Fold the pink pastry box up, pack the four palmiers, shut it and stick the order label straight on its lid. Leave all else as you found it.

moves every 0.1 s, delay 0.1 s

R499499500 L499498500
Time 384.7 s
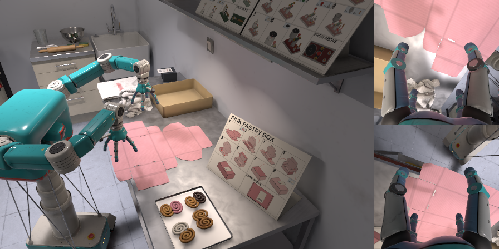C533 R423704505500600500504500600126t500427623i572500623m500572623r428500623e389661442 L441692599500600501497501400126t500573623i573500623m500427623r427500623e383650641

R499496500 L499496500
R499491500e501501501 L499491500e501498500
R499484500e501499502 L499484500e501494501
R499478500e500492502 L499478500e501487500
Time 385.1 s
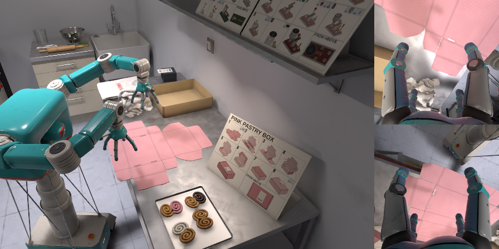C533 R423700505500600500504500600126t500427623i572500623m500572623r428500623e390661442 L441689599500600501496501400126t500573623i573500623m500427623r427500623e384649641

R498474500e500487503 L498474500e500483499
R499472500e500485503 L498472500e500482498
R499475500e500485503 L499475500e500483498
R499477500e499485502 L500477500e500483499
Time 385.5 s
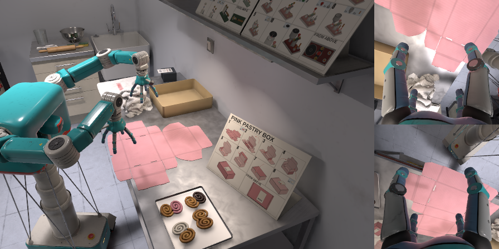C533 R423689505500600500504500600126t500427623i572500623m500572623r428500623e389654443 L440678599500600501497501400126t500573623i573500623m500427623r427500623e384641641

R499479500e499485502 L499479500e500483500
R499476500500500499500e499483502 L499477500e500481499
R499477501e500484502 L499477500e500481499
R499477501e500484502 L499477500e500482499
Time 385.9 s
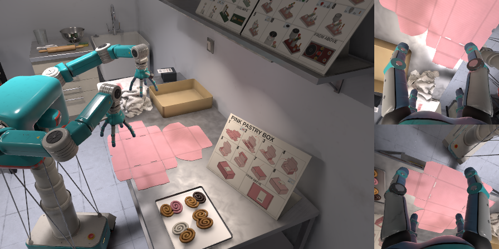C533 R423680505501600500504500600126t500427623i572500623m500572623r428500623e389647444 L440668599500600501497501400126t500573623i573500623m500427623r427500623e384633640

R499479500e500484502 L499479500e500483500
R499477500e500484502 L499477500e500482499
R499479500e500486502 L499478500e500483499
R499482500e500488502 L499481500e501485500
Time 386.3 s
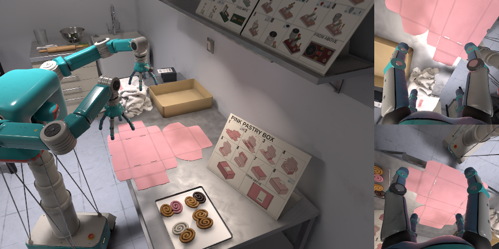C533 R423671505501600500504500600126t500427623i572500623m500572623r428500623e389640445 L440660599500600501497501400126t500573623i573500623m500427623r427500623e384625640

R499484500e500489501 L499484500e501486501
R499488500e500493501 L499489500e501490501
Re500501501
hold
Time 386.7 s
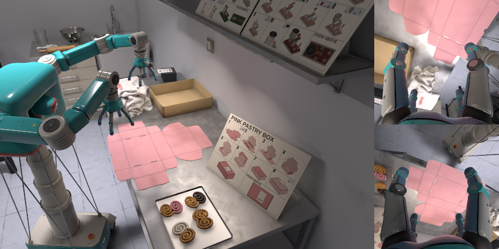C533 R423667505501600500504500600126t500427623i572500623m500572623r428500623e389638446 L440655599500600501497501400126t500573623i573500623m500427623r427500623e384621640

hold
hold
hold
R499498500 B499500498
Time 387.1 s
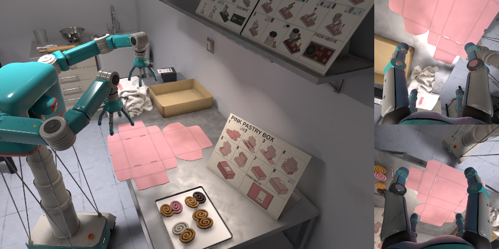C533 R423667505501600500504500600126t500427623i572500623m500572623r428500623e389638446 L441656599500600501497501400126t500573623i573500623m500427623r427500623e384621640

B491500489
B480501472
L495496499 B469501456
R494496498 L495496498 B460500444
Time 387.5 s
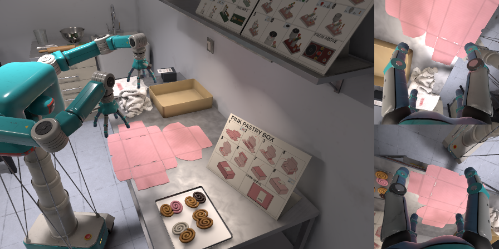C533 R413667498500600500511500599126t500427623i572500623m500572623r428500623e375638442 L437656591500600501490501401126t500573623i573500623m500427623r427500623e383621636

R497498499500500500500 B454499433
L500500499 B451498424
B454497422
B459496421
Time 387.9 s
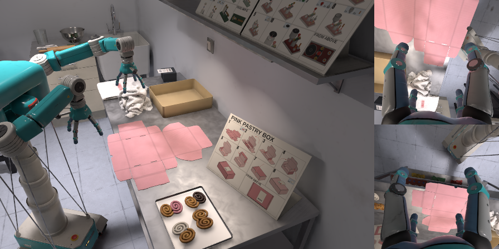C533 R387667487501600500525500597126t500427623i572500623m500572623r428500623e342638436 L424655575501600501476501403126t500573623i573500623m500427623r427500623e378621627

B468494428
B480493443
B493491458
L503500500 B506491470
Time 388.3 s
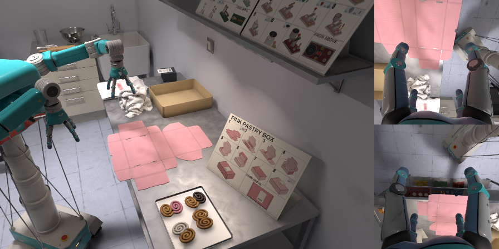C533 R371667478501600500536500593126t500427623i572500623m500572623r428500623e321638432 L419655560501600500464501407126t500573623i573500623m500427623r427500623e380621617

R502500499 B518490482
B530490493
R503499502 L502500502 B541490498
B551490493
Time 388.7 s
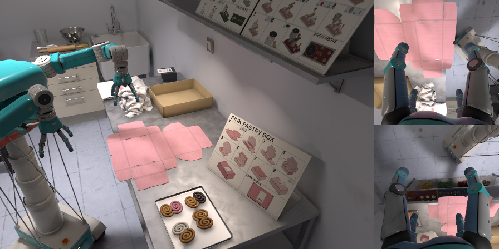C533 R376667464501600500545500589126t500427623i572500623m500572623r428500623e321638424 L431655542501600500455501411126t500573623i573500623m500427623r427500623e398621602

B558490487
B563490484
B566489484
B566489484
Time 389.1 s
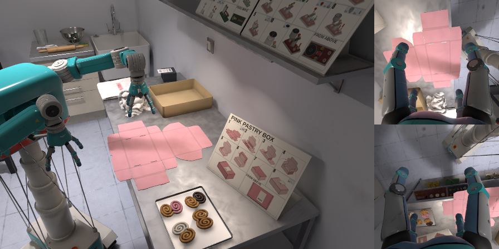C533 R392667442500600500554500584126t500427623i572500623m500572623r428500623e333638408 L455655513501600500446501416126t500573623i573500623m500427623r427500623e428621578

B564489485
B561488489
B554488493
R498498502 B545487497
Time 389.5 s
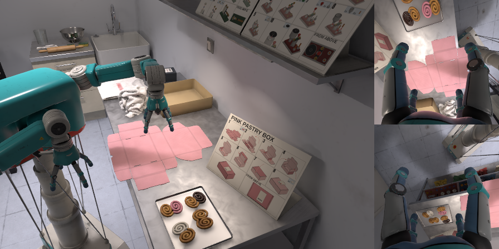C533 R406667419500600500563500578126t500427623i572500623m500572623r428500623e342638392 L475656484500600501438501422126t500573623i573500623m500427623r427500623e454621551

B536487503
B525486510
B512486516
hold
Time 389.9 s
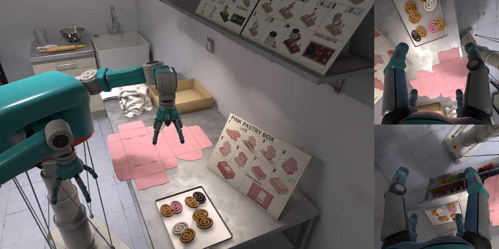C533 R412667409500600500565500576126t500427623i572500623m500572623r428500623e348638384 L484656472500600501435501424126t500573623i573500623m500427623r427500623e464621540

hold
hold
hold
hold
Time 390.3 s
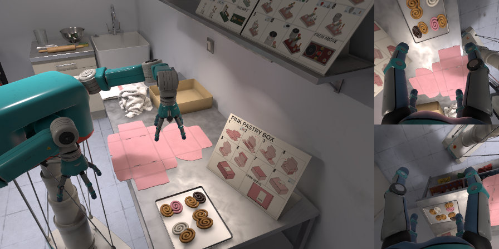C533 R414667411500600500563500578126t500427623i572500623m500572623r428500623e351638384 L484655476501600500437501422126t500573623i573500623m500427623r427500623e463621543

hold
hold
hold
hold
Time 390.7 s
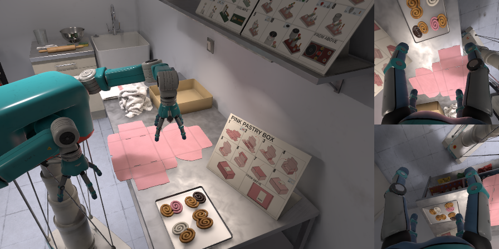C533 R414667412500600500563500578126t500427623i572500623m500572623r428500623e351638384 L484655476501600500438501422126t500573623i573500623m500427623r427500623e463621543

B500500500
B500500503
B497500509
B495500518
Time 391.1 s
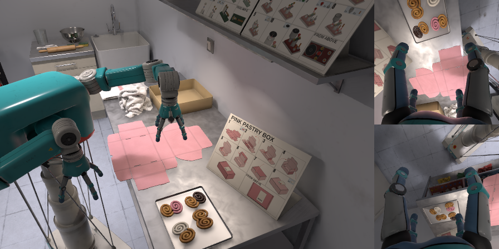C533 R416667412500600500562500579126t500427623i572500623m500572623r428500623e353638384 L485656477500600501439501421126t500573623i573500623m500427623r427500623e463621544

B495501525
R499498502 L499498502 B494502534
L500499501 B494503543
B493504551
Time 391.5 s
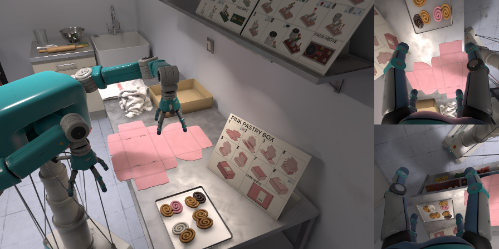C533 R421667421500600500554500584126t500427623i572500623m500572623r428500623e362638387 L483655493501600501446501416126t500573623i573500623m500427623r427500623e456621557

R500499501 B493506558
L499499501 B492507566
R500499501 L500499501 B492509572
L500499501 B491511580
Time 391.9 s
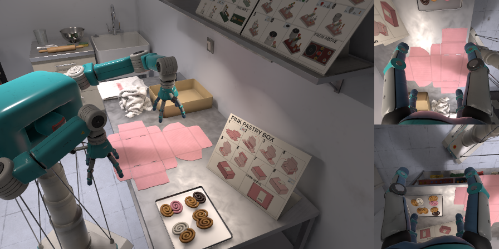C533 R430667436500600500539500592126t500427623i572500623m500572623r428500623e378638393 L479656518500600501461501408126t500573623i573500623m500427623r427500623e442621577

R500498501 B491513586
B491516593
L499498501 B490518596
R500499501 L500499501 B490521595
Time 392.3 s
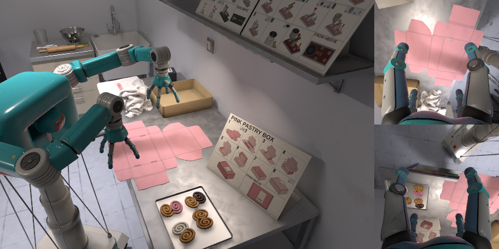C533 R439667459500600500518500598126t500427623i572500623m500572623r428500623e397638405 L469655549500600501483501402126t500573623i573500623m500427623r427500623e419621598

B490524598
R500499501 L500499501500499500500 B490526596
B489529593
L499498500 B489532591
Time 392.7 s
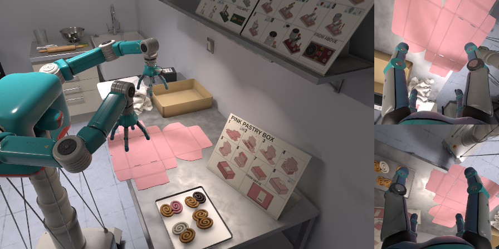C533 R444667484500600500495500600126t500427623i572500623m500572623r428500623e416638422 L452656579500600501507501400126t500573623i573500623m500427623r427500623e392621614

B490535588
B491538580
B491540571
L500499499 B492544557
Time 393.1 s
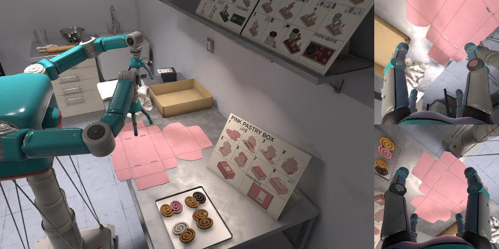C533 R444667508500600500473500596126t500427623i572500623m500572623r428500623e430638441 L431655603500600501529501404126t500573623i573500623m500427623r427500623e364621624

B492546549
L500498500 B492548541
R499499500 L500499500500501500500 B493550531
B493551527
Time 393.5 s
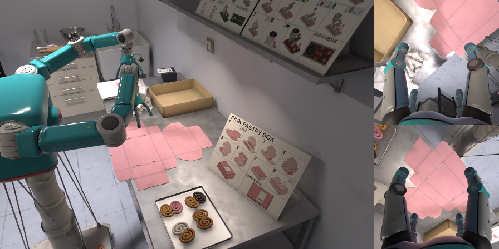C533 R442667520500600500462500592126t500427623i572500623m500572623r428500623e436638452 L419656612500600501539501408126t500573623i573500623m500427623r427500623e350621626

R498498499 B495553516
L500499498
R499499499
hold
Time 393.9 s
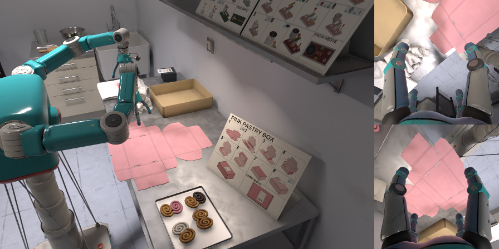C533 R441667522500600500460500592126t500427623i572500623m500572623r428500623e436638454 L416656614500600501541501409126t500573623i573500623m500427623r427500623e347621626

hold
R499498499
hold
hold
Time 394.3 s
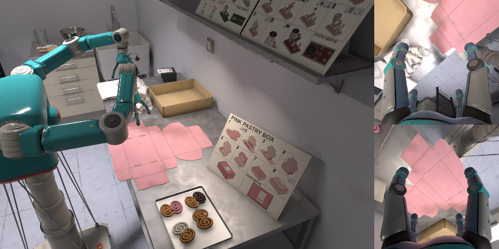C533 R440667522500600500460500592126t500427623i572500623m500572623r428500623e436638454 L415656614500600501541501409126t500573623i573500623m500427623r427500623e346621626

hold
hold
hold
B502500498
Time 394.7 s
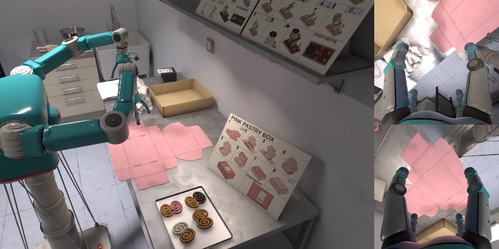C533 R440667522500600500459500591126t500427623i572500623m500572623r428500623e436638454 L414655614500600501541501409126t500573623i573500623m500427623r427500623e345621626

B509500493
B515500489
B513499490
hold
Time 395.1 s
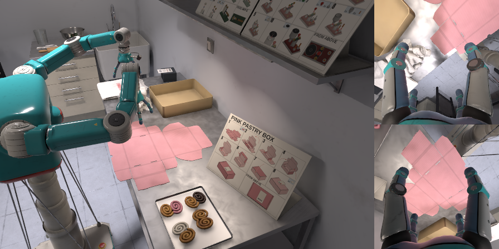C533 R445667524500600500460500592126t500427623i572500623m500572623r428500623e439638455 L420656616500600500540500408126t500573623i573500623m500427623r427500623e351621627

hold
hold
hold
hold
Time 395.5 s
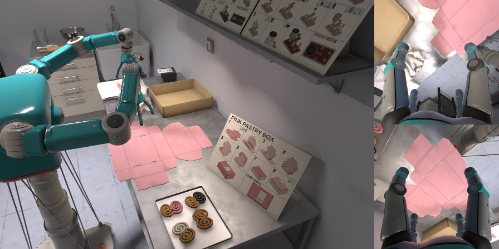C533 R445667521500600500462500592126t500427623i572500623m500572623r428500623e439638453 L421655614500600501539501408126t500573623i573500623m500427623r427500623e353621627

hold
hold
hold
hold
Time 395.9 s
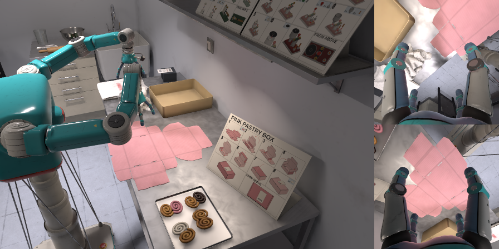C533 R445667521500600500462500592126t500427623i572500623m500572623r428500623e439638453 L422655614500600501539501408126t500573623i573500623m500427623r427500623e353621627

hold
B500500500
R499499500500500499500
R502499502501501497500
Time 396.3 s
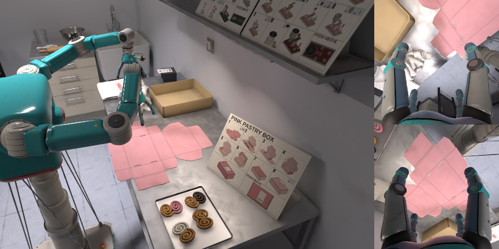C533 R445667521501600500462500592126t500427623i572500623m500572623r428500623e439638453 L422656614500600501539501408126t500573623i573500623m500427623r427500623e353621627

R505500503502502495500
R508501504503503492500
R510502506503504490500
R512501507504504488500
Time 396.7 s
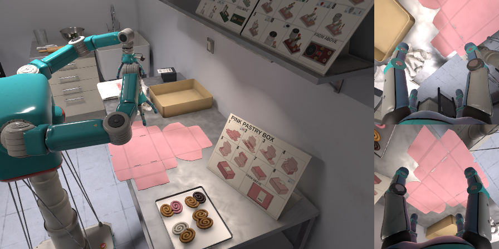C533 R449668523512599503466501594126t500427623i572500623m500572623r428500623e439638453 L422656614500600501539501408126t500573623i573500623m500427623r427500623e353621627

R514500509505503487500
R517499510506503485500
R518498512508503482500
R519495513509503481500
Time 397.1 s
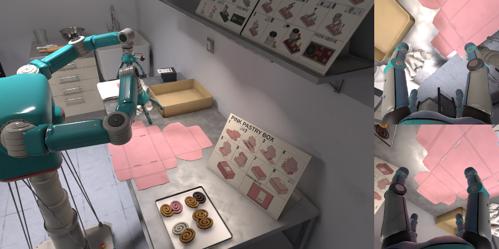C533 R457668528534593511471499596126t500427623i572500623m500572623r428500623e439638453 L422656614500600501539501408126t500573623i573500623m500427623r427500623e353621627

R519492514510502479500
R519488516511500478500e500495497
R517485518512498477500
R514481520513496476500
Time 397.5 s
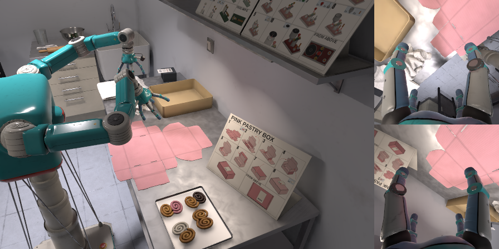C533 R466663535561575524470494595126t500427623i572500623m500572623r428500623e439636452 L422656614500600501539501408126t500573623i573500623m500427623r427500623e353621627

R511478521515494475500e501500496
R508476521515491476500e502499493
R505474520515489476500e502502493
R503472519514487476500
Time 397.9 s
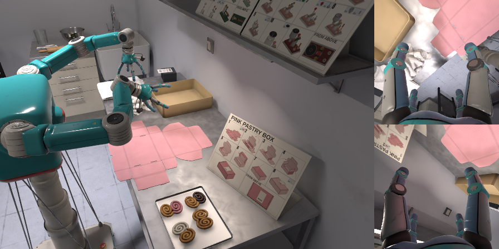C533 R471653545579542545456487589126t500427623i572500623m500572623r428500623e440636450 L422655614500600501539501408126t500573623i573500623m500427623r427500623e353621627

R501473517513485476500
R498473515512484476500
R493476512510483475500
R486478510507481473500
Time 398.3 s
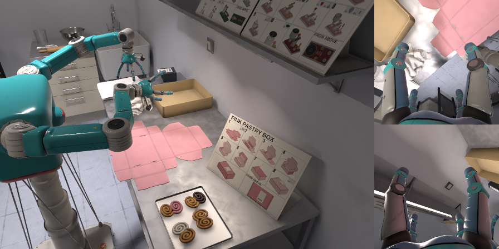C533 R470641552574505567433494574126t500427623i572500623m500572623r428500623e440641445 L422655614500600501539501408126t500573623i573500623m500427623r427500623e353622627

R479481508502480471500
R472484507498479468500
R464489505494479464500
R459495503489479459500
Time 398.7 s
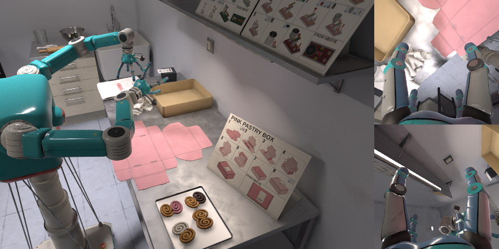C533 R458635556545479587419532550126t500427623i572500623m500572623r428500623e441644438 L422656614500600501539501408126t500573623i573500623m500427623r427500623e353622627

R456502501486480454500
R456512498484481452500
R459523494483483452500
R466531489482484452500
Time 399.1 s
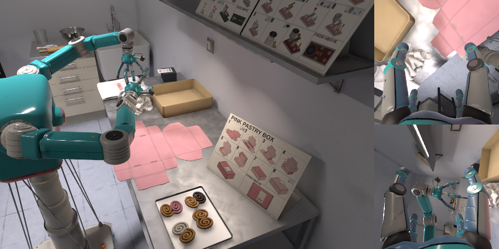C533 R440640556505485599453587516126t500427623i572500623m500572623r428500623e441642431 L422656614500600501539501408126t500573623i573500623m500427623r427500623e353622627

R473539486482486452500
R482544482481487453500
R491546479480488456500e498500485
R500547476480489457500e498500487
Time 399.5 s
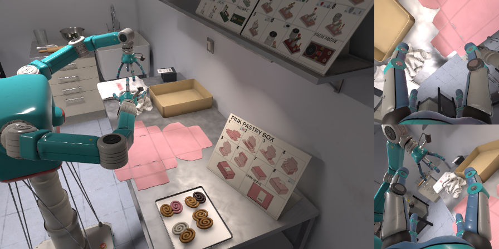C533 R431660549486518597520597485126t500427623i572500623m500572623r428500623e440642425 L422656614500600501539501408126t500573623i573500623m500427623r427500623e353621627

R508545474480491459500e497500488
R515542472480492461500e498500489
R521536471480493463500e498497490
R525533470480495466500e498498491
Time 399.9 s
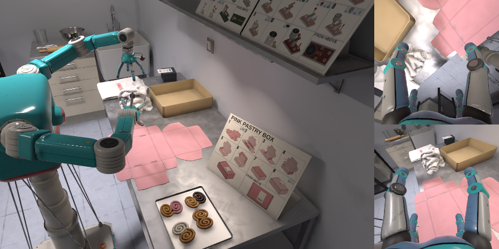C533 R438680537496553585571561465126t500427623i572500623m500572623r428500623e439642420 L422656614500600501539501408126t500573623i573500623m500427623r427500623e354622627

R528523472482496469500e498496492
R528521471483497471500e497499491
R528515472484498474500e498499492 Le499500501
R527510474485499477500e498499492
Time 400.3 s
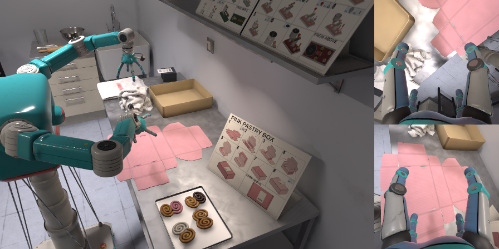C533 R451689524519569569590516459126t500427623i572500623m500572623r428500623e438640416 L422655614500600501539501408126t500573623i573500623m500427623r427500623e353620628

R524509476486499480500e499500494
R523501480489499482500e499497495 Le501499499
R518501481490500485500e498500495
R515497485492501488500e499498496 Le499497501
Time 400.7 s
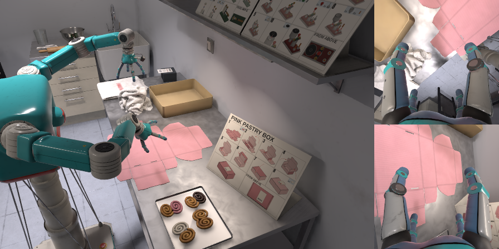C533 R462692515538573556590484460126t500427623i572500623m500572623r428500623e437640413 L422655614500600501539501408126t500573623i573500623m500427623r427500623e353620627

R511500488494500491500e499500497
R508500492495500493500e500500499
R505497495e500499500 Le502502499
hold
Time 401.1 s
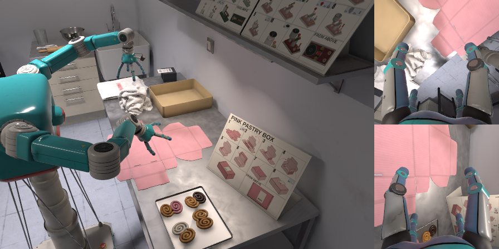C533 R466693511546573551588472462126t500427623i572500623m500572623r428500623e437640412 L422656614500600501539501408126t500573623i573500623m500427623r427500623e354622627

R499497500500500499500
hold
R499499500
hold
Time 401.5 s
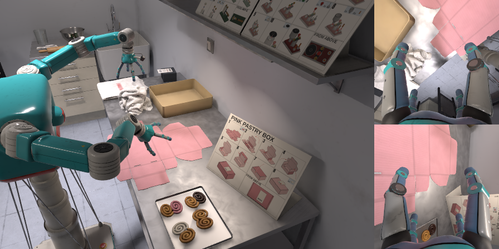C533 R466692511546573551588471462126t500427623i572500623m500572623r428500623e437640412 L422656614500600501539501408126t500573623i573500623m500427623r427500623e354622627

hold
R499497499
R498497499
hold
hold
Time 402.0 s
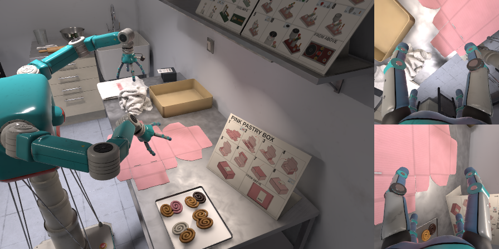C533 R465692510546573551588471462126t500427623i572500623m500572623r428500623e437640412 L422656614500600501539501408126t500573623i573500623m500427623r427500623e354622627

hold
R503505501 L502512492503509492500
R506511502500501500500 L506527485506519484500
R507513503 L507533483507523481500
R508512503 L507532483506523481500
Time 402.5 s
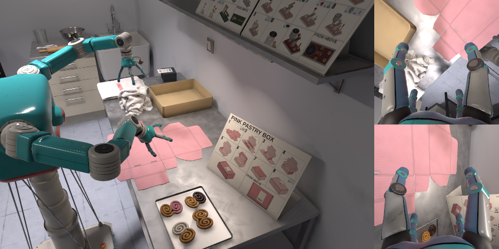C533 R467695511546573550587471461126t500427623i572500623m500572623r428500623e437642414 L424663610515599505522502402126t500573623i573500623m500427623r427500623e349627632

R509512503 L508533482506523481500
R509511504 L508532483507523481500
R510511504 L507533483507523481500
R509512504e501505505 L507533483507523481500e486522508
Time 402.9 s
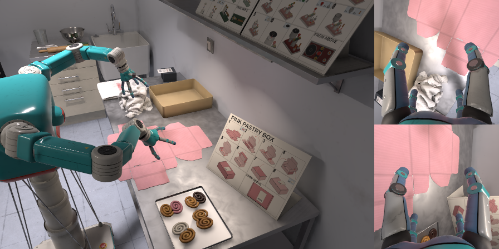C533 R472701513546573550587471461126t500427623i572500623m500572623r428500623e438646416 L429678603544590505489511401126t500573623i573500623m500427623r427500623e342637636

R509512503e501507506 L509534484506522481500e488524505
R509511503 L512536486506521482500
R509512504 L516537493504515487500
R510511504 L521535501502508493500
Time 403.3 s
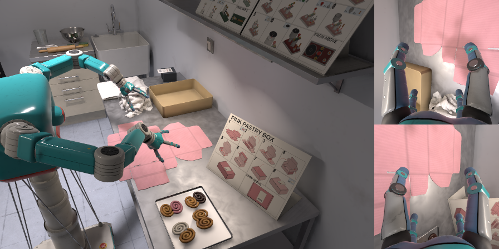C533 R476707514546573550587471461126t500427623i572500623m500572623r428500623e438649419 L434693596565575495463526411126t500573623i573500623m500427623r427500623e339648637

R510512503 L524534506501504497500
R509512503 L525533508
R509511504 L525533509
R508510503 L523530509
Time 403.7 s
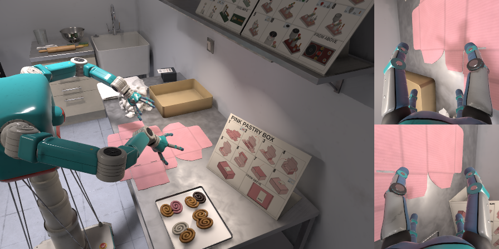C533 R480712516546573550587471461126t500427623i572500623m500572623r428500623e438652422 L445708599568573492460529413126t500573623i573500623m500427623r427500623e345657633

R505506501 L514518506
L504504502
R499498500 L499498500
hold
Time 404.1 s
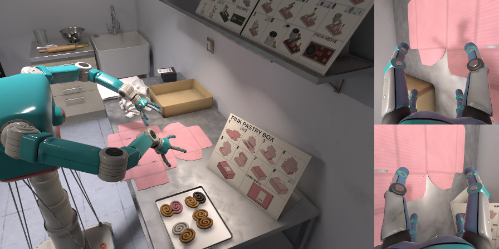C533 R482715517546573550587471461126t500427623i572500623m500572623r428500623e438653424 L450715601568573492460529413126t500573623i573500623m500427623r427500623e348659630

R500500500 L499500500
R500505500 L499505500
R499511500 L499510500500499500500
R498513500 L498513500
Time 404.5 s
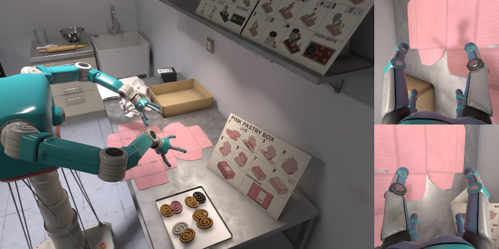C533 R483717517547573550587471461126t500427623i572500623m500572623r428500623e438655424 L450717601568573493460529413126t500573623i573500623m500427623r427500623e348661630

R499514500500499500500 L498514500
R499514500 L499514501
R499513500 L499513501
R499507499 L499508500
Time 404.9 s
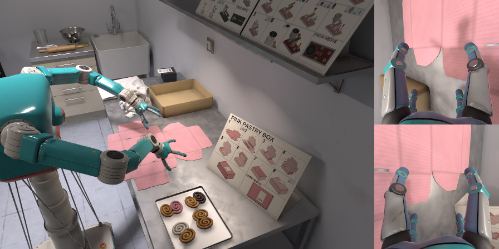C533 R482724517546573551588471462126t500427623i572500623m500572623r428500623e438659425 L450723602568573493460528413126t500573623i573500623m500427623r427500623e348665629

hold
hold
hold
hold
R500501500
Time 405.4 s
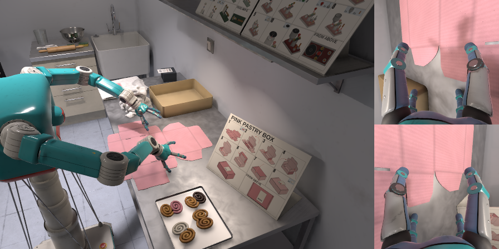C533 R482725517546573550588471462126t500427623i572500623m500572623r428500623e437660425 L450724602568573494460529413126t500573623i573500623m500427623r428500623e349665629

R500503500 Lr499500499
Rr499500500 Lr498500499
Rr498500499
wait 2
R493501498r497500499 L493501497
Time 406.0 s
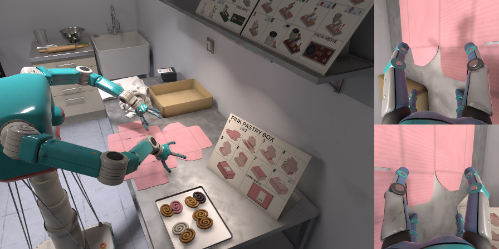C533 R482725517546573550588471462126t500427623i572500623m500572623r429500623e437660426 L450724602568573493460529413126t500573623i573500623m500427623r428500623e349665628

R486499495 L486501494r497500499
R480498492r496500499 L477501492499499499500r496500499
R477498491501499500500 L472501490499498499500
R476499491r496500498 L470501489r494500498
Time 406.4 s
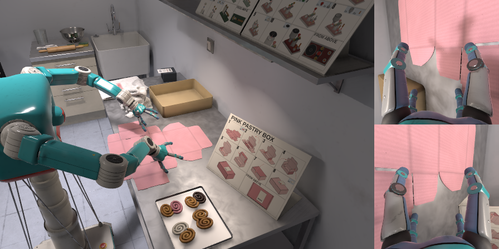C533 R476725514546573550588471462126t500427623i572500623m500572623r428500624e436661421 L444724599569573494461529413126t500573623i573500623m500427623r431500624e342666631

R476499491501499500500 L471501488499498500500r493500497
R476499490501499501500 L470501488r492500497
R477499491500499501500 L472501490
R484499494500499500500 L480502493499499501500r491500496
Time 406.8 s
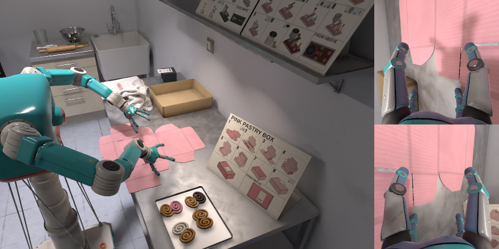C533 R466725511545573552589472464126t500427623i572500623m500572623r427500623e434662415 L432724594569572495463529412126t500573623i573500623m500427623r430500625e334669634

R493497497 L490500497
R502487498 L498489502r491500496e499490504
R506474498r500500501 L502476506r491500496e501481506
R505466499r502500501 L502466505r499500499
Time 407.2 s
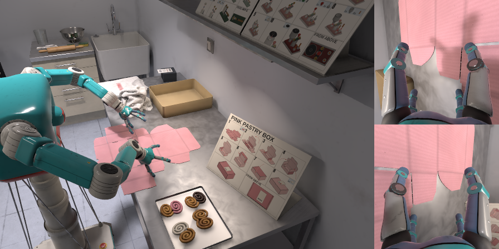C533 R464721509544573552589471464126t500427623i572500623m500572623r425500622e435659413 L429722594568573495463529412126t500573623i573500623m500427623r423500622e333665636

R502467499e504476497 L500467501r504500502
R500479500 L499479500r505500502
L499492500r504500502
hold
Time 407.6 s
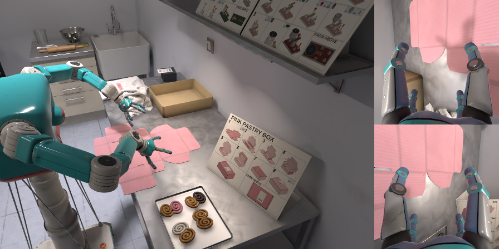C533 R465711509544573552589471464126t500427623i572500623m500572623r427500623e436652412 L429711595568573495463528411126t500573623i573500623m500427623r425500623e333660637

hold
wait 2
L499498500
L499497500
hold
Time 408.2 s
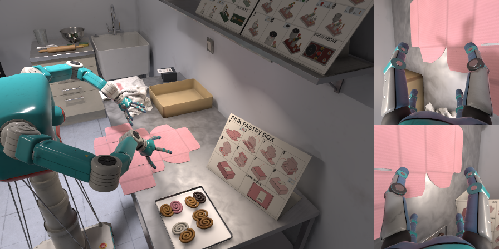C533 R465711509544573552589471464126t500427623i572500623m500572623r427500623e436652412 L429711595568573495463528411126t500573623i573500623m500427623r427500623e333659637

hold
hold
R481499511505498510500 L497498503490502504500
R463499522509497519500 L494496507480504509500
R457499527511497522500 L494493510475504510500e490492505
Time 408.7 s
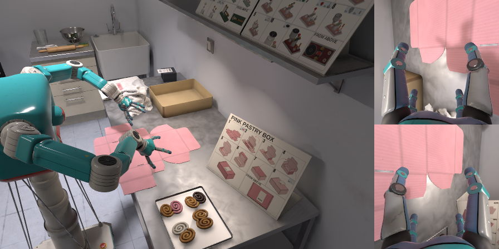C533 R460711512536574556592482465126t500427623i572500623m500572623r427500623e436653413 L428711596565575487460518410126t500573623i573500623m500427623r427500623e332655639

R456500527511497523500 L495493509474504510500e490510501
R456501527511497524500 L494495508474505510500e492519498
R456500528512496524500 L494494508474505510500
R455501528512496524500 L494495508473505510500
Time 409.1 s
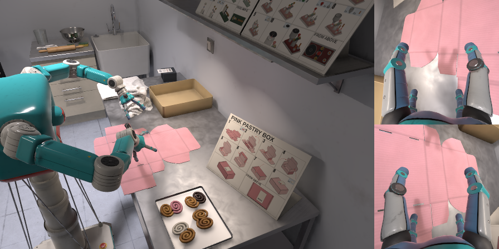C533 R441712525508571569593520469126t500427623i572500623m500572623r427500623e436659418 L426709599551573455455478414126t500573623i573500623m500427623r427500623e328661639

R455502528512496524500 L494496507473506511500
R459506525510497522500e497521516 L494498507473506511500
R465512521509498519500e496521516 L494500506473505510500
R478520513506498512500e494521512 L496508503477504509500
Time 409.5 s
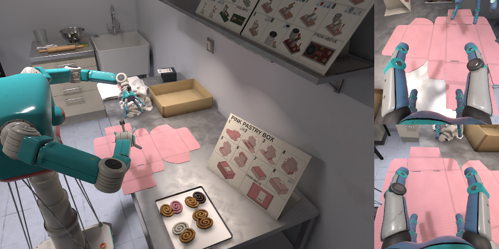C533 R422714537482557580582554479126t500427623i572500623m500572623r427500623e435668425 L423708602535555425456439434126t500573623i573500623m500427623r427500623e333669634

R491525505e494518507 L498517500482504507500
R498522500 L500524497489503504500
R499516499 L501527494496501502500
R497507498502500495500 L500519495
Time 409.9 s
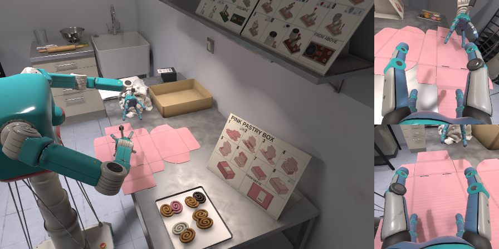C533 R419724539477553582578560483126t500427623i572500623m500572623r427500623e433674427 L422716601527539412459422453126t500573623i573500623m500427623r427500623e341677627

R493500497505500489500 L499507498
R492498497506500486500
R492498497506500486500 L500499499
R495498498504501490500 L505499489
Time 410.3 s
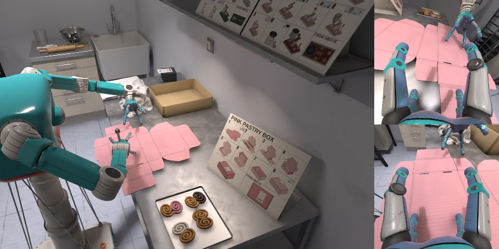C533 R416724538485551585586549486126t500427623i572500623m500572623r428500623e428681422 L422720600527539412459422452126t500573623i573500623m500427623r427500623e342678626

L510499475
L513499467
L513499466
L513499467
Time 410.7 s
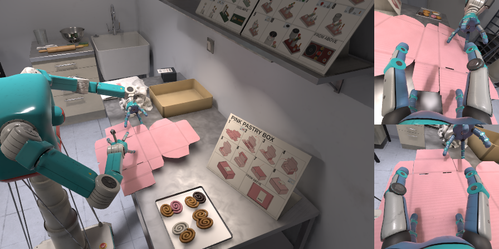C533 R415724538488550586589544487126t500427623i572500623m500572623r428500623e426683421 L427720590527540412459422452126t500573623i573500623m500427623r427500623e344679624

L514499466
Rr498500500 L514499466
L513499467
R501500500499500504500 L508499478
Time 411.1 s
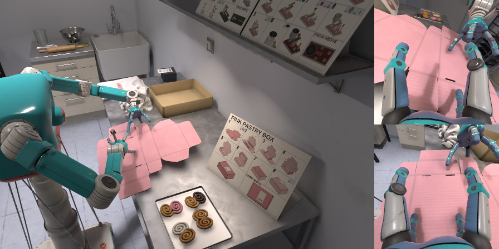C533 R416724538488549586589544487126t500427623i572500623m500572623r427500623e426683421 L433720576527540412459422452126t500573623i573500623m500427623r427500623e349681619

R503502501497500508500 L503499490
R505503502496500510500r500500499 Lm500501501
R505504502495499511500e518470516 L499499500
R505506502495499511500e517469518 L495500498503500492500m500502501
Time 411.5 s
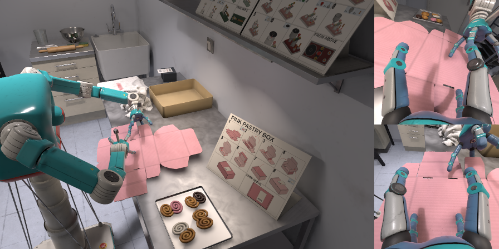C533 R417724539482551584583554485126t500427623i572500623m500572623r427500623e432674426 L434720572527540412459422452126t500573623i573500623m500426623r427500623e349682618

R506506502495500510500m500501500e510481515 L489502496508500482500
R504505501497501506500e503494508 L484500495510499478500
R499505501499500503500m500505498e499502503 L483494494509500478500
Rm500508497e498506502 L482491493508500479500
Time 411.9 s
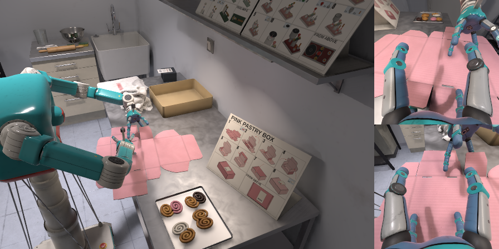C533 R420725539477553581577561481126t500427623i572500623m500566626r427500623e436667430 L430721570538541417442440444126t500573623i573500623m500426623r427500623e338685623

Rm500510496r500500501 L481492492507500481500
Rm500512496 L480494492506500484500m500504501
Rm500513495 L479495492505500487500
Rm500514494 L478496490504500491500m500504501
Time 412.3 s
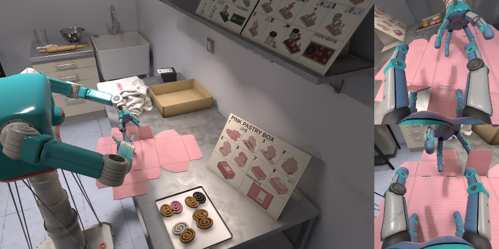C533 R420725539477554581577561481125t500427623i572500623m500566626r427500624e436666430 L422718567548538421429463439126t500573623i573500623m500427623r427500623e325687627

Rm500516493 L478497490502500494500e480498507
Rm500516493r500500499 L485499494501501497500e487498505
Rm500517492 Lm500500501
Rm500518492 L509500505499500502500m500498500
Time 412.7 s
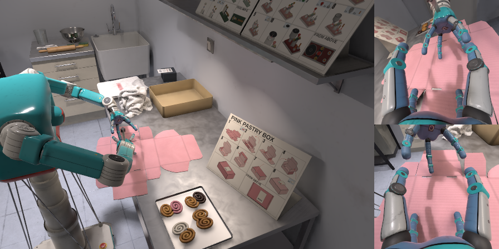C533 R420725539477554581577561482126t500427623i572500623m500567625r428500624e436666430 L414717564551537422426471439126t500573623i573500623m500430624r427500623e320687629

Rm500519492 L521501511497500506500
Rm500519491 L522502518496500509500m500499499
Rm500520490 L517502523496500511500
L505501526498499511500
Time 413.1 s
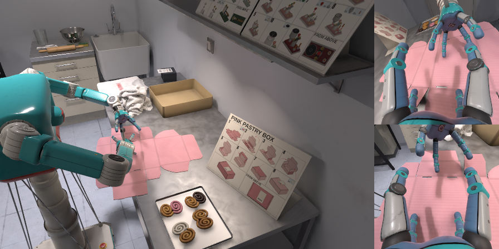C533 R419725539477553581577561482126t500427623i572500623m500568626r427500623e436666430 L421718569547538421430462440126t500573623i573500623m500428624r427500623e327686627

Rm500521487 L495500527500499508500
Rm500522486 L489500529502499506500
Rm500522485 L488500528502499506500
Rm500522485 L492500519
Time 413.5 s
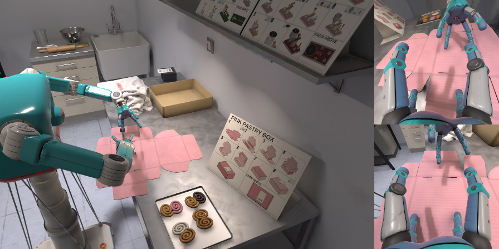C533 R419725539477553581577561482126t500427623i572500623m500569626r427500623e436666430 L419718581544544421436454439126t500573623i573500623m500428623r427500623e324681631

Rm500522484 L497500508500500502500
Rm500523485
Rm500523487
Rm500523488
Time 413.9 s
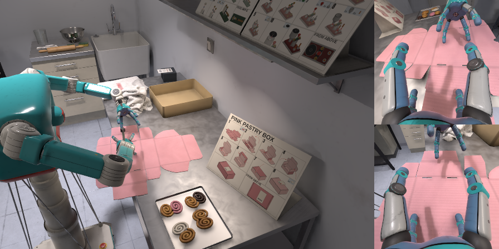C533 R419725540477553582577561482126t500427623i572500623m500571621r427500623e436667430 L417719584543545422437453438126t500573623i573500623m500427623r427500623e324681632

hold
Rm500523489
L501499499
Rm500522490
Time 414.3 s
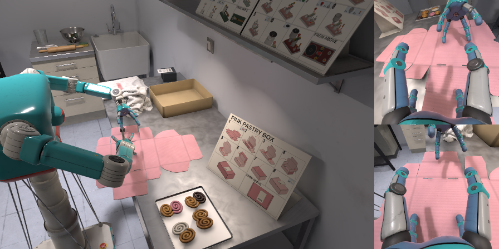C533 R419725540476553582577561483126t500427623i572500623m500572621r427500623e436667430 L417719584543545422437453438126t500573623i573500623m500427623r427500623e324681632

hold
L501500500
hold
Rm500523487 L501501500
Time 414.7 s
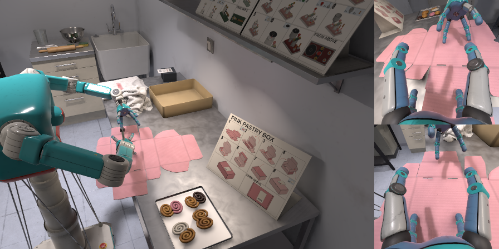C533 R419725540477553582577561482126t500427623i572500623m500571623r427500623e436667430 L417719584543545422437453438126t500573623i573500623m500427623r427500623e324681632

L501504500
L500508500
L500509500
R500506499499499502500 L500507500500499500500
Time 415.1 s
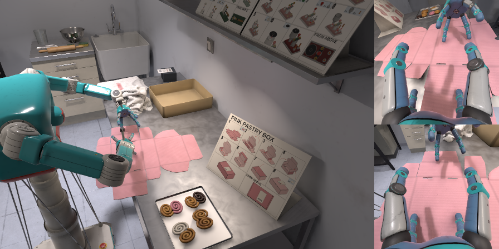C533 R419725540477553582577561482126t500427623i572500623m500571624r427500623e436666430 L417722584543545422437453438126t500573623i573500623m500427623r427500623e324682631

R500506499499497502500 L497504500500497500500
R500506499499495503500m500522486 L494503499500495500500
R499507500499494503500 L492502498500495500500r498500499
R500507500500494503500m500518488 L492501498500494500500r496500498
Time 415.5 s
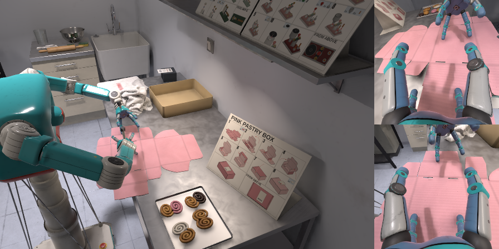C533 R419724539473554580579560486126t500427623i572500623m500577622r427500623e435670429 L415722584547546425440453435126t500573623i573500623m500427623r431500625e320682632

R501507501500494503500m500517489 L492501498499494500500
R500508500500494504500m500514491 L492501498499494500500r494500497
R501508501500493503500m500513492 L492501498499494500500
R500508501500494503500m500512492 L493497499499495500500r494500497
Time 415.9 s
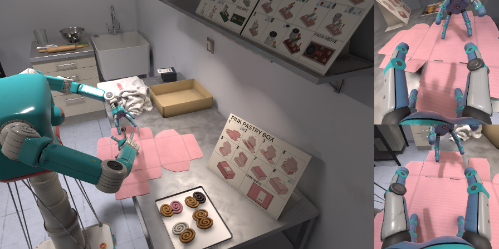C533 R420724539467555577580560492126t500427623i572500623m500579621r427500623e433673429 L412722584553546429446454430126t500573623i573500623m500427623r430500624e314681633

Rm500511493 L496489500r493500497
Rm500509494 L502481505498500502500r496500499
Rm500508495 L510478512495503507500r501500501
Rm500507496 L517480518491505512500r503500502
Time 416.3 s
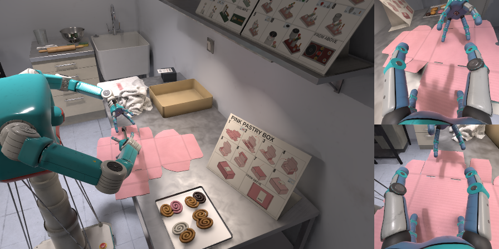C533 R420724539466555577580559493126t500427623i572500623m500579620r427500623e433674430 L412716586551546428449449431126t500573623i573500623m500427623r424500622e315677635

Rm500505497 L521481521489507514500
Rm500504497 L523482523488507515500r502500501
Rm500503498 L523483522488507516500
Rm500503498 L519485518490507514500
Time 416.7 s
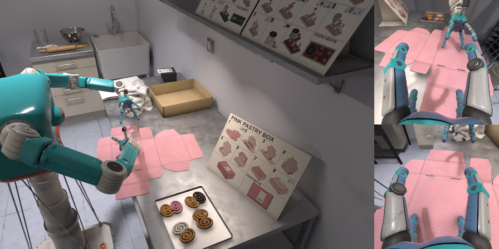C533 R421725539466555577580559493126t500427623i572500623m500578620r427500623e433674429 L421708595534542416456427447126t500573623i573500623m500427623r427500623e332674633

Rm500502499 L510491510495504507500
Rm500502500
Rm500502500 L499500501500500500500
Rm500501500 L500500501
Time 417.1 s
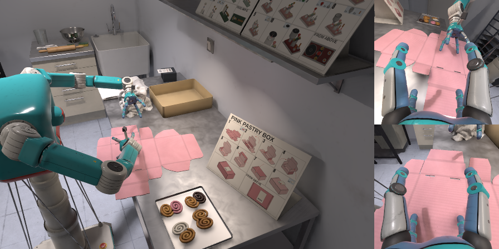C533 R421725539466555577580559493126t500427623i572500623m500577621r427500623e433674429 L423706597528540413459422452126t500573623i573500623m500427623r427500623e338673631

Rm500499500
Rm500499501
Rm500499501
Rm500499501
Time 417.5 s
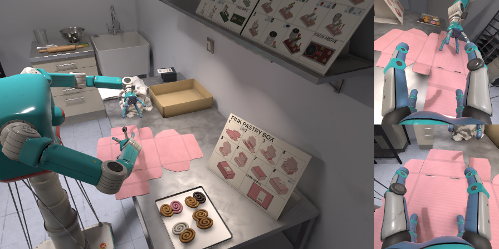C533 R421725539467555577580559493126t500427623i572500623m500576622r427500623e433674429 L423706597528540413459422452126t500573623i573500623m500427623r427500623e338673631

Rm500498501 L499499501
hold
Rm500497501
R495506501500498505500 L500500501
Rm500498501
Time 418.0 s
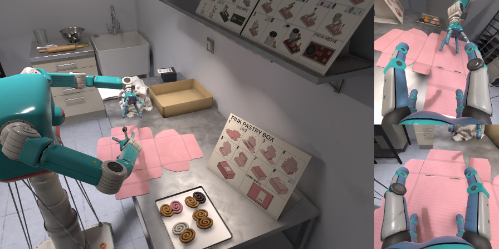C533 R421725539466554577580559493126t500427623i572500623m500573623r427500623e433674430 L423706597528540413460422452126t500573623i573500623m500427623r427500623e338673631

Rm500499501
R495504501500499503500 L499509494502504501500
R496503500500499502500 L498521487505508503500
R497501500500499502500 L498528484506510504500
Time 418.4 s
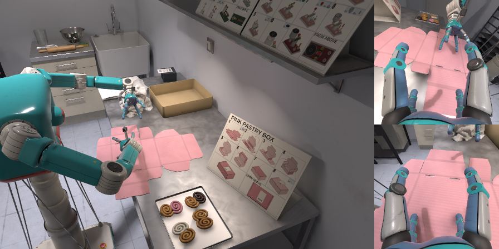C533 R421725539466555577581559494126t500427623i572500623m500572624r427500623e433674429 L423711595522543413458423452126t500573623i573500623m500427623r427500623e341674629

R498500500500500501500 L498527485506510503500
R498499500 L498523490504507502500
L497517496
L494510497
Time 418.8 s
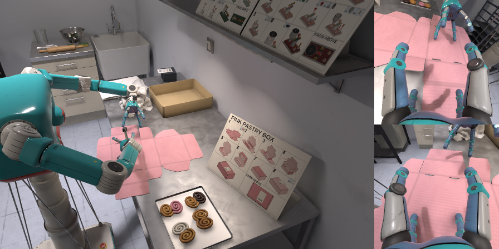C533 R421725539466555577581559493126t500427623i572500623m500572624r427500623e433674429 L422721591512549413456424452126t500573623i573500623m500427623r427500623e347676624

Rm500501499 L490505497e491500505
R499499500500498501500 L488501498500498500500
R499499500500495501500 L487500499500496500500
R500500500500494500500 L487500499500494500500
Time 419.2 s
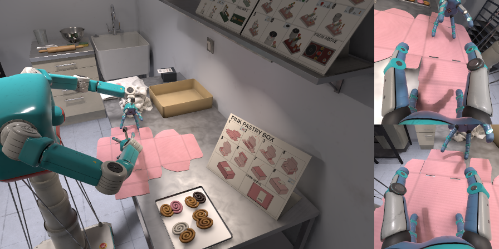C533 R421725539463554575580560496126t500427623i572500623m500572623r427500623e432675430 L418723590514549414457425450126t500573623i573500623m500429623r427500623e341676627

R500499501500494500500 L487500499500493500500m500498500
R500499501500494500500 L487500499500493501500
R500499500500494500500m500502499 L488500499499494501500m500496499
R500499500500496500500m500503499 L490500499499496501500
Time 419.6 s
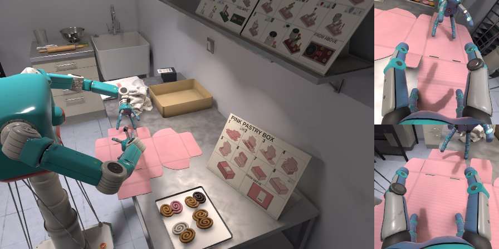C533 R421725539457555572580559503126t500427623i572500623m500571623r427500623e432677432 L413723589522549416462425446126t500573623i573500623m500430624r427500623e331677631

L494499499m500495498
L506496503499499500500
L519492509497499498500m500495497
L527490512494499497500m500497498
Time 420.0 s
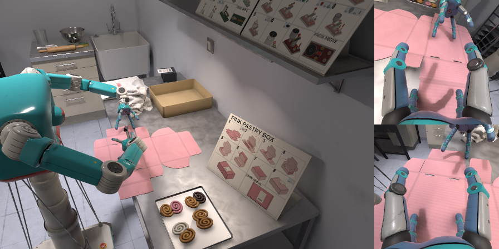C533 R421725539456555571580559504126t500427623i572500623m500572623r427500623e432677433 L416721591525547415462424447126t500573623i573500623m500426623r427500623e333677631

Rm500503499 L529493513493498496500m500501500
L520497508
L508499503498499498500
hold
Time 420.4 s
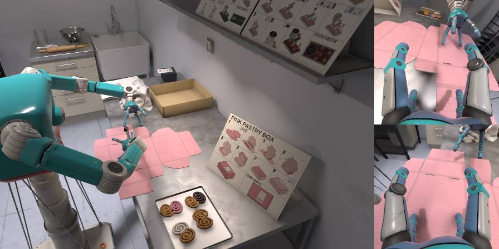C533 R421725539456555571580559504126t500427623i572500623m500572624r427500623e432677433 L424720594528540412460422452126t500573623i573500623m500426623r427500623e341679626

Rm500504498 L498499500500500500500
R499499499
R498496496500505500500 L501499499
R497492491501513500500 L502499497500502500500
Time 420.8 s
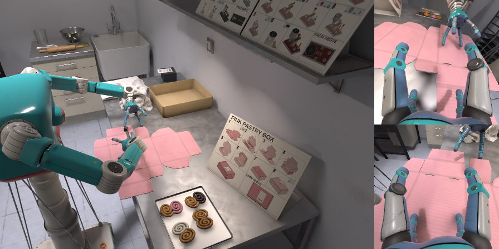C533 R421725539458555572581559502126t500427623i572500623m500574623r427500623e432676431 L424720595528539412460422452126t500573623i573500623m500427623r427500623e341679626

R496491490501514501500m500501500 L501498496
R496495491501512501500m500499501 L501498496
R496499494500511500500m500498501 L501499498500501500500
R497501493500510500500
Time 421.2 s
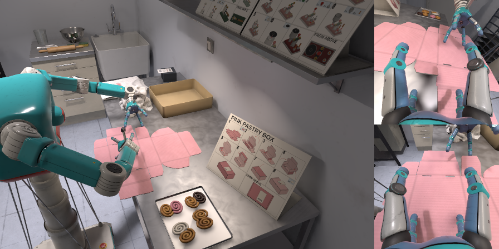C533 R420723535472554580579560487126t500427623i572500623m500574623r427500623e434670425 L425720593526539412459422453126t500573623i573500623m500427623r427500623e343679625

R497500493500510500500e506482498 L500499498501501500500
R496501494501508500500m500499500e502492498 L501499497501501500500
R496505497501504501500e497507497 L502498497500502500500
R496507498501502498500e491521492 L501499497
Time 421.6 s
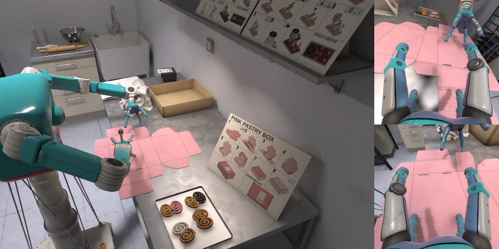C533 R419724533481553583577560480126t500427623i572500623m500573623r427500623e435667423 L426720593524540411458422454126t500573623i573500623m500427623r427500623e345678624

R494503498504500491500 L500499498500501500500
R492501497505500486500
R492500497506501484500m500501500r499500500
R495500498505501487500
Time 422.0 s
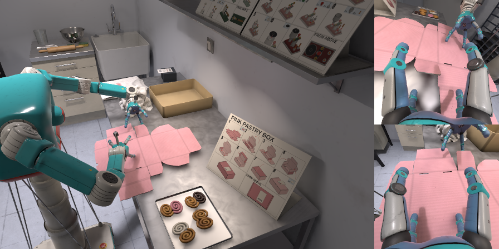C533 R416725532490550586586547483126t500427623i572500623m500572623r428500623e427680416 L426720592523540411457422454126t500573623i573500623m500427623r427500623e346678624

hold
hold
Rr499500500 L500499500
hold
hold
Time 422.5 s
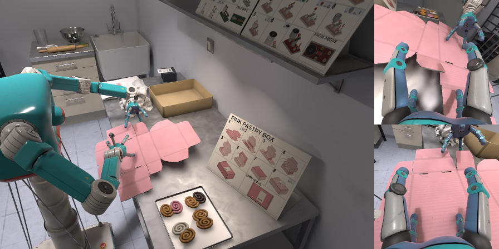C533 R416725532493549587589543483126t500427623i572500623m500572623r427500623e425684415 L426720592523540411457422454126t500573623i573500623m500427623r427500623e346678624

R500501500
L500498499
hold
Rm500501499
L499499500
hold
Rm500502500 L500499498
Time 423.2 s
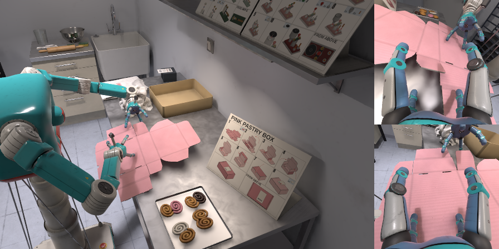C533 R416725532493549587589543483126t500427623i572500623m500572623r427500623e425684415 L426720592523540411457422454126t500573623i573500623m500427623r427500623e346678624

Rr499500499 L504500486
L508502473
L510502468
L511500467
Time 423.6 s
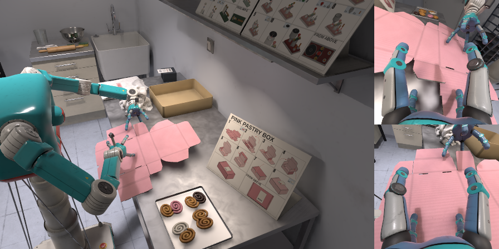C533 R416725532493549587589543483126t500427623i572500623m500573623r428500623e425684415 L429721583523540411457422454126t500573623i573500623m500427623r427500623e347680621

Rm500501499 L511499467
L511498467
Rr498500500 L512498467
R501501500500500500500 L511499469
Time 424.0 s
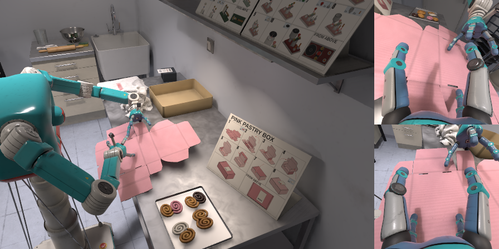C533 R416725532493549587589543483126t500427623i572500623m500573623r427500623e425684415 L434721568523540411457422454126t500573623i573500623m500427623r427500623e351682617

R503502501498500504500m500500499 L506499481
R505504501496500508500m500499500
R506503502496500511500r496500498 Lm500502501
R505504501496500511500m500500501 L499499499500500498500
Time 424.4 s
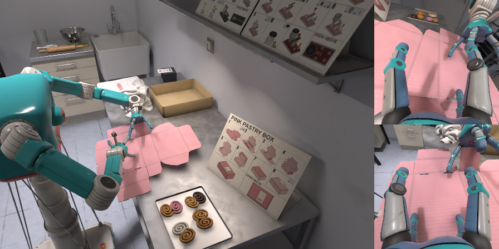C533 R417725533487551585584552481126t500427623i572500623m500573623r428500624e429677418 L436721564523540411458422454126t500573623i573500623m500424622r427500623e353682615

R504505501496500512500 L494499497503500489500m500504502
R503506501495500512500r499500499e521459525 L489499496507500480500m500506503
R502506501496500509500r501500500e516467521 L484495495508500477500m500508504
Rm500505498r502500501e507485513 L483490493508501477500m500511505
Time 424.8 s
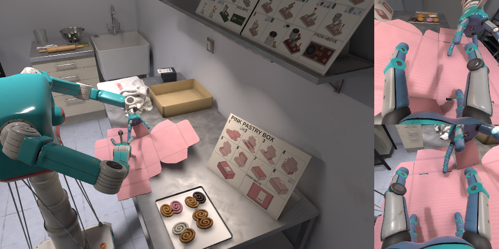C533 R421724533482554582577560478124t500427623i572500623m500565626r426500622e436664424 L432722563533541415442437448126t500573623i573500623m500420620r427500623e344685619

Rm500510496e502497508 L481489492508501478500m500513506
Rm500516495e501500506 L480489491507501481500m500515506
Rm500519493e501501506 L478492490506501484500m500517507
Rm500523492e500503506 L478493489505501486500m500518507
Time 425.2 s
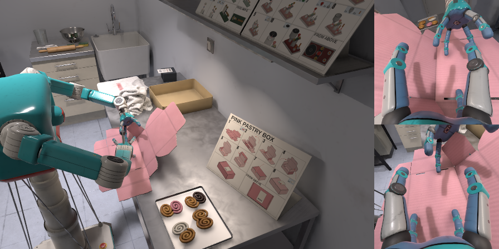C533 R421725533482554582576561477119t500427623i572500623m500560627r427500623e436663425 L424719560544539419428461443126t500573623i573500623m500421620r427500623e332687624

Rm500525490e501500506 L477494488503501489500m500518507
Rm500526489 L477495488502501493500m500520507
Rm500527488 L485497491m500520507e491497505
Rm500523488 L496499496
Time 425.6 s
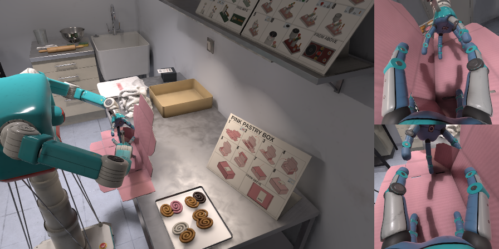C533 R420725533481554582576561478126t500427623i572500623m500568625r427500623e437663425 L416717557548537420424471441126t500573623i573500623m500429624r427500623e324687627

R496505499500500502500m500523488 L511500503499501503500
Rm500523487 L521502509498501507500m500510503
Rm500523487 L522503516497501510500m500506502
Rm500524487 L516503521497501512500m500503501
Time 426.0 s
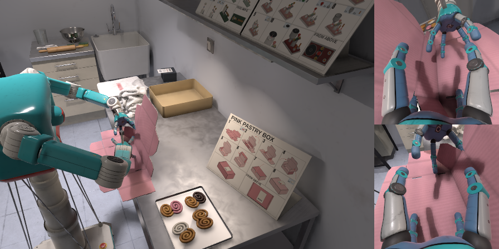C533 R420725533481553583576561479126t500427623i572500623m500569625r427500623e436664425 L422718561544538419427464443122t500573623i573500623m500437626r427500623e330687626

Rm500524486 L505502526498500511500m500500501
Rm500524486 L494500528500499508500m500498500
Rm500525486 L489500529502499506500m500496499
L489500527503499506500m500496498
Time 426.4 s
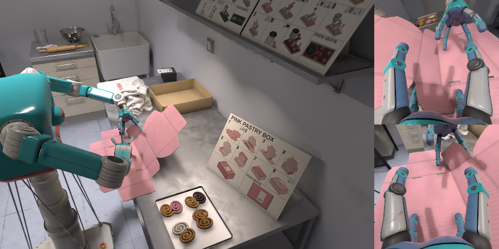C533 R419725534480553583576561479126t500427623i572500623m500571624r427500623e436664425 L421718572540543419432454442125t500573623i573500623m500435626r427500623e330683628

Rm500524486 L494500517m500494497
L498499506m500494497
Rm500524485
L501499500
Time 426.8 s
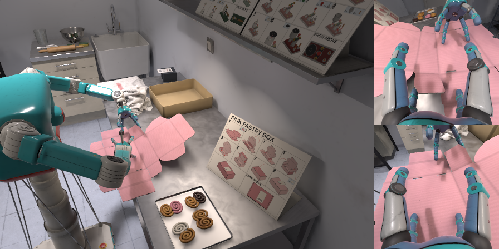C533 R419725534480553583576561479126t500427623i572500623m500572624r427500623e436663425 L419719577539546420434453441126t500573623i573500623m500428623r427500623e328681630

hold
hold
Rm500525485
L502500500
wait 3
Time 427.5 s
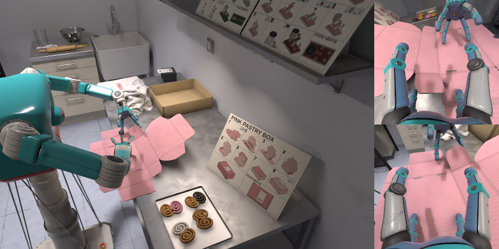C533 R419724534480552583576561479126t500427623i572500623m500572624r427500623e436663425 L419719577539546420434453441126t500573623i573500623m500427623r427500623e328681630

hold
Rm500525484e495513496
R499507498e491522491
Re488527490
Rm500523484e486529490
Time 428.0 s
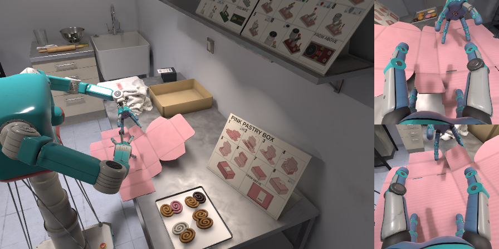C533 R419724534481553583576561479126t500427623i572500623m500574623r427500623e433670422 L419719577539546420434453441126t500573623i573500623m500427623r427500623e328681630

R499506498e484530491
Re484527492
Rm500520485
Rm500519485
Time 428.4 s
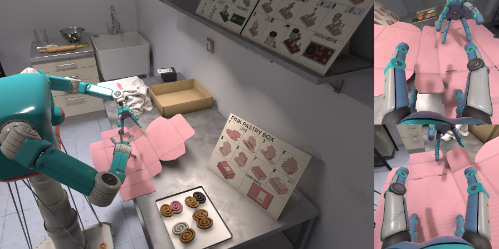C533 R419724534480553583576561479126t500427623i572500623m500577623r427500623e428679419 L419719577539546420434453441126t500573623i573500623m500427623r427500623e328681630

Rm500518486
Rm500517486
Rm500515487
R502507497m500512488
R505507500m500511488 L501499500500499500500
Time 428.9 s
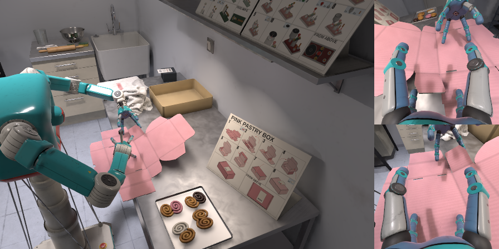C533 R419725534481553583576561479126t500427623i572500623m500574621r427500623e428679419 L420719577539546420434453441126t500573623i573500623m500427623r427500623e328681630

R506506503m500512490 L501499501500497500500
R508504505m500513493 L501500502500496500500
R509503506m500514495 L501500502500497500500
R509503506500500501500m500513497 L502500501500497500500
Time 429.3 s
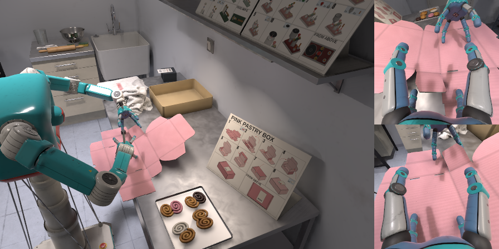C533 R422725536481553582575562478126t500427623i572500623m500573617r427500623e429679422 L420719578542546422437453438126t500573623i573500623m500427623r427500623e327681630

R507503505m500513498 L502500501500497500500
R504504503
Rm500513497
Rm500512496
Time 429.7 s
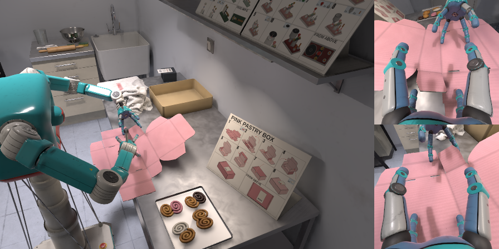C533 R425725537482553583576561478126t500427623i572500623m500574622r427500623e429679423 L421719578545546423438453437126t500573623i573500623m500427623r427500623e327681630

Rm500511495 L500499500
R498505499500498503500m500511494
R493502494500496502500
R487500488501495502500
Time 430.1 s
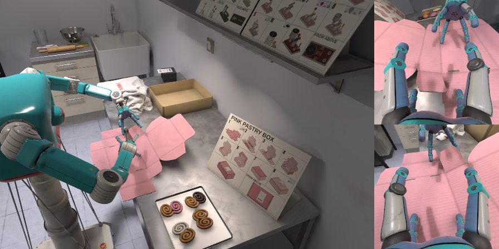C533 R424724536480554582577560479126t500427623i572500623m500576622r427500623e430678422 L421719578544546423438453437126t500573623i573500623m500427623r427500623e327681630

R485502484501495502500m500509495
R487506485500495502500m500505497
R492511491499497503500m500503498
R496515496m500501499
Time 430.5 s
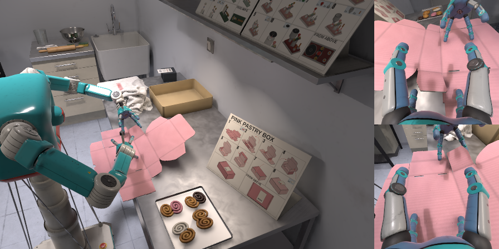C533 R420724532476552582579560485126t500427623i572500623m500579620r427500623e428679418 L421719578544546423438453437126t500573623i573500623m500427623r427500623e327681630

R500515500498499505500m500501499
R502514503m500502499
R504513506498499506500m500502499
R505513509
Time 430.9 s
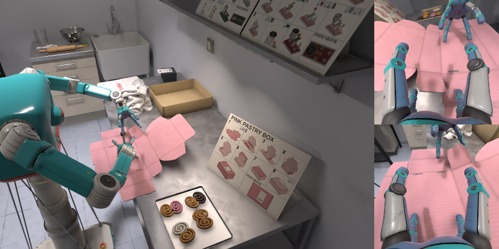C533 R422725532476554581579559484126t500427623i572500623m500571623r428500624e429679419 L420719577545546423438453437126t500573623i573500623m500427623r427500623e327681630

R506512510r499500499
R506512508m500509497
R504512506m500511496
Rm500514495r502500501
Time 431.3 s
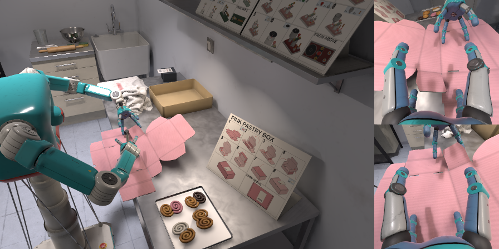C533 R425726534475554580577562483124t500427623i572500623m500565625r425500622e429679422 L420719577544546423438453437126t500573623i573500623m500427623r427500623e327681630

Rm500517494
Rm500519493r503500502
Rm500520492 L499501499
R498512502m500522490r504500502 L489502493
R498514502m500523489 L484498486499500502500
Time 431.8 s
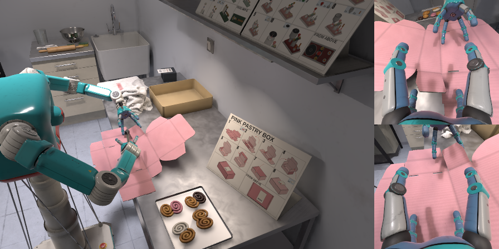C533 R425725534475554580577562483124t500427623i572500623m500564626r425500623e429680422 L419719577545546423438453437126t500573623i573500623m500427623r427500623e325681631

R497515502m500525488 L491485484499499510500
Rm500526487r504500502 L502474481499499516500
Rm500527486r504500502 L508472477499500515500
R498516502m500528485r504500502 L510479472499500510500
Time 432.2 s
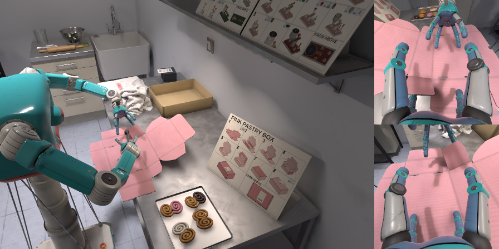C533 R425725534475554580578561484124t500427623i572500623m500565627r426500623e429680422 L416712569538551423447444436126t500573623i573500623m500427623r427500623e330673634

Rm500529483 L513488467499500505500m500501501e528491494
Rm500531482r504500501 L517497466
Rm500531480 L521507468m500503502
Rm500532479 L523517474
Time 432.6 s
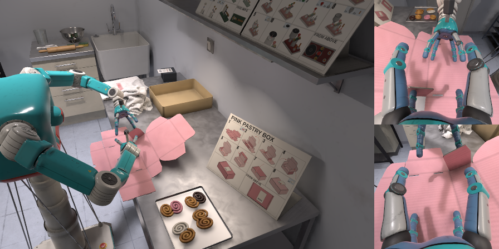C533 R424725534475554580578560484125t500427623i572500623m500566627r429500624e429680422 L421708555535553423451440437126t500573623i573500623m500425622r427500623e342672629

Rm500533478r501500500 L523525482m500504502
Rm500533477r499500499 L520526489m500503501
Rm500532478 L512517496
Rm500531479r498500499 L502502502
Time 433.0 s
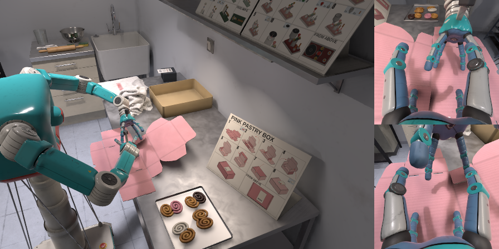C533 R424725534476554581579560484126t500427623i572500623m500566627r431500624e429680422 L429718547535553423450440437126t500573623i573500623m500429624r427500623e348678622

Rm500529480r497500499 L491484508
R500515501m500528481 L484474514
Rm500527481r496500499 L480475523m500498499
Rm500525482r495500499 L480483530
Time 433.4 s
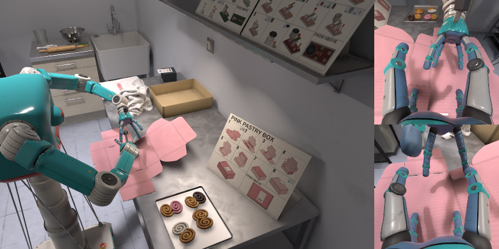C533 R424725534476553581579560484125t500427623i572500623m500566627r431500624e429680422 L424711551535553423451441437126t500573623i573500623m500429624r427500623e342672629

Rm500524483 L483494536
Rm500522484r494500498 L485497538
Rm500522487 L480487537
Rm500523489r494500498 L472479532499501499500e465481517
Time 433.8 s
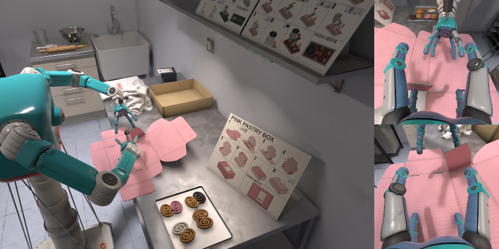C533 R425726535473553580577562484126t500427623i572500623m500567621r430500624e428681423 L416707566535553423451440437126t500573623i573500623m500428623r427500623e329669636

Rm500524490r494500497 L462488522499501498500e458486514
Rm500525490r493500497 L455504512498500497500e452496509
Rm500526490 L451514505497500496500e449501505
R498514499m500527490r492500497 L451518502497500495500
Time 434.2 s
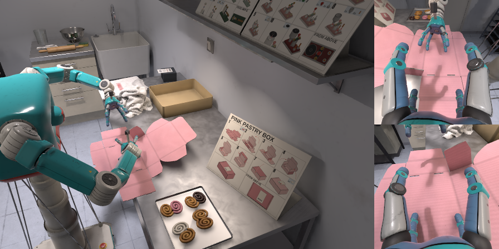C533 R425726535473553580577562485126t500427623i572500623m500567621r430500624e428681422 L399704574537550422448441438126t500573623i573500623m500428623r427500623e309665640

Rm500527488r491500496 L452521500497500495500
Rm500528486 L457523499498501493500
Rm500529484r490500495 L471527496501501489500
L485529493503500485500
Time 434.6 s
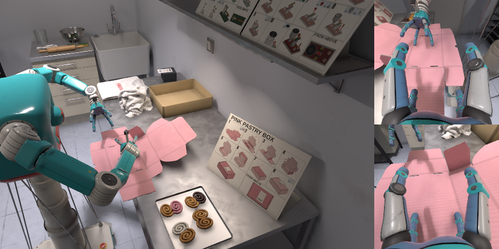C533 R425726534475553581578561484126t500427623i572500623m500567624r430500624e429680422 L379714573541544420442445440126t500573623i573500623m500428623r427500623e291669638

Rm500529485r489500495 L494530491505500483500
L497527492505501485500
Rr489500495 L500515496503501491500
Rr488500495 L501505499501500497500
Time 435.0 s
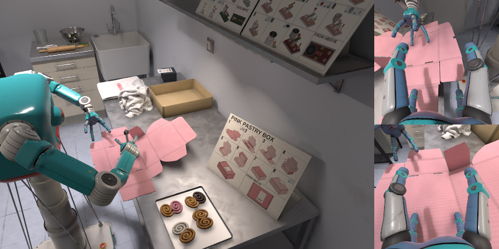C533 R424725534476553581578560484126t500427623i572500623m500567625r429500624e429680422 L375725570549538422431463438126t500573623i573500623m500428623r427500623e284680631

hold
L502500501
Rm500530483r487500494
Rm500531482
Rm500531481r487500493 L503500502
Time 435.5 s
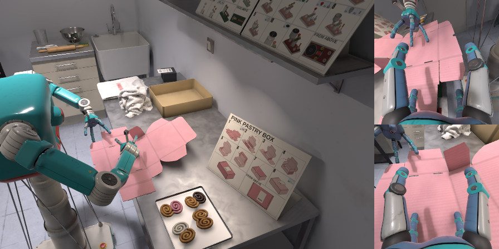C533 R425725534476553581578560484126t500427623i572500623m500567625r429500624e429680422 L375726569550538422430464438126t500573623i573500623m500428623r427500623e284680631

Rm500532480r487500493 L503500503
hold
Rm500533479r487500493
hold
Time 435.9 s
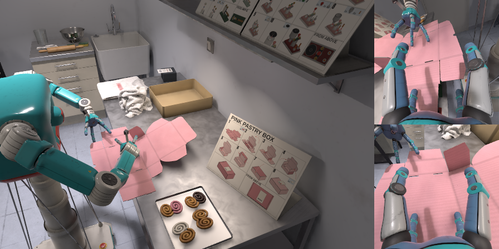C533 R424725535476553581578560484126t500427623i572500623m500568625r428500623e429680422 L376726570550538422430464438126t500573623i573500623m500428623r427500623e284680631

Rm500533478
R499511503499499504500m500533477
R497504507499499505500m500534476
R499503512499499505500m500533476
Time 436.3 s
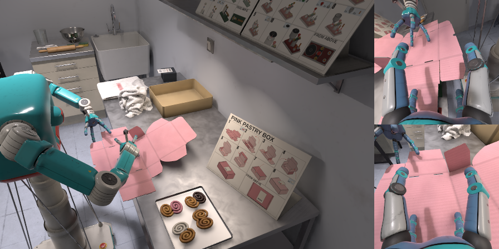C533 R424725535475554581578561484126t500427623i572500623m500572624r420500619e429679423 L376726570550538422430464438126t500573623i573500623m500428623r427500623e284680631

R503505516r505500503
R508508514m500521482r510500505 L505500502
R511509510m500514487r510500505 L510500504
R515510507m500509492 L514500505
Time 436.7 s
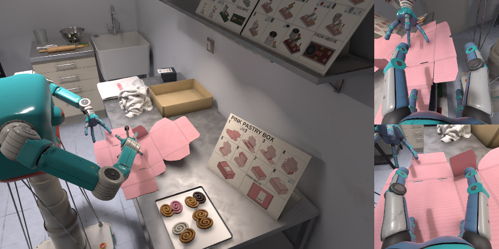C533 R425723541475554581577561483126t500427623i572500623m500589614r423500621e430679429 L377726571550538422431464438126t500573623i573500623m500428623r427500623e286680631

R515509507m500506495 L514499505
R505506496m500504497 L510500504
R492502482501499503500m500502499
R484502473m500501500
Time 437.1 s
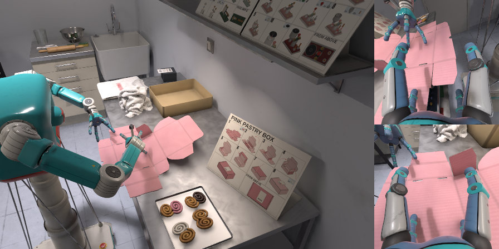C533 R429724542475554580578561483126t500427623i572500623m500587615r427500623e430680427 L382726573550538422431464438126t500573623i573500623m500428623r427500623e289682631

R482505472501499502500m500498502
R486510481501500501500m500495504
R493516491500500502500m500493504
R495517496m500493504
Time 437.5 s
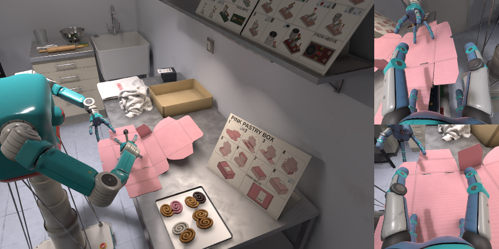C533 R424724533476552582580559486126t500427623i572500623m500583618r427500623e428680419 L382726572550538422431464438126t500573623i573500623m500428623r427500623e289681631

Rm500493503
Rm500493504
Rm500491504 L501499500
Rm500490505
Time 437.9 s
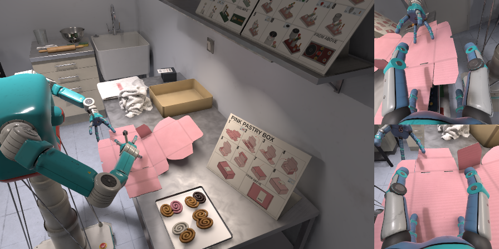C533 R425725533477553582580557485126t500427623i572500623m500579620r428500623e428679420 L381726572550538422431464438126t500573623i573500623m500428623r427500623e289681631

Rm500489505 L507500497499501502500
Rm500488505r499500500 L516501492498502504500e523502503
Rm500488505r498500500 L523501488498502505500e530504503
Rm500487505 L524500488498502506500
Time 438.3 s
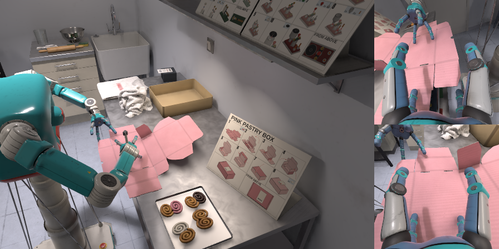C533 R425725533478553581580557484126t500427623i572500623m500578621r429500623e428679419 L386726570547538421431460440126t500573623i573500623m500428623r427500623e296683632

Rm500486505 L521496492496501513500
Rr496500499 L518489499494500523500
Rr494500498 L516482499496499525500
Rm500499501r491500497 L514478493500500522500
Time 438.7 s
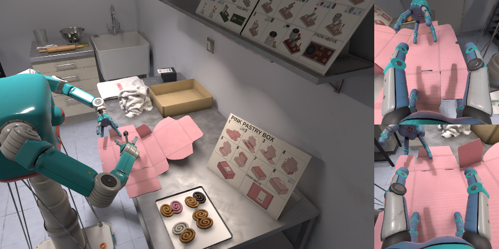C533 R425726532475554580579560484124t500427623i572500623m500564626r433500626e428680420 L394724567537544418442441443126t500573623i573500623m500428623r426500623e311678635

Rm500502500r490500496 L510475484503500511500r502500500
Rm500504499r489500495 L508473476506500499500
Rm500506498r487500494 L509477469506500495500
Rm500508497r486500494 L513486465r502500501
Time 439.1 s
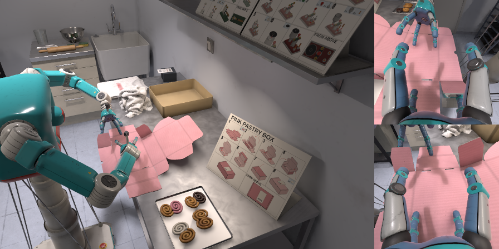C533 R425726532475554580578560484123t500427623i572500623m500563626r433500625e428680420 L398714559532553421449439439126t500573623i573500623m500428623r427500622e322669637

Rm500510497r485500494 L515499463
Rm500511496r484500493 L515511464
Rm500513495 L512522470
Rm500514495r483500492 L509530478
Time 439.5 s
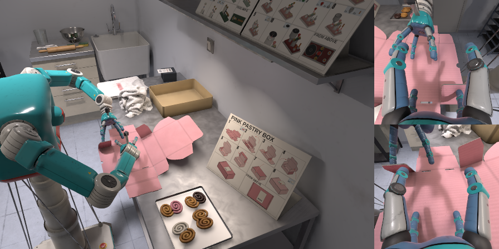C533 R425726532475554581578560484124t500427623i572500623m500565626r432500625e428680420 L404715544532553422448441438126t500573623i573500623m500428623r427500623e335674632

Rm500515494r482500491 L505525487r502500501
Rm500516494r481500491
R498508501500500503500m500517493r481500490 L498491505r501500501
R503503501499502505500m500518492r481500490 L495475514e493480513
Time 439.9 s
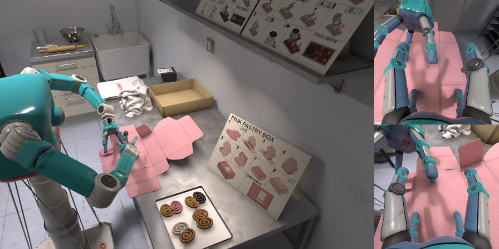C533 R424725532476553581578560484126t500427623i572500623m500566625r430500625e428680420 L406723539532553422449440438126t500573623i573500623m500428623r429500624e336677629

R501502499m500518492r483500490 L492470523
R495502495m500519491r490500493 L489475530r499500500
R494494492500500502500m500520490r504500501 L486487534r499500499
R499482491498500502500m500519490r509500504 L485496536r499500499
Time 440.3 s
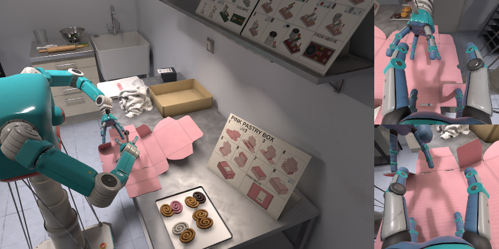C533 R424724532475553581576563482126t500427623i572500623m500571624r416500618e428679418 L402712550533553422449441438126t500573623i573500623m500428623r428500624e327669636

R512472484495499499500r509500504 L492484527
R524469475492496496500m500496502r505500501 L503462514
R532473466492495496500m500488506r500500499 L517459496500498500500
R535476463494496496500m500487507r498500498e502473478 L529471481500496500500
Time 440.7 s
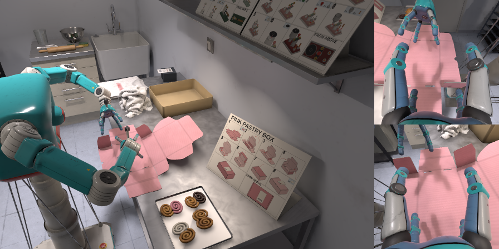C533 R431714523475560575578559479126t500427623i572500623m500584618r430500626e432667412 L401702559533553422449441438126t500573623i573500623m500428623r428500623e324662639

R536484462499497498500r497500497 L536491471500494500500
R537492462505497501500 L538506466500493500500
R538499459508497504500m500498501 L531517467500494500500
R539501459510497504500r497500498 L521524473500496500500e528512482
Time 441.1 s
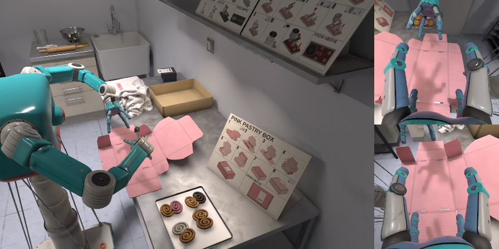C533 R447709507472560575580558484126t500427623i572500623m500574623r430500624e428666402 L416700547539553425454440434126t500573623i573500623m500428623r428500623e342664632

R538503463510497504500 L512528481
R536508467509497505500 L507531485
R526517480506498507500 L505532486500499500500
R514526496503500509500 L505531485
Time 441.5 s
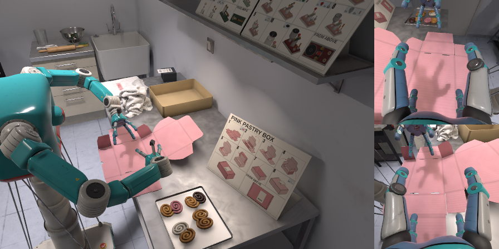C533 R462711491465547581575566495126t500427623i572500623m500573623r428500623e426673404 L422713539541553426456440433126t500573623i573500623m500428623r428500623e348672626

R506531507501501510500 L503526489
R503532511500501510500 L501518496
R501522508499500507500 L499514500
R500508504 L499513500
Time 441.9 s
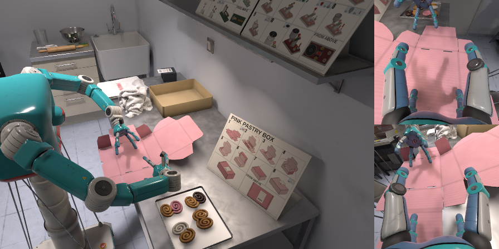C533 R465724494459539582565576497126t500427623i572500623m500569625r427500623e428679417 L423723535542553426457440433126t500573623i573500623m500428623r428500623e349678622

Rm500506498 L499509499
Rm500509497 L499508499
Rm500510496 Lm500498499
Rm500511496 Lr499500500
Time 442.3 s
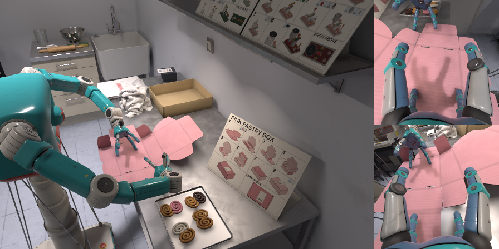C533 R465724494459539582565576496126t500427623i572500623m500566626r427500623e428679417 L423725535542553426457440432126t500573623i573500623m500429624r428500623e349678621

Rm500512495
R501500502m500513494 Lm500497499
R504494505m500514494
R505493505m500515493
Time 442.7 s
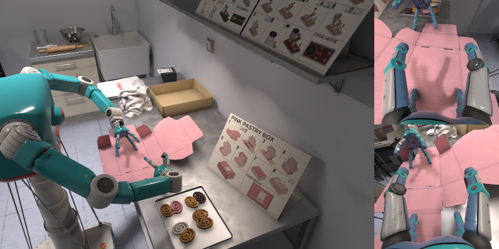C533 R465724495458539582565576496126t500427623i572500623m500569624r427500623e428679418 L423725535542553426457440432126t500573623i573500623m500429623r428500623e349678621

Rm500511495
R501498500 Lm500496499
Rm500505498
Rm500503499 Lr498500499
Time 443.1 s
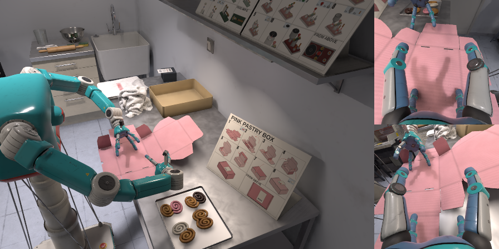C533 R466722496458539582564577496126t500427623i572500623m500578621r427500623e429678419 L423725535542553426457440432126t500573623i573500623m500429624r428500623e349678621

R498501506501500498500m500501499 Lm500495498
R494502514502501495500m500500499
R492503519502501494500m500499500
R492503520503501493500m500498501 Lm500494497
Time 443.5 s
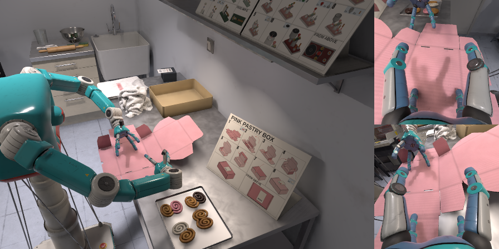C533 R465723500461540583568573497126t500427623i572500623m500578621r427500623e428680418 L423725535542553427457440432126t500573623i573500623m500429624r428500623e349678621

R488499513504500486500m500498502
R482492503504500478500m500497502 Lm500493497
R481480501500500483500m500496502
R483471508493500496500m500494502e507475483
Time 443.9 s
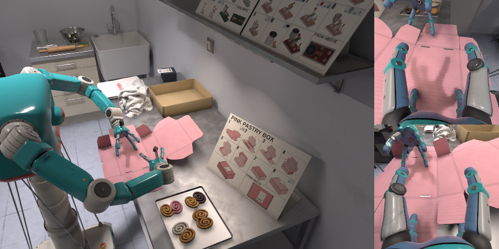C533 R459721504471545585583556499126t500427623i572500623m500578621r427500623e425679408 L423725535542553427457440432126t500573623i573500623m500429624r428500623e349678621

R486470518491500505500m500495502e515472500 Lm500493497
R486473525492500507500m500496502 Lm500492497
R485481530495500505500m500496502
R485490534498500502500 Lm500492496
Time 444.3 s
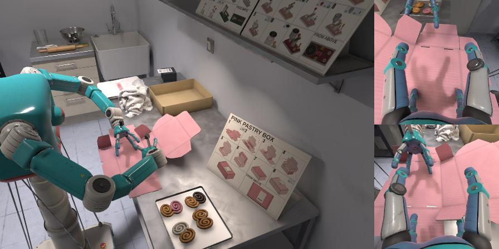C533 R453710512469553579580559492126t500427623i572500623m500574623r427500623e431670411 L423725535542553427457441432126t500573623i573500623m500429624r428500623e349678621

R487502536
R491512536 Lm500491495r497500499
R496521532
R501528526m500497501 Lm500491496
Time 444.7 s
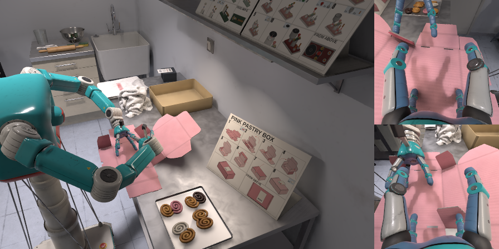C533 R448712527468553579580560492126t500427623i572500623m500572624r427500623e432673423 L423725535542553426457440432126t500573623i573500623m500429623r428500623e349678621

R503523516
Rm500499500 Lm500490496
R500491494
R498476483m500501499
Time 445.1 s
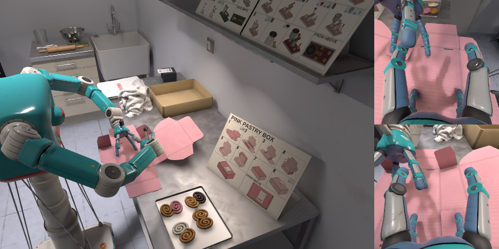C533 R448719532468553579580560492126t500427623i572500623m500569624r427500623e432676427 L423725535542553426457440432126t500573623i573500623m500429624r428500623e349678621

R501472473m500503499
R505477467 Lm500489495
R511488464
R515497463 Lr496500499
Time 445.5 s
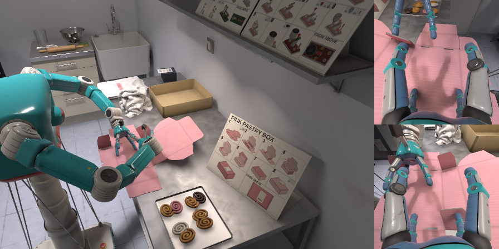C533 R449709520469553579580559492126t500427623i572500623m500572623r427500623e431670414 L423725535542553426457441432126t500573623i573500623m500429624r428500623e349678621

R514492460 Lm500489494
R509479457 Lm500488494
R496482456502500500500e487484461 Lr496500498
R480496457504500500500
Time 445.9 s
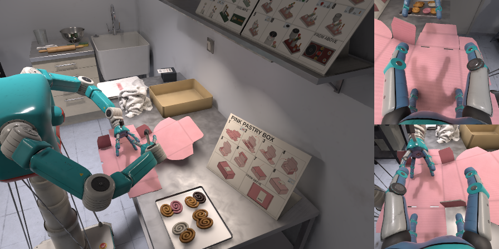C533 R453703503469553579580559492126t500427623i572500623m500572623r427500623e427666400 L423725535541553426457440432126t500573623i573500623m500429624r428500624e349678621

R469509459505499500500
R466515462505499499500 Lm500487494
R465519464506500499500 Lr495500498
R464521465506500498500
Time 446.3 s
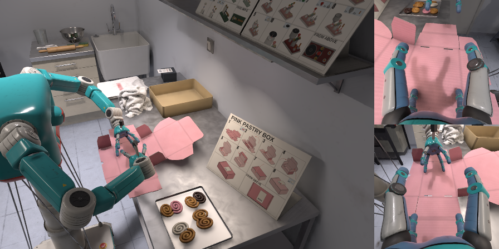C533 R440708485469548582581559496126t500427623i572500623m500572623r427500623e413666382 L423725535542553426457441432126t500573623i573500623m500428624r428500624e349678621

R470524474507499494500 Lm500487493
R479527488509499488500 Lr495500497
R486529499510500485500 Lm500486493
R489530503510500483500
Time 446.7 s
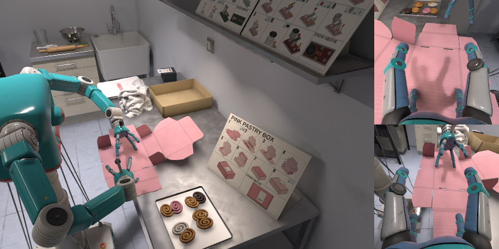C533 R428719477474541587588548503126t500427623i572500623m500572623r427500623e401673375 L423725535541553426456441432126t500573623i573500623m500428623r428500623e349678621

R493521503507500488500 Lm500486493
R497509502503500495500 Lr495500498
hold
Lr494500498
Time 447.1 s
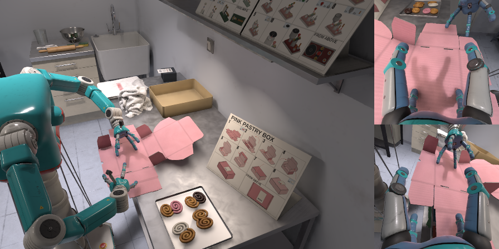C533 R426726478480537591594535507126t500427623i572500623m500572623r427500623e396680376 L423725535542553426456441432126t500573623i573500623m500428624r428500623e349678621

R501499500
Lm500485492
R502500500
R503500501e504498501
R502500501
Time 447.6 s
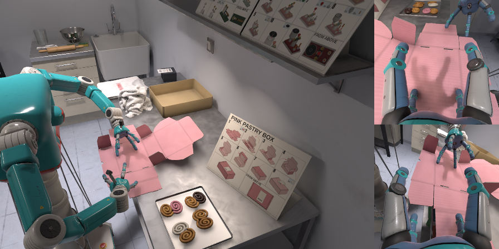C533 R426726478480537590593535507126t500427623i572500623m500572623r427500623e397679376 L423725535542553426456441432126t500573623i573500623m500428623r428500623e349678621

hold
hold
Lm500484492
R500499502 Lr493500497
R497500510499499502500
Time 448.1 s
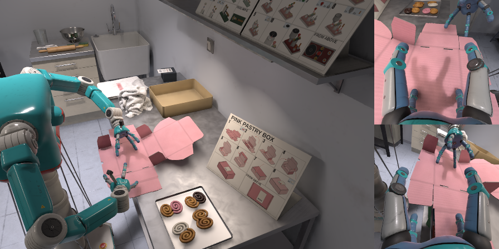C533 R426726478480538590593535507126t500427623i572500623m500572623r427500623e397679376 L423725535542553426456441432126t500573623i573500623m500428623r428500623e349678621

R494500519498499504500
R493500523497500505500
R495500522496500507500
R502494517492500514500 Lm500484491
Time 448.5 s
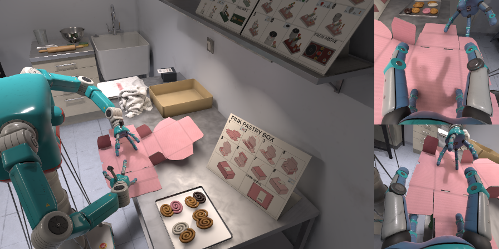C533 R424727485477539589591541506126t500427623i572500623m500572623r427500623e403680380 L423725535542553426456441432126t500573623i573500623m500428624r428500623e349678621

R508487512487501521500
R508482512484501521500
R503479516485500516500 Lm500484491r493500497
R494475521490500504500r502500501
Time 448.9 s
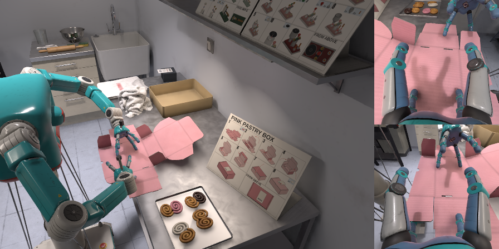C533 R426721491466547581577564495126t500427623i572500623m500572623r426500623e416672387 L423725535541553426456441432126t500573623i573500623m500428623r428500623e349678621

R487474524496500494500
R483480529500500493500 Lm500484492r493500497
R483490535e518497524 Lm500484492
R485503537500500500500r502500501e518504530
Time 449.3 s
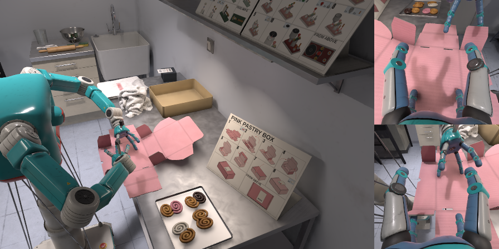C533 R420713503468553579580560492126t500427623i572500623m500572623r427500623e423666394 L423725535541553426456440433126t500573623i573500623m500427622r427500623e349678621

R487513535
R490524528
R493529521501500499500r503500501
R496521511
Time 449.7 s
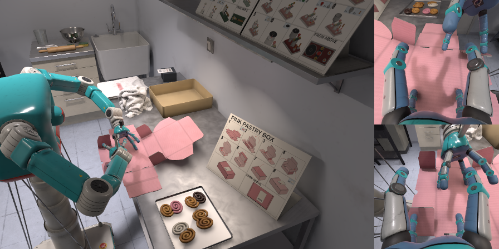C533 R415720516468553578580560492126t500427623i572500623m500572623r427500623e427673406 L423725535542553426456441433126t500573623i573500623m500427623r427500623e349678621

R499505503
R504486492
R507472483499501501500 Lm500485492
R510472474r499500500
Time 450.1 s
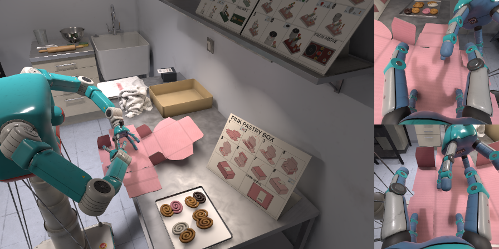C533 R415719516468553579580559492126t500427623i572500623m500572623r429500624e427670403 L423725535542553426456441433126t500573623i573500623m500427623r427500623e349678621

R512479469
R514490465r498500500
R514501465502499500500
R508515470507499500500 Lm500485493r492500496
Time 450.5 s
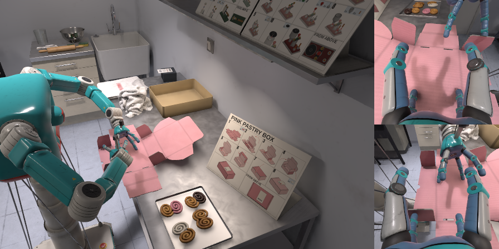C533 R420713502469553579580560491126t500427623i572500623m500572623r427500624e421666391 L423725535542553426456441433126t500573623i573500623m500427623r427500623e349678621

R500525477512500498500
R493528484514500492500
R490525489514499485500
R488520495512499479500
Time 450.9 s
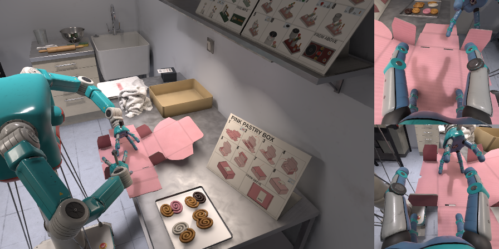C533 R419723493471542586584554502126t500427623i572500623m500572623r427500624e407679383 L423724535542553427456441432126t500573623i573500623m500427624r427500623e349678621

R489515499510500477500e474519492
R493508501507500485500e484511495
R498503500502500494500e494504498
Lm500485491
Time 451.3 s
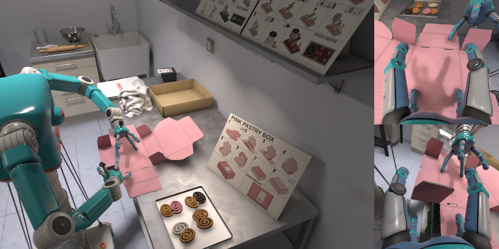C533 R415728492481537591595530508126t500427623i572500623m500572623r427500624e399684381 L423724535542553426456441432126t500573623i573500623m500427624r427500623e349678621

hold
R500499502
R496499512500500501500 Lm500485491
R492498523
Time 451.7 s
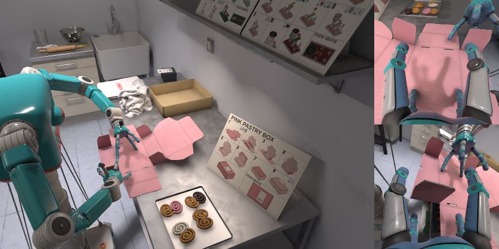C533 R415728493481538591595529507126t500427623i572500623m500572623r427500624e400684382 L423725535542553426456441432126t500573623i573500623m500427623r427500623e349678621

R490498527500500502500
R492497525499500503500 Lr493500497
R500493517496501509500
R509488508494503517500e523484510
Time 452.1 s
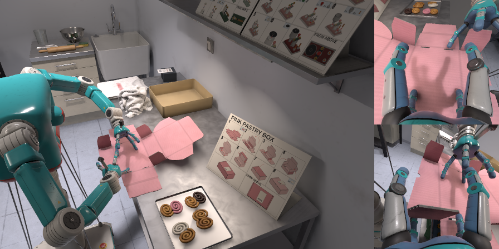C533 R412727503480537590594534507126t500427623i572500623m500572623r426500623e408684389 L423725535542553426456441433126t500573623i573500623m500427622r427500623e349678621

R514486503494508520500r503500500e518481504
R515486500494513520500r505500501 Lm500486493
R515487499494516519500r508500502
R515489499493518519500r510500504
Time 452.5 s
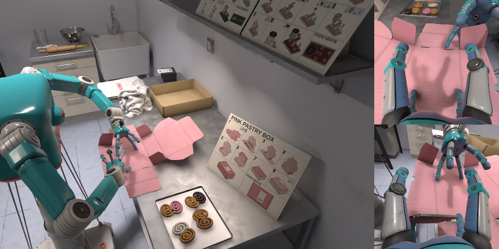C533 R417723504481540590581558491126t500427623i572500623m500572623r421500620e415676389 L423725535542553426456441433126t500573623i573500623m500427622r427500623e349678621

R514491499492517517500r511500505
R513492500493516514500r511500505
R515493501493514514500r512500505 Lm500486493
R519493504492510515500r512500505
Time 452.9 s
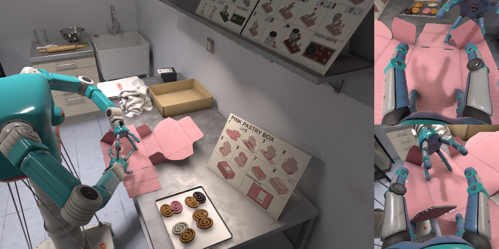C533 R423720503493546589562572468126t500427623i572500623m500572623r423500621e426658394 L423725535541553426456441432126t500573623i573500623m500427623r427500623e349678621

R523494507492506515500r513500505
R524495510494503513500
R521498509495502512500r512500505 Lm500487493r493500497
R513503506495501514500
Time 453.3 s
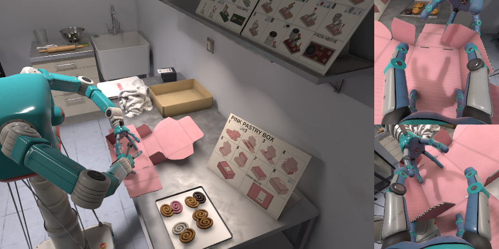C533 R432719505489553584544579457126t500427623i572500623m500572623r427500623e429656398 L424724535542553427456441432126t500573623i573500623m500425622r428500623e349678621

R507507504494500515500
R504509503493500516500 Lm500489494
R504507503495501513500r508500503
R502505502497501507500m500503499 Lm500490495r492500496
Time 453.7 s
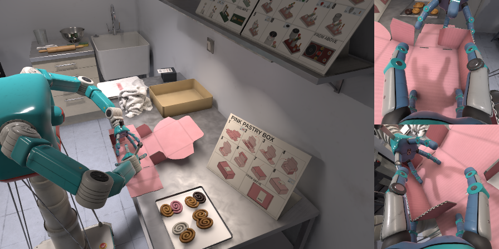C533 R434721506478556580527582449126t500427623i572500623m500569625r430500624e430658402 L424724535542553426456441432126t500573623i573500623m500425622r428500624e349678621

Rr505500502
Rm500508497 Lm500491495
Rm500509496r504500501
Rm500510496r503500501 L499505500499500501500m500491496
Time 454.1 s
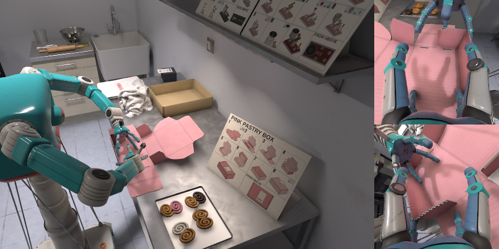C533 R435722506477557579524582448126t500427623i572500623m500567625r430500625e431658403 L424724535542553427456441432126t500573623i573500623m500425622r428500623e349678621

Rm500511496 L501499501500500500500m500492496
R498502500m500512495r502500501 L501495500r492500496
R495502499m500513495r502500501 L498495499m500495497
R492502497m500514494 L493496497m500504502r499500499
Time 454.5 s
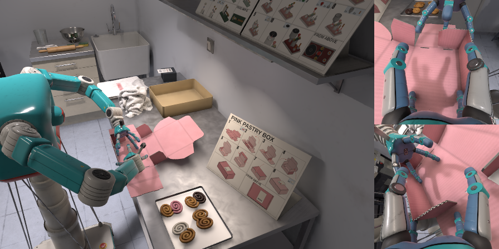C533 R435722507477557579524582448126t500427623i572500623m500567625r429500624e431658402 L424724535542554427456442432126t500573623i573500623m500419619r422500621e350677622

R489502496m500515494r502500501 L490498495m500508504r501500501
R490503496m500516493 L490499495m500508504r501500501
R491503496m500517493r502500501 L491499496r501500501
R492503496m500517492r503500501 L496495498500499500500e500496503
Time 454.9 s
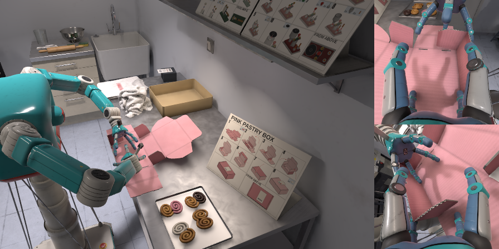C533 R432722506477557579525582448126t500427623i572500623m500568625r428500624e430657401 L421723534542553427456442432126t500573623i573500623m500425623r426500622e348677623

Rm500518491 L506487502499499501500
L509479507503500503500r499500500
R496504498m500518490r502500500 L501473511512502507500r501500500
Rm500519490 L489471513519505511500
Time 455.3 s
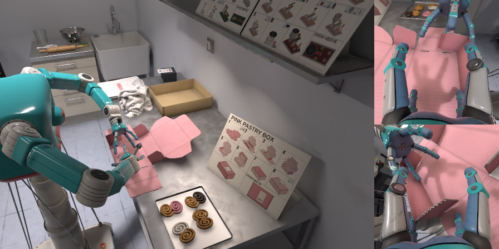C533 R431721505477557579525582448126t500427623i572500623m500569625r428500624e430657400 L422718536541557429458443430126t500573623i573500623m500427623r425500623e352668625

Rm500519490 L483471514523506512500
Rm500520490 L481474512525506512500
Rm500520489 L481481508525505513500
Rr502500501 L481491503525503513500
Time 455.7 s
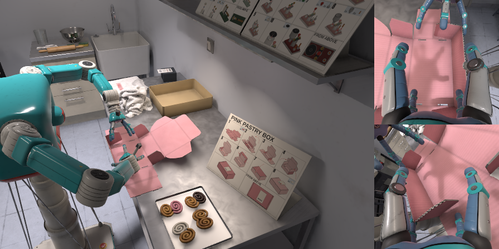C533 R430721505477557579525582448126t500427623i572500623m500570624r428500623e430657401 L415707542524584451460462416126t500573623i573500623m500427623r427500623e360649624

Rm500520488 L482500497526502512500
Rm500520487 L482506492526501512500
Rm500520486 L482510490526501512500
L484509491521500509500
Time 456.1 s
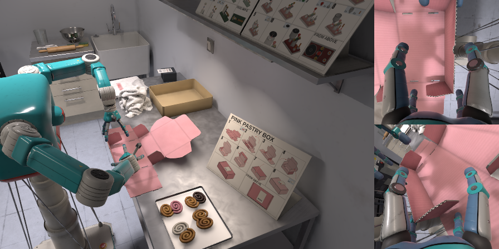C533 R430721506477557579525582449126t500427623i572500623m500571625r427500623e430657401 L407708541506599485463489408126t500573623i573500623m500427623r427500623e374640610

Rm500521485r503500502 L492504496511500504500
Rm500521486
Rm500521488 L500499500
hold
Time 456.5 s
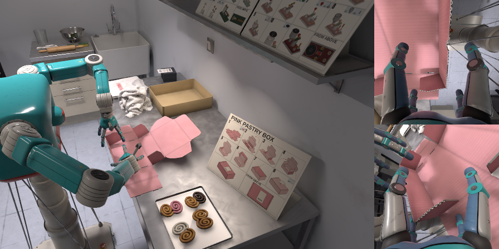C533 R430721505476557579524582448126t500427623i572500623m500573620r426500623e430657400 L403710540501600500463500407126t500573623i573500623m500427623r427500623e377639605

Rr505500502 L500506499
Rm500520491 L500520501500499500500
Rr505500502 L501531502500498500500
Rm500519491r505500502 L501535502
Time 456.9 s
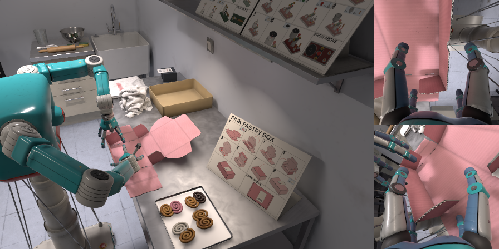C533 R430721505476557579524582448126t500427623i572500623m500573621r426500623e430657400 L404716540500600500464500407126t500573623i573500623m500427623r427500623e377644604

L501534502500499500500e501518495
L501532501500498500500
L502527501
Rr505500502 L501520501
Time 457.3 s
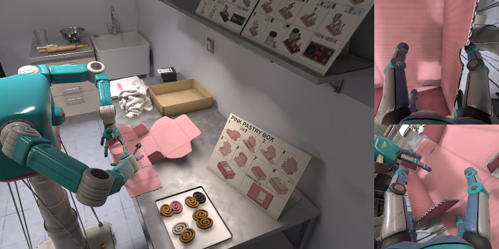C533 R430721505477557579524582448126t500427623i572500623m500573622r427500623e430656401 L404731541500600500466500406126t500573623i573500623m500427623r427500623e377652602

L502514501
Rm500519490r502500501 L502512501
R500502496503498498500r501500500 L502510501
R500494490507495490500
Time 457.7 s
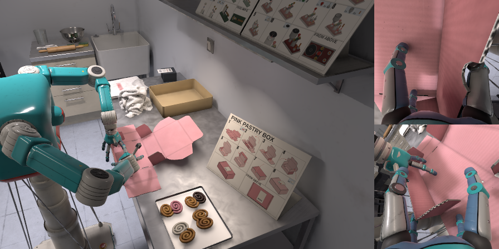C533 R430721505477557579525582448126t500427623i572500623m500574623r431500625e430657400 L405736541501600500466501406126t500573623i573500623m500425623r427500623e377654602

R500488484511493483500r498500499 Lm500503501
R498486479512491481500m500510493r496500499
R492489471512491482500m500490506 Lm500504501
R485497459512491484500m500484509r498500499 Lt500499500
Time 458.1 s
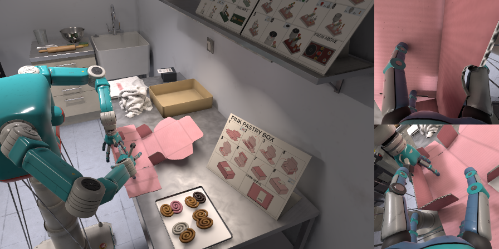C533 R429716498480550584549580464126t500427623i572500623m500590614r428500624e420660387 L405736541503600501466502406126t500573623i573500623m500425622r427500623e377654602

R480505450511490486500m500485508 Lm500505502
R478507447511490487500m500491504
R481510448510491488500 Li498500501m500506503
R487517449509492490500m500498501e462503477
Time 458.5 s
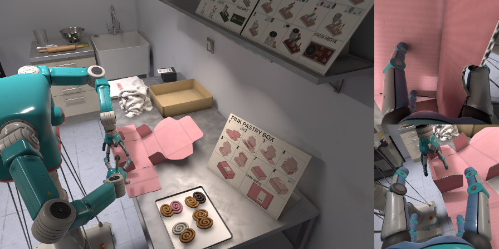C533 R420718477478541588568571484126t500427623i572500623m500574623r428500623e400664370 L405736541503600501466502406126t500572623i573500623m500425622r427500623e377654602

R496526452507493493500 Lm500507503
R506535457505495497500
R509533468504497500500e485527503 Lm500507503
R505518484e490519503 Lm500508503
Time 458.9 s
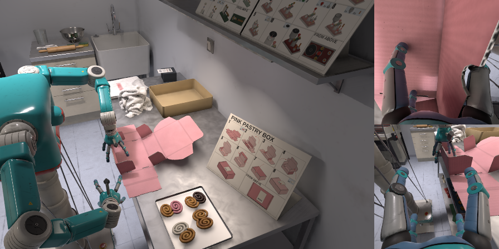C533 R419730457473535590575566497126t500427623i572500623m500573623r427500623e390671368 L405736541503600501466502406126t500572623i573500623m500425622r427500623e377654601

Lt500501500
R501500501 Lm500509503
Li498500501
Lt500500501m500509504
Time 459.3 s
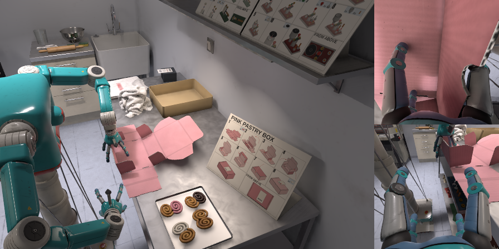C533 R419733454473534590575567498126t500427623i572500623m500573623r427500623e389673368 L405736541503600501466502406126t500573623i573500623m500426622r427500623e377654601

R499507502 Li497500501
R496524504501502500500e490524507 Lm500510504
R493538505501503500500e484537513
R492543506502503501500e481541517 Lt500499500
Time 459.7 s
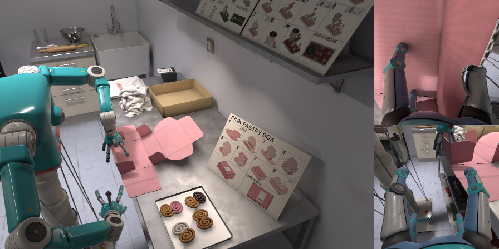C533 R418740455474533591574567497126t500427623i572500623m500573623r427500623e386681371 L405736541503600501466502406126t500573624i573500623m500426623r427500623e377654601

R497538508502503501500e487536519 Li497500502m500511504
R506529510e498527520
R517517511500501500500
R525506511 Lm500511504
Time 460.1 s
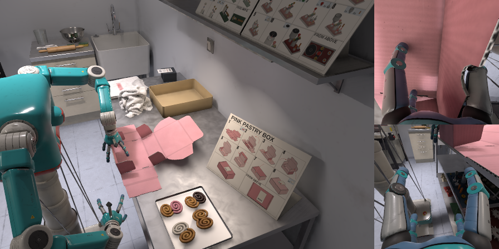C533 R418754459477530592574568496126t500427623i572500623m500573623r427500623e384694380 L405736541503600501466502406126t500573624i573500623m500426623r427500623e377654601

R523493510 Lt500500499
R513476506501500500500 Lm500512504
R503465504502499500500
R499462505502497501500
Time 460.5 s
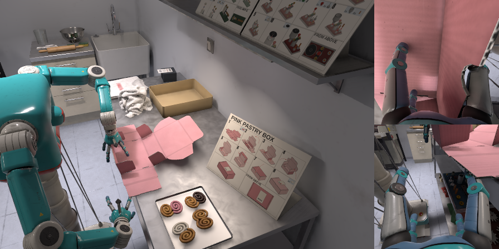C533 R426749462477529593574567497126t500427623i572500623m500573623r427500623e388691379 L405736541503600501466502406126t500572623i573500623m500426623r427500623e377654601

R498462508502495501500 Lm500512504
R497463512502493500500
R496465517502492500500i502500499
R495468521501491501500e518489503 Lm500513504
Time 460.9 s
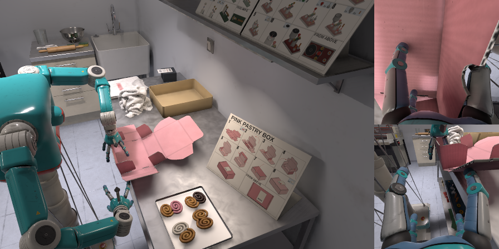C533 R424733466469527591573568505126t500427623i571500624m500573623r427500623e392685377 L405736541503600502466503406126t500573623i573500623m500426623r427500623e377654601

R495470524501489501500i503500499
R495473527501487500500 Lt500500501i496500500
R502480527500489500500i503500499
R517489525500494500500
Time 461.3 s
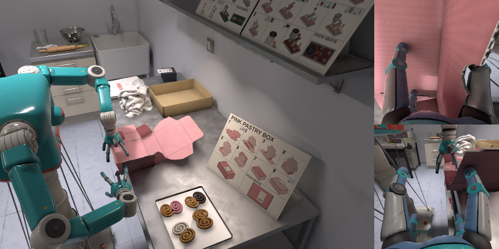C533 R422721477454526585571568517126t500427623i573500623m500573623r427500623e402683382 L405736541503600502466503406126t500573623i573500623m500427623r427500623e377654601

R530496522 Li496500501
R533498521 Li496500502
R533498521
R533498522 Lm500514505
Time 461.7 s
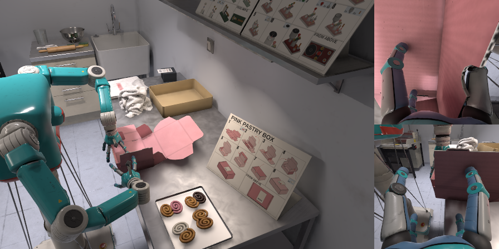C533 R434719486452525584570569520126t500427623i573500623m500573623r427500623e411686394 L405736541503600502466503406126t500573623i573500622m500426623r427500623e377654601

R532499523
R531501524
R530503525
R529504526 Lt500499500i496500503
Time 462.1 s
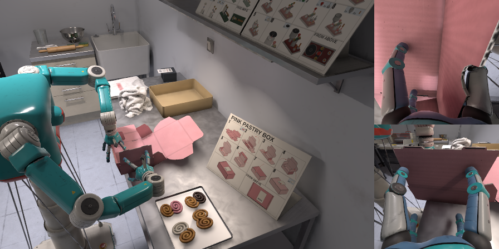C533 R447720496452525584570569520126t500427623i574500623m500573623r427500623e420687409 L405736541503600502466503406126t500573623i573500623m500427623r427500623e377654601

R529504527i499500500
R529504527i499500500 Lm500515504
R523503529500500499500 Li495500502
R509502533499498499500 Lt500500499
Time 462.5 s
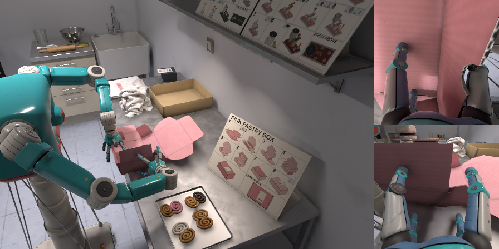C533 R459721507451525584570569520126t500427623i573500623m500573623r427500623e427685430 L405736541503600502466503406126t500572623i573500624m500427623r427500623e377654601

R500501529499497500500
R498500515 Li495500501
Lt500501500m500514505
Rt500502501m500497501
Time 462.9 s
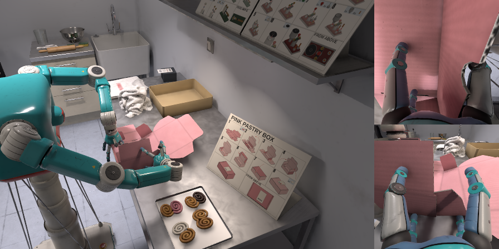C533 R460722516448525582569569522126t500426623i573500623m500575622r427500623e428683439 L405736542503600502467503406126t500572622i574500623m500427623r427500623e377654601

hold
Rm500497501
Rm500497501
Rm500497501 Lt500500501i494500503
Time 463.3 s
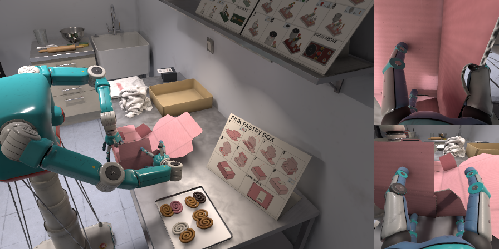C533 R460722516449525582569569522126t500427623i573500623m500574623r427500623e428683439 L405736542503600502467503406126t500573623i574500622m500427623r427500623e377654601

R500499501500500499500m500497501
R496495503499498494500m500497501 L499506500i493500503
R491490505499496488500 L500506501t500499500
R487489503501495484500 L501506501
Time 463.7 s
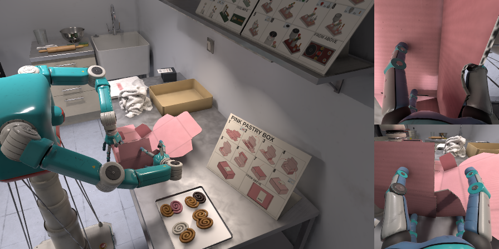C533 R459721517448529580573565523126t500427623i573500623m500573623r427500623e428683436 L405736542503600502467503406126t500573623i574500623m500427623r427500623e377654601

R485491501503494482500 L502506502t500499500
R484496498505494480500m500496502e498500474
R484500495507494480500 L503506502i493500502
R482501493506496485500m500495502 L504507502
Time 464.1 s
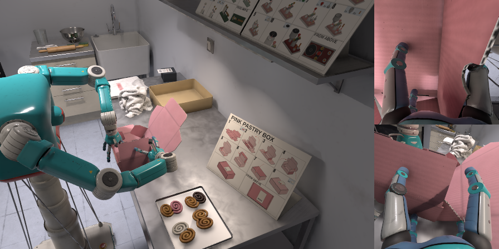C533 R453718516451539578585542532126t500427623i573500623m500575622r427500623e428683425 L406736542503600502467503406126t500573623i573500623m500428623r427500623e377654601

R480498494503498491500 L504507503
R476498494499499494500t500503501i497500502m500494503
R475498495495499495500i494500503m500493503 Lm500514504
R478501498488502493500i492500504m500492503
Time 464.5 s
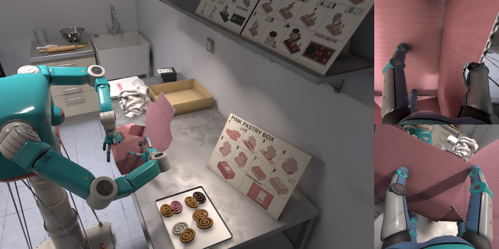C533 R448717513456544578589532533126t500428623i580500620m500576622r427500623e426682416 L406735541505600502466504406126t500573623i571500623m500427623r427500623e377653601

R483503503481505490500i489500505
R487504506479507489500i487500506m500491503 Li496500502
R490506507480511491500i486500506m500492503
R491507502482514494500i486500505m500493503 Lt500498500i497500502
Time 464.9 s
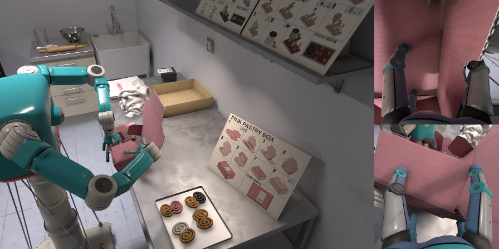C533 R445717513469567567595529515126t500424621i578500621m500573623r427500623e431671413 L405735541507600502465504406126t500574623i571500623m500427623r427500623e377653602

R490509499483515496500t500508503i485500505 Lt500497501
R490510500488511496500t500510504i485500505 Lm500514504
Rt500512505i483500506m500501500 Li498500501
R496506501498502497500t500509504i486500505m500504498 Li499500501m500512504
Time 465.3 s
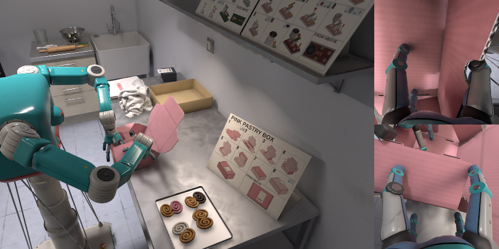C533 R443719512481580557596527494126t500427623i570500624m500567625r427500623e433666413 L407736542505600502466504406126t500572623i570500625m500430624r427500623e377654601

Ri503500499m500505498 Lt500499501i501500500m500511504
Ri508500497 Lm500510504
Rt500502501i509500497
R501501500 Li501500499m500509503
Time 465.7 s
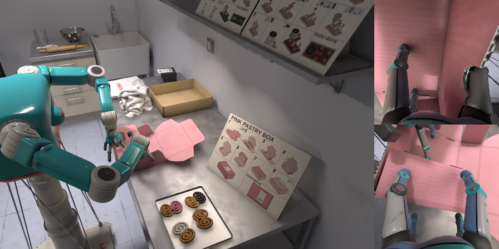C533 R443719512483580557596526493126t500430624i569500624m500572623r427500623e433666413 L407736542504600502466503406126t500571624i570500625m500430624r427500623e377653601

R507500496507499505500t500501500 Lt500501500i502500499
R516498490516498512500 Lt500501499m500508502
R524499489519499516500t500501500 Lt500501499i503500498
R527500493518499519500t500501500 Lt500501499m500507502
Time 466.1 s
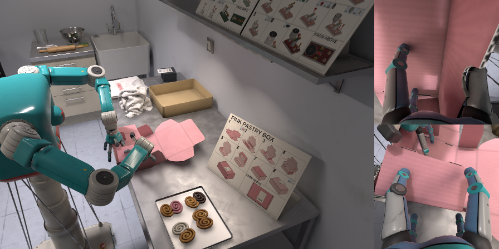C533 R447719510473569567593537499126t500429624i572500623m500572623r427500623e429672410 L407736542504600502466504406126t500572624i571500624m500430624r427500623e377654601

R527502498515498521500 Lm500506502
R527503500512498522500t500499500 Li503500499
R523504503509498518500 Lm500506502
R518506504507497513500t500499500
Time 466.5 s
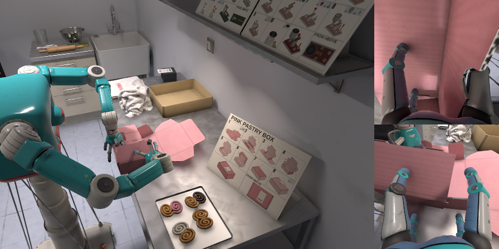C533 R457719509454542578577563512126t500429624i572500623m500572623r427500623e429680424 L407736542503600503466504406126t500573623i573500623m500429624r427500623e378654601

R515508504505497510500 Lm500505502
R511507507504497508500
R505507513502497506500t500499500
R499505517501498503500 Lm500504502
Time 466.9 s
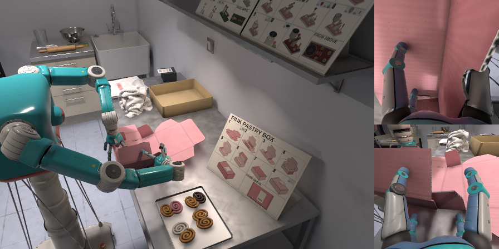C533 R462722511444528578567572521126t500428623i572500623m500572623r427500623e430679446 L407736542503600503466504406126t500573623i574500622m500429624r427500623e378654601

R496502517 Li500500501
R496501513t500501500 Li499500501m500504502
Li498500501m500504502
Lm500504502
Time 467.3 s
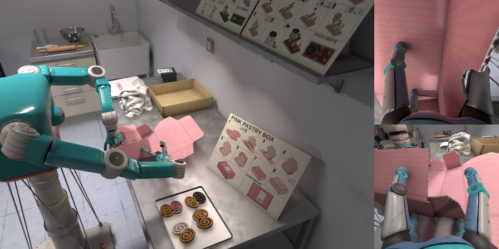C533 R460723517443527578565573523126t500427623i572500623m500573623r427500623e429678452 L407736542503600503467504406126t500573623i575500623m500428624r427500623e378654601

Rt500501500 Li497500501
Lm500503501
hold
Rt500502501m500498501 Li496500501
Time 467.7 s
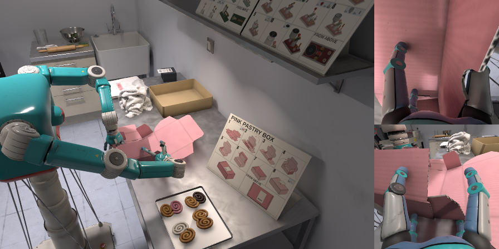C533 R460723517443527578565573522126t500427623i572500623m500573623r427500623e429678452 L407736542503600503467504406126t500573623i574500622m500428624r427500623e378654601

R501500501
Li496500502
R500500502 Li496500502m500503501
R500500501 Li495500502
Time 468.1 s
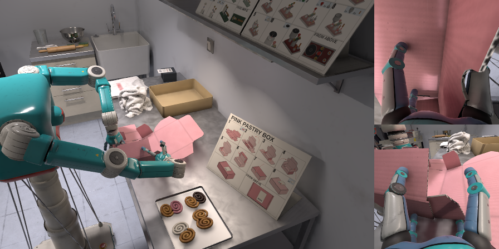C533 R460723518443527578565573522126t500427623i572500623m500573623r427500623e429678452 L407736542503600503467504406126t500573623i574500622m500428623r427500623e378654601

Li495500502m500502501
hold
R500499501 Li495500502
R500492501500499499500m500499500 Li494500503
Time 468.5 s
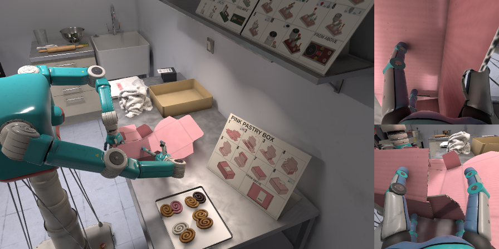C533 R460723518443527578565573522126t500427623i572500623m500573623r427500623e429678452 L407736542503600502467503406126t500573623i574500622m500428623r427500623e378654601

R499485502501497498500
R495483501501498495500
R490485500501499493500t500501500 Lt500500501i493500503
R487489497502499491500
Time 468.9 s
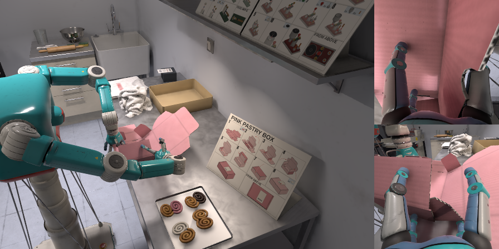C533 R459718518443530576568569524126t500428624i572500623m500574622r426500623e430679439 L407736542503600502467503406126t500573623i574500623m500428623r427500623e378654601

R487493497503498491500t500499500
R487496497503498491500m500496502 L499506502i492500502
R487497497503498491500r501500501 Lm500502502
R487498497503499491500m500494503
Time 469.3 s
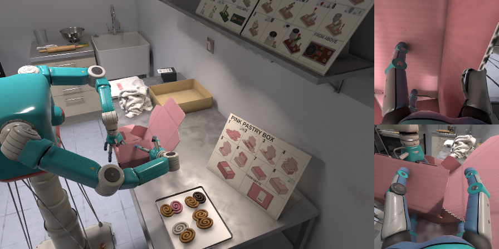C533 R454716516445535576576558528126t500427623i572500623m500576621r427500623e429681428 L407736542503600502467503406126t500573624i574500623m500427623r427500623e377654601

R487500497503499491500 Li492500503
R488501498504499491500m500492504 Lt500500499m500503501
R488501498503500490500m500491504
R487502498502500490500t500500499m500490504 Li492500503
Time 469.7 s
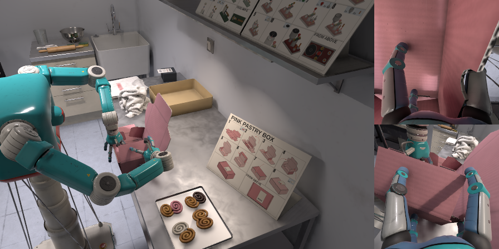C533 R449716514450539578583546530126t500427623i573500623m500577621r427500624e427682420 L407736542503600502467503406126t500573623i573500623m500427624r427500623e377654601

R487502498502499490500m500489504
R487502498501499491500m500489504
R487502498499499491500t500501500m500489504
R491502499499499494500 Lt500499500m500504501
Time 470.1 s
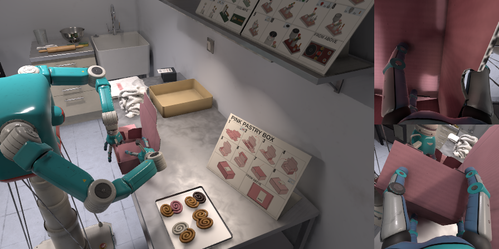C533 R445717513457545578589533530126t500427622i573500623m500574622r427500624e425682413 L407736542503600502467503406126t500573623i573500623m500426623r427500623e377654601

Rt500501501 Li492500503
Rm500490504
R497500502m500489504
Rt500502501
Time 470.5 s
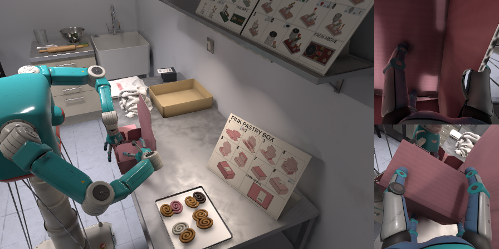C533 R444717512458547578590530530126t500427623i573500623m500574622r427500624e424682412 L407736542503600501466502406126t500572623i573500623m500426622r427500623e377654601

R497500502498500499500 Lt500501500m500505502
R495501502490503496500
R493502503482507492500m500488504 Lm500506502
R494503505479511492500
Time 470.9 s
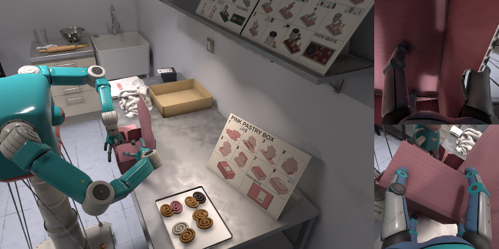C533 R443718512463556574593529524126t500427623i573500623m500574623r427500624e427677411 L407736542503600501466502406126t500573623i572500623m500426622r427500623e377654601

R496503505480513494500 Li493500503m500507503
R496502501481515496500m500489504
R497503496483516498500
R498503495489511499500t500503501e507484502 Lm500508504
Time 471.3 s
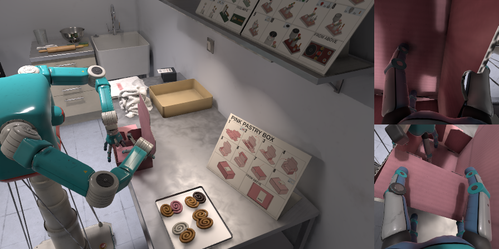C533 R442719513481577562597526498126t500426623i573500623m500573623r427500624e432667412 L407736542504600500465502406126t500573623i571500624m500425622r427500623e377654601

R499502497495505500500 Li494500502
R501501500t500502501 Li495500502m500509503
Rm500495502 Lt500499501m500509503
R501502501498501500500t500505501i495500501m500496500r504500500
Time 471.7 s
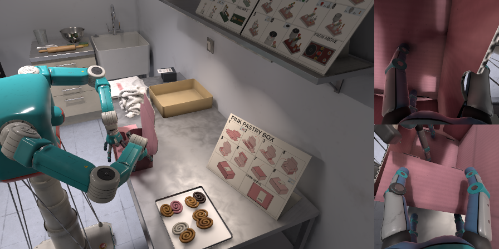C533 R442720512485580558596525489126t500427623i573500623m500567625r427500624e433664412 L407736542504600501466502406126t500573623i571500624m500426623r427500623e377654601

R498502498493504501500t500512500i487500500m500492498r512500499
R496502495487508502500t500512500m500493498r511500499 Lm500510503
R497502494484510502500t500512500i490500499m500494498r510500499 Li496500502m500510504
R498501494484510502500t500510501i490500500m500492499r511500500
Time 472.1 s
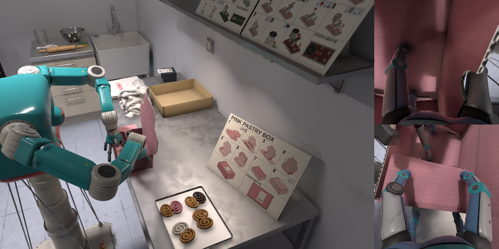C533 R440720510487587548594526478111t500435623i561500623m500559624r439500623e435661415 L407736542504600501465502406126t500572624i572500624m500426622r427500623e377654601

R499501495484508500500t500510500i488500500m500490499r512500500 Li496500501m500510504
R500501497483506498500t500510501i488500500m500489500r512500500
R501502498482505497500t500510500i489500500m500488500r511500500 Li497500501
R501502498483504497500t500509500i488500500m500495500r505500500 Lt500501499i497500501m500511504
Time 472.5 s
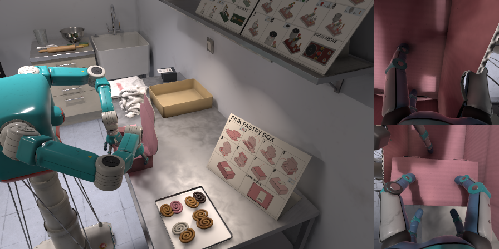C533 R439720508492595529591519463091t500444623i552500623m500549623r452500623e438657423 L407736542504600501465502406126t500572624i572500624m500426623r427500623e377654601

R502503498486503497500t500508500m500495500r505500500
R503505499490501497500t500509500m500496500r504500500 Li497500501
R504505500491500496500t500508500i495500500
R504505499492500496500t500502500i495500500
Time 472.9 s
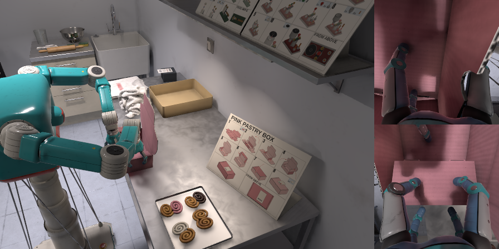C533 R440721508497599512590508458075t500454623i548500623m500542623r458500623e439655431 L407736542503600501466503406126t500573623i572500623m500427623r427500623e377654601

R504505500492501496500t500505500i495500500
R504505500493501496500i495500500 Li498500501
R505505500495500497500t500501500i499500500m500499500r501500500 Lm500511503
R505506500t500506499i491500499m500490498r510500498 Lt500499500
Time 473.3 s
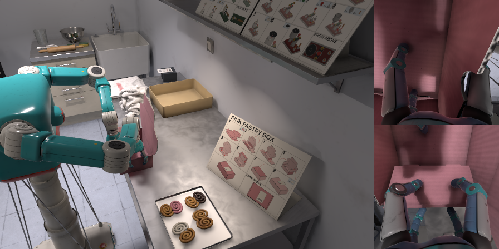C533 R441723508503600503590498457071t500456623i543500623m500541623r459500623e439654436 L407736542503600502466503406126t500573623i572500623m500427623r427500623e377654601

R505506500i492500499
R505506500t500507499i491500499m500490498r510500498 Lm500511504
R505506501500500499500
R505506501 L499504502
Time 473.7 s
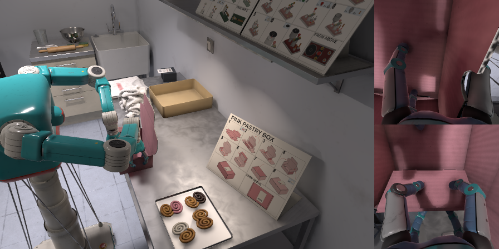C533 R442724508504600502590497457057t500461622i538500622m500531621r469500621e439655437 L407736542503600502466503406126t500572623i572500623m500427623r427500623e377654601

R505506500m500499500r501500500 L499493502t500500501i498500501
R505505500 L498480501t500499501
R504504500i499500500m500501500r499500500 L496466499i499500500m500505502
R502502500500500499500t500499501i502500501m500503501r497500501 L493456497t500501500i501500499m500494498
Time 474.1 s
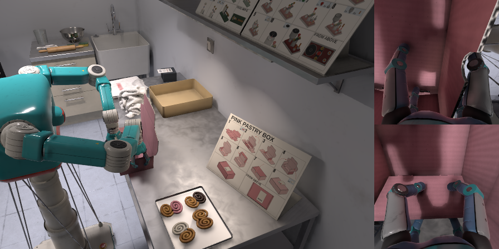C533 R444727509504600502590497457053t500463622i535500622m500529621r470500621e439656437 L407731542501600501466501406122t500572624i571500624m500436626r427500623e377649603

R501502500t500497501i503500501m500504501r496500501 L490450494498500500500i502500499m500491497
R502502501i504500500m500505501r495500501 L490449489495501499500m500492497
R502502501t500502500i498500500m500499501r501500501 L495459478487504497500
R502501500i498500500r502500501 L500471467479507494500
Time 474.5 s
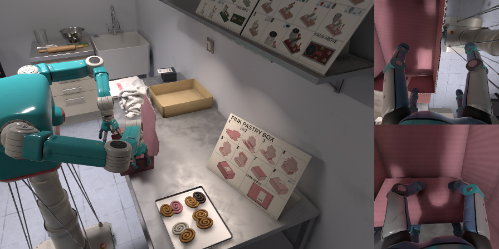C533 R445728509505600502590496457060t500460623i539500623m500533622r466500622e439657438 L403710539503600495465496406126t500573623i572500623m500429624r427500623e375640607

R502501500501500499500t500503500m500498500r502500500 L504480463474508493500
R502501501i499500500 L506484462473508492500
R502502501t500501500 L507485461473508492500
R502502501 L507485461473508492500
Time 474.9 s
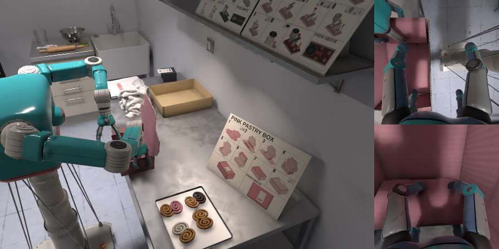C533 R446729509506600503590496457057t500462623i537500623m500532623r467500623e439657438 L406702522510590458452467418126t500573623i572500623m500428623r427500623e372648611

Rr500500501 L507485461473508492500
L507487463473507492500
Rm500501500 L509493468472507493500
Ri501500501 L513500475472507493500
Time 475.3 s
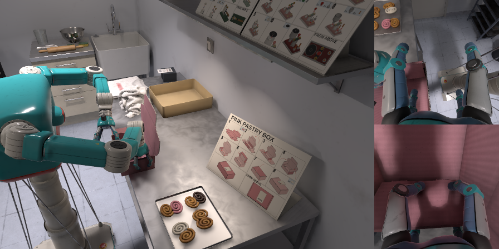C533 R447729510506600503590496457057t500462623i537500623m500532623r467500624e439657438 L409696505511565425439445443126t500573623i572500623m500428623r427500623e370664609

Rr500500499 L518509483473506495500
L520515489475505496500
L513512494483503497500
hold
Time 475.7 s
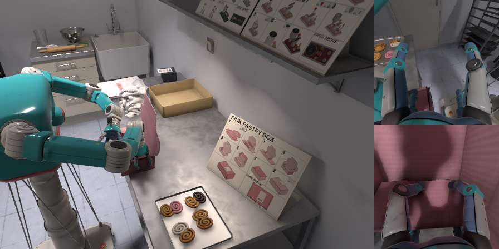C533 R447729510506600503590496457058t500462623i538500624m500533623r467500623e439658438 L416700498507532405432432472126t500573623i572500623m500428623r427500623e362687600

L499499499499500499500
Ri499500499
hold
hold
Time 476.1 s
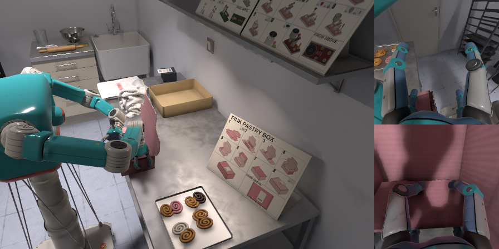C533 R447729510506600503590496457058t500462623i538500623m500533623r466500623e439657438 L416700497507529405431432474126t500573623i572500623m500428623r427500623e362687599

L498499499
L497498499
L496498499
hold
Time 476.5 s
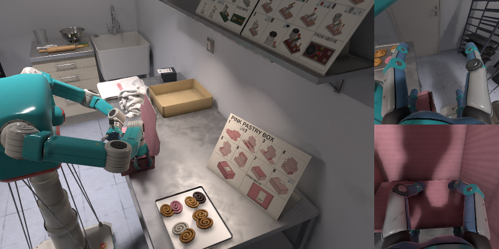C533 R447729510506600503590496457058t500462623i538500623m500533623r466500623e439658438 L416700497507529405431433474126t500573623i572500623m500428623r427500623e362687600

L499499499
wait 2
Rt500508498i489500498m500489497r511500497 L503503497
Rt500516496i478500494m500478493r522500493 L510511493500499500500
R500499498 L510515493
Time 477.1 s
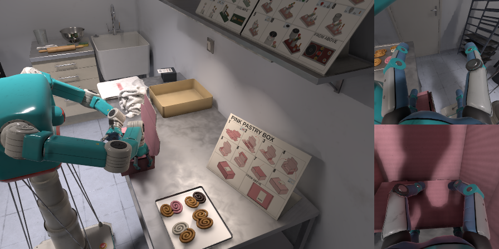C533 R447729510506600502590496457051t500465622i534500622m500530622r470500622e439658438 L417702496507529405431433474126t500573623i572500623m500428623r427500623e362688597

R500498498t500514496i481500494m500481493r519500493 L504514497500499500500
R500498497t500512497i485500495m500485495r513500496 L499512501
R500498497t500511496i484500494m500486495r512500496 L498512502
R500498496t500511496i482500493m500485494r513500495 L498511502m500496499
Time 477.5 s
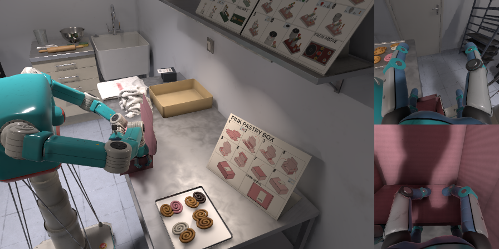C533 R447729509506600503590496457026t500478620i522500620m500517619r484500619e439657437 L419707495508529405430433474126t500573623i572500623m500432625r427500623e361691595

R501499496500499500500t500511495i482500492m500483492r514500494 Lm500493497
R501499496t500512495m500482491r514500493 Lm500489496
R501499496t500512494i482500491m500482490r514500493 Lm500487495
Rt500513494m500482489 Lm500485494
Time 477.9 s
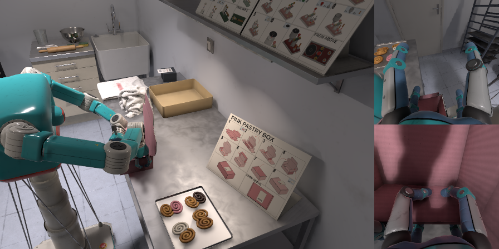C533 R447729507506600503591496458023t500479620i519500620m500515620r487500619e439657436 L419707495509529405429435473124t500573623i572500623m500436627r427500623e361691595

Rt500514493i482500490m501481488r513500492 Lm500484493
Ri482500490m501481488r513500492 L497508500m500484492
Rt500514492i481500489m501480487r514500491 Lm500483491
Rt500514492i481500488m501480486r515500491 Lm500481491
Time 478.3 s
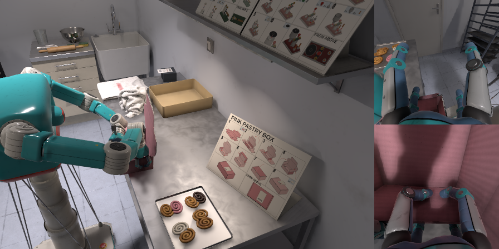C533 R447729507506600503590496458020t500481620i517500619m500514619r488500618e439657436 L419707495509529405429435473125t500573623i572500623m500435626r427500623e361691595

Ri480500487m501479485r516500490 Lm500480490
Rt500515491i479500486m501478484 Lm500479490
R500497500500499500500m501481486r515500490 Lm500479490
Rt500509495i484500490m500483488r515500489 Lm500479489
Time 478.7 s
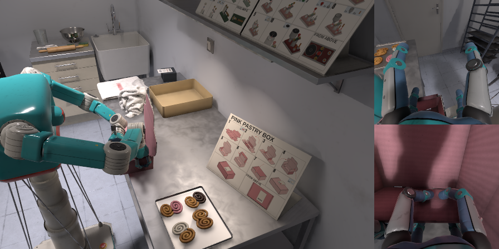C533 R447730507506600502591495458014t500484618i514500618m500511618r491500617e439657436 L419707495509529405428435473126t500573623i572500623m500432625r427500623e361691595

Rt500506497i488500493m500487491r511500492 Lm500480489
R500498500t500509495i484500490m500484488r514500489 Lm500481489
R500500500t500511494i481500488m500481486r517500487 Lm500480488
R500501500t500513492i480500486m500479484r518500485 Lm500479488
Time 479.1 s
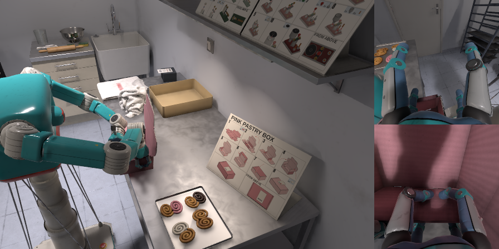C533 R447730507506600502591495458014t500484618i515500618m500511618r491500617e439657436 L419707495509529405428436473126t500573623i572500623m500429624r427500623e361691595

R500502500
R500502500500500500500t500506496i487500492m500486491r511500492 Lm500479488
Rt500506497i487500493m500487492
Rt500509495i484500490m500484489r514500490
Rt500511493i481500487m500481486r517500487
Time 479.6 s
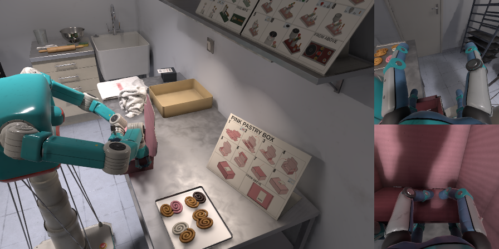C533 R447730507507600502591495458014t500484618i515500618m500511618r490500617e439658436 L419707495509529405428436474126t500573623i572500623m500428623r427500623e361691595

Rt500512493i479500486m500479485r518500486
Rt500510495i482500489m500482488r515500489
Rt500503500i493500497m500494497r504500498 Lm500480488
Rt500495504i505500504m500509504r490500505
Rt500492505i509500505m500513505r485500506
Rt500491504i511500505m500515505r483500506
R500499499t500493503m500510503r490500503
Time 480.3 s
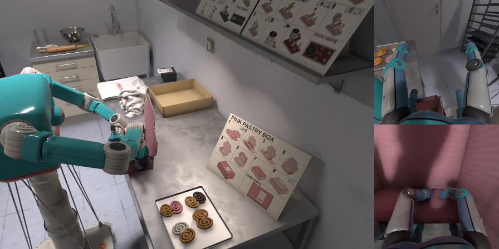C533 R447730507506600502591495458028t500478622i520500622m500519621r481500622e439658436 L419707495509529405428436474126t500573623i572500623m500428623r427500623e361691595

R500497500t500498501i503500501m500503501r497500501 L500506502
R501496500t500501500 L501498500
R501497500 L501488500
L501478501m500485491
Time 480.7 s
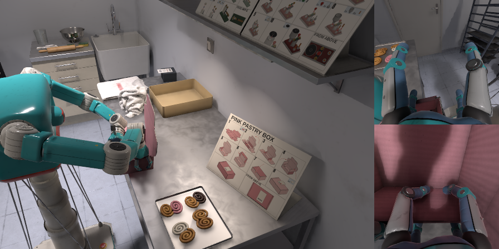C533 R448730507506600502591495458037t500474624i525500624m500525623r475500623e439657436 L419706494508530405429434473126t500573623i572500623m500419619r427500623e362689596

R499498499 L500478500m500494497
Lm500512508
Lm500518510
L499499500m500516509
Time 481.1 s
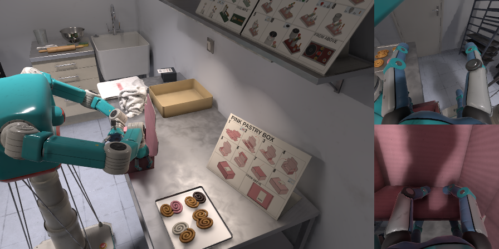C533 R448729507506600502591495458037t500475624i525500624m500525623r475500623e439657436 L419700494508529405431433473126t500573623i572500623m500414617r427500623e364687597

Rt500501499 Lm500509504
hold
Lm500502501
R498498499
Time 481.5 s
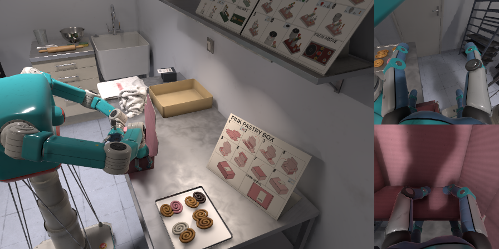C533 R448729507506600502591495458036t500476623i525500624m500525623r475500623e439657436 L419700495508529405431432473126t500573623i572500623m500427623r427500623e364687597

hold
hold
hold
R499499500500502500500t500504501i494500500m500495500r506500500
R498499501500505500500
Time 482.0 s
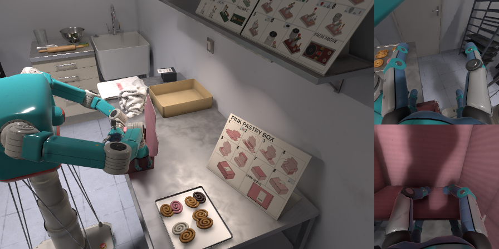C533 R447729507506600502590495457034t500476623i524500624m500524623r476500624e439657436 L419700495508529405431432473126t500573623i572500623m500427623r427500623e364687597

R498499501500506500500t500505500i494500500m500495500r506500500
R499498501500506500500t500506500i494500500m500495500r506500500
R499498501500506500500t500506500i494500500m500495500r506500500
R499499501500505500500t500506500i493500500m500495500r506500500
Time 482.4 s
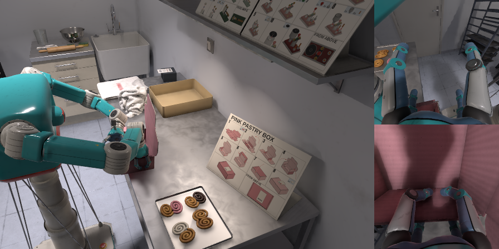C533 R447729507506600502586495449022t500483624i517500624m500518623r483500624e439657436 L419700495508529405431432473126t500573623i572500623m500427623r427500623e364687597

R499499501t500506499i493500499m500495500r506500499
R499499500500501499500t500506499i498500499m500494500r501500499
Rt500500499m500494500r501500499
R498499500500500500500t500505497i489500495m500492496r511500495 L498499500
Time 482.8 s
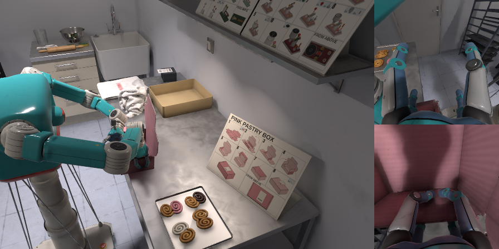C533 R447729507507600501585495447014t500487624i515500624m500514624r484500624e439658437 L419700495508529405431433473126t500573623i572500623m500427623r427500623e364687597

R496499502500497500500t500516491i474500485m500478486r525500485 L496498502
R494498503500494500500t500525483i464500472m500468473r535500473 L493498505500499500500
R493497503500493500500t500526481i463500469m500466470r536500470 L491499507500498500500
R493498503500492500500 L491499507500498500500
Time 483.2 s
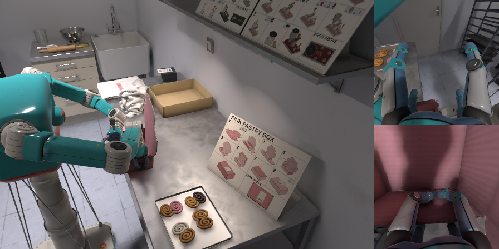C533 R445729508507600502588495453010t500489622i512500623m500512623r488500623e439658437 L417700496510529405432432472126t500573623i572500623m500427623r427500623e362687600

R493498503501492500500 L492499506500498500500
R494498503501493500500t500524482 L492499506
R496498502500496500500
hold
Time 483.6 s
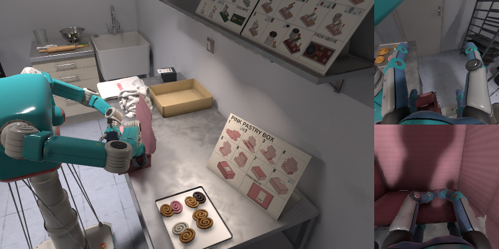C533 R443729510507600502592495461010t500489622i512500623m500512623r488500623e439657438 L414700499511529405432432471126t500573623i572500623m500427623r427500623e360687603

hold
hold
L500505501500499500500
L501511502
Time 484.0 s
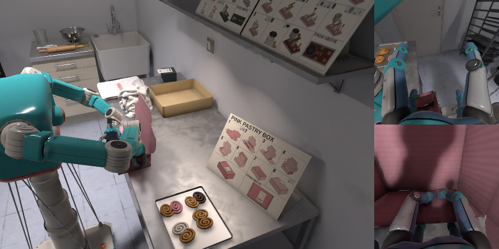C533 R443729510506600502592495461010t500489622i512500623m500512623r488500623e439657439 L414701499512529405432432471126t500573623i572500623m500427623r427500623e359688603

L500513502
L499511501
L498509501
R499498499 L497511501
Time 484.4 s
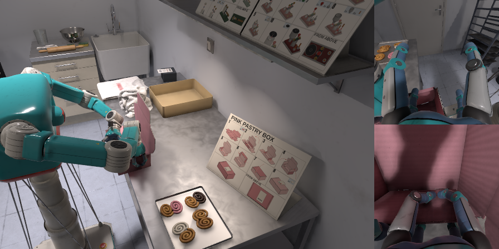C533 R443729510507600502592495461010t500489622i512500623m500512623r488500623e439657438 L415705500513529405432433471126t500573623i572500623m500432625r427500623e357690602

R500500499 L497513501m500494497
R500501500 L497515501m500490496
R500502500 L496514501m500486495
R500503500 Lm500481493
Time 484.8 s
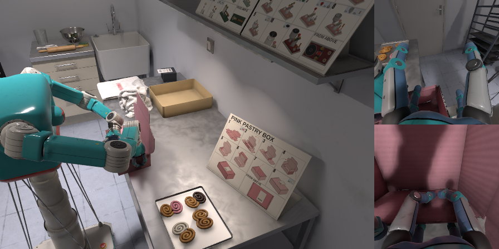C533 R443729510507600503592494461010t500489622i512500623m500512623r488500623e439658438 L415707500514528405429436471119t500573623i572500623m500441627r427500623e356692602

Lm500477492
Lm500475490
L495510500501500506500m500473489
Ri465499470m500466469r535499471 Lm500471487
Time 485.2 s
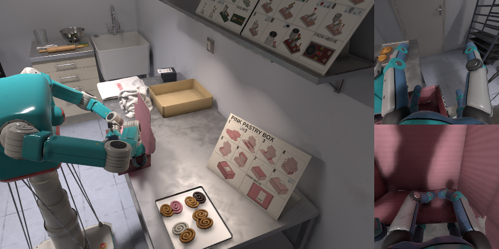C533 R443729510507600502592495461010t500489622i512500623m500512623r488500623e439658439 L415707500514528405429436471121t500573623i572500623m500439627r427500623e356692602

L496511501m500470486
R499502499t500519488i471499480m500472479r528499481 Lm500469485
Rt500507497i489500495m500489495r511500495 Lm500467483
Rt500499500i501500500m500501500r499500500 Lm500467482
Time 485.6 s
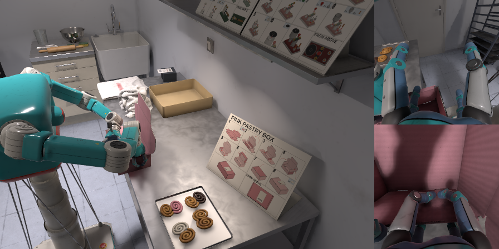C533 R443730510507600503592495461010t500489623i512500623m500512623r488500623e439658439 L415706500514528405428437471124t500573623i572500623m500436626r427500623e356692602

Rt500498500i502500500m500502500r498500500 Lm500466481
Rt500497499i503500499m500503499r497500499 Lm500466480
Rt500496499i503500499m500504499r496500499 Lm500465479
Rt500489500i511500500m500511500r489500500 Lm500464477
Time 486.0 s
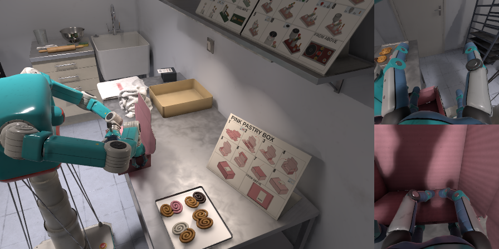C533 R443730510507600503592495461018t500485622i516500623m500515623r484500622e439658438 L414706500514528405428437471125t500573623i572500623m500435626r427500623e356692602

Rt500488500i512500499r489500500 Lm500463476
Rt500492501i509500500m500507501r493500501 Lm500463475
Rt500498500i503500500 Lm500463474
Lm500463473
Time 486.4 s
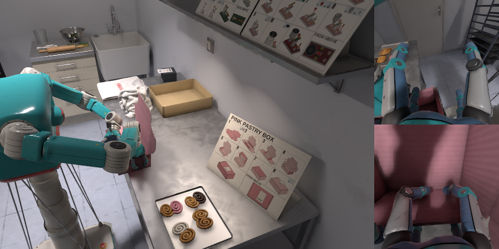C533 R442730510507600503592495461037t500475623i526500623m500524623r475500623e439658438 L414706499513528405428437472126t500573623i572500623m500432626r427500623e356692602

Rt500502500i498500500r501500500 Lm500462473
Lm500463473
R501498501 Lm500464474
R501497501 L500513504
R501496500 L501507503m500465475
R501497500 L502499502m500466476
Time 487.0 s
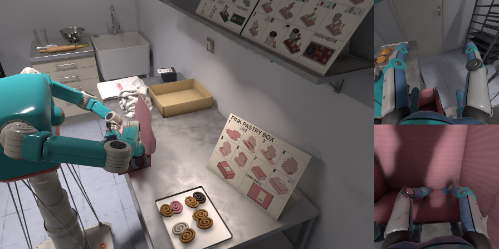C533 R442729510507600503592495461035t500476623i524500623m500524623r476500623e439658438 L414705499513528405428436472126t500573623i572500623m500430625r427500623e357692602

R501498500 L502489502m500469477
L501481501m500479483
Rt500501500 L501484500m500489489e507487505
Lm500503501e503493503
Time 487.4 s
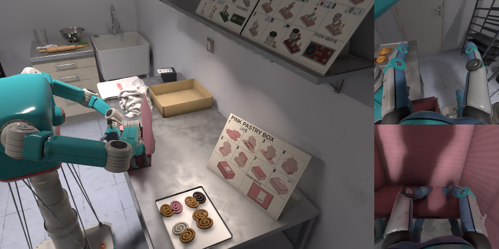C533 R443729510506600502592495461036t500475623i524500623m500524623r476500623e439657438 L415700499512529405432433470126t500573623i572500623m500404609r427500623e359687603

Lm500516511
Lm500519512
Rt500496500i504500500m500504500r496500500 Lm500516508
R500499501501501501500t500488500i513500500m500512500r487500500 Lm500508503
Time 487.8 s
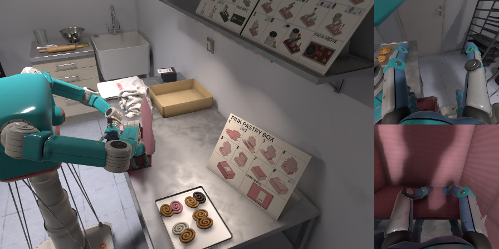C533 R443729510506600502592495461037t500475623i525500623m500525623r475500623e439657438 L415700499512529405432433470126t500573623i572500623m500424623r427500623e360686604

R500499502502502501500t500480500i521500500m500520500r479500500
R500500502502503501500t500475500i526500500m500526500r474500500 L499499500
R500500501502503501500t500473500i528500500m500528500r472500500 L497498503501501500500
R500500501502503501500t500473499i528500499m500529499r472500499 L490492517505505500500
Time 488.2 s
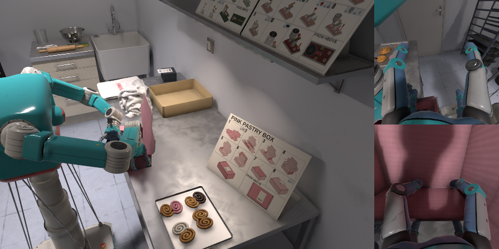C533 R443729510505600505591498458090t500448624i551500624m500550624r449500624e439658438 L414700500512530405432433470126t500573623i572500623m500427623r427500623e360686604

R501499502502503501500t500481500i522500500m500522499r478500499 L482486533510508501500
R501499502502503501500 L475487543514505501500
R500499502502503501500t500495500 L471492546515500501500
R498498500 L474497548510497501500
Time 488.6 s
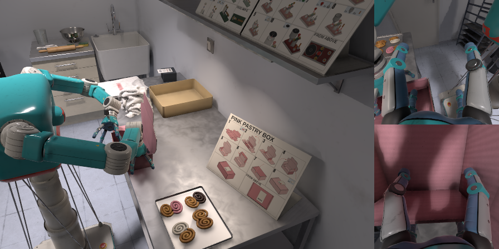C533 R444730511503600508589501454126t500428624i572500624m500572623r427500623e438659437 L405696517506547412431438462126t500573623i572500623m500427623r427500623e355674619

R496496499499500500500i501500499 L481501552504496501500
R495495499497500500500 L485504554501496500500e456493530
R494495500497500499500 L486504555500496500500
R495495499498500499500 L486504554500496500500
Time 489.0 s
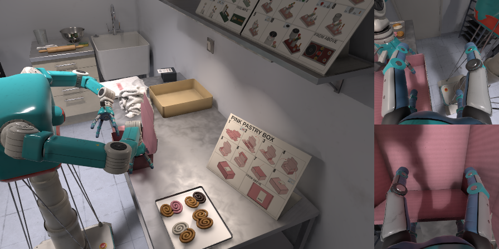C533 R442728511504600505589499454126t500427623i573500623m500573623r427500623e439658438 L398697540512550414434439455126t500573623i572500623m500427623r427500623e337669633

R495495499498500499500 L485505554500496500500
R496495499498500499500 L485506553499495500500
R495494499498500499500 L483510551499495500500
R495483499 L477519545498494499500
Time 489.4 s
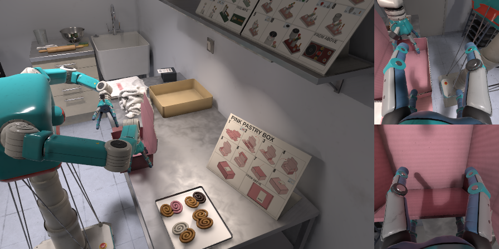C533 R441727511505600502588497454126t500427623i573500623m500573623r427500623e439657439 L392701563518549415438439451126t500573623i572500623m500427623r427500623e317667639

R496470499 L472527538496493498500e452501502
R497464498 L469532534495492498500
R495466501 L469534533495492498500
R489478515499500501500 L468535532495492498500
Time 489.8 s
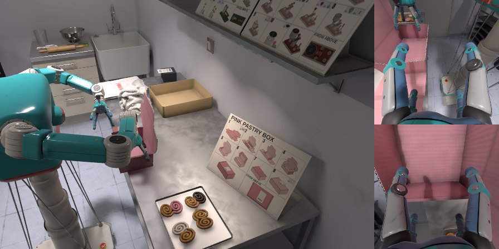C533 R439713511505600502588496453126t500427623i573500623m500573623r427500623e440650438 L379714579528543414442437449126t500573623i572500623m500427623r427500623e297669638

R481491530499500502500 L469534532495492498500
R477498538499500502500 L469535532495492498500
R477498540499500502500 L470533530495492499500
R477498538499500502500 L481519517497495499500
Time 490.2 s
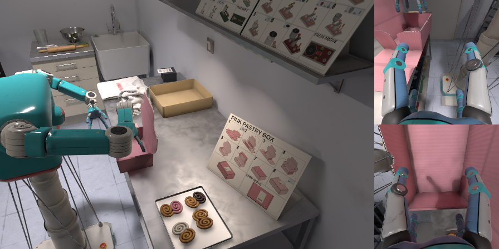C533 R430711526502600500589498454126t500427623i573500623m500573623r427500623e438650454 L367729593540535415446434447126t500573623i572500623m500427623r427500623e283673633

R478498535500500502500 L493506505
R486499522
hold
L500498499
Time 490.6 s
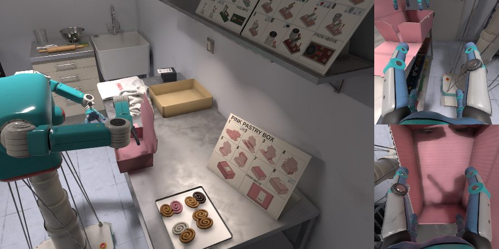C533 R424711536500600500589500454126t500427623i573500623m500573623r427500623e435650464 L365730594541534416447434447126t500573623i572500623m500427623r427500623e281674633

hold
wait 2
L500499500
L501499500
hold
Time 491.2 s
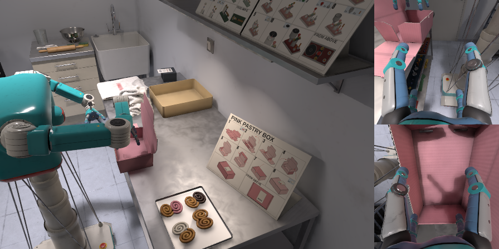C533 R424711535500600500589500454126t500427623i573500623m500573623r427500623e435651464 L365730594541534416447434447126t500573623i572500623m500427623r427500623e282674633

hold
hold
R498511516500499500500
R497524530500498500500
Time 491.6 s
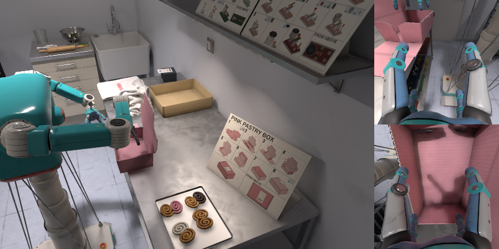C533 R424713538500600500589500454126t500427623i573500623m500573623r427500623e434652467 L366730594541534416447434447126t500573623i572500623m500427623r427500623e282674633

R496530525500498500500
R497529511
R497530502
R496528500500499500500 L498498498
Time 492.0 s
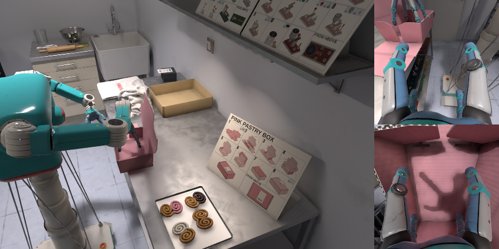C533 R423727544500600500589500455126t500427623i573500623m500573623r427500623e429659474 L366730594541534416447434447126t500573623i572500623m500427623r427500623e282674633

R491517498500498500500 L494500495500499500500
R485506494500496500500 L489502491500497500500e489496498
R482500491501496500500 L486502488500496500500
R483499489500496500500 L485502487500496500500
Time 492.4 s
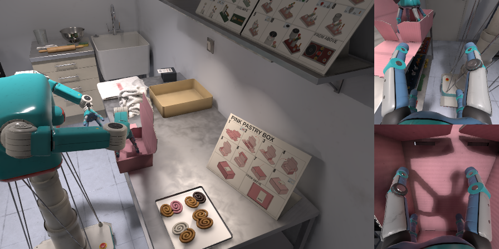C533 R418732543500600500591500460126t500427624i573500623m500573623r427500623e428662473 L362731591544534417449434445126t500573623i572500623m500427623r427500623e278673632

R497498484 L486503488500496500500e481504490
R510497478500499500500 L488503489500496500500
R517497472 L492501492
R516498471 L497499497500499500500
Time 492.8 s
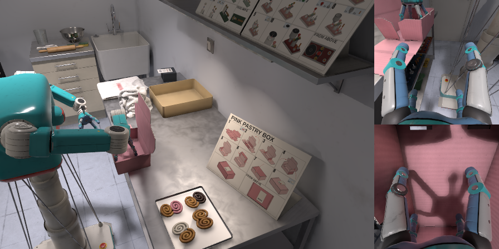C533 R420731534500600500592500462126t500427624i573500623m500573623r428500623e433661465 L357733586548534419452434443126t500573623i572500623m500427623r427500623e271674629

R514500472
R511501474
R506501483
R502499493
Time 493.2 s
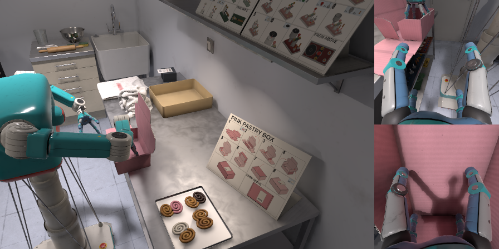C533 R425732523500600500592500462126t500427624i573500623m500573623r428500623e436660454 L357733586548534420452434443126t500573623i572500623m500427623r427500623e271674629

hold
hold
hold
hold
R500504500 L500519497499500499500
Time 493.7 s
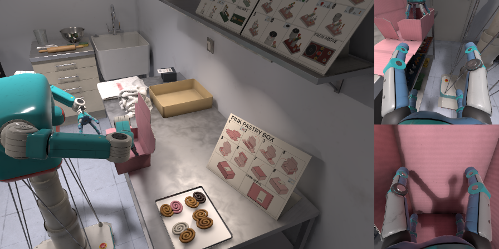C533 R425732523500600500592500462126t500427624i573500623m500573623r428500623e436660454 L357733586548534420452434443126t500573623i572500623m500427623r427500623e271674629

R500510500 L501538494e504539480
R499512500 L501546492498500499500
R499510500 L503544493
R500506499 L512532498499500499500
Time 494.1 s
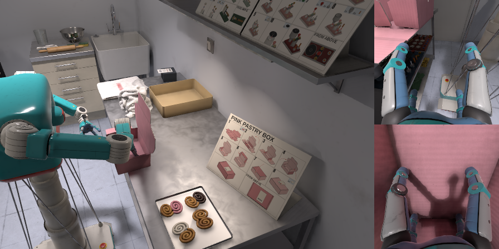C533 R425736524500600500592500462126t500427623i573500623m500573623r427500623e435662455 L358751584549531419451433444126t500573623i572500623m500427623r427500623e274690620

R500504499 L522518506
Ri499500500 L528506511
Rt500501500i499500501 L528497512
L519482507499500500500
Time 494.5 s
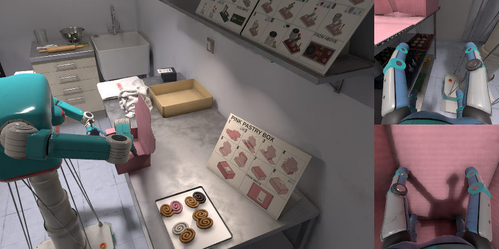C533 R425736524500600500592500462126t500427623i573500623m500573623r427500623e435662455 L369755587549531418450433445126t500573623i572500623m500427623r427500623e285696620

L507468501498501499500
Rt500501500 L502462497499502499500
Rr501500501 L503461494499504499500
Ri498500501m500499501 L506462490498506499500i501500500
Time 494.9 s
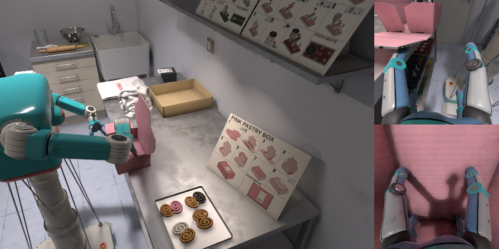C533 R425736524500600500592500462126t500427623i573500623m500573623r427500623e435662455 L371741587547529416448432448126t500573623i571500623m500427623r427500623e283690624

Rt500502500 L508463486498507499500e508486513
Rm500498501 L510466483498509499500i503500499e514489512
L512468481499510499500e519493510
Rr502500500 L515472478499512499500e525497508
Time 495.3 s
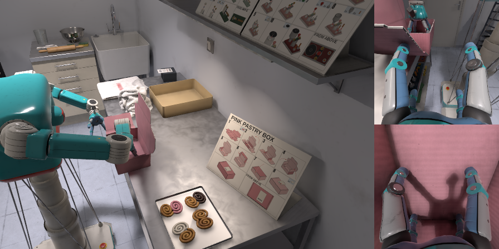C533 R425736524501600500592500462126t500427622i573500623m500573623r426500623e435662455 L375727580536526411442432456126t500573623i571500624m500427623r427500623e288685629

Rt500501501 L519475477499512499500
L529483487500508500500i503500499
Ri498500500m500498500r502500501 L537492498
Rt500501501 L541497503500499500500
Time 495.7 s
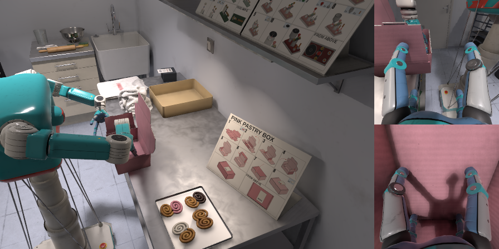C533 R425736524501600500592500462126t500427623i573500623m500573623r427500623e435662455 L386720574526526407437432463126t500573623i574500623m500427623r427500623e303686631

L542498503500497500500i501500499
L542499503500494500500
Ri498500501m500498501r503500501 L538500501500491500500
L528500491500492500500
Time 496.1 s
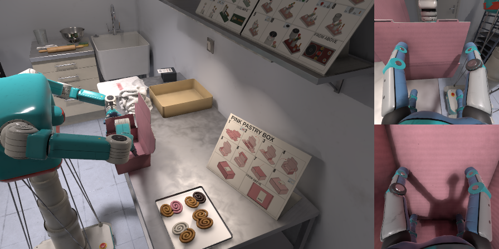C533 R425736524500600500592500462126t500427623i573500623m500573622r427500623e435662455 L404719575533525409440432459126t500573623i574500622m500427623r427500623e316689628

L515500482501495500500i499500500
L509501478505497501500
Rr503500502 L508502480509498504500t500499500i499500501
Rm500497502 L506502484516499507500i499500501
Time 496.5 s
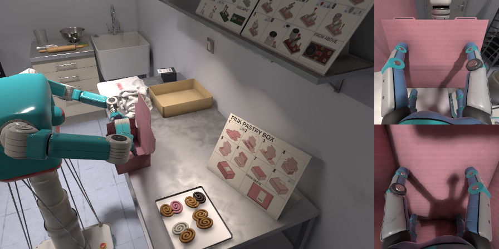C533 R425736524500600500592500462126t500427623i573500623m500573623r427500623e435662455 L409720567537532413444433452126t500574623i574500622m500427623r427500623e320689627

L504502489522500510500
L503502493525500511500t500498500
L502502495525500511500
L501501497526500511500i498500501
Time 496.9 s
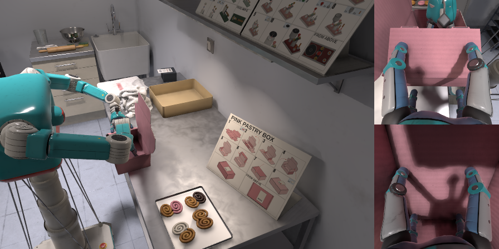C533 R425736524500600500592500462126t500427623i573500623m500573623r427500623e435662455 L411722564530564429453446431126t500573623i574500623m500427623r427500623e331674633

Ri498500502 L501499499524500510500
Rr504500501 L501498500515500507500e522478499
L501499500506500503500t500498501i498500501
Ri497500501 Li498500501
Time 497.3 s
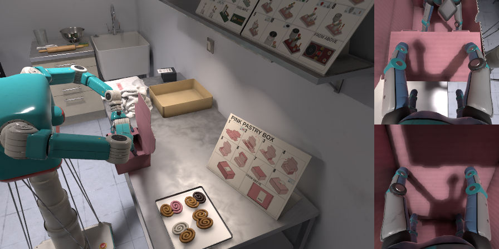C533 R425736524500600500592500462126t500427623i573500624m500573623r427500623e435662455 L411722565524581446457459420126t500573623i573500623m500427623r427500623e340664633

L500500500
Lt500499501
hold
L500499500501500501500t500495500i494500500m500505500r505500500
Ri497500500m500497500 L502498500506501501500t500488500i487500500m500512500r513500500
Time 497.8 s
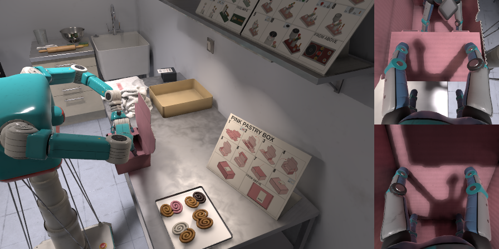C533 R425736524500600500592500462126t500427623i573500623m500573623r427500623e435662455 L411722565523581446457459420126t500573623i573500623m500427623r427500623e340664633

L504496500512503501500t500488500i488500500m500512500r513500500
L506494500515504502500t500489500i488500500m500511500r512500500
L505494500515503503500t500491501i488500500m500511500r512500500
L503497501515500505500t500491501i488500500m500512500r512500500
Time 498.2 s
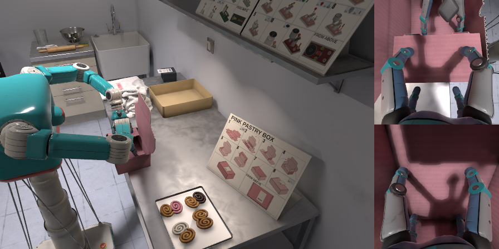C533 R425736524500600500592500462126t500427623i573500622m500573622r427500623e435662455 L412721565519589459455471416108t500563623i559500623m500441623r442500623e348659631

Rt500502500i497500502m500497502 L500499501515497508500t500492501i488500500m500511500r512500500
L499500501514496509500t500491500i488500500m500511500r511500500
L498501501514496509500t500491500i488500500m500505500r505500500
L499503501512497507500t500491500m500505500r505500500
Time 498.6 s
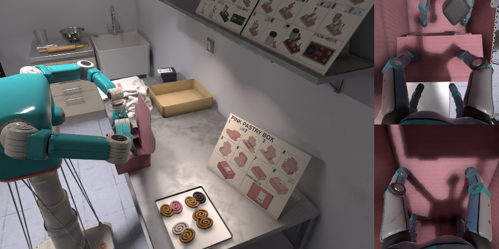C533 R425736524500600500592500462126t500427623i573500623m500573623r427500623e435662455 L413720566511597479460485410086t500554623i551500623m500454623r456500623e357654626

L500504501509498505500t500491500i495500500m500504500
L500505502508499503500t500491500i495500500
L501505502508500502500t500498500i495500500
Rt500501501 L502504502508500502500t500496500i495500500
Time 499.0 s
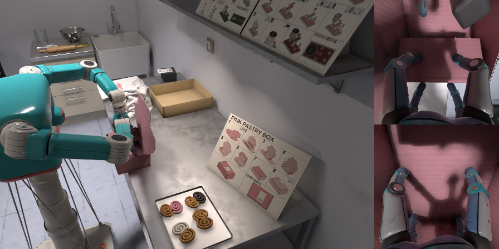C533 R425736524500600500592500462126t500427623i573500623m500573623r427500623e435662455 L413722566506600493463495407074t500546623i548500623m500458623r459500623e362653621

L502504502508500502500t500495500i495500500
L503505502i495500500
L503505502502499501500t500494499i491500499m500510498r510500498
L503505502501499500500
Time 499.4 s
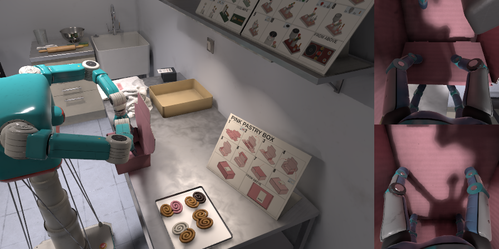C533 R425736524500600500592500462126t500427623i573500623m500573623r427500623e435662455 L414723567504600501463502407071t500543623i543500623m500459623r459500623e365653619

L502505502t500495499i492500499m500510498r510500498
L502506503r505500500
R500502499 L503506503500500500500m500502500
R500491499 L503505502
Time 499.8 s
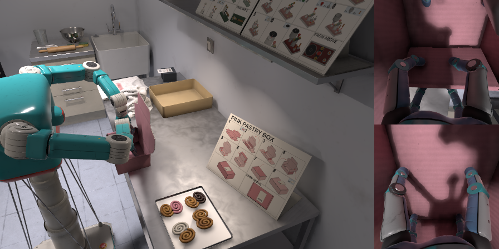C533 R425736524500600500592500462126t500427623i573500623m500573623r427500623e435662455 L415725568505600502463503407056t500538622i537500622m500470621r470500621e365654618

R499477498 L502505502500500500500
R496464498i499500500m500500501r501500500 L502503501500500499500i499500500m500499500r499500500
R492457497500499500500t500499500i502500499m500502499r498500499 L501502500t500501501i502500501m500497501r497500501
R487452496501499501500r497500499 L501501501t500503501i504500501m500496501r496500501
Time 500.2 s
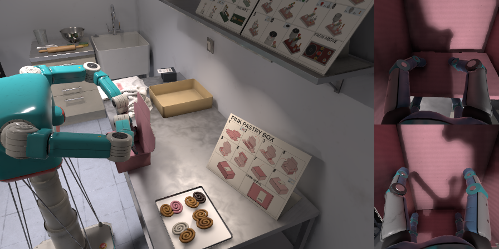C533 R424725523500600500592500462126t500428624i570500624m500571624r430500624e438655453 L417727568505600502463504407056t500538622i536500622m500469622r469500622e365655618

R481450498503499502500 L502502501i504500501m500496501r496500501
R474460508511498506500 L502502501t500497500i498500500m500502500r502500500
R468471519519496511500 L501501500501500499500i497500500m500502500r502500500
R465480525523494514500 L501501501t500497500i497500500
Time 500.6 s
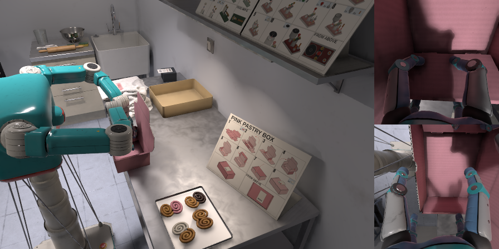C533 R415707525494599512593510465126t500427623i572500623m500572623r427500623e439650449 L418728569506600502463504407060t500540623i539500623m500467623r467500623e366655617

R465484527524494514500 L502501501i499500500
R466485528525495514500 L503502501r501500500
R465485529525495514500
R465486529525494514500 L501500500m500500501
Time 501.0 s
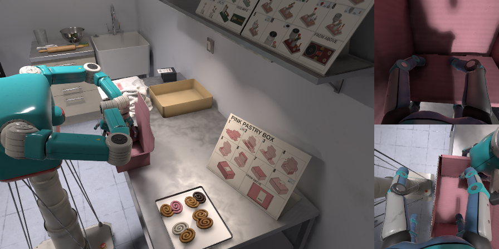C533 R400700538472585544590539482126t500427623i572500623m500572623r427500623e437661446 L419729569506600503463505407058t500538623i537500623m500467623r467500623e366656617

R467487528525494514500 L500500500
R476493525524495514500
R486501522524494516500
R498509519524494517500 Lt500500499m500501499
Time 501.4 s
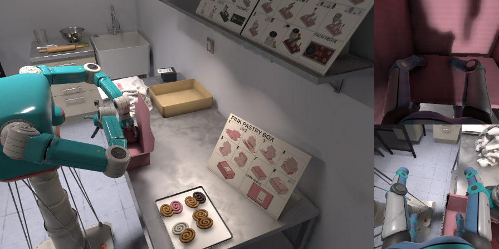C533 R387696550452557567581559507126t500427623i572500623m500572623r427500623e431678445 L419729569506600503463505407058t500538623i537500623m500467623r467500623e366656617

R508514515522495516500
R507511508514497509500
R502503503
R499499500501500500500 Lt500500501
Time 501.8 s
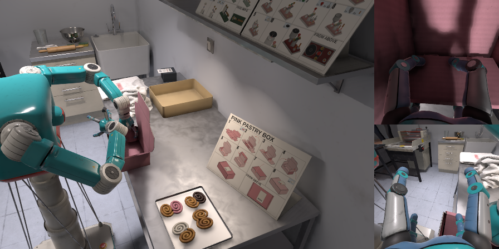C533 R389700556440529574568568528126t500427623i572500623m500572623r427500623e422691444 L419729569506600503463505407058t500539622i538500623m500467623r467500623e366656617

hold
hold
R502501508 Lt500497500i496500500m500504500r505499499
R505504515500501500500 Lt500488497i483500496m500516495r517499495
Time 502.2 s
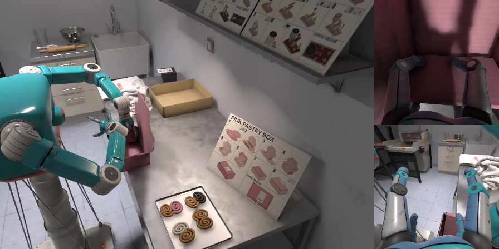C533 R389700556440529575568568528126t500427623i572500623m500572623r427500623e422691445 L419729569506600503463505407058t500539623i538500623m500467623r467500623e366656617

R503507511 Lt500478493i469500489m500529488r531499487
R501510503 Lt500479493i471499488m500528487r529499486
R499511498 L499498500t500482493i475499488m500524488r524499488
R500511497 L498498502t500485495i476499489m500521490r519499491
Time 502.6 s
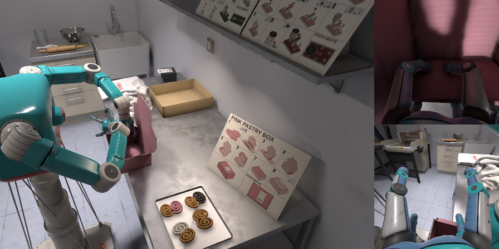C533 R391704560441529575568568528126t500427623i572500623m500572623r427500623e420693447 L419729569506600503463505407027t500523619i522500619m500483618r484500618e366656617

R500511497 L498499503t500487495m500520490
R500511497 L498499502t500487495i480500490m500518490r516500492
R499510497m500503499 L498498502i481500489r517500490
Rm500506498 L498499503500501500500t500490496i484500492m500515492r514500493
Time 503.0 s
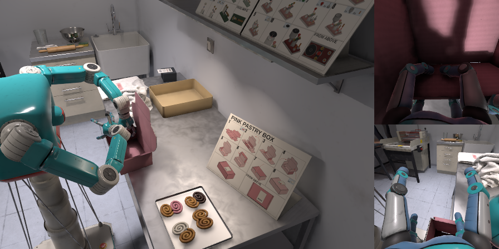C533 R391707559441529576569566529126t500427623i572500623m500567625r427500623e418695446 L418729570507600503463505407014t500517619i516500618m500490617r491500617e365656618

Rm500509497 L498500504t500488493i480500488m500518488r517500489
Rm500511496 Lt500485491i477500485m500521485r519500486
Rm500511495 L498500504t500483490i476500484m500522484r520500484
Rm500512495 L498500505
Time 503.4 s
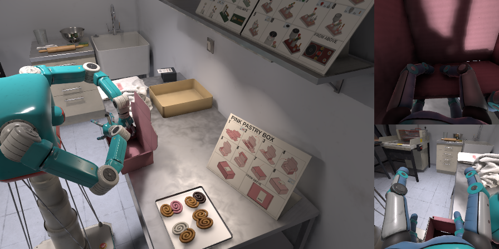C533 R391707559441529576570565529126t500427624i572500623m500567626r427500623e419695446 L418729571507600503463505407014t500517620i516500619m500490618r492500617e365656618

Rm500513494
Rm500514494
Rm500514493
Rm500515493
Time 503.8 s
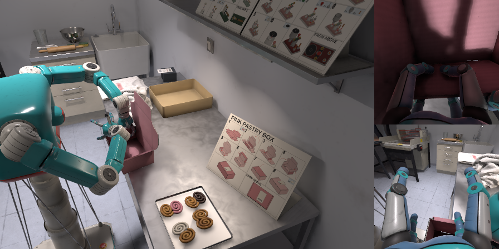C533 R391707559441529576570565529126t500427624i572500623m500568625r427500623e419695447 L418729571507600502463505407014t500517620i516500619m500490618r492500617e364656618

Rm500516492
R499507499497501503500m500516492
Rm500517491 L499501503
L499503503
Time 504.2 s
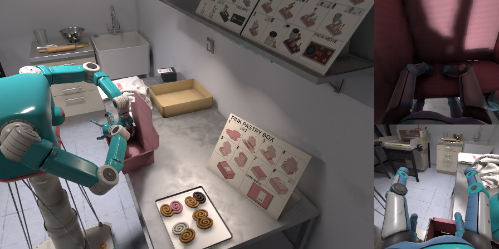C533 R391707559441529576570565529126t500427624i572500623m500569625r427500623e419695447 L418729571507600502463505407014t500517620i515500619m500490618r492500617e364656618

Rm500517491 L499504503
L498504503
hold
R500508497
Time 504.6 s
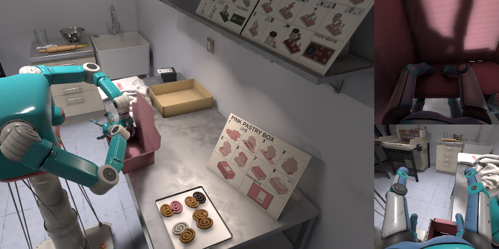C533 R391707559441529576570565530126t500427623i572500623m500572623r427500623e419694447 L418730571507600502463505407014t500517620i515500619m500490618r492500617e364656618

Rm500515492
hold
R500507497
R499498499
R499489501 Li476501483m501522484r519501486
R500481501 L498502503501503500500
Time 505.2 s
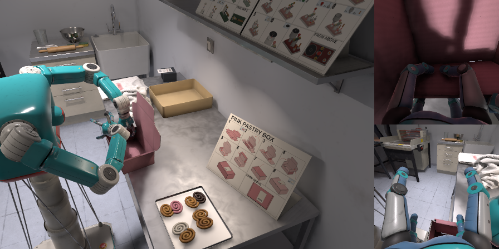C533 R390705559441529575569566529126t500427623i572500623m500580619r427500623e420693447 L418730571506600502463505407014t500517620i515500619m500490618r492500617e364656618

R500479500m500506496 L499501502t500484490m500522483r520500484
R499487501500502501500m500493504 L499499501500502499500
R499496503500503500500m500488507 L500498501500502499500
Rm500488506
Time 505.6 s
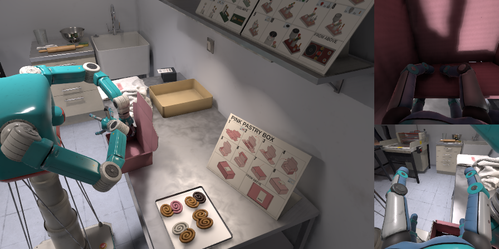C533 R391700560443529577569568526126t500427623i572500623m500581619r427500623e422691447 L418729572506600503460505408014t500517619i515500619m500490618r492500617e364656619

Rm500492504 Lt500486492i478500486m500519486r518500487
Lt500491496i485500492m500513492r511500493
Li485500491
L500499500500501500500t500491495
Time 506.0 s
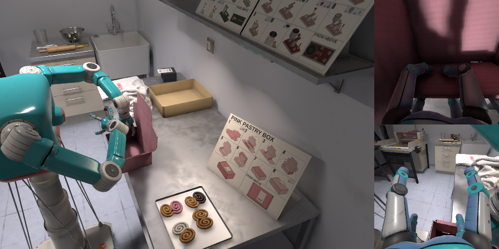C533 R391700560443529577569567526126t500427624i572500623m500573623r427500623e422691447 L418729572507600503460505409014t500517620i516500619m500490618r491500617e364656618

R502499499 L502499501500503500500t500488493i481500488m500516489r515500490
R504500499500501500500 L504499502500506499500t500486492i478500486m500519486r518500487
R506500499 L506498502500507499500t500484490i475500483m500522483r521500484
R505500499 L506498502500507500500t500486492i478500486m500519486r518500487
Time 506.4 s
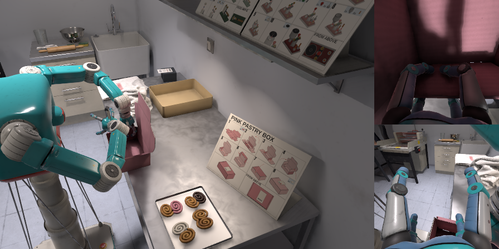C533 R392700560444529577569568525126t500427624i572500623m500573623r427500623e422691447 L420729573507600502454505412014t500517619i516500619m500490618r491500617e365655618

R503500499 L503499501t500491495i485500491m500513491r512500492
hold
hold
hold
hold
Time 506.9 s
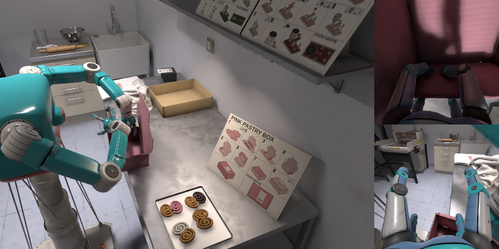C533 R393701560444529577569568525126t500427624i572500623m500573623r427500623e422691447 L421729573506600502451505413014t500517619i516500619m500490618r491500617e365655618

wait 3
R499503501500501500500
R499508501
R499510500500501500500
R499509499
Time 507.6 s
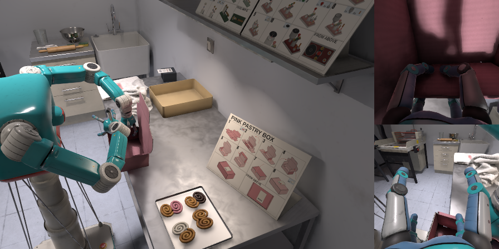C533 R393704560445529578570568524126t500427624i572500623m500573623r427500623e421692447 L421729573506600502451505413014t500517619i516500619m500490618r491500617e365655618

R500509498 L499500499
R500510498 L499501499
R499512497m500504498 L499502499
R497514497m500507497 L499503500t500489494i481500488m500516489r515500490
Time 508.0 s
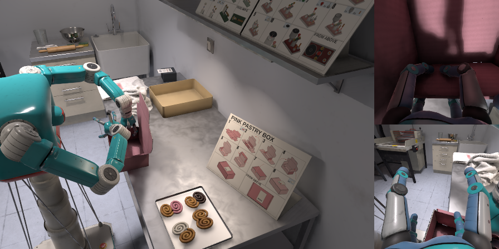C533 R394706560446529579571566525125t500427624i572500623m500565626r427500623e419694446 L421729573507600502451505413014t500517619i516500619m500490618r491500617e365655618

R497513497m500510496 Lt500486492i478500485m500519486r518500487
Rm500514495 Lt500484490i475500482m500522483r521500484
Rm500517494
Rm500519493
Rm500521492 Li476500483m500521484r520500485
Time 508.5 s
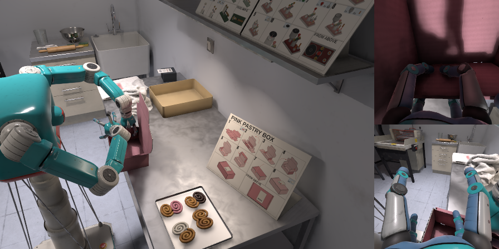C533 R394707560446528579572564526123t500427624i572500623m500563626r427500623e419694445 L421730573507600502450505413014t500517619i516500619m500490618r491500617e365656618

Rm500522491 Lt500489494i482500489m500514490r513500491
Rm500523490 Lt500499501i496500499m500499501r498500502
R497511498m500525489 Lt500506504i507500503m500487505r486500506
Rm500526487 Lt500507504i509500504m500485506r483500507
Rm500528486 L499501501t500508503i511500504m500484505r484500505
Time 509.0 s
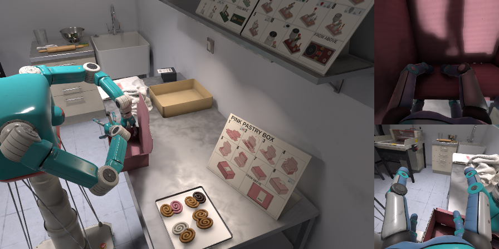C533 R394707560446528579572564526124t500427624i572500623m500564627r427500623e419694445 L421730573507600502451505413027t500522623i520500622m500481622r482500622e365656618

R497510499m500529485 L500497500i505500502m500493502r493500502
R495504499m500530484 L500496500t500501500m500498500r499500500
R494496500m500531483 L500496500m500501500
R494485500m500528483
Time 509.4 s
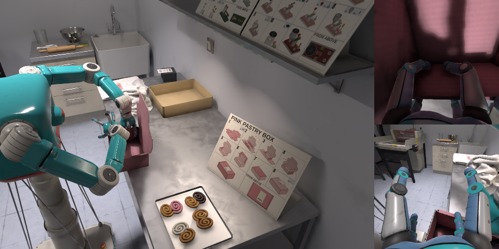C533 R392705560445529579571565526126t500427624i572500623m500573624r427500623e420694446 L421730573507600502450505413037t500525623i525500624m500475623r475500624e365656618

R495477499m500524484 Lt500499500m500501500
R496481498m500512490
Rm500487508 L499498500
Rm500480512
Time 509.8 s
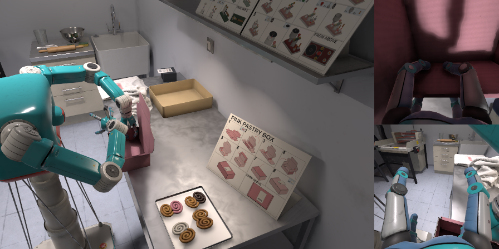C533 R391699560445529578570567524126t500427623i572500623m500591613r427500623e423690446 L421729573507600502451505413036t500525624i525500624m500475624r476500623e365655618

Rm500482510
Rt500505500i496500500m500487504r504500500 Lt500503500i503500500m500497500r496500500
Rt500512500i488500500m500486500r512500500 L499499499499499499500t500512500i511500500m500488500r488500500
Ri488500500r512500500 L499499498498498499500t500516500i516500500m500484500r484500500
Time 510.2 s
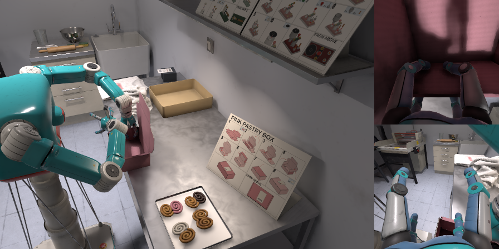C533 R391699560445529578570568524121t500433624i567500624m500566626r432500624e423690446 L421729573507600502451505413043t500529624i528500624m500472624r472500624e365655618

Rt500509499i489500499r511500499 L498499498497497500500
R500498496499500499500t500506499i489500499m500492498r511500499 L499500498497497500500i508500499
R502492480493500495500t500506500i489500500m500490500r511500500 L499500498498497500500
R504486462486500490500t500506500i488500500m500489500r512500500e526466475 L499499498498496500500
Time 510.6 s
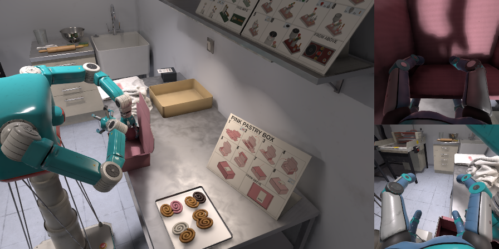C533 R391698556446534577572567521099t500443623i553500623m500555623r447500623e425687444 L421730572507600498455501411068t500541624i540500623m500460624r460500624e364656619

R507488449484502489500t500506500i488500500m500488500r512500500e524463463 L499499498498496500500
R510493443486504491500t500507500i495500500m500489500r505500500e516468454 L498499498498497500500
R517498443491505495500t500508500i495500500m500496500r505500500 L497497498
R524501444495506497500t500509500m500496500 L496496498501499500500
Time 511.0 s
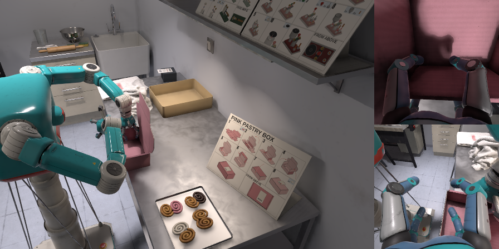C533 R397695533456555571580559505079t500451623i544500623m500544623r456500623e432673425 L420730571507600496459499409069t500541624i541500623m500459624r459500623e363657619

R528502445496506498500t500499500i496500500m500496499r504500500 L496495498503500500500
R528502446496505498500t500509499i481500496m500480496r519500496 L496495497503500501500
R528502446497505498500t500502500i497500500m500497500r503500500 L496495497502500501500
R529501448497506498500t500515498i485500497m500485497r515500497 L495495498502500501500
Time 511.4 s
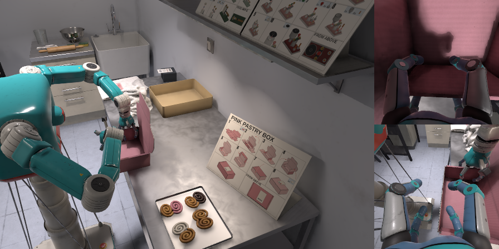C533 R409696510464560571582557494060t500459623i532500622m500532622r468500622e426666399 L419728571506600499459502409069t500541624i541500623m500459624r459500623e364655618

R537495456497508499500t500500501i509500501m500509501r491500501 L495495498502500501500
R545488465498510499500t500498500m500508501r492500501 L496493498502500501500
R550484470498510500500i511500502 L496483498
R552483470499511500500t500498500 L497471498
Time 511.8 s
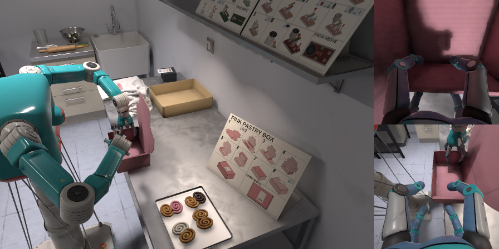C533 R428693493474563573581555481067t500459623i539500623m500539623r461500623e419657385 L417724570505600502459504409069t500541624i541500623m500459624r459500623e365653619

R551484471499511499500 L497464499
R553487474500511499500e495488492 L498466495
R554496488504509501500e504504505 L505479475
R557505503509508502500e511522517 L513494455
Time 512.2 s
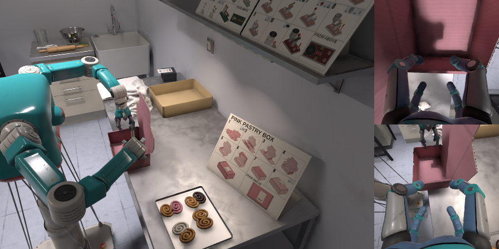C533 R451688483486561578577556470068t500459623i541500623m500541623r460500623e418653382 L417712566506600502459504409069t500541624i541500623m500459624r459500623e367647618

R556515515511506503500e516533529 L515513459500500502500
R551521523510505504500 L512528478
R540527533506503506500 L508536494499500502500
R529530536501501508500 L507536501499500502500
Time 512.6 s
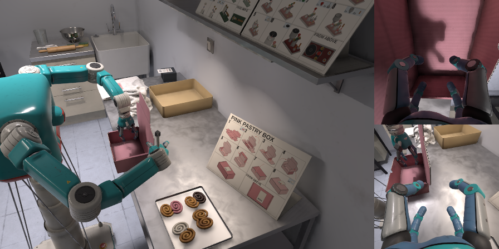C533 R473697492487549586571565473068t500459623i541500623m500541623r460500623e426667398 L423722554502600501459502409069t500541624i541500623m500459624r459500623e374653606

R516521525 L505532501499500502500
R505507509 L503527501499500501500
R499499500500501500500 L501521501
L499515500
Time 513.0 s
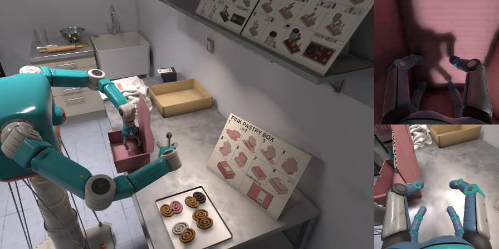C533 R477702499485549586568569473068t500459623i541500623m500541623r460500623e429670408 L424735555500600500459500409069t500541624i541500623m500459623r459500623e375661603

L500508500
L499508500
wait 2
Li500500501
Lm500499501
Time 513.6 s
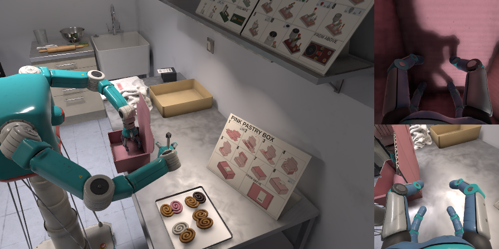C533 R477702499485549586567569473068t500459623i541500623m500541623r460500623e429670408 L425735555500600501459501409068t500541623i541500623m500459623r459500623e375661602

R502499500
R503499500 Lt500500499
hold
hold
hold
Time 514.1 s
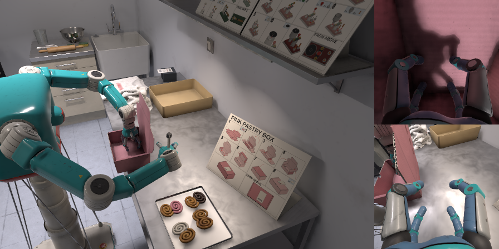C533 R478702498485549586567569473068t500459623i541500623m500541623r460500623e429670408 L425735555501600501459501409068t500541623i541500623m500459623r458500623e375661602

R496500516500498500500 Lt500500501r501500501
R491500528500496500500 Li501500501m500498501
R483498518502497495500
R477496499504499489500
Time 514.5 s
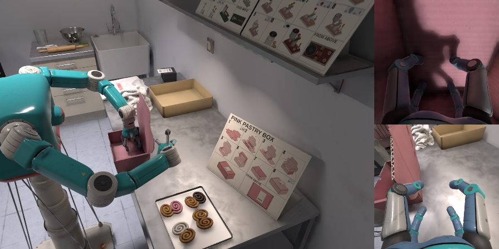C533 R473702506483548586570567476068t500459623i541500623m500541623r460500623e430671411 L425735555501600501459501409068t500541623i540500623m500459623r458500623e375661602

R474496489505500487500 Lr502500501
R473496491505499487500
R472498497504496490500 Li502500501
R474500502502493494500
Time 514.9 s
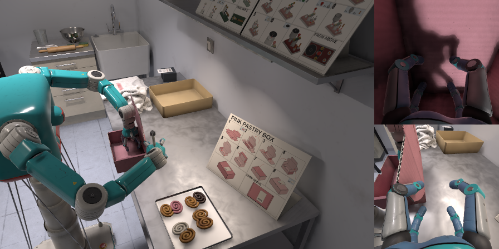C533 R462701503490545589582554482067t500460623i541500623m500541623r460500623e423673399 L425735555501600501459501409068t500541623i540500623m500459623r458500623e375661602

R484500503501495498500
R494500501t500498500
R498500500500499500500 Lr503500502
Rt500496500
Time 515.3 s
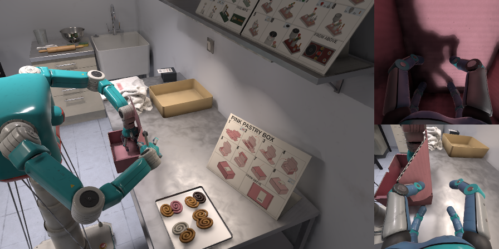C533 R458701503487545589584553486066t500462623i541500623m500541623r460500623e422674398 L425735555501600501459501409068t500541623i540500623m500459623r458500623e375661602

Rt500495500 Li503500501m500497501
hold
Rt500495500 Lr503500501
Rt500495501
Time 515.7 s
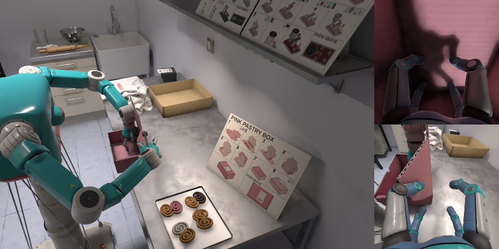C533 R458701503487545589584553486067t500461623i541500623m500541623r460500623e422674398 L425735555500600501459501409068t500541623i540500623m500459623r458500623e375661602

R498500502500499500500t500494501
R489500508499495501500
R483499515498492502500
R486498521497491505500
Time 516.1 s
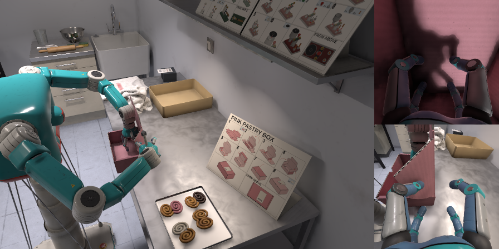C533 R454701506481546587584553490068t500460623i541500623m500541623r460500623e423674400 L425735555500600501459501409068t500541623i540500623m500459623r458500623e375661602

R492498525496492507500 Li504500501
R496497528496495508500
R497497526497498507500t500495500 Li504500500r504500500
R498499516 Lm500496500
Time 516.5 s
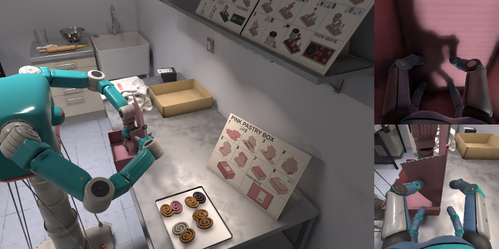C533 R451701516469547583579561495071t500457623i541500623m500541623r460500623e428674411 L425735555500600501459501409068t500541623i540500623m500459623r458500623e375661602

R500499506499500502500
hold
Rt500500501 Li504500501
Rt500501501 Lm500496501
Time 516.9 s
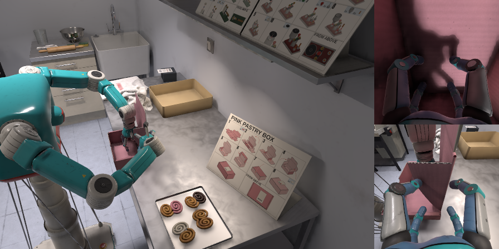C533 R451701517468547582578563494072t500455623i541500623m500541623r460500623e429674413 L425735555500600501459501409069t500541623i541500623m500459623r458500623e375661602

Rt500504500i495500500m500495500r505500500
R500499504t500505500 Lt500500499
R500499506i495500500m500495500r505500500
R500499506t500505500i494500500m500495500r505500500
R500499505t500506500i494500500m500495500r505500500 Lr505500501
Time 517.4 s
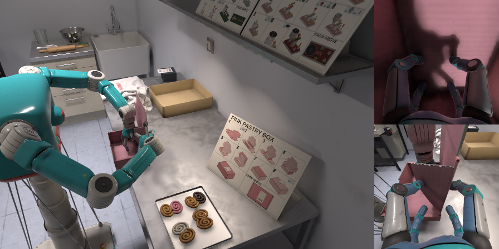C533 R451700519468547582578563494064t500459624i536500623m500536623r464500623e429674414 L425735555500600501459501409068t500541623i541500623m500459623r458500623e375661602

R500498505i494500500m500495500r505500500
R500498506t500506500i494500500m500495500r505500500 Lt500500501i505500501
R500498506t500506500i500500499m500495500r505500500
R499498506t500506500i501500500m500495500r505500500
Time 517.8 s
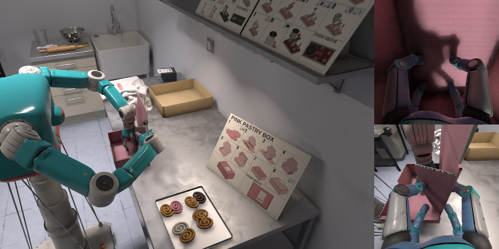C533 R451700521468547582578563494053t500465624i530500624m500530623r470500623e430674415 L425735555500600501459501409069t500541623i541500623m500459623r458500623e375661602

R499498506t500506499m500495500r505500500
R499498506t500506499m500495500r505500500
R500498506t500506500m500500499r505500500
R500498506m500501500r505500500
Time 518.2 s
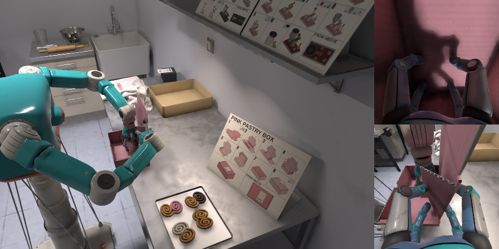C533 R450699523468547582578563494042t500471623i532500623m500527624r475500623e431674417 L425735555500600501459501409069t500541623i541500623m500459623r459500623e375661602

R500499506t500505500r505500500
R500499505t500505500r505500500 Li505500502m500496502
R500498505500501500500t500505500r505500500
R499498505t500503500r505500500 Lr505500501
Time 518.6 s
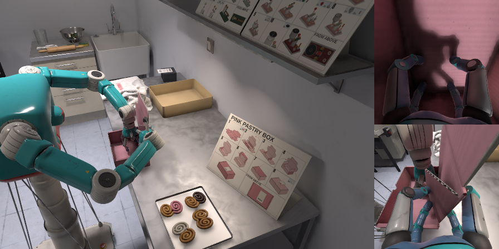C533 R450699525468547582578563494038t500477623i532500624m500528623r481500623e431673418 L425735555500600501459501409069t500541623i541500623m500459623r459500623e375661602

R500499504t500499500r505500500 Lm500495501
Rr505500500
Rt500501499i497500499m500497499r502500499
Rt500511496i485500495m500486495r513500493 Li506500500
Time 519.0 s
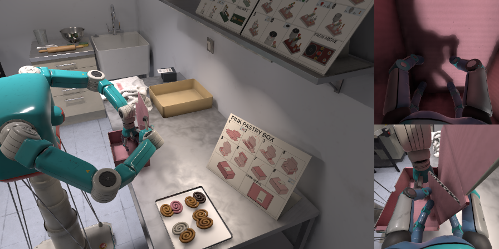C533 R450698526469547583578563494038t500477623i532500624m500528624r485500624e431673419 L425735555501600501459501409068t500541623i541500624m500459624r459500623e375661602

Rt500518492i475500490m500475489r523500486 Lm500495500r506500500
Ri476500490m500476489r523500486
Rt500507497i488500495m500485493r514500491
Rt500502499m500488494
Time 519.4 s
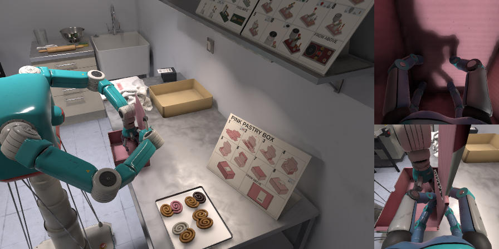C533 R450698526469547583578563494012t500492617i518500619m500517620r493500619e431673419 L425735555500600501459501409069t500541623i542500623m500459623r459500623e375661602

Ri491500496m500487494
Rt500501499i493500497m500489495r511500493
Li504500501
Ri492500496m500488494r512500492
Rt500504497i489500495m500486492r514500490
Rt500506496i487500493m500483490r517500488
Rt500504498i491500496m500488494r512500493
R500499500t500501500i498500499m500497499r503500498
R500499499t500498501i501500500m500501500r499500500
Rt500497500i503500500m500503500r497500500
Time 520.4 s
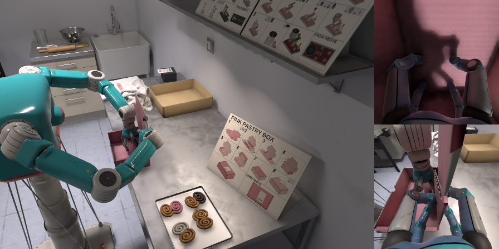C533 R450698526469547583578563494014t500491618i518500619m500518620r492500620e431673419 L425735555500600501459501409069t500541623i542500623m500459623r459500623e375661602

R500500499t500496500i504500500m500503500r496500500 Lr506500500
R500500498t500492502i506500501m500506501r492500501
R500500497t500478504i519500503m500518502r475500502 Li503500501
R500501496t500467503i529500502m500527501r467500502
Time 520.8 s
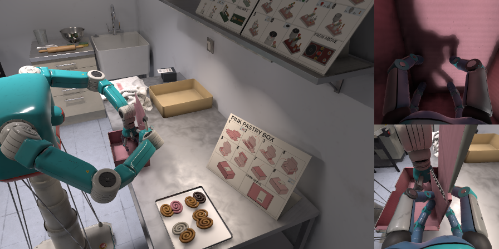C533 R449698525469547583578563494032t500481620i526500621m500526622r483500621e431674418 L425735555501600501459501409069t500541623i542500623m500459623r459500623e375661602

R501501494t500467502i531500501m500523501r476500502
R502501492t500475499i513500500m500509500
R503500489t500485499i499500501m500499501
R504499483t500493500i491500501e498496486
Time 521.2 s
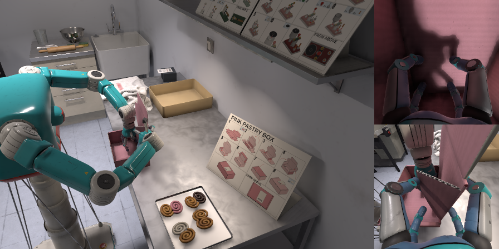C533 R450699522469547583578563494085t500446621i549500622m500544623r460500623e430674415 L425735555501600501459501409069t500541623i542500623m500459623r459500623e375661602

R506497478t500500501i492500501 L498504499
R508496476t500509501m500498500 L497492497
R508494474499500499500t500514502i497500500 L494476495
R508491469496500498500t500509501i493500499m500494499r506500500 L490457495500499498500i499500500m500501500r499500500
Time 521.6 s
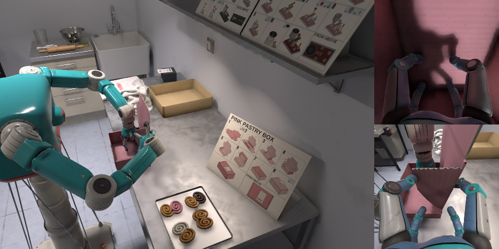C533 R453698512469548582578562493082t500446622i545500624m500541623r459500623e428671408 L424731554500600500459500409073t500541623i544500624m500455624r464500623e375658604

R508488465494499498500t500516500i479500496m500482496r518500497 L484447497500500497500i497500499m500503500r496500500
R509486463493500497500t500525497i467500491m500472491r528500491 L480445505498500496500m500504499r495500500
R503486465490500496500t500528496i464500489m500474490r526500490 L478449514494499496500r495500500
R480485472483500493500m500484494r516500493 L473457528488499497500
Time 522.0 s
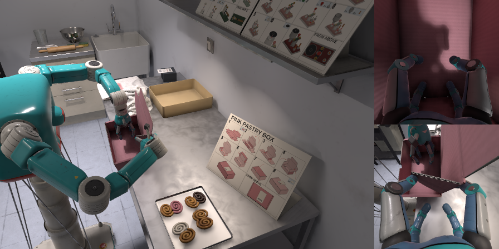C533 R455693498470558576581558488061t500444623i543500624m500517616r483500616e427663399 L417709554506600497458500409068t500541623i541500623m500460623r460500623e371646613

R459485477476501491500t500529497i469500490m500497500r503500500 L469464540482499496500r499500500
R447486485473501490500t500505500i506500501m500526509r474500509 L468467543478499495500
R448492497473500489500i523500507m500529509r471500509 L473469543478499494500
R462505519475501488500 L485477544478496492500
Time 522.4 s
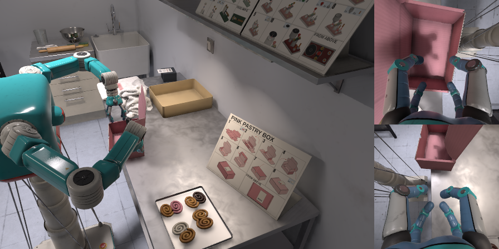C533 R436689491482585549588537469053t500463622i530500622m500530622r471500622e428646395 L405694571513594470458478412068t500541623i541500623m500460623r459500623e344643635

R475515540478501489500t500496501 L495485546477493490500m500499500
R480520552480501489500r495500500 L500489550476491489500
R482521553481501489500i502500500 L502490549477491489500
R483521552482501489500 L508492545479492488500
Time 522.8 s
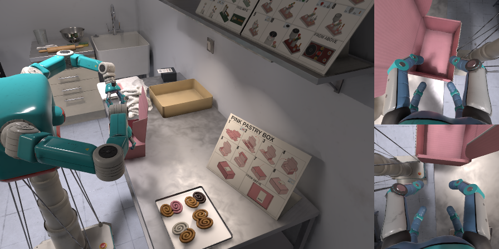C533 R427698510497598521591511460068t500459623i540500623m500541624r460500623e440647428 L404689590531576443463454419069t500541623i541500623m500459623r459500623e319646643

R486524550484501490500 L518497541481492489500e485519500
R494532546489501494500 L531505533484493491500e509526496
R502540541494500499500 L541511523488495493500e526530492
R507543532497500502500 L545517512491496496500e537530488
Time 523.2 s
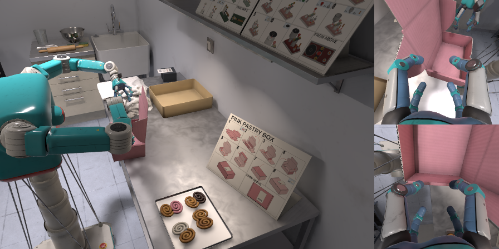C533 R425711530506600502591495458069t500459623i541500623m500541624r459500623e437651458 L417690605546555430463441429069t500541623i541500623m500459623r459500623e320656642

R510543525499500503500 L545522504493497499500e543527484
R511539517500500503500 L542527496494498502500e546523480
R510533509500500503500 L535526492496499503500
R507526504500499503500 L519515493498500502500
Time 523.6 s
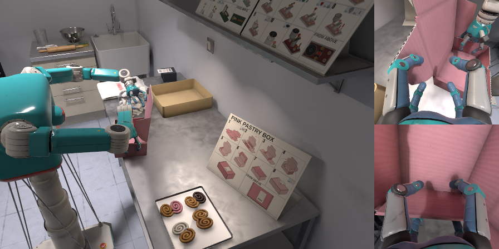C533 R429729538501600500591499458069t500459623i541500623m500541624r459500623e432661467 L435701604547548426466433434069t500541623i541500623m500459623r459500623e338666633

R504521502
R501517501500500500500
R499513500
R499508499
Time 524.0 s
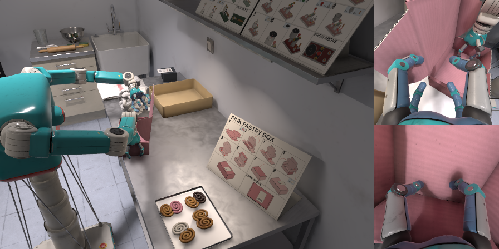C533 R431736539500600501591500459069t500459623i540500622m500541624r459500623e430664468 L436702604547548426466433434069t500541623i541500623m500459623r459500623e340667632

Ri502500501m500500499
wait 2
Ri503500501
hold
Ri503500502 L502499502
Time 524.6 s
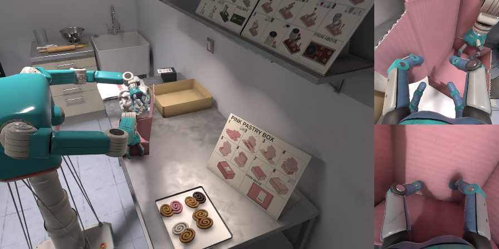C533 R431736539500600502591501459069t500459623i540500622m500541623r459500623e430664468 L436702603547548426466433434069t500541623i541500623m500459623r459500623e340667632

Rt500500501i504500502
Rm500500501
hold
Ri505500502
Rt500502500i501500502m500498500r502500500
R499504498498502498500t500505500i496500501m500495500r505500500 L490495497
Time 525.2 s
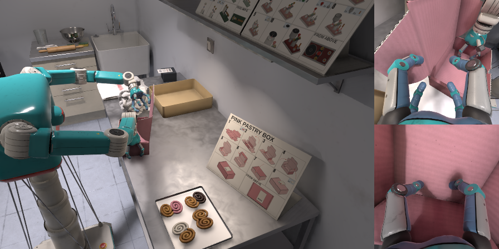C533 R431736539500600502591501459069t500459623i539500623m500541623r459500623e430664468 L437702604547548426466433434069t500541623i541500623m500459623r459500623e341667632

R499498497499505496500 L476490491501500501500
R500493497499506494500t500505500i495500500m500495500r505500500 L466487488503501501500
R501488497500507493500t500505500i494500500m500494500r505500500 L463485487505502502500
R500485497500507493500t500505500i494500500m500494500r505500500 L463484488507502502500
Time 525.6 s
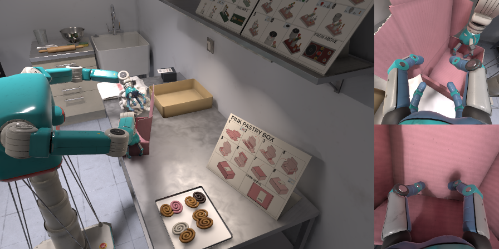C533 R431734538506600502588495453060t500464623i536500623m500536624r464500623e431663467 L426698600546551428466435432069t500541623i541500623m500459623r459500623e328662638

R500485497500506494500t500505500i495500500m500494500r505500500 L464484489509503502500
R500489498501504496500t500505500i494500500m500494500r505500500 L464485489509503503500
Rt500505500i494500500m500494500r505500500 L465485488509503503500
Rt500505500i494500500m500494500r505500500 L464485488509503503500
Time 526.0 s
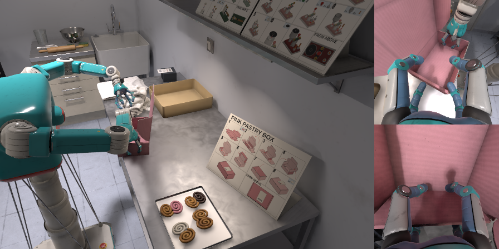C533 R431729537513599502584490446047t500469623i529500623m500530624r470500623e432660466 L411692596542562434466443425069t500541623i541500623m500459623r459500623e316651643

Rt500505500i494500500m500494500r505500500 L464484489509504503500
Rt500505500i494500500m500494500r505500500 L474488493506503502500
Rt500505500i494500500m500494500r505500500 L489494497503501501500
Rt500505500i494500500m500494500r505500500
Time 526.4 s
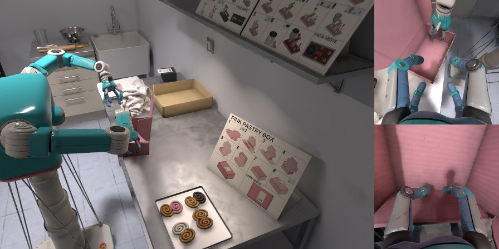C533 R431729537513599502584490446034t500476623i523500624m500523624r475500623e432660466 L398688592537570439465450421069t500541623i541500623m500459623r459500623e309643644

Rt500505500i494500500m500494500r505500500
Rt500505500i494500499m500499499r505500500
R499498500t500505500i494500499m500501499r505500500 L499499499
Rt500505500i494500500r505500500
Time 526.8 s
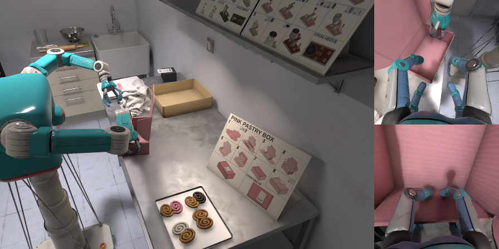C533 R431729537513599502584490446024t500482623i516500623m500519623r481500623e432660466 L399688592537571440465450420069t500541623i541500623m500459623r459500623e309643644

Rt500505500r505500500
R501499493500499500500t500506500i495500500r505500500
R504499484500498500500t500500499i494500500r501500500
R506499477500497500500t500505497i493500496m500493497r507500496
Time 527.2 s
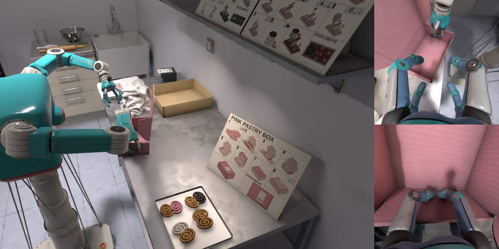C533 R432729536513599502584490447021t500486624i512500624m500521623r485500624e433660463 L399688592537571440465450421069t500541623i541500623m500459623r459500623e309643644

R507499476500496500500t500511494i485500490m500484493r516500491
R506499476500496500500t500516491i478500484m500477488r524500485
R506499477500496500500t500512494i482500488m500483492r519500489
R506499477500496500500t500509495i485500491m500487494r516500491
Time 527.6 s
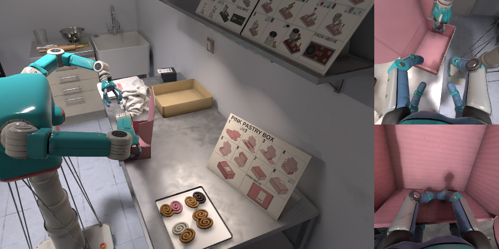C533 R435729526513599503587490452015t500489622i509500622m500517622r487500622e437659453 L399688592537571440465450421069t500541623i541500623m500459623r459500623e309643644

R506499477500496500500
R506498476500496500500
R506498477501496500500
R506499477501496500500
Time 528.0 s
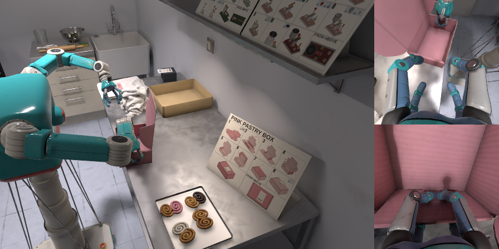C533 R438729516513599504590490457015t500489622i509500622m500517622r487500622e439657443 L399688592537571440465450421069t500541623i541500623m500459623r459500623e309643644

R506499477500496500500
R504498484500497500500
hold
hold
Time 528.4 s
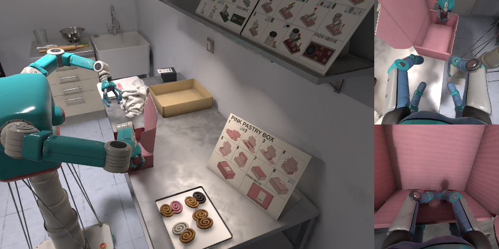C533 R440729508513599506592490462015t500489622i509500622m500517622r487500622e439656436 L399688592537571440465450421069t500541623i541500623m500459623r459500623e309643644

R500499500
hold
hold
R499498500 L499498499
R498498499 L498498499
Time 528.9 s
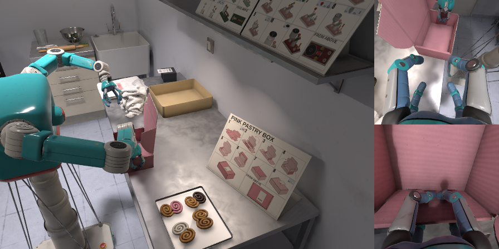C533 R440729508513599505592490462015t500489622i509500622m500517622r487500622e439656436 L399688592537571440465450421069t500541623i541500623m500459623r459500623e309643644

hold
L499498499
R499498500
Ri484499490m499487494r516499491
Rt500506497i489499494m500491496r511499494
Rt500501499i497500499m500498499r503500499
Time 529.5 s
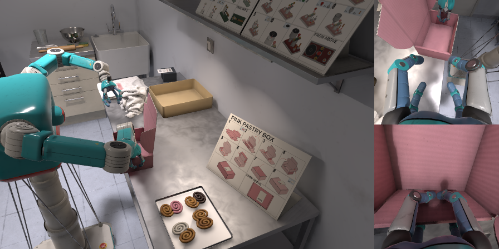C533 R440729508513599505592490462018t500487622i510500623m500518622r485500623e439656436 L398688592537571440465450421069t500541623i541500623m500459623r459500623e309643644

Rt500499500i501500500m500501500r499500500
Rt500498500i502500500m500502500r498500500
Rt500497500i503500500m500503500r497500500
Rt500494500i507500500m500505500r495500500
Rt500484500i520500499m500516500r485500500
Rt500476500i526500499m500525500r478500500
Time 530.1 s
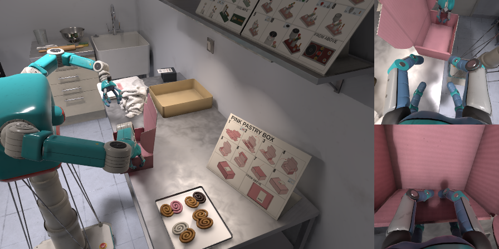C533 R440729508513599505592490462031t500480623i518500623m500524622r480500623e439656436 L398688592537571440465450421069t500541623i541500623m500459623r459500623e309643644

Rt500479500i524500500m500521501r479500500
Ri515500500m500511500
Rt500495500m500501500
hold
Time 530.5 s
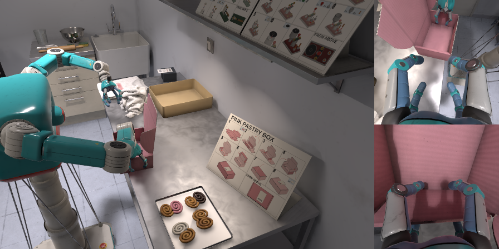C533 R440729508513599505592490462070t500459623i540500623m500542623r459500623e439656436 L398688592537571440465450421069t500541623i541500623m500459623r459500623e309643644

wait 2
R500500500
hold
R499499499
R497496498500502500500
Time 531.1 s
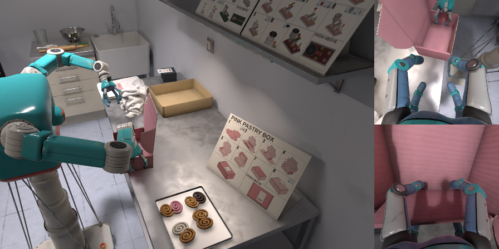C533 R440729508513599505592490462069t500459623i541500623m500541623r459500623e439656436 L398688592537571440465450421069t500541623i541500623m500459623r459500623e309643644

R496494498500504499500
R496494498500504499500
R496494498500504499500
R496494498500504499500
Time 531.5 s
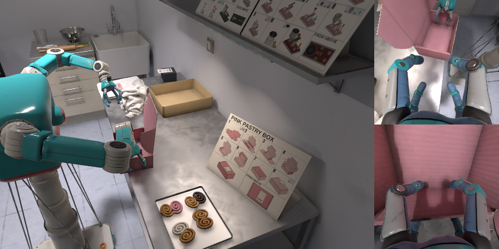C533 R438728507514599505589489456069t500459623i541500623m500541623r459500623e439655435 L398688592537571440465450421069t500541623i541500623m500459623r459500623e309643644

R495490498501504500500
R492480497
R489470498 L505498503499501500500
R486466501499500499500 L521497513496503498500e517511499
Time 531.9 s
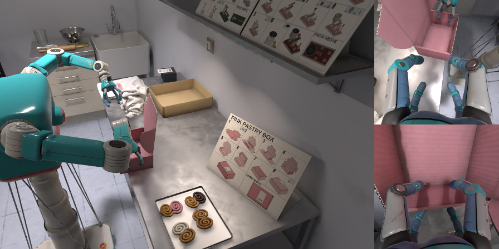C533 R435720506515599505588490453069t500459623i541500623m500541623r459500623e440651434 L399687592536570439465450421069t500541623i541500623m500459623r459500623e310643644

R484471511 L538498523494504496500e530518497
R481483529499500501500 L546501526492502495500
R483496545500500502500 L546504523491500495500
R491509551499500504500 L546509521491497494500
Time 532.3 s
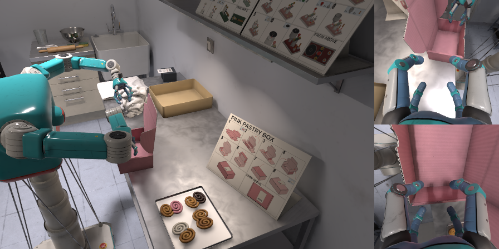C533 R428712518514599504588490453069t500459623i541500623m500541623r459500623e440649446 L417688602538560430459443429069t500541623i541500623m500459623r459500623e324653641

R501520548498500506500 L545513517491495495500
R509526539498500506500 L545518509492496499500
R513529527499500506500 L544523499493497503500
R515529516499500505500 L542526491494498505500
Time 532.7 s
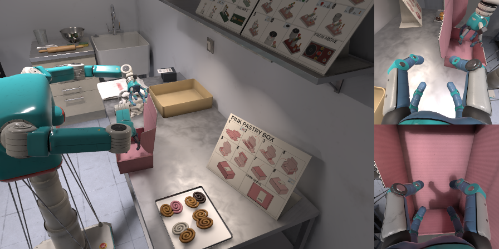C533 R431723535504600501588497453069t500459623i541500623m500541623r459500623e434656463 L437696606543550425461435435069t500541623i541500623m500459623r459500623e343663632

R515527508499500504500 L535525488495499506500
R510522504500500503500 L520515492498499504500
R504518502 L506504498500499502500
R500515501
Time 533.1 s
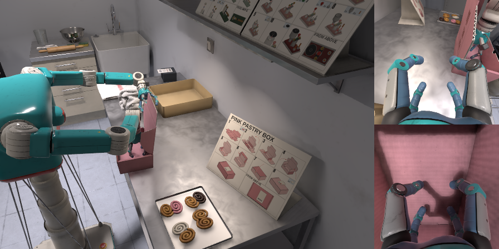C533 R436734537499600500588501453069t500459623i541500623m500541623r459500623e431662467 L447703602540549423466430438069t500541623i541500623m500459623r459500623e357665622

R499512500
R500508499
Ri500500501m500500501r501500501
hold
Rm500501501
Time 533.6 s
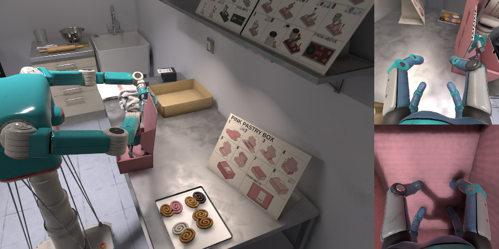C533 R436735537500600500588500453069t500459623i541500622m500541622r458500622e431663468 L447703603540549423466430437069t500541623i541500623m500459623r459500623e357665622

hold
Rm500501501r502500501
L501499501
Ri501500502m500501502
Rr502500502
Rr503500502 L501500500
hold
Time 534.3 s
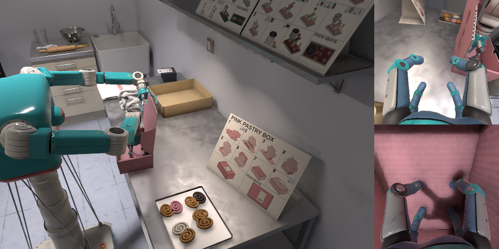C533 R436735537501600500588499453068t500459623i540500623m500540623r458500623e431663468 L447702603540549423466430437069t500541623i541500623m500459623r459500623e357665622

Ri502500501r503500501
Rm500502501 L503499495500501501500
L506500487499502502500
Rm500502500 L508501482499503502500
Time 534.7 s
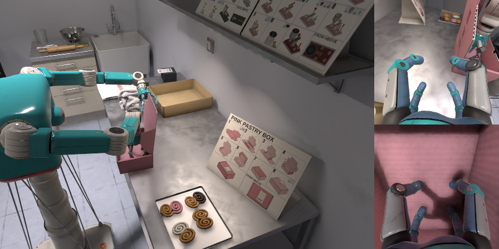C533 R436735537501600500588499453068t500459623i540500624m500540624r458500624e431663468 L447702601539550423466430438069t500541623i541500623m500459623r459500623e359665620

Rr503500500 L508501481499503502500
L501499484500502499500
Ri503500500 L489497489502501492500
Rm500503500r504500500 L478495493504500487500
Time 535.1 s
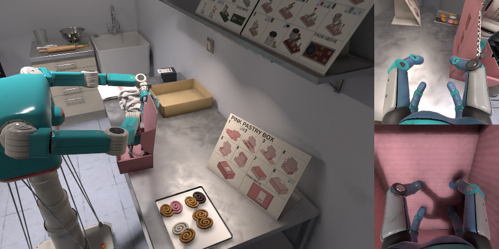C533 R436735537500600500588500453069t500459623i540500623m500541623r458500623e431663468 L449703594537549421463430439069t500541623i541500623m500459623r459500623e357666621

L473494493505500485500
L473494490504501486500
L476496486503503489500t500501499e470504514
Ri504500501r505500501 L480499482502506493500e482502508
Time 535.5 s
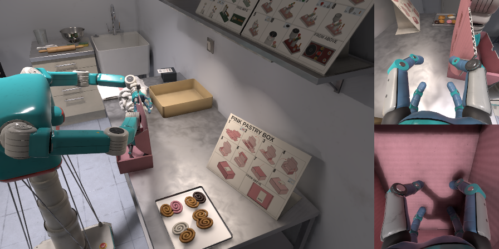C533 R436735537500600500588500453069t500459623i540500623m500541623r458500623e431663468 L438701590546546424449443435068t500540623i541500623m500459623r459500623e340670631

Rm500503501 L486500476502509496500
L494501474501511500500
L504500473500511505500t500504501
L512499472499509508500
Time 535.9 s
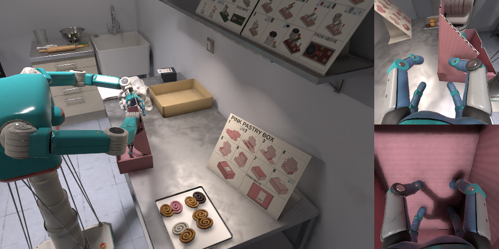C533 R436735537500600500588500453069t500459623i540500623m500541623r458500623e431663468 L433701581537546419439446441066t500538622i541500623m500459623r459500623e343670630

Rr506500500 L516498472498505509500t500505501
L515498477498502508500
L509498487t500505501
Ri505500502r506500501 L504499495
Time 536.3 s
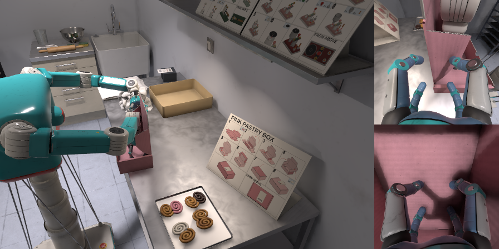C533 R436735537500600500588500453069t500459623i540500623m500541623r458500623e431663468 L438701571526547416442438447070t500542623i541500623m500459623r459500623e352669624

hold
hold
Rm500503501 L502499498t500496500i495500500m500505500r505500500
Rr506500500 L503498496t500495500
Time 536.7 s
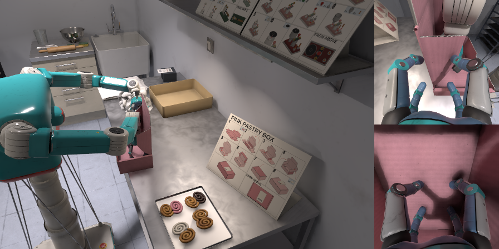C533 R436735537500600500588500453069t500459623i541500623m500541623r458500623e431663468 L438701570526547416442438447070t500543623i540500623m500459623r459500623e352669624

Rr507500500 L503498495t500495500i495500500r505500500
L503499495t500495500i495500500m500505500r505500500
L503499495t500495500i495500500m500505500r505500500
L503498495t500495500i495500500r505500500
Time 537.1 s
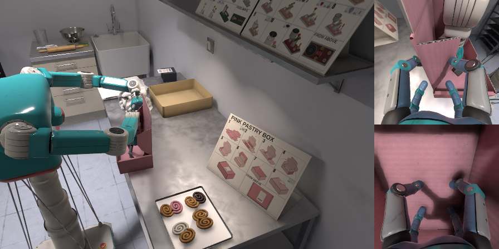C533 R436735537501600500588500453069t500459623i541500623m500541623r458500623e431663468 L439700568526547416442438447058t500537623i534500623m500465623r465500623e353669623

Ri506500501 L503498495t500495500i495500500m500504500r505500500
L503498495t500495500i495500500m500504500r505500500
L503498495t500495500i495500500m500504500r505500500
L503498495499499500500t500495500i501500500m500504500r505500500
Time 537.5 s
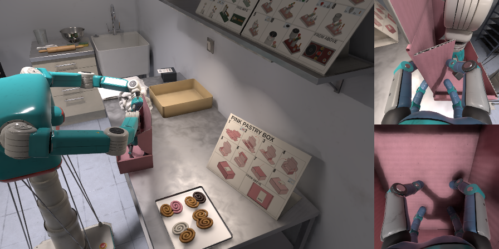C533 R436735537501600500588500453069t500459623i541500623m500541623r458500623e431663468 L440699566526547416442438447048t500531623i529500623m500470623r471500623e354669623

L503498495t500495500m500504500r505500500
L503498495t500495500m500504500r505500500
L503498495t500495500m500504500r505500500
L503498495t500495500m500499500r505500500
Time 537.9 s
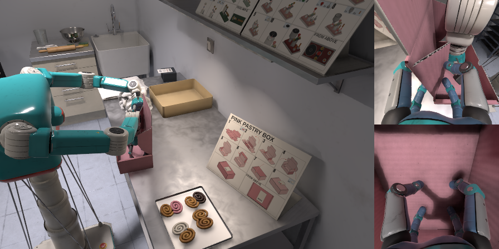C533 R436735537501600500588500453069t500459623i541500623m500541623r458500623e431663468 L441699564527546416442438447038t500525623i531500623m500473623r477500623e355669622

Rm500502500r508500499 L503499495t500495500m500499500r505500500
Ri506500500 L503499495t500501500r506500500
L502499497t500502500r506500500
Ri507500501 Lr506500500
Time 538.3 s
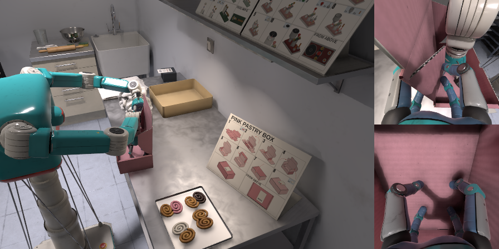C533 R436735537501600500589500453069t500459623i541500623m500541623r461500622e431663468 L441698562527547416442438447037t500523623i532500623m500472623r482500624e356669621

Rm500502501r505500500 Lt500499500i499500500r502500499
Rr504500500 Lt500492497i488500496m500512496r512500494
Lt500484493i477500491m500522490r522500486
Rr503500501 Lt500484492i475500489m500525488r524500485
Lt500492496i485500494m500516492r516500490
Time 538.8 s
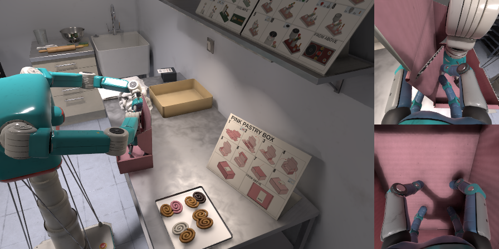C533 R436735537501600500589499454069t500459623i541500623m500541623r461500622e431663468 L441698562527547416442438447017t500513619i519500619m500482620r493500619e356669621

Rr502500501 Lt500497498i489500495m500515493r514500491
Lt500497498i486500493m500517491r517500489
Rm500501501r501500501 Lt500496497i485500492m500518490r518500487
Lt500496498
Rr500500501
Lr518500488
hold
Rr499500501 Li486500493r517500488
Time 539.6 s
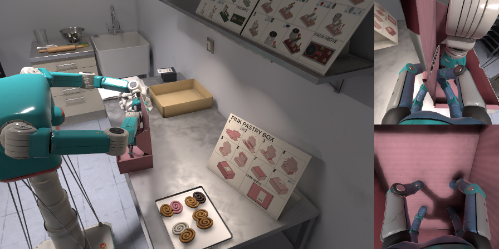C533 R436735537501600500589499454069t500459623i541500623m500541623r461500623e431663468 L441698562527547416443438447012t500508617i517500619m500483620r492500619e356669621

Lt500505502i494500498m500509496r507500495
Ri508500501r498500501 L500499501t500520506i511500503m500491502r484500503
Rm500501502r498500502 L499500501t500531506i522500504m500478503r469500504
Rr497500502 Lt500527504i525500504m500475503r466500504
L499501501t500517501i517500502m500479502r472500501
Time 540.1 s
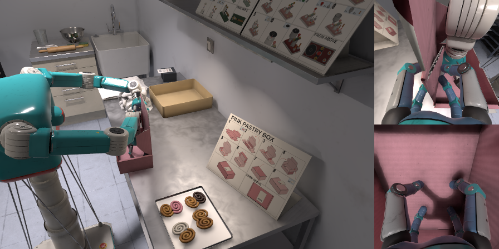C533 R436735537501600500588499453069t500459623i542500623m500541623r461500623e431663468 L441698563527547416442438447046t500531623i529500622m500471622r475500622e356669622

Ri505500501m500501501r496500501 L500500501t500509500m500491500r488500500
L499501503t500505500i502500500m500498500r497500500
Rr495500501 L497501506r502500500
Ri503500501 L496501507
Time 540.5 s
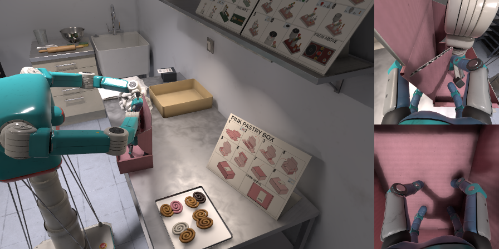C533 R436735537501600500588499453069t500459623i544500623m500541624r461500623e431663468 L440699563527547416442438447073t500544623i541500623m500458623r457500623e355669622

Ri502500501 L495500509t500499500
Rr494500501 L494499515
Ri501500501m500501500 L492497521t500498500
L490496524501499501500i496500500m500503500r503500500
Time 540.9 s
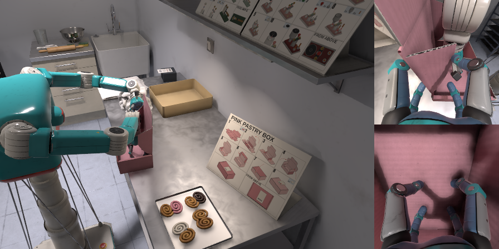C533 R436735538501600500588499453069t500459623i544500624m500541624r461500623e431663468 L438699568527547416442438447075t500547623i544500624m500459623r459500623e351669625

Rr493500500 L489494527t500487498i480500496m500515497r515500497
Ri500500501 L488490532503500501500t500477496i465500491m500526493r526500493
R499507496i499500500r492500501 L486487537505500501500t500470494i457500487m500528490r528500490
R500502495500500497500i496500500r492500501 L485483540506499502500m500519493r519500493e485478516
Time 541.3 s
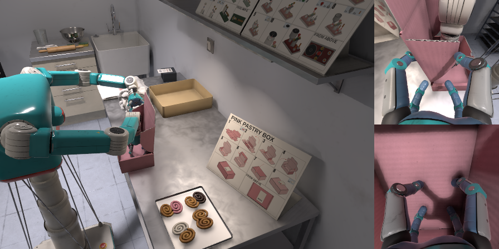C533 R436735538501600501589500454068t500459623i547500624m500540623r460500623e431663468 L433698579526551418444439444064t500553623i548500624m500476619r476500619e346665630

R501495495501500494500i494500499 L486482536506499501500i465500489m500508497r507500497
R502490496502500492500i494500499m500503500 L491485523504500500500t500468496i471500491m500496503r496500503
R503488498502501491500i494500500m500501500r498500501 L495493508t500474498i479500496m500488506r488500506
R511492501503500491500i498500500r503500500 Lt500478498i485500497m500485506r485500506
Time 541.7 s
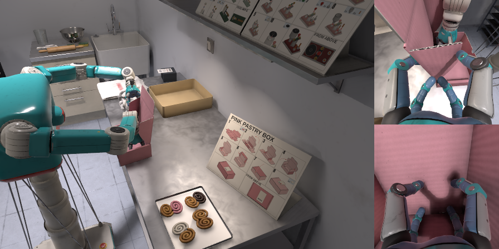C533 R436732538510599504589493455068t500459623i542500623m500540624r454500623e432660466 L428693590526558423445443439056t500555623i540500623m500486616r486500616e342659634

R519497505504499490500r505500500 Lt500481499i488500498m500485504r486500504
R524499508504499490500i501500500r506500499 Lt500482499i489500498r489500502
R523499509504499490500m500503499r507500499 Lt500480499i482500497m500498500r498500500
R523499509504498490500r506500500 Lt500474497i470500493m500510497r509500497
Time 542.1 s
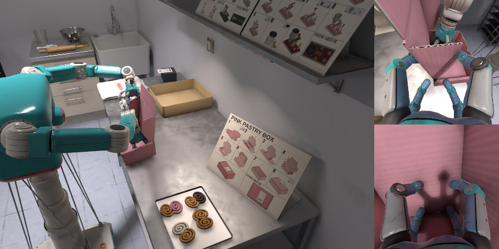C533 R444731541523597508588483456068t500459623i541500623m500540624r456500623e432659468 L428693591526558423445443439071t500555623i546500623m500471621r471500621e342659634

R523499509504498489500m500503499r503500500 Lt500469495i462499489m500518493r519500493
R524501508504498489500m500503500r500500501 Li461499489
R524502509505498489500t500500501r499500500 Lt500467494m500509496r510500496
R524503508504499489500 Lt500468494i461500490m500501500r501500500
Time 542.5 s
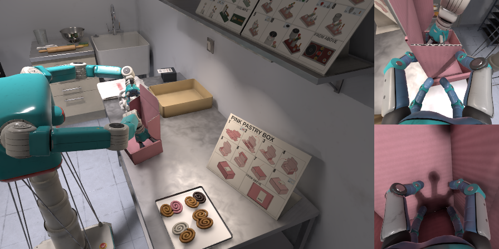C533 R454730546536592515587473458069t500460622i540500623m500542623r460500623e431658469 L429693591527558423446443438054t500554623i549500623m500486615r487500615e342659634

R521501507503499490500m500501500 Lt500470496i462500492m500496503r495500503
R504491499502500493500t500498502r499500500 Lt500472496i462500492m500494503r494500503
R486478492500501497500t500496502m500499500 Li462500492
R475469490499501501500t500497501i503500500 Lt500471495i460500491m500499500r499500500
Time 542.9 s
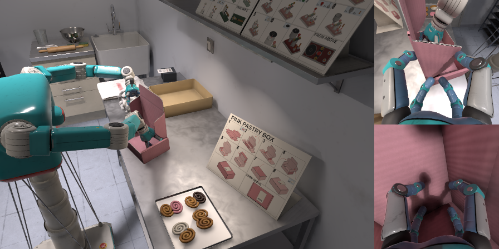C533 R458728547545587519584466459070t500460624i539500623m500543623r459500623e433656468 L429693591527558423446443438056t500552623i552500623m500483617r483500617e341659634

R473464491498500504500t500500499
R473464491498500505500i504500500m500499500 Lt500473496i463500492m500501500
R473464492498501505500i504500500 Lt500475496i466500494m500499501r498500501
R473465492497501505500 Lt500477497i471500495m500496502r496500502
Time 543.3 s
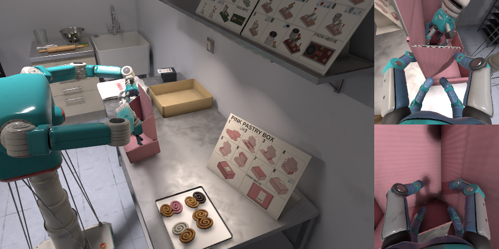C533 R447714543540590517586470459069t500459623i541500623m500541623r459500623e435647465 L428693591527558423446443439055t500552623i548500622m500483617r483500617e342659634

R474467492497500505500i500500501 Lt500479498i475500497m500494503r494500503
R483478494i499500500 Lt500480498i479501497m500493502r493500502
Lt500482498i482501498m500493502r493500502
R499497499 Li484501498
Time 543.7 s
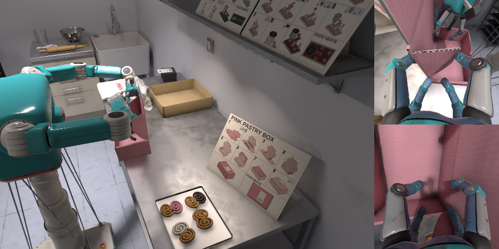C533 R438704541535593515588473460068t500459623i542500623m500540623r459500623e436642464 L428693591526557422445443439061t500551623i545500623m500477620r477500620e342659634

Li482502498m500498500r498500500
Lt500478497i478502496m500504498r504500498
Rm500502500 Lt500477497i476502496m500506498r506500498
L498498499t500476497i474503495m500507498r507500498
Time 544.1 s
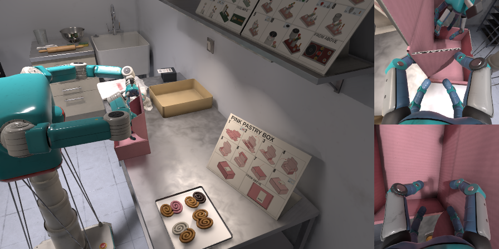C533 R438704541535593514588473460068t500459623i541500623m500540623r459500623e436642464 L428693591526558422445443439063t500552623i545500623m500475620r475500620e342659634

L497498499i475503495m500504499r504500499
Lt500477497i477503496m500501500r501500500
Lt500479498i480504497m500496501r497500501
Lt500481498i482504498m500494502r494500502
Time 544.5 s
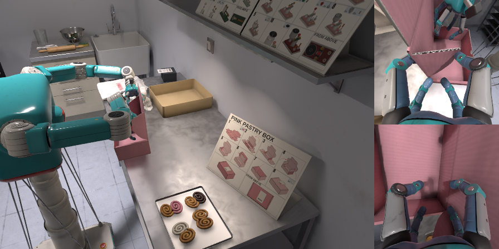C533 R438704541535593514588473460068t500459623i541500623m500540623r459500623e436642464 L428693591526558423446443439058t500552623i544500623m500480619r480500619e341659634

Rm500503500 Li483505498m500494502r494500502
R499498499 L502498497501500501500t499482498i483505498
R497497497 L511498492503499504500t499479498i479505497m500501500r501500500
R495496496 L518499487504498505500t499477497i476506496m500505498r505500498
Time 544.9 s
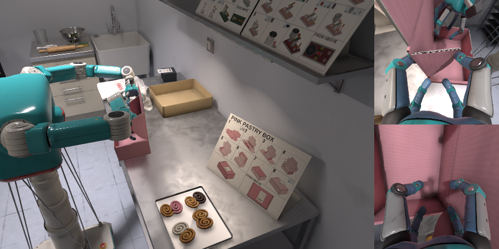C533 R438704541535593514588473460069t500459623i541500623m500541623r459500623e436642464 L429693590526559423447443438064t500552623i545500623m500474621r474500621e344658633

R495496496 L520499485505498506500i476506495m500506498r506500498
R494496496 L520499487505498505500t499480497i480506496m500503499r503500499
R494496496 L520498488503497503500t500488499i487500498m500496502r495500502
R495497497 L520499488502497502500t500494500i493500500m500491503r490500503
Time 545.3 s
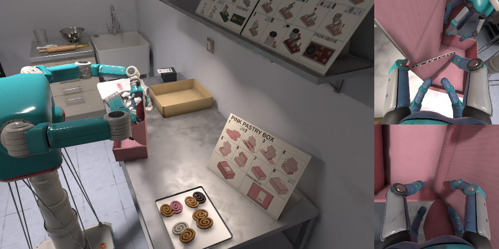C533 R436702539535593514588473460070t500459623i541500623m500542623r459500623e437641463 L438693585524566429454443432051t500542623i536500622m500478619r479500619e354655628

Rm500500501 L521500489501497501500t500498500i498500501m500489503r489500503
R499498499m500499500 L522500490500496500500t500500499i501499501m500489503r490500502
L522500491500496499500t500502500i503498501m500491502r492500501
L518501493500497499500t500502500i503498500m500494501r494500501
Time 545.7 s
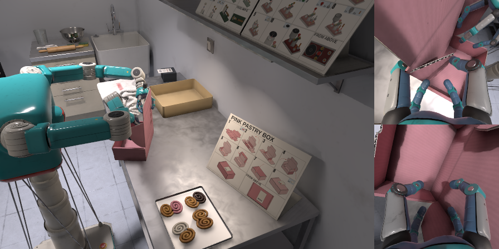C533 R435702539535593514588473460070t500459623i541500623m500542623r459500623e437641462 L448694580527567431459443429060t500541623i535500623m500468622r467500622e362655621

Rm500499500 L509503496t500497500i497499500m500501500r501500500
L501504499m500502500r502500500
Li496500500m500501500
Li498500500
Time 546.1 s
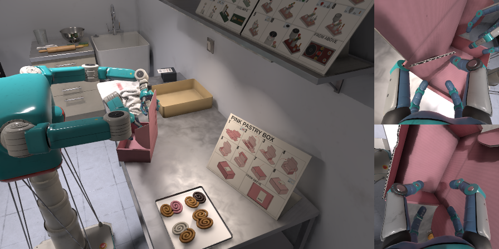C533 R435702539535593514588473460069t500459623i541500623m500541623r459500623e437641462 L451696579528567431459443428062t500542623i536500623m500466623r466500623e364656619

hold
Lr499500500
R498503503500506501500 Lt500497500m500499500
R495512508500517502500
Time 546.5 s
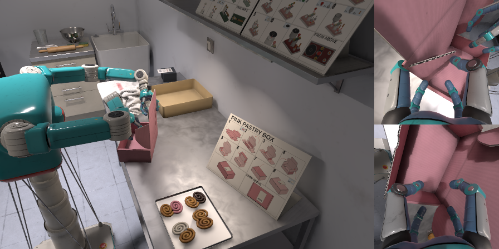C533 R435703539535593513586474457069t500459623i541500623m500541623r459500623e436641463 L451696579529567431460443428062t500542623i536500623m500466623r466500623e364656619

R494521512499525502500 L500499500
R496526513499527501500
R501529512500523501500
R509529508500514501500
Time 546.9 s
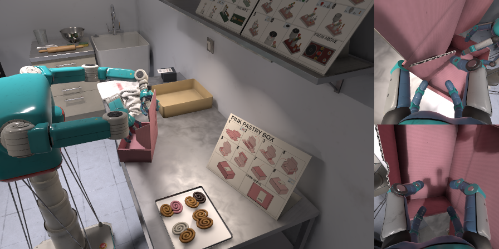C533 R434714544534594500566476429069t500459623i541500623m500541623r459500623e431649475 L451696579529567431460443428063t500542623i536500623m500465623r465500623e364656619

R515530504500506500500
R517529502
R518527501
R520520501
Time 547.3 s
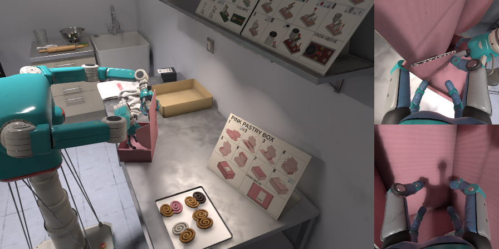C533 R442727545534594498562475426069t500459623i541500623m500541623r459500623e428657477 L451696579529567431460443428063t500542623i536500623m500465623r465500623e364656619

R520513499501497499500
R520506496501491498500
R520502494500487498500
R520500495500485497500
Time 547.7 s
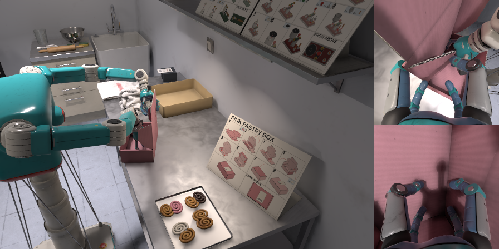C533 R451731544536593502570474433069t500459623i541500623m500541623r459500623e429658474 L451696579529567431460444428063t500541623i536500623m500465623r465500623e364656619

R520499496501484497500
R520499498501484497500
R520500498501484497500
R519501499501485497500
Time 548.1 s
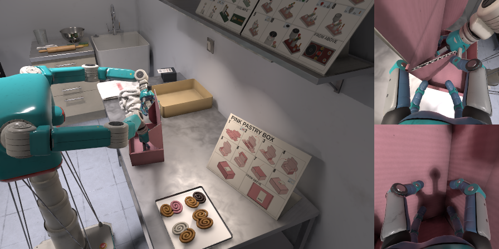C533 R460731543539592511582471451068t500459623i541500623m500540623r459500623e431657470 L451696579529567432460444428063t500542624i540500624m500466623r465500623e364656619

R514504500501488498500m500501500
R504508499
R498511498
hold
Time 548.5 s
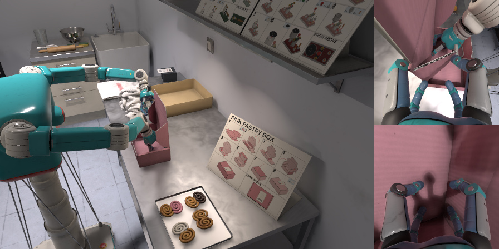C533 R463732544539591517587470460068t500460622i541500623m500541623r460500622e432658468 L451696579529567432460444427065t500543624i542500624m500465623r465500623e364656619

Rt500499501m500501500
hold
Rt500498502r498500502
hold
Rt500497502
Rt500496501r497500502
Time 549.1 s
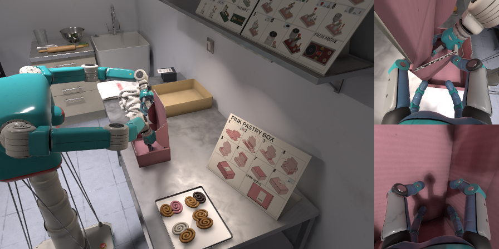C533 R463732544538591517587471460067t500461623i541500623m500541623r460500623e432658468 L451696579529567432460444428065t500543624i541500624m500465623r465500623e364656619

hold
Lt500498500i496500500
Rt500495501r496500502 Lt500499500i499500500
R499511497500501499500 L501498500t500501500i501500500m500499500r499500500
L501498501t500503500i503500500m500497500r497500500
Rt500494501r495500502 L501499501t500505500i503500500m500496500r495500500
R499511498 L502500501t500508500i506500500m500490500r490500500
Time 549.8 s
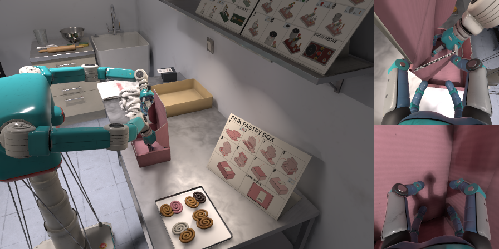C533 R463732544538591517587471459068t500460623i541500623m500541623r461500623e432658468 L451695579529567432460444428067t500544624i544500624m500464623r464500623e364656619

Rr494500501 L502500501t500516499i515500499m500480500r481500500
Lt500526497i521500499m500475500r475500500
Rt500493500r493500501 L501500502t500522498i520500499m500477500r477500500
Lt500510499i511500499
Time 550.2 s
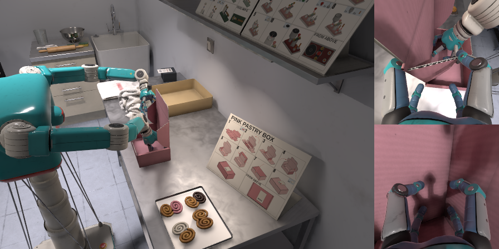C533 R463732544538591517587471459068t500460623i541500623m500541623r461500623e432658468 L452695580529567431459444428110t500566623i561500624m500442624r443500624e364656618

L502500502t500499501
Rt500493501r492500502
Rt500492501 Lt500497501
L501499501
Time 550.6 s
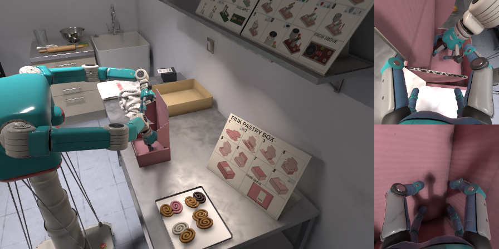C533 R463732544539591517587471459068t500460622i541500623m500541623r461500622e432658468 L452695580529567431460444428123t500569623i568500623m500432623r433500623e365656618

Rr491500502 L502499502
hold
Rt500491501
Rt500491502r490500503 L501500500
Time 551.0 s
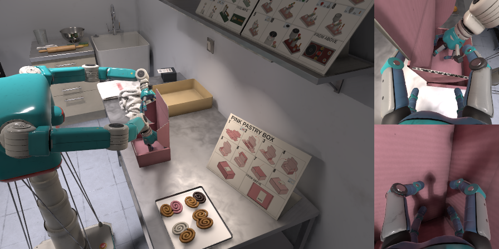C533 R463732544539591517586471459068t500460623i541500623m500541623r461500623e432658468 L452695581529567431460444428122t500568623i568500623m500432623r433500623e365656618

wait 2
Rt500490501r489500502
hold
Rr488500501
L502500501
Rt500489501 L503501502
Rr487500501
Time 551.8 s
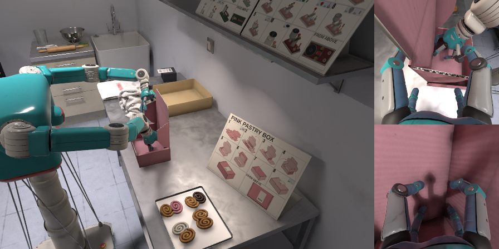C533 R463732544538591517587471459068t500460623i541500623m500541623r461500623e432658468 L453696581529567431460444428122t500568623i568500623m500432623r433500623e366656617

hold
Rt500488500
Rr486500501
L499496504
L495489512
Rr485500501 L492483518
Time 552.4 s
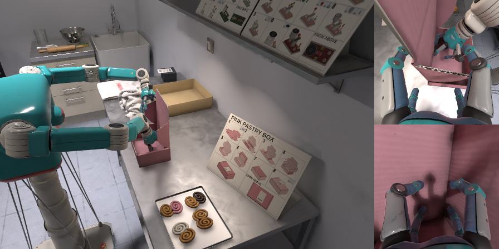C533 R463732544538591517587471459069t500459623i541500623m500541623r460500623e432658468 L452694583529567432460444428122t500568623i568500623m500432623r433500623e365655618

L492483519
L492483518
L491483519
Rt500490501r484500501 L486484523499501499500
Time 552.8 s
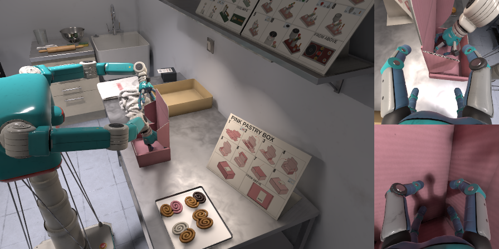C533 R463732544539591517587471459069t500459623i541500623m500541623r460500623e432658468 L448687591529567432460444428122t500568623i568500623m500432623r433500623e361651623

L478487527498502498500
R496505498 L472489530498503497500
R492496498500501499500r483500501 L471488532498504497500
R486486499500502498500t500492501 L470488531498504497500
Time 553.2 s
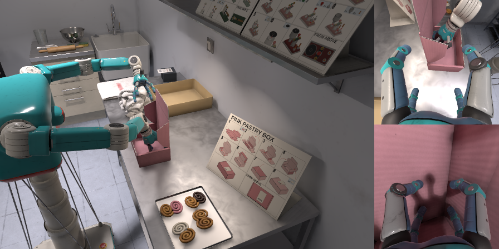C533 R462731543539591516586471459075t500453624i541500623m500541623r454500624e432657467 L437682604529564429455443431122t500568623i568500623m500432623r433500623e350650631

R484478499t500505499i494500499m500494499r506500499e504491496 L469487531498504496500
R480471498500501500500t500517498i484500497m500484497r527500496 L475489524498503497500
R476468496500501502500t500523496i476500494m500476494r537500492 L488495511499502499500
R473467495499501502500t500501500i505500501m500505501r497500500 L498498501
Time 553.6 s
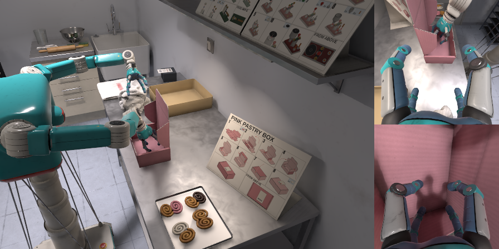C533 R454720543539591516586470458050t500466622i528500621m500528621r470500621e435651465 L428678614528561426450444434122t500568623i568500623m500432623r433500623e343650635

R471467494499500502500t500496501i510500502m500510502r492500502
R470466495499500503500t500490502i516500503m500516503r485500503
R471466495498500503500
R478474495
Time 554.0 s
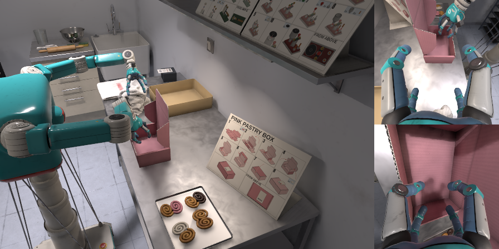C533 R441707541536592514587473458067t500460623i539500623m500539623r460500623e436643464 L428678614528561426449444435122t500568623i568500623m500432623r433500623e343650635

R489487498499500501500
R497497499 L499499500
R499499500
hold
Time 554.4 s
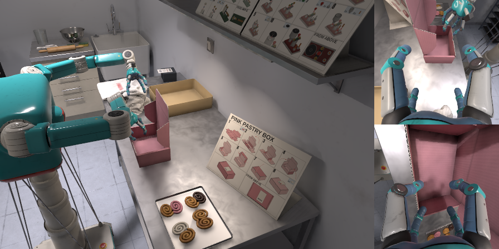C533 R439704540535593513587473458069t500459623i541500623m500541623r459500623e436641464 L428678614528561426449444435122t500568623i568500623m500432623r433500623e343650635

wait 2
L498498499
hold
L498498499
hold
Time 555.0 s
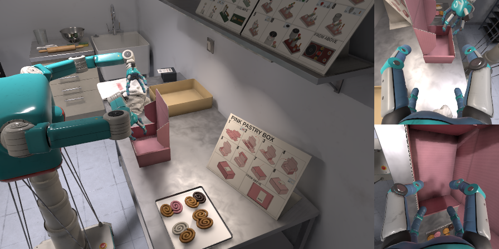C533 R439704540535593513587473458069t500459623i541500623m500541623r459500623e436641464 L428678613528561426449444435122t500568623i568500623m500432623r433500623e343649635

hold
R495495488t500497500i504500500m500503500r496500500
R490492475t500489500i512500500m500512500r488500500
R488490469t500487500i514500500m500514500r486500500
R491491469501502501500m500511500
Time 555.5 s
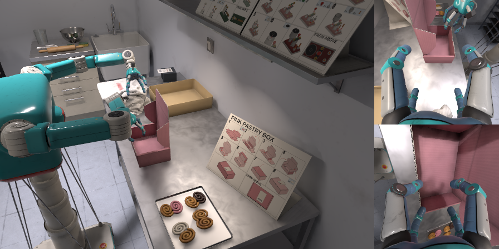C533 R436702534535593514587473458081t500452624i547500623m500547623r453500623e438639457 L428678613528561426449444435122t500568623i568500623m500432623r433500623e343650635

R504496467502513503500
R518502462503524504500i502500500
R525505459503529505500
R526505459503529506500
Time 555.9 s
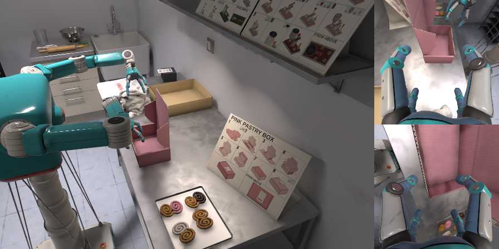C533 R440701519534594509576479438096t500445623i555500623m500555623r445500623e441640443 L428678613528561426449444435122t500568623i568500623m500432623r433500623e343650635

R526505459504530506500
R526505460504530505500
R526505459503530505500
R526505459503529505500
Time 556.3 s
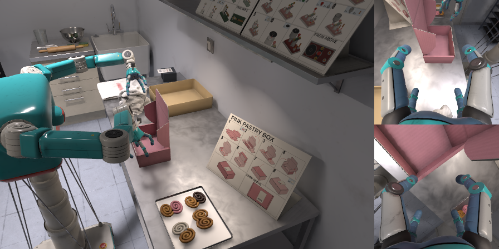C533 R451704501528596501543489410096t500445623i555500623m500555623r445500623e440642427 L428678613528561426449444435122t500568623i568500623m500432623r433500623e343650635

R526505459504529505500
R526505460504529505500
R526505459504530505500
R526505459504530506500
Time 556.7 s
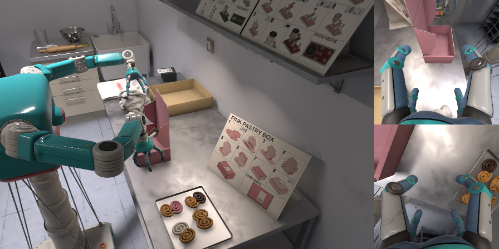C533 R463707483519598496501496400096t500445623i555500623m500555623r445500623e437643413 L428678613528561426449444435122t500568623i568500623m500432623r433500623e343650635

R526505459504529506500
R526505459504529505500
R526505459503529505500
R526505459503529505500
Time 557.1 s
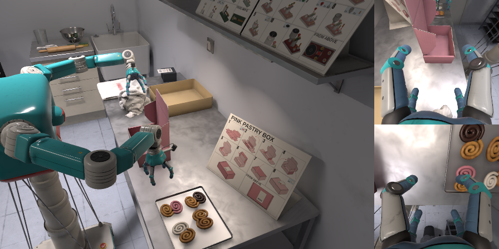C533 R474710465509600496458500409096t500445623i555500623m500555623r445500623e434644404 L428678613528561426449444435122t500568623i568500623m500432623r433500623e343650635

R526505459504530505500
R524504462504528505500
R515502476502517503500
hold
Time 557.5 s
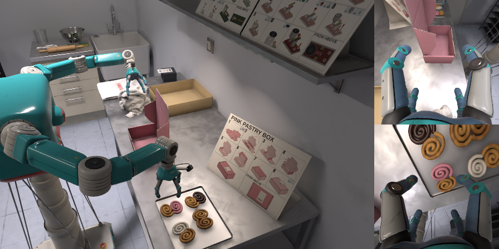C533 R484713448500600500425500434096t500445623i555500623m500555623r445500623e432645401 L428678613528561426449444435122t500568623i568500623m500432623r433500623e343650635

hold
hold
hold
hold
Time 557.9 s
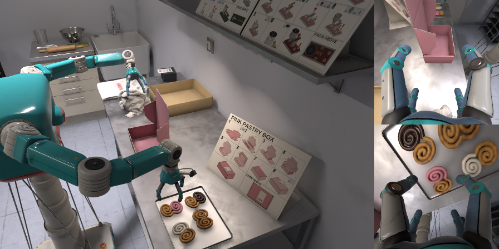C533 R485713448500600500424500435096t500445623i555500623m500555623r445500623e432645401 L428678613528561426449444435122t500568623i568500623m500432623r433500623e343650635

B504500500
B517500500
B532500501
B543500501
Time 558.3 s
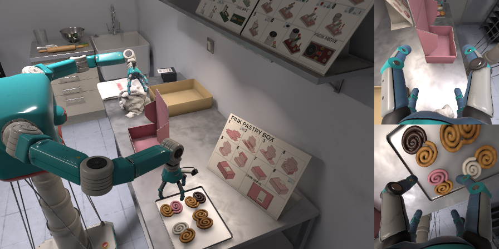C533 R491712450500600500424500435096t500445623i555500623m500555623r445500623e438645403 L434677616528561426449444434122t500568623i568500623m500432623r433500623e349649638

B548500501
B545500501
B536500502
B522500501
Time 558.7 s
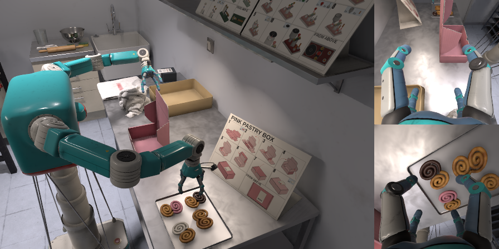C533 R509713458499600500424499435096t500445623i555500623m500555623r445500623e455645411 L452678623527561426450444435122t500568623i568500623m500432623r433500623e366649645

hold
hold
hold
hold
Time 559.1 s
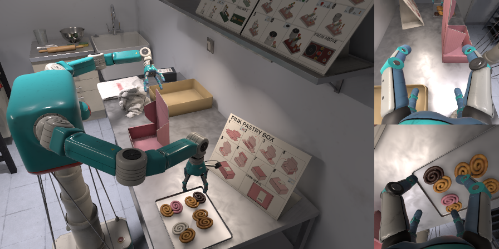C533 R510712459500600500424500435096t500445623i555500623m500555623r445500623e458645412 L452677624528561426450444434122t500568623i568500623m500432623r433500623e368649646

hold
hold
hold
hold
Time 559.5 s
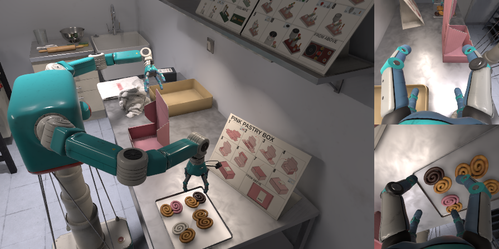C533 R510713459500600500424500435096t500445623i555500623m500555623r445500623e458645412 L453678624528561426450444434122t500568623i568500623m500432623r433500623e368649646

hold
Rt500497500i494500500m500503500r506500500
Rm500506499
Rt500491498i494500500m500506499r506500500
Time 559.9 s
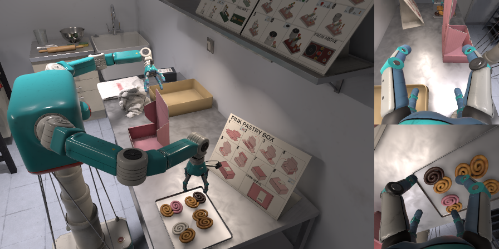C533 R510713459500600500424500435101t500443623i551500623m500557623r449500623e457645412 L453678624528561426450444434122t500568623i568500623m500432623r433500623e368649646

Rt500492498i495500500m500506499r505500500
Rt500493499m500506499
Rm500506499
Rt500497500m500506499
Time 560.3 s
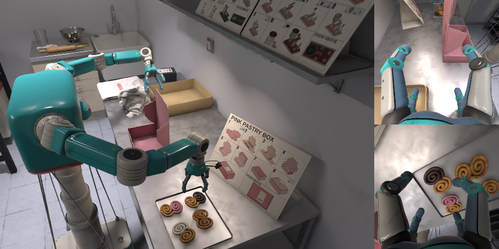C533 R510713459500600500424500435116t500435622i547500623m500564622r453500623e457645412 L453678624528561426450444434122t500568623i568500623m500432623r433500623e368650646

Rt500497499m500506498
Rt500496499m500506498
hold
Rm500503499
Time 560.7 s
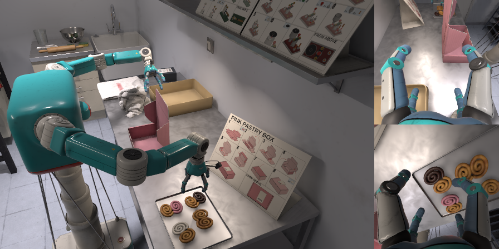C533 R510713459500600500424500435126t500431621i547500623m500571620r453500623e457645412 L453678624528561426450444434122t500568623i568500623m500432623r433500623e368650646

Rt500498500m500502500
Rt500504502m500498501
Rt500501501m500502500
Rt500497499m500503499
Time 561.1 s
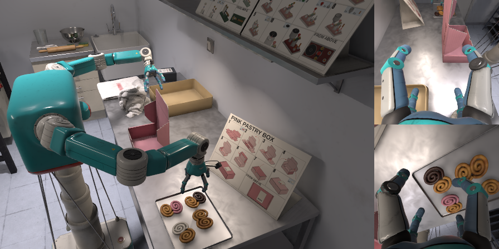C533 R510713459500600500424500435126t500432622i547500623m500571620r453500623e457645412 L453678624528561426450444434122t500568623i568500623m500432623r433500623e368650646

Rm500503499
Rt500496499m500503499
hold
Rt500498500
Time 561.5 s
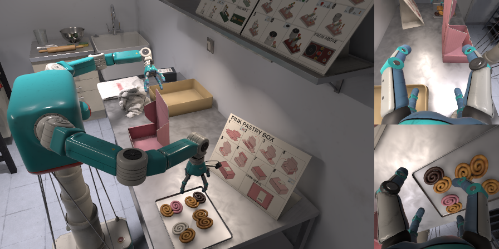C533 R510713459500600500424500435126t500427621i547500623m500575619r453500623e457645412 L453678624528561426450444434122t500568623i568500623m500432623r433500623e368650646

Rt500497499m500502500
Rt500497499
Rt500497499m500502500
Rm500502499
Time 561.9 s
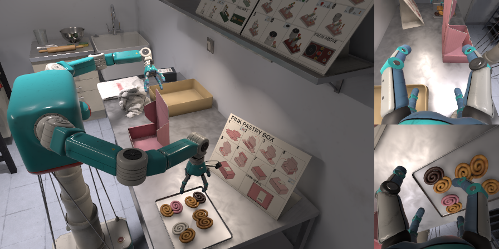C533 R510713459500600500424500435126t500424620i547500623m500577619r453500623e457645412 L453678624528561426450444434122t500568623i568500623m500432623r433500623e368650646

Rt500498499m500503499
Rt500498499
R499501499
R501517498500502500500m500502499
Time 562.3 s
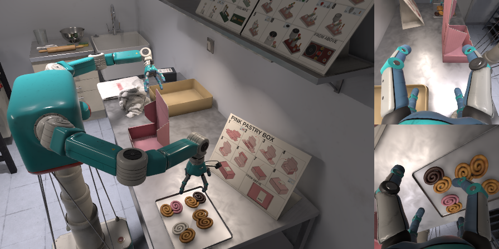C533 R510713459500600500424500435126t500421619i547500623m500580618r453500623e457645412 L453678624528561426450444434122t500568623i568500623m500432623r433500623e368650646

R503534497500503500500t500499500m500502499
R503542497m500502499
R501541498500501499500t500499500
R499530499t500498499
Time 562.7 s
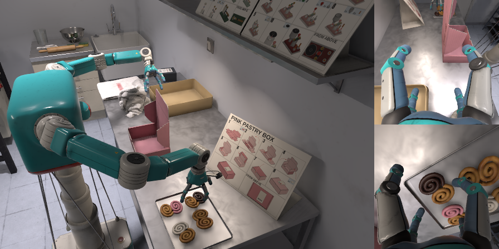C533 R512729458500600500422500437126t500420619i547500623m500582617r453500623e458654415 L453678624528561426450444434122t500568623i568500623m500432623r433500623e368650646

R499517500t500498499m500501500
R500507500t500498499
Rm500501500
Rm500502499
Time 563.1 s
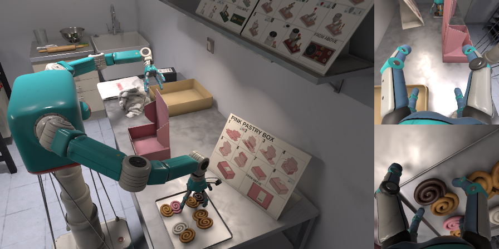C533 R512734458500600500422500437126t500418618i547500623m500584617r453500623e458657416 L453678624528561426450444435122t500568623i568500623m500432623r433500623e368649646

Rt500499500m500502499
Rt500504503m500505497
Rt500497498m500505496
Rt500493495m500505496
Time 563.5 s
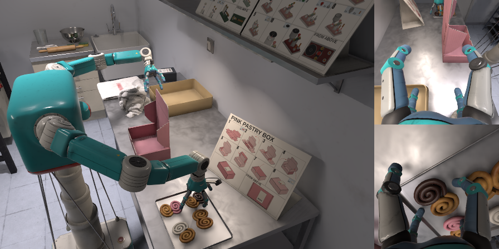C533 R512735458500600500422500437126t500419619i547500623m500588615r453500623e458657416 L453678624528561426450444434122t500568623i568500623m500432623r433500623e368650646

Rm500505496
Rt500496497m500502498
Rm500501500
hold
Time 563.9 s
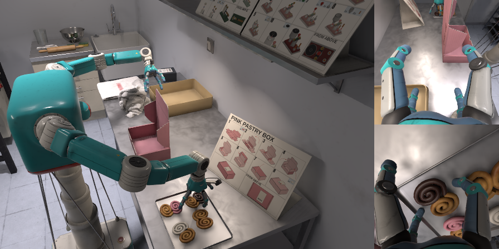C533 R512735458500600500422500437126t500412614i547500623m500591612r453500623e458657416 L453678624528561426450444435122t500568623i568500623m500432623r433500623e368650646

Rm500499501
Rm500501499
Rm500501499
Rm500501499
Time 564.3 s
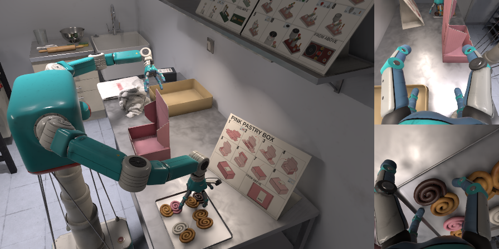C533 R512735458500600500422500437126t500412613i547500623m500592611r453500623e458657416 L453678624528561426450444435122t500568623i568500623m500432623r433500623e368650646

hold
hold
hold
Rm500500501
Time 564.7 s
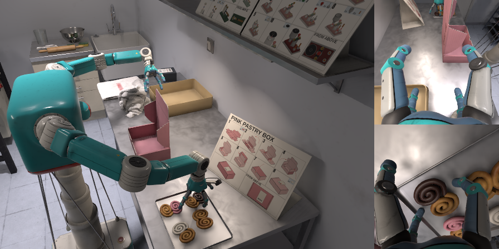C533 R512735458500600500422500437126t500412613i547500623m500592611r453500623e458657416 L453678624528561426450444435122t500568623i568500623m500432623r433500623e368650646

R499498500
Rm500501500
hold
Rm500501499
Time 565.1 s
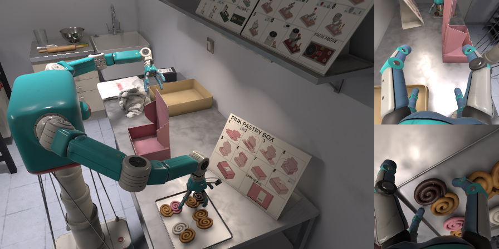C533 R512734458500600500422500437126t500412613i547500623m500593611r453500623e458657416 L453678624528561426450444435122t500568623i568500623m500432623r433500623e368650646

Rm500501499
hold
R499500500m500500499
R499501500m500499500
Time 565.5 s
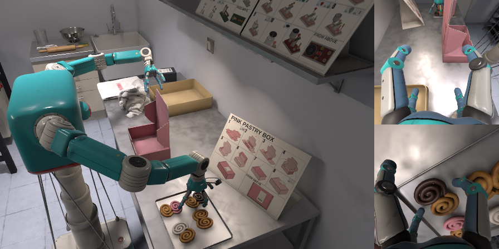C533 R512735458500600500422500437126t500412613i547500623m500593611r453500623e458657416 L453678624528561426450444435122t500568623i568500623m500432623r433500623e368650646

R499501500m500499501
hold
hold
R499501500
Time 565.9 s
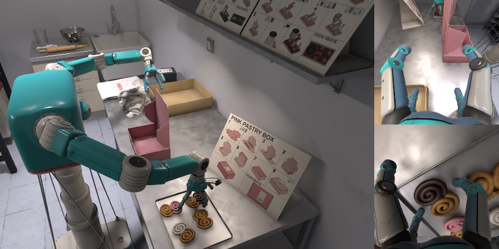C533 R512735458500600500422500437126t500411613i547500623m500593611r454500623e458657416 L453678624528561426450444435122t500568623i568500623m500432623r433500623e368649646

R499502500i499500500
hold
hold
R500501499i498500500
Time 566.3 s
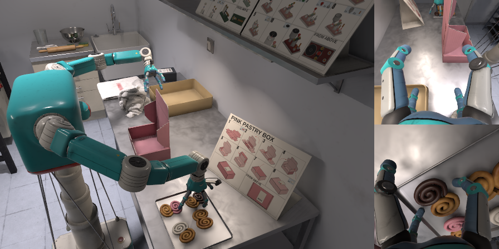C533 R512735458500600500422500437126t500411613i547500623m500592612r454500623e458657416 L453678624528561426450444435122t500568623i568500623m500432623r433500623e368650646

R499499499
R499498500
hold
hold
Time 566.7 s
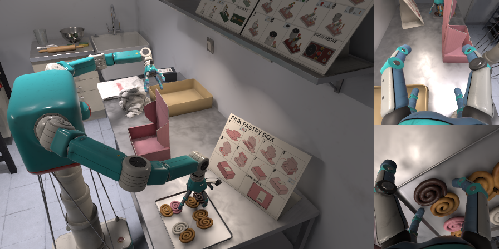C533 R512735458500600500422500437126t500411613i546500623m500592612r454500623e458657416 L453678624528561426450444435122t500568623i568500623m500432623r433500623e368650646

Rt500504503i495500500m500497502r505500500
hold
Rt500503502i495500500m500497502r505500500
Ri496500500m500497502r505500500
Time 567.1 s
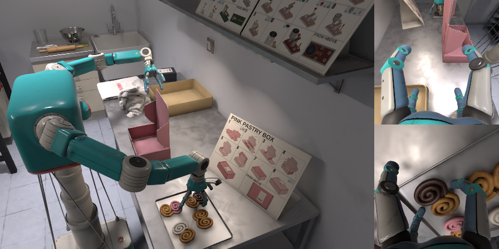C533 R512735458500600500422500437126t500415616i541500623m500590613r458500623e458657416 L453678624528561426450444435122t500568623i568500623m500432623r433500623e368650646

Ri496500500
Ri496500500r504500500
Rr505500500
Rt500501501
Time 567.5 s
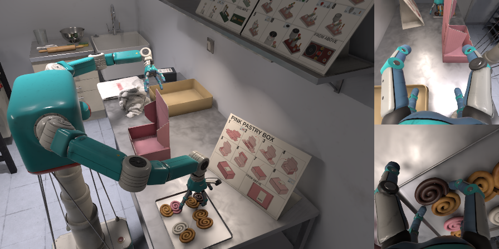C533 R512735458500600500422500437126t500415616i539500623m500588614r460500623e458657416 L453678624528561426450444435122t500568623i568500623m500432623r433500623e368649646

hold
Ri496500500
Rt500499500
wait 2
R499494499
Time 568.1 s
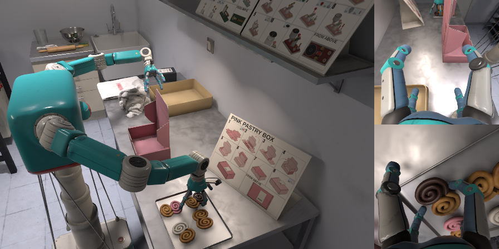C533 R512735458500600500422500437126t500415617i539500623m500588615r460500624e458657416 L453678624528561426450444435122t500568623i568500623m500432623r433500623e368650646

R499489499
R500485500
R499486500
R499490500
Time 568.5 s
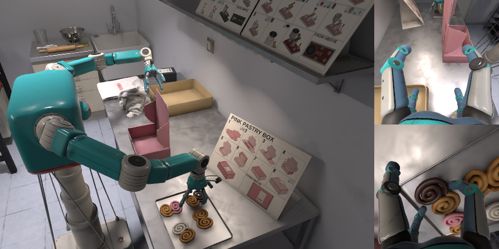C533 R512730458500600500422500437126t500415617i540500624m500588615r460500624e458654415 L453678624528561426450444435122t500568623i568500623m500432623r433500623e368650646

hold
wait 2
Rt500507504i494500499m500494503r506500499
Rt500508504
Rt500508504m500494503
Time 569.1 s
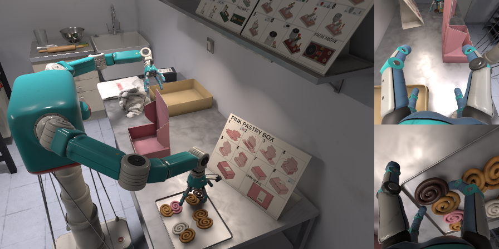C533 R512729458500600500422500437126t500418619i539500624m500585616r461500624e458654415 L453678624528561426450444435122t500568623i568500623m500432623r433500623e368650646

Rt500509504m500494503
Rt500509504m500494503
Rt500508503m500494503
Rm500494503
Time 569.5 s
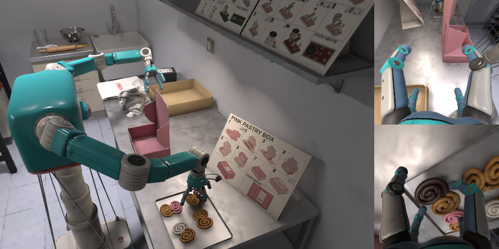C533 R512729458500600500422500437126t500429624i539500623m500578619r461500623e458654415 L453678624528561426450444435122t500568623i568500623m500432623r433500623e368650646

Rt500503501m500494503
hold
hold
Rt500500499m500497501
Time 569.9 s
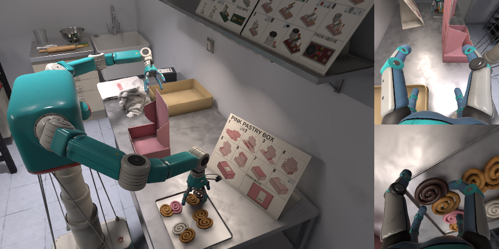C533 R512729458500600500422500437126t500433625i539500623m500572623r461500623e458654415 L453678624528561426450444435122t500568623i568500623m500432623r433500623e368650646

Rt500502500m500494502
Rt500502500m500494502
Rt500504501m500494502
Rt500504501m500494502
Rt500504500m500495501
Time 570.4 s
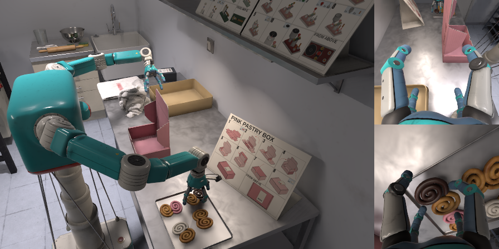C533 R512729458500600500422500437117t500436625i539500623m500566625r461500623e458654415 L453678624528561426450444435122t500568623i568500623m500432623r433500623e368650646

Rt500503500
hold
hold
hold
Rt500505500m500497500
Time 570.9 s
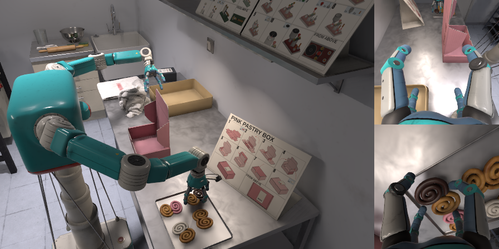C533 R512729458500600500422500437109t500439625i539500623m500561626r461500623e458654415 L453678624528561426450444435122t500568623i568500623m500432623r433500623e368650646

hold
hold
Rt500504500m500497500
Rt500504500
Rt500504499m500497500
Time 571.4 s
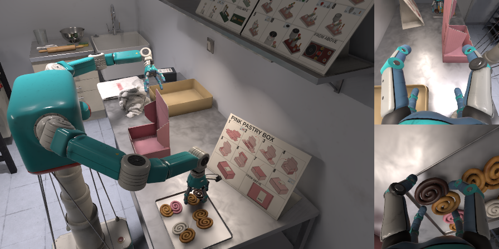C533 R512729458500600500422500437099t500446625i539500623m500558625r461500623e458654415 L453678624528561426450444435122t500568623i568500623m500432623r433500623e368650646

Rt500504499m500496500
hold
hold
hold
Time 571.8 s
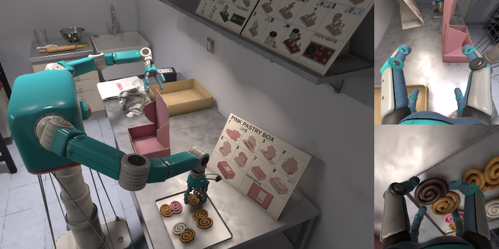C533 R512729458500600500422500437094t500450624i539500623m500557625r461500623e458654415 L453678624528561426450444435122t500568623i568500623m500432623r433500623e368650646

R500492500
R499482500
R498464500
R495451502
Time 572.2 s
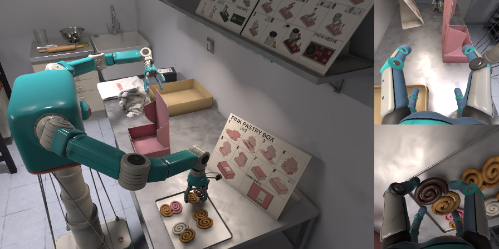C533 R512725458500600500422500437094t500450624i539500623m500557625r461500623e458650413 L453678624528561426450444435122t500568623i568500623m500432623r433500623e368650646

R479457511500502500500
R461473521500503501500
R450487526500504501500
R447495528500504500500
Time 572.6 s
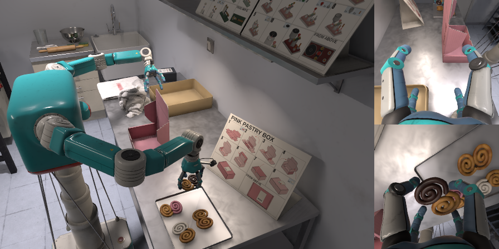C533 R501710465500600500420500440094t500450624i539500623m500557625r461500623e456643408 L453678624528561426450444435122t500568623i568500623m500432623r433500623e368650646

R446499529500504500500
R445499529500505501500
R446499528500505501500
R446498529500504500500e508502516
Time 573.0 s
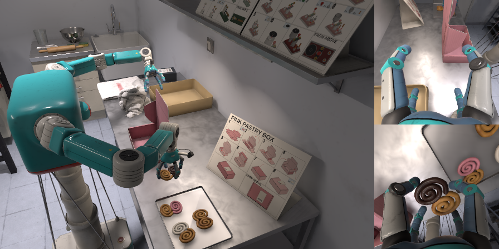C533 R478709477500600500416500445094t500450624i539500623m500557625r461500623e456644410 L453678624528561426450444435122t500568623i568500623m500432623r433500623e368650646

R446498530500504500500e510505521
R447498531500505501500
R451499535500505501500
R456499541500504500500
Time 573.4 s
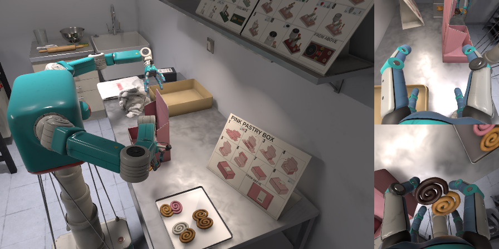C533 R455709491500600500413500451094t500450624i539500623m500557625r461500623e461648422 L453678624528561426450444434122t500568623i568500623m500432623r433500623e368649646

R464499547500504500500
R472498553500505500500
R477498555500505501500
R479499557500504500500
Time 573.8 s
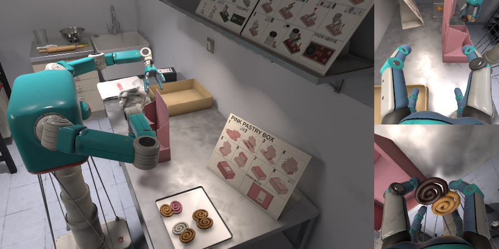C533 R441709512500600500410500457094t500450624i539500623m500557625r461500623e465654448 L453678624528561426450444434122t500568623i568500623m500432623r433500623e368649646

R481499557500504500500
R481499558501504500500
R481498557501504500500
R481498553501504500500
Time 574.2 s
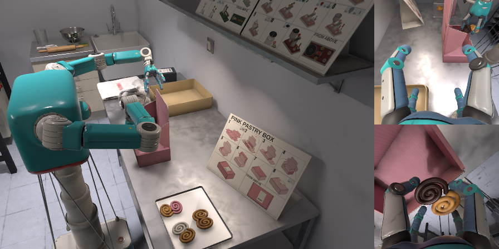C533 R433709537499600500407499462094t500450624i539500623m500557625r461500623e460656474 L453678624528561426450444434122t500568623i568500623m500432623r433500623e368649646

R488498533
R495499511
hold
hold
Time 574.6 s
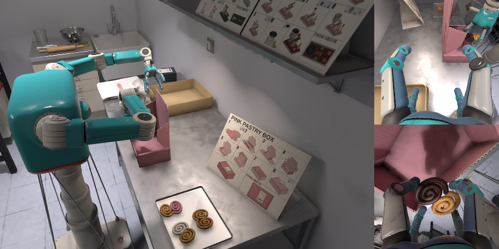C533 R429709549499600500406499465094t500450624i539500623m500557625r461500623e457656482 L453678624528561426450444434122t500568623i568500623m500432623r433500623e368649646

R499498500500500499500
hold
R509500507
R526504519
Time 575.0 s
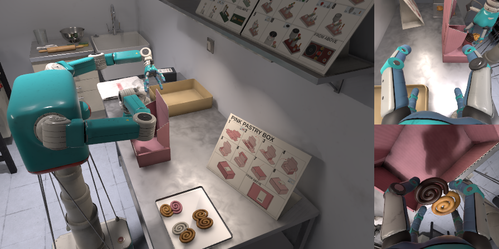C533 R429709549500600500406500465094t500450624i539500623m500557625r461500623e456655482 L453678624528561426450444435122t500568623i568500623m500432623r433500623e368649646

R536509527
R534516527
R524524519
R511532509
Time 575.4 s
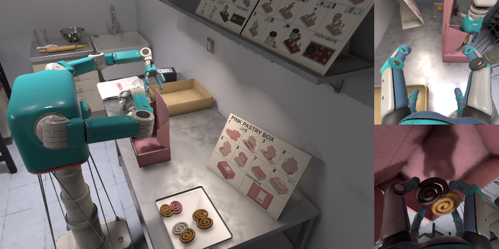C533 R444715560500600500406499465094t500450624i539500623m500557625r461500623e452657489 L453678624528561426450444435122t500568623i568500623m500432623r433500623e368649646

R503536502
R499533500
R499526499
R498519499
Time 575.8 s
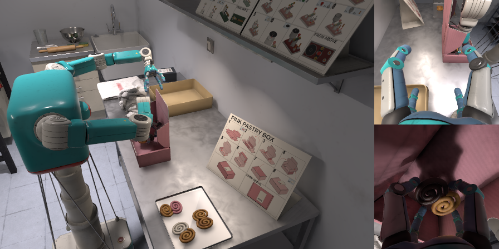C533 R445730561500600500406500465094t500450624i539500623m500557625r461500623e449664490 L453678624528561426450444434122t500568623i568500623m500432623r433500623e368649646

R499511500
hold
hold
hold
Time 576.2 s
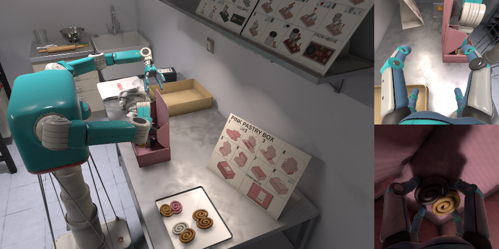C533 R445734561500600500406500465094t500450624i539500623m500557625r461500623e448666490 L453678624528561426450444435122t500568623i568500623m500432623r433500623e368649646

hold
Rt500492499i506500500m500503500r494500500
hold
Rt500493499i506500500m500504499r494500500
R499499499t500495500i505500500m500505499r495500500
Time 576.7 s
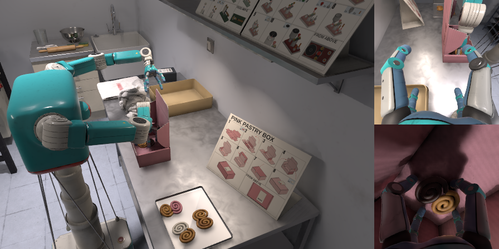C533 R445734561500600500406500465104t500443623i544500623m500560625r456500624e448666490 L453678624528561426450444435122t500568623i568500623m500432623r433500623e368649646

Ri503500500m500503499r497500500
Rt500497500i501500500m500502499r499500500
Rt500497500
Rt500497500
Rt500497500
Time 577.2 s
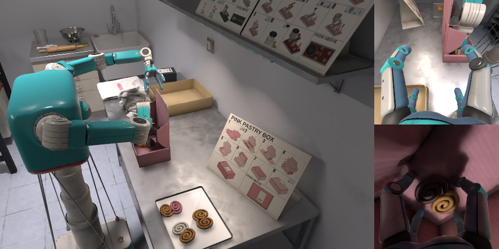C533 R445734561500600500406500465113t500437623i547500624m500563624r453500624e448666490 L453678624528561426450444435122t500568623i568500623m500432623r433500623e368649646

Rt500497500
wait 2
R500485500
R500471500
R499460499
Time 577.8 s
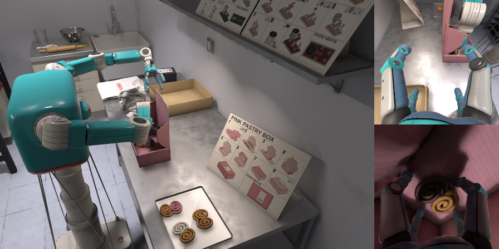C533 R445730561500600500406500465115t500435623i547500624m500563624r453500624e450663490 L453678624528561426450444435122t500568623i568500623m500432623r433500623e368649646

R496455497
R485458489
R473468477
R468479464
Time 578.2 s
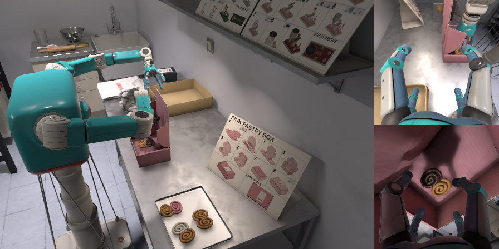C533 R441714558500600500406500465115t500435623i547500624m500563624r453500624e455655485 L453678624528561426450444435122t500568623i568500623m500432623r433500623e368649646

R472488454
R488495447
R505498443499499501500
R515499442499498501500
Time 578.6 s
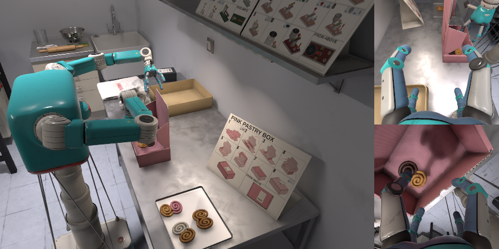C533 R433709538501600501406501465115t500435623i547500624m500563624r453500624e462655468 L453678624528561426450444435122t500568623i568500623m500432623r433500623e368649646

R517499443
R517499444500498500500
R518499444
R520499444499498500500
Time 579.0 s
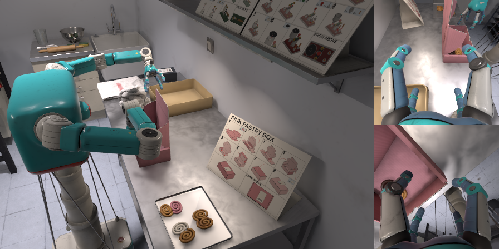C533 R441709514500600501407501462115t500435623i547500624m500563624r453500624e465653442 L453678624528561426450444435122t500568623i568500623m500432623r433500623e368649646

R522500444
R525500448500498501500
R529500449
R532501451500499500500
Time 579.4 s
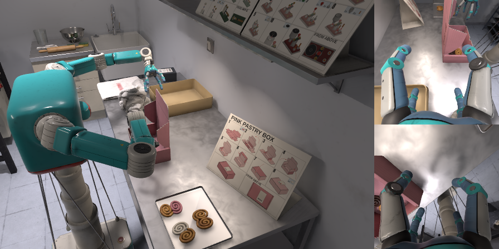C533 R451710490499600500408500460115t500435623i547500624m500563624r453500624e459648416 L453678624528561426450444435122t500568623i568500623m500432623r433500623e368649646

R535501453499499499500
R536501455500498500500
R537502454500498500500
R536502454e481485474
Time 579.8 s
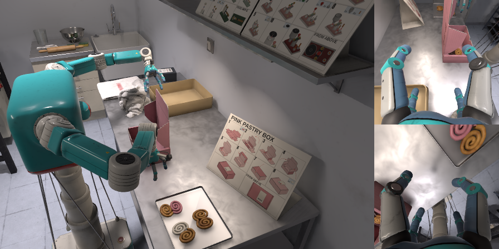C533 R466711470500600500409500458115t500435623i547500624m500563624r453500624e450642399 L453678624528561426450444435122t500568623i568500623m500432623r433500623e368649646

R537501454500499500500e483486480
R536501455500498500500e486489485
R534502457
R521500473500499499500
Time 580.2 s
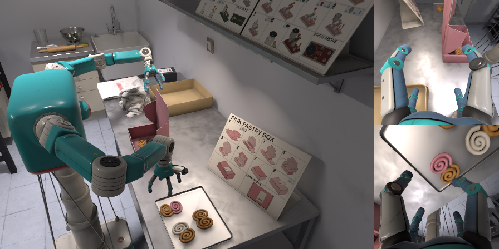C533 R482712450499600500410499456115t500435623i547500624m500563624r453500624e443637392 L453678624528561426450444435122t500568623i568500623m500432623r433500623e368650646

hold
hold
hold
R499499500
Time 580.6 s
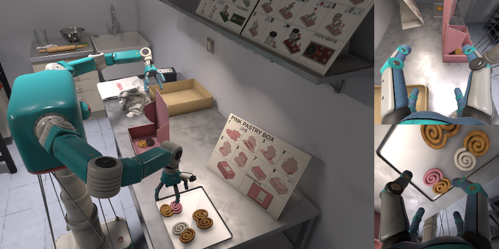C533 R486712446500600500411500455115t500435623i547500624m500563624r453500624e443637391 L453678624528561426450444435122t500568623i568500623m500432623r433500623e368649646

hold
R499509499500501500500
R499527498500504500500
R499541498500505500500
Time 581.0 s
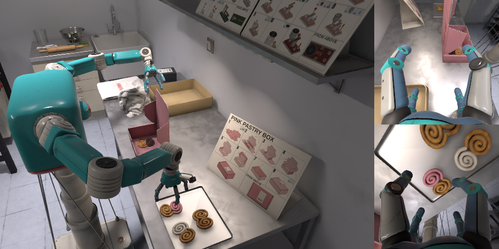C533 R486717445500600500409500458115t500435623i547500624m500563624r453500624e443639392 L453678624528561426450444435122t500568623i568500623m500432623r433500623e368649646

R499546499500504500500
R498538500
R498525500
R499512499
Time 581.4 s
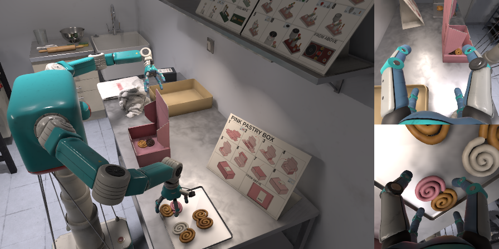C533 R486734445500600500408500461115t500435623i547500624m500563624r453500624e445648394 L453678624528561426450444434122t500568623i568500623m500432623r433500623e368649646

hold
R499500500
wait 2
Ri494500500r506500500
hold
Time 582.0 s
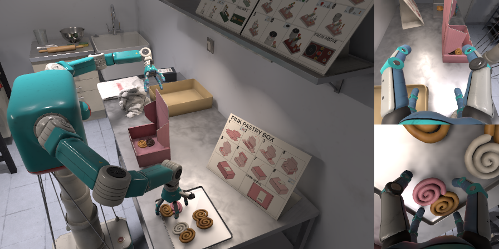C533 R485735445500600500408500461115t500435623i546500623m500563624r454500623e445648395 L453678624528561426450444434122t500568623i568500623m500432623r433500623e368649646

hold
Ri498500500r501500500
Ri502500500r498500500
Ri503500500r496500500
hold
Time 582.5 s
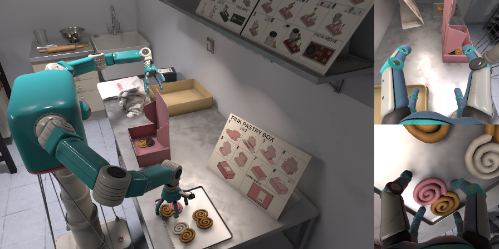C533 R486735445500600500408500461116t500434623i543500623m500563624r456500623e445648395 L453678624528561426450444435122t500568623i568500623m500432623r433500623e368649646

hold
hold
R499494499
R499489499
R500485500
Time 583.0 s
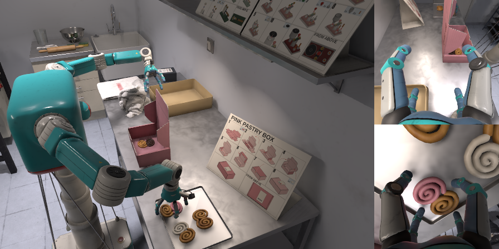C533 R485733445500600500408500461115t500435623i545500623m500563624r454500623e445647394 L453678624528561426450444435122t500568623i568500623m500432623r433500623e368649646

R500486500
R500491500
R499496500
hold
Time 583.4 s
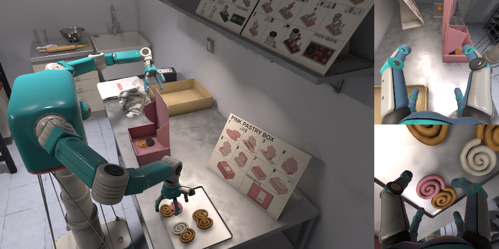C533 R486730445500600500408500461115t500435623i545500623m500563624r454500623e445645393 L453678624528561426450444435122t500568623i568500623m500432623r433500623e368649646

hold
Rt500505500i495500500m500497500r506500500
Rt500509502m500494501
Rt500509502i495500500m500494501r506500500
Rt500508501i495500500m500494501r505500500
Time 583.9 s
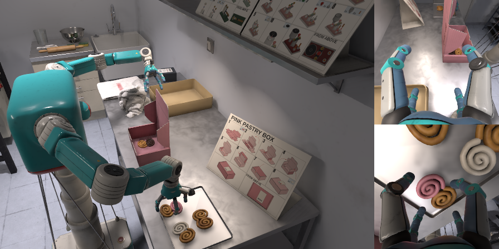C533 R485730445500600500408500461104t500442625i541500623m500559624r459500623e445645393 L453678624528561426450444435122t500568623i568500623m500432623r433500623e368649646

Ri496500500m500494501r505500500
Rt500503500i496500500m500494501r505500500
Rt500504500i496500500r505500500
Ri496500500m500497500r505500500
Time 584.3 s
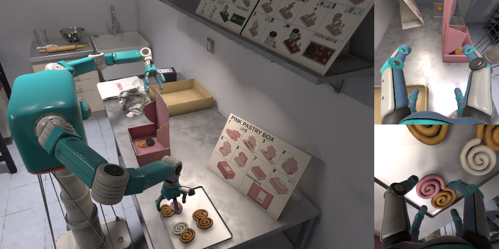C533 R485730445500600500408500461092t500448625i537500623m500553625r464500624e445645393 L453678624528561426450444435122t500568623i568500623m500432623r433500623e368649646

Rt500504499i496500500r504500500
Rt500503499i496500500
Rt500503499m500499500
Rt500504499i498500500m500499500r501500500
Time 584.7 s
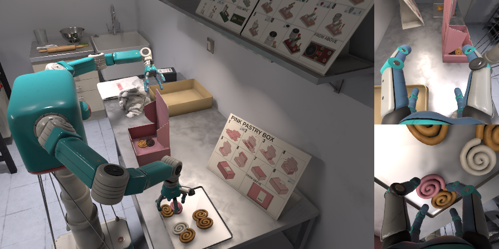C533 R485730445500600500408500461086t500452624i533500623m500551625r468500623e445645393 L453678624528561426450444435122t500568623i568500623m500432623r433500623e368649646

Rt500492499i505500500m500506499r496500500
Ri506500501r495500501
Rt500493500r495500501
Rt500496500i505500500m500506499r495500500
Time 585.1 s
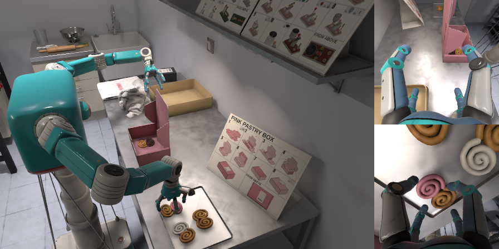C533 R485730445500600500408500461097t500445623i537500624m500556624r464500624e445645393 L453678624528561426450444435122t500568623i568500623m500432623r433500623e368649646

Rt500497500i504500500m500506499r496500500
Rt500497500i504500500r496500500
Rt500497500i505500500m500504499r496500500
Rm500503500r496500500
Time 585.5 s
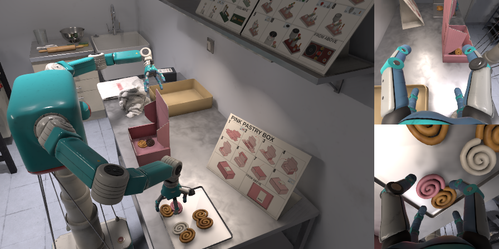C533 R485730445500600500408500461106t500442623i541500624m500561623r460500624e445645393 L453678624528561426450444435122t500568623i568500623m500432623r433500623e368649646

Rt500498500i504500499r496500499
Rt500498500i504500499m500502500r496500499
Rt500498500i504500499m500502500r496500499
Rt500498500i503500500m500502500r496500500
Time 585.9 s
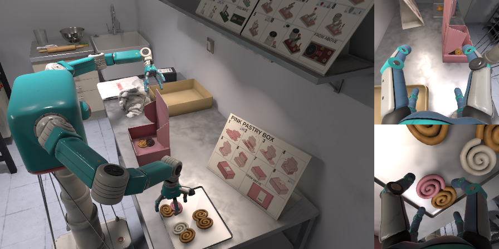C533 R485730445500600500408500461111t500440624i546500623m500564623r455500623e445645393 L453678624528561426450444435122t500568623i568500623m500432623r433500623e368649646

Rt500498500m500502500r497500500
Rt500498500
R500504500t500498500
R500509500t500498500
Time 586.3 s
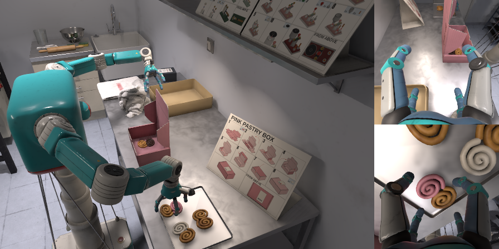C533 R486730445500600500408500461116t500437624i548500623m500566623r453500623e445646394 L453678624528561426450444435122t500568623i568500623m500432623r433500623e368649646

R499511500t500498500
R499510499t500498500
R499506499t500498500
Rt500498500
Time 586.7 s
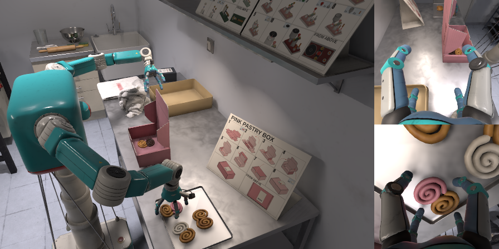C533 R486735445500600500408500461118t500435624i548500623m500566623r453500623e445648394 L453678624528561426450444435122t500568623i568500623m500432623r433500623e368649646

R499499500t500497500
hold
Rt500500499m500499500r506500500
Rt500501500i494500500
Rr506500500
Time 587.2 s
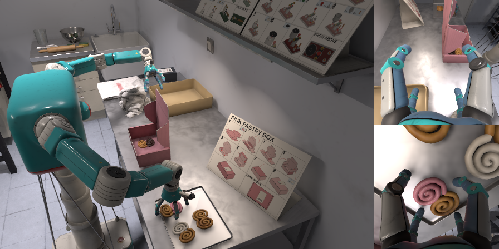C533 R486735445500600500408500461119t500433623i548500623m500565623r456500623e445648394 L453678624528561426450444435122t500568623i568500623m500432623r433500623e368649646

Rm500499500r505500500
Rr505500500
Rr505500500
Rr505500500
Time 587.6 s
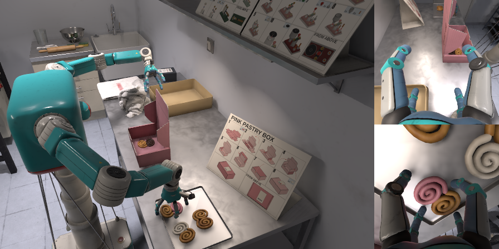C533 R485735445500600500408500461118t500433623i543500623m500564623r461500623e445648394 L453678624528561426450444435122t500568623i568500623m500432623r433500623e368649646

Rr505500500
Rr505500500
Rt500499500
hold
Ri498500500
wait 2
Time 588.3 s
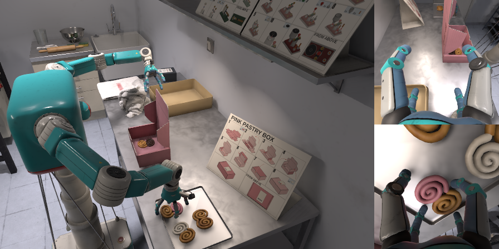C533 R485735445500600500408500461119t500432623i544500623m500564623r464500624e445648394 L453678624528561426450444435122t500568623i568500623m500432623r433500623e368649646

hold
R500500499
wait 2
R500495499
R500489499
R500485500
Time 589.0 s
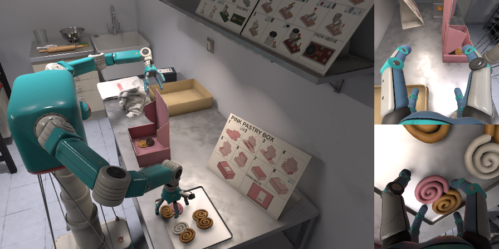C533 R486734445500600500408500461119t500432623i544500623m500564623r464500624e445647394 L453678624528561426450444435122t500568623i568500623m500432623r433500623e368649646

R499486500
R499491500
hold
hold
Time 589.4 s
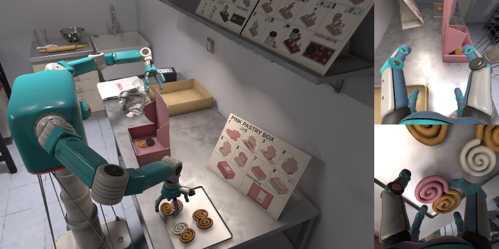C533 R486730445500600500408500461119t500432623i544500623m500564623r464500624e445646393 L453678624528561426450444435122t500568623i568500623m500432623r433500623e368649646

hold
hold
R499498500
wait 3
Rt500508502i494500500m500494501r506500499
hold
Rt500507501m500494501
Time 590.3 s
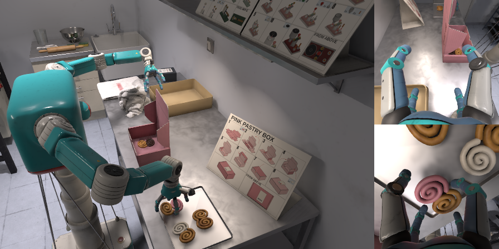C533 R486730445500600500408500461113t500435624i544500624m500562624r464500624e445646393 L453678624528561426450444435122t500568623i568500623m500432623r433500623e368649646

Rt500505500m500494501
Rt500504500m500494501
Rt500505500m500494501
Rt500505500m500495500
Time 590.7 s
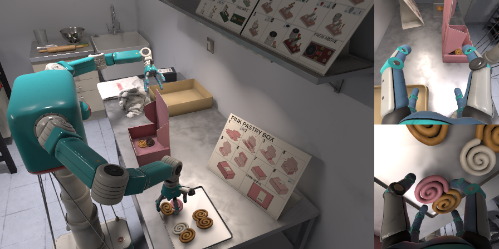C533 R486730445500600500408500461100t500442625i543500624m500556625r465500624e445646393 L453678624528561426450444435122t500568623i568500623m500432623r433500623e368649646

hold
hold
Rt500504500
Rt500504499
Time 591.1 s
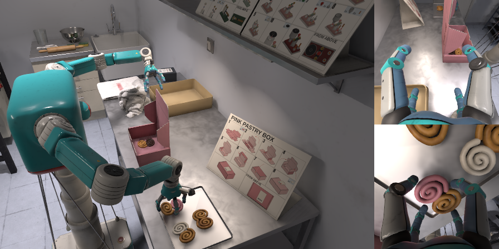C533 R486730445500600500408500461094t500448625i543500624m500555625r465500624e445646393 L453678624528561426450444435122t500568623i568500623m500432623r433500623e368649646

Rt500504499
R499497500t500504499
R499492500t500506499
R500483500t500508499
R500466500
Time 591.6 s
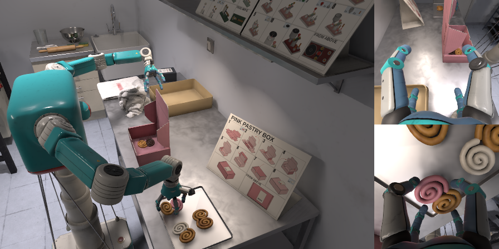C533 R485728445500600500408500461092t500451624i543500624m500556624r465500624e444644393 L453678624528561426450444435122t500568623i568500623m500432623r433500623e368649646

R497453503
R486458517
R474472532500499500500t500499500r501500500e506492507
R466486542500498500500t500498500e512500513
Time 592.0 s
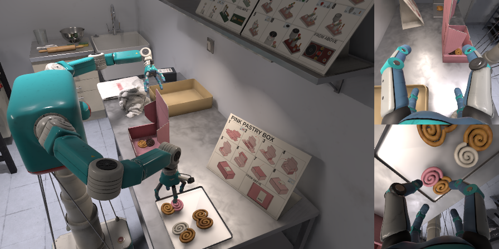C533 R482711450500600500408500461082t500457623i539500623m500552625r469500623e444637393 L453678624528561426450444435122t500568623i568500623m500432623r433500623e368649646

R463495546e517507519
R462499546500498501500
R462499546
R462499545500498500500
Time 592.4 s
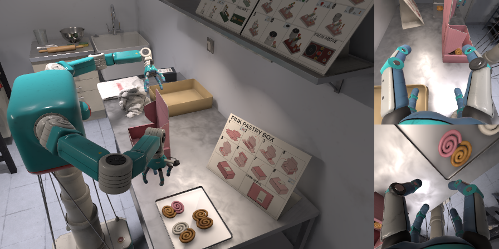C533 R467709470500600500409500458083t500455623i538500623m500552625r469500623e452642402 L453678624528561426450444435122t500568623i568500623m500432623r433500623e368649646

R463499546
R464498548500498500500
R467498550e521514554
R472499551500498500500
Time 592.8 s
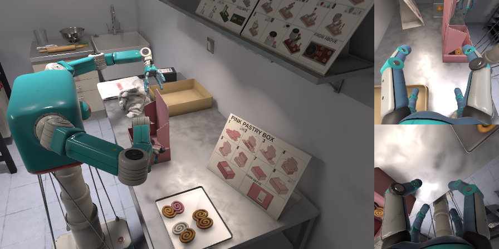C533 R451709490500600500410500456083t500455623i538500623m500552625r469500623e462649422 L453678624528561426450444434122t500568623i568500623m500432623r433500623e368649646

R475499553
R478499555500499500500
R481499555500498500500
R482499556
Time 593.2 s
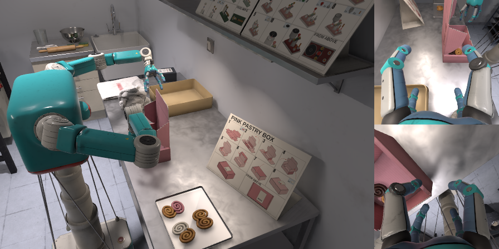C533 R441710514500600499411500454083t500455623i538500623m500552625r469500623e465654449 L453678624528561426450444434122t500568623i568500623m500432623r433500623e368649646

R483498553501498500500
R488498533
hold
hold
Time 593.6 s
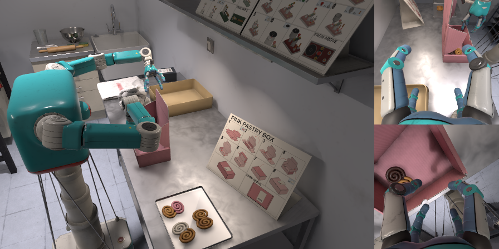C533 R436710532500600500412500452083t500455623i538500623m500552625r469500623e463655465 L453678625528561426450444435122t500568623i568500623m500432623r433500623e368649646

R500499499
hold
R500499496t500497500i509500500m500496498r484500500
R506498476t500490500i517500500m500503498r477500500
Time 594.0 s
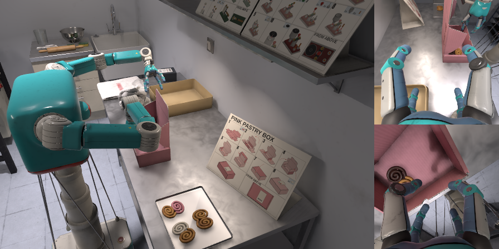C533 R436710532500600500412500452083t500455623i538500623m500551625r468500623e463655464 L453678624528561426450444435122t500568623i568500623m500432623r433500623e368649646

R513498454500499500500r479500500
R516499443500498500500
R516499442500498500500m500503500
R518499444499498500500
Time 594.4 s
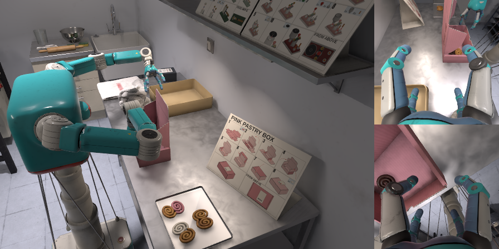C533 R441710513500600501413500450095t500446623i554500624m500554623r446500624e465653441 L453678624528561426450444435122t500568623i568500623m500432623r433500623e368649646

R521500446499498500500e491487439
R525500447500498500500e486482441
R529500450500498500500
R533501452500498500500
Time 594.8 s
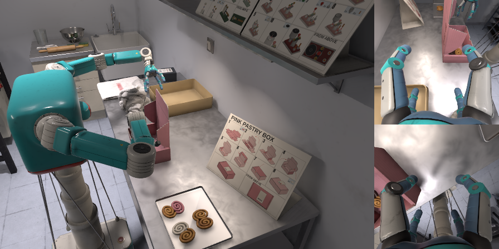C533 R452710489500600500415500448097t500445623i555500623m500555623r445500623e459646415 L453678624528561426450444435122t500568623i568500623m500432623r433500623e368650646

R535501455500498500500
R537502454500498500500
R536502454500498500500
R536501454500498500500
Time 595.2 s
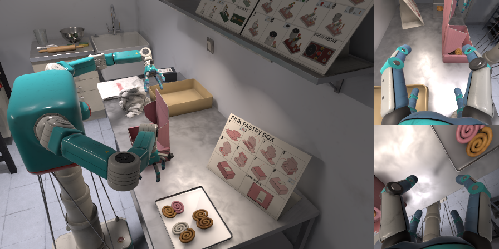C533 R467711469500600500416500445097t500445623i555500623m500555623r445500623e450641399 L453678624528561426450444435122t500568623i568500623m500432623r433500623e368650646

R537501455
R537502455500498500500
R534501458
R521500473
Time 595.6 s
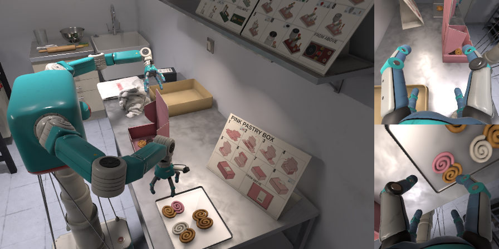C533 R483712450499600500418500443097t500445623i555500623m500555623r445500623e443637392 L453678624528561426450444435122t500568623i568500623m500432623r433500623e368650646

R507499490499499499500
hold
hold
hold
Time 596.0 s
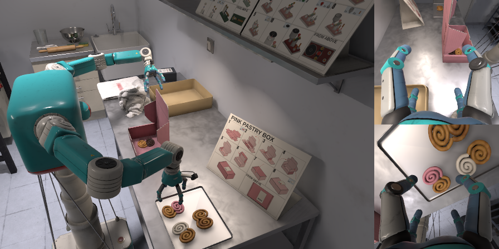C533 R487712445500600500418500442097t500445623i555500623m500555623r445500623e443637392 L453678624528561426450444435122t500568623i568500623m500432623r433500623e368650646

hold
Rt500503502i494500501m500501501r506500501
Rt500493499m500506499r506500500
Rt500491498m500506499
Rt500491498i497500500m500506499r503500500
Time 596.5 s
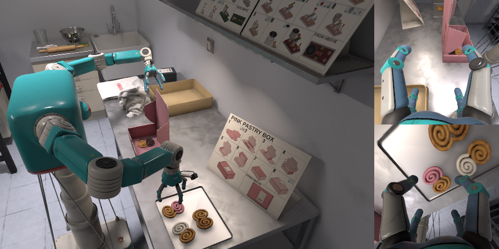C533 R487712445500600499418500442102t500443623i551500624m500558623r450500624e443637392 L453678624528561426450444435122t500568623i568500623m500432623r433500623e368650646

Rt500494499m500506499r503500500
Rm500506499
Rt500496499i499500499m500506498
Ri499500499m500506498
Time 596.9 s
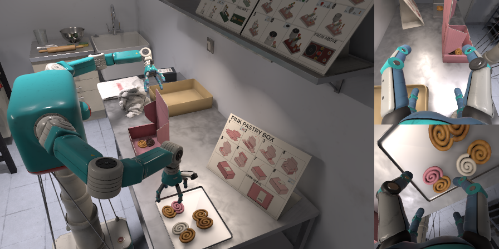C533 R486712445500600499418500442117t500435622i549500624m500565622r453500624e443637392 L453678624528561426450444435122t500568623i568500623m500432623r433500623e368650646

Rt500497499i499500499m500506498
Rt500498500i499500500m500504499
Ri499500500
Rm500502500
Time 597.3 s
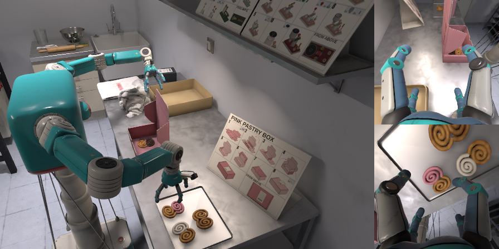C533 R486712445500600499418500442126t500431621i547500623m500571620r453500624e443637392 L453678624528561426450444435122t500568623i568500623m500432623r433500623e368650646

R499502499t500498500m500502500
R502518498501502500500m500502500
R504535498501504500500t500498500m500502500e506514505
R504544498t500498500m500503500
R502542499t500498500m500503500
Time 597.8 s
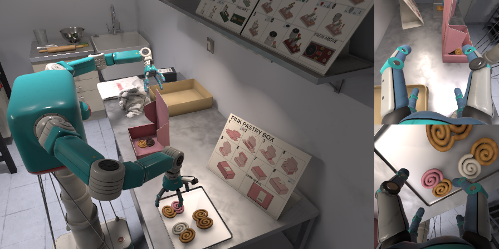C533 R488723445500600500416500445126t500429621i547500623m500574620r453500624e445643394 L453678624528561426450444434122t500568623i568500623m500432623r433500623e368650646

R499531499500501500500t500497499m500503499
R499518499t500497499m500504498
R499507500t500497499m500504498
Rm500503499
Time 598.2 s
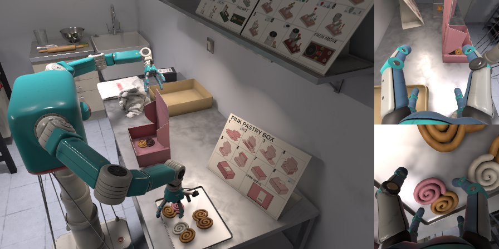C533 R488735444499600500416500446126t500426620i547500623m500578619r453500624e446648395 L453678624528561426450444434122t500568623i568500623m500432623r433500623e368650646

Rt500498499
Rm500502499r501500499
Rt500504503m500498502r506500500
Rt500504503
hold
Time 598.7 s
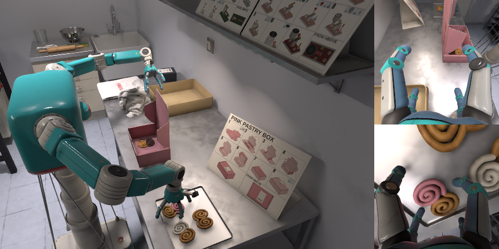C533 R488735444500600500416500446126t500425621i547500623m500580618r456500623e446648395 L453678624528561426450444435122t500568623i568500623m500432623r433500623e368650646

Rr502500500
Rm500498501r501500500
Rt500499500
Rr499500500
Rm500499501
Rt500499500
hold
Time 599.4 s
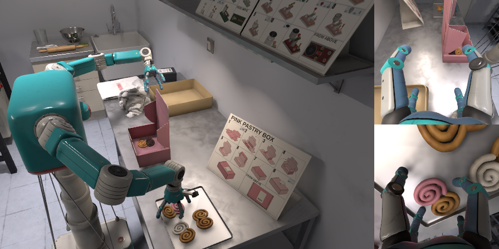C533 R488735444500600500416500446126t500426622i547500623m500577621r457500623e446648395 L453678624528561426450444435122t500568623i568500623m500432623r433500623e368650646

hold
Rt500498499i494500500m500501500r505500500
Rt500497499
hold
Ri498500500r502500500
Rt500498499i501500500r499500500
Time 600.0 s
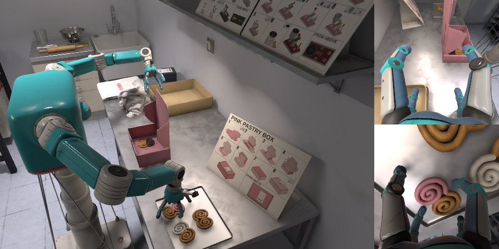C533 R488735445500600500416500446126t500423621i544500623m500578621r461500623e446648395 L453678624528561426450444435122t500568623i568500623m500432623r433500623e368650646

Rt500497499r498500500
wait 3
Ri496500501r505500500
hold
hold
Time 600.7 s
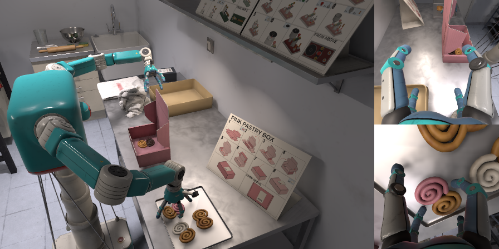C533 R488735445500600500416500446126t500420620i544500623m500578621r461500623e446648395 L453678624528561426450444435122t500568623i568500623m500432623r433500623e368650646

Ri497500500
hold
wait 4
R499495500
R499489500i498500500
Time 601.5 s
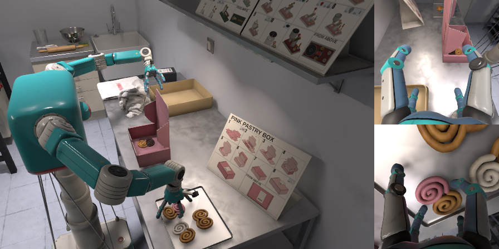C533 R488735444500600500416500446126t500420620i543500623m500578621r463500623e446648395 L453678624528561426450444435122t500568623i568500623m500432623r433500623e368650646

R500485499r503500500
R499486499
R499491500
hold
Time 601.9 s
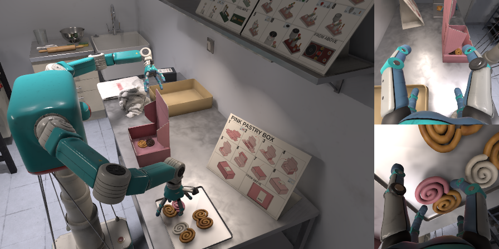C533 R488730444500600500416500446126t500420620i543500623m500578621r463500624e446645394 L453678624528561426450444435122t500568623i568500623m500432623r433500623e368650646

R500498500
hold
Rt500499499i495500500m500496502r506500499
Rt500503501m500498501
Rt500504502m500494503
Rt500506503m500494503
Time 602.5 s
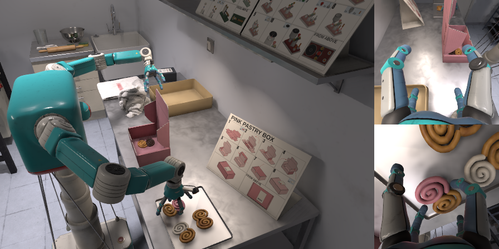C533 R488730444500600500416500446126t500421620i543500624m500576622r464500624e446645394 L453678624528561426450444435122t500568623i568500623m500432623r433500623e368650646

Rt500505502i494500499m500495502r505500499
hold
Rt500503501
Rt500503501m500498500
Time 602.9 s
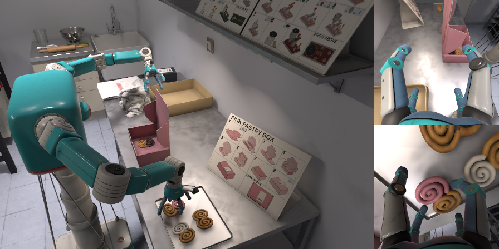C533 R488730444500600500416500446126t500427623i543500623m500570624r464500624e446645394 L453678624528561426450444435122t500568623i568500623m500432623r433500623e368650646

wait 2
Rt500500499i495500500m500501499
Rt500503501m500496501r506500499
Rt500504501
Rt500505501m500495501
hold
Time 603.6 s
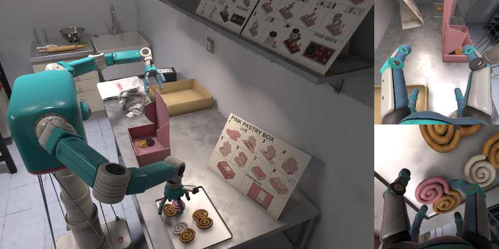C533 R488730444500600500416500446121t500432624i543500624m500566625r464500624e446645394 L453678624528561426450444435122t500568623i568500623m500432623r433500623e368650646

Rt500503501m500497501
Rt500504501m500497501
hold
hold
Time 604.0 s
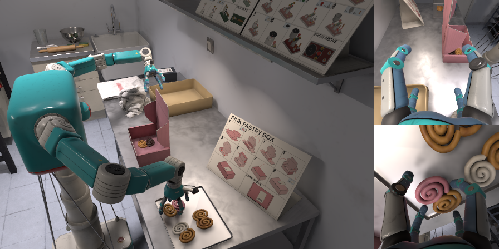C533 R488730444500600500416500446111t500438626i543500624m500562626r464500624e446645394 L453678624528561426450444435122t500568623i568500623m500432623r433500623e368650646

Rt500501499
Rt500502500
Rt500503500
Rt500505500
hold
Rt500504500
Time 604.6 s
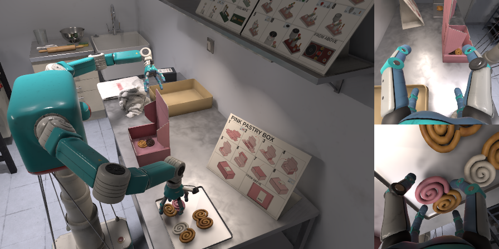C533 R488730444500600500416500446104t500444625i543500624m500561626r464500624e446645394 L453678624528561426450444435122t500568623i568500623m500432623r433500623e368650646

Rt500504500
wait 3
Rt500503499
hold
Rt500504499
Rt500504499
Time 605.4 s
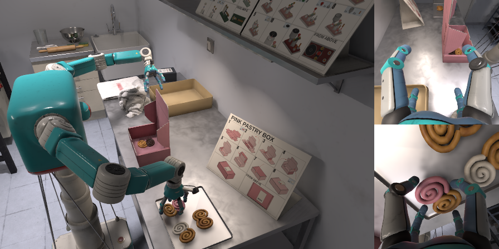C533 R488730444500600500416500446098t500450624i543500624m500561626r464500624e446645394 L453678624528561426450444435122t500568623i568500623m500432623r433500623e368650646

Rt500504499
Rt500505499
Rt500506499
hold
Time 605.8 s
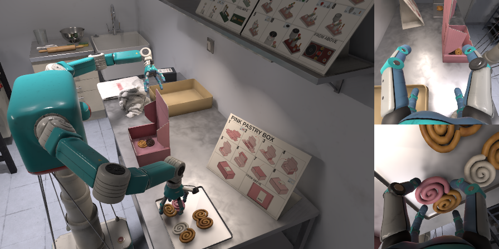C533 R488730444500600500416500446095t500453623i543500624m500561626r464500624e446645394 L453678624528561426450444435122t500568623i568500623m500432623r433500623e368650646

Rt500503500r505500500
Rt500504500r506500499
Rt500506500
Rt500508500
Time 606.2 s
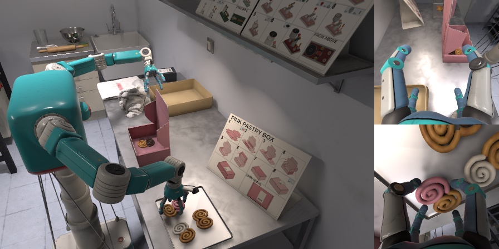C533 R488730444500600500416500446095t500453623i543500624m500561626r464500624e446645394 L453678624528561426450444435122t500568623i568500623m500432623r433500623e368650646

R500498501t500510499
R507498505t500509499
R515498509t500505499
R516501509
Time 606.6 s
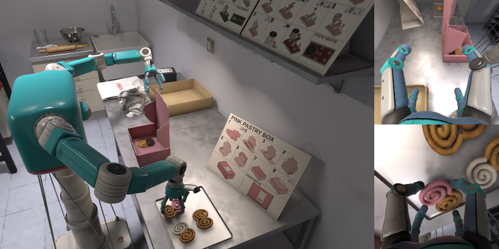C533 R491730446500600500416500446087t500461623i543500624m500561626r465500624e448647397 L453678624528561426450444434122t500568623i568500623m500432623r433500623e368650646

R512504507
R506506504
R501507501500500499500
R499508499
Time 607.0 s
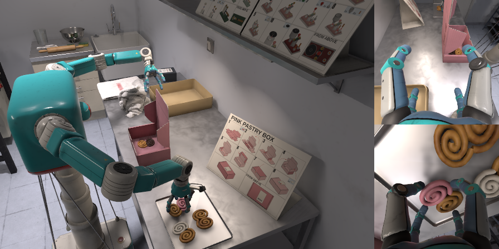C533 R495732449500600500416500446087t500461623i543500624m500561626r465500624e450650400 L453678624528561426450444435122t500568623i568500623m500432623r433500623e368650646

R499508499t500493500r504500499
R498508499t500489501r506500499
Rm500497501
Rt500497500i495500500r506500499
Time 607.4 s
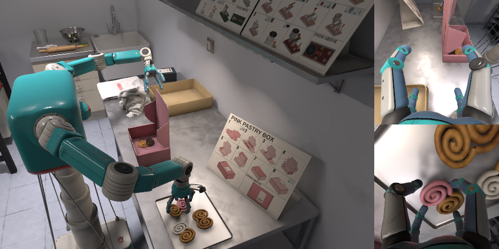C533 R495733449499600499416499446097t500452623i543500624m500563625r465500624e450650401 L453678624528561426450444435122t500568623i568500623m500432623r433500623e368650646

Rt500502500
Rt500492499i504500500m500502499r495500500
Rt500493500i506500500r494500501
Rt500493500m500502499
Rt500496500i503500500m500501499r494500500
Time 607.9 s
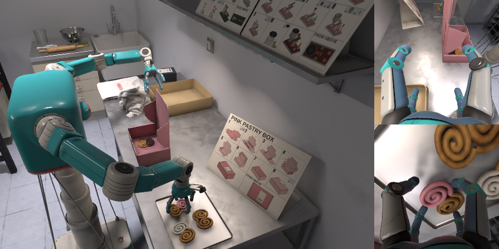C533 R495734448498600499416498446108t500446623i547500624m500567623r461500624e450651401 L453678624528561426450444435122t500568623i568500623m500432623r433500623e368650646

Rt500496500i500500499
Ri498500500r496500500
Rt500497500i496500500r495500500
Rt500497500i495500500r494500500
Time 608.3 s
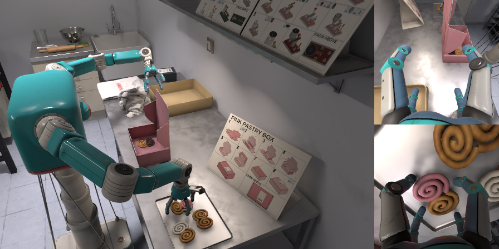C533 R495735448500600500416500446110t500442623i548500623m500566623r457500624e450651400 L453678624528561426450444435122t500568623i568500623m500432623r433500623e368650646

Ri495500500r494500500
Rt500498500r495500500
Rt500498500r496500499
Rt500498500i500500501
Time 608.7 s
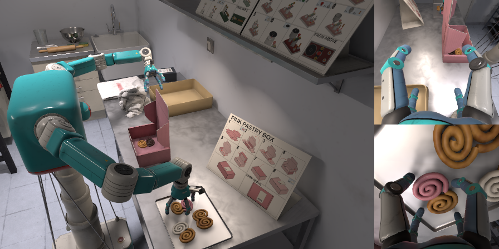C533 R495735448500600500416500446113t500439623i545500623m500566623r451500624e450651400 L453678624528561426450444435122t500568623i568500623m500432623r433500623e368650646

Rt500498500i501500500r500500499
R500499500500501500500t500498500i503500500r502500500
R501499499500505500500t500498500i504500500
R503498499500510500500t500498500i505500500
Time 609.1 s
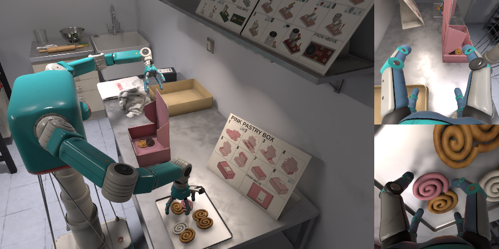C533 R495735448500600500415500447116t500437623i545500623m500566623r451500623e450651400 L453678624528561426450444435122t500568623i568500623m500432623r433500623e368650646

R503499499501513500500t500498500r501500500
R503500499501513500500t500498500i501500500
R501500499500508500500t500498500i499500500
Ri498500500
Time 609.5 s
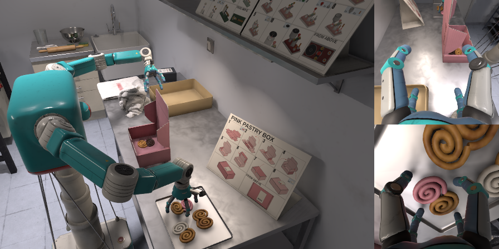C533 R496735448500600500407501463119t500434623i549500623m500566623r452500623e450651401 L453678624528561426450444435122t500568623i568500623m500432623r433500623e368650646

Ri496500500
R499500500i496500500
Rt500505501i499500500m500499500r506500500
Rt500509502i494500500m500494501
Rr506500500
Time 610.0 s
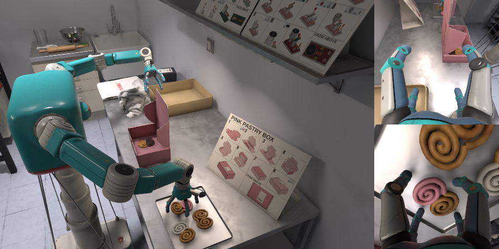C533 R496735448500600500407500464114t500437624i548500623m500564623r455500623e450651401 L453678624528561426450444435122t500568623i568500623m500432623r433500623e368650646

Rt500507501m500494501r506500499
Rt500507501m500494501r506500499
Rt500508501i497500500m500494501r505500500
Rt500509501i497500500m500494501
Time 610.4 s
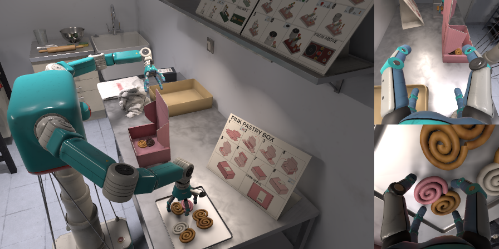C533 R497735448501600500407501464101t500444625i543500623m500559624r461500623e450651401 L453678624528561426450444435122t500568623i568500623m500432623r433500623e368650646

Rt500508501i497500500m500494501r503500501
Rt500507500m500494501
hold
hold
Rt500500499
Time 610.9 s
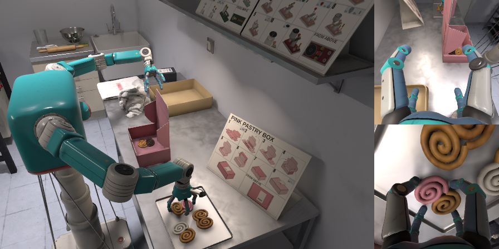C533 R497735448500600500407500464093t500450625i542500623m500556625r462500624e450651401 L453678624528561426450444435122t500568623i568500623m500432623r433500623e368650646

Rt500498498i497500500
R499500499i496500500
R500494499500500500500t500499498m500498501
R500485499t500504499i496500500
R500467500t500507499m500499500
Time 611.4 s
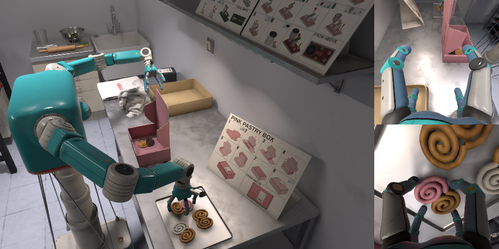C533 R497732448500600500407500464093t500449623i541500623m500556625r462500624e450650400 L453678624528561426450444435122t500568623i568500623m500432623r433500623e368650646

R498452501
R492446507t500507500
R483453516500499500500t500508500i496500500m500497500
R471470527500498500500t500508500
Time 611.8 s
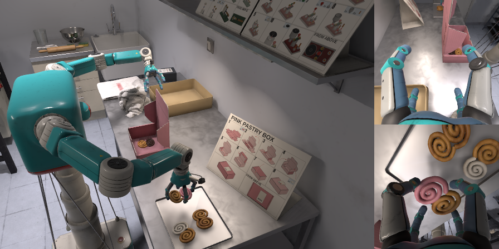C533 R493712452500600500407500463091t500453623i541500624m500557625r462500624e448641397 L453678624528561426450444435122t500568623i568500623m500432623r433500623e368650646

R461487535t500509500r502500500e505495506
R457496538500498501500t500509500e509500511
R456498539500498501500t500509500
R456499539500498500500
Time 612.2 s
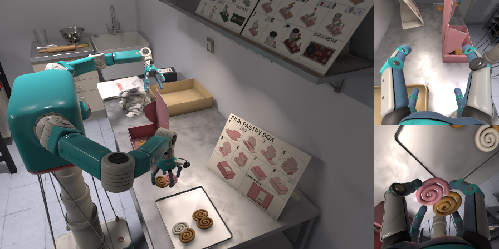C533 R476709467500600500408500461091t500456624i541500624m500560624r462500624e451640401 L453678624528561426450444435122t500568623i568500623m500432623r433500623e368650646

R456498540500498500500
R456498539500498500500
R457499540500498500500
R460499542500498501500
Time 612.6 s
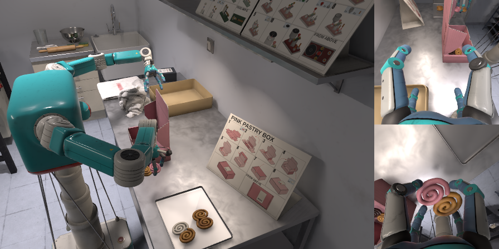C533 R458709485500600500409501458091t500457624i540500624m500560624r462500624e458646413 L453678624528561426450444434122t500568623i568500623m500432623r433500623e368650646

R464499544500498501500e517513550
R469498548500498500500e515511556
R473498551501498500500t500498499i497500500r502500500e511510559
R478499553500498500500t500497499i496500500m500494501r503500500
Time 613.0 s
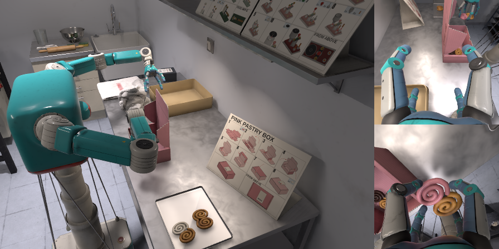C533 R444709506500600500411500455091t500456624i540500624m500560624r462500624e465651437 L453678624528561426450444434122t500568623i568500623m500432623r433500623e368649646

R482498554500498500500t500497498
R482498555501498500500r504500500
R483498551501498500500t500501500i495500500
R489498532t500502501i494500499
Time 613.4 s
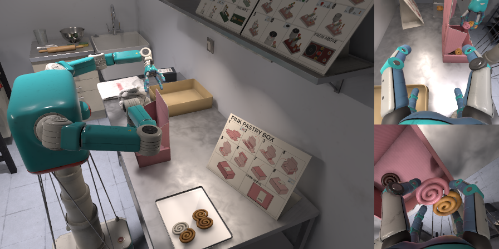C533 R437709529499600500412500453093t500453622i540500624m500559624r462500624e464653462 L453678624528561426450444434122t500568623i568500623m500432623r433500623e368649646

R496498511
hold
hold
hold
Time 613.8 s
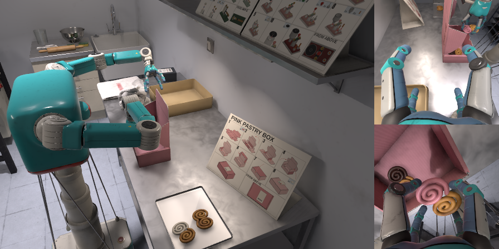C533 R436709532500600501412500453092t500454623i540500624m500559624r461500625e463653465 L453678624528561426450444434122t500568623i568500623m500432623r433500623e368649646

hold
R519503507
R537508514
R539515515
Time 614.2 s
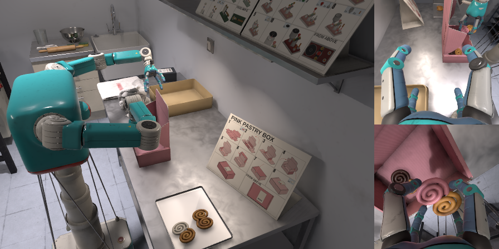C533 R444711535499600501412500453092t500454623i540500624m500559624r461500625e463654465 L453678624528561426450444434122t500568623i568500623m500432623r433500623e368649646

R530523512
R516530507
R504533502
R500532500
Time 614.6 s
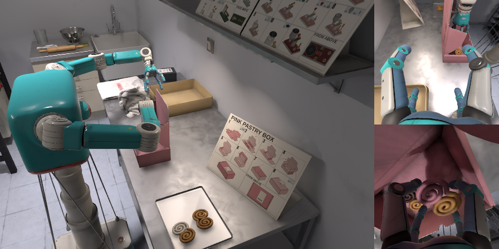C533 R452723538499600500412499452092t500454623i540500624m500559624r461500625e461660467 L453678624528561426450444434122t500568623i568500623m500432623r433500623e368649646

R499528500
R499521500
R499514500
R499507499
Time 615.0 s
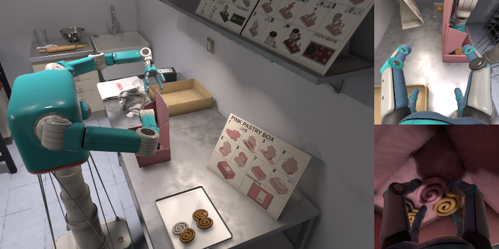C533 R452734538499600500412500452092t500454623i540500624m500559624r461500625e459665468 L453678624528561426450444434122t500568623i568500623m500432623r433500623e368649646

hold
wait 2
Rt500491499i506500500m500502500r494500500
hold
Rt500491499i506500500m500502500r494500500
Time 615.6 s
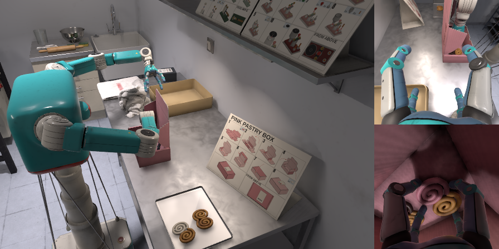C533 R452734538500600500412500452097t500450623i542500624m500560624r459500625e459665468 L453678624528561426450444435122t500568623i568500623m500432623r433500623e368649646

Rt500496500i504500500m500502500r495500500
Ri502500499m500501499r497500499
Rt500499501i500500499m500501499
Rt500499501
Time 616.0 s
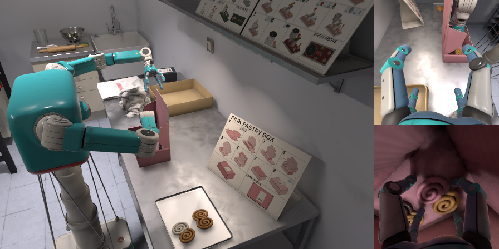C533 R452734538500600500412500452106t500443623i546500623m500562623r454500624e459665468 L453678624528561426450444435122t500568623i568500623m500432623r433500623e368649646

Rt500499501
Rt500498500
Rt500497500
Rt500497500
hold
R499496500t500498500
R499485500t500498500
R499472499t500498500
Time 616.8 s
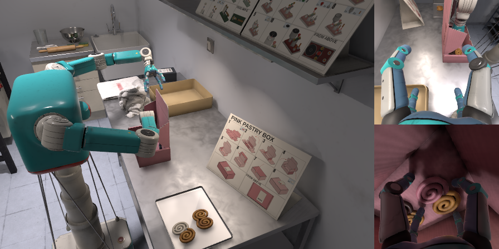C533 R452733538500600500412500452110t500439623i546500623m500562623r454500624e460664468 L453678624528561426450444435122t500568623i568500623m500432623r433500623e368649646

R499460499t500498500
R496454498t500498500
R482459492t500498500
R468469483499499500500t500498500
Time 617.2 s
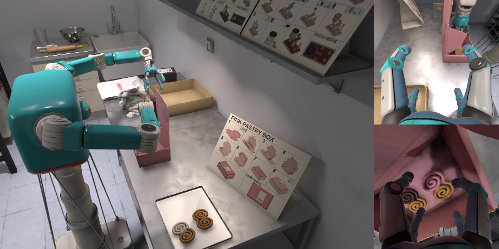C533 R451716538500600501412500453113t500436623i546500623m500562623r454500624e463655466 L453678624528561426450444435122t500568623i568500623m500432623r433500623e368649646

R466480469499495500500t500498500
R474489457500491500500
R492495448500486500500
R508498444500482500500
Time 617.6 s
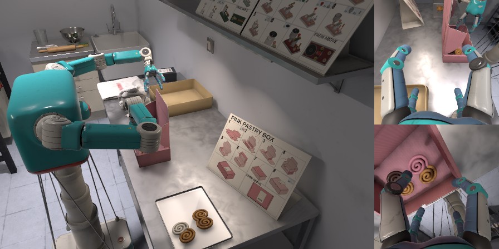C533 R439709524500600501417501444115t500434623i546500623m500562623r454500624e465652453 L453678624528561426450444435122t500568623i568500623m500432623r433500623e368649646

R517500443500481501500
R520500445499480501500t500501500
R524500447499480500500
R529500450500480500500
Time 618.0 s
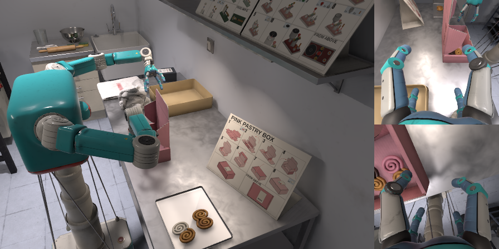C533 R447709500500600500436500423115t500435623i546500623m500562623r454500624e463648426 L453678624528561426450444435122t500568623i568500623m500432623r433500623e368649646

R536500455500480500500
R541500458500480500500
R543501460500480500500e483485466
R543501462500481500500e485486473
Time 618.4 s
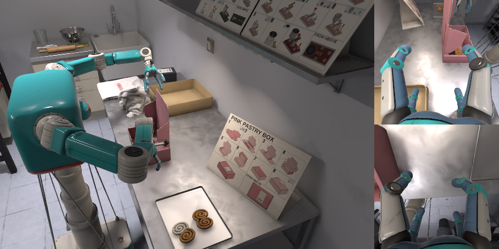C533 R463710480500600500461500408114t500435623i546500623m500562623r454500624e455642408 L453678624528561426450444435122t500568623i568500623m500432623r433500623e368649646

R544501461500480500500
R544501462500480500500
R544500462500480499500
R544500461500480499500
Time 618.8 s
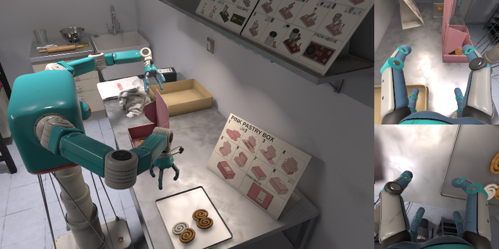C533 R482711463499600500489500401114t500435623i546500623m500562623r454500624e450639400 L453678624528561426450444435122t500568623i568500623m500432623r433500623e368650646

R544501461500481500500
R544501462501480500500
R544500462501480499500
R544501462500480499500
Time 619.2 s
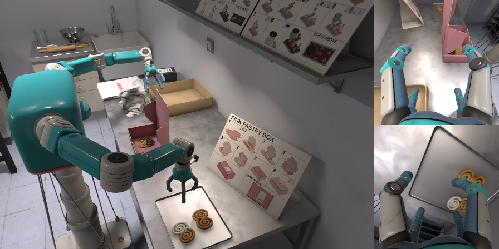C533 R501712447499600501518501402114t500435623i546500623m500562623r454500624e450640399 L453678624528561426450444434122t500568623i568500623m500432623r433500623e368650646

R544501461500480499500
R541500464500482499500
R525500477499488499500
R509499492499495499500
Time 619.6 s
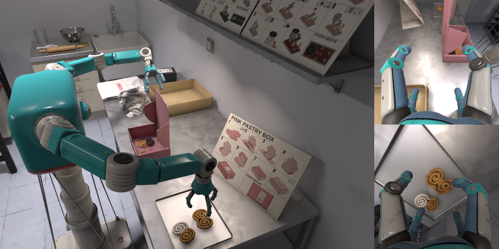C533 R519713431499600501543501410114t500435623i546500623m500562623r454500624e453644405 L453678624528561426450444434122t500568623i568500623m500432623r433500623e368650646

R500498499
hold
R499502500
R497517503
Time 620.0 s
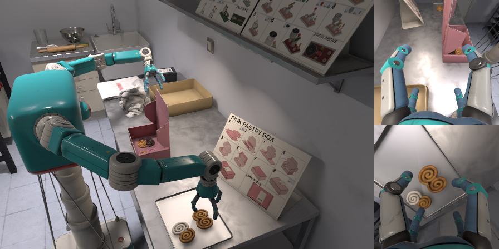C533 R520713430500600500545500411114t500435623i546500623m500562623r454500624e454644405 L453678624528561426450444434122t500568623i568500623m500432623r433500623e368650646

R495534505
R495543504
R497542502
R499530501
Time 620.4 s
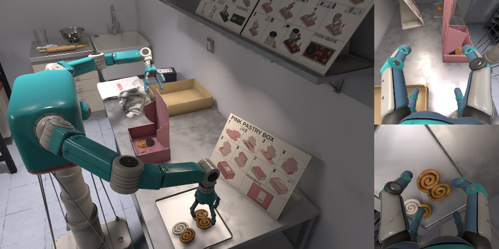C533 R518728432500600500545500411114t500435623i546500623m500562623r454500624e454652408 L453678624528561426450444434122t500568623i568500623m500432623r433500623e368650646

R499517500
R499507499
hold
hold
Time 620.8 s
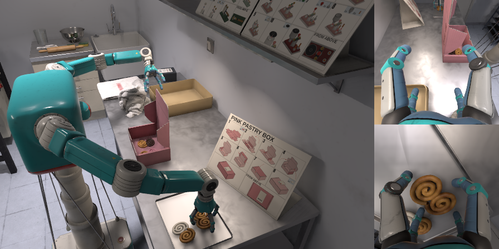C533 R518735432500600500545500411114t500435623i546500623m500562623r453500624e455655409 L453678624528561426450444435122t500568623i568500623m500432623r433500623e368650646

hold
Rt500509502i495500500m500494501r502500500
Ri494500500r506500500
Rt500509502m500494501
Ri495500500m500494501
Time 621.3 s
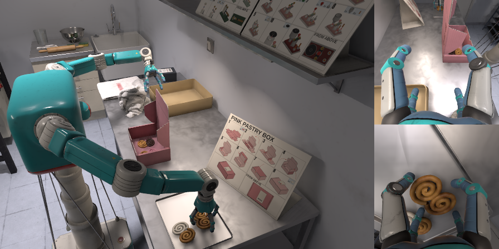C533 R518735432500600500545500411104t500442625i542500623m500559624r456500624e455655409 L453678624528561426450444435122t500568623i568500623m500432623r433500623e368650646

Rt500504500i496500500m500494501r503500500
Ri496500500
Rt500503499i496500500r502500499
Rt500503499i496500500r503500499
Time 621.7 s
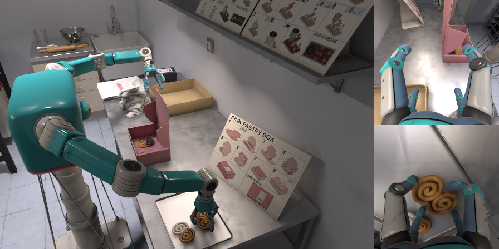C533 R518735432500600500545500411098t500446625i538500623m500557624r458500623e455655409 L453678624528561426450444435122t500568623i568500623m500432623r433500623e368650646

Rt500504499r504500499
Rt500506500r504500500
Rt500509500
hold
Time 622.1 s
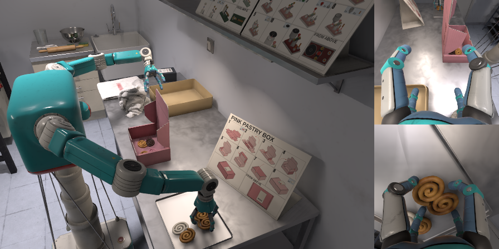C533 R518735432500600500545500411093t500450624i538500623m500557624r459500623e455655409 L453678624528561426450444435122t500568623i568500623m500432623r433500623e368650646

R499499500t500505499
R499493500t500505499
R499484500
R500464499t500507499
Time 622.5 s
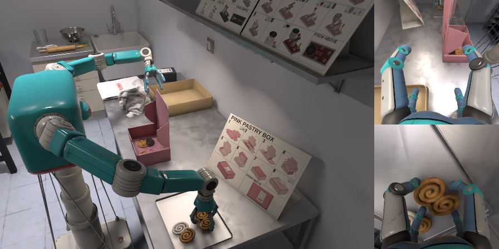C533 R518732432500600500545500411092t500452624i538500624m500557624r459500623e455653408 L453678624528561426450444435122t500568623i568500623m500432623r433500623e368650646

R498448500t500508499e496471488
R489446507500496500500t500509499e494467486
R477455517500491500500
R465473528500488500500
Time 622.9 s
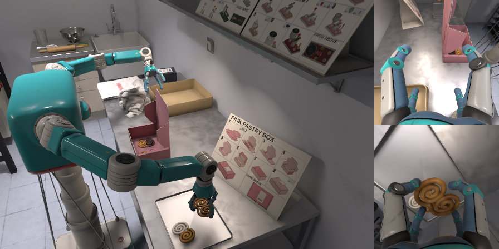C533 R514712436501600500550500414091t500454623i538500624m500558624r459500623e452641402 L453678624528561426450444435122t500568623i568500623m500432623r433500623e368649646

R457489535500485500500
R453498538500483500500
R454499539500483501500
R453499539500483501500
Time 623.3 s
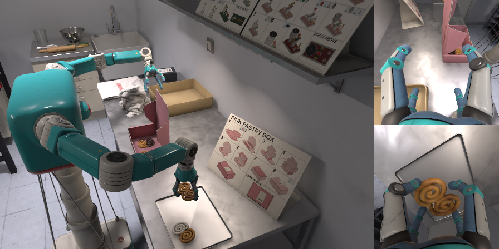C533 R495709452501600500569499428091t500454623i538500624m500558624r459500623e449638399 L453678624528561426450444435122t500568623i568500623m500432623r433500623e368649646

R454499539500484500500
R453499539501484500500
R453498539501483501500
R454498539500483501500e514504520
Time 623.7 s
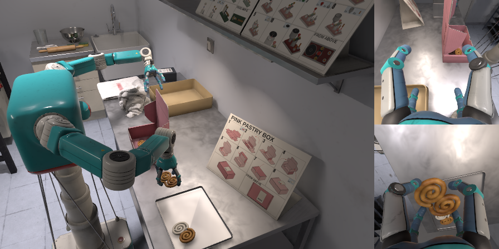C533 R476709469501600500585500447091t500454623i538500624m500558624r459500623e452639402 L453678624528561426450444435122t500568623i568500623m500432623r433500623e368649646

R454499539500483500500
R454499539500483500500
R455499540500483500500
R460499542500483500500
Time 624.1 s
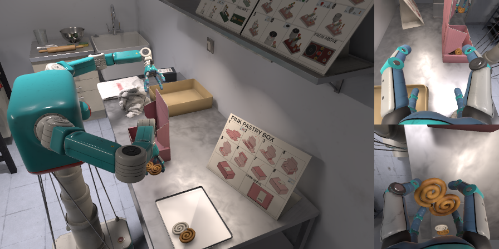C533 R456710486501600500595499470091t500454623i538500624m500558624r459500623e459643415 L453678624528561426450444434122t500568623i568500623m500432623r433500623e368649646

R463499547500483501500
R469498551500483501500
R475498554500483500500
R479499556500483500500
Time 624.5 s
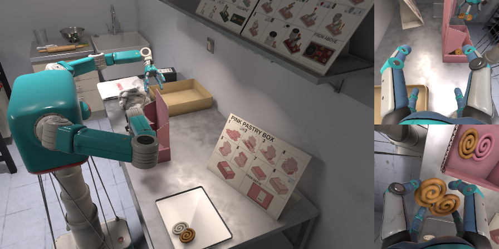C533 R443710508500600500600500495091t500454623i538500624m500558624r459500623e465648440 L453678624528561426450444434122t500568623i568500623m500432623r433500623e368649646

R480499557501483500500
R480498556501483500500
R480498557500483500500
R481499557500484500500
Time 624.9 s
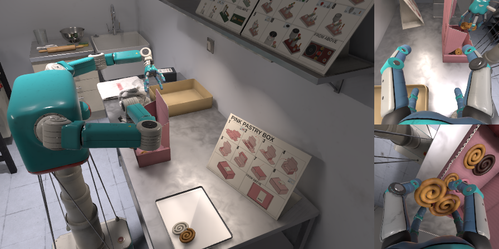C533 R435710533500600499598500521091t500454623i538500624m500558624r459500623e463650467 L453678624528561426450444434122t500568623i568500623m500432623r433500623e368649646

R482499552501485500500
R488498532501490500500
hold
hold
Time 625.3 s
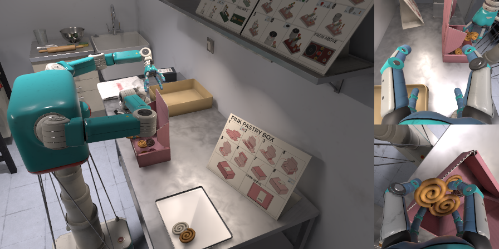C533 R430710547500600499594500535091t500454623i538500624m500558624r459500623e458650481 L453678624528561426450444434122t500568623i568500623m500432623r433500623e368649646

R500499499
R502500503
R514502515
R526505528
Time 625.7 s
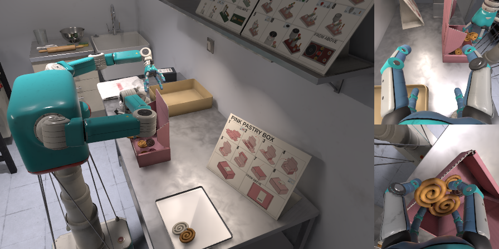C533 R433710550500600500594500535091t500454623i538500624m500558624r459500623e457650482 L453678624528561426450444434122t500568623i568500623m500432623r433500623e368649646

R530510533
R527516531501500499500
R517524518
R507531507
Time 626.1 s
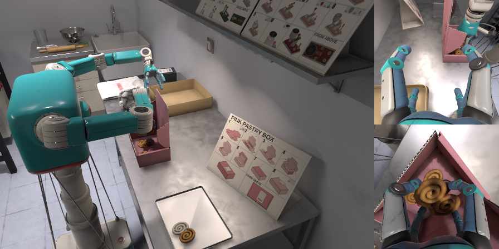C533 R444718562500600500594500535091t500454623i538500624m500558624r459500623e452653491 L453678624528561426450444435122t500568623i568500623m500432623r433500623e368649646

R501531501
R499528500
R499520500
R499513499
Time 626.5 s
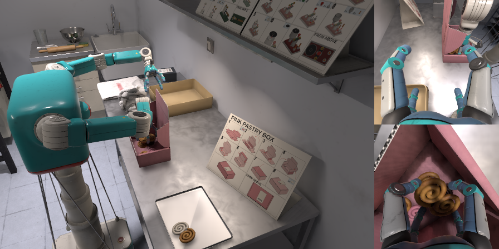C533 R444730562500600500594500535091t500454623i538500624m500558624r459500623e450660492 L453678624528561426450444434122t500568623i568500623m500432623r433500623e368650646

R499506499
hold
hold
hold
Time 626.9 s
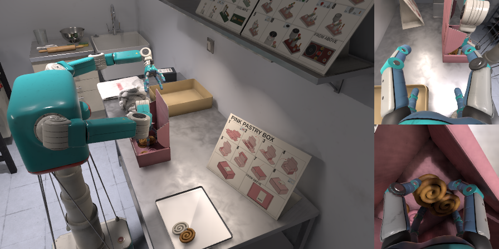C533 R444732562501600500594499535091t500454623i538500624m500558624r459500623e449661492 L453678624528561426450444435122t500568623i568500623m500432623r433500623e368649646

hold
hold
hold
hold
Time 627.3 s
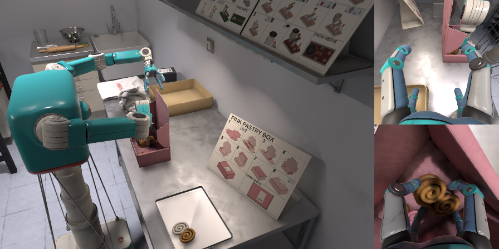C533 R444732562501600500594499535091t500454623i538500624m500558624r459500623e449661492 L453678624528561426450444435122t500568623i568500623m500432623r433500623e368649646

Rt500491499i506500500m500503500r494500500
hold
Rt500491499i506500500r494500500
Rt500494500i505500500m500503500
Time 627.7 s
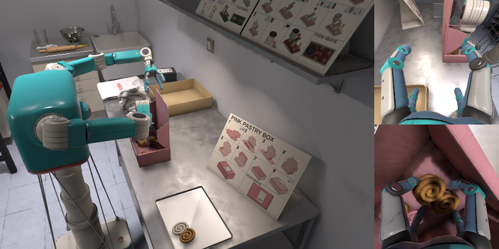C533 R444732562501600500594499535101t500446622i543500624m500560624r454500623e449661492 L453678624528561426450444435122t500568623i568500623m500432623r433500623e368650646

R499499499t500498500m500502499r499500500
Rt500499501
Rt500499501
hold
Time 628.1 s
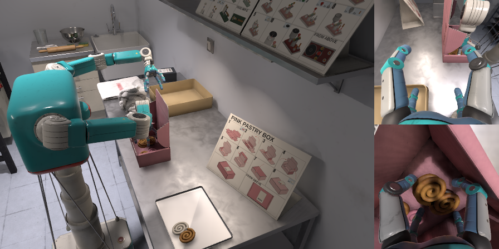C533 R444732562501600500594499535106t500443623i546500624m500562624r453500623e449661491 L453678624528561426450444435122t500568623i568500623m500432623r433500623e368650646

Rt500498500
Rt500497500i500500499
Ri501500499
Rt500498500
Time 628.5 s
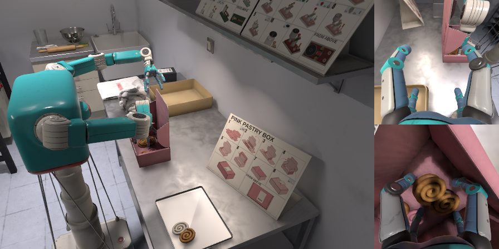C533 R444732562501600500594499535109t500440623i546500623m500562624r453500623e449661491 L453678624528561426450444435122t500568623i568500623m500432623r433500623e368650646

Rt500498500
R499495500t500498500
R499483500t500498500i501500501
R499470499t500498500i500500501
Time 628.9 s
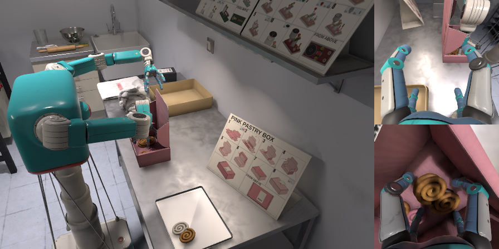C533 R444729562501600500594499535111t500438623i547500623m500562624r453500623e450660491 L453678624528561426450444435122t500568623i568500623m500432623r433500623e368650646

R497459498t500498500
R492456493t500498500i499500500
R478464481499500500500t500498500
R467477466499501500500
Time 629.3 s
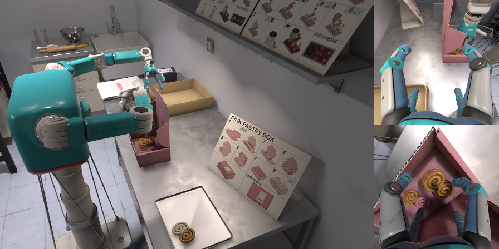C533 R440713558501600500594499535114t500435623i546500624m500562623r453500623e454650488 L453678624528561426450444435122t500568623i568500623m500432623r433500623e368649646

R472487454500504500500
R485493446500507501500
R501497442499510501500
R512498442499512500500
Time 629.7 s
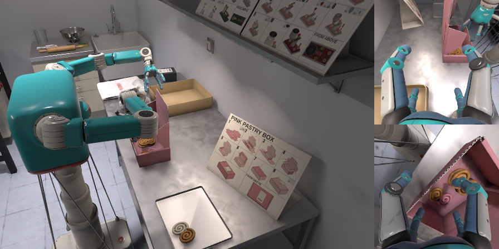C533 R433710537501600501597499526115t500434623i546500624m500562623r453500623e462649471 L453678624528561426450444435122t500568623i568500623m500432623r433500623e368650646

R517499442500513500500
R518499442500513501500
R518499442499513501500
R518499443499513500500
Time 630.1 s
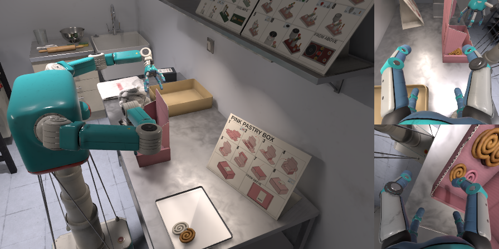C533 R441710512500600501600500507115t500434623i546500623m500562623r453500623e466647444 L453678624528561426450444435122t500568623i568500623m500432623r433500623e368650646

R520500445500513500500
R524500446500513500500
R527500447499512500500
R529500448499512500500
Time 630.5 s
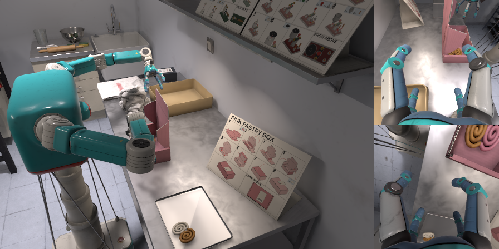C533 R451710488501600500599500488115t500434623i546500623m500562623r453500623e460643418 L453678624528561426450444435122t500568623i568500623m500432623r433500623e368650646

R531500450500513500500
R533500451500513500500
R533501451500513500500
R533501450500513500500
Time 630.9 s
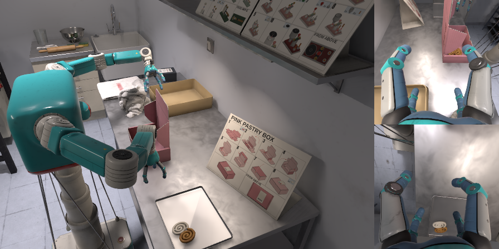C533 R466711467500600500595500469115t500434623i546500623m500562623r453500623e449637399 L453678624528561426450444435122t500568623i568500623m500432623r433500623e368650646

R533500451500513500500
R534500451500513500500
R533501451500513500500
R533501450500512500500
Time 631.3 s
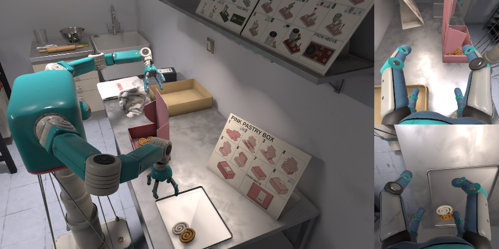C533 R480711445500600501587500451115t500434623i546500623m500562623r453500623e440633390 L453678624528561426450444435122t500568623i568500623m500432623r433500623e368650646

R533500450499512499500
R534500451499513499500
R534500451500513500500
R530501455500512500500
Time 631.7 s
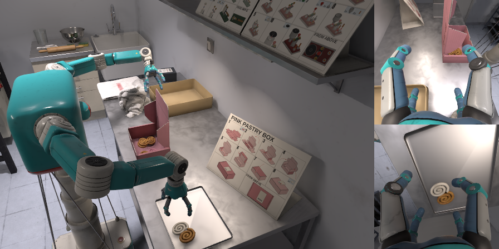C533 R495712424500600500577500436115t500434623i546500623m500562623r453500623e437633387 L453678624528561426450444434122t500568623i568500623m500432623r433500623e368650646

R517500473
R505499491500502499500
hold
hold
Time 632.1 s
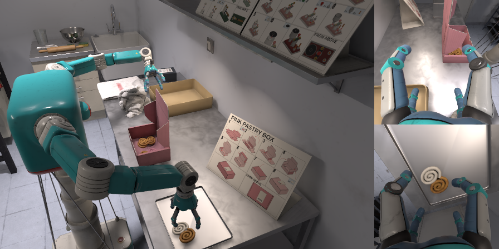C533 R499712417501600501572500431115t500434623i546500623m500562623r453500623e438633387 L453678624528561426450444435122t500568623i568500623m500432623r433500623e368650646

hold
hold
R499499501
hold
hold
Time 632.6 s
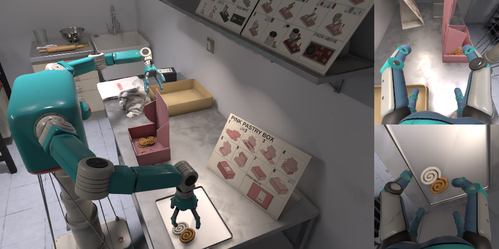C533 R499712417501600500572500431115t500434623i546500623m500562623r453500623e438633387 L453678624528561426450444435122t500568623i568500623m500432623r433500623e368649646

R499502500e502498502
R498518503499503501500
R497534505499506501500
R497544504500505500500
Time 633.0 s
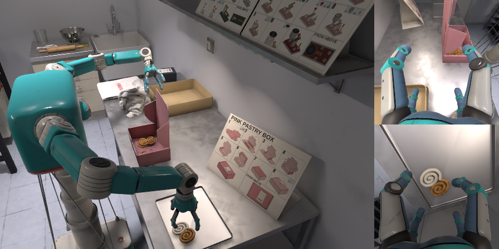C533 R499720418499600499570500428115t500434623i546500623m500562623r453500623e440636389 L453678624528561426450444435122t500568623i568500623m500432623r433500623e368650646

R498543501500503499500
R498531500500501500500
R499518500
R500507500
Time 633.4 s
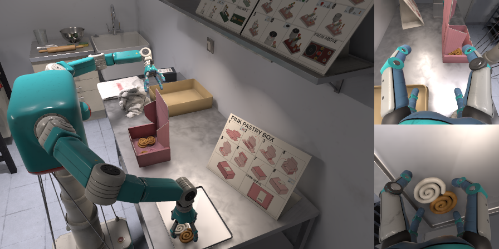C533 R498734419499600500568500427115t500434623i546500623m500562623r453500623e443644391 L453678624528561426450444434122t500568623i568500623m500432623r433500623e368650646

hold
hold
hold
Rt500509502m500494501r506500500
hold
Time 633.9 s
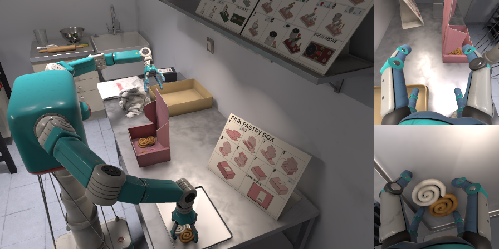C533 R498735419500600500568500427112t500436624i546500623m500561624r454500623e443644391 L453678624528561426450444435122t500568623i568500623m500432623r433500623e368650646

Rt500508502m500494501
Rt500505501m500494501r506500500
Rt500504500m500494501r506500499
Rr505500500
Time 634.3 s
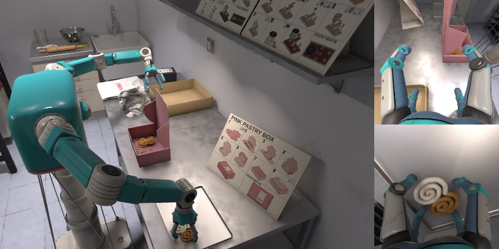C533 R498735419500600499568500427101t500444625i546500623m500558624r461500623e443644391 L453678624528561426450444435122t500568623i568500623m500432623r433500623e368650646

Rt500503500m500496501r504500500
Rt500504499r504500500
hold
hold
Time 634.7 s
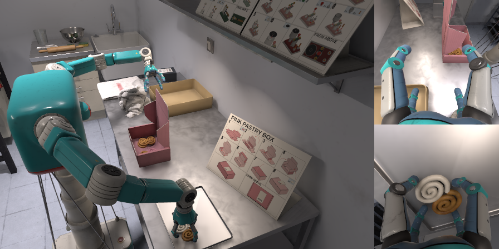C533 R499735419500600499568499427096t500449624i546500623m500558624r465500623e443644391 L453678624528561426450444435122t500568623i568500623m500432623r433500623e368650646

hold
Rt500505499i494500500m500501499r504500500
hold
Rt500506499
Rt500507499r504500500
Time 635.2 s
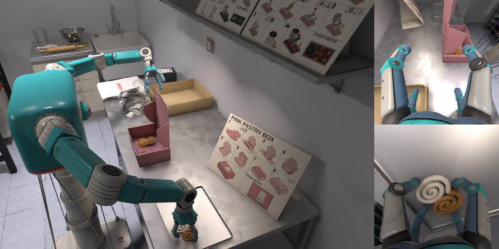C533 R499735419500600500568499426094t500452623i545500623m500559624r466500623e443644391 L453678624528561426450444435122t500568623i568500623m500432623r433500623e368650646

Rt500509499r505500499
Rt500510499
Rt500510499m500498500r505500499
hold
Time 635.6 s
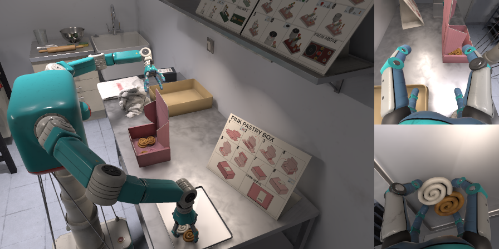C533 R499735419500600500568500427092t500457623i545500623m500563623r467500623e443644391 L453678624528561426450444435122t500568623i568500623m500432623r433500623e368650646

hold
hold
R498494499
R498484499
R499465501t500495500m500496500
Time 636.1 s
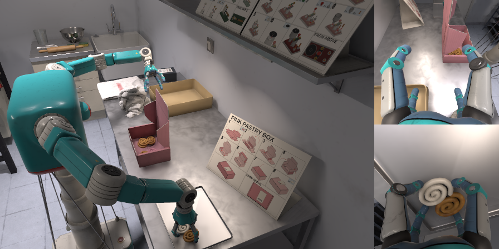C533 R498733418500600500568500427092t500459623i544500623m500564622r467500623e442642391 L453678624528561426450444435122t500568623i568500623m500432623r433500623e368650646

R498451504t500492500i496500500m500497500r505500499
R492447511500497500500t500490500m500498500
R485454521500494500500t500496500
R477471533500490500500t500502500m500500499
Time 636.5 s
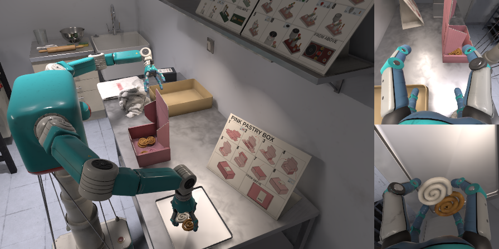C533 R496714422500600500570500428099t500450623i545500624m500563622r468500623e438633388 L453678624528561426450444435122t500568623i568500623m500432623r433500623e368650646

R470488542500486501500t500505500
R467497546500485501500
R467498547500485500500t500503500e511501510
R466498547500485500500
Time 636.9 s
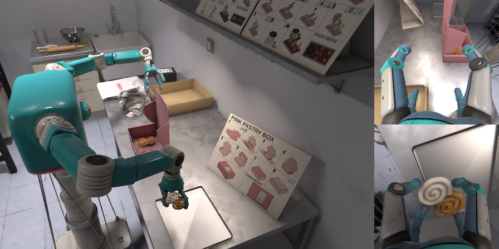C533 R484709440500600499583500444096t500454623i546500624m500563621r467500623e440632389 L453678624528561426450444435122t500568623i568500623m500432623r433500623e368650646

R466499547500485500500
R466499547501485501500m500500499
R467499548501485501500
R467499547500485500500
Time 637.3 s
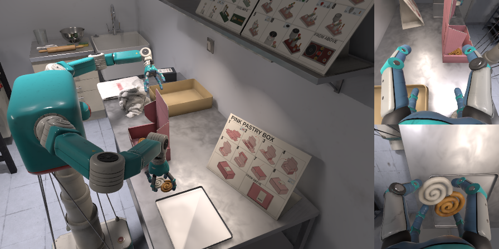C533 R470709461500600500593500464095t500455623i546500624m500563620r467500623e448636397 L453678624528561426450444434122t500568623i568500623m500432623r433500623e368650646

R467499547500485500500
R467498547501485500500
R468498547501485500500e524511545
R468499548500485500500e523511551
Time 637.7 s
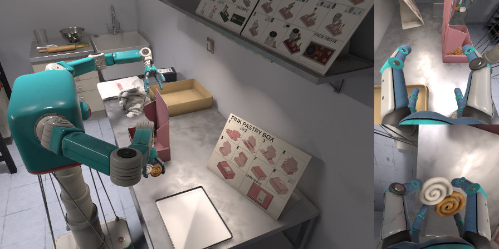C533 R456709482500600500599500485095t500455623i546500624m500563620r467500623e459642413 L453678624528561426450444434122t500568623i568500623m500432623r433500623e368650646

R470499550500485500500
R475498552501485500500
R477499552500485500500
R480499554500484500500
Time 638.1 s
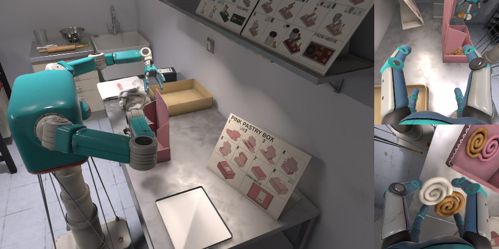C533 R444710504500600500600500508095t500455623i546500624m500563620r467500623e465647439 L453678624528561426450444434122t500568623i568500623m500432623r433500623e368650646

R482499554500484500500
R482499554501485500500
R483499550501486500500
R489499532501491500500
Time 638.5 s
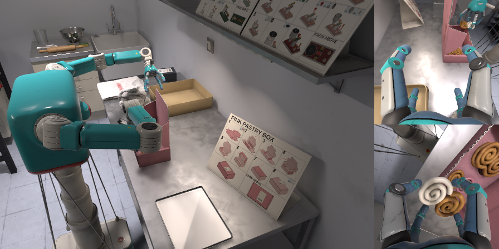C533 R437710527500600500595500530095t500455623i546500624m500563620r467500623e464649464 L453678624528561426450444434122t500568623i568500623m500432623r433500623e368650646

R496498511
hold
hold
hold
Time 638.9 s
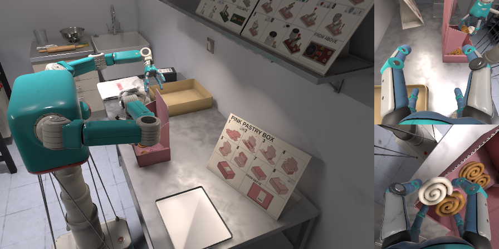C533 R435710532500600500594500535095t500455623i546500624m500563620r467500623e463649466 L453678624528561426450444434122t500568623i568500623m500432623r433500623e368650646

hold
R523503509
R545509517
R544520517500501500500
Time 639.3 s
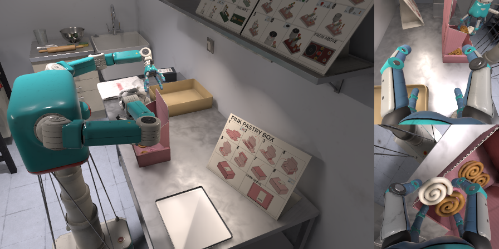C533 R442711535500600500594500535095t500455623i546500624m500563620r467500623e463650467 L453678624528561426450444434122t500568623i568500623m500432623r433500623e368650646

R529531511
R514537505
R503537501
R499529500
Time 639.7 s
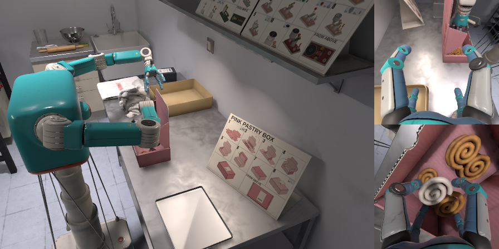C533 R453725539499600500594501534095t500455623i546500624m500564620r467500623e461658469 L453678624528561426450444434122t500568623i568500623m500432623r433500623e368650646

R499518500
R499508500
hold
hold
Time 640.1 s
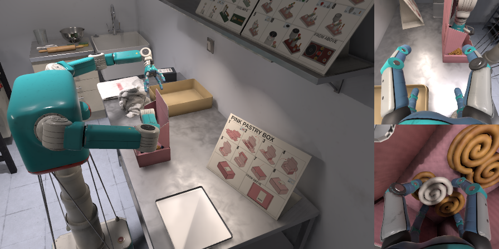C533 R453732539500600500594500534095t500455623i546500624m500564620r467500623e460661470 L453678624528561426450444434122t500568623i568500623m500432623r433500623e368650646

hold
hold
hold
R499498499
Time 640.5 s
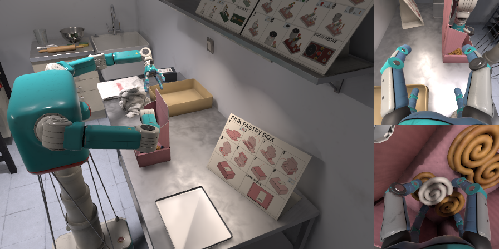C533 R453732539500600500594500534095t500455623i546500624m500564620r467500623e460661469 L453678624528561426450444435122t500568623i568500623m500432623r433500623e368650646

hold
hold
Rt500492499i501500499m500498501r495500500
Rt500491500i502500499r494500501
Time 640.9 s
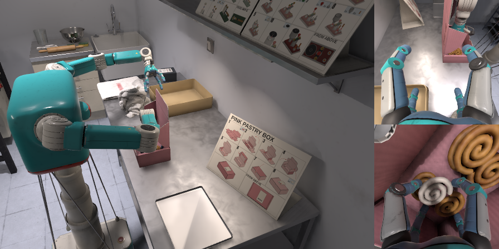C533 R453732539500600500594500534095t500455623i546500624m500563620r467500623e460661469 L453678624528561426450444435122t500568623i568500623m500432623r433500623e368650646

Ri502500499r494500501
Rt500496500m500498501r494500500
Rt500496500i499500500m500498502
Rr496500499
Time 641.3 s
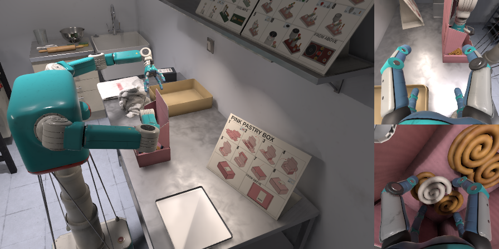C533 R453732539500600500594500534102t500446623i547500623m500562621r460500624e460661469 L453678624528561426450444435122t500568623i568500623m500432623r433500623e368650646

Rt500497500m500498501r496500499
Rt500497500m500499501r495500500
hold
Rt500498500r498500500
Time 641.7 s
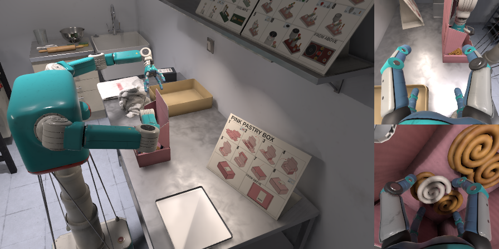C533 R453732539500600500594500534105t500442623i546500623m500561622r455500623e460661469 L453678624528561426450444435122t500568623i568500623m500432623r433500623e368650646

Rt500498501m500501501
Rt500498500
R499497499t500503500i510500500m500495500r490500500 Lt500496500i495500500m500504500r504500500
R500491499t500495500i518500500m500503500r481500500 Lt500488500i488500500m500511500r512500500
R500482500t500489501i523500501m500512500r476500500 Li488500500m500511500
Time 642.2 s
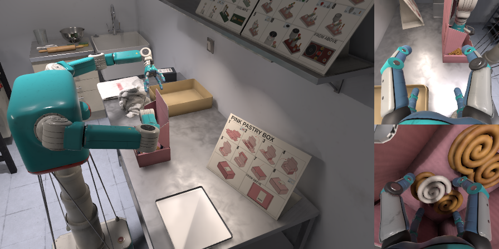C533 R453731539500600500594500534106t500441623i554500623m500559623r446500624e461660469 L453678624528561426450444435113t500563624i563500623m500437624r437500623e368650646

R499473500i519500500r481500499 Lt500491500i488500500m500511500r511500500
R499466500t500493500 Lt500495500i488500500m500511500r511500500
R499464500t500496499 Lt500496500i488500500m500511500r512500500
R498465498499500500500t500498499 Lt500495500i488500500m500511500r511500500
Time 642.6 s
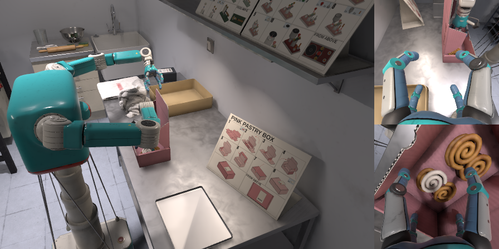C533 R453718539500600500594500534126t500428624i573500623m500573623r429500624e462653468 L453678624528561426450444435090t500554624i548500623m500450624r451500623e368650646

R487471491 Lt500493500i488500500m500511500r512500500
R474477484 Lt500492500i488500500m500512500r512500500
R468479480 Lt500491500i488500500m500512500r512500500
R470480479501502501500 Lt500492500i489500500m500512500r512500500
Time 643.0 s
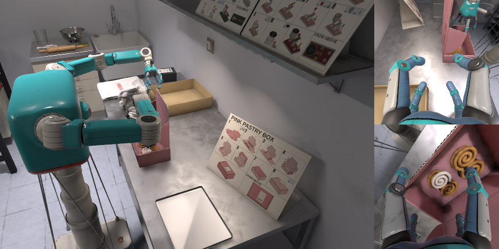C533 R444707534500600500594500534126t500428623i573500623m500573623r427500623e464647465 L453678624528561426450444435068t500545623i535500623m500463624r465500623e368650646

R483484474505511504500 Lt500489500i495500500m500506500r506500500
R496488468510521507500 L498497498501500500500t500488500i496500500m500506500r505500500
R501491467512523508500 L489489489508499499500t500488500
R501492470511521507500 L478481480516498498500t500495498i490500497m500511497r510500497
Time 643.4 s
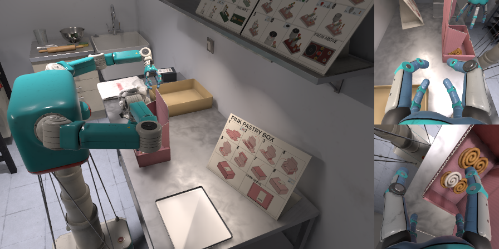C533 R440702522494599513599505511126t500428623i573500623m500573623r427500623e466647446 L452676623528564429450447432047t500531624i528500623m500471624r472500623e365648647

R500492472510521507500 L469476475521498497500t500496500i499500500m500502500r501500500
R502491469512524508500 L466473471524498496500t500498500
R507490466514525509500 L467471465525498496500
R515488467516523512500 L472470459524498497500m500498500
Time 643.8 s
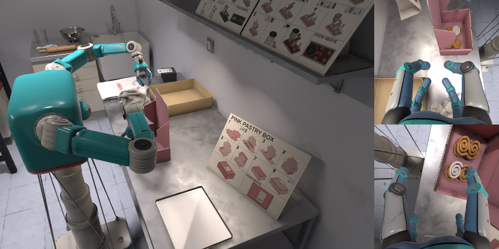C533 R442699509490594534596517479126t500428623i573500623m500573623r427500623e461648420 L439666611535583456450476416040t500527623i526500623m500474623r474500623e351634652

R525487474517517516500 L480470456522497498500
R541486484518510519500 L491471453519496499500
R554484492520505519500 L500473451516496500500
R558485496521502519500 L506474451514496500500
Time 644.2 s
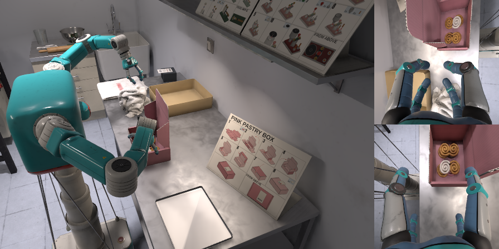C533 R458693502476577559583548471126t500427623i573500623m500573623r427500623e450648400 L434655592539591484455503411041t500527623i527500623m500473623r473500623e361623648

R557489502519501517500 L512478452512496500500
R555498512513500511500 L523485454510497499500
R553507522507500506500 L534495461507498498500e547487462
R552513529 L543503470504499498500e540495465
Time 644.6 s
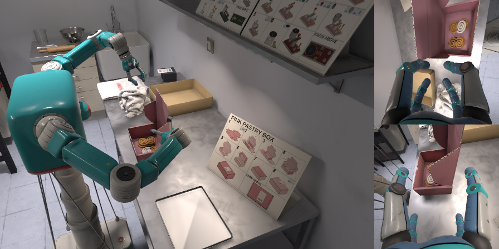C533 R482691506464557573572567483126t500427623i573500623m500573623r427500623e455659411 L444648573541591500459518410041t500527623i527500623m500473623r473500623e383614633

R547517532 L546507475501500497500
R542519533 L545509477
R535521534 L539508480501500498500
R522527539 L523504488501500498500
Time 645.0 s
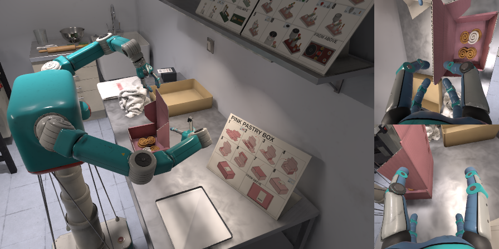C533 R500700520463556574571568484126t500427623i573500623m500573623r427500623e462663437 L463652564543590502460520411041t500527623i527500623m500473623r473500623e396616619

R508531546 L507500496
R493527551
R483519554
R478512554500501499500
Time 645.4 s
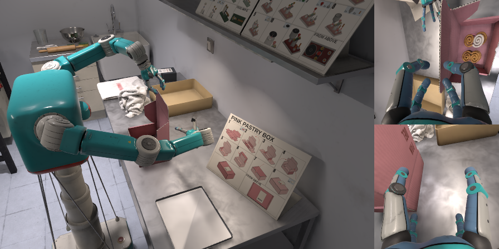C533 R499711541463557574572568483126t500427623i573500623m500573623r427500623e460667461 L465653563544590502460521411041t500527623i527500623m500473623r473500623e397616617

R475507553
R474504547
R474502540
R477501529
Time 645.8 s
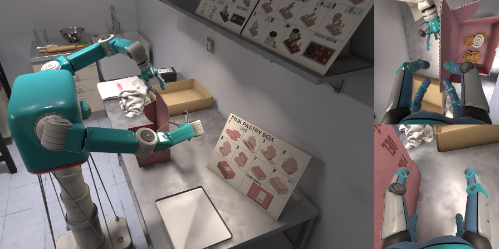C533 R489714561464557574572568483126t500427623i573500623m500573623r427500623e456668473 L465653563544590502460521411041t500527623i527500623m500473623r473500623e397616617

R481500520
R489500510
R495499503
hold
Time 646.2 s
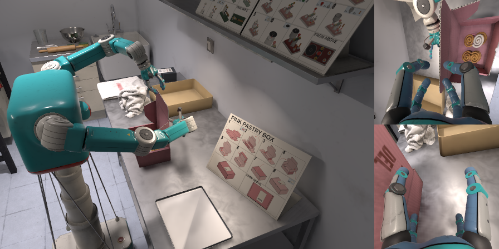C533 R484715567464557574572567483126t500427623i573500623m500573623r427500623e455669475 L465653563544590502460521411041t500527623i527500623m500473623r473500623e397616618

hold
R510497490t500505500i494500500m500495500r505500500
R521494478500499500500t500512500i487500500m500488500r512500500
R525489463t500512500r512500500
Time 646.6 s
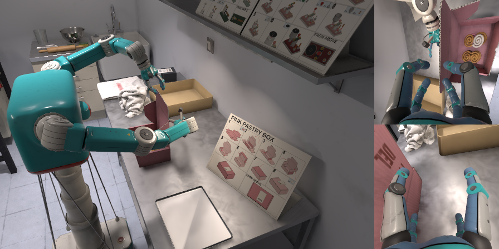C533 R488714563464557574572567483121t500433624i567500624m500567624r433500624e456668475 L465653563544590502460521411041t500527623i527500623m500473623r473500623e397616618

R524485453t500510499i490500499m500490499r511500499
R523483448t500506499i490500499m500490499r511500499
R520483447501500500500t500505500i489500500m500489500r512500500 L499500499
R509484446502501499500t500505500i488500500m500488500r513500500 L500506500
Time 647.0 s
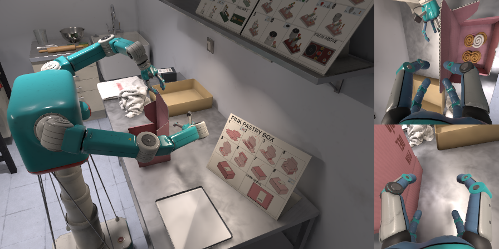C533 R498708542464557574572567483097t500444623i553500623m500554623r447500623e461666458 L465653563544590502460521411041t500527623i527500623m500473623r473500623e397616618

R496486445504502498500t500505500i488500500m500488500r512500500 L501512500
R482488447507502497500t500507500i495500500m500495500r505500500 L500515500
R472489452508502496500t500508500i495500500m500495500r504500500e484506425 L500515500
R467490462508502496500t500509500i497500500m500496500 L500515501
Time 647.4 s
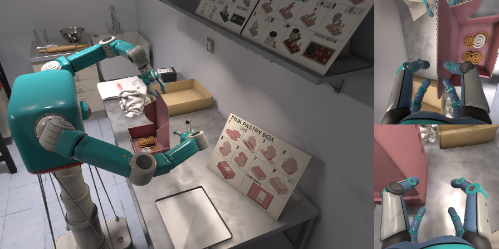C533 R493703519470552580575565486080t500452623i544500623m500545623r457500623e458669426 L466659563544590502460521411041t500527623i527500623m500473623r473500623e398620618

R467492472507502497500t500499500i496500500r504500500 L501514501
R472494491505501498500t500503500i489500499m500489499r510500499 L500509500
R480496510t500501500i499500500m500499500r501500500 L499503500
R490498514t500507499i495500499m500495499r504500499
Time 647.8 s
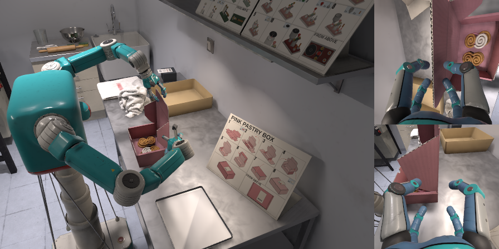C533 R482701515473548584577563489068t500456623i537500623m500537623r463500623e452670413 L466663563544590502460521411041t500527623i527500623m500473623r473500623e398622619

Rt500503500i504500500m500504500r496500500
R499499500
Rr496500501 L499498499
hold
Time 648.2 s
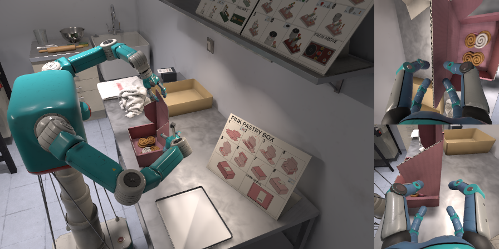C533 R481701516473547584577563489068t500459623i540500623m500540623r460500623e453670414 L466664563544590502460521411041t500527623i527500623m500473623r473500623e398622619

hold
Lt500497500i497500500m500503500r504500500
Lt500495500i495500500m500505500r506500500
Lt500495500i495500500
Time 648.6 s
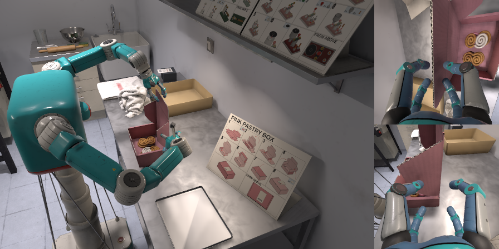C533 R481701516473547584577563489069t500459623i540500623m500541623r459500623e452670414 L467664563544590502460521411037t500525623i525500623m500475623r476500623e398622619

Lt500495500i495500500m500505500r506500500
Lt500495500i495500500m500505500r506500500
Lt500495500i495500500m500505500r506500500
Lt500495500i495500500m500505500r506500500
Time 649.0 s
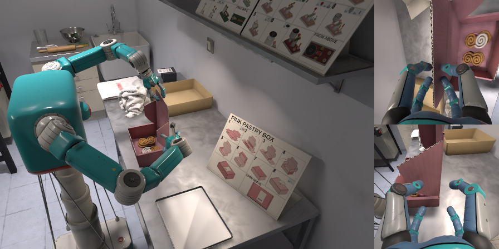C533 R481701516473547584577563489069t500459623i540500623m500541623r459500623e453670414 L467664563544590502460521411025t500519623i519500623m500480623r482500624e398622619

Lt500495500i495500500m500505500r506500500
Lt500495500i495500500m500505500r506500500
Lt500495500i494500500m500505500r506500500
Lt500495500i494500500m500505500r507500499
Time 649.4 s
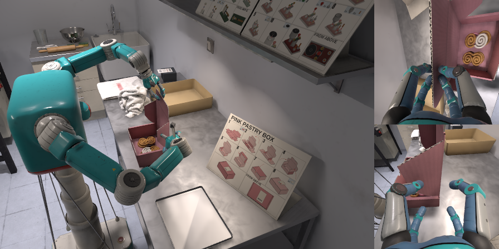C533 R481701516473547584577563489069t500459623i540500623m500541623r459500623e453670414 L466664563544590502460521411013t500512623i514500624m500486623r488500624e398622619

Lt500495500i499500500m500506500r502500499
Lt500495500m500502500
Lt500495500m500501499
Lt500498499i494500498m500505498r506500498
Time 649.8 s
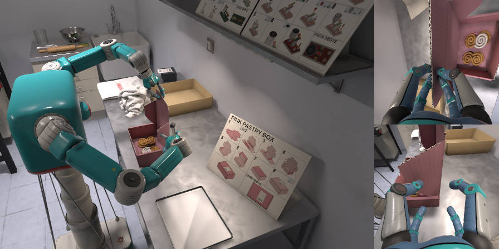C533 R481701516473547584577563489069t500459623i540500623m500541623r459500623e453670414 L467664563544590502460521411007t500508624i514500624m500488624r489500624e398622619

Lt500496497i488500495m500511495r510500496
Lt500493495i483500492m500516492r514500493
Lt500492494i483500491m500516491r516500491
Lt500493495
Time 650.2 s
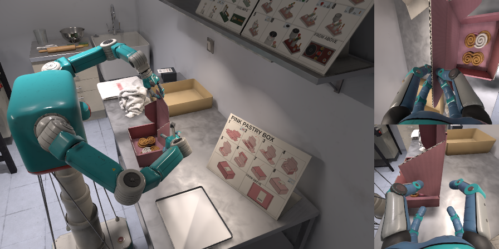C533 R481701516473547584577563489069t500459623i540500623m500541623r459500623e453670414 L466664563544590502460521411003t500506622i512500624m500490624r490500624e398622619

Li485500492
hold
hold
hold
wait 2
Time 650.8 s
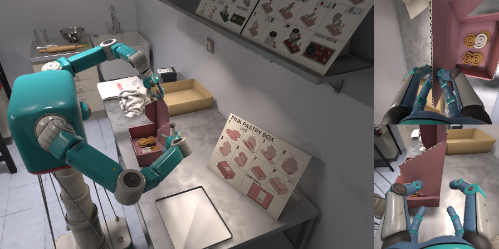C533 R481701516473547584577563489069t500459623i540500623m500541623r459500623e453670414 L466664563544590502460521411003t500506622i512500624m500490624r490500624e398622618

hold
hold
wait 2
R497499505
R494499511500500501500
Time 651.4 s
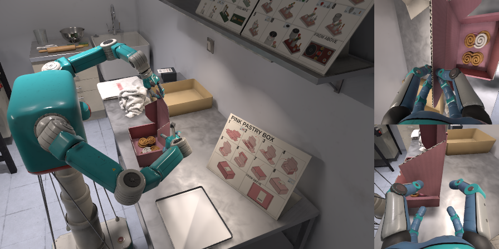C533 R481701517473547584577563489069t500459623i540500623m500541623r459500623e453670414 L466664563544590502460521411003t500506622i511500624m500490624r490500624e398622618

R493498514500498501500 Lt500494497i485499491r515499491
R494498515500497500500
R495498515500497500500
R495499515500497500500 Li486499492m499515491r515499491
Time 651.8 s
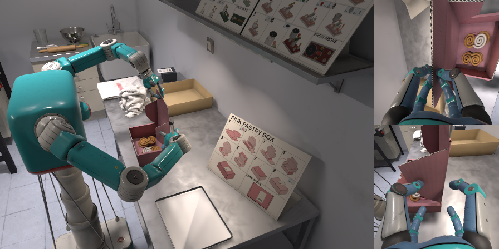C533 R479701524470547583577564492069t500459623i540500623m500541623r459500623e455671419 L466664563544590502460521411003t500506622i511500624m500490623r490500624e398622619

R495499515
R495499514
R496498509
hold
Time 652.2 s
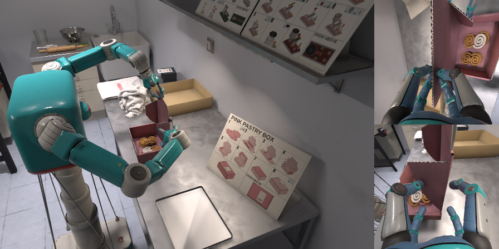C533 R477701529468547582577564493069t500459623i540500623m500541623r459500623e456672424 L466664563544590502460521411003t500506622i511500624m500490623r490500624e398622619

hold
R499498500 Li486499492m499515492r515499492
Rt500503500i497500500m500497500r503500500 Li486499492m499515492r515499492
R499498502t500505500i495500500m500495500r505500500 Li486499492m499515492r515499492
R499498504r505500500 Li486499492m499515491r515499491
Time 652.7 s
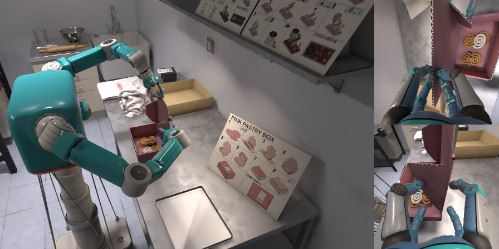C533 R477701530468547582577564493065t500461623i539500623m500539623r461500623e456672424 L466664563544590502460521411003t500506622i511500624m500490624r491500624e398622619

R499498505t500505500i495500500m500495500r505500500 Li486499492m499515491r515499491
R499497505t500505500i495500500m500495500r505500500 Li486499492m499515491r515499491
R499497505500501500500t500505500r505500500 Li486499492m499515491r515499491
R499497505t500505500i495500500m500495500r505500500 Li486499492m499515491r515499491
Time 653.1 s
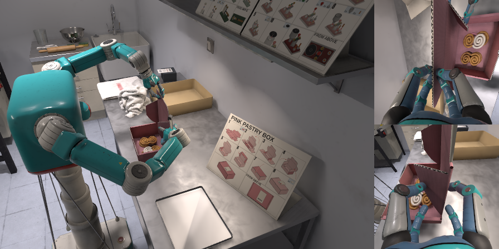C533 R477700532469547582577564493054t500466623i533500623m500533623r466500623e457672425 L466664563544590502460521411003t500506622i511500623m500490623r491500624e398622619

R499497505t500505500i496500500m500496500r505500500 Li486499492m499515491r515499491
R499497505t500505500i496500500m500496500r505500500 Li486499492m499515491r515499491
R499498505t500505500i496500500m500496500r505500500 Li486499492m499515491r515499491
R499498504t500505500i496500500m500496500r505500500 Li486499492m499515491r515499491
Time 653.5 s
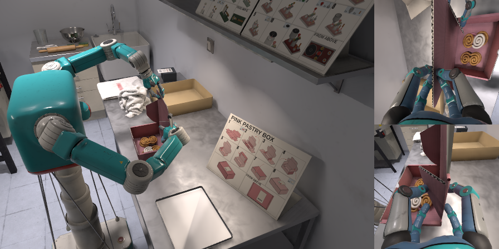C533 R477700534469547583577564493044t500472623i529500623m500529623r472500623e457671427 L466664563544590502460521411003t500506622i511500623m500490623r491500624e398622619

R500497504500501499500t500505500i496500500m500496500r505500500 Lt500495497i486498492m499515491r515499491
R500497505t500505500i496500500m500496500r506500500 Li486498492m499515491r515498491
R499497505t500505500i496500500m500496500r506500500 Li486498492m499515491r515498491
R498497505t500505500i496500500m500501500r506500500 Li487498492m499515491r515499491
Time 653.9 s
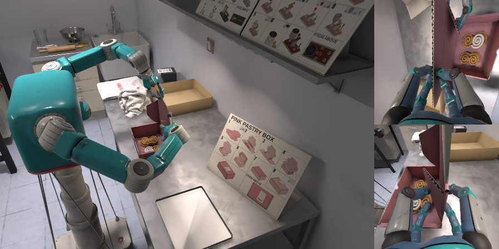C533 R477699536470547583577563492035t500477623i524500623m500525623r478500623e458671428 L467664563544590502460521411003t500506622i511500623m500490623r491500623e398622619

R498497505t500503500i496500500m500501500r506500500 Li487499492m499515491r515499491
R499497505t500499500i501500500r506500500 Li487499492m498515491r515499491
R499498503i501500500r506500500 Li487499493m498515491r515499491
R499498501r506500499 Li487499493m498515491r515499491
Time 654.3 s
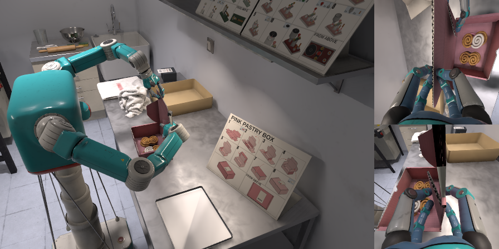C533 R477699538470547583577563492034t500479623i523500623m500526623r484500624e458671430 L467664563544590502460521411003t500506622i511500623m500490623r491500623e398622619

Rr506500499 Li487499493m498515491r515499491
Rt500503499i496500499m500495499r505500498 Li487499493m498515491r515499491
Rt500509496i488500495m500488495r512500493 Li487499493m498515491r515499491
Rt500510496i486500494m500486495r514500492 Li487499493m498515491r515499491
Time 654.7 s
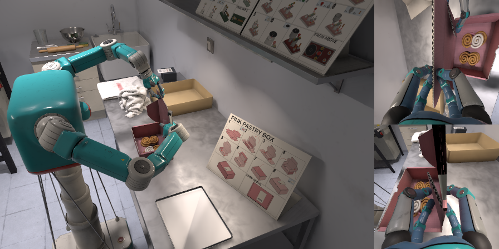C533 R477698538470547583577563492029t500481622i521500622m500523622r488500623e458671430 L467664563544590502460521411003t500507622i511500623m500490623r491500623e398622619

Rt500509496i485500493m500486494r515500491 Li487499493m498515491r515499491
Rt500506497i487500494m500488495r513500492 Li487499493m498515491r515499491
Rt500505498i486500493m500488494r514500491 Li487499493m498515491r515499491
Rt500503498 Li487499493m498515491r515499491
Rt500504498i485500492m500487493r516500489 Li487499493m498515491r515499491
Rt500505497i483500490m500484491r519500487 Li488499493m498515491r515499491
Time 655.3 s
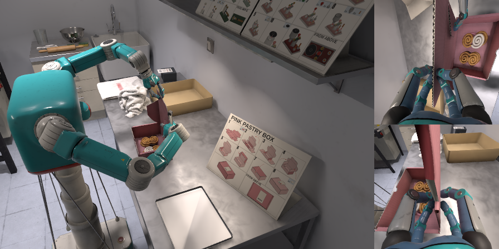C533 R477698538470547583577563492014t500490618i516500620m500517620r492500621e458671430 L467664563544590501460521411003t500507622i511500623m500490623r491500623e398622619

Rt500507496i480500488m500481489r521500485 Li488499493m498515491r515499491
Ri479500487m500480488r522500483 Li488499493m498515491r515499491
Rt500505496i483500490m500484491r518500487 Li488499493m498515491r515499491
Rt500502499i493500497m500494497r507500496 Li488499493m498515491r515499491
Rt500499500i501500500m500501500r499500500 Li488499494m498515491r515499491
Rt500498500i502500500m500502500r498500500 Li488499494m498515491r515499491
Rt500496500i503500500m500503500r496500500 Li488499494m498515491r515499491
Rt500496500i504500500m500504500r496500500 Li488499494m498515491r515499491
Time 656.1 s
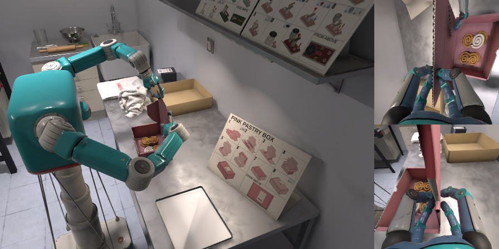C533 R477698538470547583577563492019t500488618i518500621m500520620r490500621e458671430 L467664563544590502460521411003t500507622i511500623m500490623r491500623e398622619

Rt500484503i514500501m500514501r479500501 Li488499494m498515491r515499491
Rt500471504i526500501m500527502r467500501 Li488499494m498515491r515499491
Rt500467503i524500502m500527502r474500502 Lt499495498i488499493m498515491r515499491
Rt500472500i512500501m500513501 Lt499495498i488499493m498515491r515499491
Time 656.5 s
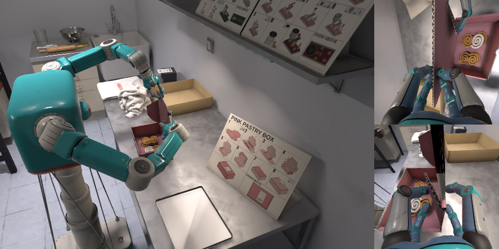C533 R477698538470547583577563492067t500461622i539500622m500541623r464500623e458671430 L467664563544590502460521411003t500507622i511500623m500490623r491500623e398622619

Rt500482499i502500501m500500501 Li488499494m498515491r515499491
Rt500491499m500495500 Lt499495497i488499493m498515491r515499491
Rt500499500 Lt499495497i488499494m498515491r515499491
Rt500504501i499500500 Lt499495497i488499493m498515491r515499491
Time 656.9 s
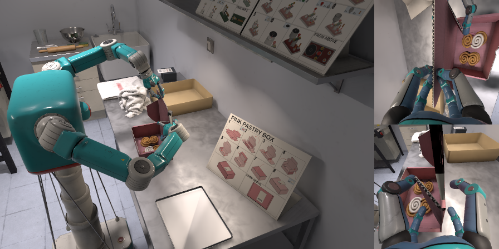C533 R477698538470547583577563492085t500444621i541500623m500542623r459500623e458671430 L467664563544590502460521411003t500507622i511500623m500490623r491500623e398622619

Rt500507501 Li488499494m498515491r515499491
Rt500509501 Li488499494m498515491r515499491
Rt500510501 Li488499494m498515491r515499491
Rt500510501 Li488499494m497515491r515499491
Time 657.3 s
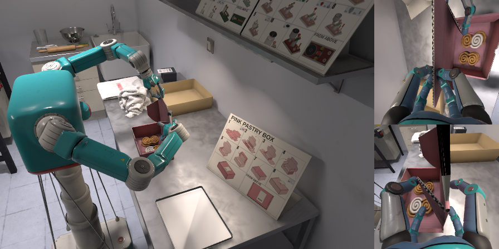C533 R477698538470547583577563492076t500452623i541500623m500541623r459500623e458671430 L467664563544590502460521411003t500507622i511500623m500490623r491500623e398622619

Rt500509501 Li488499494m497515491r515499491
Rt500508500 Lt499495497i488499493m497515491r515499491
Rt500506500 Lt499495497i488499493m497515491r515499491
Lt499495497i488499493m497515491r515499491
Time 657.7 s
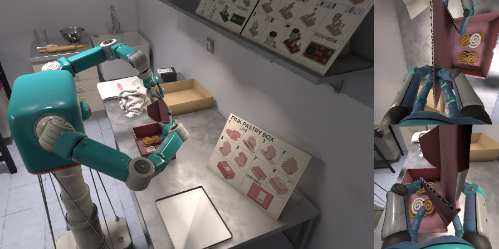C533 R477698538470547583577563492069t500459624i541500623m500541623r459500623e458671430 L467664563544590502460521411003t500507622i511500623m500491623r491500623e398622619

Rt500504499 Lt499495498i488499494m497515491r515499491
Lt499495498i488499494m497515491r515499491
Rt500502499 Lt499495498i488499494m497515491r515499491
Lt499495497i488499493m497515491r515499491
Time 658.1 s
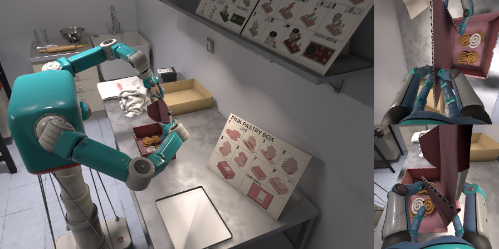C533 R477698538470547583577563492068t500460623i541500623m500541623r459500623e458671430 L467664563544590502460521411003t500507622i511500623m500491623r491500623e398622619

Rt500500499 Lt499495497i488499493m497515491r515499491
Rt500499500 Lt499495497i488499493m497515491r515499491
Lt499495497i488499494m497515491r515499491
Rt500499501 Lt499495497i488499494m497515491r515499491
Lt499495497i488499494m497515491r515499491
Rt500499500 Lt499495497i488499493m497515491r515499491
Rt500499500 Lt499495498i488499494m497515491r515499491
Rt500499500 Lt499495498i488499494m497515491r515499491
Rt500499500 Lt499495498i489499494m497515491r515499491
Rt500499500 Lt499495497i488499494m497515491r515499491
R496499499t500499500 Lt499495497i488499494m497515491r515499491
R492499497 Lt499495497i488499494m497515491r515499491
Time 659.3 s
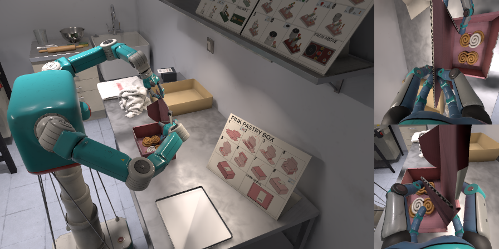C533 R476698538470547583577563492070t500459623i541500623m500542623r459500623e458671430 L467664563544590502460521411003t500506622i511500623m500491623r491500623e398622619

R490499496 Lt499495497m497515491r515499491
R490498496 Lt499495497i489499494m497515491r515499491
R492498495 Lt499495497i489499494m497515491r515499491
R495499492 Lt499494497i489499494m497515491r515499491
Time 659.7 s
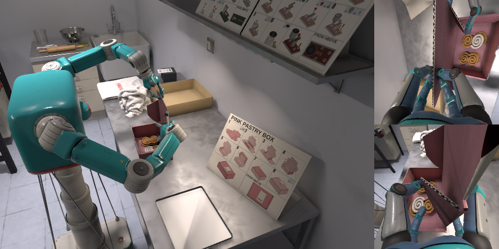C533 R473698536470547583577563492071t500458623i541500623m500542623r459500623e457671427 L466664563544590501460521411003t500507622i510500623m500490623r491500623e398622619

R500499488m500498500 Lt499494497i489499494m497515491
R505498485t500502500 Lt499494497i489499494m497515491
R508497482 Lt499494497m497515491
R510497479m500498500 Lt499494497m497515491
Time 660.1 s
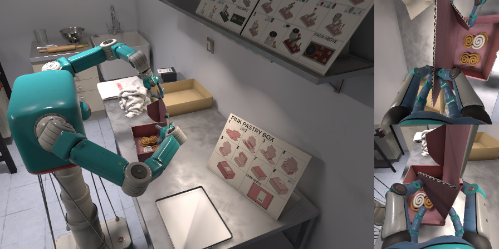C533 R475698530470547583577563492069t500459623i541500623m500541623r459500623e456671422 L467664563544590501460521411003t500507622i510500623m500490623r491500623e398622619

R511498475m500499500e496495485 Lt499494497m497515491
R513498473m500501500 Lt499494497m497515491
R515499471m500501500 Lt499494497m497515491
R517500471 Lt499494497m497515491
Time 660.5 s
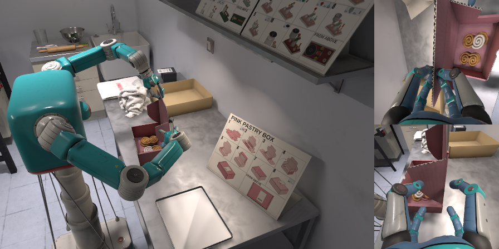C533 R481698519470547583577563492068t500459623i541500623m500541623r459500623e454669416 L467664563544590502460521411003t500507622i510500623m500490623r491500623e398622619

R511499481 Lt499494497m497515491
R504499493 Lt499494497m497515491
Lt499494497m497515491r516500491
R499498500 Lt499494497m497515491r515500491
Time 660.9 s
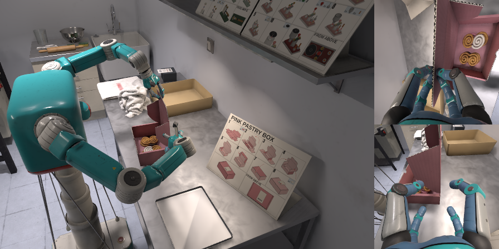C533 R484698514470547583577563492069t500459623i541500623m500541623r459500623e453669414 L466664563544590501460521411003t500507622i510500623m500490623r491500623e398622619

R501499500t500497500i503500500m500503500r497500500 Lt499494497m496515491
R514503507497501502500t500488500i511500500m500512500r488500500 Lt499494497m496515491
R529507515493502504500t500480500i520500500m500520500r480500500 Lt499494497m496515491
R537510520491502504500t500474500i525500500m500525500r475500500 Lt499494497m496515491r516500491
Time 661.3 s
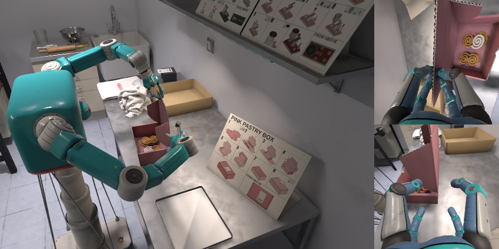C533 R490700517469550581575565488089t500448624i550500624m500551624r449500624e457668421 L466664563544590502460521411003t500507622i510500623m500490623r491500623e398622619

R538511522491502504500t500479500i522500500m500522500r478500500 Lt499494497m496516491r515500491
R529514527493502503500t500487499i514500499m500514499 Lt499494497m496516491
R518517532495502502500 Lt499494497m496516491
R505518537 Lt499494497m496516491
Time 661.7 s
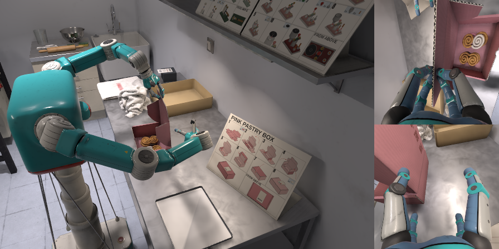C533 R503707528468556576571568480126t500427623i572500623m500572623r427500623e462667445 L467664563544590502460521411003t500507622i510500623m500490623r491500623e398622619

R497516540 Lt499494497m496516490
R489512541 Lt499494497i490500494m496516490
R484507541 Lt499494497m496516490
R482505541 Lt499494497m496516490
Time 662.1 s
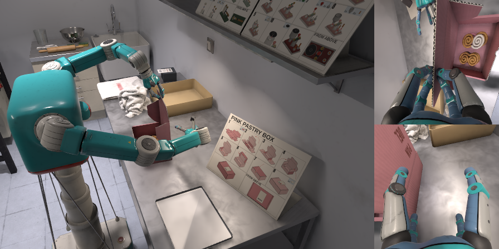C533 R499713546468557576571568479126t500427623i572500623m500573623r427500623e460668461 L467664563544590502460521411003t500507622i510500623m500490623r491500623e398622619

R482503540 Lt499494497m496516490
R483502534 Lt499494497m496516490
R486501526 Lt499494496m496516490
R487500521 Lt499494496m496516490
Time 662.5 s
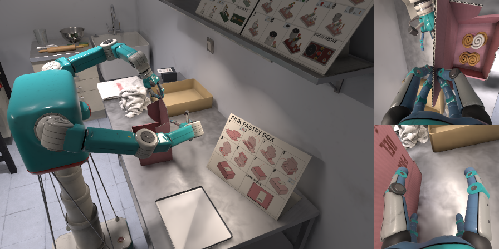C533 R492715560468557576571568479126t500427623i572500623m500573623r427500624e457668472 L467664563544590502460521411003t500507622i511500623m500490623r491500623e398622619

R488499517 Lt499494497m496516491
R488499510 Lt499494497m496516490
R490499502 Lt499494497m496516490
R494499498 Lt499494497m496516490
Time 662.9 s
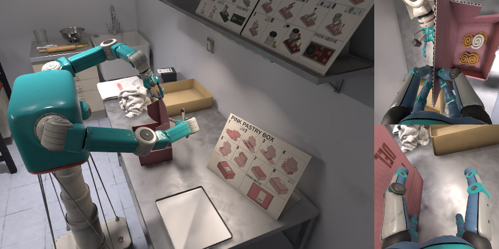C533 R488715565469557576571567479126t500427623i572500623m500573623r427500624e456669473 L467664563544590502460521411003t500507622i511500623m500490623r491500623e398622619

L499499499500500498500t499494497i490500495m496516490
L497501499503503489500t499494497m496516490
Rr499500499 L494504499507506480500t499494497m496516490
L491508498509505475500t499494497m496516490
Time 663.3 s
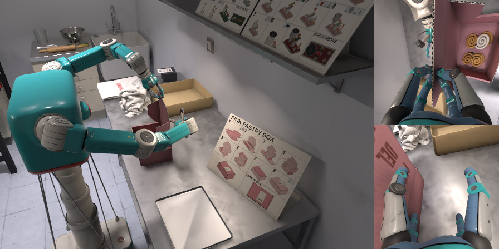C533 R487715565469557576571567479126t500427623i572500623m500573623r428500624e456670472 L466664563556582504460531414003t500506622i512500624m500490623r491500623e396623621

Rr499500499 L490512498508502475500t499495497i488500493m496516490
L491517498507501478500t499496498m496517490
Rr498500499 L493521498506501481500t500494496i486500492m495517490r514500492
L496524499504500486500m495516491
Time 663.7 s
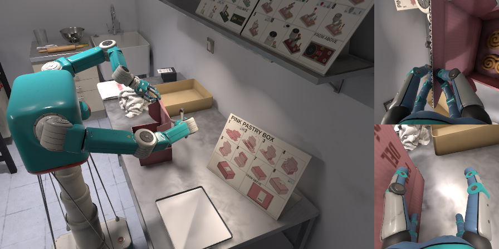C533 R487715565469557576571567479126t500427623i572500623m500573623r429500624e456670472 L463668562581558510473552419002t500506622i511500623m500490623r492500622e395628624

L498525499503500491500i488500494m495515491r513500493
Rr497500499 L501525500502500494500i489500495m495514492
L502525501501500496500t500492496i491500496m494514492r513500493
L504525501500500498500t500491495m494514492r514500492
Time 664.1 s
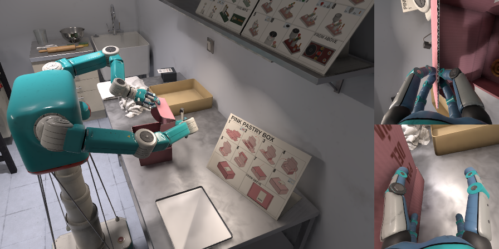C533 R488715565469557576571567479126t500428623i572500623m500573623r428500623e456670472 L463676562587547511479557421005t500508623i509500622m500490622r491500623e396635624

Rr497500499 L505525502500500499500t500491495i488500493m500514493r514500492
L503520501
Rr499500500
Rt500496498r501500500
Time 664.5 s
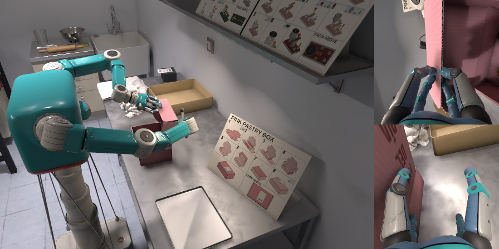C533 R488715565469557576570568478126t500431624i572500623m500573623r426500623e456669472 L465679563590542512482560422008t500511624i509500622m500489622r490500624e397639623

Rt500495498
Rt500494498
hold
Rt500493497
Rt500493497
Rt500492497 L497511500
Rt500492497 L494504498497499508500t500499498i500500499m500502499r503500497
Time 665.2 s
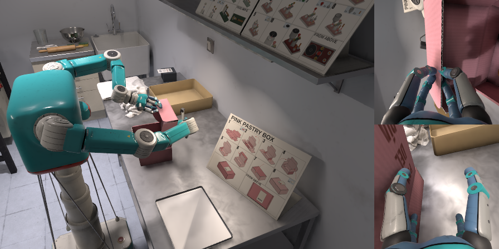C533 R488715565469557576570568478126t500429624i572500623m500573623r427500623e456669472 L465679563590542512482560422009t500512625i509500622m500489622r490500624e397639623

Rt500492497 L490495497496499510500t500524502i526500504m500476504r476500502
Rt500493497 L488488496496499511500t500541500i545500502m500460503r460500501
Rt500497498 L490481498496499512500t500542498i545500500m500454500r455500499
Rt500503501 L494478498495499516500m500467496
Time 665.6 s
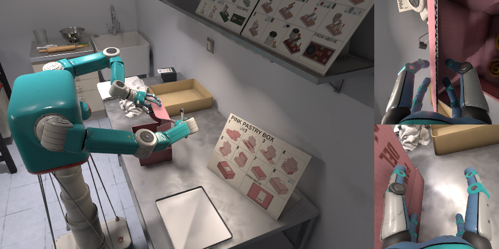C533 R487715565469557576571568479126t500422621i572500623m500573623r428500623e456670472 L461675561584554511475554420076t500547626i544500626m500458626r459500626e396633624

Rt500505502 L497478498493499520500m500484497
L499485499495500515500
L499494499m500499500
hold
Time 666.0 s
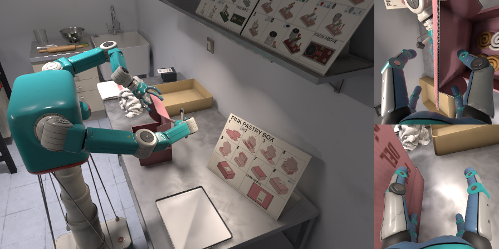C533 R487715565469557576571567479126t500426623i572500623m500573623r428500623e456670472 L460670561571570507466543417103t500558623i558500623m500442623r443500623e395627624

hold
L499498499500500500500
hold
L499499500
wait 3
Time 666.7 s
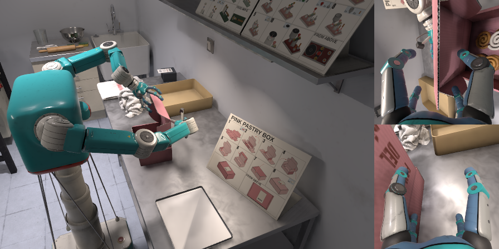C533 R487715565469557576571567479126t500427623i572500623m500573623r428500623e456670472 L460670561571570507466543417103t500558623i558500623m500442623r442500623e395627624

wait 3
L492493498499500501500
L486487496499500503500
L484484495499500504500
L486483495499499506500
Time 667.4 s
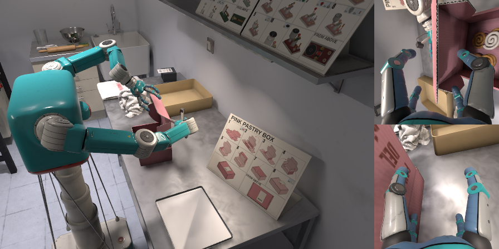C533 R487715565469557576571567479126t500427623i572500623m500573623r428500623e456670472 L456666560569573506464541416103t500558623i558500623m500442623r442500623e394624624

L493475496500497514500
L500466496501496523500
L510469497500496528500
L519478500498496528500
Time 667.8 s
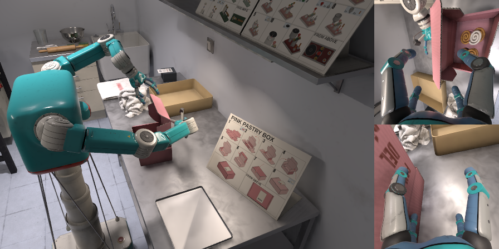C533 R487715565469557576571567479126t500427623i572500623m500573623r428500623e456670472 L455655559544589509458529414103t500558623i558500623m500442623r442500623e397614617

L528497505497498522500
L534514510497500515500
L537523512497500511500
L535522511497500509500
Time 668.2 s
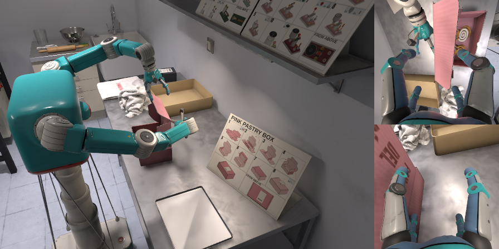C533 R487715565469557576571567479126t500427623i572500623m500573623r428500623e456670472 L469659562518598505453513412103t500558623i558500623m500442623r442500623e404618605

L521513507499500505500
L507504503
L499499501500499500500
L499498500
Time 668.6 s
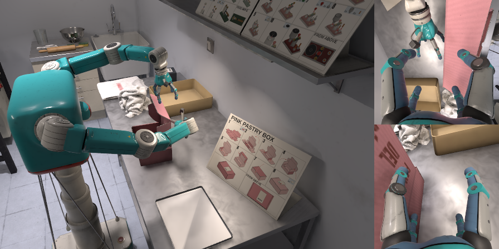C533 R487715565469557576571567479126t500427623i572500623m500573623r428500623e456670472 L474663564513599504453510412103t500558623i558500623m500442623r442500623e407621600

hold
hold
hold
hold
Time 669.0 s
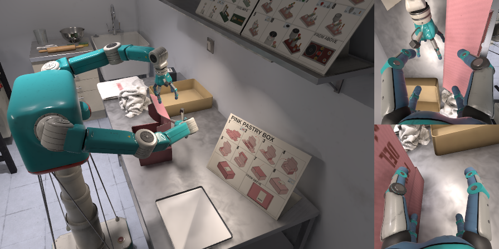C533 R487715565469557576571567479126t500427623i572500623m500573623r428500623e456670472 L474663564513599504453509412103t500558623i558500623m500442623r442500623e407621600

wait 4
L499498500
hold
hold
hold
R497498502 L494503498500500499500
R495498504500499500500 L489508497
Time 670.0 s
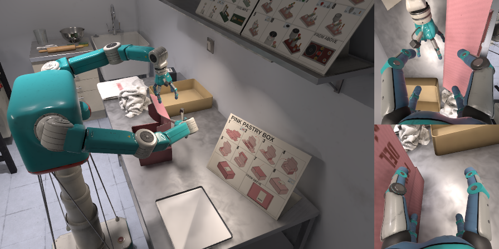C533 R487715565469557576571567479126t500427623i572500623m500573623r428500623e456670472 L474663563513599504453510412103t500558623i558500623m500442623r442500623e407621601

R495498504 L485512497500500501500
L483513496499500502500
Rr499500500 L481514494499499503500
L480515493499500504500
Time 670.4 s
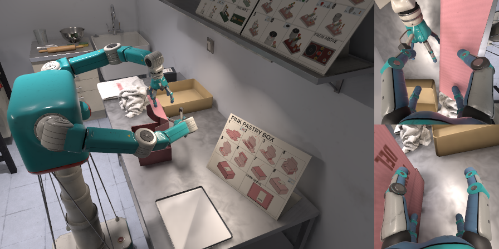C533 R486715567468557576571567479126t500427623i572500623m500573623r428500623e456669473 L467669562511599503454508412103t500558623i558500623m500442623r442500623e405624606

L481517494499500504500
L483520495499500504500
L485521495499500504500
L487522496498500504500
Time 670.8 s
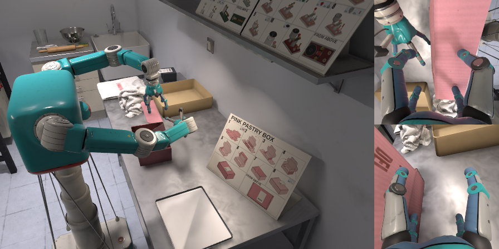C533 R486715566468557576571567479126t500427623i572500623m500573623r427500623e456670473 L460678560505600502453504412103t500558623i558500623m500442623r442500623e405628609

L489524496498500504500r500500501
L490525497498500505500
R500499500 L490525497498500506500
L490522497498500505500
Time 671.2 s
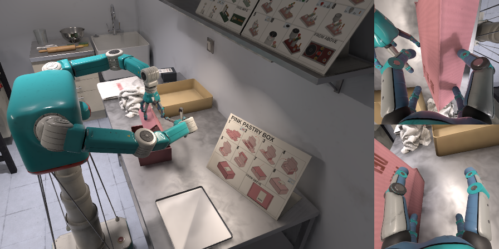C533 R486715566468557576571567479126t500427623i572500623m500573623r427500623e456670473 L455688558496600499453498412103t500559623i558500623m500442623r440500623e405635609

L493514498498500503500t500499501r504500501
hold
Lt500498501
Lr504500500
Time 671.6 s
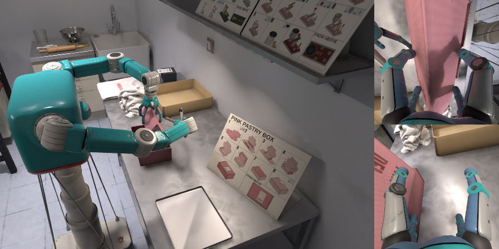C533 R486715566468557576571567479126t500427623i572500623m500573623r427500623e456669473 L453691557493600498454495412103t500559623i558500623m500442623r441500623e405637610

L499500500500500500500
R499499499 L494505499499500504500
R498499499 L489511497498500507500r503500501
L486516495499500503500
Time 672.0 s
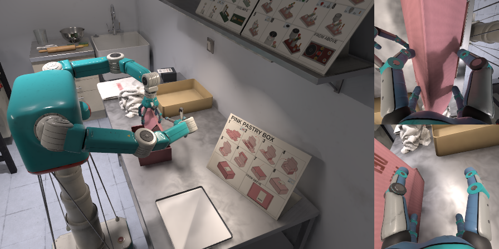C533 R486715566468557576571567479126t500427623i572500623m500573623r427500623e456670473 L451693557488599496454491412105t500558624i559500623m500440623r442500623e405639609

L484518495501500496500t500498500
L483519495503500490500i497500501m500503501
L484520496504500488500t500498499m500504501
L487521496505500487500
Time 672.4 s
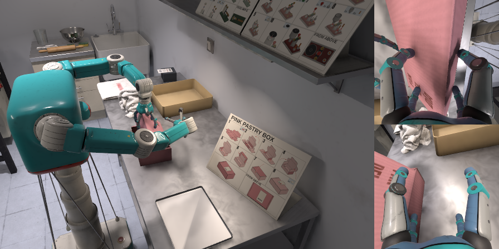C533 R486715566468557576571567479126t500427623i572500623m500573623r427500623e456670473 L445701555500600500453500412105t500558623i560500623m500440623r442500624e403641614

L489520497504500487500i496500501m500505501
L493513498502500491500r504500500
Li495500501m500505501
hold
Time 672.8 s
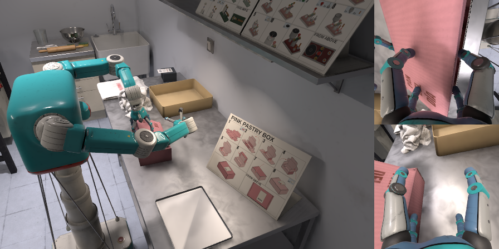C533 R486715566468557576571567479126t500427623i572500623m500573623r427500623e456670473 L442706554514599504454510412104t500558623i559500623m500440623r442500623e402643615

Lt500499501m500506502
L500501500500500500500i495500501m500507502r504500500
L499505500501500497500
L498510499502501494500i495500501m500507501
L497511498501501495500i495500501m500507501
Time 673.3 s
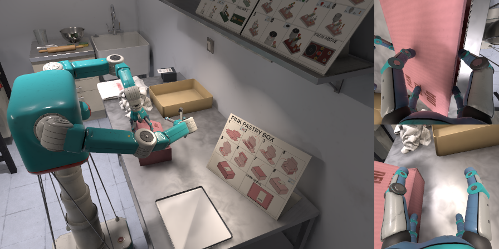C533 R486715566468557576571567479126t500427623i572500623m500573623r427500623e456670473 L442708554517598505454513412104t500558623i559500623m500441623r442500623e402643615

L497510498500500499500i495500501m500507501
L496508498498500507500
L496506498496500513500t500498500
L497506499495501516500m500508500
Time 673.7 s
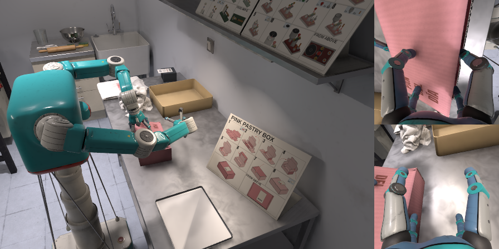C533 R486715566468557576571567479126t500427623i572500623m500573623r427500623e456670473 L440711553514599504454510412104t500558623i558500623m500441623r442500623e402646615

L498507499495501517500
L499507499495500515500t500501500
R499498499 L499507499496500512500m500502500r499500500
L499505500497500507500i499500500r497500500
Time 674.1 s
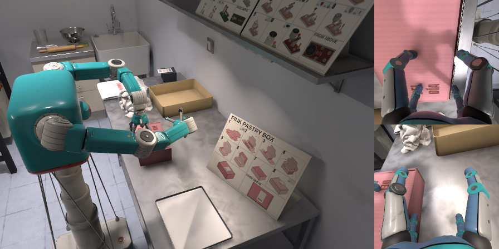C533 R486715566468557576571567479126t500427623i572500623m500573623r427500623e456670473 L439715553492600497453494412096t500557623i555500624m500448623r445500623e403650613

L499503500499500503500m500499500
Li500500499m500498501
Li501500500m500496501
Lm500495501
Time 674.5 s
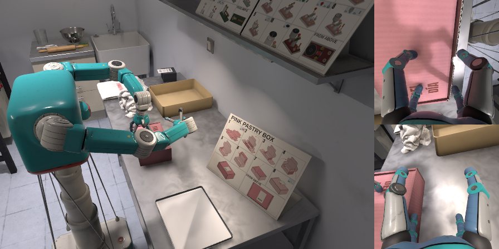C533 R486715566468557576571567479126t500427623i572500623m500573623r428500623e456670473 L439715553488599496453491412097t500558623i555500623m500447623r443500623e403650612

Li502500500m500495501
Rt500505500i496500500m500495500r503500500 L499502500i502500500m500494501
Rt500512500i488500500m500488500r511500500 L497494500m500493500
R501498499t500512500m500488500r511500500 L495482501i502500500m500493500
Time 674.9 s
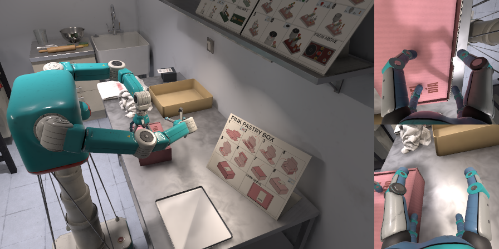C533 R486715566468557576571567479126t500430623i570500624m500570623r430500624e456670473 L439714553488599497453491412099t500558623i557500623m500445624r443500623e403650612

R510494494t500510500i489500500m500489500r510500500 L492464505m500497499
R519487485t500507500i489500500m500489500r510500500 L488451509m500500499
R521478470t500505500i489500500m500489500r510500500 L485444513m500502500
R518472457t500505500i489500500m500489500r510500500 L483447515500500499500
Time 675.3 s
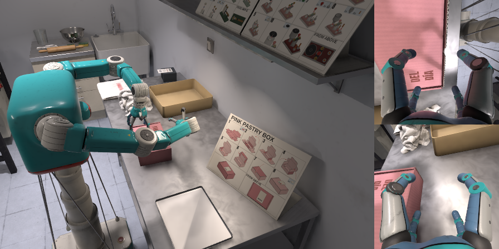C533 R491712562468557576571567479099t500443623i555500624m500555623r444500624e458667470 L435699556488599496453491412103t500558623i558500623m500441623r442500623e400639618

R512468449t500505500i489500500m500489500r510500500 L476469515499497493500
R504466448t500507500i489500500m500488500r510500500 L468494516497494487500
R499465450t500508500i489500500m500488500r511500500 L464507518496493484500
R499466449t500509500i488500500m500488500r511500500e503484447 L466507517497493485500
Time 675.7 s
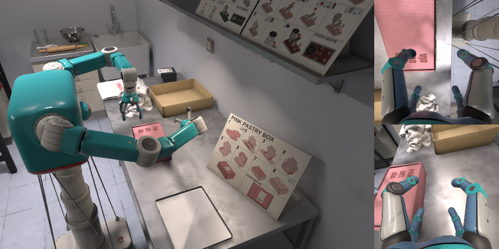C533 R496698541468557576571567479079t500450623i542500624m500542623r455500624e463663445 L424689563501600493457494410102t500558623i558500623m500442623r442500623e388635633

R500466447t500508500i488500500m500489500r512500500 L478504509498496490500e477499519
R498468450499501501500t500510500i494500500m500494500r508500500
R493477459494510502500t500512500i495500500m500496500r506500500
R486490469488520503500t500507499i497500499m500498499r503500499
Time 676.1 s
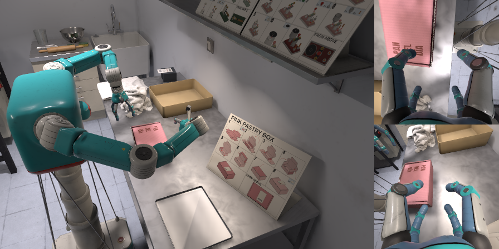C533 R496685519470558576570567476057t500461624i531500624m500531623r467500624e461654423 L417691566514599490461497408102t500558623i558500623m500442623r442500623e382635638

R482495474485524504500i491500498m500492498r510500498
R481495475484525504500t500504500i499500500m500499500r502500500
R482495475484526505500t500503499i497500499m500497499r504500499
R483495475485526505500t500507499i494500498m500493498r507500498
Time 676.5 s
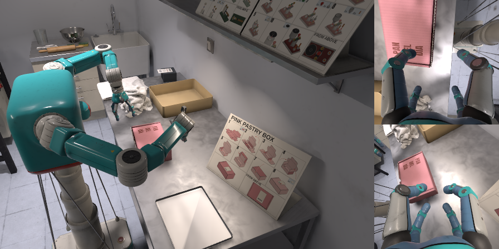C533 R489683508493573568551561439046t500468623i527500623m500527623r473500623e456641408 L417691566514599491461497408102t500558623i558500623m500442623r442500623e382635638

R483495475485526504500t500501500i501500500m500501500r500500499
R483495475484526504500t500500501i504500501m500504501r497500501
R483495475484526504500t500499501
R483495476484526504500
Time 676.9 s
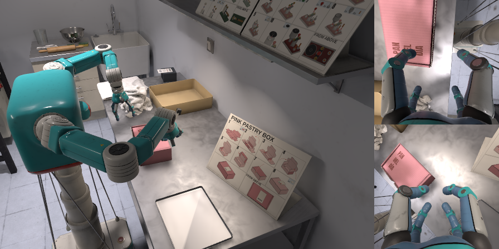C533 R482682497511587549519546413043t500471623i527500623m500527622r473500623e451630403 L417691566514599491461497408102t500558623i558500623m500442623r442500623e382635638

R484495476484525504500r498500500
R484495475484526504500
R484496475485526504500
R485496477486524504500
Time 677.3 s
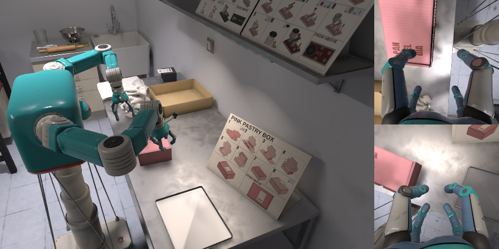C533 R476680486519596522482525405045t500471623i529500623m500529623r471500623e451625403 L417691566514599491461497408102t500558623i558500623m500442623r442500623e382635638

R491496486491515503500
R496498495496506501500
hold
hold
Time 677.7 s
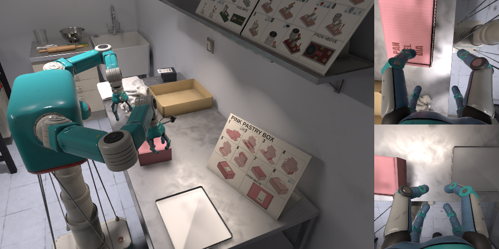C533 R473680480519598508463514408045t500471623i529500623m500529623r471500623e452624405 L417691566514599491461497408102t500558623i558500623m500442623r442500623e382635638

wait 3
R499499501
hold
R499499500
hold
hold
B499500503
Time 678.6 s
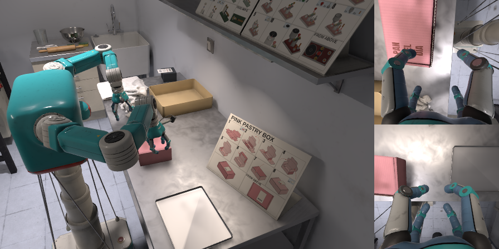C533 R473680481519598508464514408045t500471623i529500623m500529623r471500623e452624405 L417691566514599491461497408102t500558623i558500623m500442623r442500623e382635638

B496500510
B490500522
R498498500 L497498499500499500500 B485500535
L496498499 B480501546
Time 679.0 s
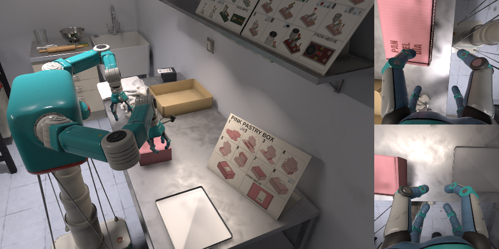C533 R471680484519598508467514407045t500471623i529500623m500529623r471500623e454624408 L413691567514599491465496407102t500558623i558500623m500442623r442500623e373635637

B476501556
B472502570
R499499501500499500500 L498499500 B469503581
B466503592
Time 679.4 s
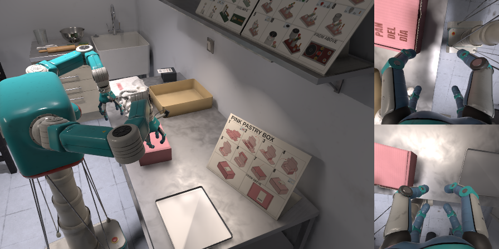C533 R465680493518598511479514403045t500471623i529500623m500529623r471500623e457624417 L396691568515599493478496403102t500558623i558500623m500442623r442500623e345635632

B465504601
R499499501 L500499501 B464505607
B464506609
B465508606
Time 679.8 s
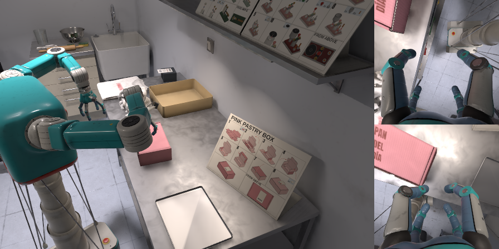C533 R452680509515598514501514401045t500471623i529500623m500529623r471500623e462624434 L369691567516599496499496400102t500558623i558500623m500442623r442500623e305635619

B467510602
B471512597
B474513594
B478515585
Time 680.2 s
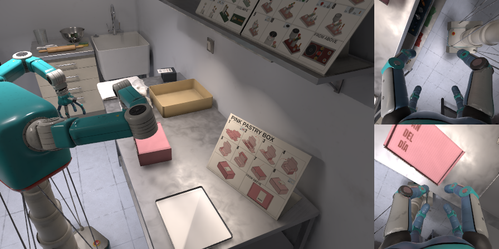C533 R438680522512598517521514403045t500471623i529500623m500529623r471500623e463624449 L345691562517599500519497402102t500558623i558500623m500442623r442500623e273635600

B481516576
R501499499 B486517565
B491519553
B495520538
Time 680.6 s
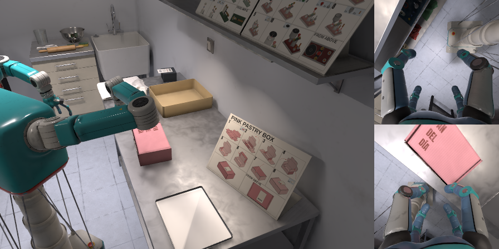C533 R429680530509598518534514407045t500471623i529500623m500529623r471500623e464624462 L331691557517599502532497405102t500558623i558500623m500442623r442500623e256635587

R501499500 L501499500
R501499498
hold
hold
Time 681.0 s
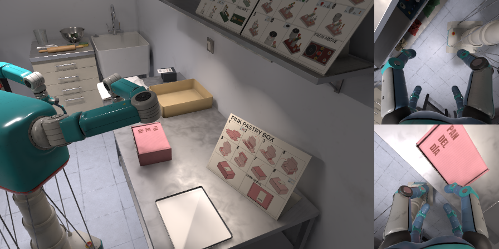C533 R426680535508598519539514409045t500471623i529500623m500529623r471500623e464624467 L327691557516599503537496407102t500558623i558500623m500442623r442500623e252635584

R500498498500501500500
L500499500
hold
hold
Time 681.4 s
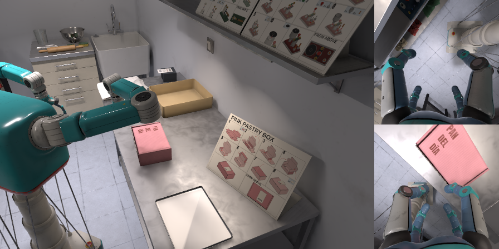C533 R426680535508598518538514409045t500471623i529500623m500529623r471500623e464624467 L327691557516599503537496407102t500558623i558500623m500442623r442500623e252635584

B500500500
B503500503
B509500510
B517500517
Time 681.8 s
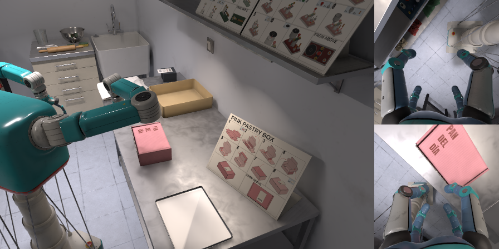C533 R426680537508598519540514409045t500471623i529500623m500529623r471500623e465624471 L326691558516599503539497408102t500558623i558500623m500442623r442500623e250635584

B526501522
B534501527
B541502534
B548503540
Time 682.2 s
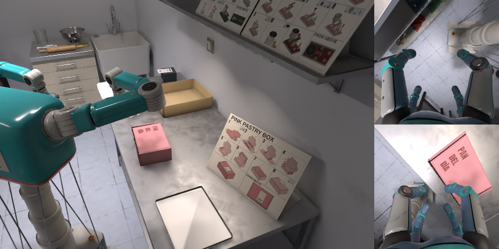C533 R423680559506598520549514414045t500471623i529500623m500529623r471500623e469624502 L321691569516599505548497412102t500558623i558500623m500442623r442500623e242635588

R499499501 B554504545
R499499502 L499499501 B560505549
B564506555
B568507556
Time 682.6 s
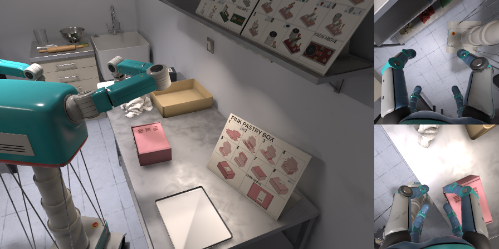C533 R412680600502598520564514425045t500471623i529500623m500529623r471500623e469624554 L311691591515599508564497423102t500558623i558500623m500442623r442500623e229635594

B569509558
B571510557
B570512557
L499499499 B571513556
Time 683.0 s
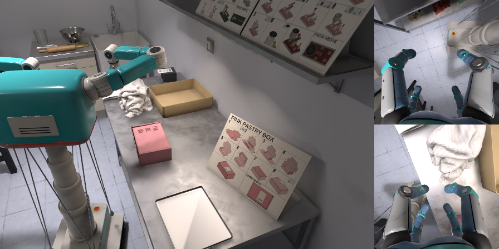C533 R391680646498598520580514441045t500471623i529500623m500529623r471500623e456624615 L294691614513599511579497439102t500558623i558500623m500442623r442500623e213635600

R499499500 B568515555
B565516551
B559518545
B555519538
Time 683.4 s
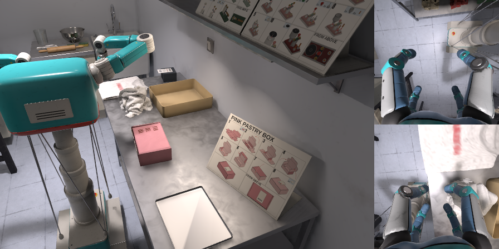C533 R360680686493598519591514460045t500471623i529500623m500529623r471500623e431624669 L273691634510599513591496459102t500558623i558500623m500442623r442500623e198635601

R500499499 B549521531
B544522526
B536523519
B528524509
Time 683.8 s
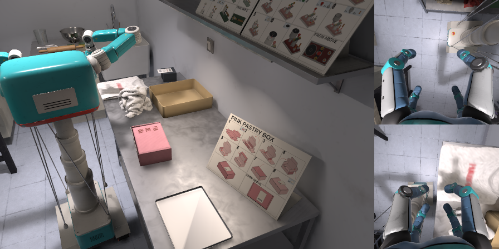C533 R333680711490598518596514475045t500471623i529500623m500529623r471500623e409624702 L255691645508599514596496473102t500558623i558500623m500442623r442500623e188635601

R503497496 B521525499
B513526491
R502498498
L502498499
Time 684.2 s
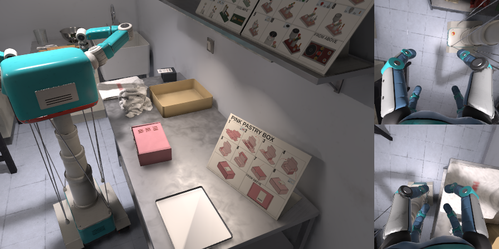C533 R325680718490598517597514479045t500471623i529500623m500529623r471500623e405624707 L250691649507599515597496477102t500558623i558500623m500442623r442500623e185635605

hold
hold
L498500500
hold
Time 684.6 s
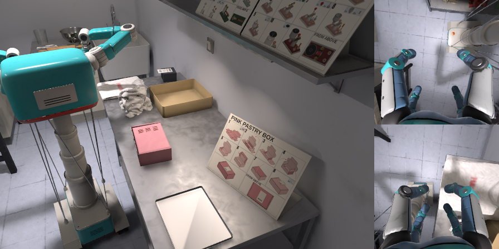C533 R329680716490598518596514476045t500471623i529500623m500529623r471500623e406624706 L252691650508599515597496474102t500558623i558500623m500442623r442500623e185635606

hold
hold
hold
hold
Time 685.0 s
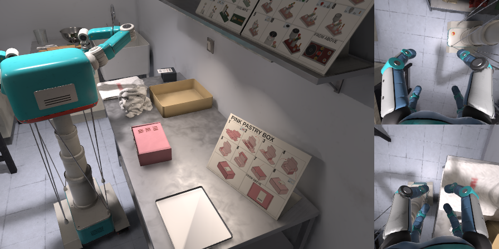C533 R328680716490598518596514477045t500471623i529500623m500529623r471500623e406624707 L251691649507599515597497475102t500558623i558500623m500442623r442500623e185635605

B502500500
B510500500
B522500499
B526500494
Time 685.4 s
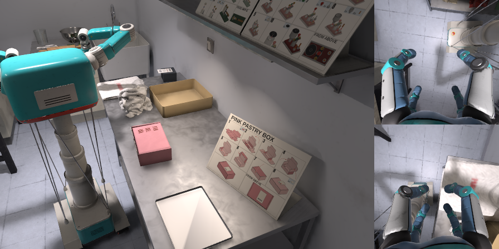C533 R325679717489598518597515479045t500471623i529500623m500529623r471500623e401624712 L250691649507599515597497477102t500558623i558500623m500442623r442500623e183635605

B517499487
hold
hold
hold
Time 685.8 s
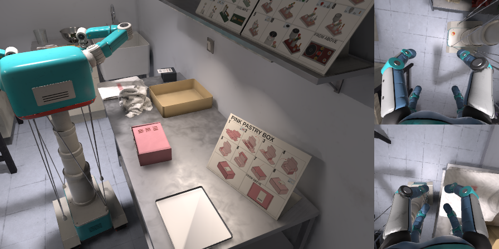C533 R324680723490598517596514476045t500471623i529500623m500529623r471500623e402624713 L247691657508599514597496475102t500558623i558500623m500442623r442500623e181635612

hold
hold
hold
hold
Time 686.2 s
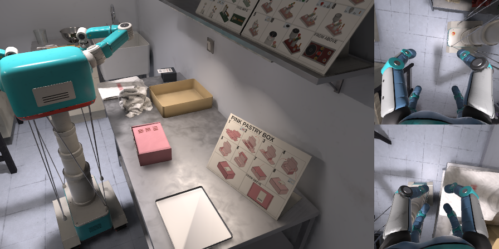C533 R323680724490598517596514476045t500471623i529500623m500529623r471500623e401624713 L246692658508599514597496475102t500558623i558500623m500442623r442500623e180635612

hold
hold
R519501512503512499500 B500500500
R540501521506524498500
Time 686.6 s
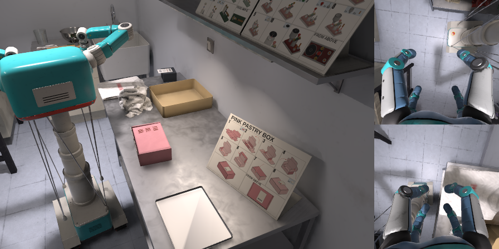C533 R324680724490598518596514475045t500471623i529500623m500529623r471500623e403624712 L246691657508599515597496475102t500558623i558500623m500442623r442500623e180635612

R550501524507529497500
R549502526507529497500
R546503527507529497500
R547503527507530497500
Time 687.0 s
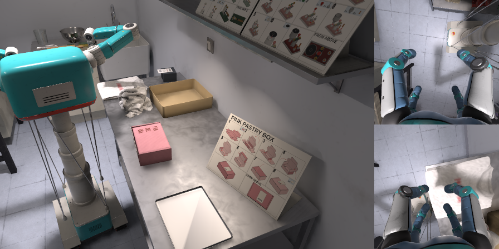C533 R345681735504596529578515439045t500471623i529500623m500529623r471500623e414623705 L247691657507599515597496475102t500558623i558500623m500442623r442500623e180635612

R548502526507530497500
R548502526507529497500
R547502527507529496500
R547503527507529496500
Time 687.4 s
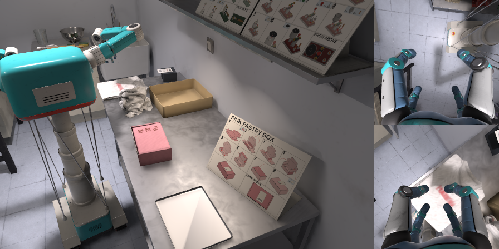C533 R366683747522592532545520413045t500471623i529500623m500529623r471500623e420622700 L247691657507599515597496475102t500558623i558500623m500442623r442500623e180635612

R546503526507528497500e504499496
R547503527507529497500
R547501527508529497500
R547503527507528496500
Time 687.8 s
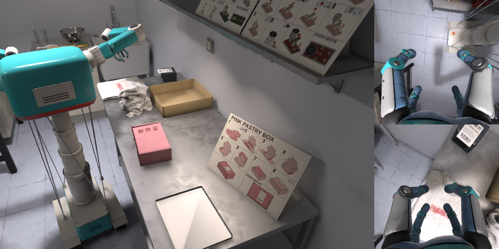C533 R387684758540587528506528404045t500471623i529500623m500529623r471500623e421623699 L247691657507599515597496475102t500558623i558500623m500442623r442500623e181635612

R547503527507528496500
R547504527507527497500
R548510524506522497500
R548517520505516496500
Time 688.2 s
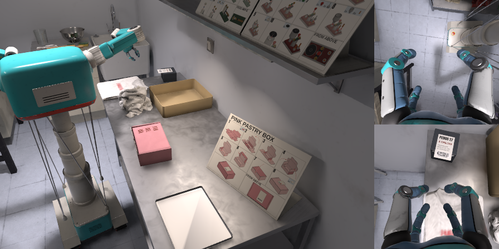C533 R408687770553583517469537413045t500471623i529500623m500529623r471500623e419627703 L247691657507599515597496475102t500558623i558500623m500442623r442500623e181635612

R548524516504509496500
R544527512502503496500
R528518506501500497500
hold
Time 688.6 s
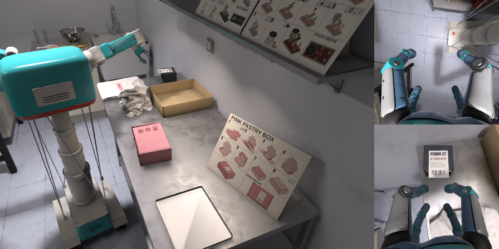C533 R427697776560579513461543418045t500471623i529500623m500529623r471500623e418632704 L247691657507599515597496475102t500558623i558500623m500442623r442500623e180635612

hold
hold
R506509500501499498500
R512520501501499496500e496508505
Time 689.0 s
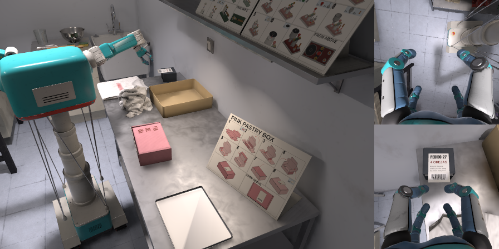C533 R428698776560579514462544418045t500471623i529500623m500529623r471500623e418633704 L247691657507599515597496475102t500558623i558500623m500442623r442500623e180635612

R515524501501500494500e495510504
R516522501502500494500e495511505
R516522500501500495500e496513504
R516519501501500496500
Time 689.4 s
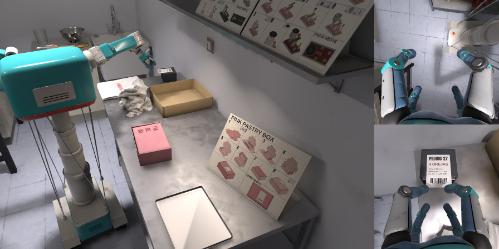C533 R435708777566573516466548419045t500471623i529500623m500529623r471500623e416638706 L247691657508599515597496475102t500558623i558500623m500442623r442500623e181635612

R514515501
R513510501501500499500
R511507502
R511506502
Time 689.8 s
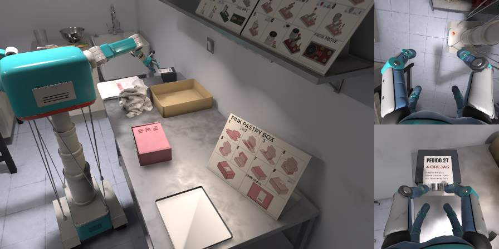C533 R441715778569571516468550420045t500471623i529500623m500529623r471500623e415642707 L247691657507599515597496475102t500558623i558500623m500442623r442500623e181635612

R512505502
R511505502
R506503501
R502500500
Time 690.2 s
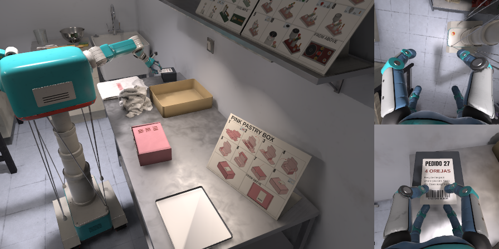C533 R445717779569571516468550419045t500471623i529500623m500529623r471500623e415644707 L247691657507599515597496475102t500558623i558500623m500442623r442500623e180635612

hold
hold
hold
hold
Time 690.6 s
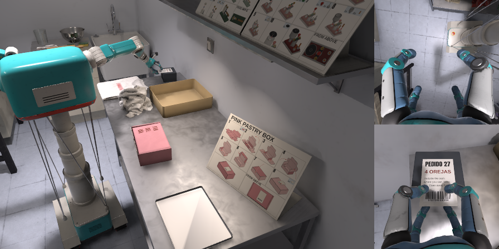C533 R445717779569571516468550420045t500471623i529500623m500529623r471500623e415644707 L247691657507599515597496475102t500558623i558500623m500442623r442500623e180635612

R501498500
hold
hold
hold
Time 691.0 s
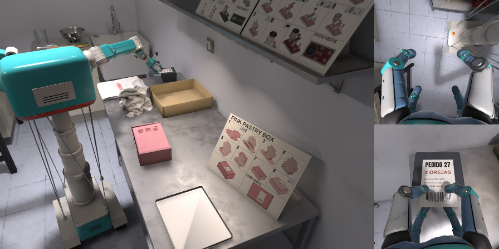C533 R446717779569571516468550420045t500471623i529500623m500529623r471500623e415644707 L247691657507599515597496475102t500558623i558500623m500442623r442500623e180635612

Rt500505500i495500500m500496500r504500500
hold
Rt500505500i495500500m500496500r504500500
Rt500505500i495500500m500496500r504500500
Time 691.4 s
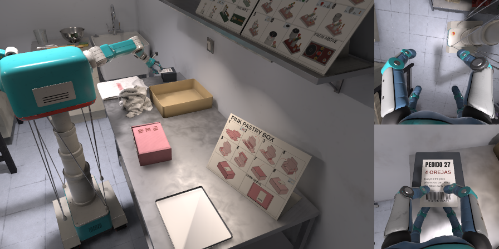C533 R445717779569571516468550420038t500475623i525500623m500526623r474500623e415644707 L247691657507599515597496475102t500558623i558500623m500442623r442500623e180635612

Rt500505500i495500500m500496500r504500500
Rt500505500i495500500m500496500r504500500
Rt500505500i495500500m500496500r505500500
Rt500505500i495500500m500496500r505500500
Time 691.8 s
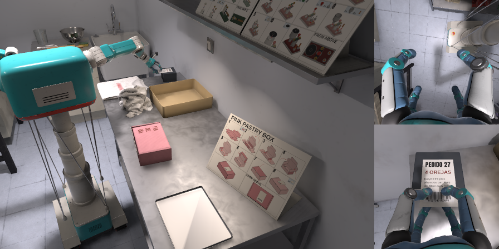C533 R445717779569571516468550420028t500481623i520500623m500522623r478500623e415644707 L247691657507599515597496475102t500558623i558500623m500442623r442500623e180635612

Rt500505500i495500500m500496500r505500500
Rt500505500i495500500m500495500r505500500
Rt500505500i495500500m500495500r505500500
Rt500505500i495500500m500495500r505500500
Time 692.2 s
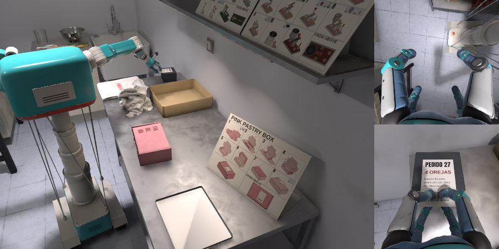C533 R445717779569571516468550420017t500487623i515500623m500517623r483500623e415644707 L247691657507599515597496475102t500558623i558500623m500442623r442500623e180635612

Rt500505500i494500500m500495500r505500500
Rt500505500i494500500m500495500r505500500
Rt500505500i494500500m500495500r505500500
R501499499t500501499i497500499m500498499r502500499
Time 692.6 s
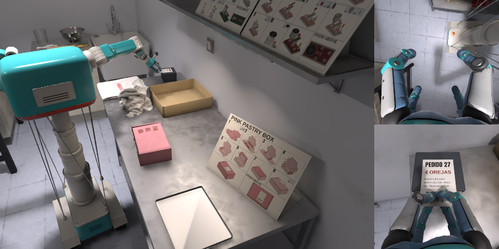C533 R445717779569571516468550420008t500492624i510500624m500513624r487500624e415644707 L247691657508599515597496475102t500558623i558500623m500442623r442500623e180635612

Rt500507495i488500493m500489494r511500494
Rt500513491i480500486m500481488r519500488
Rt500516489i475500482m500476484r524500484
Rr522500485
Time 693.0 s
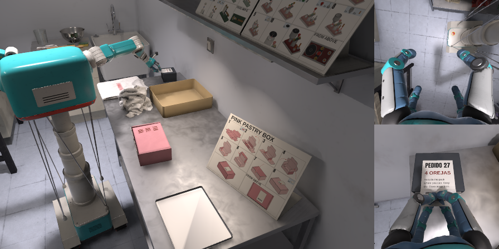C533 R446717779569570516468550420002t500494622i508500623m500509622r491500622e415644707 L247691657508599515597496475102t500558623i558500623m500442623r442500623e180635612

Rm500481487r520500486
hold
Rm500482488r519500487
hold
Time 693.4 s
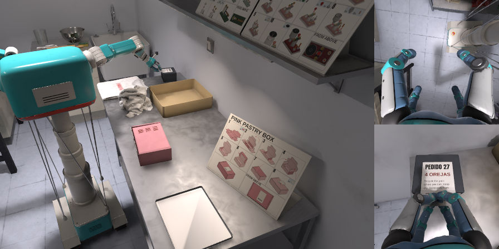C533 R446716779569570516468551420000t500494622i508500623m500508621r492500622e415644707 L247691657508599515597496475102t500558623i558500623m500442623r442500623e180635612

hold
hold
hold
hold
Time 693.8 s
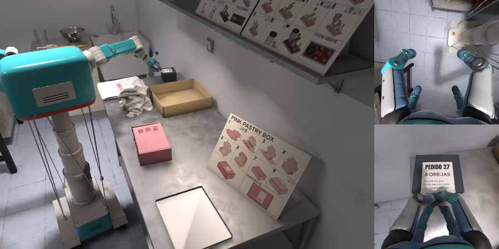C533 R446716779569570516468551420000t500494622i508500623m500508621r492500622e415644707 L247691657508599515597496475102t500558623i558500623m500442623r442500623e181635612

hold
hold
hold
hold
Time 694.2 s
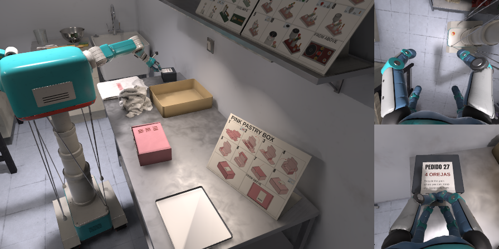C533 R446716779569570516468551420000t500494622i508500623m500508621r492500622e415644707 L247691657508599515597496475102t500558623i558500623m500442623r442500623e181635612

hold
hold
R495501499
R491496498
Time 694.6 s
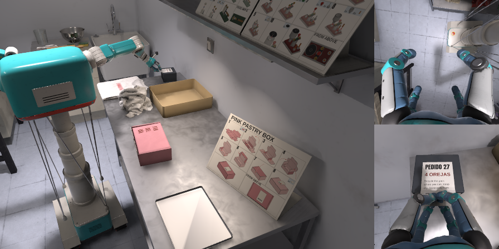C533 R446716779569570516468551420000t500494622i508500623m500508621r492500622e415644707 L247691657508599515597496475102t500558623i558500623m500442623r442500623e181635612

R487491497500500499500i476499483m501483488r518499487
R485486496500500498500i477500483m501483488r518499487
R492484497501500496500t500513492i482500487m501487491r514498491
R497484499501500496500t500510494i485500490m501491495r510498494
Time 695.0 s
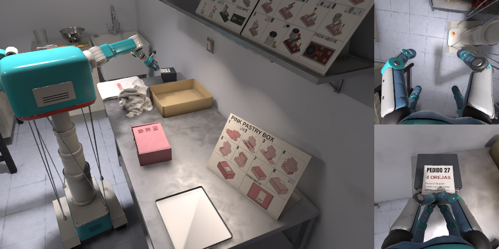C533 R442712778571568517469551420000t500495622i506500622m500507620r493500621e416641706 L246691657508599515597496475102t500558623i558500623m500442623r442500623e181635612

R497484498501500496500m501491495r510498494
R496483498m501490494r511498493
R496483498500500499500t500511493m501490494r511498494
R497483499m502490494r511498494
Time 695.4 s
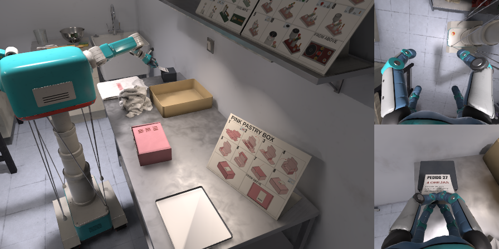C533 R440706778574565517472554421000t500494622i506500622m500507621r493500621e417637706 L247691657508599515597496475102t500558623i558500623m500442623r442500623e181635612

R497483499m502490494r511497494
R497483499m502490494r511497493
R497483498m502490494r511497493
R496483499m502490494r511497493
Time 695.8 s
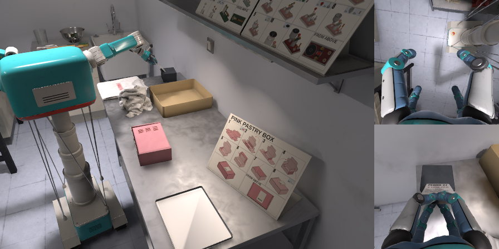C533 R439699777574565517472554420000t500494622i506500622m500507621r493500621e418634704 L247691657507599515597496475102t500558623i558500623m500442623r442500623e181635612

R496483499m502490494r511497494
R497483498m502490494r511497494
R498486498t501511493m502490494r511496494
Rm502491495r511496494
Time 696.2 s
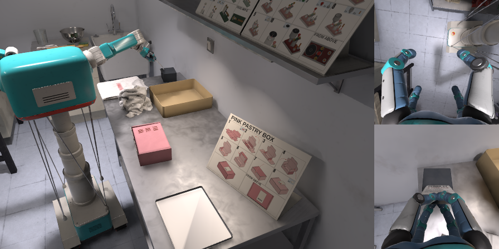C533 R437692777574565517472554420000t500494622i506500622m500507621r493500621e419631703 L247691657507599515597496475102t500558623i558500623m500442623r442500623e181635612

Rm502491494r511496493
Rm502491494r511496493
Rm502491494r510496493
R491489497t501511493m502491495r510496494 Lt500492500i492500500m500508500r508500500
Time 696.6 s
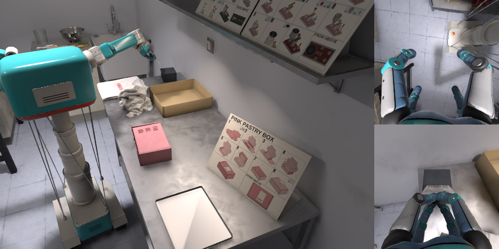C533 R437691777574565517472554420000t500494622i506500622m500507621r493500621e419631703 L247691657507599515597496475102t500558623i558500623m500442623r442500623e181635612

R474473493t501512493m502491495r510496494 Lt500488500i489500500m500511500r512500500
R459465488500497500500m502491495r510496494 Li489500500m500511500r512500500
R451472483500492499500t501512492i484500489m502490494r511495493 Lt500494500i489500500m500511500r512500500
R449483480500488499500t501514491i482500488m502487493r514495492 Lt500496500i488500500m500512500r512500500
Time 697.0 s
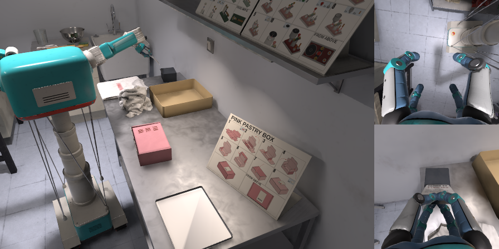C533 R424681774574565520475554420000t500495622i506500622m500507621r493500621e419626702 L247691657508599515597496475081t500547623i548500623m500453623r453500623e181635612

R447492478500485500500t501515489i480500485m502485491r516495490 Lt500496500i488500500m500512500r512500500
R447497477500484501500t501516488i479500484m502485490r517495489 Lt500495500i489500500m500511500r505500500
R446499477500483500500t501516489m502485490r517495489e494496504 Lt500489500i495500500m500506500r505500500
R446499477500483500500t501516489i479500485m502485490r517495489 L495498505501500498500t500498499m500503499
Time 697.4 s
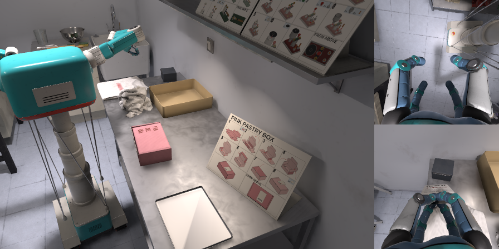C533 R401679765568564536493554416000t500495621i506500622m500507621r493500621e419624702 L247691657507599515597496475063t500542623i535500623m500465624r464500623e181635612

R445498477499483500500t501514491i482500488m502489493r513495492 L485498515503500493500t500495499i492500498m500508498r511500498
R446498477499483500500t501512492i484500490m502491495r511495494 L478498522504500490500t500495500i498500500m500501500r502500500
R446498477500483500500t501512493i485500491m502492496r509495495 L475498524505500490500t500495500i495500499m500504499r504500499
R447499477500483501500t501512492m502492495r509494494 L476497525505500490500t500498501i502500501m500498501r497500501
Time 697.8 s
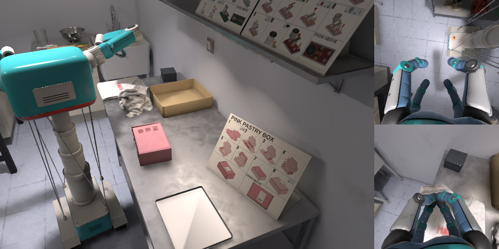C533 R377678756556564552515554417000t500495622i506500622m500507621r493500621e413626707 L240691664517597519596488474051t500534623i530500623m500470623r470500623e177638605

R448499477500483501500t501512492i485500490m502492495r510494494e475503516 L477497525505500489500t500499500
R447498477500483500500t501512492m502492495r510494494 L476498524505500489500t500499500
R446498478500483500500t501512492m502492495r509494494e465502518 L475498524505500490500i501500500r499500500
R447499478499483500500t501512492m502492495r509494494e461491516 L476498524505500490500m500499500
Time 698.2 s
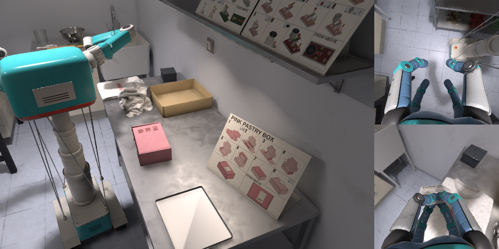C533 R353678746541564565536554424000t500495622i506500622m500507621r493500621e400627714 L230690675533591525593474473050t500533623i532500623m500469623r468500623e175643599

R448499478499483500500t501512492m502492496r509494495e455479512 L477498524505500490500
R447498477500483500500t501512492m502492496r509494495e452479509 L477498524505500490500
R446498477500483500500t501512492m502492496r509494495e453484507 L476498524505500489500
R448498478500483500500t501512492m502492496r509494495e456491505 L476498525505500489500
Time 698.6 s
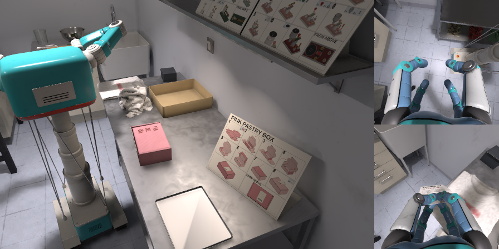C533 R329678737523564573554554435000t500495622i506500622m500507621r493500621e380619719 L220690685546583531588462470051t500532623i532500623m500468623r468500623e175648600

R448498478500483501500t501512492m502492496r509494495e457497503 L477498525505500490500
R447498478500483501500t501512492m502492496r509494495e458500501 L482498518504500493500
R446498478500483500500t501512492m502492495r509493495 L492498508502500496500
R447498478500483500500t501512492m502492495r509493495
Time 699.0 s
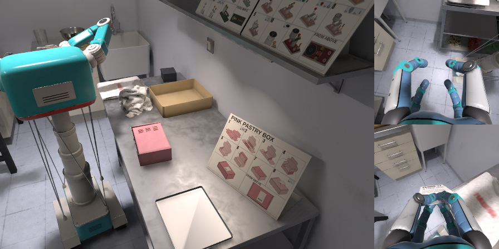C533 R306678728504564577568554451000t500495622i506500622m500507621r493500621e361619719 L212689695557574535582453468051t500532623i532500623m500468623r468500623e177652604

R447498478500483501500t501512492m502492496r509493495 L501498499
R447498478499482501500t501512492m502493496r509493495
R447499478500482500500t501512492m502493496r509493495e465500491 L500499499
R447498478500483500500t501513491i484500489m502491495r510493494e466499489
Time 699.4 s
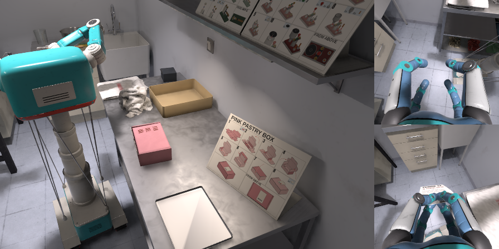C533 R282678719485565575579554469000t500495622i506500622m500507621r493500621e345620716 L212689695557574535582452467051t500532623i532500623m500468623r468500623e177652604

R446498477500483500500t501513492i485500490m502493496r509493495e467501488
R447498477500482501500t501513491i484500489m502491495r510493494e470504488
R448498478500482501500t501515490i482500488m503489494r512493493e473504488
R459498483500486501500t501516489i480500486m503487492r515493491e479504490
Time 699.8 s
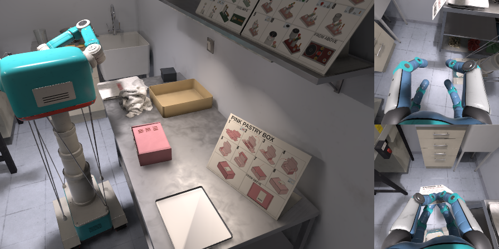C533 R258678710466564569584554491000t500495622i506500622m500507621r493500621e332620711 L212689695557574535582452467051t500532623i532500623m500468623r468500623e177652604

R480498491t501517488i479500485m503486491r516493490e489501494
Rt501515490i482500488m503489494r512493493
R502499500t501513491i485500490m503493496r508493495
Rt501513491m503493496r508493495
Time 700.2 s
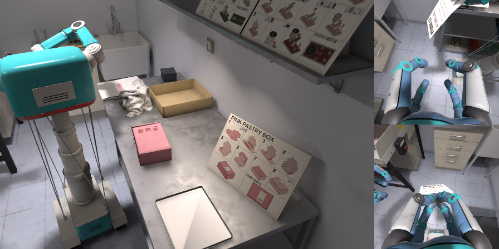C533 R250677707460564565584554498000t500495622i506500622m500507621r493500621e329621709 L212689695557574535582452467051t500532623i532500623m500468623r468500623e177652604

Rt501513491m503493496r508493495
Rt501513491m503493496r508493495
Rt501513491m503493496r508493495 B497500496
Rt501513491m503493496r508493495 B493500490
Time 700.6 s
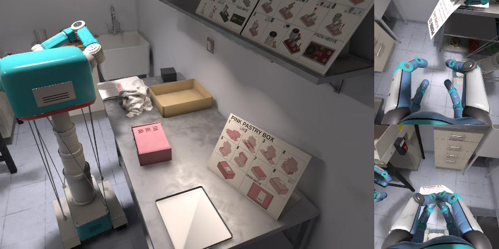C533 R250678707460564565584554498000t500495622i506500622m500507621r493500621e330621709 L212689695557574535582452467051t500532623i532500623m500468623r468500623e178652603

Rt501513491m503493496r508493495 B488500481
Rt501513491m503493496r508493495 B482500472
R502498498t501513491m503493496r508493495 L502498499 B477499465
R502498499t501513491m503493496r508493496 B472499457
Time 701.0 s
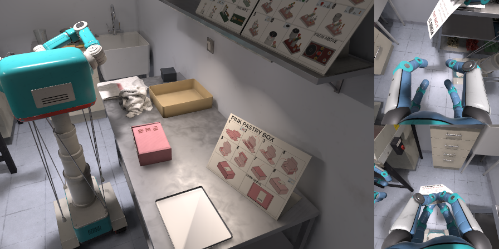C533 R258678704463564567584554494000t500495622i506500622m500507621r492500621e339621701 L219689694559574532580452463051t500532623i532500623m500468623r468500623e181652605

Rt501513491m503493496r508493496 B467498446
Rt501513491m503493496r508493496 L502498499 B464498438
Rt501513491m503493496r508493495 B459497426
R501499499t501513491m503493496r508493495 B455497416
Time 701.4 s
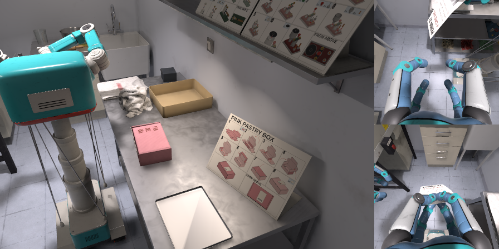C533 R275677696471564571582554485000t500495622i506500622m500507621r492500621e357621683 L236689691562574525575452455051t500532623i532500623m500468623r468500623e188652607

R502498499t501513491m503493496r508493495 L501498499 B452497408
Rt501513491m503493496r508493495 B449496401
Rt501513491m503493496r508493495 B447495396
R500499499t501513491m503493496r508493496 L501499499500501500500 B444494393
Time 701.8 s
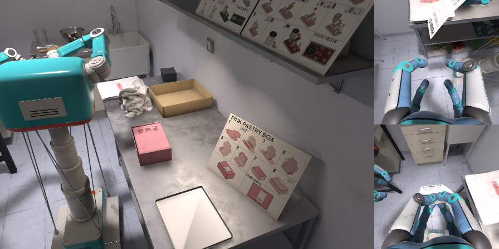C533 R303677682485564575578554469000t500495622i506500622m500507621r492500621e381621652 L262689685566574513565452441051t500532623i532500623m500468623r468500623e200652612

Rt501513491m503493496r508493496 L501498499 B444492393
Rt501513491m503493496r508493496 B443491391
Rt500510493m503492495r510493494 B443490389
Rm503492495r510493494 B444489388
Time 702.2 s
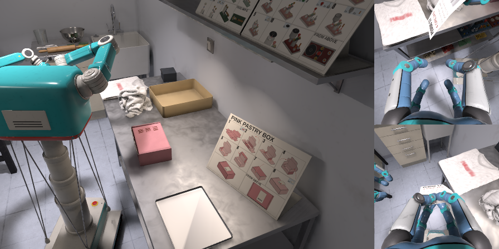C533 R331678659503564577568554451000t500495622i506500622m500507621r492500621e400621612 L293689671567574496548452427051t500532623i532500623m500468623r468500623e215652616

Rt500510494m503492495r510494494 B445487389
R500499500m503493495r510494494 B445486390
Rm503493496r510494494 B445485389
Rm503493496r510494494 B447483394
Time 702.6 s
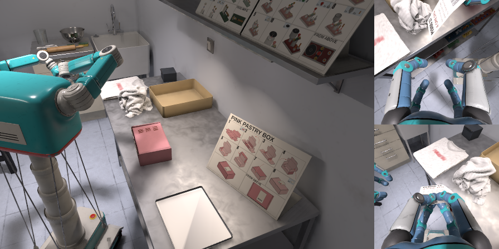C533 R354678631522564573554554436000t500494622i506500622m500507620r493500621e409621569 L319689652564574480529452417051t500532623i532500623m500468623r468500623e230652617

Rm503492496r510494494 B448481397
Rm503492496r510494494 B451480400
Rm503492496r510494494 B454478405
Rm503492496r510494494 B457477409
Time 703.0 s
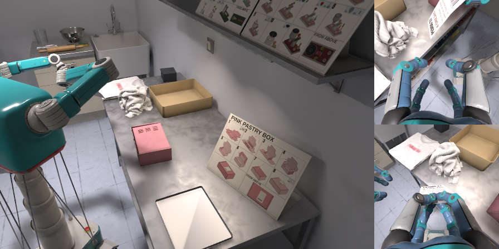C533 R367677602537564567540555426000t500494622i506500622m500507621r493500621e409621531 L338689630558574467511452413051t500532623i532500623m500468623r468500623e244652615

Rm503492496r510494494 B460475414
Rm503492496r510494494 B464473421
Rm503492495r510494494 L499499500 B469472429
R500499502m503492495r510494494 B472471434
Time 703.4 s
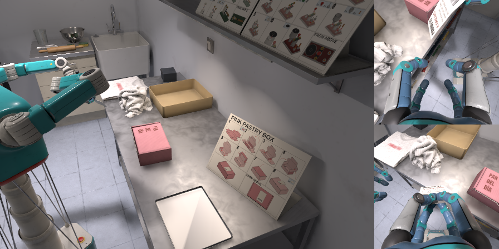C533 R374677580547564561528555421000t500494622i506500622m500507621r493500621e404621505 L349689612552574458497452412051t500532623i532500623m500468623r468500623e253652612

Rm503492495r510494494 B477470441
Rm503493496r510494494 L499499500 B482468449
Rm503493496r510494494 B487467456
R499499500m502492496r510494494 L499499500500499500500
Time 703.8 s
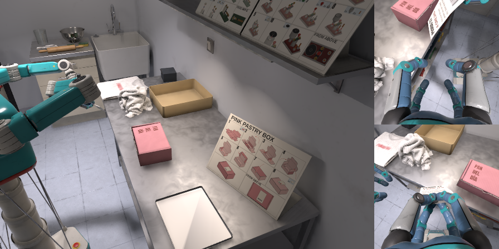C533 R376677569552564557521554419000t500494622i506500622m500507621r493500621e400621492 L354689603549574454490452413051t500532623i532500623m500468623r468500623e259653611

Rm502492496r510494494
Rm502492496r510494494 L501500501
R498499501m502492495r510494494
Rm502492495r510494494
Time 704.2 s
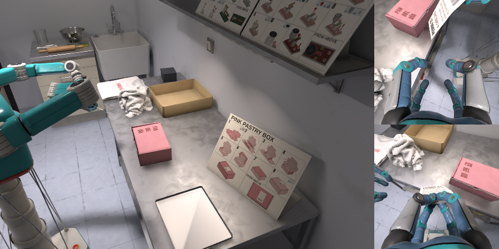C533 R382678564555564553516554418000t500494622i506500622m500507621r493500621e401621487 L362690599546574451486452413051t500532623i532500623m500468623r468500623e265652614

Rm502492495r510494494
Rm502492496r510494494 L500499499
Rm502492496r510494494
Rm502492496r510494494
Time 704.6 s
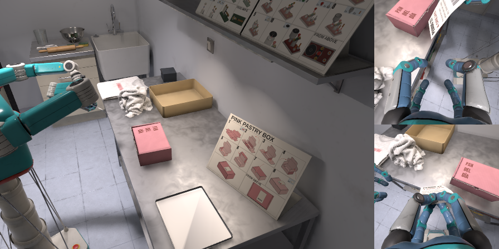C533 R381678565555564553516554418000t500494622i506500622m500507621r493500621e401621488 L361689600547574452486452413051t500532623i532500623m500468623r468500623e264652613

Rm502492495r510494494
Rm502492495r510494494 B500500500
Rm502492495r510494494 B504500494
Rm502492496r510494494 B509500477
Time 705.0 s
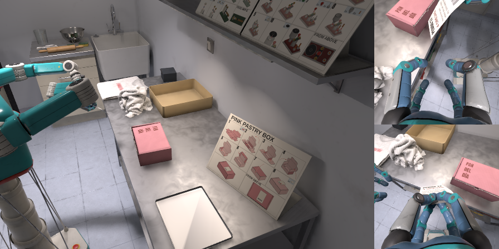C533 R380677567554564555518555418000t500494622i506500622m500507621r493500621e402621490 L359689601548574453488453413051t500532623i532500623m500468623r468500623e265652614

Rm502492496r510494494 B516499463
Rm502492496r510494494 L503499498 B526498461
R501500500m502492495r510494494 B534496456
R501500501m502492495r510494494 B539495448
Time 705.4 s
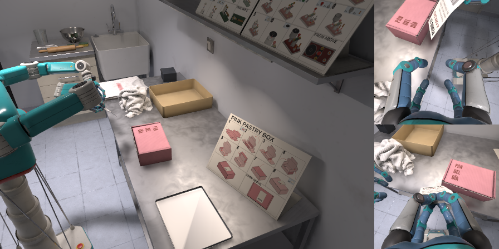C533 R398677559561564546506555416000t500494622i506500622m500507621r493500621e410621480 L383689596540574446475452416051t500532623i532500623m500468623r468500623e294652625

Rm502492495r510494494 B542494444
Rm502492495r511494494 B544492447
Rm502492496r511494494 B543490451
R500499500m502492496r511494494 B540488457
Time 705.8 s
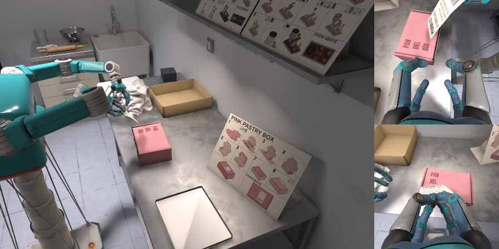C533 R427677547570564531487554417000t500494622i506500622m500507621r493500621e421621466 L420689587527574439457452423051t500532623i532500623m500468623r468500623e341652633

Rm502492496r511494494 B534487467
Rt500510494m502492495r510494494 B527485480
R496497500m502492495r510494494 B520483493
R496497501m502492495r511494493 L496497501 B511482507
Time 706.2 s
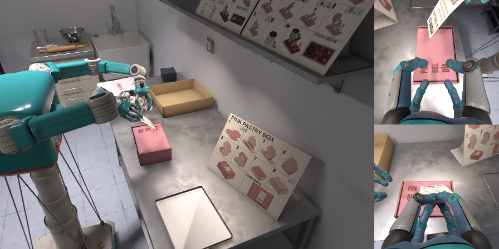C533 R447678535574564520474554420000t500494622i506500622m500507621r493500621e427621458 L446690575517574435446452431051t500532623i532500623m500468623r468500623e370652634

Rm502492495r511494493
Rt500511494m502492496r510494494
Rm502492495r510494494
Rt500511493m502492495r510494494
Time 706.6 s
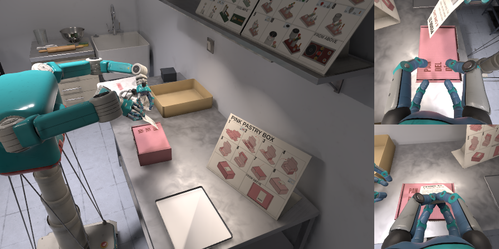C533 R446677539573564522477554419000t500495622i506500622m500507621r493500621e429621461 L444689579519574436448452429051t500532623i532500623m500468623r468500623e366652636

Rm502492495r510494494
Rm502492496r510494494
Rm502492496r510494494
Rm502492496r510494494
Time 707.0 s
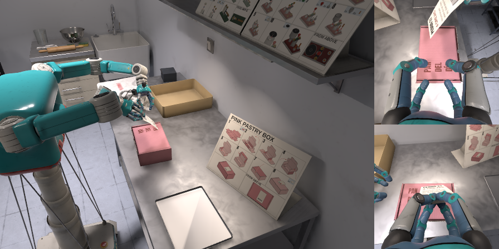C533 R447677539573564522477554419000t500495622i506500622m500507621r493500621e429621461 L445689579519574436448452429051t500532623i532500623m500468623r468500623e366652635

Rm502492495r510494494
Rm502492495r510494494 B500500500
R500503503499501499500m502492495r510494494 L500503501
R502511508497504499500m502492496r510494494 L501509503
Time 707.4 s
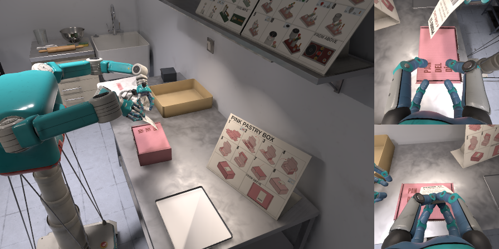C533 R447678538574564521476554419000t500495622i506500622m500507621r493500621e428621462 L445689578519574436447452430051t500532623i532500623m500468623r468500623e366653635

R504518514495505499500m502492496r510494494 L504515507
R506519516495506499500m502492496r510494494 L506517508500499500500
R504518515495506498500t500512492m502492495r510494494 L503511505
R503517513495505498500m502492495r510494494
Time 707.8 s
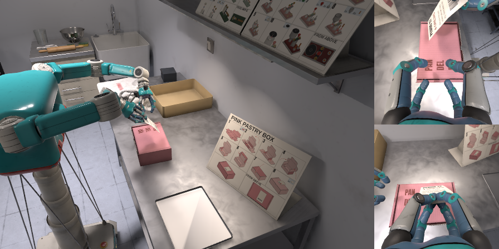C533 R449685544576564511470549418000t500495622i506500622m500507621r493500621e426627473 L447696581519574436448452429051t500532623i532500623m500468623r468500623e367656634

R502513510496504498500m502492495r510494494
Rm502493496r510494494
R500500500500500500500m502493496r510494494
Rm502493496r510494494
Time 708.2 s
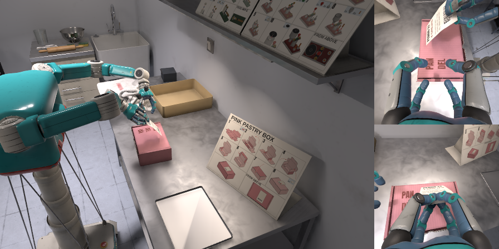C533 R450690547577563505468546417000t500495622i506500622m500507621r493500621e424630478 L447697581519574436448452429051t500532623i532500623m500468623r468500623e367656634

Rm502493496r510494494
Rm502493496r510494494
R500501500502499500500m502493496r510494494 L500499500
R501512498506493502500m502493496r510494495 L500499499
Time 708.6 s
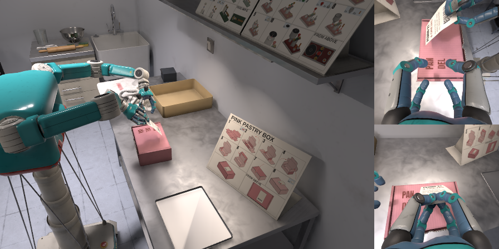C533 R450690547577563506468546417000t500495622i506500622m500507621r493500621e424630478 L447696581519574436448452429051t500532623i532500623m500468623r468500623e367656634

R501521498510487503500m502493496r510494495
R500518498508490503500m502493497r510494495
R498513499m502493496r510494494
R494510499m502493496r510494494 L499498500
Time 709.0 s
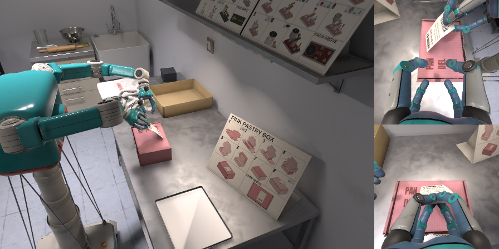C533 R451698547573564522477554419000t500495622i506500622m500507621r493500621e428635471 L447697581519574436448452429051t500532623i532500623m500468623r468500623e367656634

R490511497m502493496r510494494
R489511496m502493496r510494494
R490511497m502493496r510494494
R490512497m502493496r510494494
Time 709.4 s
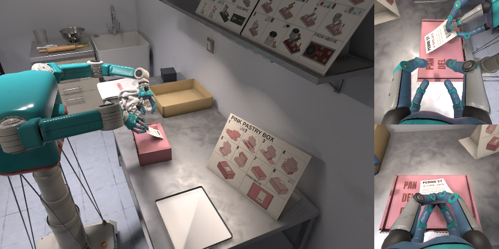C533 R447703546573565522477554419000t500495622i506500622m500507621r493500621e427638471 L447696581519574436448452429051t500532623i532500623m500468623r468500623e367656634

R491511497t500513491m502493496r509494494
R495506498m502493496r509494494
Rm502493496r509495494
Rm502493496r510495495
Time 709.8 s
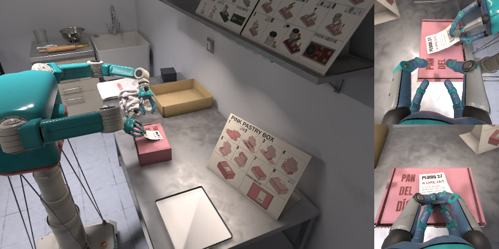C533 R445707545573564522477554419000t500495622i506500622m500507621r493500621e427641472 L447696581519574436448452429051t500532623i532500623m500468623r468500623e367656634

Rm502493496r510495495
R500497500m502493496r510495495
R502492501m502493496r510495494
R506487502m502493496r509495494
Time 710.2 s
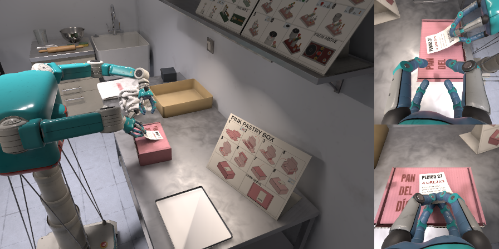C533 R445707545573565522477554419000t500495622i506500622m500507621r493500621e427640472 L447696581519574436448452429051t500532623i532500623m500468623r468500623e367656634

R507484502m502493496r509495494
R507484502m502493496r509495495
R507484502m501493496r509495495e501488498
R507484502m501493496r509495495e500489499
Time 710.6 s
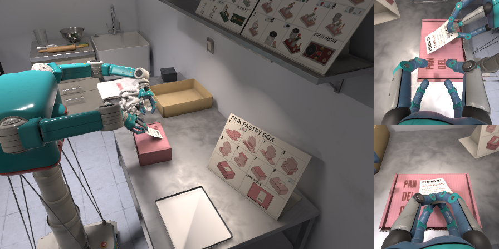C533 R448701546573565522477554419000t500495622i506500622m500507621r493500621e428636471 L447696581519574436448452429051t500532623i532500623m500468623r468500623e367656634

R506483502m501493497r509495495e500490499
R505484502499501499500m501493497r509495495e499492501
R502487502494508497500m501493497r509495495e492494517
R498491502490513496500m501493496r509495495e486497529
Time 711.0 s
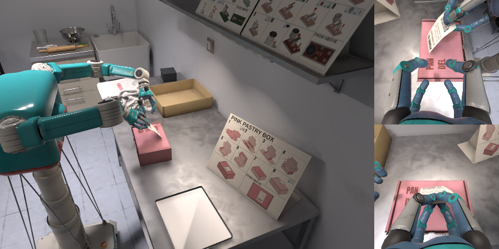C533 R451695547574564519476553419000t500495622i506500622m500507621r492500621e426632473 L447697581519574436448452429051t500532623i532500623m500468623r468500623e367656634

R496495502492509498500t500514490i484500489m501492495r510495494
R498497500t500513491i485500490m501493496r509495495
Rm501493496r509495495
Rm501493496r509495495
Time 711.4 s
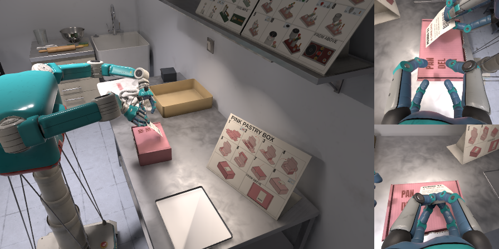C533 R451693547577564506468546417000t500495622i506500622m500507621r492500621e424632479 L447696581519574436448452429051t500532623i532500623m500468623r468500623e367656634

R499501500m501493496r509495495
R499507499499501499500m501493496r509495495
R500512497499502499500m501493496r509495495
R500512498499502499500m501493496r509495495
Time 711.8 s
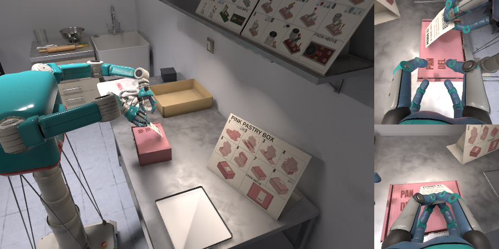C533 R451695547577563504468545417000t500495622i506500622m500507621r492500621e423634479 L447696581519574436448452429051t500532623i532500623m500468623r468500623e367656634

R498509499m501493496r509495495
R494508498m501493496r509496495
R491510497m501493497r509496495
R489511497m501493497r509496495
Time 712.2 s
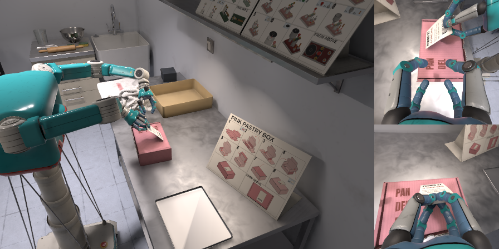C533 R450700546578563503467545417000t500495622i506500622m500507621r492500621e423637480 L447696581519574436448452429051t500532623i532500623m500468623r468500623e367656634

R489512497m501493496r509496495
R490512497m501493496r509496495
R492511497m501493496r509496495
R495506498m501493496r509496495
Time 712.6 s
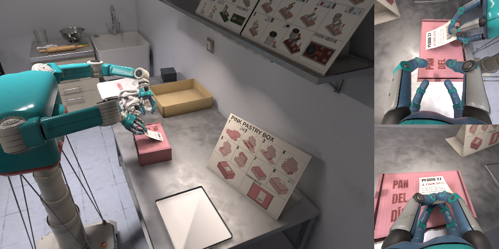C533 R446706545578563503467545417000t500495622i506500622m500507621r492500621e422640481 L447696581519574436448452429051t500532623i532500623m500468623r468500623e367656634

Rm501493496r509496495
Rm501493496r509496495
Rr509496495
R499499500r509496495 L501499495
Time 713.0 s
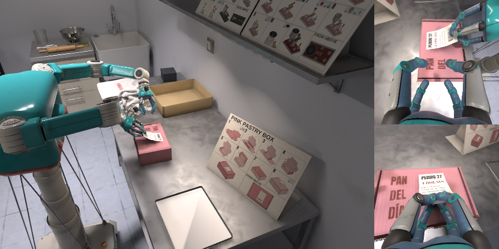C533 R445707545578563503467545417000t500495622i506500622m500507621r492500621e422641481 L447696581519574436448452429051t500532623i532500623m500468623r468500623e367656634

R497503499r509496495 L508502474
R496507498r509496495 L515505453
R496508498r509496495 L518506444
R496507499r509496495 L517507445501500499500
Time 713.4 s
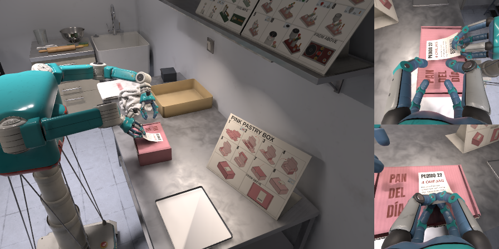C533 R444710544578563503467545417000t500495622i506500622m500507621r492500621e422642482 L453699565519574436448452429051t500532623i532500623m500468623r468500623e375658625

R496503499r509496495 L514511454
Rr509496495 L511515462
Rr509496495 L508518473
Rr509497495 L505519481
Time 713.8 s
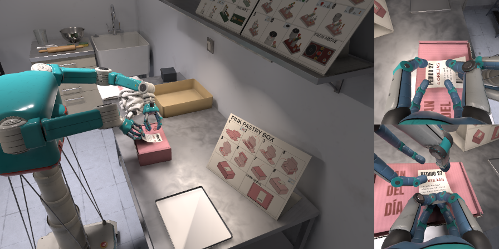C533 R443711544578563503467545417000t500495622i506500622m500507621r492500621e422643482 L458705548520575436448453429051t500532623i532500623m500468623r468500623e383661614

Rr509497495 L502516491
Rr509497495 L499512496
Rr509497495 L499509499
Rr509497495 L499508500
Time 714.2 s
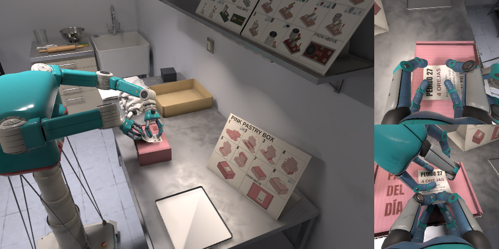C533 R443711544578563503467545417000t500495622i506500622m500507621r492500621e422643482 L459711546520574436447453429051t500532623i532500623m500468623r470500623e383664610

Rt500511493m500492496r510497495 L499505500
Rt500512492i484500489m500491494r512497493 Lr496500501
Rt500514491i482500487m500489493r514497492 Lr494500502
Rt500515490i480500486m500487492r516497491
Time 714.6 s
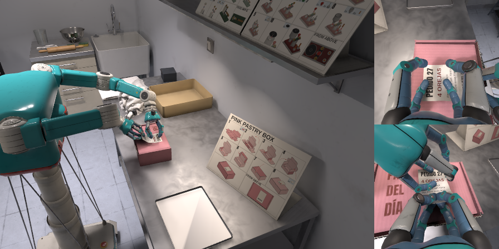C533 R443711544578563503467545417000t500495622i506500622m500507621r492500621e422643482 L459712546520574436448453429050t500532623i532500623m500469623r472500622e383665610

Rt500516489i479500484m500486491r517497489 L498503500r493500502
Ri479500485r516497490 L498504500m500499500r492500502
R500498500500500500500r516497490 L499505500r491500502
Rr516497490 Lr490500503
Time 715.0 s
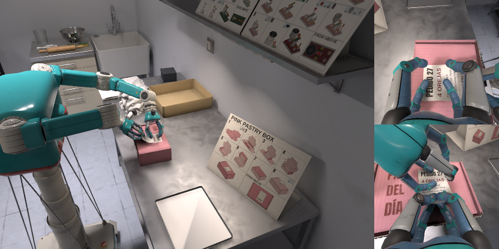C533 R443711544578563503467545417000t500495622i506500622m500507621r493500621e422643482 L459712546520574436448453429050t500532623i532500623m500469623r472500622e384665610

Rr516497490 Lr489500503
Rr516497490 Lr488500503
Rr516497490 L498505500r487500503
Rm500487492r516497490 Lm500498501r486500503
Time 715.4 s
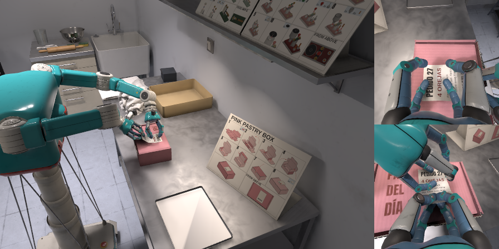C533 R443711544577563503466545417000t500495622i506500622m500507621r493500621e422643482 L459712546520575436448453429050t500532623i532500623m500469623r472500622e384665610

Rt500501497i499500498 Lr485500503
Rt500494499i504500500m500490494r510500494 Lr484500503
Ri504500500
Rt500493499i504500500 Lr483500503
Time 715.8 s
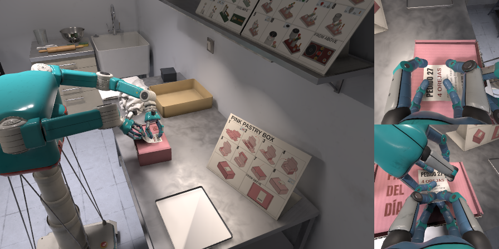C533 R444711544578563503467545417003t500490621i510500622m500506620r493500621e422643482 L459712545520574436448453429050t500532623i532500623m500469623r472500622e384665610

R498498500t500493499i504500500 L498505500m500497501r483500503
Rt500493500i504500500 Lr482500503
Rt500490501i504500499 Lr482500503
Rt500493502i504500500 Lr481500503
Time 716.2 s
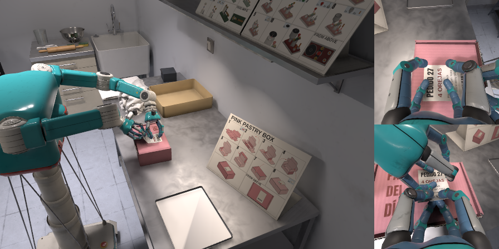C533 R444711544578563503467545417011t500481621i515500622m500505620r493500622e422643482 L460712545520574436448453429050t500532623i532500623m500469623r470500623e384665610

Ri504500499 Lm500496500
Ri506500500 Lr482500502
Rt500498501i506500501
Ri507500501m500492495 Lr483500501
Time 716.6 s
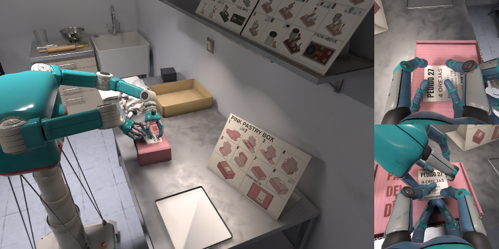C533 R443711544578563503467545417015t500476622i520500622m500505620r493500622e422643482 L460712545520574436448453429051t500532623i532500623m500468623r468500624e384665610

Rt500498500i506500501
Rt500498500
R497498499 Lm500497501
R494498498
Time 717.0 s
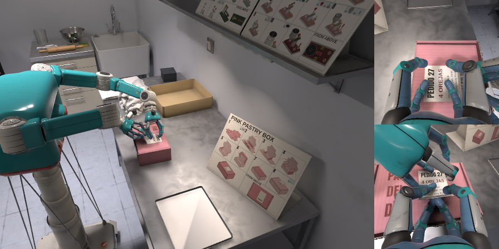C533 R443711544578563503467545417018t500474623i526500623m500505620r493500621e422643482 L460712545520574436447453429051t500532623i532500623m500468623r467500623e384665610

R493498497
R493498497 Lm500497502r485500502
R493497498
R493497498
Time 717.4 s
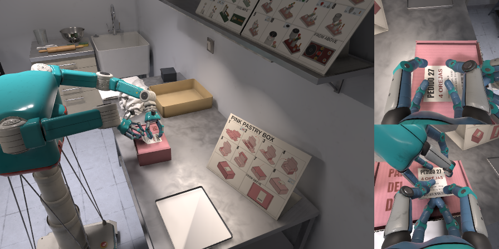C533 R440710543578563503467545417018t500474623i526500623m500505620r493500621e422643482 L460712545520574436447453429051t500532623i532500623m500468623r467500623e383665610

R490498497
R487498496 Lm500497501r486500502
R486498496
R487498496
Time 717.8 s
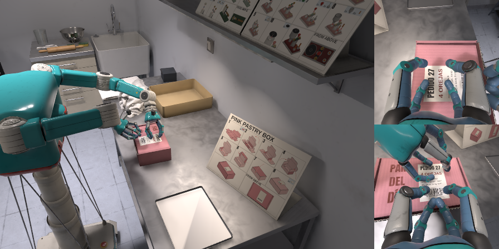C533 R435710542578563503467545417018t500474623i526500623m500505620r493500621e422642482 L460712545521574436447453429051t500532623i532500623m500468623r467500623e383665610

R487498496 Lr487500502
R487499496
hold
R497499499
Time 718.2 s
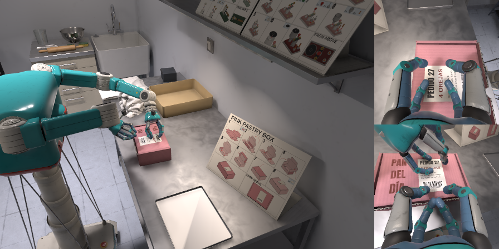C533 R430710540578563503467545417018t500474623i526500623m500505620r493500621e421643483 L460712545521574436447453429051t500532623i532500623m500468623r467500623e383665610

hold
Lm500496501r488500502
R501500499501499500500m500510502r492500500
R503505492503497500500m500522503r480500502 L497504500
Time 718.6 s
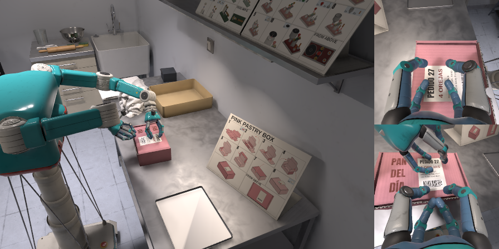C533 R430710540578563504467546417019t500474623i526500623m500506620r492500621e421643483 L460712545521574436447453429051t500532623i532500623m500468623r467500623e383665610

R505510485505494500500
R505512482506493500500m500515502 L498503500
R505512483506493501500r495500500 Lm500496500r489500501
R506511486506493501500
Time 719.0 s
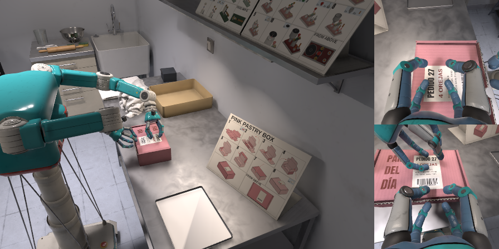C533 R433715534576562516475552418039t500474623i526500623m500525623r474500623e426644474 L460712545520574436447453429051t500532623i532500623m500468623r467500623e384665610

R507509489505494500500
R508505494
R509500500 L496503500r490500502
R506498502 L490503499
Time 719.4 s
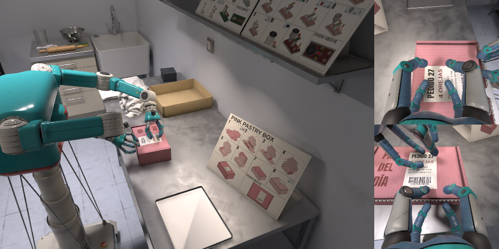C533 R436718531575562523479555419040t500473623i526500623m500526623r474500623e428644468 L459712545520574436447453429052t500532623i532500623m500467623r466500623e383665610

L485504497m500497501r491500502
Rr500500501 L483504496
L483504496m500498501r492500501
L482504495
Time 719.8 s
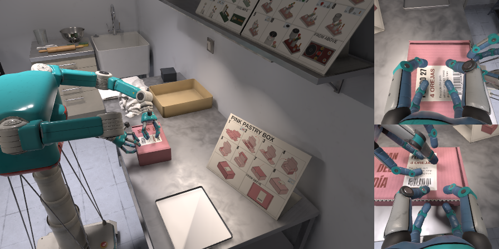C533 R436717531575562523479555419040t500473623i526500623m500526623r474500623e428644468 L454712544521574436447454429052t500532623i532500623m500467623r466500624e381665614

L482504495r493500501
L482504495m500499501
L484504496r494500502
L489503498
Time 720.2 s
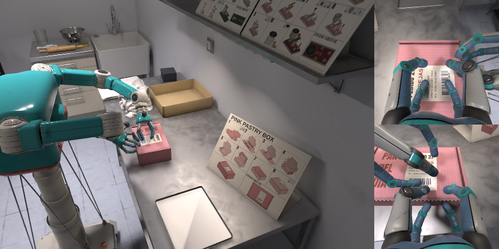C533 R436717531575562523479555419040t500473623i526500623m500526623r474500623e428644468 L447713542521574436447454429051t500532623i532500623m500468623r467500623e378665618

Rr499500501
Lr494500501
hold
Rt500494500i506500500m500506500r493500501 L498501500t500505500i505500500m500492500r489500500
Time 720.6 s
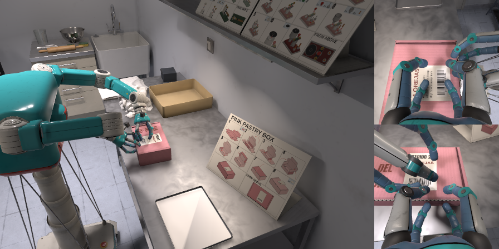C533 R436717531575562523479555419040t500473623i526500623m500526623r474500623e429644468 L447713541521574436447454429051t500532623i532500623m500468623r467500624e378665619

Rt500486500i514500500m500514500r482500501 L499492501t500513500i514500500m500482500r478500499
R501496500500500500500t500481500i519500500m500519500r473500500 L498481507t500513500i514500500m500479499r476500498
R494487498500500503500r475500498e502486497 L494472526m500486499r483500498
R490474495499500508500m500509500r491500499 L489469543m500497500r500500499
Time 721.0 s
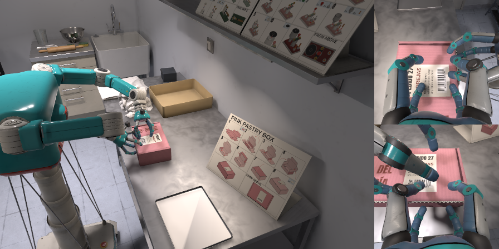C533 R436715531574563523478555419073t500456623i542500623m500542623r452500624e429642468 L446706546520575437448453429081t500545623i545500623m500450623r446500623e376662623

R496458495497499517500r501500499 L486469553m500503500r507500501
R505447495495498524500r505500500 L486471553r508500501
R509441496495497527500r504500500 L487471552
R508445498497497525500 L486471553
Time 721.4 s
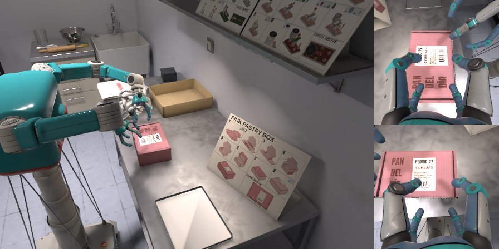C533 R436696529550584520465541416079t500454623i546500623m500546623r452500623e431624454 L440694569520575437448454429080t500546623i546500623m500453623r452500623e365655636

R503465500499498515500 L485471554m500501500e472483522
L487474548e477483517
R499498499500500501500 L492483529
hold
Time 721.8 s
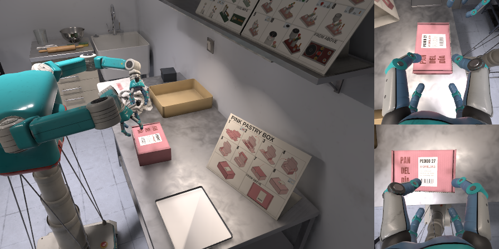C533 R437687529538590521462536415079t500454623i546500623m500546623r453500623e431620449 L435684588520574436447453429079t500546623i546500623m500453623r453500623e355648643

hold
hold
hold
R499499500
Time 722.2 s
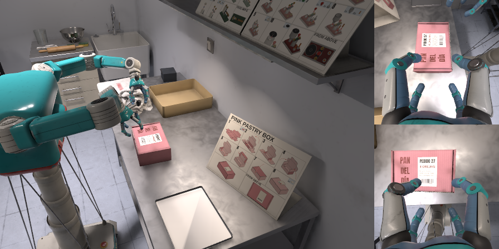C533 R437687529538590521461536415079t500454623i546500623m500546623r453500623e431620449 L435684588520575436448453429079t500546623i546500623m500453623r453500623e355648643

hold
hold
R499499500
hold
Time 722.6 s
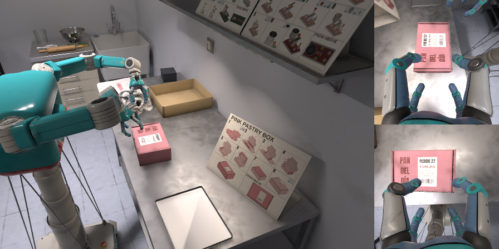C533 R437687529538590521461536415079t500454623i546500623m500546623r453500623e431620449 L435684588520575436448453429079t500546623i546500623m500453623r453500623e355648643

hold
hold
hold
hold
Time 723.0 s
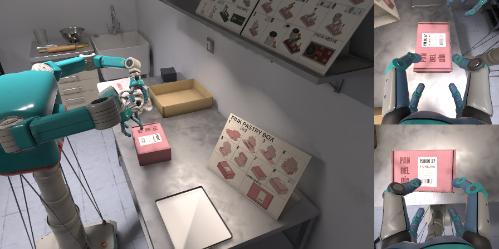C533 R437687529538590521461536415079t500454623i546500623m500546623r453500623e431620449 L435684588520575436448453429079t500546623i546500623m500453623r453500623e355648643

hold
hold
hold
hold
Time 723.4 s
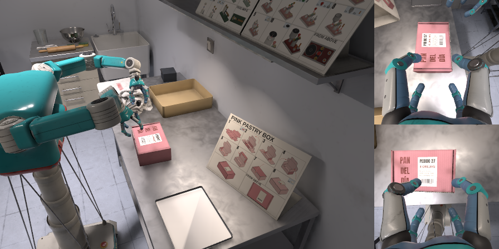C533 R437687529538590521461536415079t500454623i546500623m500546623r453500623e431620449 L435684588520575436448453429079t500546623i546500623m500453623r453500623e355648643

done
